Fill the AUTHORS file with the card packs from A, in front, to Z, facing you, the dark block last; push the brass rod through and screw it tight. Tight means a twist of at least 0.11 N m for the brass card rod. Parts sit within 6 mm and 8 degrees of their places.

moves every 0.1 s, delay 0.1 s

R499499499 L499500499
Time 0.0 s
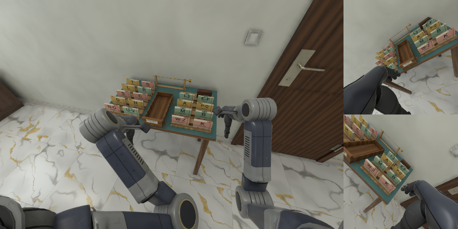C546 R558613345500600500505500600096t515488623i521606624m504606625r487607622l472604602e564621271 L460610328500600500496500400096t515512623i521394624m504394625r487393622l472396602e501603260 E502546

B502501499
B507504498
B513509497
B520513495
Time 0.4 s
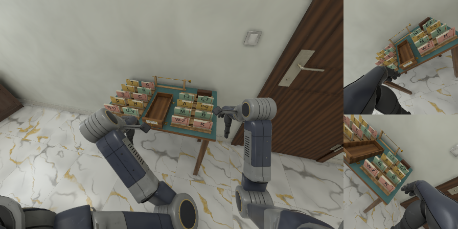C546 R558613345500600500505500600096t515488623i521606624m504606625r487607622l472604602e564621271 L460610328500600500496500400096t515512623i521394624m504394625r487393622l472396602e501603261 E502546

B527516493
L498500501 B533520491
B538524490
B543526488
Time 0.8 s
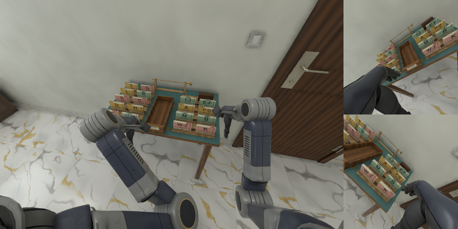C546 R558613345500600500504500600096t515488623i521606624m504606625r487607622l472604602e565621269 L460610328500600500496500400096t515512623i521394624m504394625r487393622l472396602e502603259 E502546

B547528487
B550531486
B553533486
B556534485
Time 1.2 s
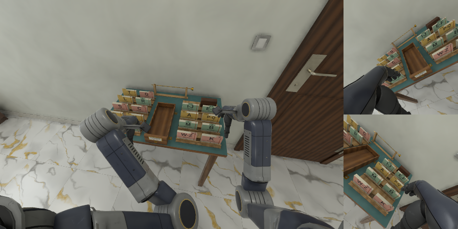C546 R558613345500600500505500600096t515488623i521606624m504606625r487607622l472604602e565621269 L460610328500600500496500400096t515512623i521394624m504394625r487393622l472396602e502603258 E502546

B557534485
B557534485
B556534485
B555534485
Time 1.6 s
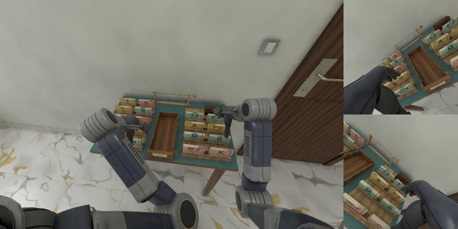C546 R558613345500600500505500600096t515488623i521606624m504606625r487607622l472604602e566621268 L460610328500600500496500400096t515512623i521394624m504394625r487393622l472396602e503603257 E502546

B553533486
B550531487
B546529487
B542526488
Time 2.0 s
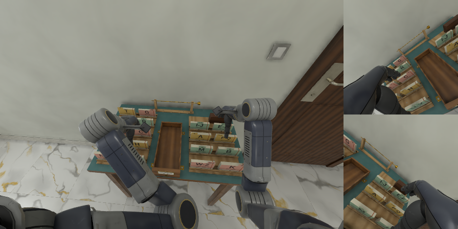C546 R558613345500600500505500600096t515488623i521606624m504606625r487607622l472604602e566621268 L460610327500600500496500400096t515512623i521394624m504394625r487393622l472396602e503603257 E502546

B538523490
B532519492
B526516493
B520512494
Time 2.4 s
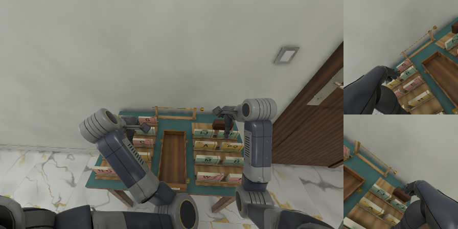C546 R558613344500600500505500600096t515488623i521606624m504606625r487607622l472604602e565621268 L460610327500600500496499400096t515512623i521394624m504394625r487393622l472396602e502603258 E502546

B514508496
B507504498
hold
hold
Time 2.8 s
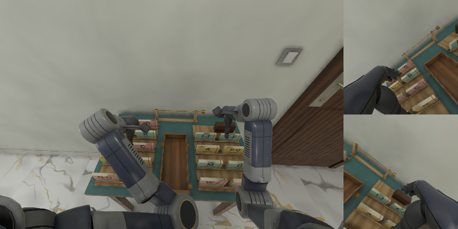C546 R558613344500600500505500600096t515488623i521606624m504606625r487607622l472604602e564621270 L460610327500600500496500400096t515512623i521394624m504394625r487393622l472396602e502603259 E502546

hold
hold
hold
R499500500
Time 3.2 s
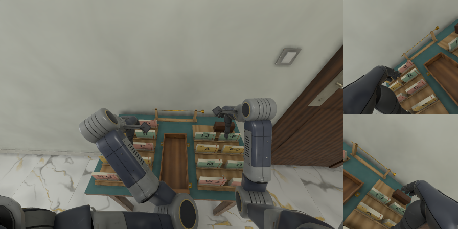C546 R558613345500600500505500600096t515488623i521606624m504606625r487607622l472604602e564621271 L460610328500600500496500400096t515512623i521394624m504394625r487393622l472396602e501603261 E502546

hold
hold
R499500498 L500500498
R499505499e500505501 L499506499e500506501
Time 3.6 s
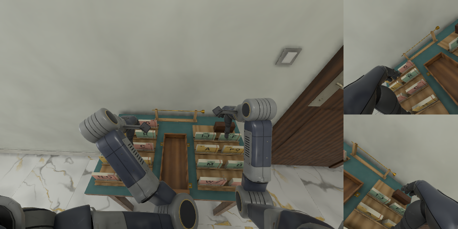C546 R558613345500600500505500600096t515488623i521606624m504606625r487607622l472604602e564621271 L460610328500600500496500400096t515512623i521394624m504394625r487393622l472396602e501603260 E502546

R499512500e500513501 L499513500e500513502
R499516499e500517501 L499516500e500517502
R500514499e500515501 L499514499e500514502
R500507499e501508501 L499507498e500508501
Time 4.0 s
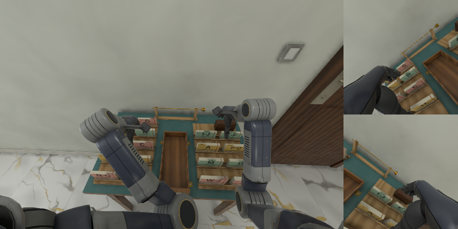C546 R558613345500600500505500600096t515488623i521606624m504606625r487607622l472604602e564621271 L460611328500600500496500400096t515512623i521394624m504394625r487393622l472396602e501603260 E502546

hold
hold
hold
hold
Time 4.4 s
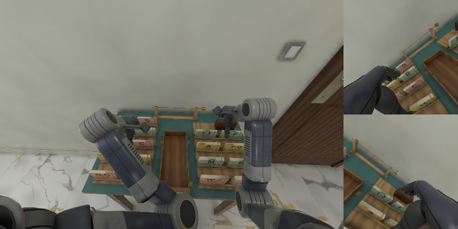C546 R558613345500600500505500600096t515488623i521606624m504606625r487607622l472604602e564621271 L460610328500600500496500400096t515512623i521394624m504394625r487393622l472396602e501603261 E502546

hold
E498512
E494533
E490549
E491547
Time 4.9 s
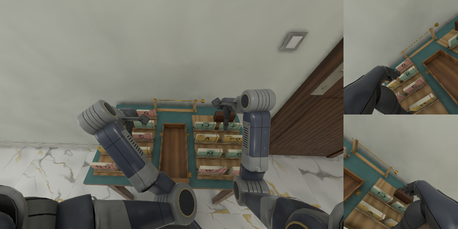C550 R557611347500600500503500600096t515488623i521606624m504606625r487607622l472604602e563619273 L458609328500600500497500400096t515512623i521394624m504394625r487393622l472396602e501602262 E502550

hold
hold
hold
hold
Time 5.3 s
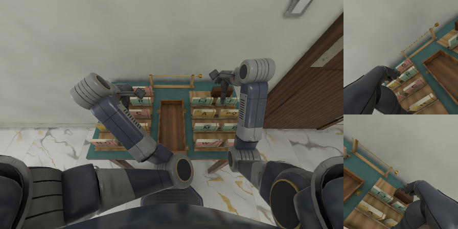C558 R554609351500600500501500600096t515488623i521606624m504606625r487607622l472604602e562617277 L456606330500600500500500400096t515512623i521394624m504394625r487393622l472396602e500599265 E500558

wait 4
Li501500500r500507501l500501500
Li502500500m501500500r500533498l502518507
Lm502500500r502561474l505549500
Li502500500r502554453l507562474
Lr504529453l505542454
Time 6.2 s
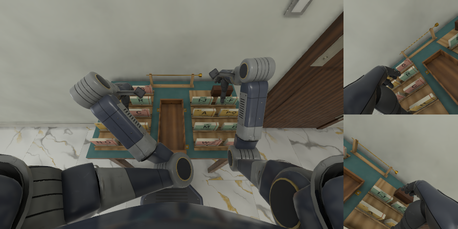C558 R553609351500600500501500600096t515488623i521606624m504606625r487607622l472604602e562617277 L456606330500600500500500400096t515512623i523395624m505394625r486431617l473419609e500599265 E500558

hold
Ll501500481
Lr500500494l501500493
hold
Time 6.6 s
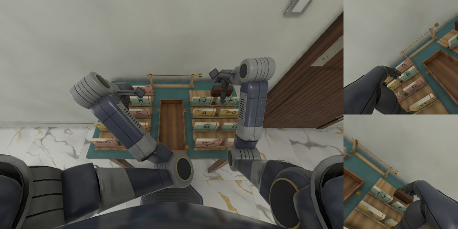C558 R553609351500600500501500600096t515488623i521606624m504606625r487607622l472604602e562617277 L456606330500600500500500400096t515512623i524395624m506394625r490460571l478461565e500599265 E500558

Ri501500500r500494501l500499500 Lr500500498
Ri502500500m501500500r500467498l502482507 Lr500500499
Rm502500500r502439474l505451500
Rm502500500r502446453l507438474
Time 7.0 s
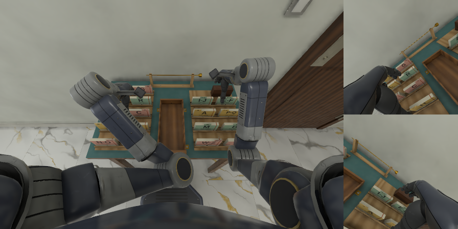C558 R553609351500600500501500600096t515488623i522605624m504606625r487602622l472603603e562617277 L456606330500600500500500400096t515512623i524395624m506394625r490460567l479461560e500599265 E500558

Ri501500500r504471452l505458454
Rr502493474
Rr500499493l501500481
Rr500500495l501501493
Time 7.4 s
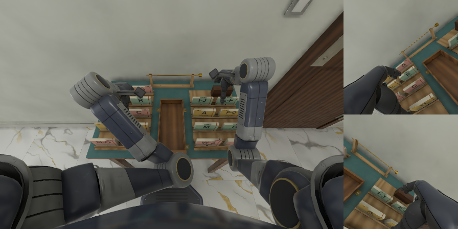C558 R553609351500600500501500600096t515488623i524605624m506606625r490540572l478539567e562617277 L456606330500600500500500400096t515512623i524395624m506394625r490460566l479461560e500599265 E500558

R497506500500500502500t500507501i500490501m500492500 L499504504500500498500t500493501i500510501m500508500
R494519501500500506500t500512501i500485501m500488500 L496514513500500496500t500488501i500515501m500512500
R491532502500500511500t500512501i500487500m500488500 L494524521500500493500t500488501i500513500m500512500
R491538503500500514500t500512500i500489500m500488500l500499500 L492530527500500491500t500488500i500511500m500512500
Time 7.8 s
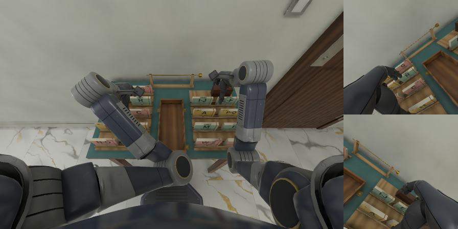C558 R552613352496600500500500600087t515495624i524595626m506599625r490540567l479540560e561618275 L455609333503600500499500400087t515505624i524405626m506401625r490460566l479461560e499599266 E500558

R491541503501500514500t500513500i500488500m500488500 L492533529501500490500t500487500i500512500m500512500
R492542503501500510500t500513500i500488500m500488500 L492534528501500489500t500487500i500512500m500512500e490499518
R493539501500500506500t500512500i500488500m500488500 L492535525501500489500t500488500i500512500m500512500e490499518
R495534500t500511500i500495500m500488500 L493537523501499492500t500489500i500511500m500512500e489503512
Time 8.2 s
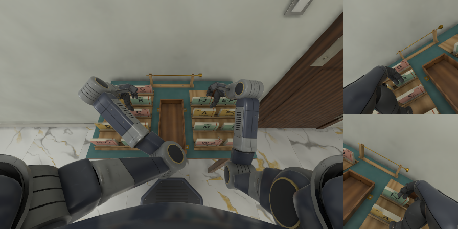C558 R548628353478598500500500600060t515508624i524582625m506586625r490540567l479539560e558623262 L453621344516599499499499400060t515492624i524418625m506415625r490460566l479461560e495599274 E500558

R497524500t500509500i500495500m500495500 L495537517501499496500t500490500i500505500m500511500e490506505
R498511499501500500500t500502500i500496500m500495500 L497532510t500496500i500504500m500505500
Rt500503500m500497500 L499523504t500497500m500503500
Rt500504499m500496499r500501499 L499511500t500499500
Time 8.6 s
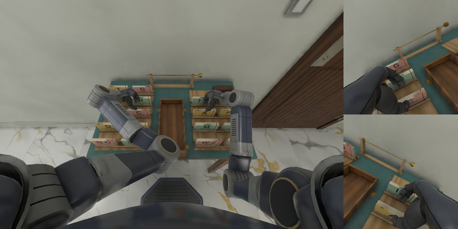C558 R546642354474597500500500600037t515521624i524572625m506574625r490540567l479539560e557624257 L451639354526597500500500400033t515478624i524429625m506430625r490460566l479461560e490601277 E500558

Rt500502500m500499500 L500502499t500493499i499504499m500505499r500499498l500499499
R500499499t500504499i500497499m500498499 Lt500499500i500501500m500501500r500499500l500499500
Rt500499500i501500500m500500501 Lt500499500i500499500
Ri500501500 Lr500500501l500500501
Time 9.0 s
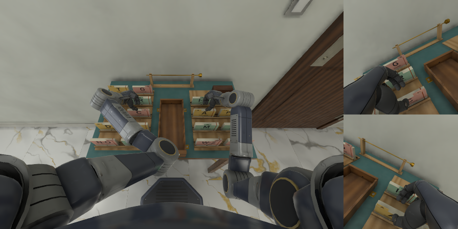C558 R546642354474597500500500600032t515524624i524570625m506571625r490540566l479539560e556625257 L451642354526597500500500400027t515474624i523433625m506432625r490460565l479461559e490603276 E500558

Lt500501500
R499498498 L499499498
Rm500500499
hold
L500499499
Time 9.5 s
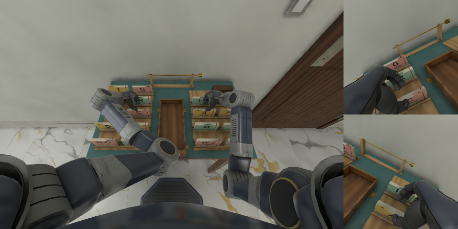C558 R546641354474597500500500600032t515523624i524571625m506570625r490541566l479539560e556625257 L451642354526597500500500400030t515476624i524431625m506431625r490460566l479461560e490603276 E500558

hold
R500501499
R501512500
R501524500t500502500i500497500m500497500
R500525500t500511500i500489500m500489500
R500521499i500489500m500489500
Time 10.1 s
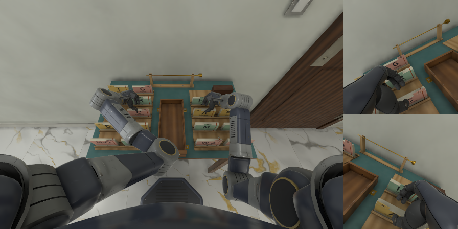C558 R546647354474597500500500600031t515523624i524570625m506570625r490541566l479539560e556625255 L451641354526597500500500400030t515476624i524431625m506431625r490460566l479461560e490603276 E500558

R500514499t500510500i500495500m500494500
R500507499t500499500i500495500
Rt501507497i499496498m500496498r500500499l500500499
Rt502517494i498490497m500491496r500500497l500500498
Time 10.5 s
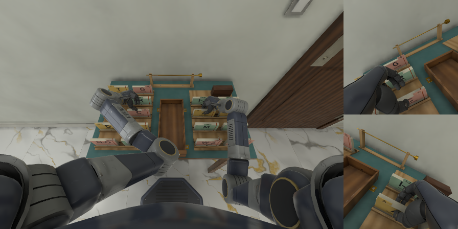C558 R547654354474597500500500600015t515532625i524561626m506561625r490541566l479539560e555625253 L451641354526597500500500400030t515476624i524431625m506431625r490460566l479461560e490603276 E500558

Rt503527489i498488495m499488494l501500497
Rt503525490r500500497
Rt503525490i498486495m499487494r500500497l501501497
R499497499r500500497
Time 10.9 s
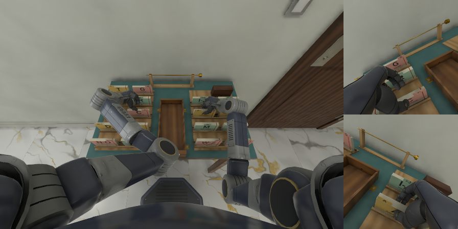C558 R547654354474597500500500600011t515533623i524560625m506560625r490540563l479539557e555625253 L451642354526597500500500400030t515476624i524431625m506431625r490460566l479461560e490603276 E500558

R498486498r500500497l500500498
R497472496m500488495r500500497l500500498
R491462491t502524491i498488495m500489495l500500498
R484457485
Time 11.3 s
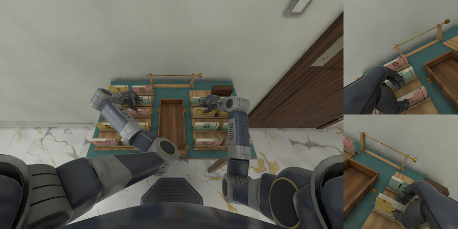C558 R546648353474597500500500600011t515533624i524559625m506559625r490540559l479539554e555625254 L451642354526597500500500400030t515476624i524431625m506431625r490460566l479461560e490603276 E500558

R476461479496500500500t502522491m500489495r500501498l500501499
R470470474492500500500t503522492i498489496l500501499
R465480470489500500500t503521492m499490495
R463487467487500500500r499501499l500501499
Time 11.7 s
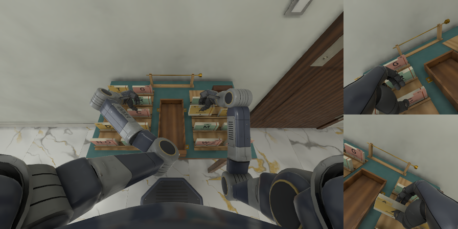C558 R538633346474597497500504600011t515533624i524559625m506560625r490541557l479540552e555625257 L451641354526597500500500400030t515476624i524431625m506431625r490460566l479461560e490603276 E500558

R462493466487500500500
R461498466488500500500
R461502466487500500500r500502499
R462505466486499500500
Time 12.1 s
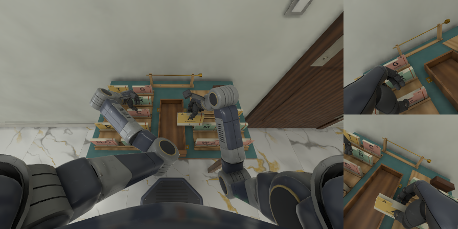C558 R519629329474594478501523597011t515533624i524559625m505560625r490542556l478541551e553624259 L451642354526597500500500400030t515476624i524431625m506431625r490460566l479461560e490603276 E500558

R464511468488499500500
R466516470492500500500
R474521476
R484525484499500501500
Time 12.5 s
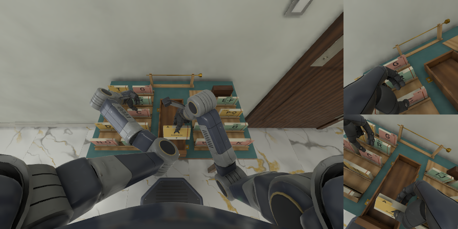C558 R503633315475589462501540592011t515533624i524559625m505560625r490543556l478541551e551624258 L451642354526597500500500400030t515476624i524431625m506431625r490460566l479461560e490603276 E500558

R493517492
R498505497
R500500499
hold
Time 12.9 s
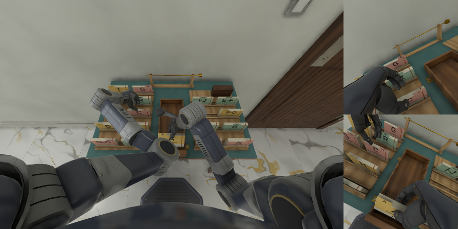C558 R499641311474588461501541591011t515533624i524559625m505560625r490543556l478541551e552625253 L451641354526597500500500400030t515476624i524431625m506431625r490460566l479461560e490603276 E500558

R500500499
R500509497500500499500
R500520495500501499500
R500524493
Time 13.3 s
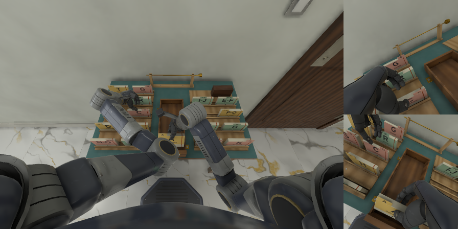C558 R499641311474588461501540591011t515533624i524559625m505560625r490543556l478541551e552626251 L451642354526597500500500400030t515476624i524431625m506431625r490460566l479461560e490603276 E500558

R501522490
R501514489
R500507490t502517494i498491497m500492497
R499503492t501507498i499497499m500497499
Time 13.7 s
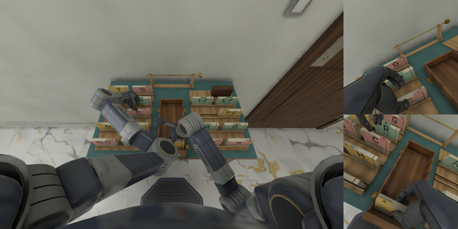C558 R499652307474588461502541591011t515533624i524559625m505560625r490543556l478541551e553626243 L451642354526597500500500400030t515476624i524431625m506431625r490460566l479461560e490603276 E500558

R500502495t500499500i500501500m500501500
R500501498t500498500i500502500m500502500
R500499501t500497500i500503500m500503500
R500493499t500497500i500504500m500504500
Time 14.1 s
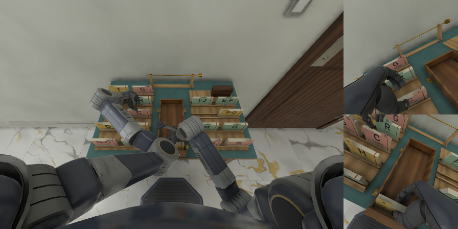C558 R499653305474589461501540591015t515531624i524561625m506562625r490543556l478541551e554626240 L451642354526597500500500400030t515476624i524431625m506431625r490460566l479461560e490603276 E500558

R500488494499500499500
R500489489498500500500i500503500r500498502l500499501
R500493486497500500500r500498504l500500502
R500488490l500499503
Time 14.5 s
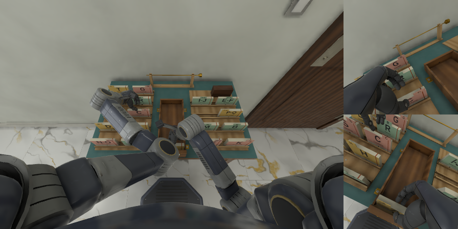C558 R499649303474588460502542591022t515528624i524565625m506565625r490543556l478541551e554626241 L451642354526597500500500400030t515476624i524431625m506431625r490460566l479461560e490603276 E500558

R502480498m500501500r500499506l501498503
R513483505m501501500r500499505l501498505
R527491510t500496500i500504500m501504500r500499505
R538496513503500500500r500500502l500500503
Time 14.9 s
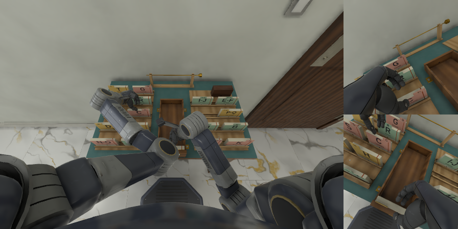C558 R500643301475587459502543590023t515528624i524566625m506566625r490541562l478539555e553626244 L451642354526597500500500400030t515476624i524431625m506431625r490460566l479461560e490603276 E500558

R544497514506500500500m500503500r500500502
R546498513508500500500l500500502
R546499514510499500500
R545499514510499500500
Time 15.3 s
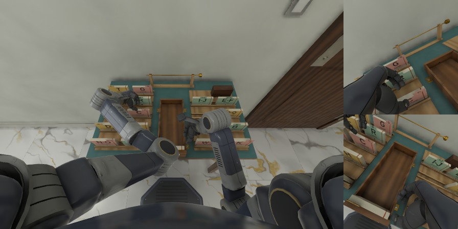C558 R517642307474590464502538593030t514524624i524570625m506570625r490540565l478539558e552626237 L451642354526597500500500400030t515476624i524431625m506431625r490460566l479461560e490603276 E500558

R545499514509500500500
R546499515508500500500
R546500515507500499500
R545500515507500499500
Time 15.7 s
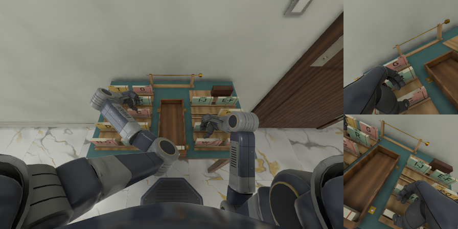C558 R540641316474594478501523597031t514524624i524570625m506570625r490540566l478539560e550626234 L451642354526597500500500400030t515476624i524431625m506431625r490460566l479461560e490603276 E500558

R545499514507500500500
R545499514507500500500
R545499514507500500500
R545499515507500500500
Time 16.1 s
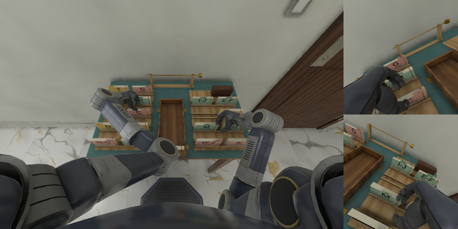C558 R558642322474596487501514599031t514524624i524570625m506570625r490540566l478539560e550626241 L451642354526597500500500400030t515476624i524431625m506431625r490460566l479461560e490603276 E500558

R545499515507500499500
R539500512506500499500
R531500509505500500500
R517499505
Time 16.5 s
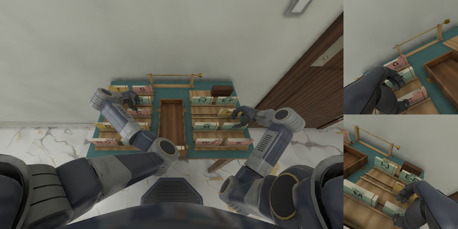C558 R580642330474597497500503600031t514524624i524570625m506570625r490540566l478539560e554626251 L451642354526597500500500400030t515476624i524431625m506431625r490460566l479461560e490603276 E500558

R505498501
hold
hold
hold
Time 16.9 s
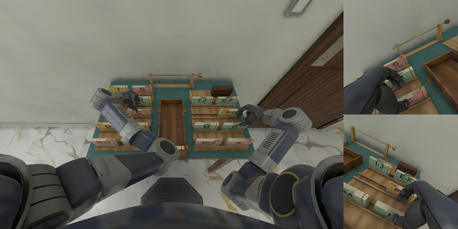C558 R585641331474597500500500600031t514524624i524570625m506570625r490540566l478539560e556625253 L451641354526597500500500400030t515476624i524431625m506431625r490460566l479461560e490603276 E500558

hold
R498500499
hold
hold
hold
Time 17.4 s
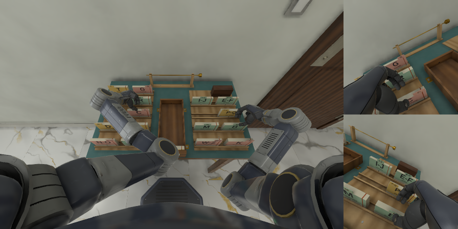C558 R585642331474597500500500600031t514524624i524570625m506570625r490540566l478539560e555625253 L451642354526597500500500400030t515476624i524431625m506431625r490460566l479461560e490603276 E500558

R500513499
R500526499t501503500i500496500m500496500
R499526499t501511500i500488500m500488500
R499521499i500488500m500488500
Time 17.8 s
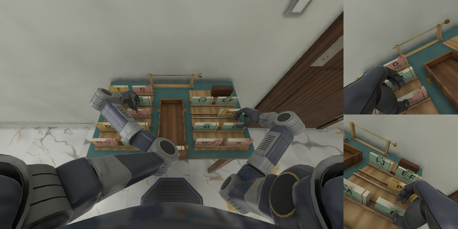C558 R585649331474597499500501600027t515526624i524568625m506568625r490540566l478539560e554626251 L451642354526597500500500400030t515476624i524431625m506431625r490460566l479461560e490603276 E500558

R500513499t500509501i499494500m500495500
R500505499t500498500
Rt501509497i499495498m499495498r500500499l501500499
Rt502518492i498490496m499490495r500500497l501500497
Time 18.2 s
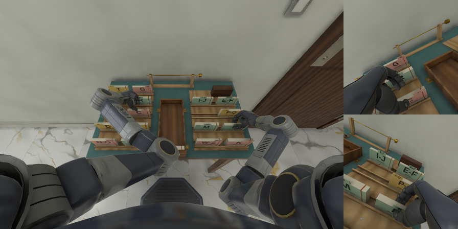C558 R585654331474597500500500600014t515531625i524560626m506561626r490540566l478539560e553626249 L451642354526597500500500400030t515476624i524431625m506431625r490460566l479461560e490603276 E500558

Rt502522492i498489496m499489495
R499499499t502523491i498487496m500488495r500500497l501500497
Rt502525490i498486495m500487494r500500497l501501497
R499497499
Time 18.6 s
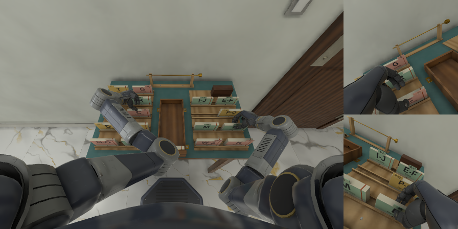C558 R585654331474597500500500600010t515533624i524558625m506559625r490540562l479539556e553626249 L451641354526597500500500400030t515476624i524431625m506431625r490460566l479461560e490603276 E500558

R499485499t502524491i498488496m499489495r500500497l500500498
R499470499t502522492i498489496l500500498
R497457498t502520492i498490496m498490495r500501497l500500498
R493450498t501518494i498491497m499491496l500501498
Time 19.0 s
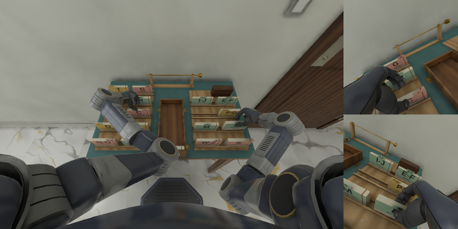C558 R585645331474597500500500600010t515533624i524558626m507559625r490540559l479540553e554626251 L451641354526597500500500400030t515476624i524431625m506431625r490460566l479461560e490603276 E500558

R482452496t501517494i498492497
R470459494m500492496r499501498l500501499
R460471492495500500500t501516495l500501499
R453482491490500500500r500501499
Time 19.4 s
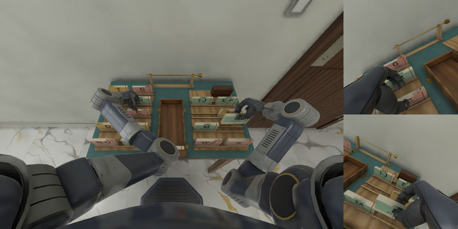C558 R575626329474597499501501600011t515533624i523559626m507559625r490541557l479541552e556625255 L451641354526597500500500400030t515476624i524431625m506431625r490460566l479461560e490603276 E500558

R449491491490500500500t501517494r500502499
R448496491492500501500l500501500
R448499490492499501500
R449499490492499500500t502519493m499491496
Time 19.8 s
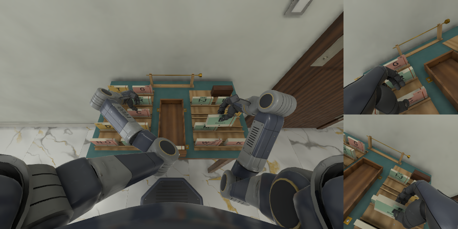C558 R553623325474595485501515599011t515533624i523558625m507559625r490543556l478542551e554625255 L451642354526597500500500400030t515476624i524431625m506431625r490460566l479461560e490603276 E500558

R449499490493500500500i499491497
R448499491493500500500
R448500491493500501500
R449501490493500501500
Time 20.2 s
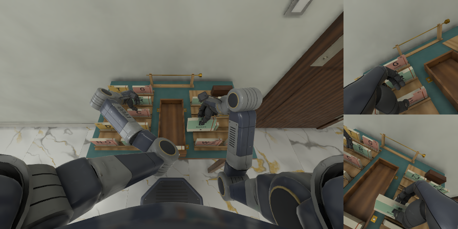C558 R532623321475594476500525597010t515533624i524558626m507559625r490543556l478542551e552625257 L451641354526597500500500400030t515476624i524431625m506431625r490460566l479461560e490603276 E500558

R450504490491500500500e495496517
R451509491489500500500
R456520492493500501500
R464530493498500501500
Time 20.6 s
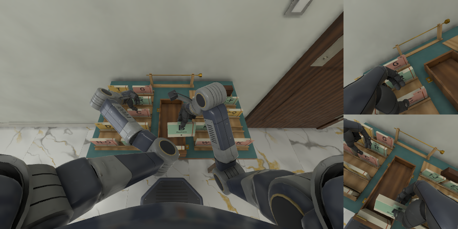C558 R507626317475589462500540592010t515533624i524558626m507559625r490543556l478542551e550623263 L451642354526597500500500400030t515476624i524431625m506431625r490460566l479461560e490603276 E500558

R478535494
R490532496
R498519498
R500506499
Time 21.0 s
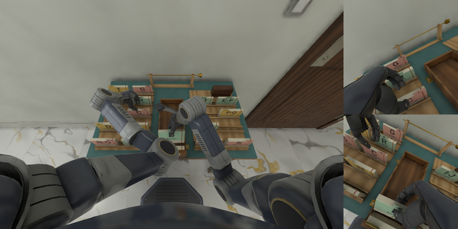C558 R499640315474588461500541591010t515533624i524558626m507559625r490543556l478542551e550625256 L451641354526597500500500400030t515476624i524431625m506431625r490460566l479461560e490603276 E500558

hold
hold
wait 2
R501499499
R502499499
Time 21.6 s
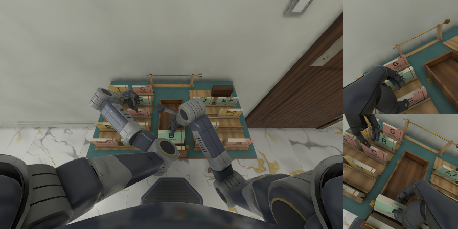C558 R499641315474588461500540592010t515533624i524558626m507559625r490543556l478542551e550625255 L451641354526597500500500400030t515476624i524431625m506431625r490460566l479461560e490603276 E500558

Rt503518494
hold
hold
R500510498499502499500 L500513499t500499500
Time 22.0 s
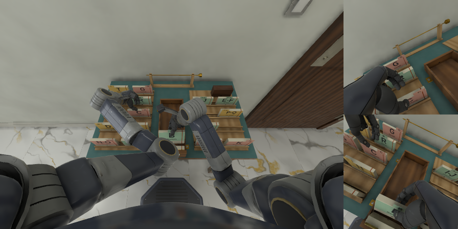C558 R499641315474588461500540592010t516533624i524558626m507559625r490543556l478542551e550625255 L451641354526597500500500400030t515476624i524431625m506431625r490460566l479461560e490603276 E500558

R500521496498503498500 L500526500t500496500i500504500m500504500
R499523492499502499500 L500526500t500488500i500512500m500511500
R500520490 L500521499t500493500i500507500m501506500e497503497
R500514489 L500513498500500500500t501492498i499503499m500504498r500500499l500500499
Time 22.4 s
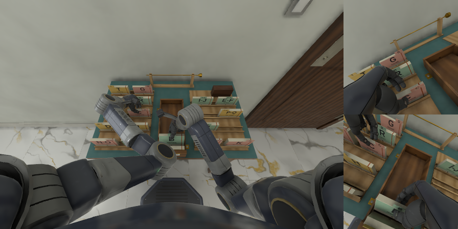C558 R499649313474588460504542591011t516533624i524558626m507559625r490543556l478542551e551626250 L451651354526597500500500400016t515469624i524438626m506438626r490460566l479461560e488605273 E500558

R500507489t501513496i499493498m499493498 L500505499t500498500i500504500m500504500r500500499l500501500
R500503492t500504499i499498499m500498499 Lt500496499i500503499m500503499
R500502495t500499500i500501500m500501500 L500500499t501486495i499508497m500508497r500500498l501500498
R500501498t501498500i500503500m500502500 Lt503475489i498511495m499511494r500500497
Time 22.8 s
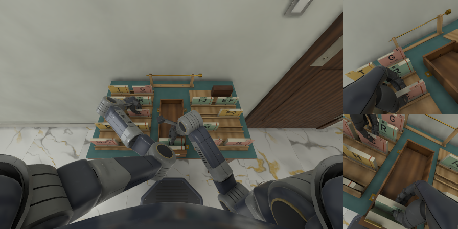C558 R499653310474588461504542591012t515532624i524558626m507559626r490543556l478542551e552626245 L451654355526597500500500400011t515466624i524441625m506441625r490460565l478461560e488606273 E500558

R500498501t501498500i500504500m500503500 Lt503477490r500500497l501499497
R500492499499500500500t500497500i500504500m500504500 Lt503478491i498511496m499511495r500500497l501500497
R500489494498500500500t500497500i500505500m500504500r500498504l501498503 L500497499t502478491i498512496m500512495r500500497l501500498
R500491488498500500500t500499500r500499503l500499503 L501486498r500500497l500500498
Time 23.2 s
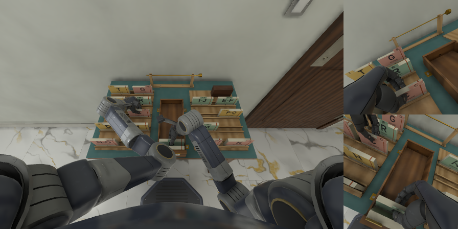C558 R499651309474588460504543590020t516529624i524563626m507564626r490543556l478542551e552626246 L451654354526597500500500400007t515464623i524441625m506441625r490460562l479461556e488606273 E500558

R500492486498500500500r500498507l500499504 L503473497t502479491i498511496m499511495r500500497l500500498
R500487491r500499504l500499502 L509462493t502480492i498510496m499510495l500500498
R502481499t499500500r500500504l501498504 L515458488t502482493i498509497r500499498l500499498e516488498
R514484511i499500500r500500502 L523463482497500500500t502483494m500509496r500499498
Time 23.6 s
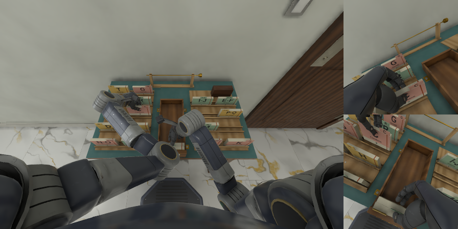C558 R499646305474587458504545589023t516528624i524566626m507566626r490541562l478540555e552626246 L454641352526597500500500400007t515464623i524441625m506441625r490460558l479460553e491604273 E500558

R527491522t500497500i499503500m499503500r500500502l501499503 L530471478493500500500l500499499
R535495528503500500500t500497500r500500502 L535479476489501500500t502484494r499499499l500499499
R539497531506499500500r500500502 L538487474486501500500i499508497m499508496
R541498531508499500500r500499501l500501501 L539494471486500500500t502484494r500499499l500499499e518488480
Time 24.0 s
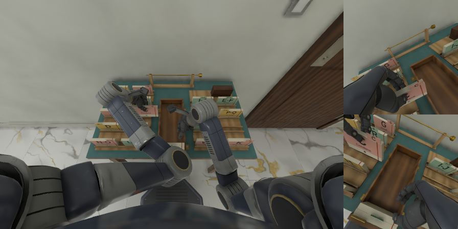C558 R511642315474588461504542591028t515525624i523569626m506568626r490541565l479539559e551626250 L468630342526596488500488401008t515464623i523441625m507441625r490459557l478459552e499599267 E500558

R541499531510500500500 L539498471487500500500r500498499e517489476
R540499531509500500500 L539502471486500499500e513491478
R540499532508499499500 L538506472486500500500e511491480
R540499532507499499500 L536512474489500500500
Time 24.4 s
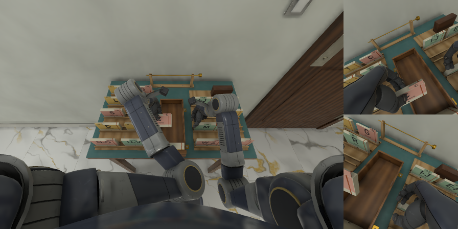C558 R530642330474592472502530595028t515525624i523569626m506569626r490540566l479539560e552625252 L485630329526591469500468405008t515464623i524441625m506441625r490457556l478458551e506594257 E500558

R540499532507500500500 L533517476493501500500
R540499532507500500500 L523522481
R540499531507500500500 L513523488
R539499532507500500500 L505515495
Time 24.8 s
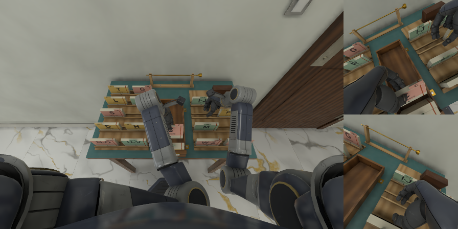C558 R548642346474595481501520598028t515525624i523569626m506569626r490540566l479539560e554624260 L497638319525588461500459409008t515464623i524441625m506441625r490457556l478458551e507595245 E500558

R539499532507500499500
R540499532506500499500
R540499531506500500500 L499499499
R540498531507500500500
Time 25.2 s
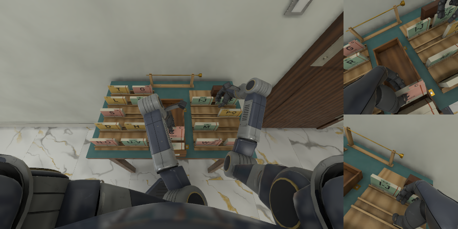C558 R567642361474596489501511599028t515525624i523569626m506569626r490540566l479539560e559620271 L498641319525588461500460409008t515464623i524441625m506441625r490457556l478458551e506596242 E500558

R539499530507500500500
R533499527507500500500
R526499521505500499500
R514499511503500499500
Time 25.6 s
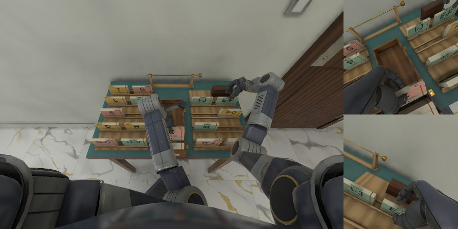C558 R581642373473596498500503600028t515525624i523569626m506569626r490540566l479539560e566614281 L498641319525588461500460409008t515464623i524441625m506441625r490457556l478458551e506596242 E500558

R503498503
hold
hold
hold
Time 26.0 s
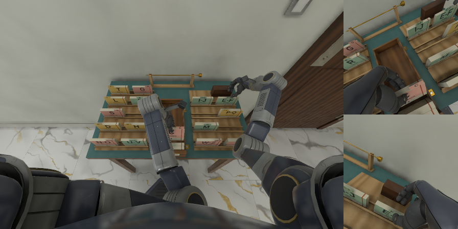C558 R585641376474597500500500600028t515525624i523569626m506569626r490540566l479539560e568612283 L498641319525588461499460409008t515464623i524441625m506441625r490457556l478458551e506596242 E500558

hold
R498500499
hold
R498499499
hold
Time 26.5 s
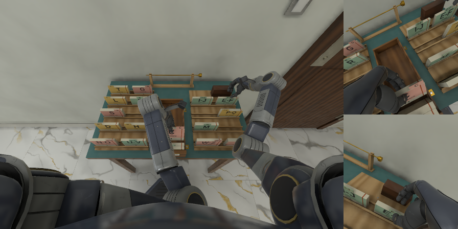C558 R585642376474597500500500600028t515525624i523569626m506569626r490540566l479539560e568612283 L498641319525588461499460409008t515464623i524441625m506441625r490457556l478458551e506596242 E500558

hold
hold
L499511496502500499500
L498522493504500498500
L498524491503500498500e493508486
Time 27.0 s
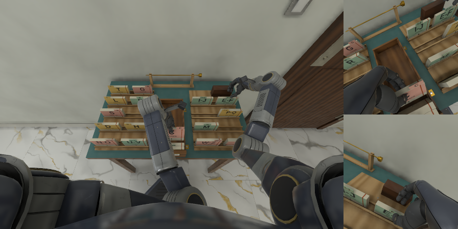C558 R585642376474597500500500600028t515525624i523569626m506569626r490540566l479539560e567612283 L498643318526589462499461408008t515464623i524441625m506441625r490457556l478458551e505597240 E500558

L498520490
L499513489
L499507490t501488496i499507498m500507497
L499504492t500496499i500502499m500502499
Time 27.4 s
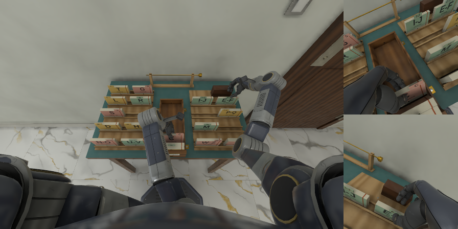C558 R585642376474597500500500600028t515525624i523569626m506569626r490540566l479539560e568612283 L498652314527589464498463407008t515464623i524441625m506441625r490457556l478458551e502600234 E500558

L499502495t500501500i500499500m500499500
L499500499t500502500i500497500m500498500
L499498501t500503500i500496500m500497500
L499493498499500500500m500497500
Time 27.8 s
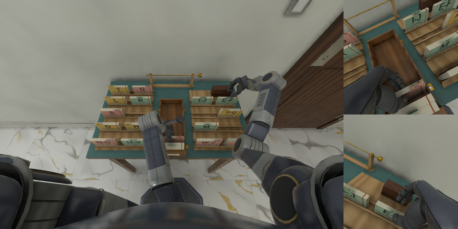C558 R585642376474597500500500600028t515525624i523569626m506569626r490540566l479539560e568612283 L498653313527589464499463407012t515467624i524440625m506440625r490457556l478458551e502600232 E500558

L500488494498500500500
L500489488498500500500
L500492486498500500500m500499500r500501501l500500501
L499487491t500501500i500499500r500502502l500501502
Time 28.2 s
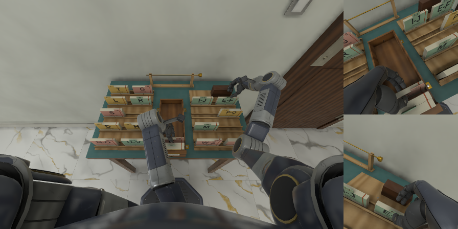C558 R585642376474597500500500600028t515525624i523569626m506569626r490540566l479539560e568612283 L498649310527589462499461408017t515469624i524437625m506437625r490457556l478458551e503599231 E500558

L496481498t500502500m500499500r500501504l500501503
L482484505r500503504l501502505
L466491509t500505500i500495500m500495500r500501506l501501504
L455495511504501500500t500506500m500495500l500500503
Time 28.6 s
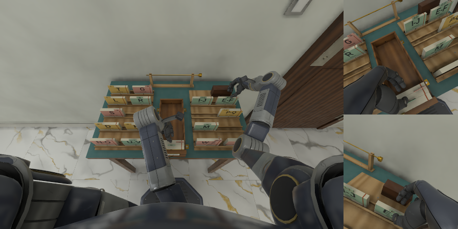C558 R585642376474597500500500600028t515525624i523569626m506569626r490540566l479539560e567612283 L495643309527588461499460408019t515470624i524436625m506436625r490459560l478460554e504598233 E500558

L449497512508500500500r500499503l500500502e489513524
L447498511509500500500m500498500r500500502l500500502e487513524
L448499511510500500500r500500502e483515526
L448499512509500500500
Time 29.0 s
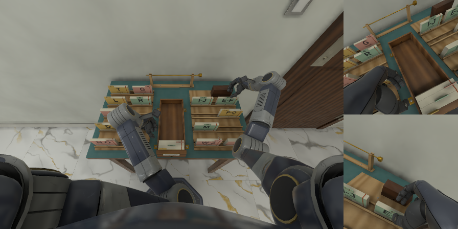C558 R585642376474597500500500600028t515525624i523569626m506569626r490540566l479539560e568612283 L474642315527591470499469405030t515476624i524431625m506431625r490460564l478460558e499604244 E500558

L448499512508499500500l501501501
L448500512508499500500
L448500512508500501500
L447500511507500501500e470510533
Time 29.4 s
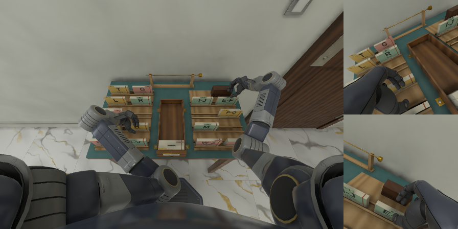C558 R585642376474597500500500600028t515525624i523569626m506569626r490540566l479539560e568612283 L451642322527595482499482402030t515476624i524431625m506430625r490460566l479461559e489611257 E500558

L448500511507499500500e469505534
L448500512508499500500e468502533
L449500512508500501500e468499532
L455499510507499501500
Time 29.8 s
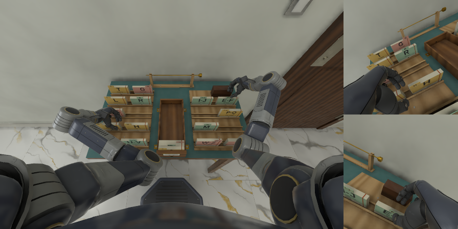C558 R585642376474597500500500600028t515525624i523569626m506569626r490540566l479539560e568612283 L428642328526596492499492400030t515476624i524431625m506430625r490460566l479461559e475614272 E500558

L463499508505499500500
L479499504
hold
L500499499501499501500
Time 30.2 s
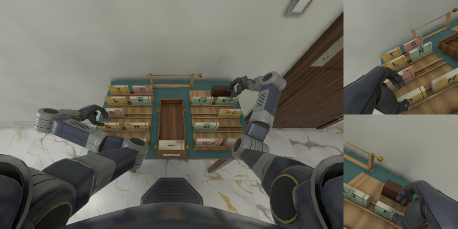C558 R585642376474597500500500600028t515525624i523569626m506569626r490540566l479539560e568612283 L413642332527596499499499400030t515476624i524431625m506430625r490460566l479461559e464613282 E500558

hold
L500500499
L500503499500500500500
L500514499
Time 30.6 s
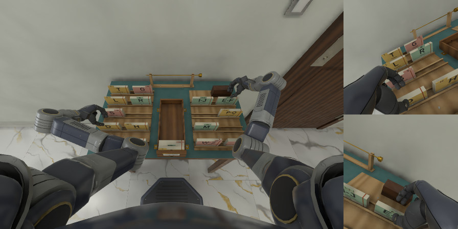C558 R585642376474597500500500600028t515525624i523569626m506569626r490540566l479539560e568612283 L412641332526597500500500400030t515476624i524431625m506430625r490460566l479461559e464613281 E500558

L499524500t500497500i500503500m500504500
L500525499t500489500i500511500m500512500e502504493
L500521499m500512500
L500513499t500491500i500505500m500505500
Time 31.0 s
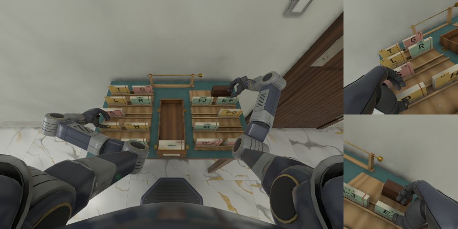C558 R585642376474597500500500600028t515525624i523569626m506569626r490540566l479539560e568612283 L412649332526597500500500400027t515474624i524433625m506433625r490460566l479461559e465615278 E500558

L500506499t500502500i499501500m500501500
Lt501492497i499504498m499505497r500500499l500500499
Lt502482493i498510496m499511495r500500497l500500497
Lt503474490i498512496m499513494l501500497
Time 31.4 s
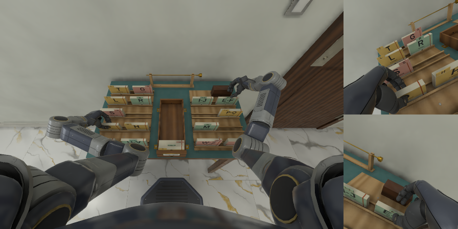C558 R585642376474597500500500600028t515525624i523569626m506569626r490540566l479539560e568612283 L412654332526597500500500400013t515468624i524440625m507440626r490460566l479461559e465615277 E500558

Li498512496r500500497
Li498513496m499513494r500500497l501499498
L500497499i498513495l500500498
L500485499t502477490i498512495m500512494r500500497l500500498
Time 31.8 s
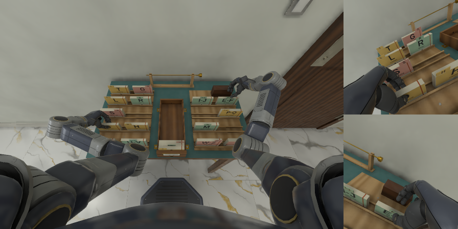C558 R585642376474597500500500600028t515525624i523569626m506569626r490540566l479539560e568612283 L412654332526597500500500400009t515466624i524442625m506442625r490460562l479461556e465615277 E500558

L500471499t502479492i498510496m500511495l500500498
L503459499t502480492m500510495r500499497l500499498e500490516
L507452498t501481493i498509497m500510496l500499498e501488518
L517452497t501482493m500509496r500499498e507490512
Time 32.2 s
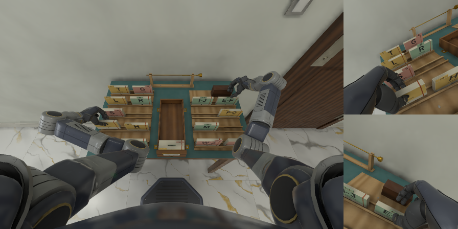C558 R585642376474597500500500600028t515525624i523569626m506569626r490540566l479539560e568612283 L413643332526597500500500400009t515466624i524442625m506442625r490460559l479460553e465613281 E500558

L528459496499500500500t501482494l500499499e514492505
L539470496495500499500t501483494i499508497r499499499l500499499e521494497
L546481496490500499500t501484494e524496490
L549491495490501500500m499509496r500499499l500499499e526499481
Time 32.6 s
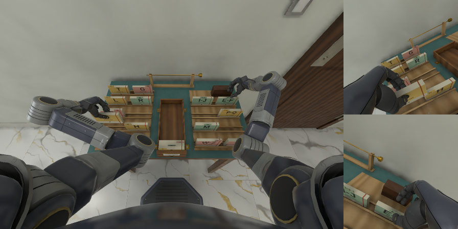C558 R585642376474597500500500600028t515525624i523569626m506569626r490540566l479539560e568612283 L425625330526597497500497400010t515466624i524442625m506442625r490459557l478459552e471610282 E500558

L551497494492501500500r500499499e526501475
L551499494492500499500t502483494e525501473
L551500494492500499500t502482494i498508497m500510495e522499474
L550500495493500500500e520498475
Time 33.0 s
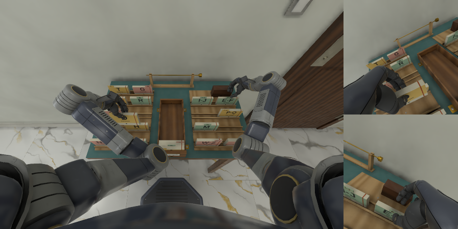C558 R585642376474597500500500600028t515525624i523569626m506569626r490540566l479539560e568612283 L448623328526595484500483401010t515467624i524442625m506442625r490458556l478458551e483610272 E500558

L550500495493500500500e518497477
L551499494493500499500e517495479
L551500494492500499500e516493482
L550504495490501500500e515491487
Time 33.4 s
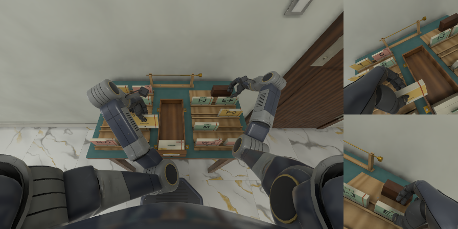C558 R585642376474597500500500600028t515525624i523569626m506569626r490540566l479539560e568612283 L471623325526593473500472404010t515467624i523442625m507442625r490458556l478458551e491609260 E500558

L548510496489500500500e513491489
L542521496493500499500e506499483
L534531495e498507476
L521534496
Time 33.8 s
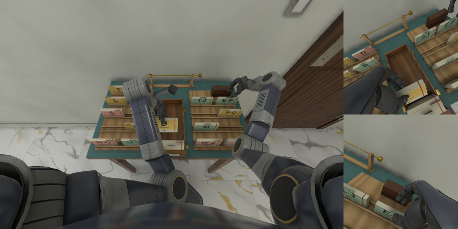C558 R585642376474597500500500600028t515525624i523569626m506569626r490540566l479539560e567612283 L492628323526588461500459409010t515467624i523442625m507442625r490458556l478458551e495606253 E500558

L509531498
L502518499
L499505499
hold
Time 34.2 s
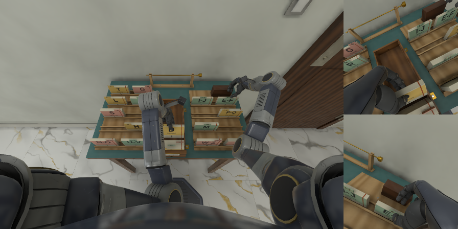C558 R585642376474597500500500600028t515525624i523569626m506569626r490540566l479539560e568612283 L498640322526588460499459409010t515467624i523442625m507442625r490458556l478458551e492610246 E500558

L499499499
R499501499 L499501498
R499512499 L499510496502499501500
R499523499t500504500i500495500m500495500 L499520495503499501500
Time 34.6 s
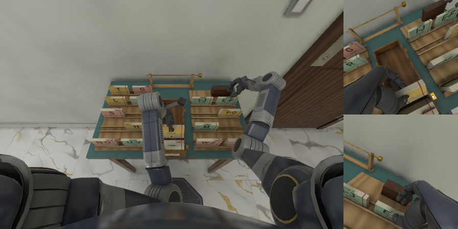C558 R585642376474597500500500600028t515525624i523569626m506569626r490540566l479539560e567612283 L498641322526588461499459409010t515467624i523442625m507442625r490458556l478458551e492610246 E500558

R499525499t500511500i500488500m500489500 L499523492
R500520499t501507499i500496499m500496499l500500499 L499521490
R500512499t500501500i500497499m500497499l500499500 L499513489
R499505499t500503500i500496500m500496500 L499507489t501486496i499506498m499507497e495502489
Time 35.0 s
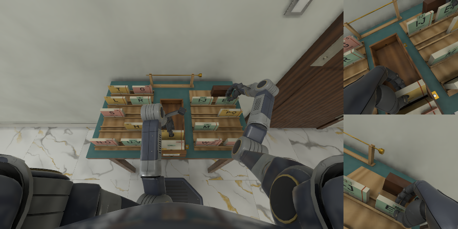C558 R585653376474597500500500600013t515533624i523561625m506561625r490540566l479539559e567613282 L499651319525589463501462408010t515467624i523442625m507442625r490458556l478458551e485615239 E500558

R499501499t500502500i500497500 L499503492t500495499i500502499m500503499
Rt500504500i500496500 L499502495t500501500i500499500m500499500
Rt500506498i500497499m500497498l500501500 L499500499t500502500i500498500m500498500
Rt501516495i499493498m500493496r500500497l501501498 L499498501t500503500i500496500m500497500
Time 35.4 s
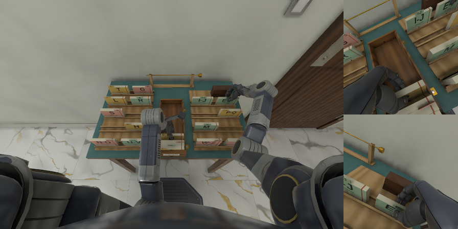C558 R585654376474597500500500600010t515533625i524559625m506559626r490540566l478539560e567613281 L498653316525589463501462408013t514469624i524441625m507440626r490458556l478458551e483616235 E500558

Rt502521492i498491496m500490494 L499493498499500500500t500503500i500496500m500496500
R499497499t502517494i498492497m500491496r500500497l501500497 L499489493498500500500
R498484498i498491497m499491496r500500497 L499490488498500500500t500500499
R497468497r500500497l500500498 L500492485498500500500
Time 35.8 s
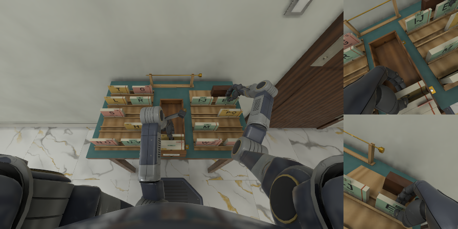C558 R585654376474597500500500600008t515535624i523558625m507558625r490540563l479539557e567613281 L498651315525589462501460408020t514471624i524437625m507436626r490458556l478458551e484615236 E500558

R493456495t501515495i499492497r500500497l500500498 L499487490t501500500i500499500m500498500r500502503l500501501
R488450493m499492497r500500497l500501498 L497481500i500498500r500502506l501502505
R480451489t501514495l501501498 L491484515m499499500r500502506l500502504
R473456485499500500500i499493498m500493497r500501498l500501498 L483491530t500503501i500496501m499497500r500500503l501502505
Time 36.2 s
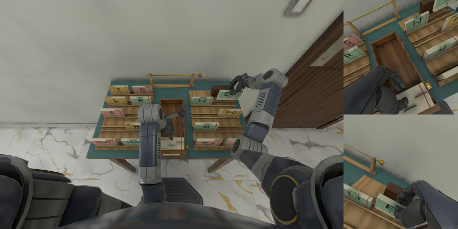C558 R582634374474597501501499600008t515535624i524558625m506558625r490540559l479540554e567613283 L498644313525588460501459409022t515471624i524435625m507434626r490460560l478460554e486614236 E500558

R466464481496500500500t501513496r500501498l500501498 L478495539503500500500i500497500r500500502l501501504
R460471478493500500500 L475497543507500500500r500500502l501501504e506493535
R456479475491500500500r499501499l500501498 L474498543509500500500t500501500r500500502l500500502e503494532
R454487474490499501500t501512496i499494498m499494497 L474498543510500500500r500500502l500500501e499495531
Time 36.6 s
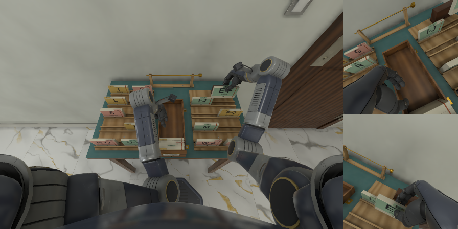C558 R568620366475597496501505600008t515534624i524558625m506558625r490541557l479541552e563614282 L489642329525590464501463407027t515474625i524432625m506432626r490460563l479461558e490611251 E500558

R453493473491499501500i499495498r500501499 L474499544510500499500r500500502e496494533
R453497473492500500500t501511496r500502499 L475500544509500499500e495491535
R452499473493500500500t501511497 L475500544508500500500e493490535
R452500473493499500500i499494498 L475499544508500500500e490489536
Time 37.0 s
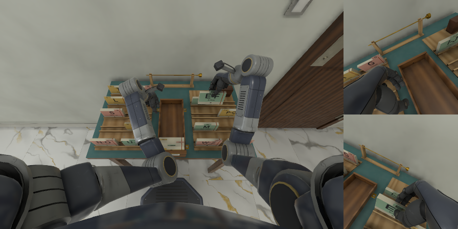C558 R546617353474595482501519598008t515534624i524558625m506558625r490542556l478542551e557615281 L477642352526594477500476403027t515474625i524432625m506432626r490460566l479461559e489608267 E500558

R453500472493499500500t501513496 L475499544508500500500e488487535
R453500473492500501500 L475499545508500500500e486486535
R453504473491500501500m500494497 L475500545508500500500
R454507474490500500500 L476500544507500500500
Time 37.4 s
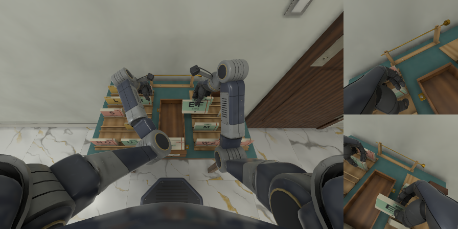C558 R525617341474592472501530596008t515534624i524558625m506558625r490543556l478542551e551617278 L466642373526596487500486401027t515474625i524432625m506432626r490460566l479461559e484602283 E500558

R456512474491500500500 L476499544507500500500
R459520475494500500500 L476499543508499500500
R464530478497500500500 L480499537507499500500
R472537482 L485499530506500500500
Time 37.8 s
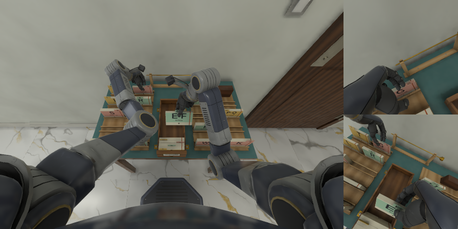C558 R506625329474589462501540592008t515534624i524558625m506558625r490543556l478542551e546619273 L455642392526597496500496400027t515474625i524432625m506432626r490460566l479461559e473595297 E500558

R483538488 L493499517
R492533494
R498519497 L503499499
hold
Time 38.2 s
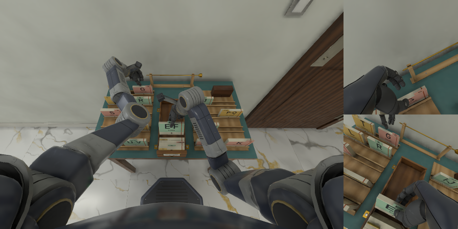C558 R499640325474588461501541591008t515534624i524558625m506558625r490543556l478542551e547623263 L451642399526597499499499400027t515474625i524432625m506432626r490460566l479461559e467592303 E500558

R501500499
hold
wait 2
L501499499
R501498499 L502499499
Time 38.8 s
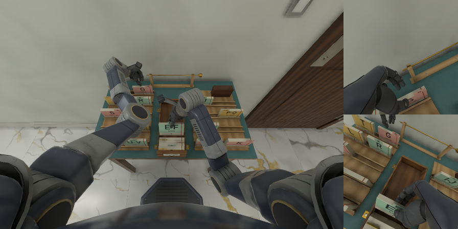C558 R499641325474588461501540591008t515534624i524558625m506558625r490543556l478542551e547623262 L452642399526597500500500400027t515474625i524432625m506432626r490460566l479461559e467592302 E500558

hold
R501499500
hold
hold
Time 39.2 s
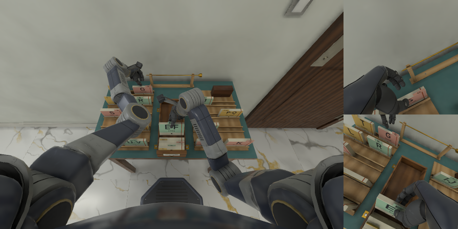C558 R499641325474588461501540592008t515534624i524558625m506558625r490543556l478542551e547623262 L452642399526597500500500400027t515474625i524432625m506432626r490460566l479461559e467592302 E500558

R500511497499499501500 L500513499t500501500
R501522495 L500525499t500495500i500503500m500505500e494503500
R501524492500500501500 L500526498t500489500i500511500m500511500e494503500
R500520490 L500520499t501492498i500503499m500504498
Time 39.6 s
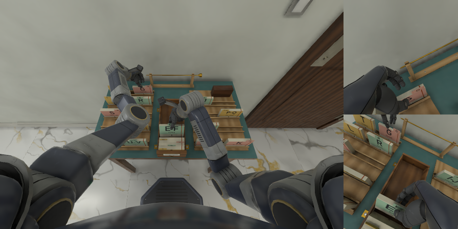C558 R499646325474588460500541591008t515534624i524558625m506558625r490543556l478542551e548624259 L452647399526597499500500400026t515474625i524433625m506433626r490460566l479461559e466593302 E500558

R500514488 L500513498t500498500i500502500m500503500
R500507489t501509497i499495498m500496498 L500506498t500499500i500501500m500501500
R500503492t500503499i500498499m500498499 Lt501489497i499507499m500507498r500500499l500500499
R501502495t500499500i500501500m500501500 Lt502478492i498512497m499511495r500500497l501500497
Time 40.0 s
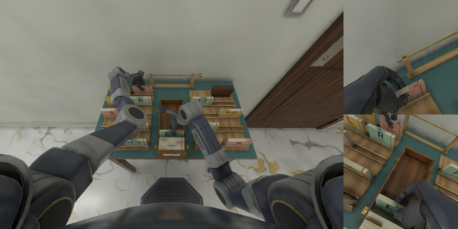C558 R499652320473588460500541591008t515534624i524558625m506558625r490543556l478542551e550625253 L452654399526597500500500400013t515467624i524438625m506439626r490460566l479461559e464594302 E500558

R501500499t500498500i500503500m500502500 Lt503475489i498512495m499513493
R500498501t500497500i500504500m500503500 Lt503477490m499512494r500500497l501499497
R500493498499500500500t500497500i500504500m500504500 Lt502478491i498512496r500500497l501500497
R500488493498500500500 L501496499m500512495l500500498
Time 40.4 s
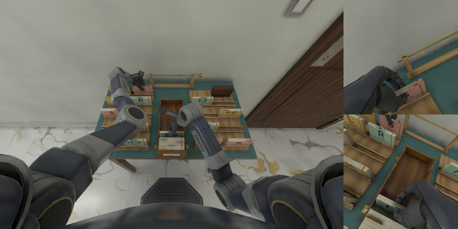C558 R499653320473588461500541591014t515532624i524561625m506560625r490543556l478542551e550625252 L452654399526597500500500400007t515463623i523441625m506441624r490460563l479461556e464594302 E500558

R500489488498500500500 L501484498t502479491r500500497l500500498
R500492486498500500500 L502471495t502480492i499511496m500511495l500499498
R500487491i500501500m500501500r500499502l500499502 L506460489t502482493i499510496m500510495r500499497l500499498
R502480500r500499504l500499503 L512456482t501483494i499509497m499509496
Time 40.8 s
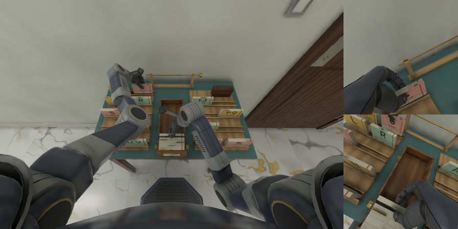C558 R499649316473587458500543590019t515530624i524563625m506564625r490543556l478542551e550625252 L452650399526597500500500400007t515464623i523441625m506441625r490460560l479461554e467593301 E500558

R512483514r500499503l501497504 L518460474t501484494i498508497m499509496l500499499e527500487
R522491527t500496500i500504500m500504500r500498506l501499505 L522468468497500499500t501485494i498507497m499508496r500499499l500499499e528501484
R528496534505500500500t500495500i500505500m500505500r500499505 L525477463492500499500t501485495m500508497e524501484
R532497538510500500500r500499505l500500503 L527485460488501500500r499499499l500499499e521501485
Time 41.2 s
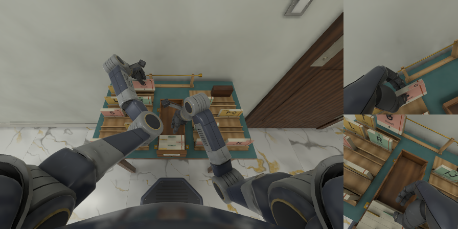C558 R504642322473587458500544590021t515529624i524565625m506565626r490541560l479539555e549624258 L459631388526597499500499400008t515464624i523441625m506441625r490459557l478459552e479594295 E500558

R533497539512500499500r500500502 L528490458488501500500t502483494i499508497m500509496r499499499e520502483
R533498539513500499500r500500502l500500502 L529495457490500500500
R532499540512500500500 L529498457491500500500r500499499
R532499540511501500500l500500501 L528500457491500500500t501484494
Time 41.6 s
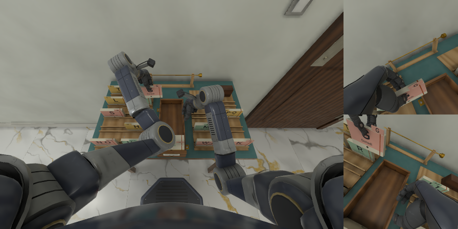C558 R518642340474592473500528596029t515525624i524569625m506569626r490540565l478539558e550623262 L472626370526595485500484401008t515464624i523441625m507441625r490458556l478458551e488596286 E500558

R532499540510501499500 L528502457490500500500
R532499540510500499500 L529504457489501500500e513504475
R533499540510500500500 L528506458488501500500e512502477
R532499539510501500500 L528510459487500500500e509504477
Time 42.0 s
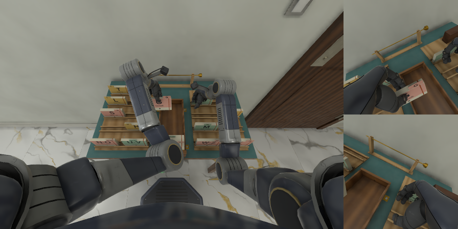C558 R533642359474596487500514599029t515525624i524569625m506569626r490540566l478539559e552621269 L485626350526592472500471404008t515464624i523441625m507441625r490457556l478458551e494600273 E500558

R527499534509501500500 L527516460491500500500e505510469
R521499527507500500500 L523522463e499516461
R512499514 L515527473e494516467
R502499503 L508527484
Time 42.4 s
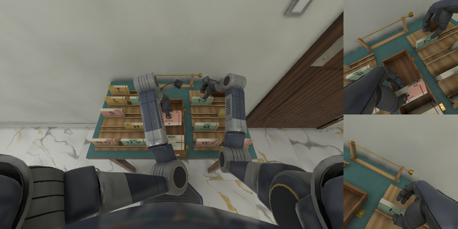C558 R545642373474596497500503600029t515525624i524569625m506569626r490540566l478539559e555618276 L495632335526588461500460408008t515464624i524441625m507441625r490457556l478458551e496605258 E500558

R499499500501501499500 L503517493
L500505498
hold
hold
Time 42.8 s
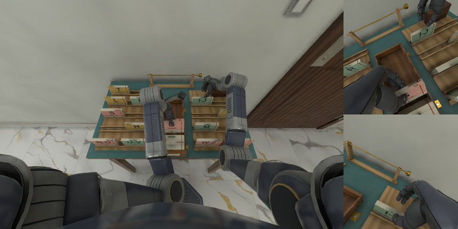C558 R547642376474597500501500600029t515525624i524569625m506569626r490540566l478539559e555617277 L499641329526588461500459409008t515464624i524441625m507441625r490457556l478458551e493609252 E500558

hold
hold
R498499498
R497500498 L498499499
R498500499
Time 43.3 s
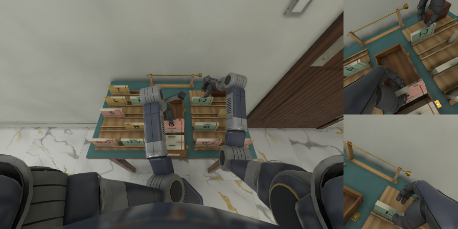C558 R547642376474597500501500600029t515525624i524569625m506569626r490540566l478539559e555618277 L499641329526588460500459409008t515464624i524441625m507441625r490457556l478458551e493609252 E500558

hold
hold
hold
L500511496502501501500
L500522493503501502500
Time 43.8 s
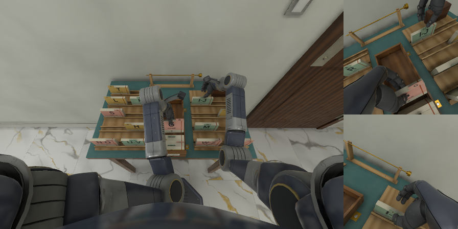C558 R546642376474597500501500600029t515525624i524569625m506569626r490540566l478539559e555618277 L498641329526588460500459409008t515464624i524441625m507441625r490457556l478458551e493609252 E500558

L499524490
L499521489
L499514489
L499507490t501488496i499505498m499507497
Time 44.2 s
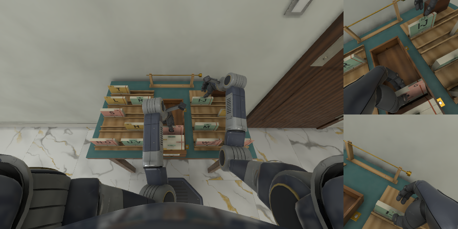C558 R546642376474597500501500600029t515525624i524569625m506569626r490540566l478539559e555618277 L499652325524590462500461408008t515464624i524441625m507441625r490457556l478458551e488614245 E500558

L500503493t500496499i500502500m500502499
L499502496t500501500i500499500m500499500
Lt500502500i500498500m500498500
L500498500t500503500i500497500m500497500
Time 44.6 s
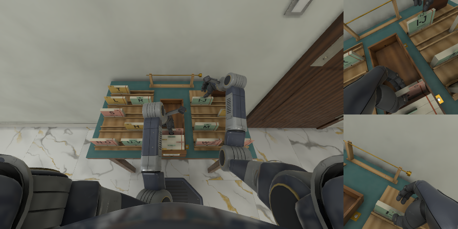C558 R546642376474597500501500600029t515525624i524569625m506569626r490540566l478539559e555618277 L498653323524590463500462408010t515466624i524440625m507440625r490457556l478458551e485615242 E500558

L500492498499500501500i500497500m500497500
L499488494498500501500t500502500
L499490489498500500500i500500499e505497498
L499492486498500500500i500501500m500499500r500500501
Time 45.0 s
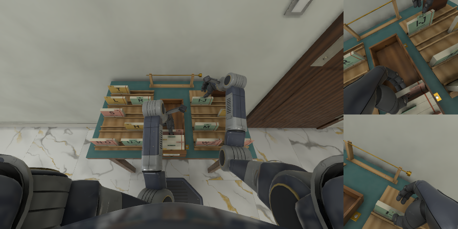C558 R546642376474597500501500600029t515525624i524569625m506569626r490540566l478539559e555618277 L498650321523589461500460408017t515469624i524437625m507437625r490457556l478458551e486615243 E500558

L499486491t500501500i500500501r500502503l500501501
L496480498t500502500i500499501r500502506l501502505
L484484505r500501504
L468491509501500500500t500505500i500495500m500496500r500500503l500501503
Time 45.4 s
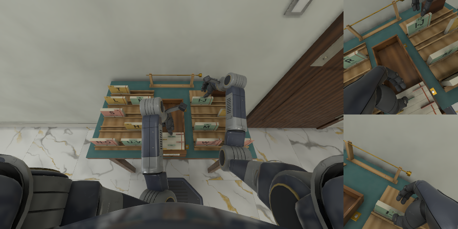C558 R546642376474597500501500600029t515525624i524569625m506569626r490540566l478539559e555618277 L497644319523589460500459409018t515470624i524437625m507436625r490459560l478460554e488613242 E500558

L460495509506500499500t500506500i500494500m499495500r500500502l501502503
L458497508512500499500r500500502e482511497
L455498508516500499500r500500502l501501502e477513492
L452499509517500499500m500499500r500500502l500500501e474513492
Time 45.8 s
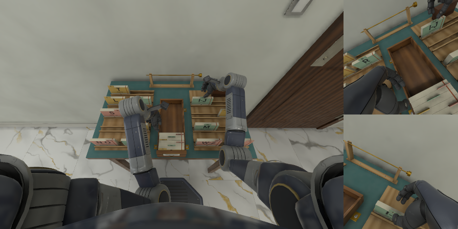C558 R546642376474597500501500600029t515525624i524569625m506569626r490540566l478539559e555618277 L482642323524592468500468405029t515475624i524431625m506431625r490459563l479462557e484616245 E500558

L450499511516500499500r500500502
L451499511514500499500r500500502l500499501
L457500509512500499500
L465499507510499499500l500499501
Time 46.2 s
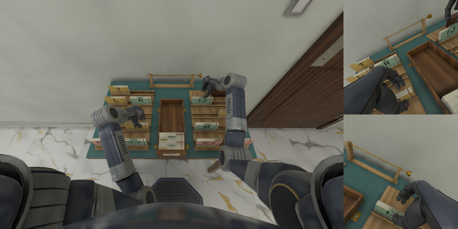C558 R547642376474597500501500600029t515525624i524569625m506569626r490540566l478539559e555618277 L458642330525596493499493400030t514476624i524431625m506430625r490459565l479461559e472621243 E500558

L480499503
hold
hold
L501500499
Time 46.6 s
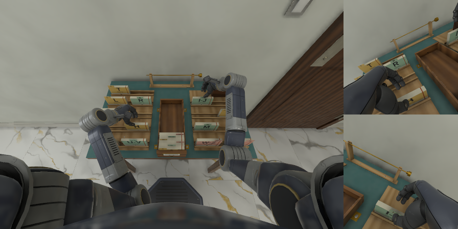C558 R547642376475597500501500600029t515525624i524569625m506569626r490540566l478539559e555618277 L451641332526596500500500400030t514476624i524431625m506430625r490459566l479461559e468623244 E500558

L500502499
L500514499
L501525499t501497500i500504500m500505500
L501526499t501489500i500512500m500512500
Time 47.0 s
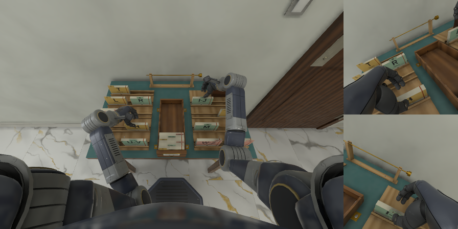C558 R547642376475597500501500600029t515525624i524569625m506569626r490540566l478539559e555618277 L451646332526597500500500400030t514476624i524431625m506431625r490459566l479461559e469623243 E500558

L500521499
L500513499t500491501i500506500m500506500
L499506499t500501500m500501499
Lt501492497i499506498m500506497r500500499l500500499
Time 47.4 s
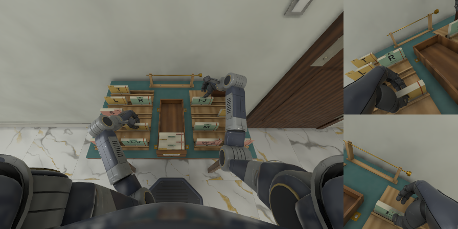C558 R547642376474597500501500600029t515525624i524569625m506569626r490540566l478539559e555618277 L451654332526597500500500400012t515468625i524441626m506440626r490459566l479461559e472621241 E500558

Lt502482493i498510496m500510495r500500497l500500497
Lt502480493i498510496l501500497
Lt502480493i498511496m499510496r500500497
Lr500500497l501499498
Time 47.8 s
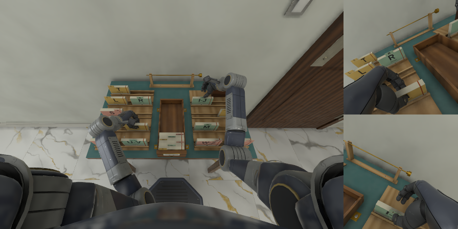C558 R547642376475597500501500600029t515525624i524569625m506569626r490540566l478539559e555618277 L451654332526597500500499400010t516467624i524442625m507442625r490459563l479461557e472621241 E500558

L501497499l501499498
L503485499t502481493i498510497m499509496r500500497l500500498
L508473499t501482493i498509497l500500498
L519468499499500500500t501483494m500508497r500499497l500500498
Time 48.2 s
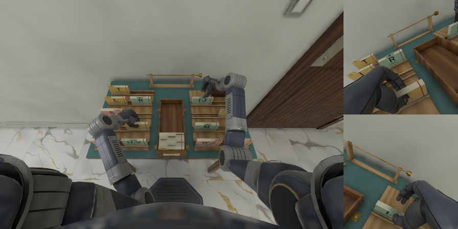C558 R547642376475597500501500600029t515525624i524569625m506569626r490540566l478539559e555618277 L452650332526597500500500400010t516467624i524442626m506442625r490460560l479460554e472621241 E500558

L532470499496501500500t501484495l500499498
R500499499 L540479500490501500500i499509497m500507497r500499498e517493518
L543488501485500500500t501485495i499508497l500499499e529486527
L547494503484500500500t501486495r499499499l500499499e532482526
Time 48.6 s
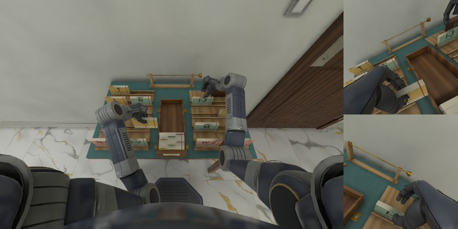C558 R547642376475597500501500600029t515525624i524569625m506569626r490540566l478539559e555618277 L465640332526596492499492400010t515467624i524443626m507442626r490459557l479459552e476620245 E500558

L549497503484500500500t501486496i498507498e530480521
L546500502484500500500r499499499e527479520
L542502501485500500500r500499499
L537505500491500500500
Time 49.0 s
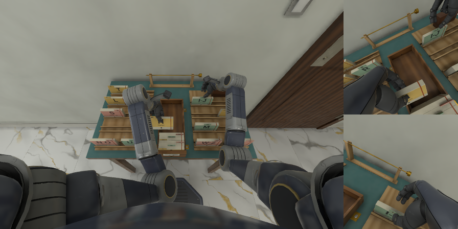C558 R546642376475597500501500600029t515525624i524569625m506569626r490540566l478539559e555618277 L488639332526590465500464407010t515468624i523442626m507442626r490458556l478458551e488612255 E500558

L530507500
L517505499t501488496i499506497m499506497
hold
Li499506498m500505498
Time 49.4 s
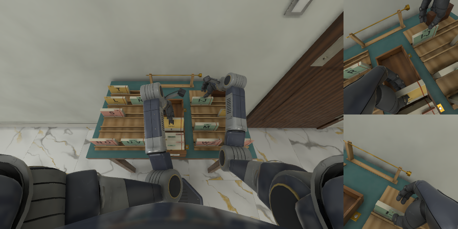C558 R546642376474597500501500600029t515525624i524569625m506569626r490540566l478539559e555618277 L499641332525588461500459409010t515468624i523442625m506442625r490457556l478458551e492609256 E500558

Lt502486495i499507498m500506497
Lt502483494i499508497m500507496
hold
R500506499 L500505498501500500500i499509497m499508497
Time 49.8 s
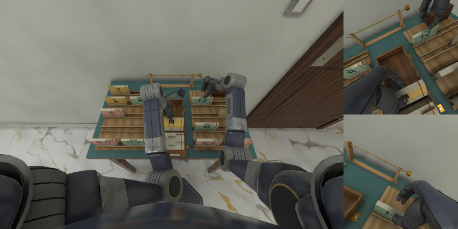C558 R546642376474597500501500600029t515525624i524569625m506569626r490540566l478539559e555618277 L498641332526588461500459409010t515467624i524442625m507442625r490457556l478458551e492609255 E500558

R500519499 L500516495504500501500t502482494i498509497m499509497
R500526499t500508500i500492500m500491500 L500522492505500502500i498510497m499510496
R499524499t500512500i500488500m500488500 L499522491e489510483
R499516499t500504500i500496500m500497499 L499517490t502483494i498509497m499509496e492507487
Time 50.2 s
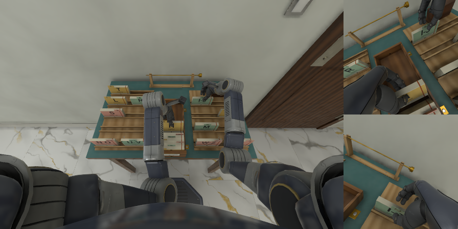C558 R547650376474597500501501600021t515528624i524565625m506565626r490540566l478539559e555619275 L499648331524591465501464407010t515467624i524442626m506442626r490457556l478458551e488613250 E500558

R499508499t501508498i499496499m500496498r500500499l501500499 L500510489t502484495m499508496e493505489
R499503499t502517494i498493497m500492496r500500497l501500497 L500505491t501492498i499504499m500504499
Rt503526490i498487496m499487495 L499503494t500499500i501500500m501500500
Rt503525490i498487496m499487495r500500497l501500497 Lt500501500i501499500m500498500
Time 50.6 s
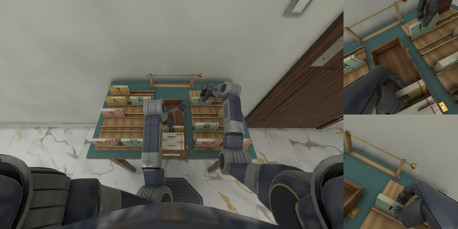C558 R546654376474597500501500600009t515536623i523560625m506560624r490540564l479539557e555619274 L499653327524591465501464407011t515468624i524442626m506442626r490457556l478458551e485615245 E500558

Rr500500497l500500498 L499499500t500502500i500497500m500497500
R500500499i498488495l500500498 L500495499t500503500i500496500m500497500
Rt503522491m500489495r500500497l500500498 L500490495499500500500t500504500i499493500m500494500r500501502l500501501
R498493497t502521491i499490496l500501498 L499489490498500500500t500502500r500503503l501503503
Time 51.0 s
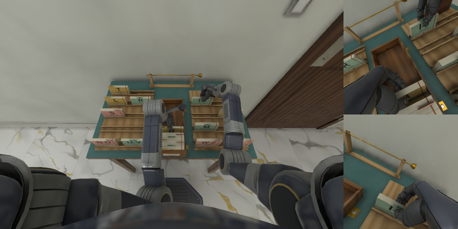C558 R547654377474597500501500600008t515536624i523559625m506559625r490540561l479539555e555619274 L499652326524591465501464407018t515471624i524438626m506438626r490457556l478458551e485615245 E500558

R496480495t502520492m499490495r500501497l500501498 L499493486497500500500i500497499m500497499r500502506l501502505
R488470489t502519493i499491497m499491496l500501498 L499491487r500501504l500501503
R476468480t502518493r500501498 L499482494l500500502
R468473474496500500500i498492497l500501499 L491481504r500500502l500500502
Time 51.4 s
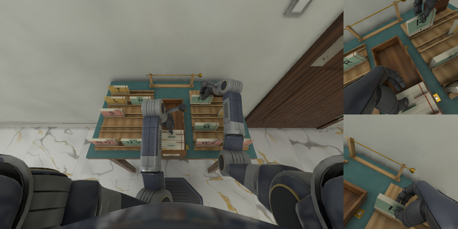C558 R544647374474597500501500600008t515536624i524559625m506559625r490541558l479541552e554619273 L498648322524590463501461408023t515472624i524434625m506434625r490460561l479461555e485615243 E500558

R465482472489500500500r499501499l500501499 L477487515
R462490471485499500500t501517494 L465493522501500500500t500504500i500496500m500496500r500500502
R460495469486499500500 L457497526504500499500r500500502l501500502e499497527
R460497468487500500500r500501499 L454498526508500499500r500500502e495499525
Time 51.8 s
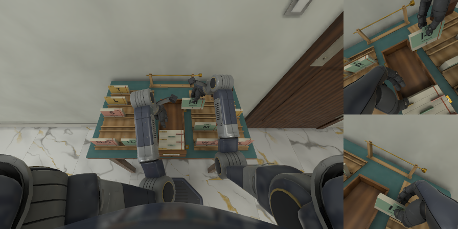C558 R527638360474596485500516599009t515536624i523560625m507559625r490542557l478542551e551620272 L487642329524590464501463407027t515474624i524432625m506432625r490460564l478461557e487613251 E500558

R460499467487500500500 L454498526509500500500r500500502e492500524
R461500467487500500500 L454498526509500500500l500500501e490499527
R462502469487500501500 L455499526508500500500e489497529
R466504472490500501500 L455500527507500500500e488495532
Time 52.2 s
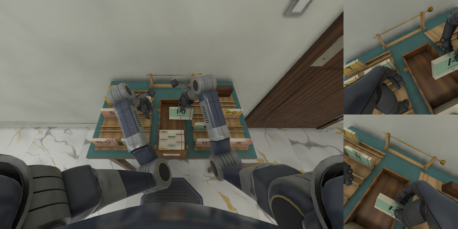C558 R512638347474592469501532595009t515535624i523559625m507559625r490543556l478542551e547620272 L469642341525593474500473404031t515476624i524430625m506430625r490460566l479461559e484613263 E500558

R472506476 L455500527507500500500e486492534
R481506483 L455499527507500500500
R492503491 L455499526507500500500
L455499526507500500500
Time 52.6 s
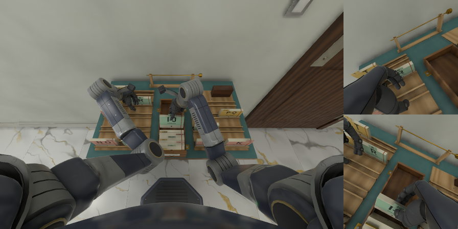C558 R499641336474588461501540591009t515535624i523559625m507559625r490543556l478542551e544621270 L447642355525595484500484401031t515476624i524430625m506430625r490460566l479461559e478610278 E500558

R500499500 L456499527507500500500
L456499527507500500500e474485531
L455499527506499500500
L459499525506499500500
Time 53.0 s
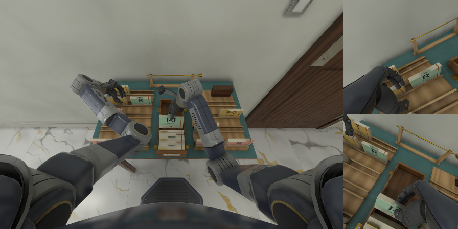C558 R499641336474588461501540591009t515535624i523559625m507559625r490543556l478542551e544621269 L426642368526596493499493400031t515476624i524430625m506430625r490460566l479461559e467604292 E500558

L465499521506500500500
L476499513504500500500
L491499505
hold
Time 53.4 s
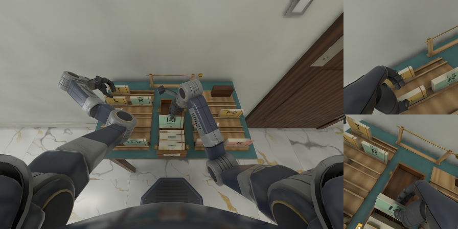C558 R499641336474588461501540591009t515535624i523559625m507559625r490543556l478542551e545621269 L413642376526596499499499400031t515476624i524430625m506430625r490460566l479461559e454599300 E500558

L502498499
hold
hold
L501500499
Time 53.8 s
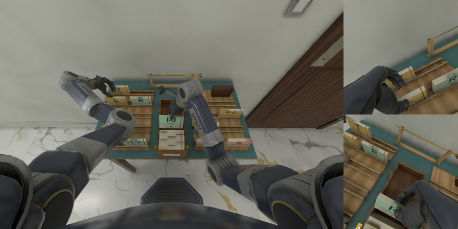C558 R499641336474588461501540591009t515535624i523559625m507559625r490543556l478542551e544621269 L413642377526597500499500400031t515476624i524430625m506430625r490460566l479461559e454598301 E500558

R502500499 L502500499
hold
hold
hold
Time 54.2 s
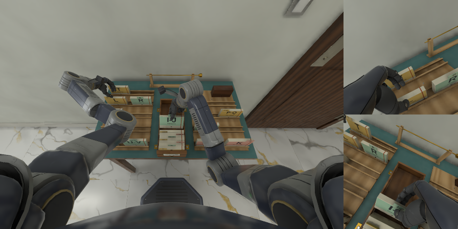C558 R499641336474588461501540591009t515535624i523559625m507559625r490543556l478542551e545621269 L413642377526597500500500400031t515476624i524430625m506430625r490460566l479461559e454599300 E500558

R500510497500498499500 L501499499
R500521494501497498500
R501523492
R501520490
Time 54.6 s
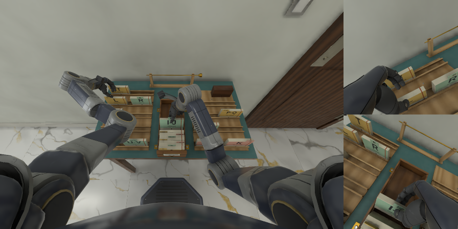C558 R499647334476589461499540592009t515535624i523559625m507559625r490543556l478542551e545622267 L413642377526597500500500400031t515476624i524430625m506430625r490460566l479461559e454599300 E500558

R500513489
R500507489t500513495i500494498m499492496
R501503492t500505499i500498500m500497499
R501502496t500499500i500501500m500501500
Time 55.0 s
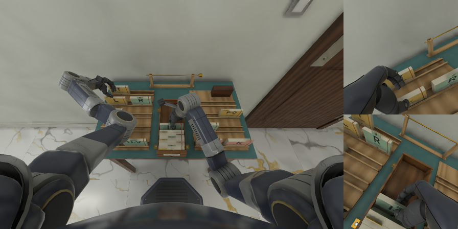C558 R499652331476589461499540592009t515535624i523559625m506559625r490543556l478542551e547624261 L413642377526597500500500400031t515476624i524430625m506430625r490460566l479461559e454599300 E500558

Rt500498500i499502500m500502500
R500498500t500498500i500504500m500503500
R500493498499500500500t500498500m500503500
R501489494498500500500i500502500
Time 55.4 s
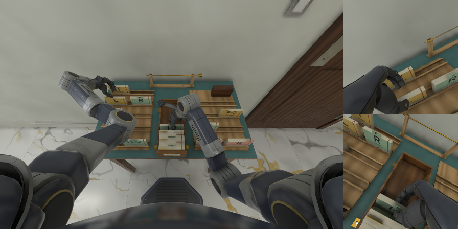C558 R499652330476589461499540592015t515532624i523563625m506562625r490543556l478542551e547624261 L413642377526597500500500400031t515476624i524430625m506430625r490460566l479461559e454599300 E500558

R501490489498500500500
R501493486498500500500t500499500m500501500r500500501l500500501
R500487490t500498500r500500503l500498504
R502479497r500499503l500499503
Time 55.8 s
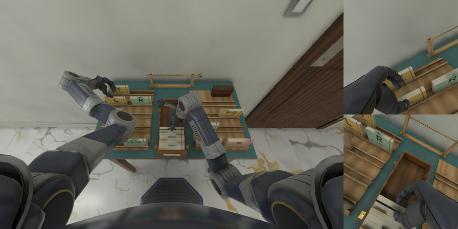C558 R499648325476588458499543590018t515531624i523564625m507564625r490542557l478542551e547624260 L413642377526597500500500400031t515476624i524430625m506430625r490460566l479461559e454599301 E500558

R510473499i500501500
R520472497t500495500i500505500m500504500r500498504l501500502
R534478493501500500500t500493500i501507500m500506500r500498504
R544484490503500500500m500506500r500498504l501498503
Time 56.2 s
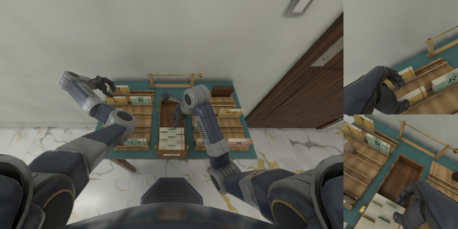C558 R506637324476588459499542591024t515527624i523567625m507566625r490541561l478540555e547623263 L413642377526597500500500400031t515476624i524430625m506430625r490460566l479461559e454598300 E500558

R549489488507500500500r500500502l500499504
R550493488510500500500r500500502l500499503
R549496488510500500500
R549498488509500500500r500500502
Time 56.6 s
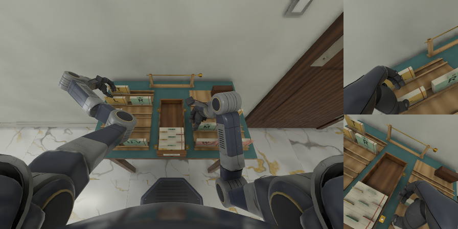C558 R527633320476592470499531595033t514523624i524571625m507571625r490540564l478539559e551625253 L413642377526597500499500400031t515476624i524430625m506430625r490460566l479461559e454599301 E500558

R549499489508500500500
R549500489508500500500
R550501489508501501500
R550501488508501501500
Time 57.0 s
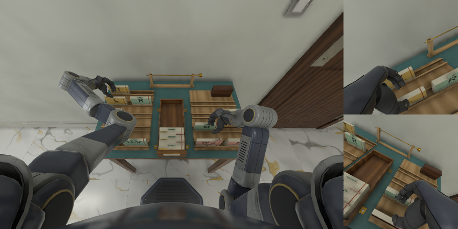C558 R546633316475595481499520598033t514523624i524571625m507571625r490540566l478539559e551626241 L413642377526597500500500400031t515476624i524430625m506430625r490460566l479461559e454598301 E500558

R549502488510500500500
R549504488512500500500
R549507488509500500500
R546511489504500500500
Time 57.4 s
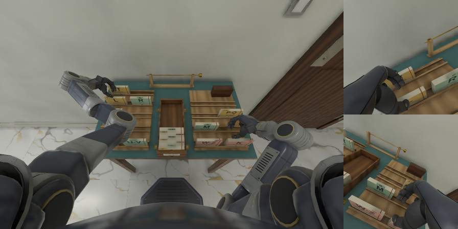C558 R571634311474596498500502600033t514523624i524571625m507571625r490540566l478539559e547626236 L413642377526597500500500400031t515476624i524430625m506430625r490460566l479461559e454598301 E500558

R536516493
R524519495500500499500
R511513497
hold
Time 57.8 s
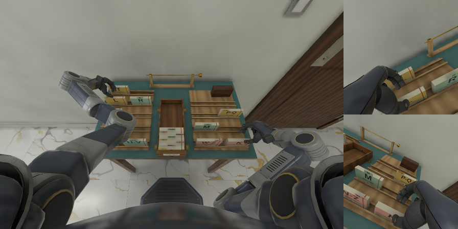C558 R585641309474597500500500600033t514523624i524571625m507571625r490540566l478539559e548626240 L413642377526597500500500400031t515476624i524430625m506430625r490460566l479461559e454598301 E500558

hold
R500499499
R500502499
R500513499t501505500i499498500m500498500r500501499
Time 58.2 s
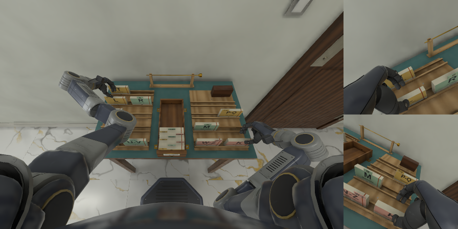C558 R585642309474597500500500600033t514523624i524571625m507571625r490540566l478539559e548626240 L413642377526597500500500400031t515476624i524430625m506430625r490460566l479461559e454598301 E500558

R499524499t501503500m500497500r500501500
R499526499t500510500i500489500m500489500
R500521499t500510500i500489500m500488500
R500513499t500503500i500496500m500498500
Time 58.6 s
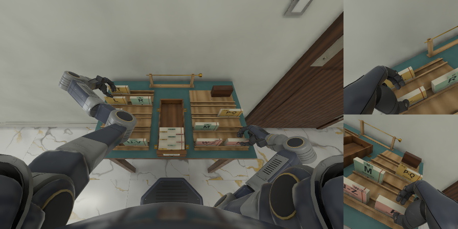C558 R585651309474597499500501600019t515529624i524564625m507564625r490541566l478539559e546626237 L413642377526597500500500400031t515476624i524430625m506430625r490460566l479461559e454598301 E500558

R500505499t501509497i499497498m499496498r500500499l501501499
R500502499t502519493i499493497m499492496r500500497l501501498
Rt503526489i498488495m499487494l501500497
Rt502524491i498488496r500500497l500500497
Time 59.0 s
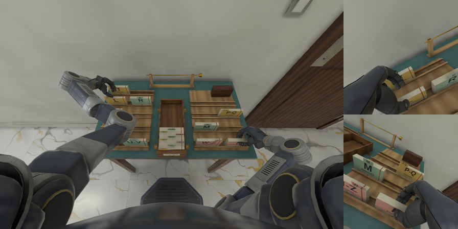C558 R585654309474597500500500600012t515534623i523562625m506562625r490541565l479540558e545626235 L413642377526597500500500400031t515476624i524430625m506430625r490460566l479461559e454598301 E500558

Ri498487496r500500497
Rr500500497l501501498
R501497499r500500497l501501498
R500485499l500501498
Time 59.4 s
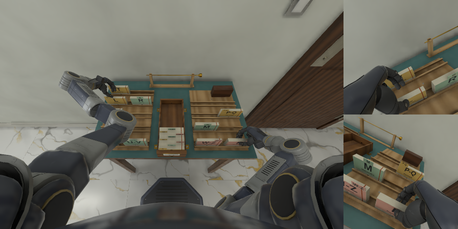C558 R585654309474597500500500600011t515535623i523561625m506561625r490541560l479540555e545626235 L413642377526597500500500400031t515476624i524430625m506430625r490460566l479461559e454598301 E500558

R499469499r500501497l500500498
R497456500
R493450502l500501498
R482452506r499501498
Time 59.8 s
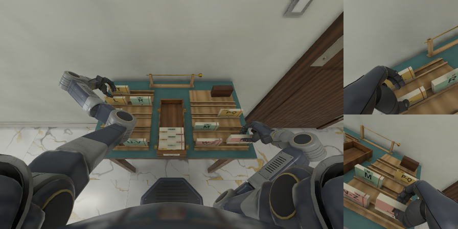C558 R584639309475597500500500600011t515535623i523561625m506561625r490541557l479540552e547626239 L413642377526597500500500400031t515476624i524430625m506430625r490460566l479461559e454598301 E500558

R470459510499500501500
R460472514494500501500
R454483517490500500500
R450492518491500500500
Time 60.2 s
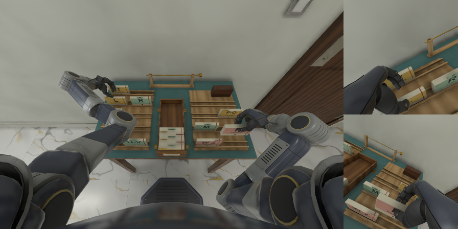C558 R570624314474596494501506600011t515535623i523561625m506561625r490542556l478542551e551626247 L413642377526597500500500400031t515476624i524430625m506430625r490460566l479461559e454598301 E500558

R449497518493500500500
R450499518493500501500
R450499518493500501500
R450500518493500500500
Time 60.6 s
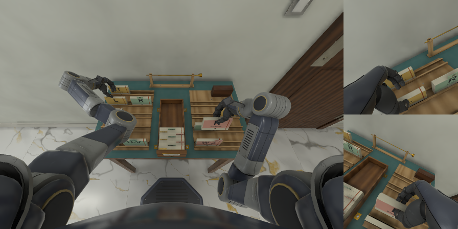C558 R547623322474595482501519598011t515535623i523561625m506561625r490542556l478542551e552625253 L413642377526597500500500400031t515476624i524430625m506430625r490460566l479461559e454598301 E500558

R449500518494500500500
R449499518494500500500
R450500518493500501500
R451503518491500501500
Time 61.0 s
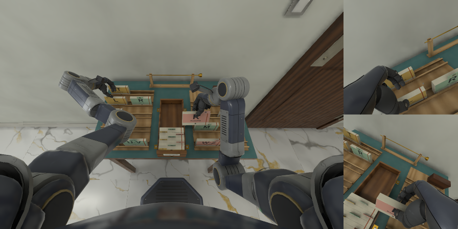C558 R527623330475593473500528596011t515535623i523561625m506561625r490542556l478542551e549623265 L413642377526597500500500400031t515476624i524430625m506430625r490460566l479461559e454599300 E500558

R452508518490500500500
R457520516493500500500
R465530512
R478535506
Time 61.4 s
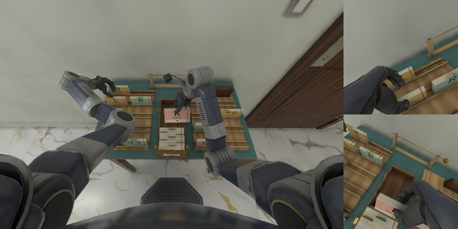C558 R504630338475588460500542591011t515535623i523561625m506561625r490542556l478542551e543618275 L413642377526597500500500400031t515476624i524430625m506430625r490460566l479461559e454599300 E500558

R491533502
R498520500
hold
hold
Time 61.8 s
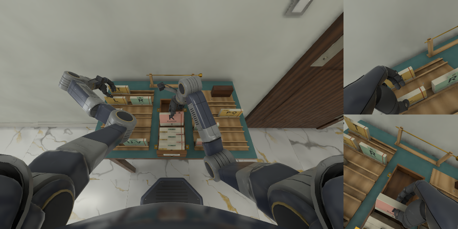C558 R499640340475588460500541591011t515535623i523561625m506561625r490542556l478542551e542619272 L413642377526597500500500400031t515476624i524430625m506430625r490460566l479461559e454599300 E500558

R502500499
R502502499 L500501499t500499500
R501510497500501501500 L500512499t500495499i499502500m500502499r500500499l500500499
R501520495t501523490r500501500 L500524499t500497500i500502500m500503500r500500501l501500500
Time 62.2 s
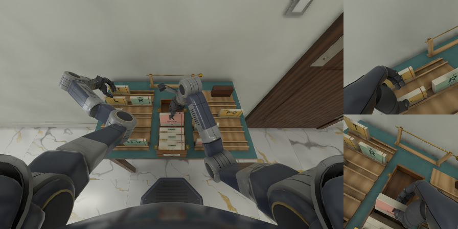C558 R499641340474588461500541591011t515535623i523561625m506561625r490542556l478542551e543620272 L413642377526597500500500400031t515476624i524430625m506430625r490460566l479461559e454599300 E500558

R500523492500501501500 L500525499t500490500i500510500m500511500
R500521490 L500520499t500491501i500511501m500511501r500500501l500500501
R501513489 L501513498t500496499i500502499m500501499r500500499
R501506489t502517494i499491497m500490496 L501505499t501486495i499506497m500506497r500500497l500500498
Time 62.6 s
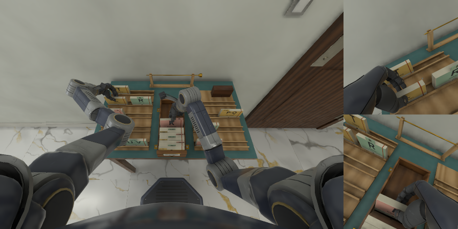C558 R499652336473588460501541591011t514535623i523561625m506561625r490543556l478542551e544622266 L413653377526597499499499400012t515467625i524440626m506440626r490460567l479461560e452601298 E500558

R501503492t501506498i500497499m500497499 Lt502479492i498509496m499510495
R501503495t500499500i500501500m500501500 Lt503477491i498513496m499513495r500500497l501500497
R500500499t500499500i500502500m500502500 Lt503477491r500500497l501499497
R500498501t500498500i500503500m500503500 Lt503476490r500500497
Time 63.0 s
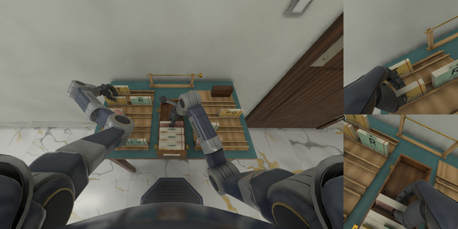C558 R499653334473588461501541591014t514532624i524562625m506563625r490543556l478542551e545623262 L413654377526597500499500400008t515464623i523440625m506440624r490460563l479461557e452601298 E500558

R501493498499500500500t500498500i500503500m500503500 Lr500500497l500500498
R501488494498500500500 L500497499r500500497l500500498e502496503
R501489489498500500500t500498500r500499501l500499501 L501484499t502477491l500500498
R501492486498500500500t500498500 L502468499t502478491i498511496r500499497l500499498
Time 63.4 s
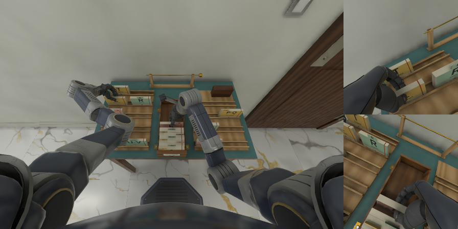C558 R499650332473587459501543590020t514531624i524565625m506566625r490543556l478542551e545623263 L413653377526597500500500400008t515464623i524440625m506440625r490460559l479460554e452601299 E500558

R501487490r500499504l501498502 L504456497
R503480497t501498500l501499505 L509449495t502480492l500499498
R517483501i500501500 L520452492
R533491502501500500500t501494500i500505500m500505500r500498504l500500503 L530459488498500500500i499510497m499510495r499499499l500499499e525494499
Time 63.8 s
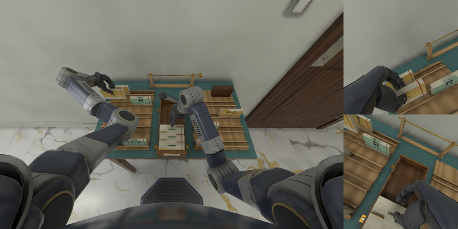C558 R501643330473587458501544590022t514528624i524565625m506566625r490541560l479539555e545623264 L416634376526597500500500400008t515464623i523440625m506440625r490459557l478459552e456598301 E500558

R540496500506500500500l500500502 L541471485494500500500t502481492e529496496
R542497498513499500500r500499503l500500502 L549483482490500500500r500498499e529499491
R544498498517499500500r500500502 L551492481490500500500e528503486
R546498498517500499500r500500502l500500502 L551497480492501499500m500510495e527505482
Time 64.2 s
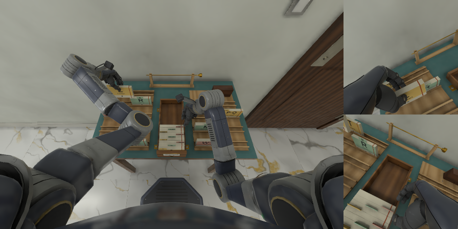C558 R518642330473592470501531595032t515523624i524570625m506571625r490540564l478540558e549625257 L434623369525596491500490400008t515464623i524440625m505440624r490458556l478458551e468597298 E500558

R548499499516500499500r500500502 L551500480492501499500e526506480
R549500499516500499500r500501501 L550500481492500500500e525505480
R544500499513500500500 L550500482493500500500e523504479
R535499499510500500500 L551500482493500500500e521502479
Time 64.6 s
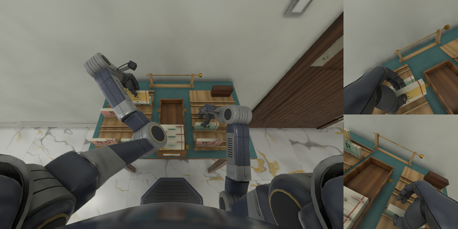C558 R540642331474596494501507600032t515523624i524570625m506571625r490540566l478539559e551626241 L457623360526595480500479402008t515464623i524440625m506440624r490457556l478458551e480600289 E500558

R519499500506500499500 L550500481492500500500e520501480
R505500499 L549500481492500500500e519500481
L549503481490501499500e517497484
L548509482489501499500e515496486
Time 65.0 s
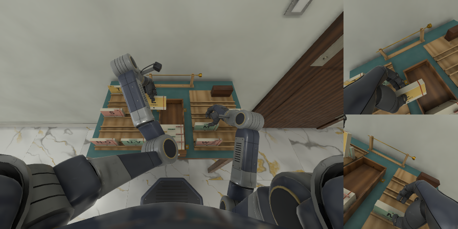C558 R547642331474597500501500600032t515523624i524570625m506571625r490540566l478540559e550626236 L479623351525592469500468405008t515464623i524440625m506440624r490457556l478458551e489601279 E500558

L543520484493500500500
L536530485
L522534489
R499499499 L510532495
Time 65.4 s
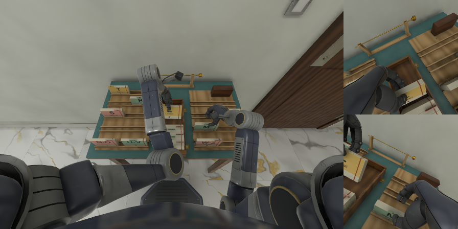C558 R546642331474597500501500600032t515523624i524570625m506571625r490540566l478540559e550626236 L497634344525588461500459409008t515464623i524440625m506440624r490457556l478458551e493603270 E500558

L502520498
L499506499
hold
hold
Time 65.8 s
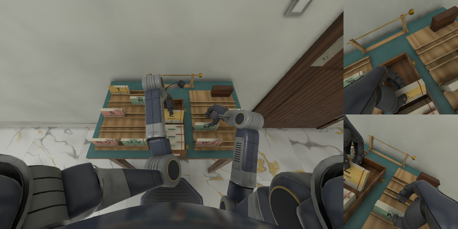C558 R547642332474597500501500600032t515523624i524570625m506571625r490540566l478540559e550626236 L499641344526588461500459409008t515464623i524440625m506440624r490457556l478458551e492606266 E500558

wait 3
R498499499 L498499500
hold
Lt501481493m500511494
hold
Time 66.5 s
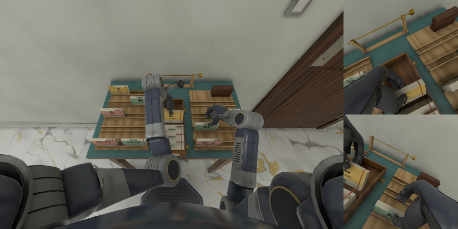C558 R546642331474597500501500600032t515523624i524570625m506571625r490540566l478540559e550626236 L498641344526588461500460408008t515464623i524440625m506440624r490457556l478458551e492606266 E500558

hold
R499513499 L499511496500499498500
R499526499t500503500i500497500m500496500 L499522494501499497500
R499527498t500510500i500489500m500489500 L499524492
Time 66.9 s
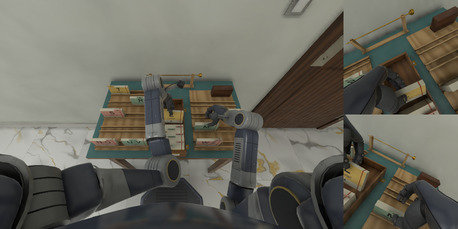C558 R546642332474597501501500600032t515523624i524570625m506571625r490540566l478540559e550626235 L499641344526588461500460408009t515465624i524441625m507441624r490457556l478458551e491607265 E500558

R500521499i500489500m500489500 L499521490t502481493i498508497m499510496e495508487
R500513499t500509501i500495500m500495500 L499514489
R500505499t500497501i500498500m500498500 L500506489t501486495i499506498m499508497
Rt501507497i499496498m500496498r500500499l501500499 L499503492t500495499i500502500m500503499
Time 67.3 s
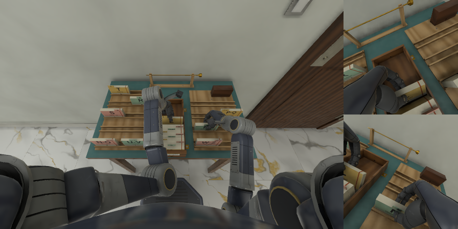C558 R546653332474597500501500600015t515531624i524561625m506561625r490540566l478540559e550625232 L498652340528588462499460408009t515465624i523441625m507441624r490457556l478458551e488611259 E500558

R499500499t502518493i498490497m499490496r500500497l501500497 L499502496t500501500i500499500m500499500
Rt503526489i498488495m499489494 L500500499t500502500i500498500m500498500
Rm499489495r500500497 L500498500t500503499i500497499m500497499
Rt503525490i498487495m500487494r500500497l501500498 L499492498499500499500t500503500i500497500m500497500
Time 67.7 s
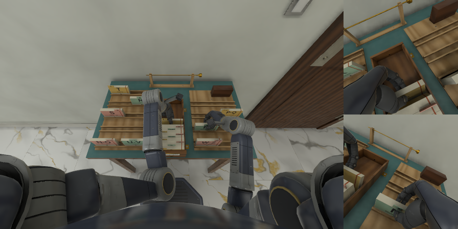C558 R546654331474597500501500600012t515532623i523560625m506560625r490540563l479540557e550625231 L498653338528588462500461408013t514467624i524439625m507439625r490457556l478458551e487612257 E500558

R499496499l501501498 L499487494498500499500m500498500
R499486499r500500497l500501498 L500489488498500500500t500502500r500501502l500501501
R497473500l500500498 L500492486498500500500
R493462502r500501497l500500498 L499487491i500499500l500501501
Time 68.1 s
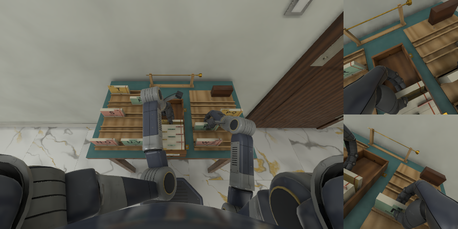C558 R546653331474597500501500600012t515533623i523560625m507560625r490540561l479540555e550625232 L498650337529587460499459409018t514470624i524437625m507436624r490457556l478458551e488612257 E500558

R487456503 L497479497m500499500r500501502l501501505
R480458506498500500500r500501498l500501498 L491471498t501501501i500499500m500499501r500501506l501501505
R473464509495500500500 L482468495t501505501i500495500m499495501l500501503e507492510
R465473512490499500500 L468472491501500500500l500500502e502496509
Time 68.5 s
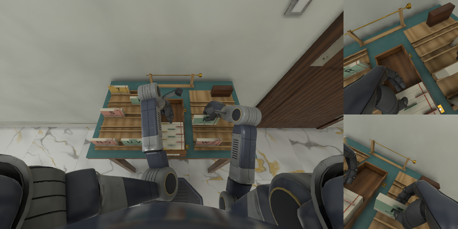C558 R541634333474597499501501600012t515533623i523560625m507560625r490541557l479541552e550626242 L497641333529587459499458409020t514471624i524436625m507436625r491459560l479460556e489611258 E500558

R460483514486499500500r499501499l500501499 L457479487502500501500r500500502l500500502
R456491516485500500500 L451486484506500501500r500500502
R454497516486500500500 L449491483511501500500l500500502
R456502515486500500500 L449495483511501500500r500500502
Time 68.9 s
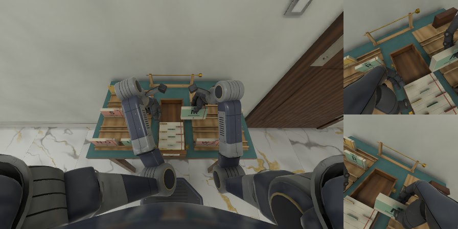C558 R524626339474595481500520598012t515533623i523560625m507560625r490542556l478542551e548623265 L480631328528589464500463407029t515475625i524431625m506431625r490459564l478460558e487612259 E500558

R460507514485500500500 L449497483509500501500e480512494
R463516513490500500500 L449499484508500501500e482509498
R467523512495500500500 L450500484508500501500e482508501
R478527507 L450500483508500501500e481508503
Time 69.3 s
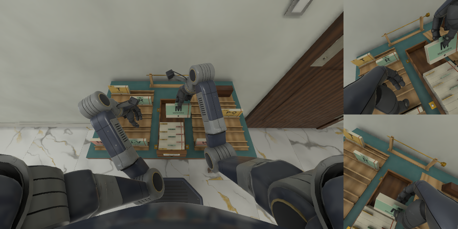C558 R506630345475589462500539592012t515533623i523560625m507560625r490542556l478542551e542616279 L457630322527594478500478403029t515475625i524431625m506431625r490459566l478460559e477618256 E500558

R489527503 L450501483508500500500e480506504
R496517500 L450503483510500500500e481506501
R500505499 L451506483512500501500e481506499
L452511484509500501500e479506502
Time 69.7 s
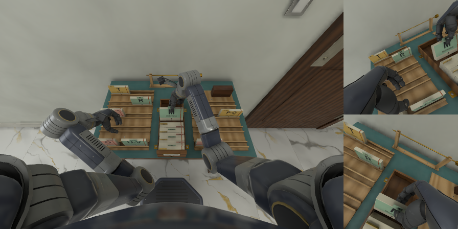C558 R499641348475588460500541591012t515533623i523560625m507560625r490542556l478542551e540616278 L434630316527596492500492400029t515475625i524431625m506431625r490459566l478460559e469621256 E500558

L455516486504500501500e477504506
L466522489
L479524493
L491515496
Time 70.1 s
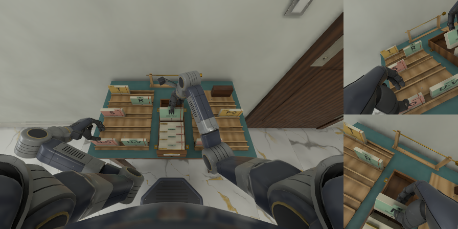C558 R499641348475588461500541591012t515533623i523560625m507560625r490542556l478542551e541616278 L415638310526597500500500400029t515475625i524431625m506431625r490459566l478460559e460623257 E500558

hold
L501500499
Rt502524490i499488496r500501500
hold
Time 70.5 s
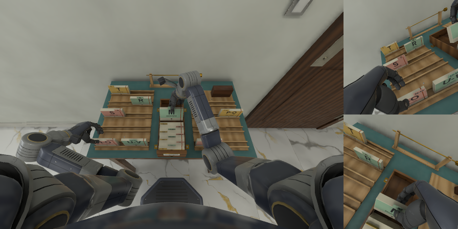C558 R499641348475588461500541591012t515533623i523560625m507560625r490542556l478542551e540616278 L413642309526597500500500400029t515475625i524431625m506431625r490459566l478460559e459624256 E500558

hold
R501499499 L501499499
L502499499
Rt502523491i497489496
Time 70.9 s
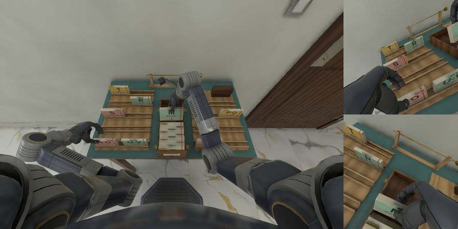C558 R499641348475588461500541591012t515533623i525560625m507560625r490543556l478542551e541616278 L413642310526597500500500400029t515475625i524431625m506431625r490459566l478460559e459624256 E500558

hold
R501499499
hold
R501505498501501500500 L501506499
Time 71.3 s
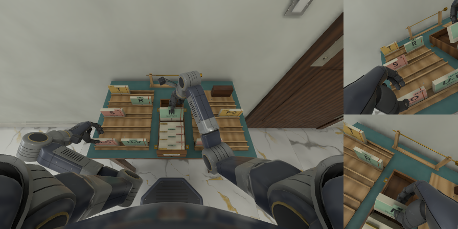C558 R499641348475588461500541591012t515533623i523560625m507560625r490543556l478542551e541616278 L413642310526597500500500400029t515475625i524431625m506431625r490459566l478460559e460624256 E500558

R501517496502502499500 L500519499
R501523492502502499500 L500526499t500491500i500508500m500509500
R501523490 L501524499t500488500i500511500m500512500
R501517490 L501517499t500494500i500506501m500505500
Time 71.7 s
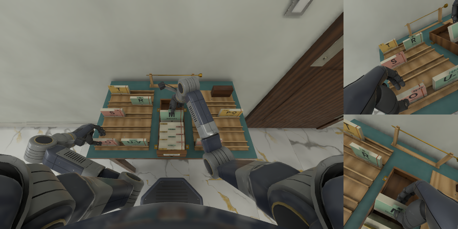C558 R499646347475589463502539592012t515533623i523560625m507560625r490543556l478542551e542619274 L413648310526597500500500400029t515475625i524431625m506431626r490459566l478460559e462624254 E500558

R500510489 L500509499t501491498i499504499m500504498r500500499l501500499
R500505490t501512496i499494498m499494497 L500503499t502483494i499507497m500508496r500500497l501500498
R500502494t500501500i500499500m500499500 Lt502477490i498511495m500512494l501500497
R500501497t500499500i500502500m500501500 Lt502479491r499500497
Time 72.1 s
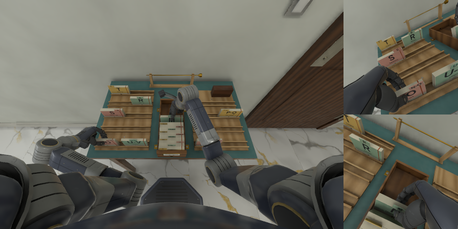C558 R499653342474590463503538592012t515532623i523560625m507560625r490543556l478542551e543621268 L413654310526597500500500400010t515465624i523440625m506440625r490459565l479460558e464623255 E500558

R500499500t500498500i500503500m500503500 Lm499512495r499500497l500500498
R501495500t500497500i500504500m500504500 Lt502478491i499511496r500500497l500500498
R501489496499500500500t500497500 Lm499512495r500500497l500499498
R500488491498500500500t500499500i500503500m500503500r500500501l500500501 L501491499r500499497l501499498
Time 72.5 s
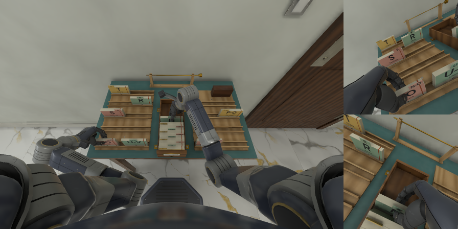C558 R499652342475590463503539592019t515529624i523563625m507564625r490543556l478542551e543621269 L413654310526597500500500400008t516464624i523440625m506441625r490459561l479460555e464623255 E500558

R500492486497500500500 L502478500
R501491487t500499500r500498504l500500503 L504465501t501479492i498510497r500499497l500499498
R501482495i500501500m499501500r500499504l501498504 L509455502e488501508
R509480502 L515452505t501480493i498509497m499511495l500500498
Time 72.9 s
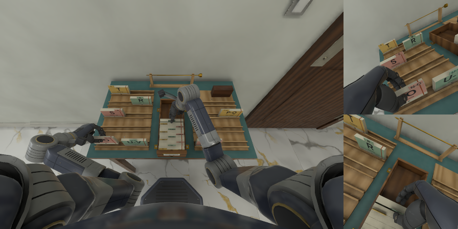C558 R499648337475588461503542591023t515528624i523566625m507566625r490542558l478542552e543621268 L413645310525597500500500400008t516464624i524440625m507440625r490459558l479459553e460624253 E500558

R526488506r500500503l500499502 L522454510t501481493r500499499l500500499
R536494506501500500500t500496501i500504500m500503500r500500503l501498503 L526462512t501482493i498508497m499510495
R535497505503500501500r500500502 L525474511498500500500t501483494m499509496r499499499
R532498504505499501500m500503500r500500502l501499503 L524481510496500499500t501484494i499507497e505495513
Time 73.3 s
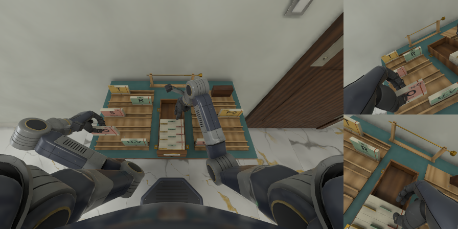C558 R509642339475589461503541591026t515526624i523567625m506568625r490541562l478540556e545621269 L422626314525597500500500400009t515464624i523441625m507441625r490458557l478459551e461622263 E500558

R530498503506499500500r500500502 L523484511496500499500e493500501
R528499503506500499500 L523489511496500500500e488504495
R527499503506500500500r500499501 L523493511495500500500t501483494e487504495
R527499504505500500500r500499501 L524493512495501499500e482503497
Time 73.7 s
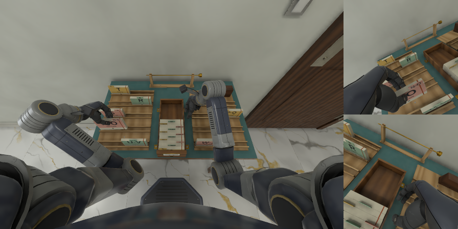C558 R520642341474591467502534594032t514523625i523570625m507570625r490541565l479539559e548623265 L431620319526596494500494400009t515464624i524440625m507441625r489457556l478459551e459622264 E500558

R530499505505500500500 L527494513495501499500t501482493i499508497m499510495e479503498
R539500506507499500500 L536497517494500500500e490500504
R548500507508499500500 L544498521494500500500
R552499508508500500500 L549498523494500500500t501481493
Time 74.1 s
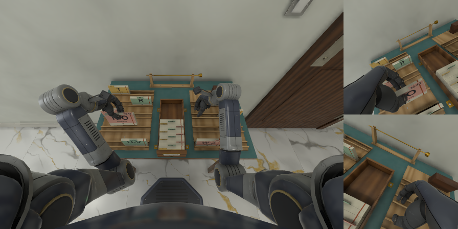C558 R537642345474594477502524597032t514523625i523570625m506571625r490540566l479539559e551623263 L445617326526595484500484401009t515464624i524440625m507441625r489457556l478459551e453623265 E500558

R553499508507500500500 L549499523494500500500
R552499508507500500500 L547500522494500500500
R551499508508500500500 L546501522493500500500
R551499507508499500500 L546504523492500500500
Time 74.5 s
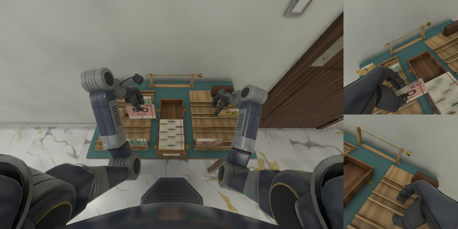C558 R560642349474596488501513599032t514523625i523570625m506571625r490540566l479539559e554623263 L466617336526593475500474403009t515464624i524440625m507441625r489457556l478459551e458619272 E500558

R549499507507499500500 L545508523491500499500
R543500506506500500500 L543514521492500499500
R532499504505500499500 L540522519495500500500
R515499502503500499500 L533531516
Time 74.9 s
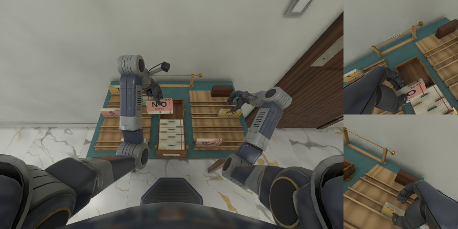C558 R581642353474596498500503600032t514523625i523570625m506571625r490540566l479539559e559621268 L486621346526589462500461408009t515464624i524440625m507441625r489457556l478459551e466613280 E500558

R503499499 L525537511
L513538506
L505531502
L500516500
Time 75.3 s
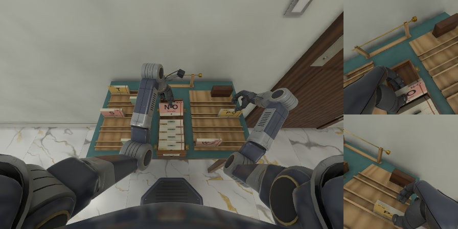C558 R585642353474597500500500600032t514523625i523570625m506571625r490540566l479539559e560621269 L498637351525588460500459409009t515464624i524440625m507441625r489457556l478459551e467613279 E500558

L499504499
hold
hold
hold
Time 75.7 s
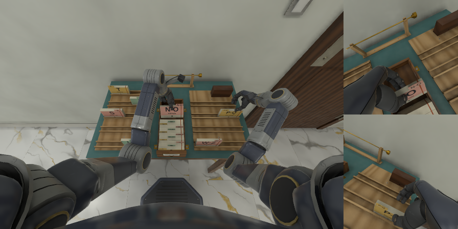C558 R585642353474597500500500600032t514523625i523570625m506571625r490540566l479539559e560621269 L499641352526588460500459409009t515464624i524440625m507441625r489457556l478459551e467614278 E500558

hold
R498499499 L497499499
hold
hold
hold
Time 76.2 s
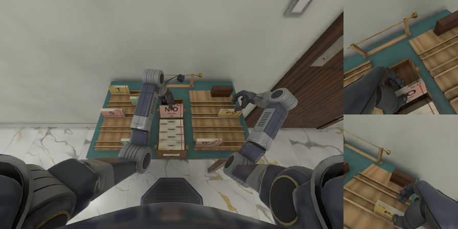C558 R585642353474597500500500600032t514523625i523570625m506571625r490540566l479539559e560621269 L498641352526588461500459409009t515464624i524440625m507441625r489457556l478459551e467614277 E500558

R499512499 L499511496500501501500
R499525500t501505500i500497500m500496500 L499522494501502502500
R499526500t501513500i500489500m500488500 L500524492
R500520499i500489500m500488500 L500520490
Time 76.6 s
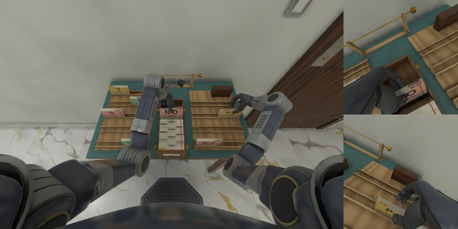C558 R585649354474597500500500600027t515526625i524569625m506568625r490540566l479539559e559621267 L498648350523589461499460408009t515464624i524440625m507441625r489457556l478459551e466616275 E500558

R500512498t500505500i500493500m500495500 L499513489500500500500
R499505499 L499507489t501485495i499506499m499508497
R499502499t501511496i499496498m499495497r500500499l500501499 L499503492t500495499i500502500m500503499
Rt502521492i499492497m499491496r500500497l500500498 L499502496t500501500i500499500m500499500
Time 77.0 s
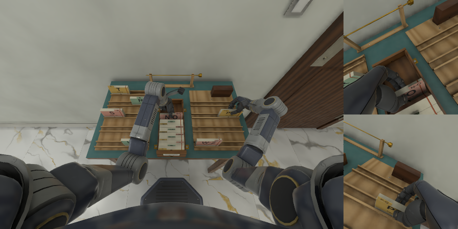C558 R585654354474597500500500600014t515532625i524561626m507561626r490540566l479539559e558622266 L498653346523589461499460408009t515464624i524440625m506440625r489457556l478459551e464619270 E500558

Rt502523491i498490496m499489495l501500497 L499501499t500502500i500498500m500498500
Rt502523491i498489496m500488495r500500497l501500497 L499498500t500503500i500496500m500497500
Rt502523491i498488496r500500497 L499492498499500500500m500497500
R499496499r500500497l501500498 L499487494498500500500
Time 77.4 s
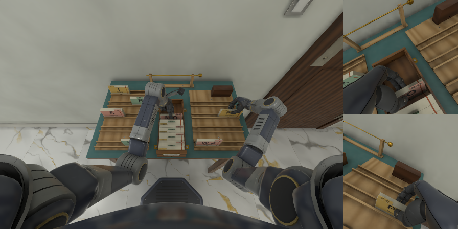C558 R585654354474597500500500600010t515535624i523561625m507560625r490540562l479539556e558622266 L498653346523589461499460408015t515468624i524437625m507437625r489457556l478459551e464619270 E500558

R495486499r500500497l500500498 L499489489498500500500i500501500
R489474499 L500492486498500500500
R476469500t502522491i498490496m498489495r500501497l500501498 L499487491t500502500i499500500m500499500r500500503l500501502
R463471500499500500500t502521492l500501498 L497481499r500501504l501502505
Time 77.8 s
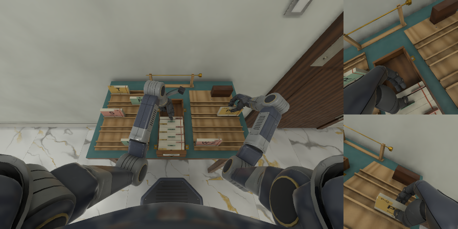C558 R582647354475597500500500600010t515535624i524560625m507560625r490540559l479539554e558622266 L498648341523588458499457410017t515469624i524437625m507436625r489457556l478459551e463619269 E500558

R454478500495500500500 L486484510t500502500i500498500r501502507l500501504
R451485502491500501500 L474490519t500504500i500496500m500497500r500501504
R449491503490500501500r500501499l500501499 L467495523505500500500t500506500i500494500m500495500r500499503l500500502
R449495502490500500500 L464497524511500499500r500500502
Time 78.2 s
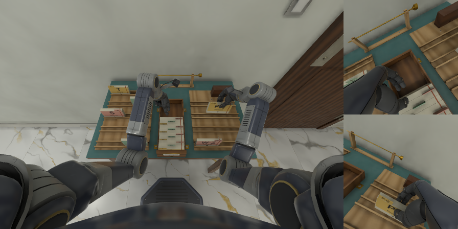C558 R564639354474596493500507600010t515535624i523561625m505560625r490541557l479540552e555622267 L493643346523588458499457410022t515471624i524435625m507434625r490459563l478460556e464617274 E500558

R449497500491500500500 L462498524514500499500i500497500r500500502
R449497500492500500500r499501499 L460498525515499499500l501500502
R449499500493500500500 L459498525514499499500t500501500r500501501
R449500502493500500500 L460499526512500500500r500501501e494499505
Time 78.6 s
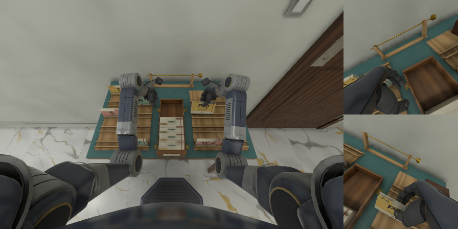C558 R542638354474594480501521598010t515535624i523561625m505560625r490542556l478541551e551620271 L476642358524594476499475403031t515476624i524430625m507430625r490459565l478460558e459618274 E500558

R449501502491500500500 L460500527512499500500r500501501l500500501
R449500502490500500500 L462499527511499499500l500501501
R449501501491499501500 L466499523510500499500
R451502500493500501500 L473499517508500500500
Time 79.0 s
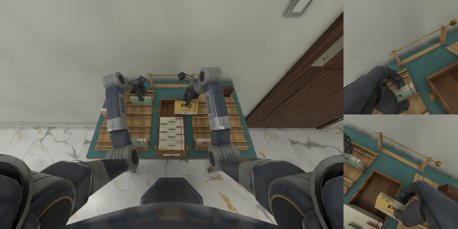C558 R519638355474591467501535594010t515535624i523561625m505560625r490542556l478541551e545617278 L459642371526596492499492400032t515477624i524430625m507430625r490460566l478461559e455617277 E500558

R459505499 L485499508505499500500
R469506499
R483504499500500500500 L501499499
hold
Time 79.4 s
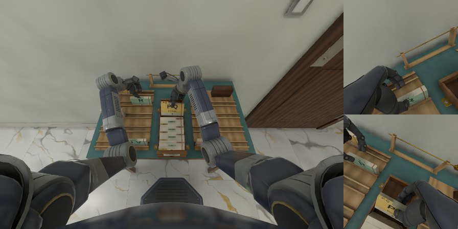C558 R499641355474588461500541591010t515535624i523561625m505560625r490542556l478541551e539613283 L451642377526596500500500400032t515477624i524430625m507430625r490460566l478461560e454616279 E500558

Rt501521492r500501500l500501500
hold
hold
hold
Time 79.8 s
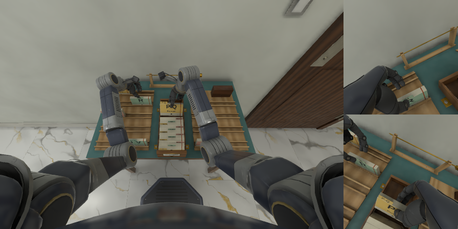C558 R499641355474588461501541591010t515535624i523560625m505560625r490543556l478542551e539613283 L451642377526597500500500400032t515477624i524430625m507430625r490460566l478461560e454616279 E500558

R501499499 L501499498
R502499499 L502499498
L502499499
hold
hold
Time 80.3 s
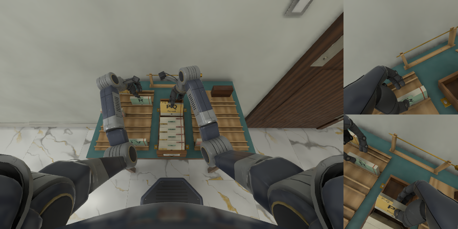C558 R499641355474588461501541591010t515535624i523560625m505560625r490543556l478542551e539613283 L452642377526597500500500400032t515477624i524430625m507430625r490460566l478461560e454617279 E500558

hold
R500510496501498500500 L500512499
R500521493502497500500 L500525499t500496500i500503500m500504500
R500524491 L500527499t500488500i500511500m500512500
R500520490 L500520499t500488500i500511500m500512500
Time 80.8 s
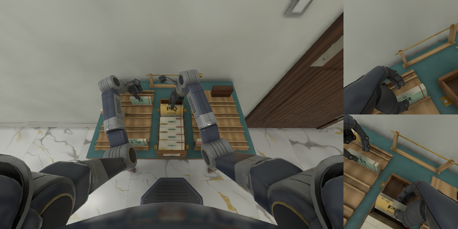C558 R499646354475589461498540592010t515535624i523560625m505560625r490543556l478542551e540615280 L452648376526597500500500400030t515476624i524430625m507431625r490460566l478461560e454617277 E500558

R500513489 L500512499t500498500i500501500m500502500
R500506489t500516494i499492497m500492496 L501506499t501489496i499504498m499505497r500499498l501499499
R501503492t500505498i500497499m500497499 Lt502479492i498508497m499509495r500500497l501500497
R501502495t500499500i500501500m500501500 Lt503474490i498513496m499513494r500500497l501500497
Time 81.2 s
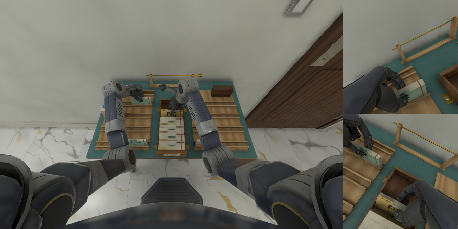C558 R499652350475589462498539592010t515535624i523561625m505560625r490543556l478542551e541618275 L452654377526597500500500400014t515467624i524438625m507439625r490460566l479461559e453618276 E500558

R500501498t500498500i500503500m500502500 L500499499m499513494r500500497l501500497
R500498501t500498500i500504500m500503500 Lt503476490i499513496m499514494r500500497l501500497
R501493499t500497500i500504500m500504500 Lr500500497
R502489494499500500500i500502500 L501497499r500500497l500500498
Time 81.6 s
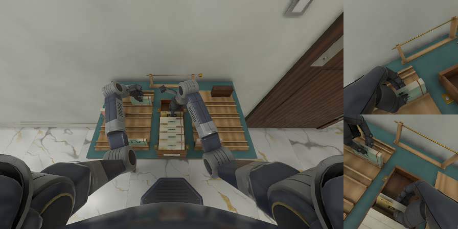C558 R499653349475589462498539592016t514532624i523563625m506563625r490543556l478542551e541618275 L452654377526597500500500400010t515465624i523440625m506440625r490460562l479461555e453618276 E500558

R501490488497500500500 L504485498t502476490i498512495m499513494r500499497l500500498
R500492486t501498500i500499500r500500501l500500501 L509471496
R500487491499500500500i500500501r500500503l500500502 L520466492498500500500t502478491i498511496m500512494r500499498l500499498
R502478497r500500504l501498505 L532469488495500500500
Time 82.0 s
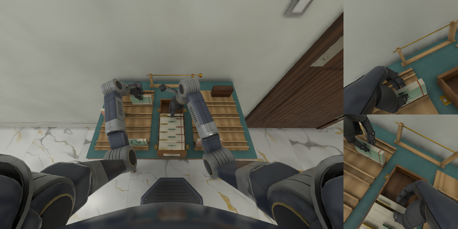C558 R499649345475588459498542591021t515529624i523565625m506566625r490543556l478542551e541619273 L454648376526596500500500400010t515465624i524440625m506440625r490460558l479461553e454618276 E500558

R505468497t500499500r500499504l501498503 L540478486490500500500
R511464493t500496500i500504500m501504500r500499504l501497504 L544487486485501500500t502479492i498510496m499511495r499499499l500499499
R521466484502500500500t500496500r500497504 L547494485483501500500
R531472475504500500500r500498504l501499503 L549498484484500500500t502480492r500498499
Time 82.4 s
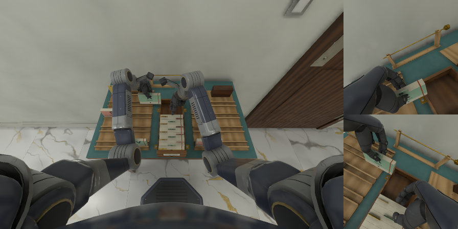C558 R502636343475588459498542591024t515527624i523566626m506567625r490542561l478540556e541617276 L470638370526596486500486401010t515465624i524440625m507440625r490459557l479460551e459615279 E500558

R537481469509500500500m500501500r500499503 L547500484484500500500l500499500
R540488466514500500500t500499500 L543501485485500500500
R542494465514501500500l500500501 L537505486491500500500
R542499465513501500500 L530507488497500500500t502478491
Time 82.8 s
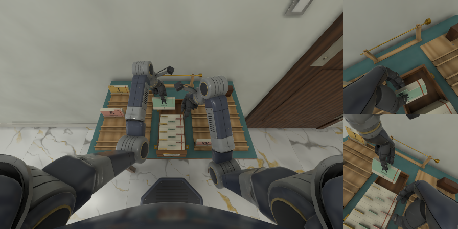C558 R517627331474593473499528596030t515524624i523569626m506570625r490540566l479539559e546623264 L490638362526589463500462408010t515465624i524440625m507440625r490457556l478458551e466610285 E500558

R541504466514500500500 L517505493
R540508467515500500500
R537514468511501500500 L500500499
R533522472506501500500
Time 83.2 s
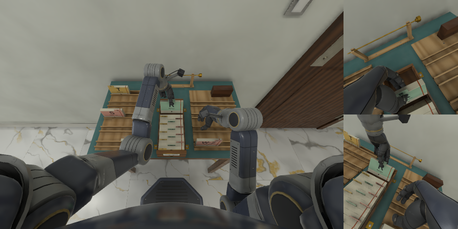C558 R535629318474596494500506600030t515524624i523569626m506570625r490540566l479539559e551626233 L499641359526588461500459409010t515465624i524440625m507440625r490457556l478458551e468610284 E500558

R523529481503500500500
R513530490
R505519495 L499499500
R501506498 Lt503478491i498511496m498512494
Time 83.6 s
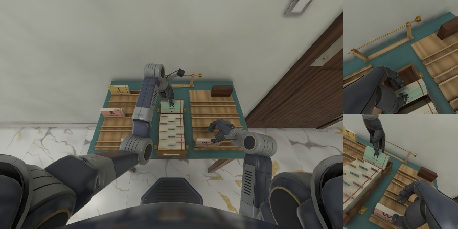C558 R546640310474596500500500600031t515524624i523569626m506570625r490540566l479539559e549620213 L499641360526588461500459409010t515465624i524440625m507440625r490457556l478458551e468610284 E500558

hold
R499499499
hold
hold
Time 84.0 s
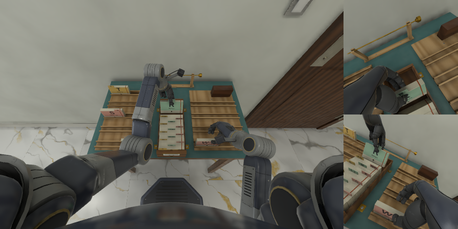C558 R547642309474596500500500600031t515524624i523569626m506570625r490540566l479539559e549619211 L499641360526588461500460409010t515465624i524440625m506440625r490457556l478458551e468610284 E500558

L499499499
R498500499
hold
R499499499
L499500499
hold
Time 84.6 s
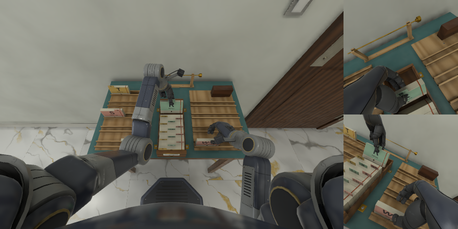C558 R546642309474596500500500600031t515524624i523569626m506570625r490540566l479539559e549619211 L499641360526588461500460409010t515465624i524440625m506440625r490457556l478458551e468610284 E500558

L499505498
L499515495502501499500e500506491
L500522492
L500522490501501499500
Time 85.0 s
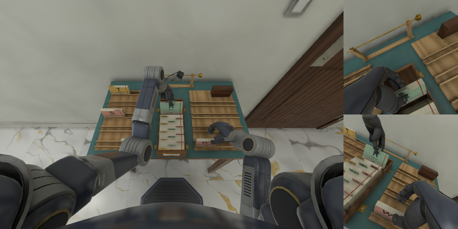C558 R546642309474596500500500600031t515524624i523569626m506570625r490540566l479539559e549619211 L499644359526589462499460408010t515465624i524440625m506440625r490457556l478458551e468612282 E500558

L499517490
L499510490
L500505491t501488496i499506498m500506497
L500502493t501500500i500501500m500501500
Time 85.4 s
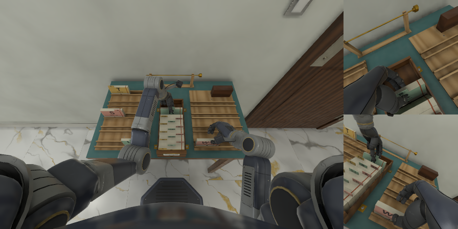C558 R546642309474597500500500600031t515524624i523569626m506570625r490540566l479539559e549619211 L499652355527589462498461408010t515465624i524440625m506440625r490457556l478458551e466615276 E500558

L499501497t500501500i500498500m500499500
L500499500t500502500i500497500m500497500
L500495500t500502500i500496500m500496500
L499490497499500500500t500502500i500497500
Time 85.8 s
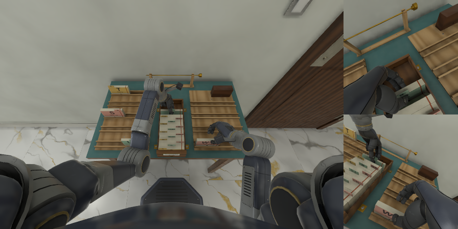C558 R546642309474597500500500600031t515524624i523569626m506570625r490540566l479539559e549619211 L499653354527589462498461408015t515468624i524438625m506438625r490457556l478458551e466616275 E500558

L499488492498500500500i500499500
L500492486498500500500i500501500
L500491487498500500500t500502500i500501500r500500501l500500501
L499482495i500499500m500499500r500502504l501502503
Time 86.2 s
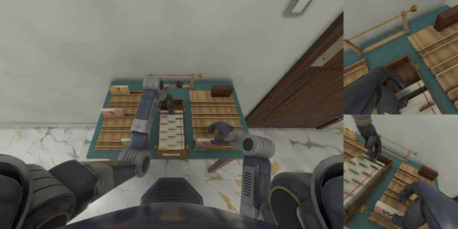C558 R546642309474596500500500600031t515524624i523569626m506570625r490540566l479539559e549619211 L499649350527588460498459409019t515470624i524436625m506435625r490457556l478458551e466616274 E500558

L490481500
L474488502t500501500r500501504l501503503
L460494502502500500500t500506500i500494500m500494500r500500504l501502503
L452496501506500500500
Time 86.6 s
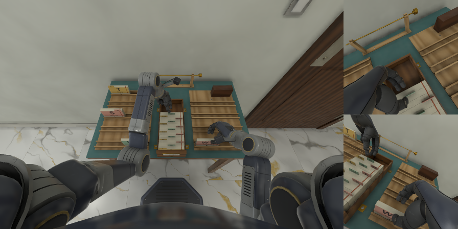C558 R546642309474596500500500600031t515524624i523569626m506570625r490540566l479539559e549619211 L493643350527587459498458409022t515472624i524435625m506434625r490459560l479461554e465616276 E500558

L449497500509500500500r499500503l500500502
L448498500510500500500i500498501
L448499501510500500500r500500502l500500502
L448500501509499501500
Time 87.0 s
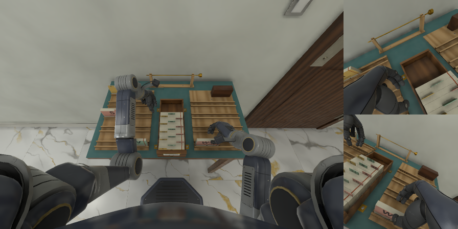C558 R546642309474597500500500600031t515524624i523569626m506570625r490540566l479539559e549619211 L474642351527591469498468405033t515477624i524429625m506429625r490459564l479462557e458620271 E500558

L449500501508499501500
L449499501507500500500r500501501l500499501
L449499502507500500500
L449499501508500500500
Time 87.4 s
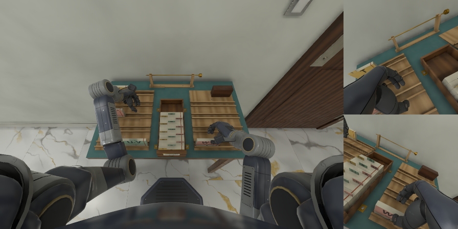C558 R546642309474597500500500600031t515524624i523569626m506570625r490540566l479539559e549619211 L448642353526595483499482402034t515477624i524429626m506429625r490459565l479462559e453621269 E500558

L448499501508500500500
L448499501507500501500e491496511
L453499501507499501500e491496512
L461500501506499500500
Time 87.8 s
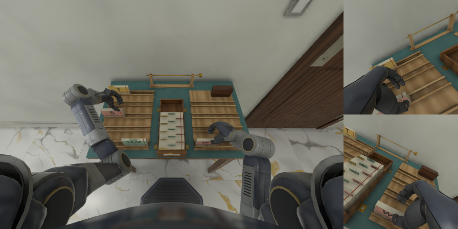C558 R546642309474597500500500600031t515524624i523569626m506570625r490540566l479539559e549619212 L425642354526596494499494400034t515477624i524429626m506428625r490460566l479461559e448620272 E500558

L473500500504500500500
L488499499
hold
hold
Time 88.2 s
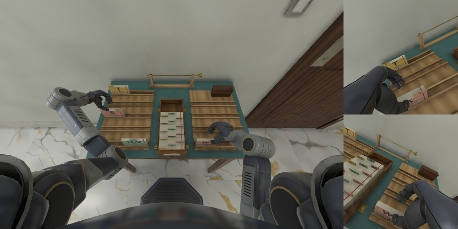C558 R546641309474597500500500600031t515524624i523569626m506570625r490540566l479539559e549619211 L413642355526596500499500400034t515477624i524429626m506429625r490460566l479461559e445619276 E500558

hold
hold
L501500500
hold
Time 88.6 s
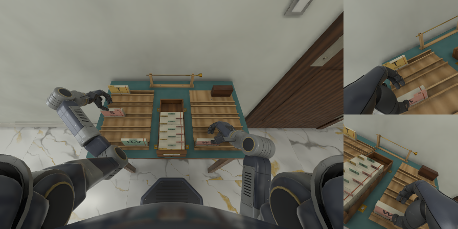C558 R546641309474597500500500600031t515524624i523569626m506570625r490540566l479539559e549619212 L413642355526597500499500400034t515477624i524429626m506429625r490460566l479461559e444619276 E500558

hold
L501499499
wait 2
L500512499t500501500
L500525499t500497500i500506500m500504500
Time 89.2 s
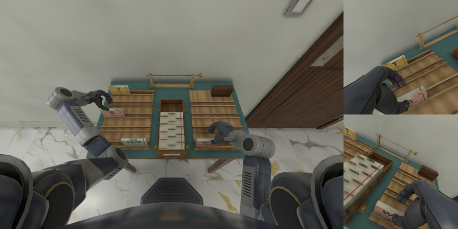C558 R546641309474597500500500600031t515524624i523569626m506570625r490540566l479539559e549619212 L413642355526597500500500400034t515477624i524429626m506428625r490460566l479461559e445619276 E500558

L500527499t500489500i500513500m500512500
L500521499i500509500m500512500
L500512499t500491500i500507499m500505500
L500505499t501498499i499504499m500501499
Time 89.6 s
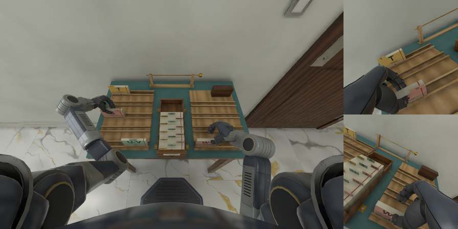C558 R546641309474597500500500600031t515524624i523569626m506570625r490540566l479539559e549619212 L413653355526596499499500400016t515470625i524438626m506438626r490460566l479461559e445620272 E500558

L500502498t502488496i498509497m500506497r500500498l500500498
Lt502478491i497513495m500511494r500500497l501500497
L500500499t502477491i498513495r500500497
Lt502476491i498515495m499512495r500500497l501499497
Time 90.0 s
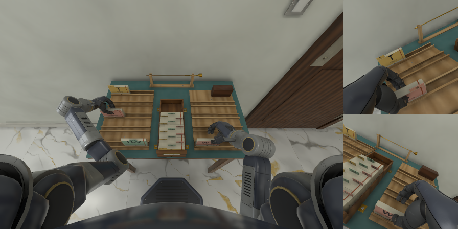C558 R546642309474597500500500600031t515524624i523569626m506570625r490540566l479539559e549619212 L413654355526597500500500400014t515468624i523440625m507439624r490460564l479461557e445620272 E500558

Lt503475490r500500497
L501497499r500500497l500500498
L504487499t502476491r500500497l500500498
L510474500t502478492i498513495m500510496l500500498
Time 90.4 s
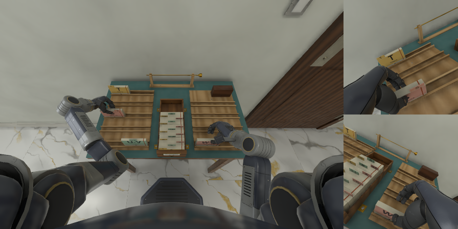C558 R546642309474597500500500600031t515524624i523569626m506570625r490540566l479539559e549619211 L413653355526596499500500400013t515468624i524440626m506440625r490460560l479460554e445620272 E500558

L524469502t502479492m500509496r500499497l500499498
L537470504t502481493i498511496
L545478505495500500500t502482494m499509496l500499499
L549485505491500500500t503483495i498509497m499508497r499499499l500499499
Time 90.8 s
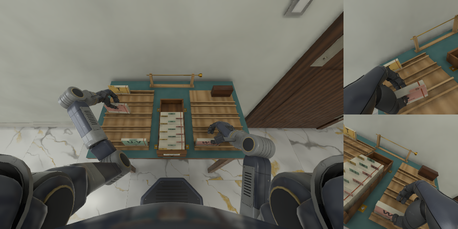C558 R546641309474597500500500600031t515524624i523569626m506570625r490540566l479539559e549619212 L425641356526597499500499400014t514469624i524441626m507439625r490459557l479459552e448621271 E500558

R500500500 L550491506490500500500
L550494507490500500500r500499499
L550497506491500500500e516493511
L550498506492500500500t502483495m500507497r500498499
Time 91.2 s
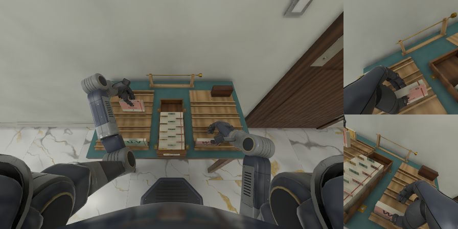C558 R546642309474597500500500600031t515524624i523569626m506570625r490540566l479539559e549619212 L445638358526596486500485401014t515469624i524441626m506439625r490458556l478458551e452619275 E500558

L551499506493500500500
L551499506493500500500t502484495
L550500506491500499500i498509497
L550500506490500499500
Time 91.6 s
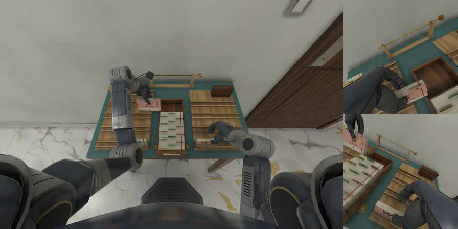C558 R546642309474597500500500600031t515524624i523569626m506570625r490540566l479539559e549619212 L468638361525593474500473404014t515469624i524441626m507439625r490457556l478458551e459616279 E500558

L550501506491501500500
L549502505493500500500
L542505504
L532506503500500500500
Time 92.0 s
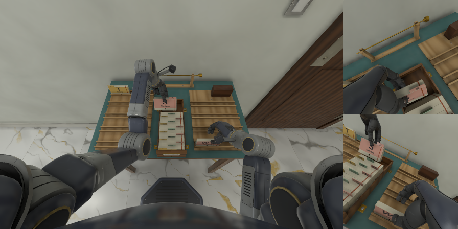C558 R546642309474597500500500600031t515524624i523569626m506570625r490540566l479539559e549619211 L493639363526588461500459409014t515469624i524441626m507439625r490457556l478458551e467609286 E500558

L517503500
L504500499
hold
hold
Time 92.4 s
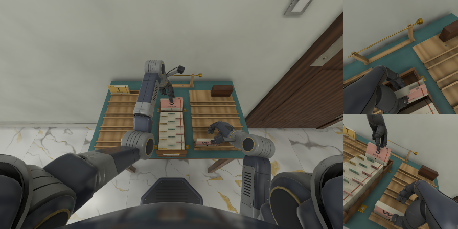C558 R546642309474597500500500600031t515524624i523569626m506570625r490540566l479539559e549619211 L499640364526588461500459409014t515469624i524441626m507439625r490457556l478458551e470607287 E500558

hold
hold
L499499499
L498499499
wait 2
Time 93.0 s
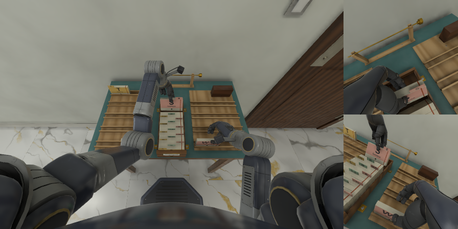C558 R546642309474596500500500600031t515524624i523569626m506570625r490540566l479539559e549619211 L499641364526588461500460409014t515469624i524441626m507439625r490457556l478458551e470607287 E500558

hold
L500510497499498502500
L500521495499496503500
L500523492500497502500
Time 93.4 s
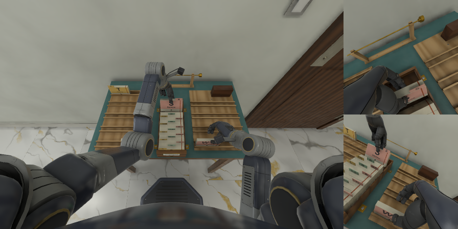C558 R546642309474597500500500600031t515524624i523569626m506570625r490540566l479539559e549619211 L499644363525588460502459409014t515469624i524441626m507439625r490457556l478458551e470608287 E500558

L500519490
L499513489t503484495i498508497m499507497
L499506490t502488496i499506498m499505498
L500503492t501496499i500502499m500502499
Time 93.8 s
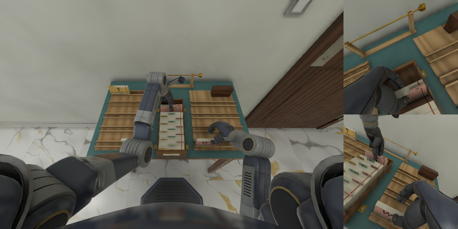C558 R546642309474597500500500600031t515524624i523569626m506570625r490540566l479539559e549619211 L499652360525589461504459409014t515469624i524440626m506439625r490457556l478458551e468612282 E500558

L500502495t500501500i500499500m501499500
L500501499t500502500i500498500m500498500
L499498501t500503500i500497500m500497500
L499493498499499500500t500504500i500496500m500496500
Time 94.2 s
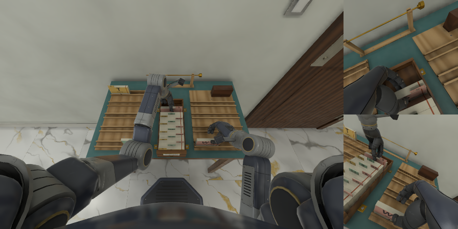C558 R546642309474597500500500600031t515524624i523569626m506570625r490540566l479539559e549619211 L499653359525589461504459409019t514471624i524438626m507437625r490457556l478458551e468613280 E500558

L499489493498500500500i500494500m500496500r500502504l500501501
L499490488498500500500t500501500l501502505
L499492486498500500500r500502507l500501504
L499487491498500500500r500500504l500501503
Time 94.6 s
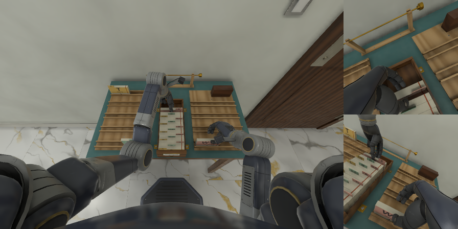C558 R546642309474596500500500600031t515524624i523569626m506570625r490540566l479539559e549619211 L499649355525588459505457410027t514474624i524432626m507433625r490459559l479460554e468613280 E500558

L497481499r500500504l500500502
L485484509r500500502
L470491516t501502500i500499500m500498500r500500502l500500502
L460495519503501500500r500500502
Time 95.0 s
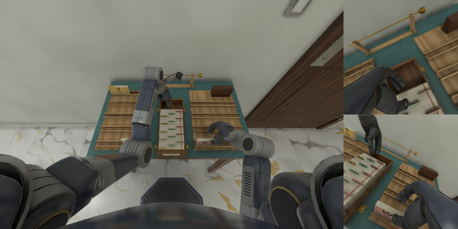C558 R546642309474596500500500600031t515524624i523569626m506570625r490540566l479539559e549619212 L496643356525587458505456410027t514474624i524432626m507433625r490459564l478460557e468612282 E500558

L456497521507501501500l500500502
L455498522510501501500r500501501
L455498521511502501500l501500501
L455499521510502502500
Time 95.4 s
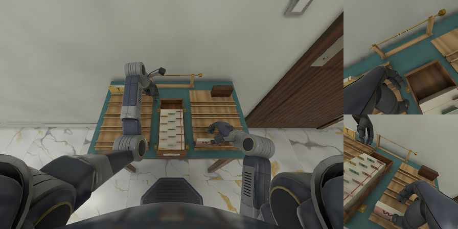C558 R546642309474597500500500600031t515524624i523569626m506570625r490540566l479539559e549619211 L475642367523592468504466406030t515476624i524431626m507431625r490460566l478460559e462611285 E500558

L454499522508501502500e488495510
L454499522507500501500
L455499522507501501500
L455499522508501501500
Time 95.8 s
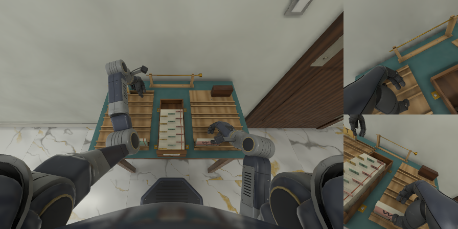C558 R546642309474597500500500600031t515524624i523569626m506570625r490540566l479539559e549619211 L457642376521595477503476403030t515476624i524431626m507431625r490460566l479460559e456609289 E500558

L455499522508501501500
L455499522508501501500
L455499522507500501500
L455499521507500501500
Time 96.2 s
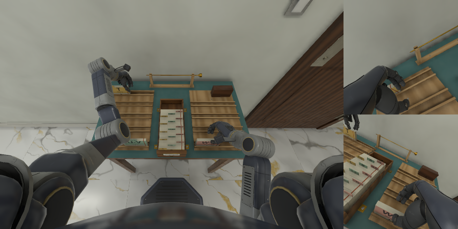C558 R546642309474597500500500600031t515524624i523569626m506570625r490540566l479539559e549619211 L434642389519597489501488401030t515476624i524431626m507431625r490460566l479460559e447605296 E500558

L456499521508501502500
L462499518507501502500
L470498514505500501500
L484498508503500500500
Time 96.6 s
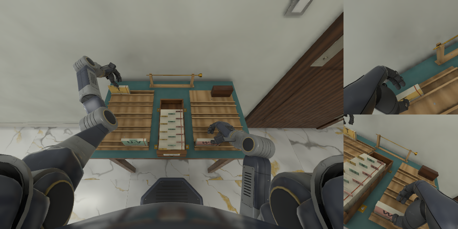C558 R546642309474597500500500600031t515524624i523569626m506570625r490540566l479539559e549619211 L416642398518598498500498400030t515476624i524431626m507431625r490460566l479460559e437596302 E500558

hold
L501499499501500501500
hold
L500501498i500499500m500499500
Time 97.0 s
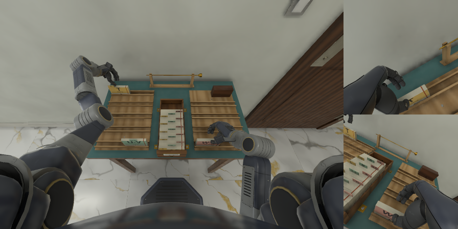C558 R546642309474597500500500600031t515524624i523569626m506570625r490540566l479539559e549619211 L413642400517598500499500400030t515476624i524431626m507431625r490460566l479460559e434593304 E500558

L500513499
L500524499t500496500i500506500m500505500
L501525499t500488500i500513500m500513500
L501520499i499509500
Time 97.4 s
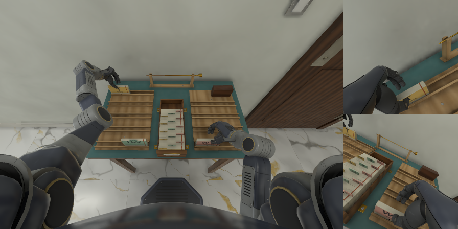C558 R546642309474597500500500600031t515524624i523569626m506570625r490540566l479539559e549619211 L413649400517599500500500400025t515474624i524434626m507433626r490460566l479460559e433594303 E500558

L501512499t500496500i499507499m500506499
L500505498t500497499i499504499
L500502498t501487495i499508497m499506496r500500498l500500499
Lt502479492i498510496m499509496r500500497l500500497
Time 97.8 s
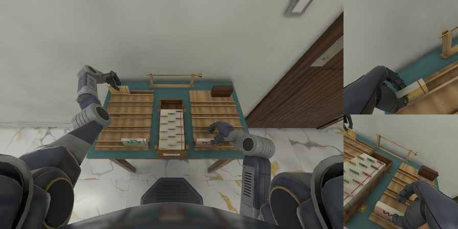C558 R546642309474597500500500600031t515524624i523569626m506570625r490540566l479539559e549619211 L413654400517599500500500400013t515469625i524441626m507441625r490460566l479460559e432593303 E500558

Lt502479492i498510496m499509496r500500497
Lt502478492i498512496m499510496r500500497l501499498
Lt502477491m499511495r500500497l501499498
L501497498r500500497l501499498
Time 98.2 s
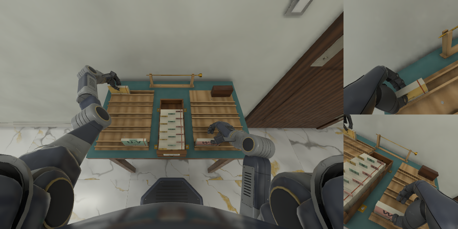C558 R546642309474597500500500600031t515524624i523569626m506570625r490540566l479539559e549619211 L413654400517599500500500400011t515467624i524441626m506441625r490460562l479460556e432593303 E500558

L505486497t502478492r500500497l500500498
L511472496t502479493i498511496m500510496r500500497l500500498
L525468491t502480493m500509496l500500498
L538470485499500500500t502482493i498510496r500499498l500499498
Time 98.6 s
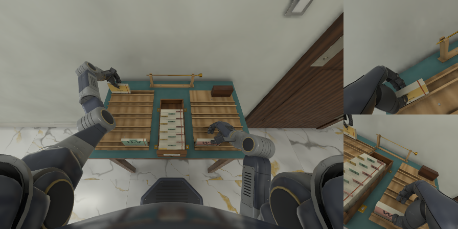C558 R546642309474597500500500600031t515524624i523569626m506570625r490540566l479539559e549619211 L416646398517599500500500400011t515467624i524442626m507441625r490460559l479459553e435596302 E500558

L546478483495500499500t502483494i498509496m499508496
L549486483490500499500t502484495i498509497l500499499e524504498
L551492483489500500500t502483494r499499499e524501499
L551495483490500500500t502482494
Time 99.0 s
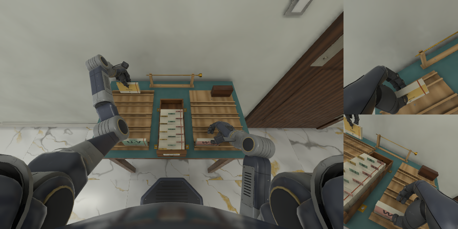C558 R546642309474597500500500600031t515524624i523569626m506570625r490540566l479539559e549619211 L434639392517598493500493400011t515467624i524442625m506441625r491459557l478458552e446603298 E500558

L551498483491500500500
L551499482492500500500r500498499
L550499481492500499500
L550499482492501499500
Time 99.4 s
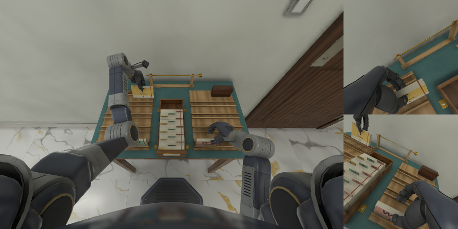C558 R546642309474597500500500600031t515524624i523569626m506570625r490540566l479539559e549619211 L456638384517597480500480402011t515467624i524442626m506441625r490458556l478458551e456605295 E500558

L550500483491501500500
L550501483490500500500
L550501482490500500500
L548502482492500500500
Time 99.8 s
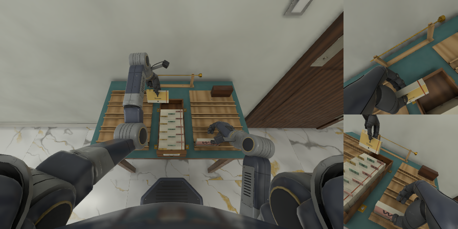C558 R546642309474597500500500600031t515524624i523569626m506570625r490540566l479539559e549619211 L482638375517592465500465406011t515467624i524442626m506441625r490457556l478458551e464604294 E500558

L542504485
L532507487
L517505492
hold
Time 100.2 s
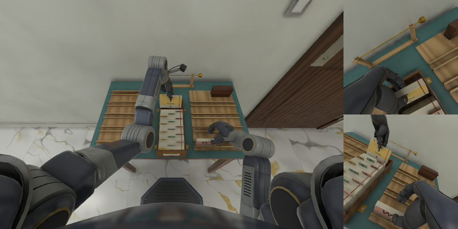C558 R546642309474596500500500600031t515524624i523569626m506570625r490540566l479539559e549619211 L498641368517590460500460408011t515467624i524442626m506441625r490457556l478458551e470603292 E500558

hold
hold
hold
hold
L500510497500499500500
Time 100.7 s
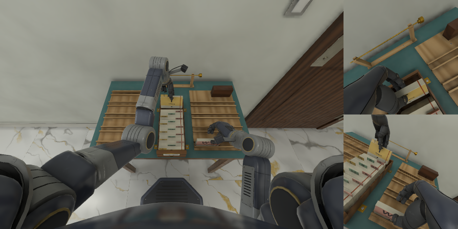C558 R546642309474597500500500600031t515524624i523569626m506570625r490540566l479539559e549619211 L499641368517590460500460408011t515467624i524442626m506441625r490457556l478458551e471603291 E500558

L499521495500498500500
L499523492
L499520490
L499513489501500500500
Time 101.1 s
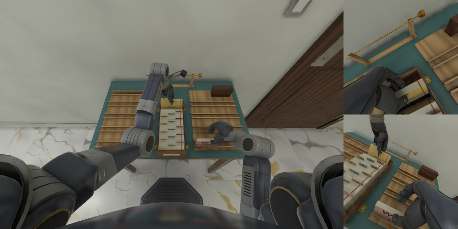C558 R546642309474597500500500600031t515524624i523569626m506570625r490540566l479539559e549619211 L499648367518590460501460409011t515467624i524441626m506441625r490457556l478458551e470606289 E500558

L500506489t501487496i499507498m500506498
L500503492t500495499i500502499m500502499
L500503495t500501500i500499500m500499500
L500501499t500502500i500498500m500498500
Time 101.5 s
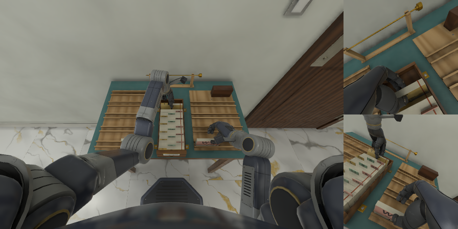C558 R546642309474596500500500600031t515524624i523569626m506570625r490540566l479539559e549619211 L499653363518591461502460408012t515468624i524441626m507441625r490457556l478458551e469610284 E500558

L500497501t500503500i500497500m500497500
L499492498499500500500t500504500i500496500m500496500
L499489493498500500500i500494500m500496500r500502504l501502502
L500491488498500500500t500501500m500497500r500501504l500501503
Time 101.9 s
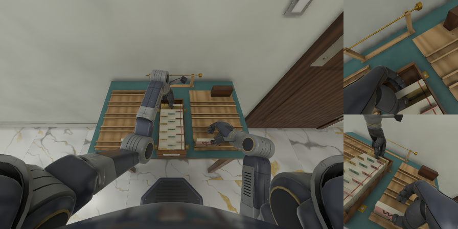C558 R546642309474597500500500600031t515524624i523569626m506570625r490540566l479539559e549619211 L499652363518590461502460408019t515471624i524438626m507437625r490457556l478458551e469609284 E500558

L500493485498500500500r500502507l501502506
L500487490l500501504
L499478497499500500500i499500500r500500503l500500503
L496470497r500500502l500500502
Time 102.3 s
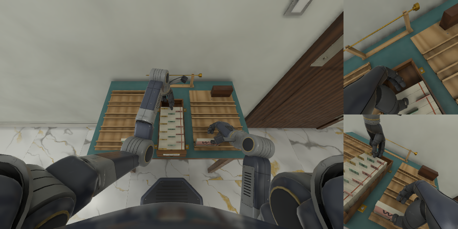C558 R546642309474596500500500600031t515524624i523569626m506570625r490540566l479539559e549619211 L499647358518589459502458409024t515472624i524433626m507434625r490459563l479460557e469610283 E500558

L491466491t500503500i500498500m500497500r500500502e504497502
L482468481
L474473472502500499500r500500501l500500501
L468480467507500498500
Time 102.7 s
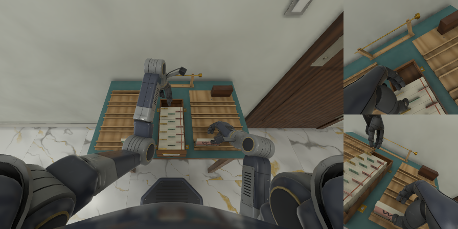C558 R546642309474596500500500600031t515524624i523569626m506570625r490540566l479539559e549619211 L495633354518589459502458409027t515474624i524432626m507432625r490459565l479460559e470610283 E500558

L465487464512501498500
L464493462513501498500
L464497461512500498500
L464500461511500497500
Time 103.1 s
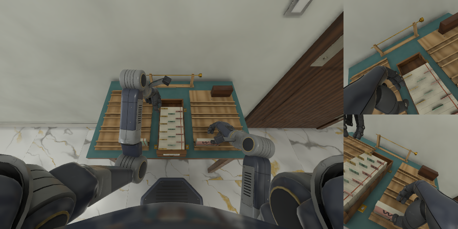C558 R546642309474596500500500600031t515524624i523569626m506570625r490540566l479539559e549619212 L480627339520594473500473404029t514475624i524431626m507431625r490459565l478460559e462620268 E500558

L464502462511500497500
L466505464512500498500
L468508465513500498500
L469513467509500498500
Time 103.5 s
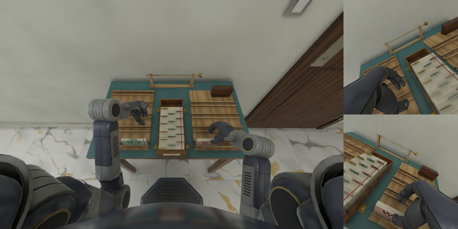C558 R546642309474596500500500600031t515524624i523569626m506570625r490540566l479539559e549619212 L465628324524597492500491400029t514475624i524431626m507431625r490459565l478460559e448626243 E500558

L471520469504500499500
L478527477
L487529486
L495520494
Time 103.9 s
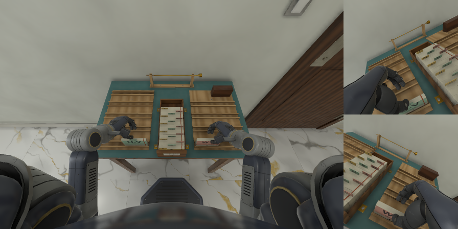C558 R546642310474597500500500600031t515524624i523569626m506570625r490540566l479539559e549619212 L453635312526597500500500400029t514475624i524431626m507431625r490459565l478460559e438620215 E500558

L499508498
hold
hold
hold
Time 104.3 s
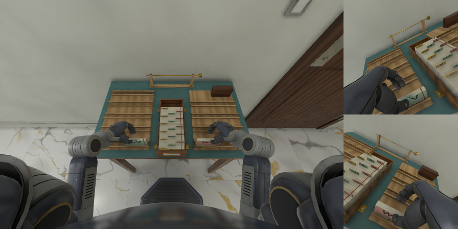C558 R546642310474597500500500600031t515524624i523569626m506570625r490540566l479539559e549619212 L451642310526597500500500400029t514475624i524431626m507431625r490459565l478460559e437618211 E500558

hold
hold
L501499500
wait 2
L500513499
L500526499t501495500i500506500m500504500
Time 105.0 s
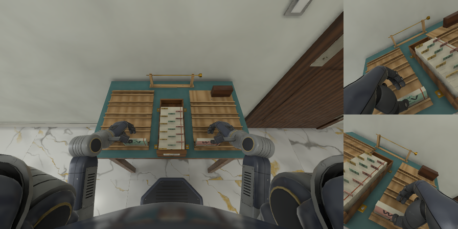C558 R546642310474597500500500600031t515524624i523569626m506570625r490540566l479539559e549619212 L451642310526597500500500400029t514475624i524431626m507431625r490459565l478460559e437618211 E500558

L500527499t501488500i500507500m500512500
L500521499i500507499
L500513499t500496500i500507500m500506500
L500506499i500502499
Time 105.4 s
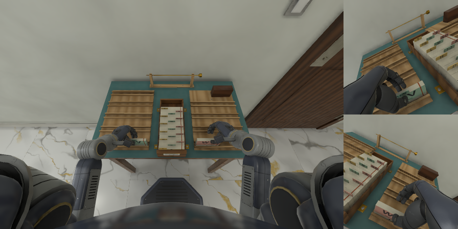C558 R546642310474597500500500600031t515524624i523569626m506570625r490540566l479539559e549619212 L451653310526597500500500400012t515466625i524438626m507440626r490459565l478460559e436616208 E500558

Lt501491497i499505498m499505497r500500499l501500499
Lt502482493i498507497m499509495r500500497l501500497
Lt502481492i498508497
Lt501482493i498509497m499509496r500500497
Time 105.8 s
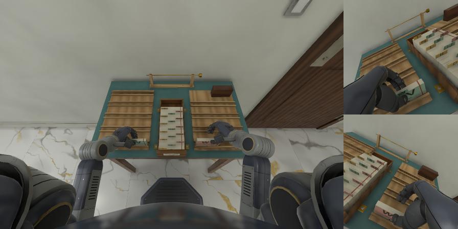C558 R546642310474597500500500600031t515524624i523569626m506570625r490540566l479539559e549619212 L451654310526597500500500400009t515466624i524441625m506442625r490459565l479460559e436616207 E500558

Lt501482494i499510497m499510496r500500497l500500498
L500497500t502481493i499511496m499511495l500500498
L501485500i499510496r500500497l500499498
L502471502t502481493i498509497m500509496l500499498e500505509
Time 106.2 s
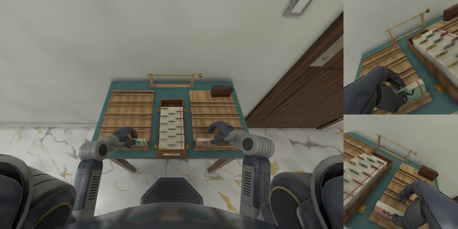C558 R546642310474597500500500600031t515524624i523569626m506570625r490540566l479539559e549619212 L451654310526597500500500400008t515465624i524442625m506442625r490460561l479460555e436616207 E500558

L505459506t502483494i498508497r500499497l500499498
L509453511i498507497m500508496l500499498
L514454518t501484494l500499498
L520460525499500500500t501485495i499507498r499499499
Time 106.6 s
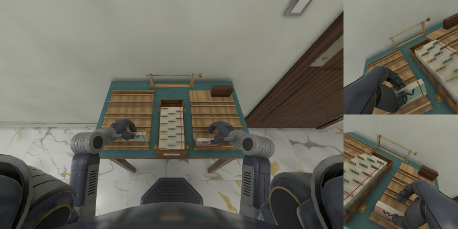C558 R546642310474597500500500600031t515524624i523569626m506570625r490540566l479539559e549619212 L454637313526597500500500400008t515465624i523442625m507442625r490459558l478459552e438621216 E500558

L523469530495500500500
L525477533491501500500t501484494r500499499
L527484537489501500500
L530488540489500500500t501485495r500499499
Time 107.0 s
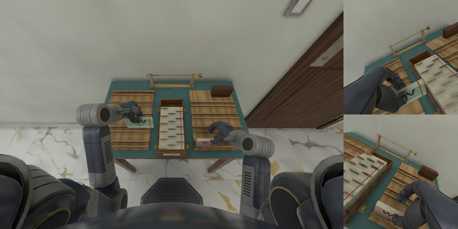C558 R546642310474597500500500600031t515524624i523569626m506570625r490540566l479539559e549619212 L463623325526596493500493400008t515465624i523442625m507442625r490458557l478458551e451626248 E500558

L532492542491500500500
L532496542492500500500
L531500542491500500500
L531504542491500500500
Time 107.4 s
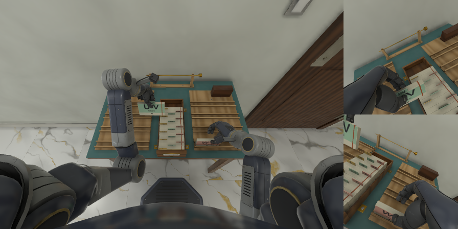C558 R546642309474597500500500600031t515524624i523569626m506570625r490540566l479539559e549619211 L477620343526594477499477403008t515465624i523442625m507442625r490457556l478458551e463618273 E500558

L531509542491499500500t501486496m499507497
L530514541490499500500
L527522537493500499500i499506498
L523531532t500487495
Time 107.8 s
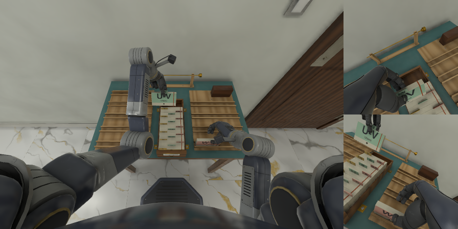C558 R546642309474597500500500600031t515524624i523569626m506570625r490540566l479539559e549619211 L491624362525589462500460408008t515465624i523442625m506442625r490457556l478458551e470605290 E500558

L516535521t500488496m500506497
L508535511502499500500t500489496i499505498
L503525504
Lt501488496
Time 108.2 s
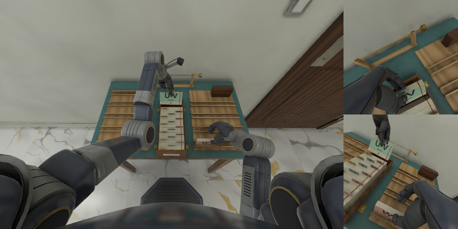C558 R546642309474597500500500600031t515524624i523569626m506570625r490540566l479539559e549619211 L499638372525588459499458409008t515465624i523442625m506442625r490457556l478458551e471600294 E500558

L499502499t501487496i499506498m499507497
Lt501486495
Lm500508497
Lt501485495
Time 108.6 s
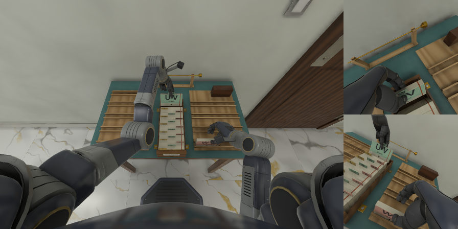C558 R546642309474597500500500600031t515524624i523569626m506570625r490540566l479539559e549619211 L499641372525588460500459409008t515465624i523442625m506442625r490457556l478458551e470601293 E500558

hold
L499499499
hold
Lt501487496m499508496
hold
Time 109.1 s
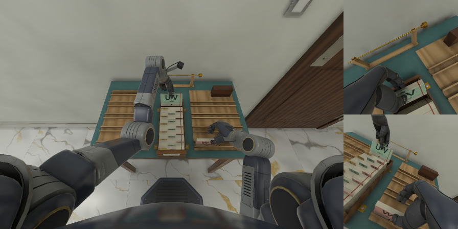C558 R546642309474597500500500600031t515524624i523569626m506570625r490540566l479539559e549619211 L499641372525588460500459409008t515465624i523442625m507441626r490457556l478458551e470601293 E500558

hold
R500513499 L500510496502499500500
R500526498t500504500i500495500m500496500 L501522493503499501500
R499526498t500512500i500488500m500488500 L501525490
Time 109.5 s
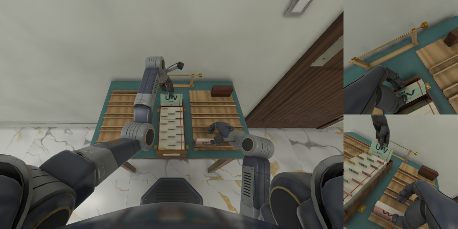C558 R546644309474597500500500600031t515524624i523569626m506570625r490540566l479539559e549619210 L499643372526589462500460408008t515465624i523442625m507442625r490457556l478458551e470603292 E500558

R499520499i500491500m500488500 L500520490
R499513499t500504500i500493500m500494500 L499513490501500500500
R499506499i500497499 L499507489t501490497i499504499m499505498
Rt501510497i499493498m500495498r500500499l500501499 L499504491t500497499i500501499m500502499
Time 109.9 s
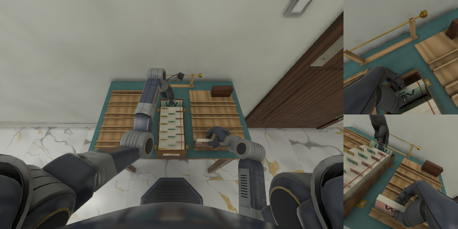C558 R546654309474596500500500600012t515532625i523560626m506560626r490540566l479539559e549617207 L499652368525590463501462408008t515465624i523442625m507442625r490457556l478458551e469608287 E500558

R500500499t502520493i499491496m499491496r500500497l501500497 Lt500501500i500499500m500499500
Rt503523491i498490496m499491495l501500497 L500500499t500502500i500498500m500498500
Rt502520493r500500497l501501497 L500498501t500503500i500497500m500497500
Rm500490496r500500497l501501497 L499492498499500500500t500503500i500496500m500497500
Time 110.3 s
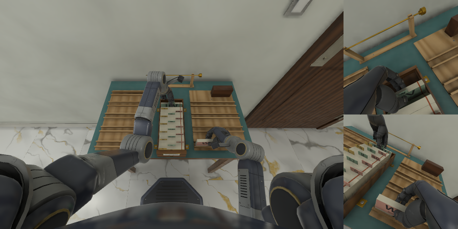C558 R546654309474596500500500600009t515534624i524558625m506559625r490540563l479539557e549617207 L499654366525590464501462407012t514467624i523440625m506440626r490457556l478458551e469609285 E500558

R499496499i499489497 L498487494498500500500i500498500e505498500
R499484500r500500497l500500498 L499489488498500500500i500499500
R498470501t502518494m499491496l500500498 L499493485498500500500
R495458506t502516495i498491497r500501497 L499487491498500500500i500499500m500498500r500501504l501502502
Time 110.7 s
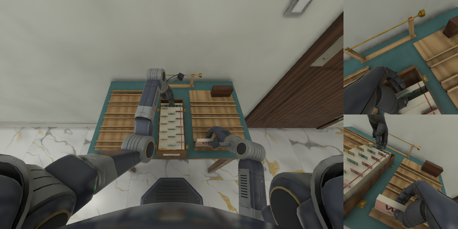C558 R546651309474597500500500600009t515534624i524558626m507559626r490540560l479540554e549618208 L499650364525589462501460408018t514470624i523437625m506437626r490457556l478458551e470609284 E500558

R490452512t502514496i498492497m499492496l500501498 L498478497t501501500l501502503
R484453520t502513496i498493497m499493496r500501498 L490473497r500501503l500502505
R480459527499500500500t502512496m499494497r500501499 L479471492t500504500i500496500m500496499r500503504l500501504
R476468533494500500500i499494498l500501499 L467476485503500500500t500510500i500490500m500490499r500502504
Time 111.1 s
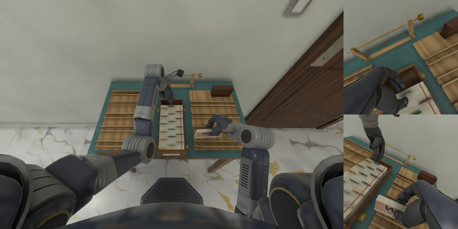C558 R542632315474597500501500600010t515533624i524558626m507558625r490541557l479541552e550624223 L497641361525588461501459409020t515471624i523436625m506435626r490458560l479460554e470609284 E500558

R473477537490500500500t502514496r499501499 L458483480506500500500m500491500l501500502
R470483541489500499500t502515495i499493497m500493497r499501499 L453489477509501499500r500500502
R468489543489500499500t502516495i498492497r500501499 L450493476511501499500r500500502l500500502
R468494543491500500500t502515495 L449497476511501500500l500500502
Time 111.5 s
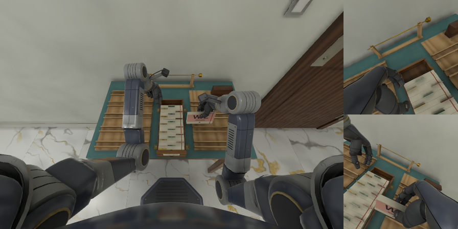C558 R532622329474596490501510599010t515533624i524558626m506559625r490542556l478542551e549624258 L483633355525591467501466406037t515479624i523427625m507426625r490460563l479461557e464615277 E500558

R469498544492500501500t502516495r500501500 L450498476510500500500
R469501544492500500500 L451499476509500500500r500499501
R469504544491500500500 L451500477509501500500
R470509543491500501500 L451500478508501500500
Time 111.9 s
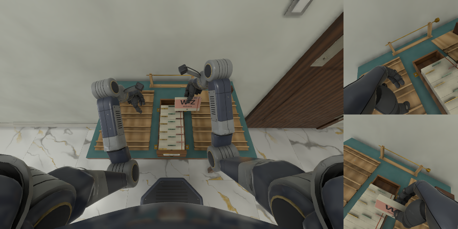C558 R517620351475593473501528596010t515533624i524558626m507559625r490543556l478542551e544615281 L458632344526595484500484401039t515480624i523426625m507426625r490460565l479461559e456623264 E500558

R471514542491500501500 L453500478508500500500
R474522537494500500500 L458500479507500500500
R478531532 L465499482506500500500
R485536522 L479499489504500500500
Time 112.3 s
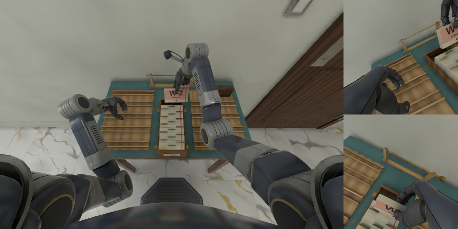C558 R504627368475588460500542591010t515533624i524558626m507559625r490543556l478542551e538601296 L437632335526597497500497400039t515481624i523426625m507426625r490460566l479461560e451625254 E500558

R493536511 L493500496
R498524504
R501509500 L502499499
hold
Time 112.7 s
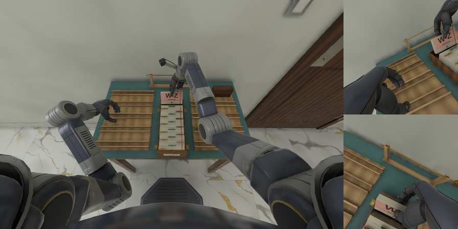C558 R499640375475588460500542591010t515533624i524558626m507559625r490543556l478542551e536599298 L431632333526597500500500400039t515481624i523426625m507426625r490460566l479461560e450625253 E500558

R501500499
hold
hold
hold
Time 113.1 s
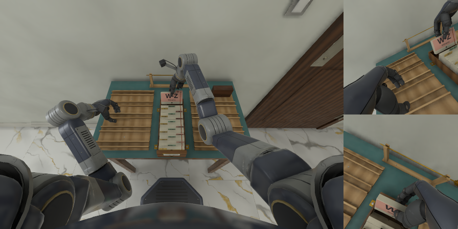C558 R499641375474588461500541591010t515533624i524558626m507559625r490543556l478542551e536599298 L431632333526597500500500400039t515481624i523426625m507426625r490460566l479461560e450625253 E500558

hold
R502499499 L502500499
hold
hold
hold
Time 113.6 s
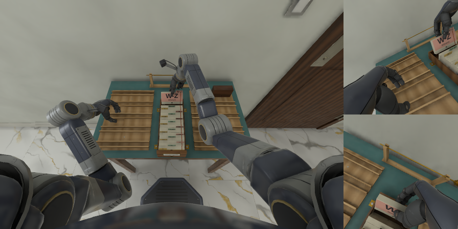C558 R500641375474588461500541591010t515533624i524558626m507559625r490543556l478542551e536599298 L432632333526597500500500400039t515481624i523426625m507426625r490460566l479461560e450625253 E500558

R500510497500501500500 L500499499
R500521495500502499500
R500523492499502499500
R500519490
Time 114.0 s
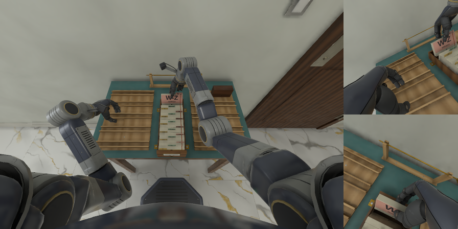C558 R499646375474588461502541591010t515533624i524558626m507559625r490543556l478542551e536601296 L432632333526597500500500400039t515481624i523426625m507426625r490460566l479461560e450625253 E500558

R501513488
R501507489t502511496i499494498m499494497
R501503492t501504499i500498499m500498499
R501502495t500499500i500501500m500501500
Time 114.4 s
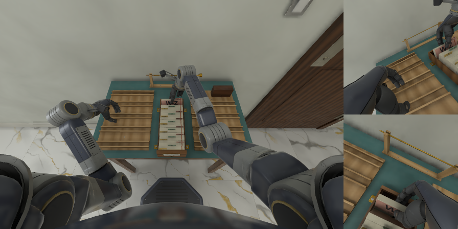C558 R499652371474588461503541591010t515533624i524558626m507559625r490543556l478542551e537605292 L432632333526597500500500400039t515481624i523426625m507426625r490460566l479461560e450625253 E500558

R501500499t500498500i500503500m500502500
R500498501t500497500i500504500m500503500
R501492498t500496500i500504500m500504500
R501489492498500500500t500497500i500505500m500505500r500498503l500499504
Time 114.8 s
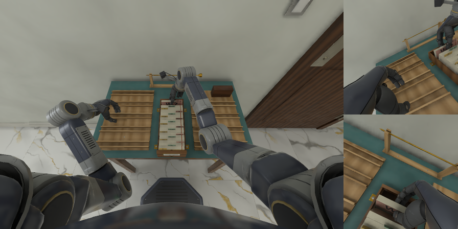C558 R499653370474588461503541591015t515530624i524561625m507561625r490543556l478542551e537606292 L432632333526597500500500400039t515481624i523426625m507426625r490460566l479461560e450625253 E500558

R501490487t500499500m500503500r500497504l500499503
R501492485498500500500i500502500r500500505l501498505
R501487491r500500503l500500503
R503481498r500500502l500500503
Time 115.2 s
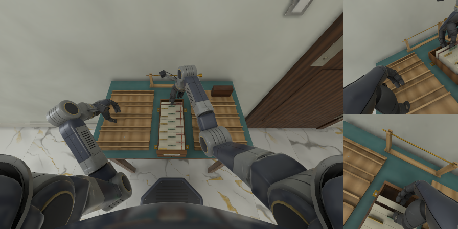C558 R500649365474587459503543590021t515529624i524566625m507566626r490541560l478540554e537608290 L432632333526597500500500400039t515481624i523426625m507426625r490460566l479461560e450625253 E500558

R518484503r500500502l500500503
R533492506500499500500t500495500i500504500m500504500r500500502l500500502
R531496505502494500500t500491500i500509500m500509500r500500502
R523498503505488500500r500500502l501500501
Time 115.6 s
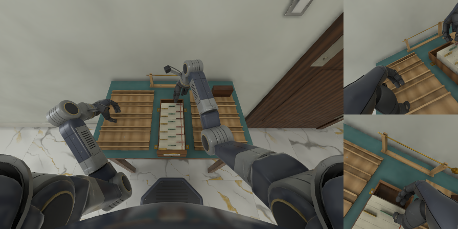C558 R507643367475587458503544590024t515527624i524567625m507566626r490541563l478540558e540607291 L432632333526597500500500400039t515481624i523426625m507426625r490460566l479461560e451625253 E500558

R516499501507484500500
R511499500507483500500r500499501
R510499500507483500500r500499501l500499501
R511498501508484500500
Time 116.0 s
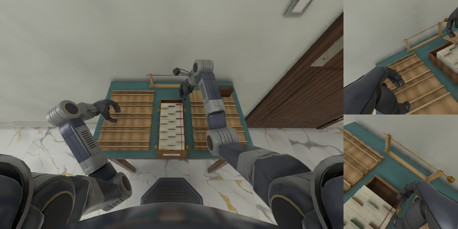C558 R514643368482590461485537592039t515520624i524574625m507574626r490541565l479540559e544608290 L431632333526597500500500400039t515481624i523426625m507426625r490460566l479461560e450625253 E500558

R512498501508484500500
R514499501507483500500
R514499501508483500500
R514499500508483500500
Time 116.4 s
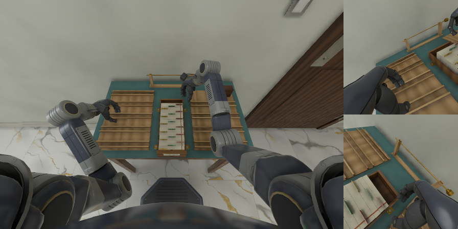C558 R520642369492595468462526589040t515519624i524575625m507574626r490540566l478539560e548609289 L431632333526597500500500400039t515481624i523426625m507426625r490460566l479461560e450625253 E500558

R516499500507483500500
R516499501507483500500
R517499501508483500500
R519499501508483500500
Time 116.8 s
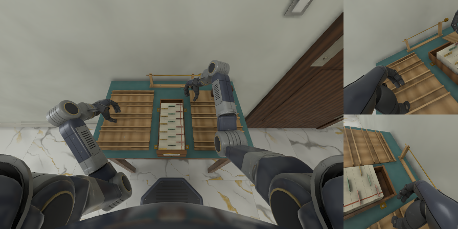C558 R528642370500598480437516576040t515519624i524575625m507574626r490540566l478539560e552610289 L431632333526597500500500400039t515481624i523426625m507426625r490460566l479461560e450625253 E500558

R520499501507484499500
R520499502507484499500
R521499502508483500500
R521500501508483500500
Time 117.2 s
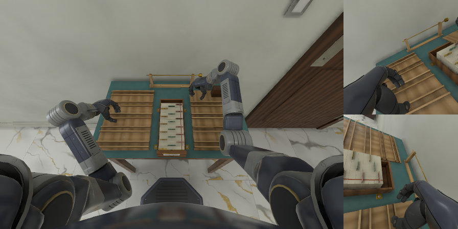C558 R536642372504600492420508559040t515519624i524575625m507574626r490540566l478539560e556610289 L431632333526597500500500400039t515481624i523426625m507426625r490460566l479461560e450625253 E500558

R521500501507483500500
R522499502507483500500
R522499502508483500500
R522500501507483500500
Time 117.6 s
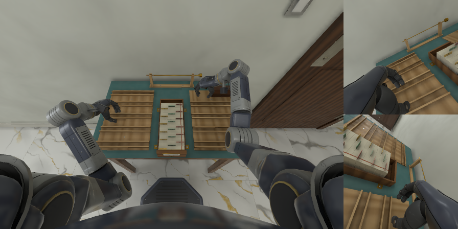C558 R546642373505600505407502536040t515519624i524575625m507574626r490540566l478539560e561607291 L431632333526597500500500400039t515481624i523426625m507426625r490460566l479461560e450625253 E500558

R522499501507483499500
R521499502508484499500
R518499502507486500500
R515500500505488500500
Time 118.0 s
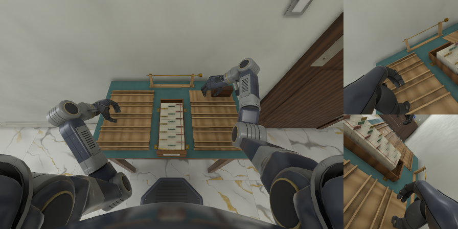C558 R556642375502598518401500511040t515519624i524575625m507574626r490540566l478539560e566604294 L431632333526597500500500400039t515481624i523426625m507426625r490460566l479461560e450625253 E500558

R508499500503493500500
hold
R500499499
hold
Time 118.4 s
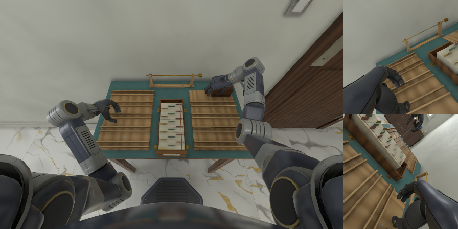C558 R560642376500597523400500500040t515519624i524575625m507574626r490540566l478539560e569602295 L431632333526597500500500400039t515481624i523426625m507426625r490460566l479461560e450625253 E500558

hold
hold
R499499499
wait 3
Rt500498501i500503500
Rt500485502i500517499m500510500r500500506l501500501
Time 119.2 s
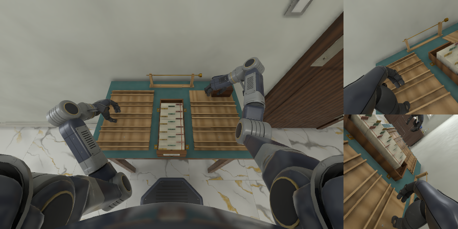C558 R560642376500597523400500500040t515519624i524575625m507574626r490540566l478539560e569602295 L431632333526597500500500400039t515481624i523426625m507426625r490460566l479461560e450625253 E500558

Rt500466497i499533494m499529496r498509529l501500515
Rt500454486i498546484m498545488r496544547l497521540
Rt500461482i497534485m498541485r495578535l492563538
Rt499478485i498520489r499579507l489583507
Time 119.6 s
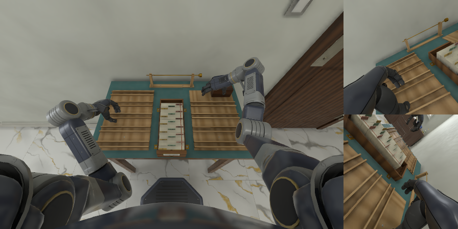C558 R560642376500597523400500500096t515487622i523608620m506603622r488550598l479540580e569602295 L431632333526597500500500400039t515481624i523426625m507426625r490460566l479461560e450625253 E500558

Rt501492492i499509494m499512492r502547491l494562484
Rt501497496r502517492l499526481
Rr501506496l501507492
Rt500499499r500503498l500503496 B503497500
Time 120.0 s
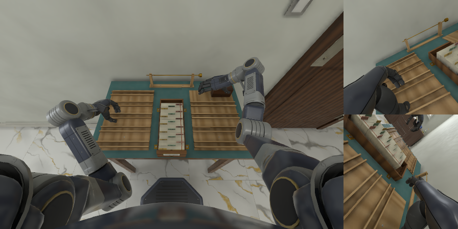C558 R560642376500597523400500500096t515464607i521629607m504629609r487628606l469622587e569602295 L431632333526597500500500400039t515481624i523426625m507426625r490460566l479461560e450625253 E500558

B511488500
B522477500
B531469500
B535464500
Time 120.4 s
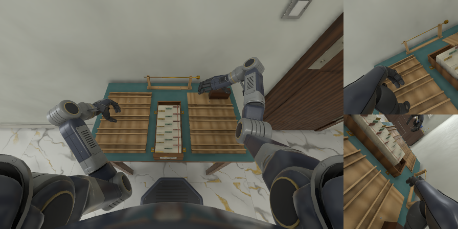C558 R560641377500597523400500500096t515464606i521630607m504630608r487630604l470624585e569602295 L432632334526597500500500400039t515481624i523426625m507426625r490460566l479461560e450625253 E500558

R502502501 B535464500
B530470500
B520480500
B508491500
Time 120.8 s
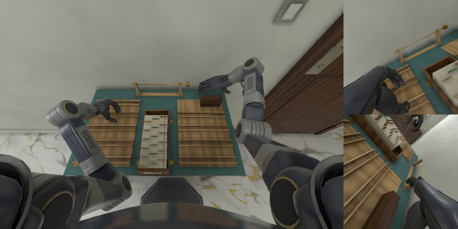C558 R559643375499598522400499500096t515464606i521630607m504630608r487630604l470624585e566602292 L431632332525597499500499400039t515481624i523426625m507426625r490460566l479461560e447625250 E500558

hold
hold
hold
hold
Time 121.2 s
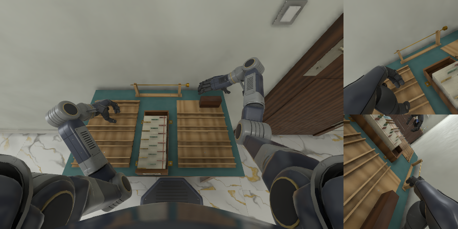C558 R559642376500597523400500500096t515464606i521630607m504630608r487630604l470624585e569602296 L431632333526597500500500400039t515481624i523426625m507426625r490460566l479461560e451625254 E500558

hold
hold
hold
hold
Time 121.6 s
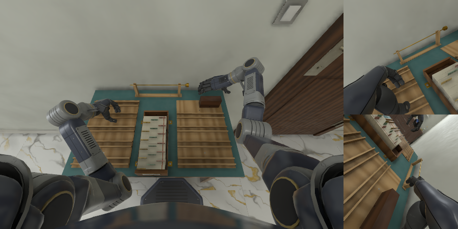C558 R559643375500597522400500500096t515464606i521630607m504630608r487630604l470624585e568602295 L431632333525597500500500400039t515481624i523426625m507426625r490460566l479461560e450625253 E500558

hold
R501506501t500503503i500496503m500497503r500497503l501497503
R502515503t500505505i500495505m500495505r500495504l501495505
R501522501i500495504r500495504
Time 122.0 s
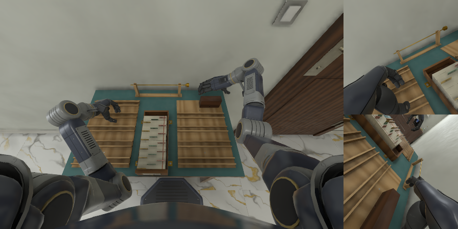C558 R560644376500597523400500500096t515465607i521628609m504628610r487629606l471621588e569602295 L431632333526597500500500400039t515481624i523426625m507426625r490460566l479461560e450625253 E500558

R500526499t500503503i500495504m500495504r500495504
R500523498t500502503l500502498
R500516499t500507505i500494505m500494505r500494505l500499501
R500509499t500510506i500488508m500489508r500489508l500495505
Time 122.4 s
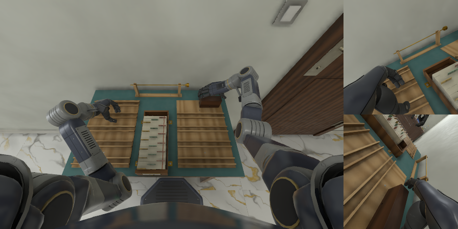C558 R560655376500597522400500500096t515470613i521622613m504623614r487623611l472617593e569602295 L431632333526597500500500400039t515481624i523426625m507426625r490460566l479461560e450625253 E500558

R500503499t500510506i500488508m500488508r500489508
R500501499t500506504i500500499m500495504r500495503l500495504
Rt500501500i500495502m500500499r500496502l500496503
Rt501508503i500491504m500498499
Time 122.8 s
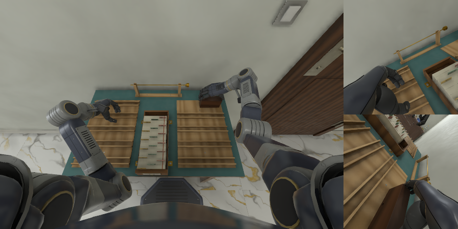C558 R560656377500597523400500500096t515476617i521618617m504615621r487613618l472610598e569601296 L432632333526597500500500400039t515481624i523426625m507426625r490460566l479461560e450625253 E500558

Rt501516505i500486506m500494500
Rt501518506i500485505m500493501
Rt501520506i499481507m500490503r500498502l500497502
Rt500520506r500496502l500496503
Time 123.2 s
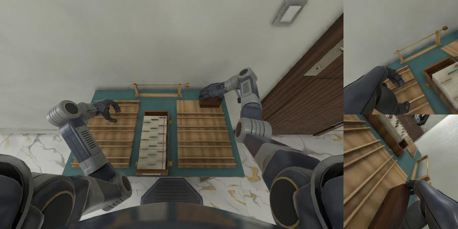C558 R560657377499597523400499500096t515479618i521616618m504614620r487610619l472608600e569601296 L431632333526597500500500400039t515481624i523426625m507426625r490460566l479461560e450625253 E500558

Rm500490503
hold
hold
hold
R500497498
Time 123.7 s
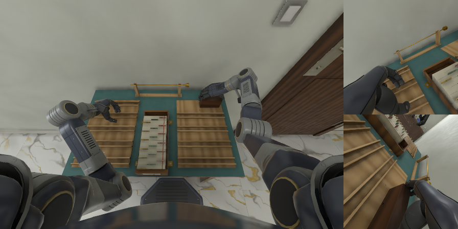C558 R560656377499597523400499500096t515480619i521617618m504615621r488607621l472604603e569601296 L431632333526597500500500400039t515481624i523426625m507426625r490460566l479461560e450625253 E500558

R499491498
R497483498i500480507
R494476497
R488472495t498518504i500479507
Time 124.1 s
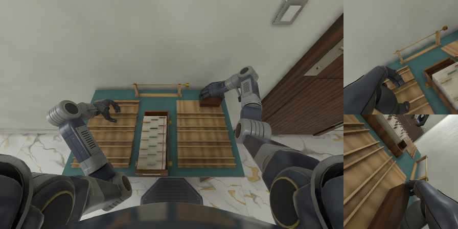C558 R559653376500597523400500500096t516480619i521617618m504615621r488607621l472604603e568602295 L431632333526597500500500400039t515481624i523426625m507426625r490460566l479461560e450625253 E500558

R482471493
R474473491
R468477490
R464483488
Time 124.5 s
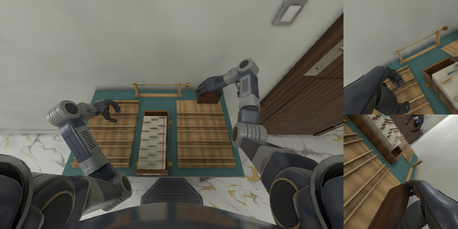C558 R552641374500597523400500500096t516481619i522617618m504615621r488607621l472604603e565605293 L431632333526597500500500400039t515481624i523426625m507426625r490460566l479461560e450625253 E500558

R462487487
R462491487t497516504i499480507m500488503
R462494487
R461497487
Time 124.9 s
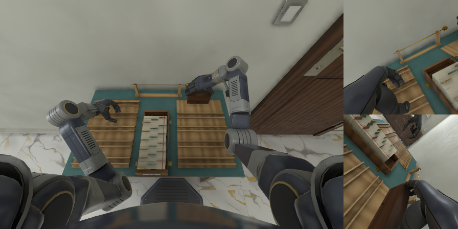C558 R537636369500597523400500500096t516481619i522617618m504615621r488607621l472604603e559609289 L431632333526597500500500400039t515481624i523426625m507426625r490460566l479461560e450625253 E500558

R460498487i499478507
R461498487
R461498487
R461499486
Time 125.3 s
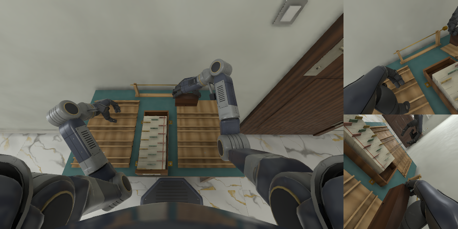C558 R518635364500597523400500500096t516480619i521617618m504615622r488607621l472604603e553612286 L431632333526597500500500400039t515481624i523426625m507426625r490460566l479461560e450625253 E500558

R461499487
R462499487
R462499487
R462499487
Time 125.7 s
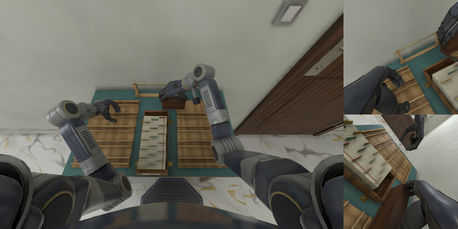C558 R500635358500597522400500500096t516480619i521617618m504615622r488607621l472604603e548614284 L432632333526597500500500400039t515481624i523426625m507426625r490460566l479461560e450625253 E500558

R464498487
R469498489
R474498491
R480499493
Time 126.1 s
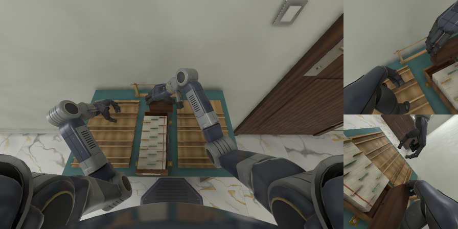C558 R484635353500597522400500500096t516480619i521617618m504615622r488607621l472604603e543614283 L432632333526597500500500400039t515481624i523426625m507426625r490460566l479461560e450625253 E500558

R485499494t497516504m500489502
R492499496
hold
hold
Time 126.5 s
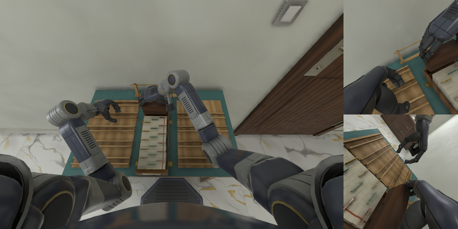C558 R477635351500597523400500500096t516480619i521617618m504615621r488607621l472604603e541613283 L432632333526597500500500400039t515481624i523426625m507426625r490460566l479461560e451625253 E500558

hold
hold
R502498499
hold
R502499499t497515503i499478507
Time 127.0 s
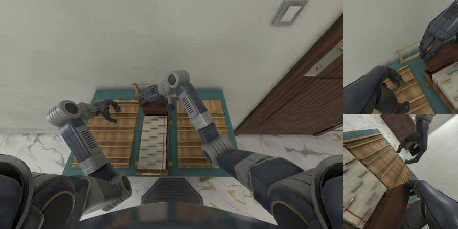C558 R477635351500597523400500500096t515480619i521617618m504615621r488607621l472604603e541613283 L432632333526597500500500400039t515481624i523426625m507426625r490460566l479461560e450625253 E500558

hold
hold
hold
R501502499499500500500
R501506499498500501500
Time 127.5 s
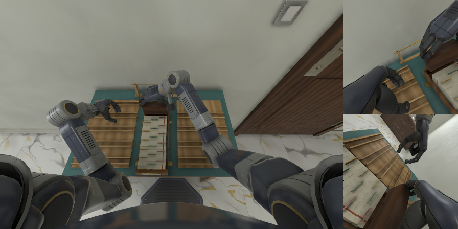C558 R477635351500597523400500500096t515481619i521617618m504615621r488607621l472604603e541613283 L432632333526597500500500400039t515481624i523426625m507426625r490460566l479461560e450625253 E500558

R501511499t497513503i499477507
R501515498
R501512497
R501508496
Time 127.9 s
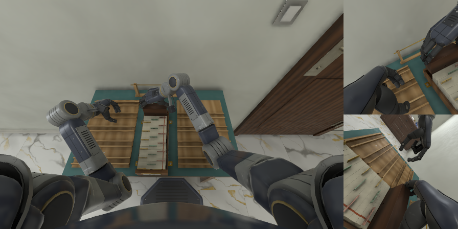C558 R477640351499598521400499500096t515480619i521616618m504615621r488607621l472604603e541614282 L432632333526597500500500400039t515481624i523426625m507426625r490460566l479461560e450625253 E500558

R501509497
R500512498
R500516499
R501519499
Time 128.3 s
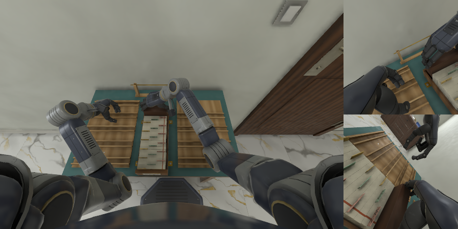C558 R477644350499598521400499500096t515480619i521616618m504615621r488607621l472604603e542615280 L432632333526597500500500400039t515481624i523426625m507426625r490460566l479461560e450625253 E500558

R501519499
R501516499t498513503i499476507
R501510499
R500504499
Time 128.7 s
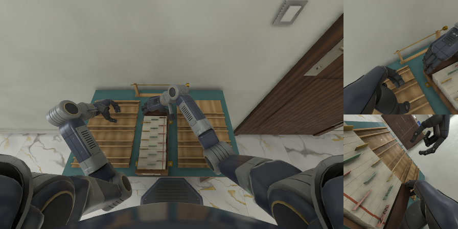C558 R477654350499598521400499500096t515480619i521616618m505615621r488607621l472604603e542616278 L432632333526597500500500400039t515481624i523426625m507426625r490460566l479461560e450625253 E500558

hold
R501500498
hold
R501500499
Li500499500
Lt500504501i500495502m500498501r500500501
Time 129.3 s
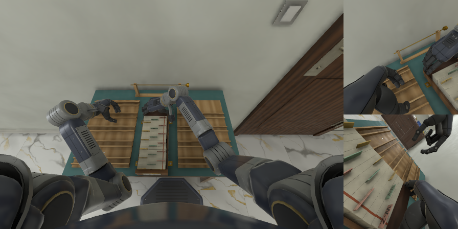C558 R477655350499598521400499500096t515480619i521616618m504615621r488607621l472604603e542617278 L432632333526597500500500400039t515481624i523426625m507426625r490460566l479461560e450625253 E500558

Lt500513502i500485503m499490502r500503512l501501504
Lt500522501i498479501m499480501r498488541l501499526
Lt500525498i498476497m498479501r497461553l497476546
Lt500519497i498483497m498480499r497435539l492442538
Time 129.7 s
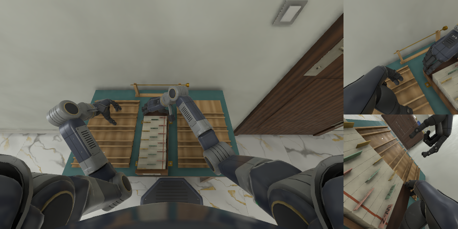C558 R477655350499598521400499500096t515480619i521616618m504615621r488607621l472604603e542617278 L432632333526597500500500400074t515498626i522407627m506411627r489458596l480463577e450625253 E500558

Rt499512503i499475507 Lm499487498r500453516l492441516
Lr501476500l497465499
Lm500497499r500488498l500486495
Rt499512504i499479507m500491502 Lt500494502i500502501m500502500r499497498l501505502
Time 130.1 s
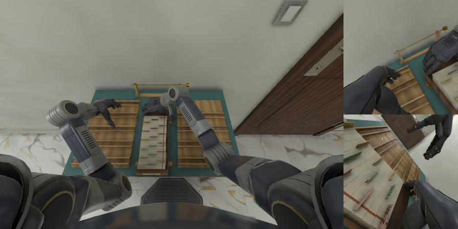C558 R477655350499598521400499500096t515480619i521616618m504614621r488607621l472604603e542617278 L432632333526597500500500400096t515512623i521396625m504395626r488402623l472403606e450625253 E500558

Rt499505502i500492504m500496501 Lt500485502i500511501m500511500r500508499
Rt500500499i500501500m500501500r500501500 Lt500485501i500511500m500512500l500506503
Rt500499499i500501499m500502499r500502499l500502499 Lt500490500i500510500m500512500r500511500l500508502
R501498499500500500500t501497498i500501498m500503497r500504498l500503498 L502499500t500492499i500509499m500512500r500512500l500515502
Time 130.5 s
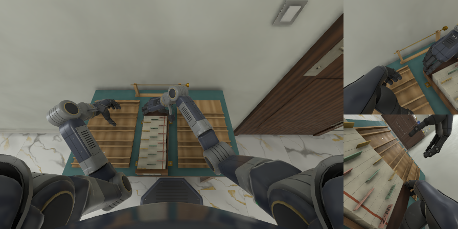C558 R477655350499598521400499500096t515479618i521619617m504616621r488607621l472604603e542617278 L432632333526597500500500400076t515497625i521407626m504405625r488406622l472407608e450625253 E500558

R501485499t500496498i500502498m500504497r500505498l500504497 L512499506503500501500t500489500i500511500m500512500r500512500l500514501
R501469499t500492495i500508493m500509492r500515490l500512490 L526498515506500503500t500489500i500511500m500512500r500512500l500511500
R506460500500501501500t499492493m500509492l498516486 L537498521507500504500t500489500i500512500m500512500r500512500l500510500
R514460501500504501500t500494495 L542498525508500505500t500491500i500512500m500512500r500512500l500509500
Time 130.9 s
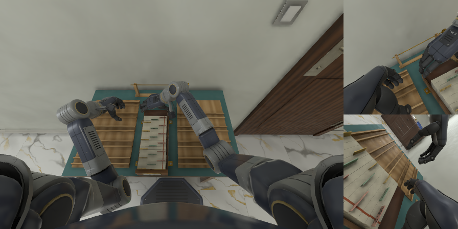C558 R478649350499598521400499500096t515473615i521622614m504621617r487614618l472607600e542616279 L437632337524597504500504400054t515487625i521418625m504418625r488419622l472423609e451626250 E500558

R525470502501509502500t500497497i500501499r500507495 L544498526509500505500t500491500i500512500m500512500r500511500l500505500
R534482503502514504500l499505494 L544498526510501504500t500490500i500505500m500505500r500505500l500503500
R541488503502516506500l500503496 L544498526510501504500t500496500i500505500m500505500r500503500
R544488504502517506500l499503496 L544498527510500505500t500496500
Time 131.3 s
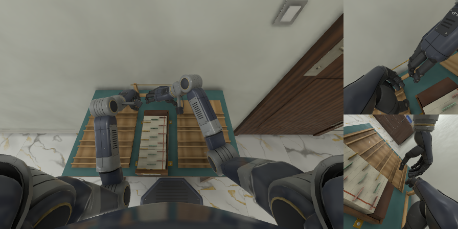C558 R488636351498597523401495513096t515467610i521627610m504627611r487627609l471619590e545617277 L456632349517597516498517401029t515476625i521432626m504432626r488433622l472432610e451626248 E500558

R545489505502517505500 L543498527510500505500t500496499i500504499m500503499
R545489505502517505500 L543498526510500505500t500498500i500501500m500501500
R544490505502517505500 L543499526509500504500
R544490505502516505500 L543499527509500504500
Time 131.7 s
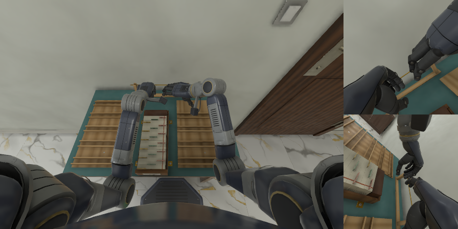C558 R510630354496596527410484541096t515467610i521626610m504627611r487628608l471620590e550622268 L477631363509594532496532405021t515472624i521435625m504435625r488434622l472433610e453625253 E500558

R545491505502516505500 L540499527511500506500
R545493506502517505500 L538501527513500507500
R544494507502517505500 L536504530511500505500
R543495508502517505500 L532507534506500502500
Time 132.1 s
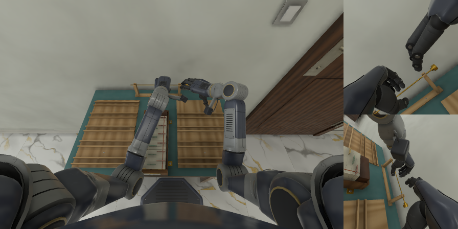C558 R527627357495595531423477559096t515467610i521626610m504627611r487628608l471620590e552623263 L493631375502589545492545411022t515472625i521435626m504435626r488434622l472433610e460623260 E500558

R543496510502517505500 L522511533
R544498510502517505500 L511513530501500500500
R544499511503517505500 L502509519
R543499511503517505500 L498503506
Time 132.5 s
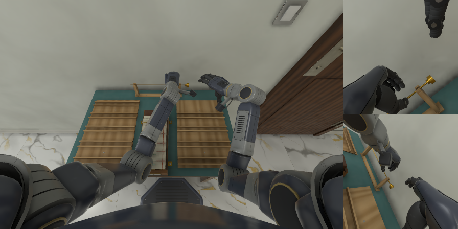C558 R547625361496594535444469576096t515467610i521626610m504627611r487628608l471620590e553624261 L504636389500587550491549414022t515472625i521435626m504435626r488434622l472433610e467617271 E500558

R543500511502517505500
R543501511502517505500
R543500512503517505500
R543500513503516505500
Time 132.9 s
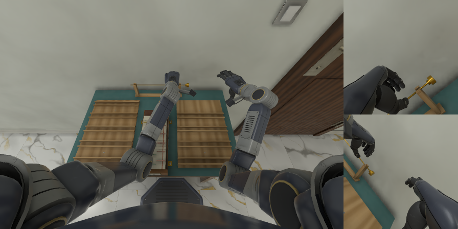C558 R570626368498592540472462588096t515467610i521626610m504627611r487628608l471620590e554623262 L504636391500587550491550414022t515472625i521435626m504435626r488434622l472433610e468617272 E500558

R539501511502515505500
R531500508502513504500
R518499504501508502500
R506499501
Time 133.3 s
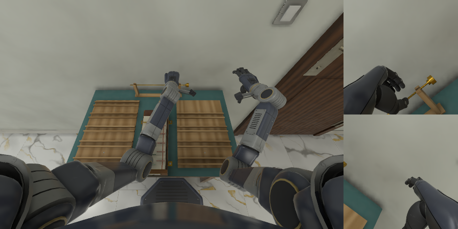C558 R586626373500591542494458590096t515467610i521626610m504627611r487628608l471620590e556622266 L504637391500587550491550414022t515472625i521435626m504435626r488434622l472433610e468617272 E500558

hold
hold
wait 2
R498499499
R496498499 L498499499
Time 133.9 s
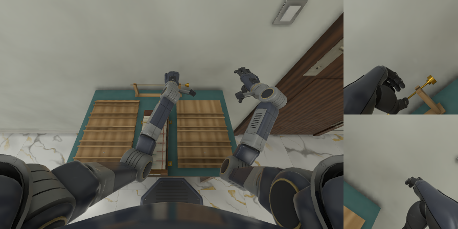C558 R587626373500591542494458590096t515467610i521626610m504627611r487628608l471620590e556622266 L504637391500587550491550414022t515472625i521435626m504435626r488434622l472433610e468617272 E500558

hold
L498499499
hold
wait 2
R502497498501501499500
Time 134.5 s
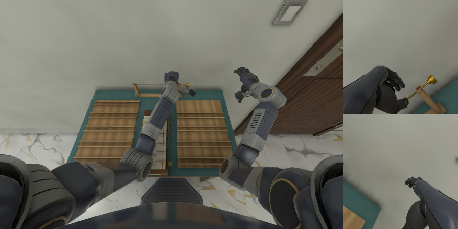C558 R586626373500591542494458590096t515467610i521626610m504627611r487628608l471620590e556622266 L503636391500587550491550414022t515472625i521435626m504435626r488434622l472433610e468617272 E500558

R509491498503504497500
R519483497506508495500
R527474495509511493500e504502494
R533464493513514490500e507502491
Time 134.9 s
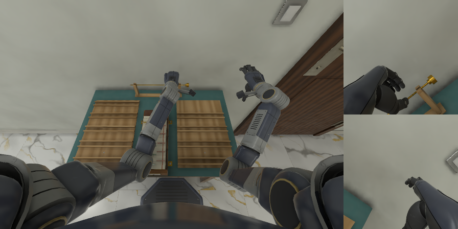C558 R593621372509587548500452588096t515467610i521626610m504627611r487628608l471620590e556622265 L503636391500587550491550414022t515472625i521435626m504435626r488434622l472433610e468617272 E500558

R537455490516516488500e507502490
R536447487519516486500e507502490
R532442486521515485500e507502491
R526440488522514484500e508501493
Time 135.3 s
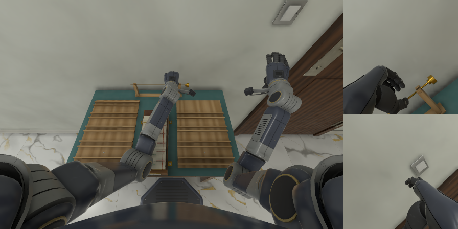C558 R610599369538568563508430571096t515467610i521626610m504627611r487628608l471620590e559623261 L503636391500587550491550414022t515472625i521435626m504435626r488434622l472433610e468617272 E500558

R519440491523511483500e509499495
R509444495523507482500e510499498
R499449500521502480500e512498500
R488455504519498478500e513497502
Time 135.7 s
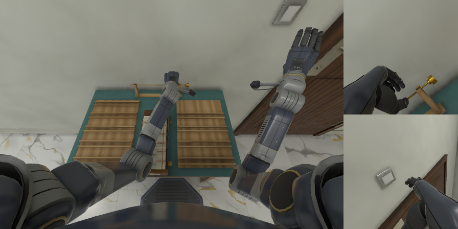C558 R618572366560531573494410543096t515467610i521626610m504627611r487628608l471620590e563623259 L503636391500587550491550414022t515472625i521435626m504435626r488434622l472433610e468617272 E500558

R477463507517494477500e514497502
R467472509514489477500e515497502
R460481508511486477500e514496502
R455491507507484477500e514496501
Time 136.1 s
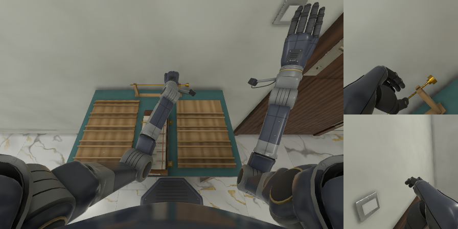C558 R606556370555491583459411518096t515467610i521626610m504627611r487628608l471620590e569622259 L503636391500587550491550414022t515472625i521435626m504435626r488434622l472433610e468617272 E500558

R454500506504483479500e514496500
R456509504501482481500e513495500
R460515502498483483500e512496500
R466518501497485486500e511496500
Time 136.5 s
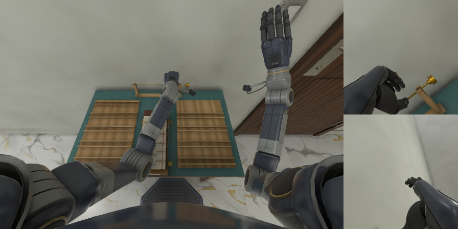C558 R586557373526474593431428499096t515467610i521626610m504627611r487628608l471620590e574621258 L503636391500587550491550414022t515472625i521435626m504435626r488434622l472433610e468617272 E500558

R473517499497487488500e509496501
R480514498496490491500
R486510498497494495500
R493505499499497497500
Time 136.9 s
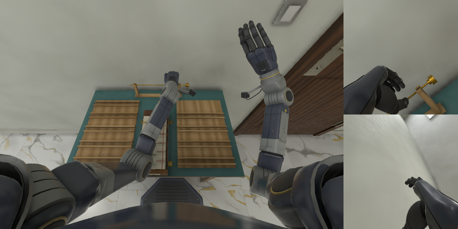C558 R574564373505477597421440490096t515467610i521626610m504627611r487628608l471620590e578619258 L503637391500587550491550414022t515472625i521435626m504435626r488434622l472433610e468617272 E500558

R497501499
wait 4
Rt500501500i500499501
Rt500504504i501495505m500497503r500493503l499502498
Rt502510508i502488510m501491508r499464508l501485511
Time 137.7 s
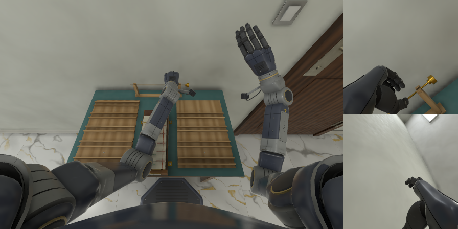C558 R573565373503477597420441489096t515467610i521626610m504627611r487628608l471620590e578619258 L503637391500587550491550414022t515472625i521435626m504435626r488434622l472433610e468617272 E500558

Rt500516511i502486511m502489510r501424487l505445514
Rt500516509i502486508m502487509r502425459l508423488
Rt502511505i501490505m501486507r503455456l506440461
Rt500506502r501488475l503475461
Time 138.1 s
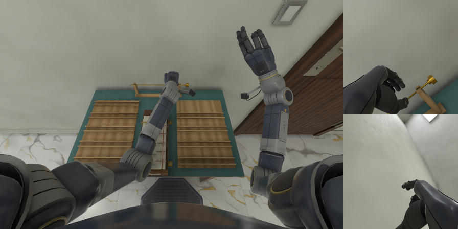C558 R573565373503477597420441489096t515482621i524612622m506616621r488552596l475564602e578619258 L503637391500587550491550414022t515472625i521435626m504435626r488434622l472433610e468617272 E500558

Rm500495502r501499490l501496481
Rr500500495
Rt499508501i500496501m500496500r500500496l501501496 L499501500t500499500i500501500m500501500r500501500
R500504494500498495500t499517501i500488501m500487500r500500498 L498512505
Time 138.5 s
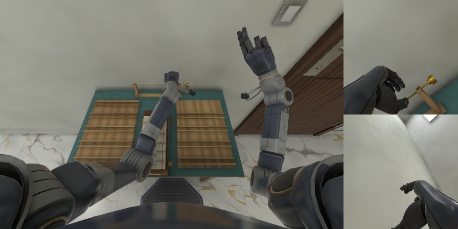C558 R573565373503477597420441489096t516488623i524606624m506606625r490540568l478538563e578619258 L503637391500587550491550414022t515472625i521435626m504435626r488434622l472433610e468617272 E500558

R501509489501495490500t499516501i500487501 L497523512t500496500i500504500m500504500r500504500l500504500
R502511487503494487500t500514500i500488500m500488500l500500499 L497525514t500494500i500506500m500506500r500505500l500506500
R503513486503494485500t500514500i500488500m500488500 L498522512t500494500i500506500r500505500l500506500
R503514485502493484500t500515500i500488500m500488500 L499513506t500494500i500506500m500506500r500505500l501506500
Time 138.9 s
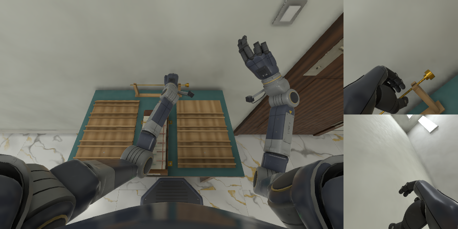C558 R574569370494475597414452483071t515506624i524592625m506593625r490540566l479539560e581619257 L503645396500587550491550414015t515468625i521439626m504439626r488437622l472436610e469615275 E500558

R502513484502493483500t500507500i500488500m500488500 Lt500494500i500506500m500506500r500505500l501506500
R502513484503493483500t500503500i500489500m500488500 Lt500494500i500506500m500506500r500505500l500506500
R502513485503493484500t500502500i500495500m500495500 Lt500494499i500506499m500506499r500506500l500505499
R502513485502493484500i500496500m500495500 Lt500495499m500502499r500505500
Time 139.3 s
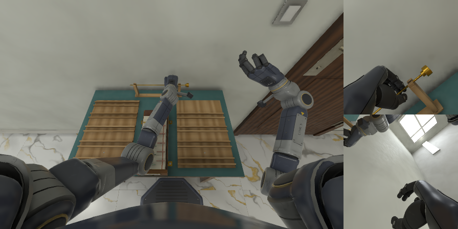C558 R575575363478475594407476472044t515518624i524576626m506577625r490540566l479539560e586616255 L502649398500587550491550414000t515461625i521446626m504446626r488444622l472444610e469614277 E500558

R502513485502493484500t500503500 Lt501492497i500506498m500502499r500508500l500506500
R503513485502493484500t500501500i500497500m500498500 Lt501487495i499508497m500502499
R502513485503492484500t500501500i500499500m500499500 L499498499t502486495i499509497m500503499
R502512485503493483500t500503500i500498500m500498500 L499492499r500503498l501502499e504499500
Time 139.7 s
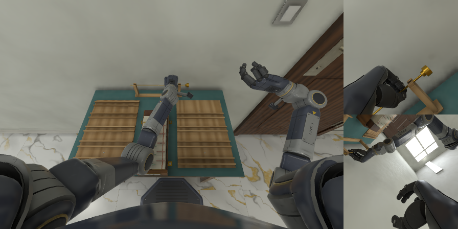C558 R575582356463479590408500462037t515520624i524572626m506573625r490540566l479539560e591613255 L502649398500587550491550414000t515457624i521448626m504449625r487451622l472450610e469614277 E500558

R502512485502493483500t500501500i500501500m500499500 L499485499
R502512484502493484500i500501500m500501500 L499479498t502486495m500503499
R501513485503493484500i500501500m500501500 L499476498
R501512485503493484500 L499478499i499509497
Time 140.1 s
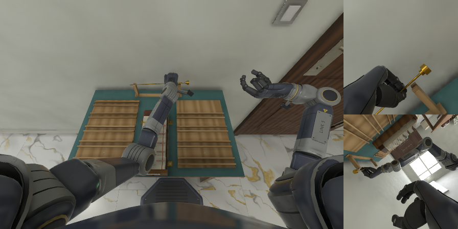C558 R576588350448487585416525452035t515522624i524572626m506572625r490540566l479539560e596610254 L502643398500587550491550414000t515457624i521448626m504450625r487452622l473451609e470614276 E500558

R502511486502493485500 L499482500r501501500
R501507491501496490500 L498489500i499511496
L498495499
hold
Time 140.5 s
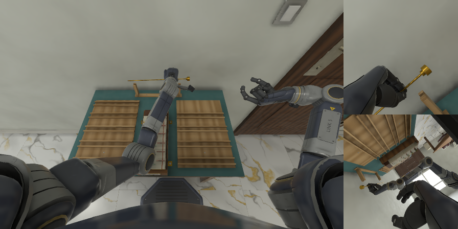C558 R577594345439495579427543447036t515522624i524572626m506572625r490540566l479539560e599607253 L502636398500587550491550414000t515457624i521448626m504451625r488453621l472451609e470613277 E500558

hold
R499503495501498495500 L500493492
R500507491502496491500 L501486485
R501504493501497494500 L503483478l501500500
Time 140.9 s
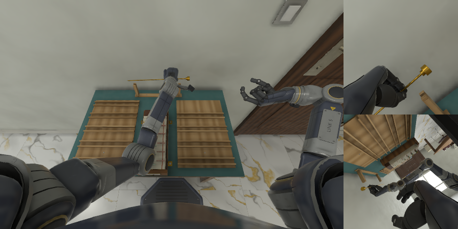C558 R577595344438497578429546446036t515522624i524572626m506572625r490540566l479539560e600607252 L502635396500587550491550414000t515457624i522449626m504451625r488453622l473451609e470614276 E500558

R500500497 L505483474
L505486474500506500500
L506490474500512500500
L509490466500515500500
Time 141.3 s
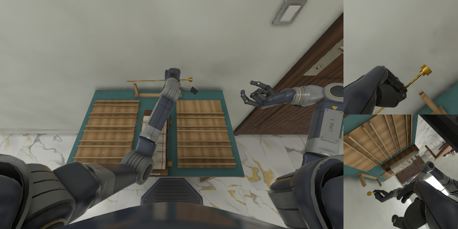C558 R577596342436500577433550444036t515522624i524572626m506572625r490540566l479539560e601606252 L505628386502587550488550414000t515457624i522449626m504451625r488453622l473451609e467618270 E500558

L513487456500517500500
L516486451500517501500
R499499498 L516486450500517501500
L516487451500517500500
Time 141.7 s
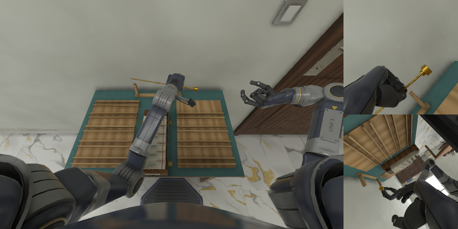C558 R577596342436500577433550444036t515522624i524572626m506572625r490540566l479539560e601606252 L511623369513586549467550420000t515457624i522449626m504451625r488453622l473451609e459623260 E500558

R496499500 L516487452500517500500
R482494504 L516486451499517500500
R466489509 L516486451499517500500
R455486512 L516487451500517500500
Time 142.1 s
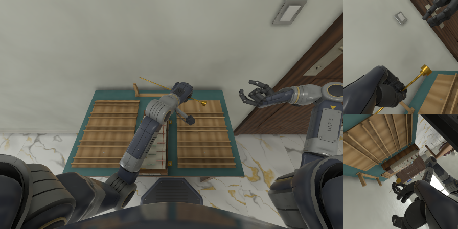C558 R574595343436500577433550444036t515522624i524572626m506572625r490540566l479539560e600607253 L519617347525586544447550431000t515457624i522449626m504451625r488453622l473451609e453625252 E500558

R450485513 L515487452500517500500r499500500
R449484513 L514488457499515500500
R450484514 L513490463499513500500
R450485514 L510492471500511500500r501501500
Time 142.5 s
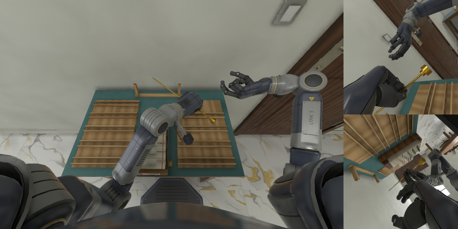C558 R556590349436500577434550444036t515522624i524572626m506572625r490540566l479539560e598607259 L525612328534586537433550445000t515457624i522449626m504451625r487453622l473451609e449626247 E500558

R451485513 L506494479500508500500
R456486511 L502496489
R465489509 L500498496
R480493505
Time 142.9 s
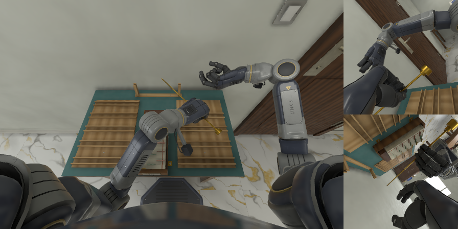C558 R532582356436500577434550444036t515522624i524572626m506572625r490540566l479539560e596605269 L530609317539586532426550455000t515457624i522449626m504451625r488453622l473451609e448626246 E500558

hold
R499499498
hold
hold
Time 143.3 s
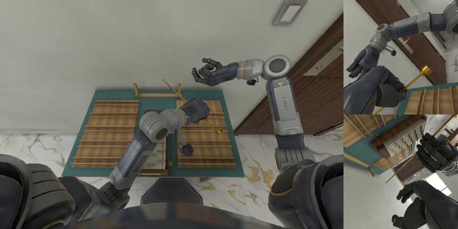C558 R527581358436500577433550444036t515522624i524572626m506572625r490540566l479539560e596604272 L530609317539587532426550455000t515457624i522449626m504451625r488453622l473451609e448626246 E500558

Ll500501500
B499501499
B494504495
B487508489
R498498496 B481512483
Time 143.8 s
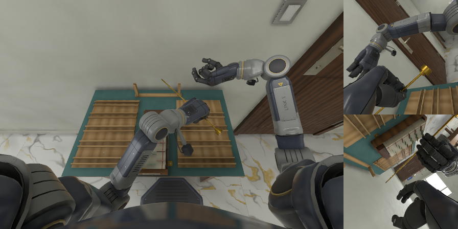C558 R527581357436500577433549444036t515522624i524572626m506572625r490540566l479539560e595604271 L530609316539587532426550454000t515457624i522449626m504451625r488453622l473451609e448626246 E500558

B475516478
B469520474
B464524469
B459527464
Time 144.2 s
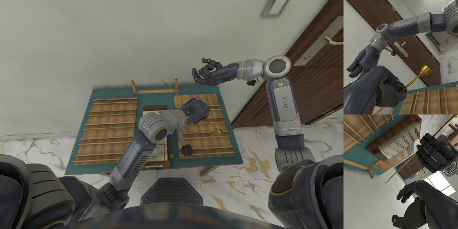C558 R527581357436500577433550444036t515522624i524572626m506572625r490540566l479539560e595604271 L529609316539587532426550455000t515457624i522449626m504451625r488453622l473451609e448626246 E500558

B455530460
B451532458
B448535455
Ll500501499 B446537452
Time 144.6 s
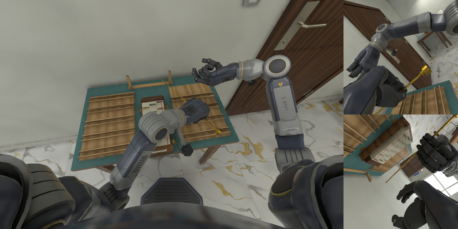C558 R527581357436500577433550444036t515522624i524572626m506572625r490540566l479539560e594604266 L529609316539587532426550454000t515457624i522449626m504451625r488453622l473451609e446626244 E500558

B445538451
Lm500503499 B444539450
B443539450
Ll501500500 B443538450
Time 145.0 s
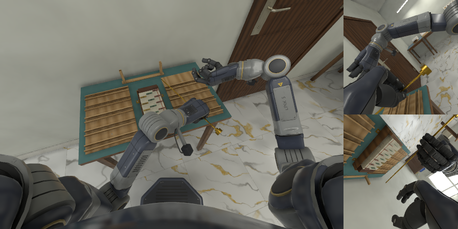C558 R527581358436500577433550444036t515522624i524572626m506572625r490540566l479539560e595604272 L530609317539587532426550455000t515457624i522449626m504451625r488453622l473452608e448626247 E500558

Lt501485495 B444538451
B446537453
B449534455
B453532458
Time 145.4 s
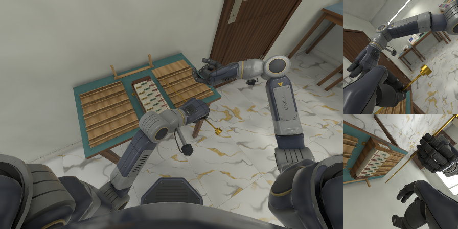C558 R527581358436500577433550444036t515522624i524572626m506572625r490540566l479539560e595604272 L530609317539587532426550455000t515457625i522449626m504451625r488453622l473452608e448626247 E500558

B456530462
Li498511496l500499500 B460527465
B465523469
Lt502485494 B470519474
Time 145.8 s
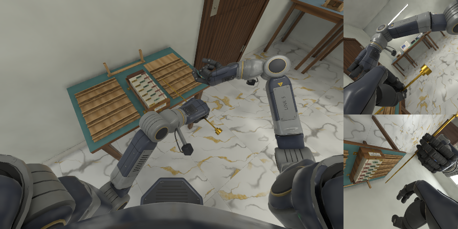C558 R528581358436500577433550444036t515522624i524572626m506572625r490540566l479539560e596604272 L530609317539586532426550455000t515457625i522448626m504451625r488453622l473451608e449626247 E500558

L500500500 B476515479
Li499510496 B482511485
B489507490
Lr500501499 B495503496
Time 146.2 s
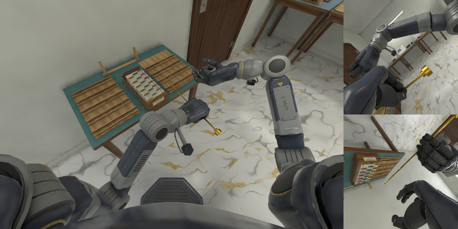C558 R528581358436500577433550445036t515522624i524572626m506572625r490540566l479539560e596604273 L530609317539586532426550455000t515458625i521449626m504451625r488452622l473451609e449626248 E500558

Li499508497
Ll499500500
hold
hold
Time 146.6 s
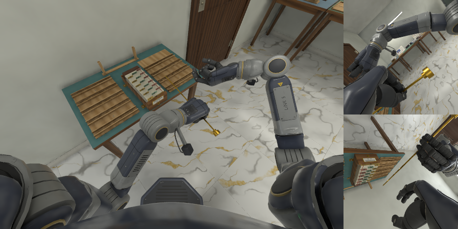C558 R527581358436500577433550444036t515522624i524572626m506572625r490540566l479539560e595604271 L530609317539587532426550454000t514459625i521450625m504452625r488452622l473450609e448626246 E500558

hold
hold
hold
hold
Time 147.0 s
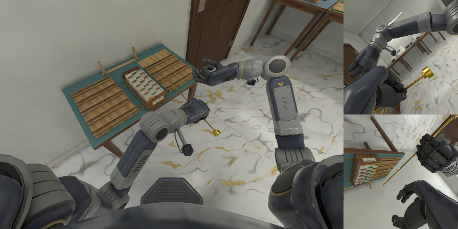C558 R527581358436500577433550444036t515522624i524572626m506572625r490540566l479539560e596604272 L530609317539587532426550455000t514459625i521450625m504452625r488452622l472450609e448626247 E500558

R499500499 L499500499
R499503498e500503500 L499503498e500504500
R499507498e500508501 L499507498e501509501
R499512499e500513501 L499511499e501514502
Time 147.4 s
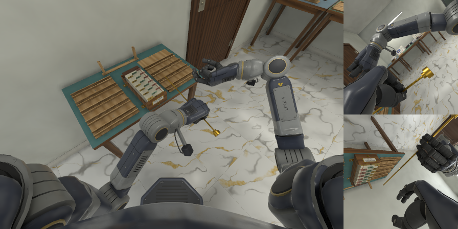C558 R527581358436500577433550444036t515522624i524572626m506572625r490540566l479539560e596604271 L530609317539587532426550454000t514459625i521450625m504452625r488452622l472450609e448626246 E500558

R499516499e500517501 L499516500e501518502
R499521499e500520500 L499521499e500520500
R499524499e499522499 L499524498e499521498
R499524499e498523499 L499524499e499521498
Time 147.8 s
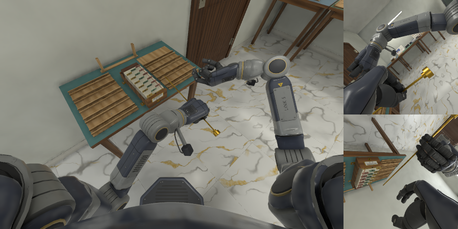C558 R527581358436500577433550444036t515522624i524572626m506572625r490540566l479539560e596604271 L530610317539587532426550454000t514459625i521450625m504452625r488452622l472450609e448626246 E500558

R499523499e499522499 L499522499e499521499
R499520499e500520500 L499520499e500520500
R499518499e500519501 L499518499l501501500e501520501
R499518499e500519501 L499519499e501520501
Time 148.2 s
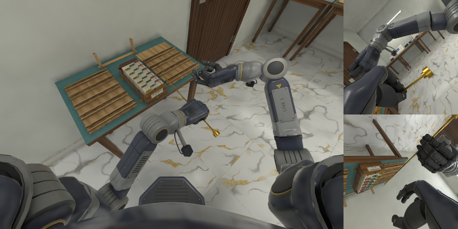C558 R527583358436500577433550444036t515522624i524572626m506572625r490540566l479539560e595605271 L530611317539586532426550454000t514459625i521450625m504452625r488452622l472450609e447626245 E500558

R499519498e500520500 L499520499e500520501
R499519498e500520501 L499519499e501520501
R499519499e500520501 L499519499e501520501
R499520499e500520501 L500520498l499500500e500520500
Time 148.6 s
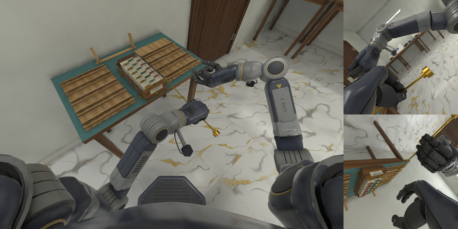C558 R527583358436500577433550444036t515522624i524572626m506572625r490540566l479539560e595606271 L530611317539587532426550454000t514459625i521450625m504452625r488452622l473451609e447627245 E500558

R499519499e500519501 L499519499e501520501
R499519499e500520501 L499518499e501520501
R499519499e500520501 L499519499l500501500e500520501
R499520499e500520500 L499519499e500520501
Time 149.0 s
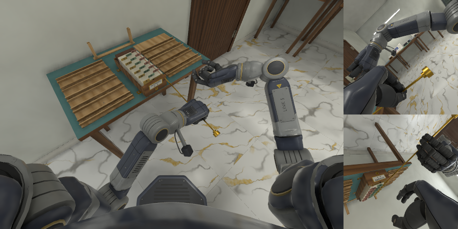C558 R527583358436500577433550444036t515522624i524572626m506572625r490540566l479539560e595606271 L530611317539587532426550455000t514459625i521450626m504452625r488452622l472451609e447627245 E500558

R499519499e500519501 L499519499e501520501
R500519499e500520501 L500519499t502483494e501520500
R500518499e500519501 L500518499e501520501
R499519499e500519501 L499518499e500520501
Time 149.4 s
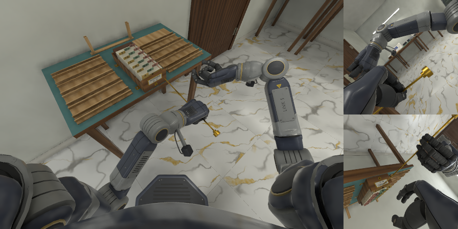C558 R528583358436500577433550444036t515522624i524572626m506572625r490540566l479539560e595605271 L530611317539587532426550455000t514459625i521450626m504452625r488452622l472452609e447626245 E500558

R499519499e500519501 L498518499e500520501
R499519499e500519501 L499519499e501520500
R499516499e501518502 L500517499e502520502
R499513499e502517503 L500513499e503520505
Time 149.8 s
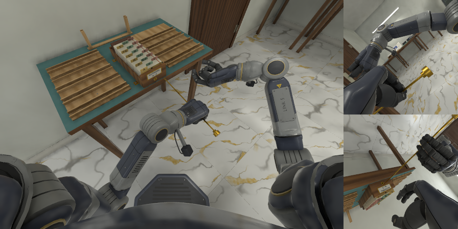C558 R528583358436500577433550444036t515522624i524572626m506572625r490540566l479539560e595605271 L530611317539587532426550454000t514459625i521450626m504452625r488452622l472452609e448626245 E500558

R499508499e501511502 L499508500e503514503
R499503499 Le501505501
hold
hold
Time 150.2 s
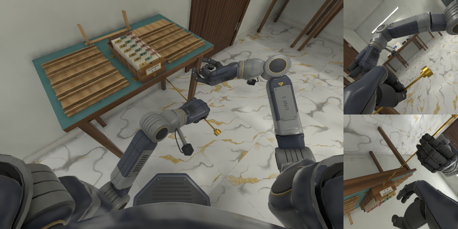C558 R527581358436500577433550444036t515522624i524572626m506572625r490540566l479539560e596604272 L530609317539587532426550455000t514459625i521450626m504452625r488452622l472452609e448626247 E500558

hold
L499500499
hold
L496500501500499500500
L493500505500497500500
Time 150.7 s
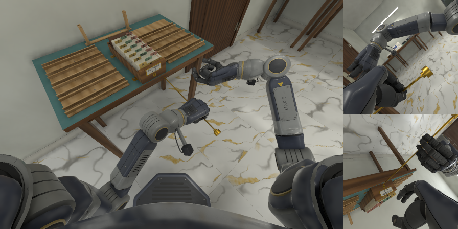C558 R527581358436500577433550444036t515522624i524572626m506572625r490540566l479539560e596604272 L530609317539587532426550455000t514459625i521450626m504452625r488452622l472452609e448626247 E500558

L491499508500496500500
L490499509500496500500i500507498l501501500
L491499509500496500500
L492500507501496500500
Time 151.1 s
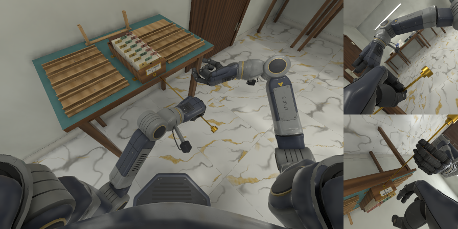C558 R527581358436500577433550444036t515522624i524572626m506572625r490540566l479539560e596604272 L526609320537587534429550451000t514458625i521449626m504452625r488452622l472452609e448626246 E500558

L495500504t501485494i498510496
hold
L499499499500500500500
Lt502485494i499509496r499500500
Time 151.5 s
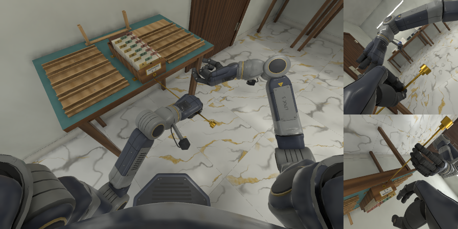C558 R528581358436500577433550444036t515522624i524572626m506572625r490540566l479539560e596604272 L524609323536586535430550448000t515457624i521448626m504451625r488452622l473452609e448626246 E500558

Li499509497l499500500
L499499499501502501500
L498499499503505502500r501501500
L497500500502504502500
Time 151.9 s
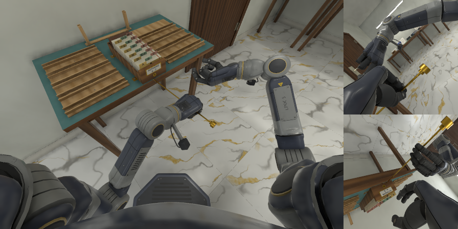C558 R527581358436500577433550444036t515522624i524572626m506572625r490540566l479539560e596604272 L524609323535587535429550450000t515457624i521448626m504451625r487452622l472452609e448626246 E500558

L496500501
L496499503
L496499503
L496500503
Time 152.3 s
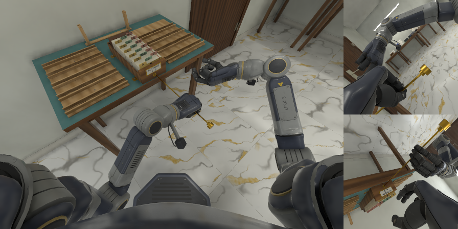C558 R527581358436500577433550444036t515522624i524572626m506572625r490540566l479539560e596604272 L523609323535587536427549453000t515457624i521448626m504451625r487452623l472452609e448626247 E500558

L497500502
L498499501
hold
hold
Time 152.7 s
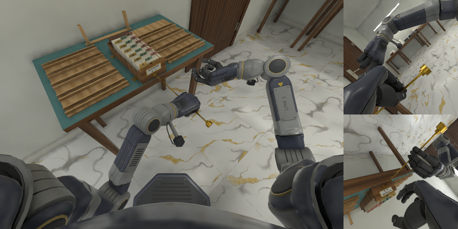C558 R527581358436500577433550444036t515522624i524572626m506572625r490540566l479539560e596604272 L522610325535587536427549453000t515457624i521448626m504451625r487452623l472452609e449626247 E500558

L495499504
L492499509
L491500510
L490499511501499500500l501501500
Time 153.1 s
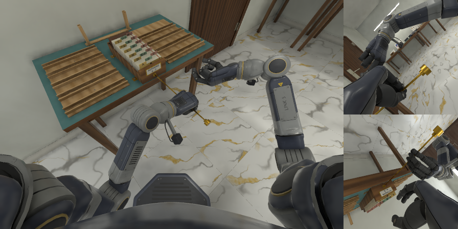C558 R527581358436500577433550444036t515522624i524572626m506572625r490540566l479539560e596604272 L521609326535587536427549453000t515457624i521448626m504451625r487452622l472452609e449626248 E500558

L488499513
R499500498501500499500 L487499514
R497506494504500496500 L482499519l500500499
R495512489507500492500 L478499525
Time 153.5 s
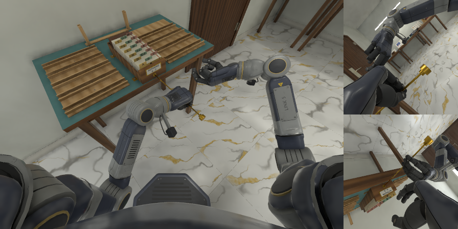C558 R527581358436500577434550445036t515522624i524572626m506572625r490540566l479539560e596604271 L515610333535586536427549453000t515457624i521448626m504451625r488452622l473453609e450626250 E500558

R494516486509500488500 L476499527
R493518485511500487500 L475499528
R492517485511500487500 L475499529l500499501
R491517485511500486500 L475499528
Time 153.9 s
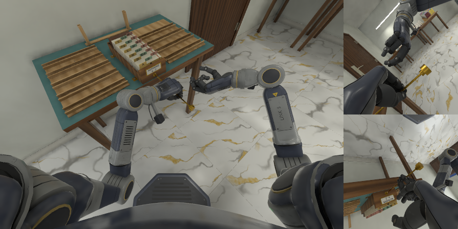C558 R525588352436500577443567453036t515522624i524572626m506572625r490540566l479539560e594608265 L505610345535586537427549453000t515457624i521448626m504451625r488452622l473452608e452625257 E500558

R491517487511500486500 L476499527
R489517487510500487500 L477499526l500501500
R483523484506500491500 L480499522
R476529481503500496500 L485499516
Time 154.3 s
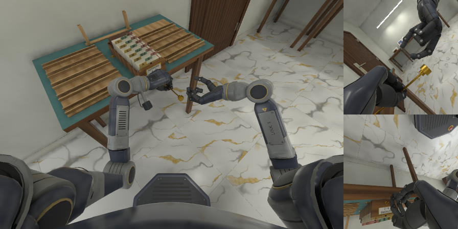C558 R522595347436500577457583464036t515522624i524572626m506572625r490540566l479539560e592612259 L496610356535586536427549453000t515457624i521448626m504451625r488452622l473451609e453622267 E500558

R474526483 L492499508
R477520487
R487511493
R496504497
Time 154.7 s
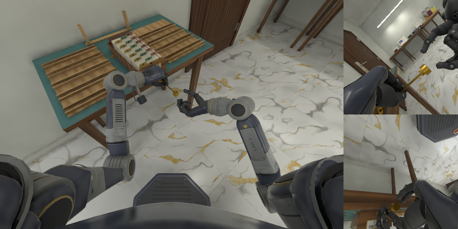C558 R512606340436500577462587469036t515522624i524572626m506572625r490540566l479539560e581620249 L491610363535586536427549453000t515457624i521448626m504451625r488452622l473452609e453621271 E500558

hold
hold
hold
hold
hold
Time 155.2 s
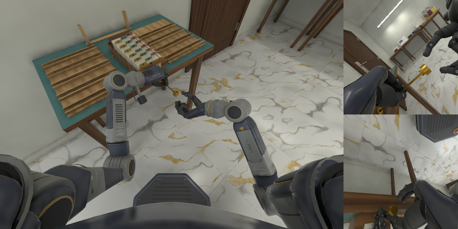C558 R510608339436500577462587468036t515522624i524572626m506572625r490540566l479539560e580620248 L491610363535586537427549453000t515457624i521448626m504451625r488452622l473452609e453621271 E500558

R501500499
hold
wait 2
R495499505 Lt502481492i499511496m501504498
R490499511 Lt502485494i500509497m501503498
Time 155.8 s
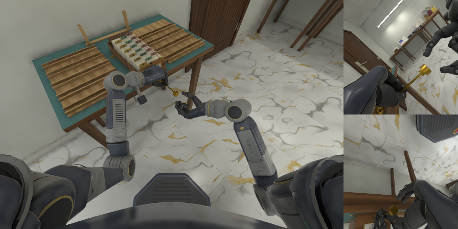C558 R510609339436500577462587468036t515522624i524572626m506572625r490540566l479539560e580620248 L491610363535586537427549453000t515457624i521448626m504451625r488452622l473452609e453621271 E500558

R490499512 Lt501495498i500503499m500501499
R492500509t500504500i500495500m500496500 Lt500501500i500499500m500499500r500499500l500499500
R494499505t500512500i500487500m500488500 Lt500502500i500497501m499497501r500497500l500498500
R497499502i500487500m500488500 Lt500502500i500495501m500496501r500496500l499496500
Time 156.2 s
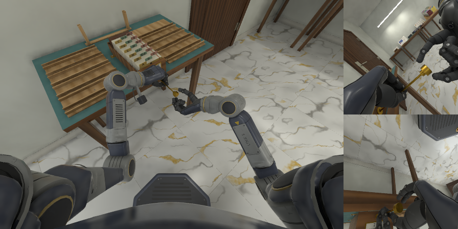C558 R506609344436500577462587468034t515522624i524571626m506572625r490540566l479539560e582618256 L491610363535586537427549453000t515459625i521448626m504451625r488452622l473452609e453621271 E500558

Rt500511500i500493500m500489500 Lt500503500i500496500m500495500r500495500l499495500
Rt500502499i499498499m500498499 L499497498t500512500i499488500m500489500r500487500l499485501
Rt501510497i499495498m500495497r500500498l500500498 L492485493t500515499i500481499m500484500r500484500l500483501
Rt502517494i498491497m500492495r500500497l501500497 L484471487t500512500i500484499m500486500l500487500
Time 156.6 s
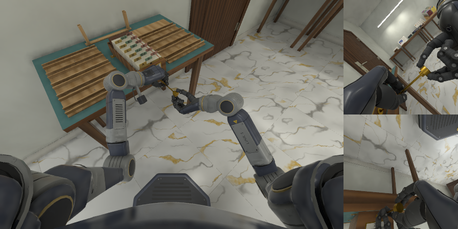C558 R505609345436500577462587468018t515529625i524562626m506563627r490540566l479539560e583618257 L491609363535586537427549453001t515462625i521447626m504446625r488447622l472447609e453621271 E500558

Rt502520493i498490496m500490495r500500497 L474465483i500492499r500492499l501493499
R499499500t501520493i498489496m499489495r500500497l501501497 L466465483i500499499l500495499
R494499505m499489496r500500497 L459470484e494492519
R489500512r500500497l500500498 L454475485i500501500l500498500
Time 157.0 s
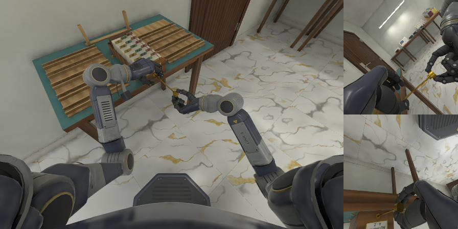C558 R505609345436500577462587468016t515531624i524561625m506563625r490540563l479540557e583618257 L480595356535586537427550453031t515476625i521430625m504431625r488431621l472430609e451619276 E500558

R483500520i498489497r500500497l500500498 L453477486
R478499525 L453479487
R476499527r500501497l500501498 L458481489e476489515
R476499528 L466485491e472491509
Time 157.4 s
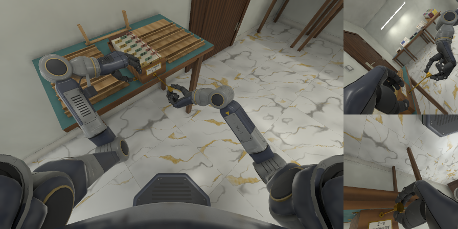C558 R498608354436500577462587468016t515531624i524561626m506563625r490540559l479540554e583614269 L460585350535586537427550452031t515476625i521431625m504430625r487430621l472428609e445614284 E500558

R479499524 L481491494e481495504
R484499518r500501499l500501498 L494497497
R490499513
R493499509
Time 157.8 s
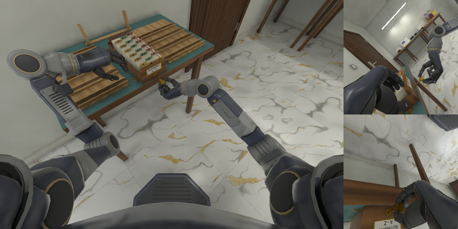C558 R489609365436500577462587468016t515531624i524561626m506563626r490541557l478541552e580608282 L450581348535586537427549453031t515476625i521431625m504430625r487430621l472428609e437612286 E500558

R493499507r500501499
R493499507
R493499508
R494499508
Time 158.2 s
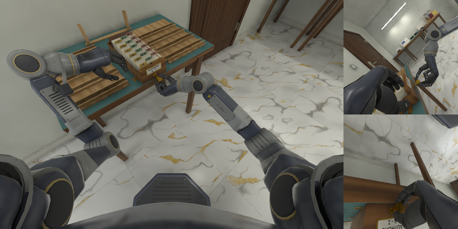C558 R486608369436500577462587468016t515531624i524561626m506563626r490542556l478542551e578606287 L450581348535586537427549453031t515476625i521431625m504430625r487430621l472428609e437612286 E500558

R494499507
R494499506
hold
R498499501
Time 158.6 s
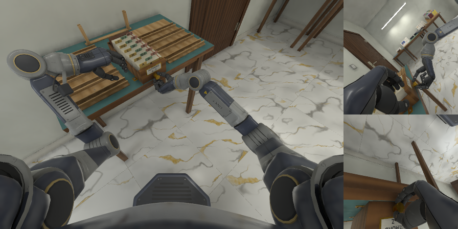C558 R483608373436500577462587468016t515530624i524560626m506563625r490542556l478542551e576604290 L450581348535586537427549453031t515476625i521431625m504430625r487430621l472428609e437612286 E500558

hold
hold
R498500501495500506500
R498500501489500514500
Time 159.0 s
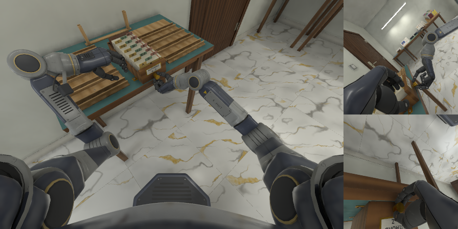C558 R482608373436500577462587468016t515530624i524560626m506563625r490542556l478542551e576604290 L450581348535586537427549453031t515476625i521431625m504430625r487430621l472428609e437612286 E500558

R498500501480500525500
R498499501471500535500
R498499501468500539500
R498499501468501540500
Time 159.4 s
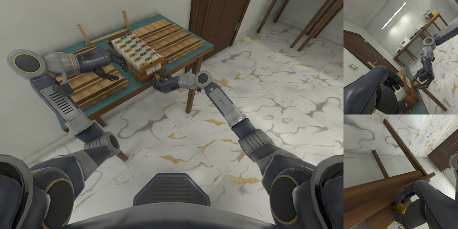C558 R482609373436501577436555446016t514530624i524560626m506563625r490542556l478542551e573608287 L450581348535586537427549453031t515476625i521431625m504430625r487430621l472428609e437612286 E500558

R498498501467501540500
R498498501467500540500
R499498502468501540500
R499498502468501540500
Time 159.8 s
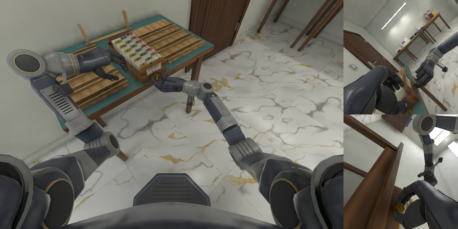C558 R482609372436501577427470439016t514530624i524560626m506563625r490542556l478542551e565614281 L450581348535586537427549453031t515476625i521431625m504430625r487430621l472428609e437612286 E500558

R499498502467501540500
R500498502467501540500
R500498502467501540500
R500498503467501540500
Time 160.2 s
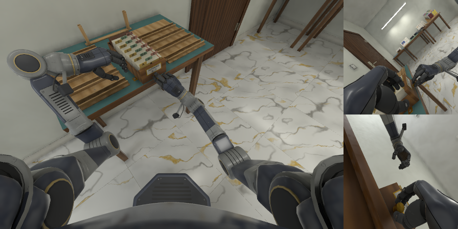C558 R482609372436500577465411471016t514530624i524560626m506563625r490542556l478542551e555619275 L450581348535586537427549453031t515476625i521431625m504430625r487430621l472428609e437612286 E500558

R501498503467501540500
R501499503467501540500
R501499503467501540500
R501500503467501540500
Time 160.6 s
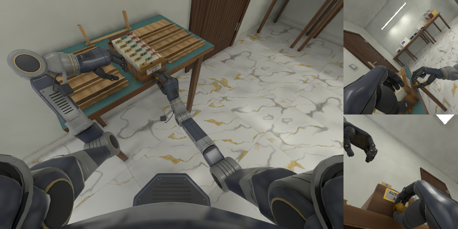C558 R482608373436500577524405520016t515530624i524560626m506562625r490542556l478542551e548622266 L450581348535586537427549453031t515476625i521431625m504430625r487430621l472428609e437612287 E500558

R501500503468501538500
R501500503470501535500
R501501503471501533500
R501501503472500533500e482500488
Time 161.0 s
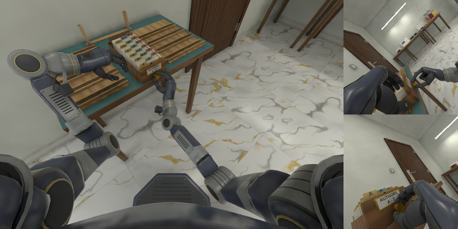C558 R482608373436500577564443552016t515530624i524559625m506562625r490542556l478542551e542624258 L450581348535586537427549453031t515476625i521431625m504430625r487430621l472428609e437612287 E500558

R501501503474500532500e476498487
R501501502475501530500e473496489
R501502502475501528500
R501502502475500529500e479494499
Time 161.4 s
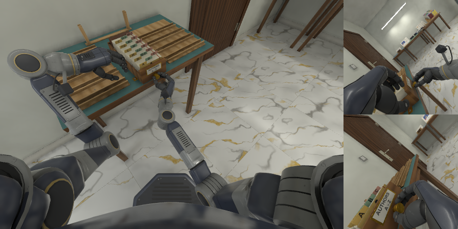C558 R482608373437499577577510563016t515529624i524559625m506562625r490542556l478542551e533623252 L450581348535586537427549453031t515476625i521431625m504430625r487430621l472428609e437612287 E500558

R501502502474500531500
R500502501474500530500
R502501498483499518500t503521493i498492497r499501500
R504501495494499506500
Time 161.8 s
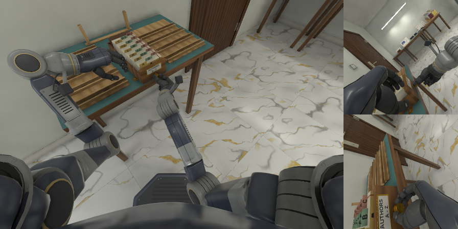C558 R483608373437499577563558552016t514529624i524559625m506562625r490542556l478542551e526621253 L450581348535586537427549453031t515476625i521431625m504430625r487430621l472428609e437612287 E500558

hold
hold
hold
hold
R502501498t501516496i498492498m500493497
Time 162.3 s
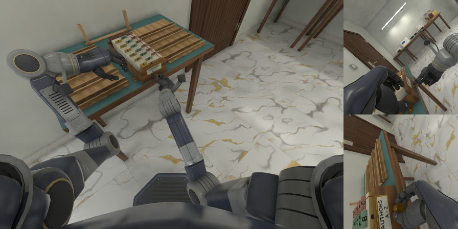C558 R483608372436500577559564549016t516530624i524560626m506562625r490543556l478542551e526621253 L450581348535586537427549453031t515476625i521431625m504430625r487430621l472428609e437612286 E500558

R501501500t500505499i499497499m500497499
R500501500t500499500i500501500m500501500
R500501500502500497500t500498500i500502500m500502500
R501500500511501486500t500497500i500504500m500504500
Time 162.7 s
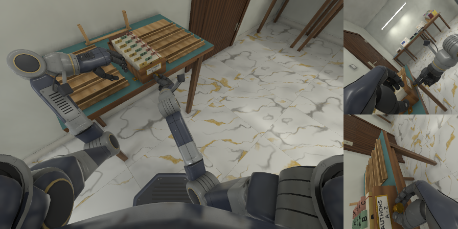C558 R483608373436500577559564549018t516528625i524561626m506563626r490543556l478542551e526621253 L450581348535586537427549453031t515476625i521431625m504430625r487430621l472428609e437612286 E500558

R502500500521501474500t500497500i500504500m500505500
R501499499526500469500t499493500i500510500m500508500r500498503l501498504e517506497
R500499499527500469500t499493500r500499503l500499503e523506503
R501499499527500469500t499497500r500498506l501498506e525505509
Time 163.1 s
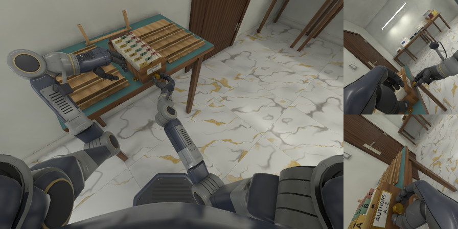C558 R483608373437501577576518562033t515522625i524569626m506570626r490542558l478540553e530623252 L450581348535586537427549453031t515476625i521431625m504430625r487430621l472428609e437612286 E500558

R501499499527499469500r500500504l500499503e524503512
R501499499527500468500t500502500r500500504l500500503e523501514
R500499498528500467500m501500500r500500502l500500502
R501498499529499467500r500500502l501499502e515499515
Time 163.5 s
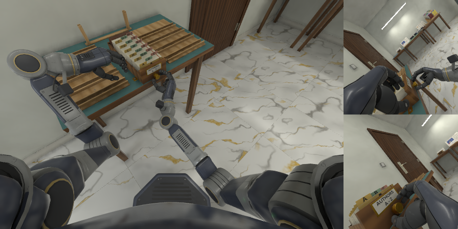C558 R483609373437501578569456557037t515521625i524573626m506572626r490541563l478540557e541624256 L450581348535586537427549453031t515476625i521431625m504430625r487430621l472428609e437612286 E500558

R500498499530499465500r500500502l501500502 L501499499
R500499499532500463500l501500501
R499499498533499461500r500499501
R500499499534499460500
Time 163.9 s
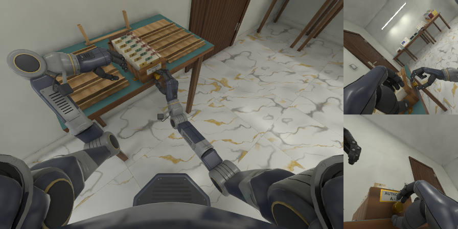C558 R482608373437500577529407524036t515521625i524573626m507572626r490541565l479539559e547623263 L450581348535586537427549453031t515476625i521431625m504430625r487430621l472428609e437612286 E500558

R501499499534500460500
R501499499534500460500
R501498499534499459500
R501498500534499459500
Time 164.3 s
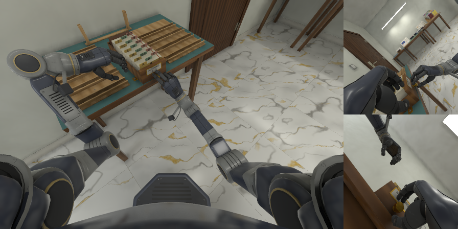C558 R482609372437500577468409474036t515521625i524573626m507572626r490540566l479539559e554620272 L450581348535586537427549453031t515476625i521431625m504430625r487430621l472428609e437612286 E500558

R501498500534500460500
R500497500534500460500
R500498499534499459500
R501499499534499459500e527483517
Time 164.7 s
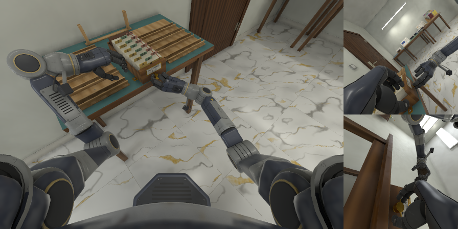C558 R482609373437500577429459442036t515521625i524573626m507572626r490540566l479539559e563616279 L450581348535586537427549453031t515476625i521431625m504430625r487430621l472428609e437612286 E500558

R501499499534500460500
R500499499533500460500
R500499499533500460500t500506500i500493500m500494500
R501499500533500459500t500513500i500486500m500487500
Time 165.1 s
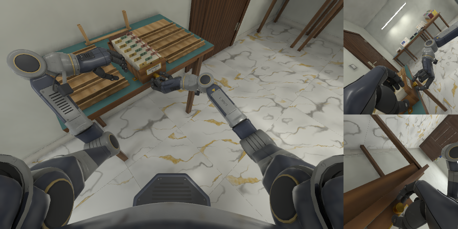C558 R482609372436500577432548444036t515522625i524573626m507572626r490540566l479539559e574608286 L450581348535586537427549453031t515476625i521431625m504430625r487430621l472428609e437612286 E500558

R501499500529500463500t500512500i500486500m500487500e512477519
R501498500517500479500t500502499i499497499m500498499
Rt500508497i499499498m499498497r500500499l500500499
R500499500501500499500t500515494i498496497m499494496r500500497l500500497
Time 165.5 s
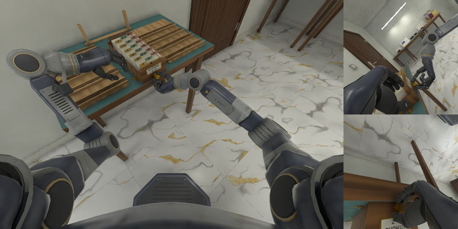C558 R483608373436500577461586467019t516529625i524561626m507564627r490540566l479539559e580599292 L450580348535586537427549453031t515476625i521431625m504430625r487430621l472428609e437612286 E500558

Rt501518494i499492497m499491496l501500497
Rt500513496i499493498m500493497r500500497
R500500498499500502500t500513496m500492497r500500497l501501498
R500500498494500507500t500515495i499492498m500491497l500500498
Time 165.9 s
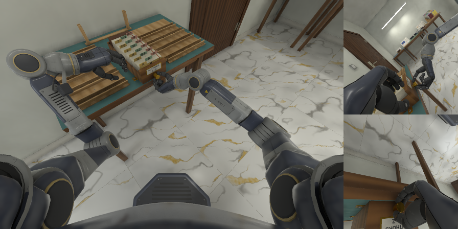C558 R483608373436500577461587468017t516531624i524562625m506564625r490540562l479539556e580599293 L450580348535586537427549453031t515476625i521431625m504430625r487430621l472428609e437612286 E500558

R499500499488500514500t501518495r500500497l500500498
R499500499479500525500l500500498
R499500499471500535500t501512497i499496499m500494498r500501497l500501498
R499499499468500539500t501514495i499495498m500493497l500501498
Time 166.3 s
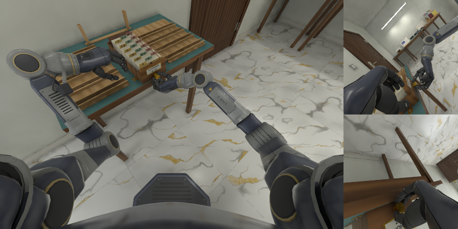C558 R482608373436500577439561449017t515531624i524561625m506564625r490540559l479540553e578603290 L450580348535586537427549453031t515476625i521431625m504430625r487430621l472428609e437612286 E500558

R499499499468500540500t501516495i499494498m500492497r500501498
R499499499468500540500t501518494i498492497m499491496r500501498l500501499
R500498499468500539500l500501499
R500498500468500539500r500501499l500501499
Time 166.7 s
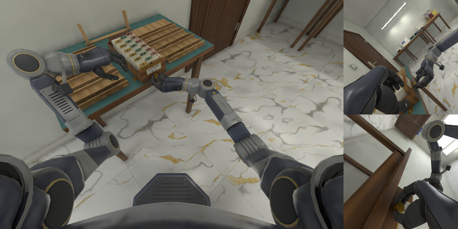C558 R482609373436500577424486437016t515531624i524561625m506564625r490542556l478541551e569612283 L450580348535586536427549453031t515476625i521431625m504430625r487430621l472428609e437612286 E500558

R500498500468501540500r500502499
R501497500468501540500
R501497500468500539500
R501498501468501539500t500515495i499494498m500493497
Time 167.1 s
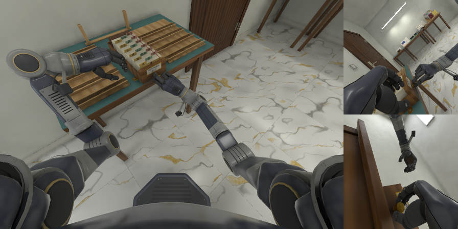C558 R482608373436500577454420462016t515531624i523561625m505563625r490543555l478542551e559617277 L450580348535586537427549453031t515476625i521431625m504430625r487430621l472428609e437612286 E500558

R502498501467501540500t500513496i499495499m501494498
R502498501467501540500t499513496
R502498501468501539500t499512497m500494498
R502499501468501539500t499514496i499494498m499493498
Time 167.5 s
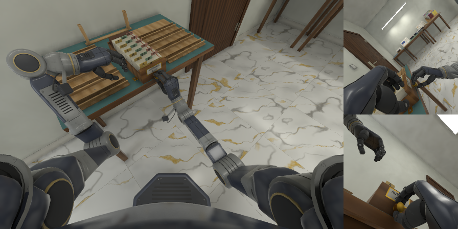C558 R482608373436500577511401510017t516530624i524562625m507564625r490543555l478542551e551622269 L450580348535586537427549453031t515476625i521431625m504430625r487430621l472428609e437612287 E500558

R502499501468501539500t499516495i499493498m499492497
R503499501468501537500t500519494
R503500502470501536500i499493498m500492497
R503500501472501534500
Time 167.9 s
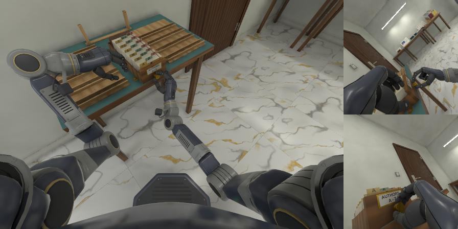C558 R482608373436500577556432547017t515530624i524561625m506563625r490543555l478542551e545624260 L450581348535586537427549453031t515476625i521431625m504430625r487430621l472428609e437612287 E500558

R503500501473500532500t499519494e483499488
R502501501473500531500e478498488
R502501501474501530500e475496489
R502501501474501530500e475495492
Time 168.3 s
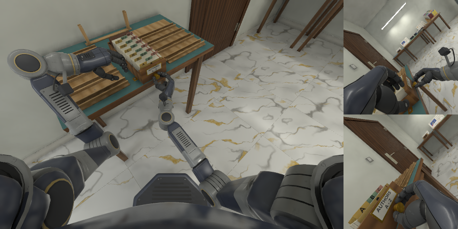C558 R482608373436499577577492564017t515530624i524561625m506563625r490543555l478542551e537624255 L450581348535586537427549453031t515476625i521431625m504430625r487430621l472428609e437612287 E500558

R503501501473500531500e477494497
R503501501472500532500
R501501500478500525500
R501501500489500511500
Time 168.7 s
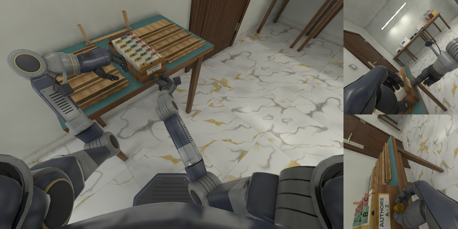C558 R482608373437499577563558552017t514530624i524561625m506563625r490543555l478542551e527621253 L450581348535586537427549453031t515476625i521431625m504430625r487430621l472428609e438612287 E500558

R501501500497499502500
hold
R501501499500500499500
Rt500510497i499497499m500496498
R501501499t500499500i500499500m500499500
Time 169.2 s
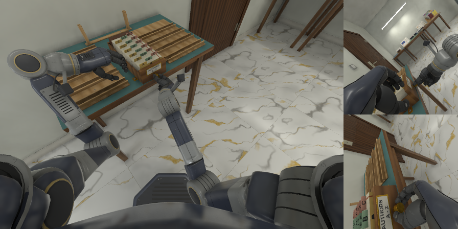C558 R482608373436499577558565549017t515530624i524561625m506563625r490543555l478542551e526621254 L450581348535586537427549453031t515476625i521431625m504430625r487430621l472428609e437612286 E500558

Rt500498500i500501500m500501500
Rt500498500i500503500m500503500
R501500500507500491500t499498500i500504500m500504500
R501499500518501478500t500494500i500510500m500508500r500499502l500499501
R501498499526501470500t500494500r500496504l501497503e517506497
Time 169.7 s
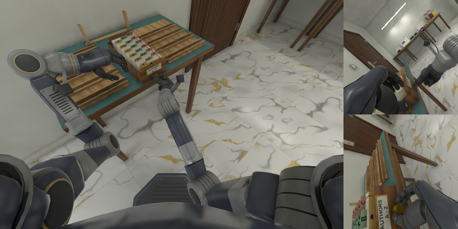C558 R483609373436500577562559551024t515526624i524564625m506566625r490543555l478542551e527621253 L450581348535586537427549453031t515476625i521431625m504430625r487430621l472428609e437612286 E500558

R500498499527500468500r500499505l501498505e524507503
R500498499527499468500t500499500r500499503e524505507
R500498499527499468500r500500506l500500502e523503510
R500499499528500468500t500501500l500501503e523501514
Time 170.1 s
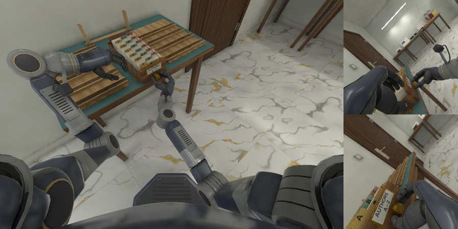C558 R483608373437501577577501563037t515520624i524572625m506572625r490541560l479539555e536624254 L450581348535586537427549453031t515476625i521431625m504430625r487430621l472428609e437612286 E500558

R501499499529500467500r500500504
R501498499529500466500e515499514
R500498498530500465500l500500501
R500499499531499463500
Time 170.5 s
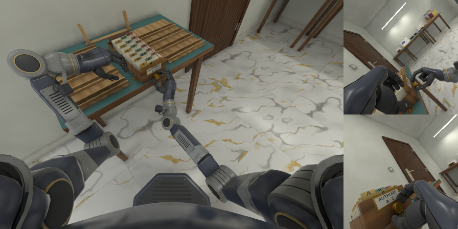C558 R482608373437501577561439550036t515521624i524572625m506572625r490541565l478540558e544624259 L450581348535586537427549453031t515476625i521431625m504430625r487430621l472428609e437612286 E500558

R499499499533499461500
R500498499534499460500l500499501
R500498499534499460500
R501499499534500460500
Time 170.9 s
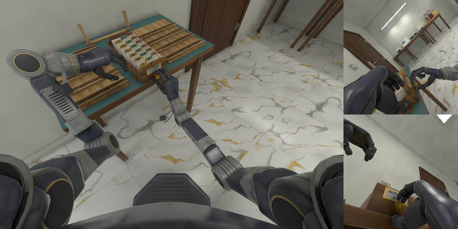C558 R482608373437501577510401509036t515521624i524572625m506572625r490541566l478540559e550622267 L450581348535586537427549453031t515476625i521431625m504430625r487430621l472428609e437612286 E500558

R501498499534500460500
R501498499534499459500l501500500
R501497500535499459500
R500497500535499460500
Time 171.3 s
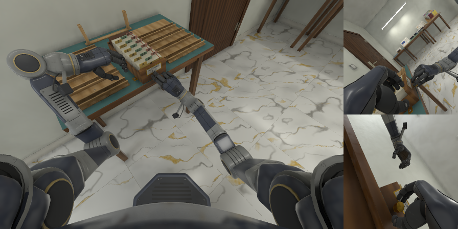C558 R482609373437501577458416466036t515521624i524572625m506572625r490541566l478539559e559618276 L450581348535586537427549453031t515476625i521431625m504430625r487430621l472428609e437612286 E500558

R500498499534500460500
R500498499533500460500
R500498499533500459500e528479518
R501499499533500459500
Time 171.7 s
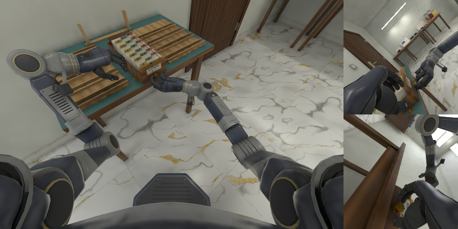C558 R482608373437500577423492437036t515521624i524572625m506572625r490541566l479539559e569612283 L450581348535586537427549453031t515476625i521431625m504430625r487430621l472428609e437612286 E500558

R501500499533499460500t500503500i500498500m500498500
R500499500533499461500t500511500i500489500m500490500
R500499500532500461500t500512500i500488500m500489500e515470521
R501499499522500473500t500512500i499488500m500488500
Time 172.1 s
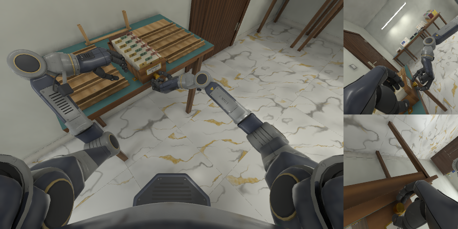C558 R482609373436500577438559449033t515523624i524571625m506571625r490541566l479539559e581600291 L450581348535586537427549453031t515476625i521431625m504430625r487430621l472428609e437612286 E500558

R500499499508500490500t500503499i499501500m500501500
R500499499t500510496i499499498m500498497r500500498l500500498
Rt501518493i499496497m499495496r500500497
Ri499493497m499492496l501500497
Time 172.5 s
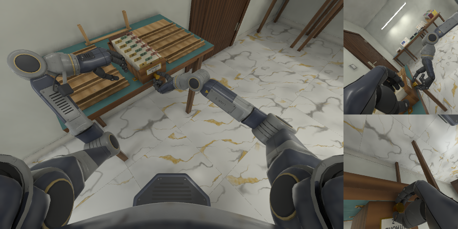C558 R482608373436500577461587468019t516530625i524563625m506565625r490541565l479539559e582595294 L450581348535586537427549453031t515476625i521431625m504430625r487430621l472428609e437612286 E500558

R500500498496500504500t501518494i499491498m499490497r500500497
R500500498491500510500r500500497l501501498
R500500499483500521500m500491497l500500498
R499500499473500532500t500516495i499494498m500492497r499500497l500500498
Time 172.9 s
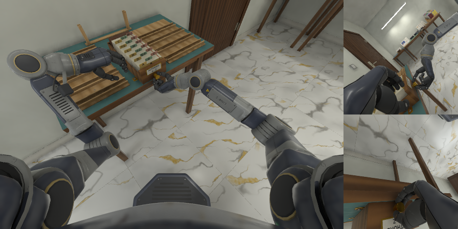C558 R482608373436500577455581463016t516531624i524562625m505564625r491541561l479539556e582597294 L450581348535586537427549453031t515476625i521431625m504430625r487430621l472428609e437612286 E500558

R499500499469500538500t500518494i498493497l500500498
R499499499468500539500m500491496r500501497l500501498
R500499499468500540500t501518494l500501498
R500498499468500540500r500501498
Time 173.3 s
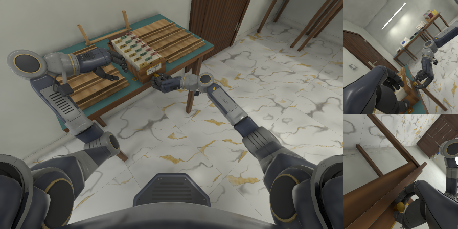C558 R482609373436501577425524438016t515531624i523562625m506564625r490541558l479540553e575607286 L450581348535586537427549453031t515476625i521431625m504430625r487430621l472428609e437612286 E500558

R500498499468501539500
R500498499468501539500r499501499l500501499
R501497499468500540500t501517495i499493498
R501497500468500540500t500512497i499495499m500494498r500501499
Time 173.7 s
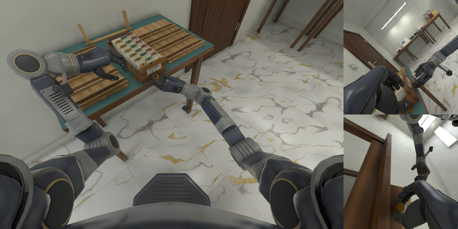C558 R482609373436501577434448446016t515531624i523562624m506564625r490542557l478541551e564615280 L450581348535586537427549453031t515476625i521431625m504430625r487430621l472428609e437612286 E500558

R501498500468501539500r500501499
R502498500468501539500t499513496
R502498501468501539500
R502498501467501539500
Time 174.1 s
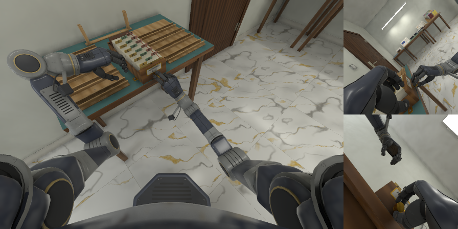C558 R482609373436500577475405480017t515530624i523562625m506564625r490543556l478541551e554620273 L450581348535586537427549453031t515476625i521431625m504430625r487430621l472428609e437612286 E500558

R502498501467501540500m500493497
R503499501468501540500t500516495i499494498m500492497
R503500501468501538500t500519494i499493498m500492497
R503500501469501536500
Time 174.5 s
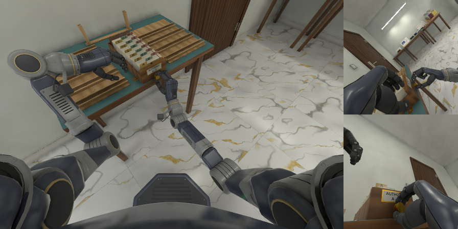C558 R482608373436500577541416534017t515530624i523562625m506563625r490543556l478541551e547623263 L450581348535586537427549453031t515476625i521431625m504430625r487430621l472428609e438612286 E500558

R503500501471501534500
R503500501472501533500
R503501501473501532500e481500488
R503501501474501531500e475499487
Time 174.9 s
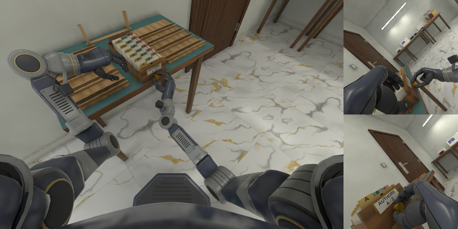C558 R482608373436500577571463559017t515530624i524561625m507563625r490543556l478541551e542624258 L450581348535586537427549453031t515476625i521431625m504430625r487430621l472428609e438612286 E500558

R503501501474500530500e474496490
R503501501473500531500
R503501500472501532500e480494503
R502501500475500529500
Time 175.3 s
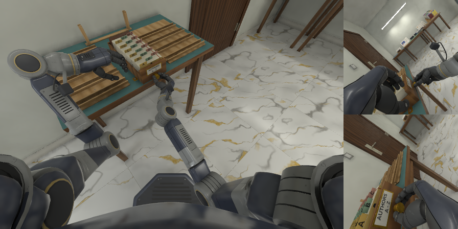C558 R482608373436499577574525562017t515530624i524561625m507563625r490543556l478541551e532623254 L450581348535586537427549453031t515476625i521431625m504430625r487430621l472428609e438612287 E500558

R501501500485499516500
R501501499
hold
hold
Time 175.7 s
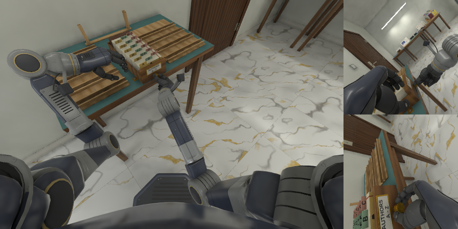C558 R482608373436499577558565549017t514530624i524561625m507563625r490543556l478541551e527621255 L450581348535586537427549453031t515476625i521431625m504430625r487430621l472428609e437612286 E500558

Rt500513496i499496499m499495498
R502501498t500503500i500499500m500499500
R501501499t500499500i500501500m500501500
R501501500502500497500t500498500i500502500m500502500
R501500500512501485500t499497500i500504500m500504500
R501499500523501472500t499496499i500506500m500506500r500500501l500500501
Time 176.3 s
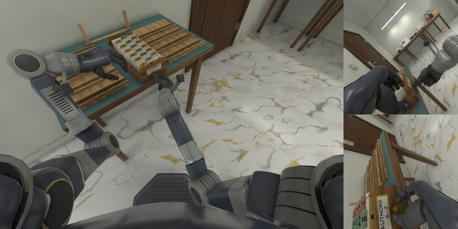C558 R483608373436500577562560551022t515526625i524563625m506565625r490543556l478541551e527621255 L450581348535586537427549453031t515476625i521431625m504430625r487430621l472428609e437612286 E500558

R501499499527500467500t500494499i500508500m500506500r500499504l500499503e521506499
R500498499528499466500e526506506
R500499499528500467500t501498500i500504500r500498506l501498505e525504510
R499499498528500467500m500501500r500500504l500500503e523502513
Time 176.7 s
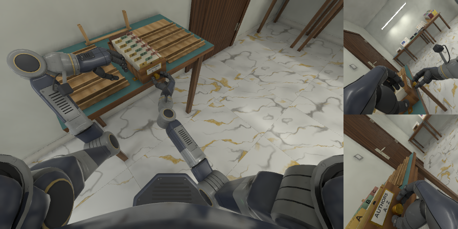C558 R483608373437501577577500563035t515520624i524571625m506571625r490542559l478540554e535623254 L450581348535586537427549453031t515476625i521431625m504430625r487430621l472428609e437612286 E500558

R500498498529500466500r500500504l500500503e522500515
R500498498530499465500r500500502l500500502
R500498499531499464500r500500502
R499499499532499463500r500500502l501500501
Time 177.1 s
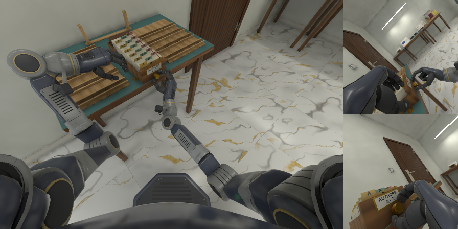C558 R483608373437501578564444552036t515521624i524572625m506572625r490541564l478540557e545624260 L450581348535586537427549453031t515476625i521431625m504430625r487430621l472428609e437612286 E500558

R499499499533499461500l501500501
R499499499534499460500r500499501
R500499499534500460500l500499501
R501499499534500460500
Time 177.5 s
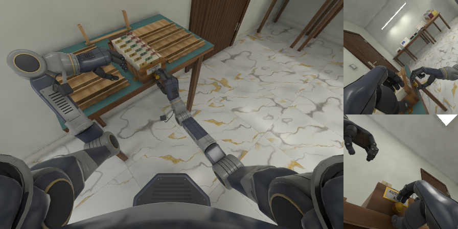C558 R482608373437500577507400506036t515521624i524572625m506572625r490541566l479540559e550622267 L450581348535586537427549453031t515476625i521431625m504430625r487430621l472428609e437612286 E500558

R501498499534499459500
R501498499534499459500e525487523
R500498499534500460500
R500498499535500460500
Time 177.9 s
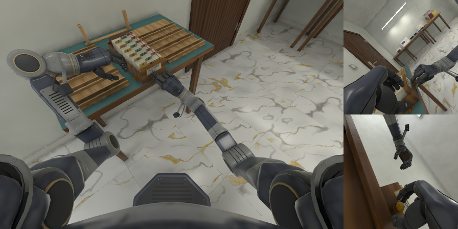C558 R482609373437501577449425459036t515521624i524572625m506572625r490540566l478539559e559618276 L450581348535586537427549453031t515476625i521431625m504430625r487430621l472428609e437612286 E500558

R500498499534499459500
R501498500533499459500
R501498500534500460500
R501499499534500460500
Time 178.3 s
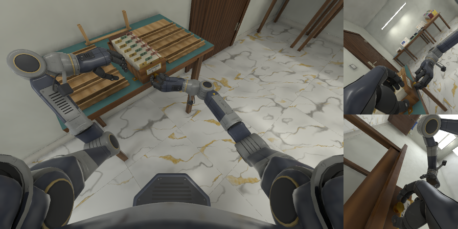C558 R482608373436500577424486437036t515521624i524572625m506572625r490540566l478539559e570611283 L450581348535586537427549453031t515476625i521431625m504430625r487430621l472428609e437612286 E500558

R500499499533500459500
R500499499533500459500t500508500i500492500m500492500
R500500499533500459500t500512500i500489500m500489500e522453529
R501499500525500469500t500511500i500488500m500488500e516455526
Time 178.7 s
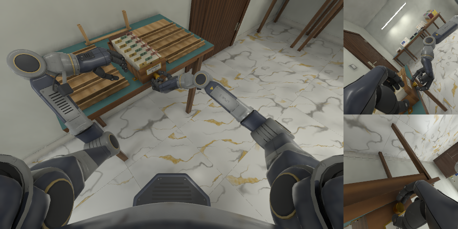C558 R482609373437500577445571455028t515525624i524568625m506568625r490540566l478539559e582599292 L450581348535586537427549453031t515476625i521431625m504430625r487430621l472428609e437612286 E500558

R501498499511500486500t500507500i500495500m500495500
R501499499502500497500t500502499i499499500m500498499
Rt500510497i499496498m500495497r500500498l501501499
R500500500t501517494i498492497m499491496r500500497l501500497
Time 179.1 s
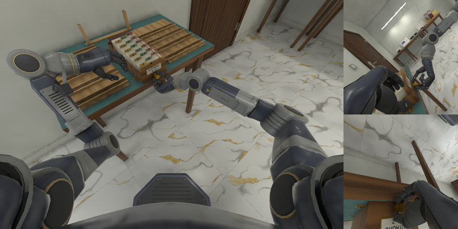C558 R482608373436500577461587468019t516529625i524563626m506564626r490540566l478539559e586587298 L450581348535586537427549453031t515476625i521431625m504430625r487430621l472428609e437612286 E500558

R500500499497500503500t501519493i498491496m499489495r500500497l501500497
R500500499493500509500t501517495i499492498m500490496r500500497l501500497
R499500499485500518500t501513496i499494498m500492497r500500497e494521488
R500500499475500530500r500500497l500500498
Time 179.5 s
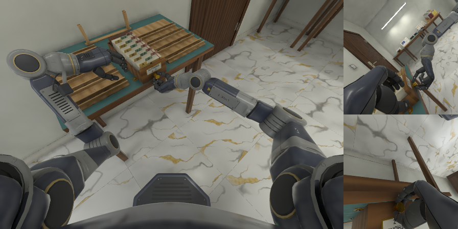C558 R482608373436500577453579461017t515530624i524561625m506563625r490540562l479539556e586589297 L450581348535586537427549453031t515476625i521431625m504430625r487430621l472428609e437612286 E500558

R500499499469500537500t501516495i499493498m500491497r500500497l500500498
R500499499468500539500t501518495i499492498m500490496l500500498
R500499499468500540500t502519494m500489496r500501497l500501498
R500499499468500540500i498491497l500501498
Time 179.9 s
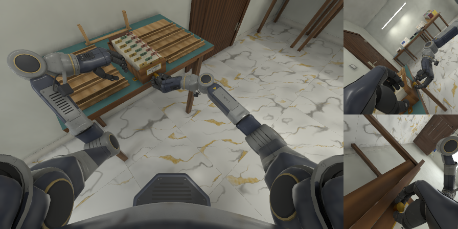C558 R482609373436501577424518437016t515530624i524561625m507563625r490540559l479539553e579604289 L450581348535586537427549453031t515476625i521431625m504430625r487430621l472428609e437612286 E500558

R500498500468501540500m499488495
R500498500468501539500r499501499l500501499
R501498500468501539500
R501498500468501539500t501516495i498493498m500490496r500501499l500501499
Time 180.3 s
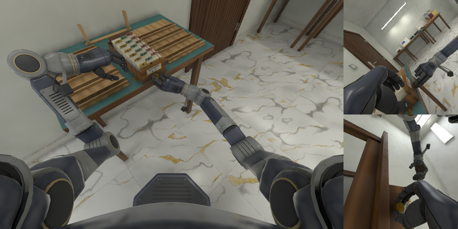C558 R482609373436501577437443448016t516530624i524561625m506563625r490541557l478541551e567613282 L450581348535586537427549453031t515476625i521431625m504430625r487430621l472428609e437612286 E500558

R501498500468501539500t501514496i498494498m500491497r500502499
R501498500468501540500
R501499501468500540500t500513496i499494498m499492497
R502499501468500539500t500515496i499493498
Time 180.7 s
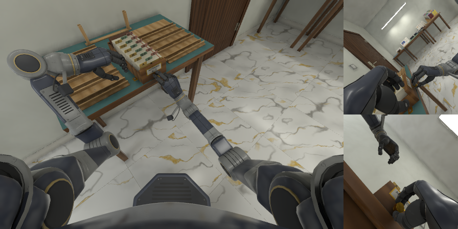C558 R482609373436500577487401489017t516530624i524561625m507563626r490543556l478542551e556619274 L450581348535586537427549453031t515476625i521431625m504430625r487430621l472428609e437612286 E500558

R502499501467501539500t500517495i499492497m499491496
R502499501467501539500t500519494i498491497m500490496
R502500501468501538500m500490496
R502500501469501537500t500520493
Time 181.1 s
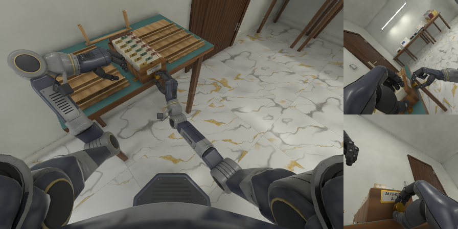C558 R482608373436500577545419537016t516530624i524561625m506562625r490543556l478542551e548623265 L450581348535586537427549453031t515476625i521431625m504430625r487430621l472428609e438612286 E500558

R502500501470501536500
R502500501471501535500
R502500501471501534500e481501488
R502500501472500533500e475499487
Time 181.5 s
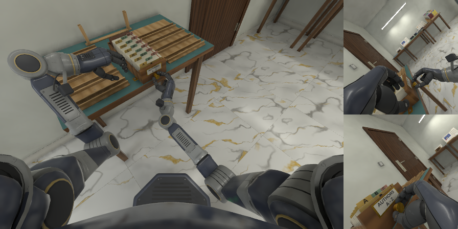C558 R482608373436499577575477562016t516530624i524561625m507562625r490543556l478542551e543624259 L450581348535586537427549453031t515476625i521431625m504430625r487430621l472428609e437612286 E500558

R502501500473500532500e474496489
R502501500472501532500e475494494
R502502500471501533500
R501502500475500529500
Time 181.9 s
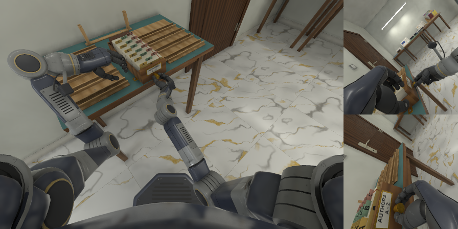C558 R482608374437499578570542558016t511530624i524560625m507563625r490543556l478542551e532623254 L450581348535586537427549453031t515476625i521431625m504430625r487430621l472428609e437612286 E500558

R501501499486499515500t508520494i499494498
hold
Rt511521494i498493498
hold
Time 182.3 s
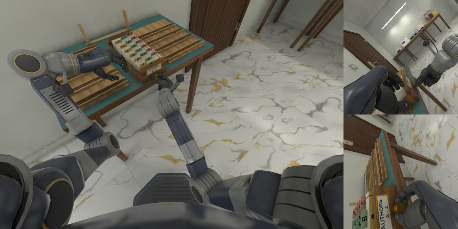C558 R482608373436500577559564549016t510530624i524560625m507562625r490543556l478542551e528621256 L450581348535586537427549453031t515476625i521431625m504430625r487430621l472428609e437612286 E500558

Rt506513497i499495499m499494498
Rt500502500i500499500m500499500
Rt499499500i500501500m500501500
R501499499500500501500t500498500i500502500m500503500
R501499500505500495500t500497499i500503499m500504499
R501499500516500481500t501495500i500507500m500507500r500499501l500499501
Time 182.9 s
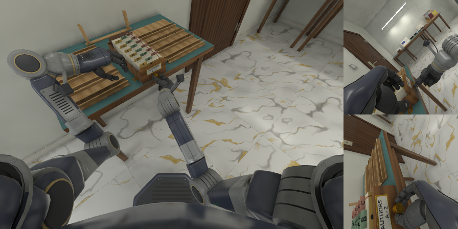C558 R482609373436500577560563549021t509527624i525562625m506564625r490543556l478542551e529621256 L450581348535586537427549453031t515476625i521431625m504430625r487430621l472428609e437612286 E500558

R501499499525500471500t506502500i499499500m500496500r500497510l501497509
R500499499527500468500t505502500i499496500e520506501
R500499499527500467500t504502500m500493500e525505508
R500499499523500474500i500495500m500495500
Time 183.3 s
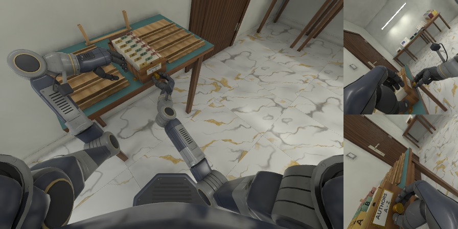C558 R482608374437501577577511563021t514526624i524562625m506562625r490540565l479538559e534623254 L450581348535586537427549453031t515476625i521431625m504430625r487430621l472428609e437612286 E500558

R499499499512499488500i500496500m500496500e509501505
Rt500506499i500499499m500498499
Rt501517495i498494497m499493496r500500498l500501498
R499499498500500500500t502528491i498489495m499489494r500500497l501500497
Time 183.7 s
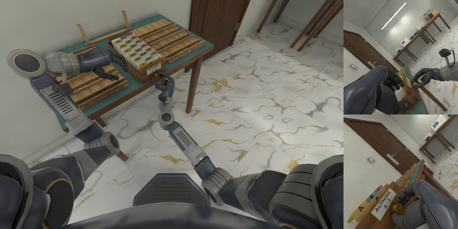C558 R482608373436500577576488563019t515526624i524561625m506560626r490540566l479539559e539624256 L450581348535586536427549453031t515476625i521431625m504430625r487430621l472428609e437612286 E500558

R500499499t503528490i498486495m499487493r500500497l501500497
Rt503527490i498485495m500486493r500500497l501500497
R501499499498500503500r500500497
R500499499493500509500r500500497l500500498
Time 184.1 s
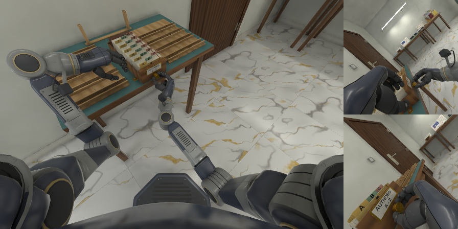C558 R482609373436500577576489563016t516529624i525560625m507559625r490540562l479539556e539624256 L450581348535586537427549453031t515476625i521431625m504430625r487430621l472428609e437612286 E500558

R500498499489500513500t502527490r500500497l500500498
R500499499488500514500
R500499499488500514500t505527490m498485493r500501498l500501498
R500500499488500514500
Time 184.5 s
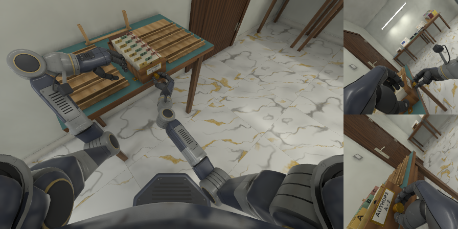C558 R482608373436500577577510563016t512529624i525559625m507560625r490540559l479539553e538624256 L450581348535586537427549453031t515476625i521431625m504430625r487430621l472428609e437612286 E500558

R500500499488500515500t509527490m498484492r500501498
R500500499488500515500
R500500499487500515500t512527490m499483492r500501499l500501499
R501499499487499515500
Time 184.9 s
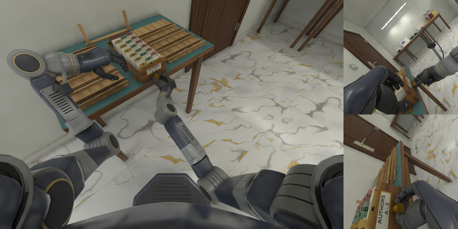C558 R482608373437500577570542558014t509530623i525558625m506560625r490541557l479540552e536623257 L450581348535586537427549453031t515476625i521431625m504430625r487430621l472428609e437612286 E500558

R501499499490499512500t514527490r499502499l500501499
R500499499
Rt516527490i496487494l500501500
hold
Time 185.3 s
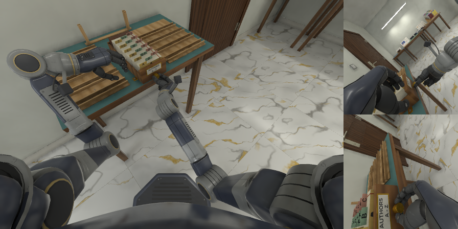C558 R482608373436500577564556553014t509530623i525558624m508560625r490543556l478542551e534622258 L450581348535586537427549453031t515476625i521431625m504430625r487430621l472428609e437612286 E500558

hold
Rt510516496i497492497m498490496
R501499498t501501500i500499500m500499500
R501499498499500501500t500499500i500501500m500501500
Rt500498500i500502500m501502500
Rt501497500i500503500m500503500
Rt502493500i500508500m500508499r500499502l500499501
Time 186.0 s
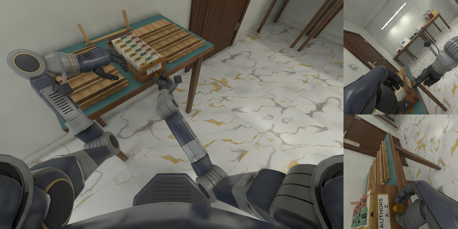C558 R482608373436500577563557552019t508528623i526561625m508563626r490543556l478542551e534622258 L450581348535586537427549453031t515476625i521431625m504430625r487430621l472428609e437612286 E500558

Rt504491501i500514500m500513499r500497503l501498505
Rt505494500i499511500m499510499r500498506l500499503
Rt504497500i498506500m499504500r500499504l501498504
Rt503500500l501498503
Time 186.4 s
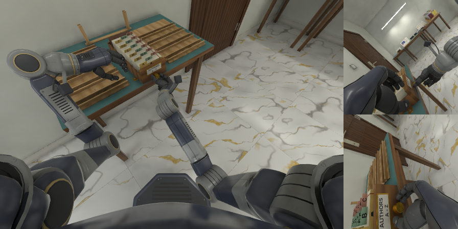C558 R482608373436500577563557552039t512520624i525574625m508575625r490540560l478540555e534622259 L450581348535586537427549453031t515476625i521431625m504430625r487430621l472428609e437612286 E500558

Ri499500500r500500502l501499503
Rr500500502
R505499494r500500502l500500502
R514499484r500500502
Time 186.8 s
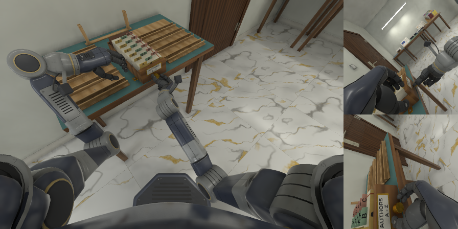C558 R482608373436500577563557552040t515519624i524575625m507575625r490540563l479539558e534622259 L450581348535586537427549453031t515476625i521431625m504430625r487430621l472428609e437612286 E500558

R522500473r500500502
R527500467
R528499467
R524499472
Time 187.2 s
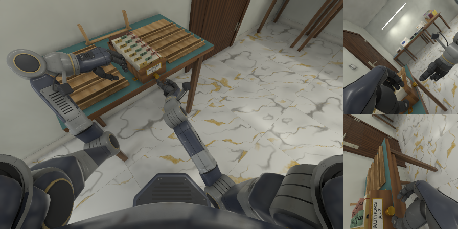C558 R491608363436501577563557552040t515520624i524575625m507575625r490540565l478539559e543625250 L450581348535586537427549453031t515476625i521431625m504430625r487430621l472428609e437612286 E500558

R516499480
R508499491
hold
R501500500
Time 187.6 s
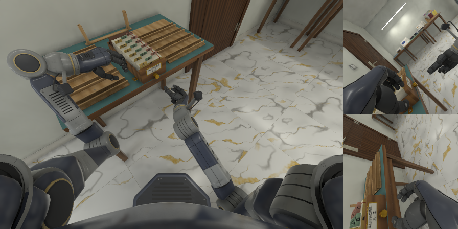C558 R498608354436500577563557552040t515520624i524575625m507575625r490540566l478539559e551626242 L450581348535586537427549453031t515476625i521431625m504430625r487430621l472428609e437612287 E500558

hold
hold
hold
hold
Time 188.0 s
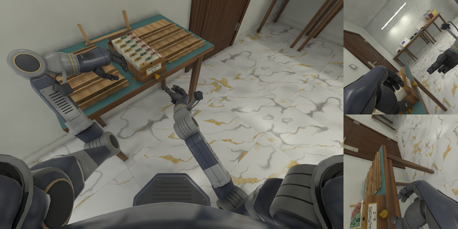C558 R498608354436500577563557552040t515520624i524575625m507575625r490540566l478539559e551626242 L450581348535586537427549453031t515476625i521431625m504430625r487430621l472428609e437612286 E500558

hold
hold
hold
hold
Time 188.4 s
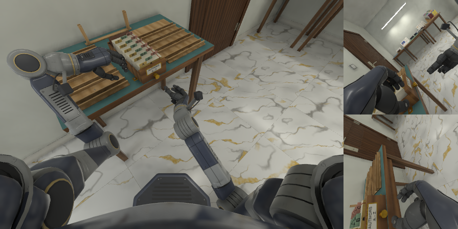C558 R498608354436500577563557552040t515520624i524575625m507575625r490540566l478539559e551626242 L450581348535586537427549453031t515476625i521431625m504430625r487430621l472428609e437612286 E500558

done
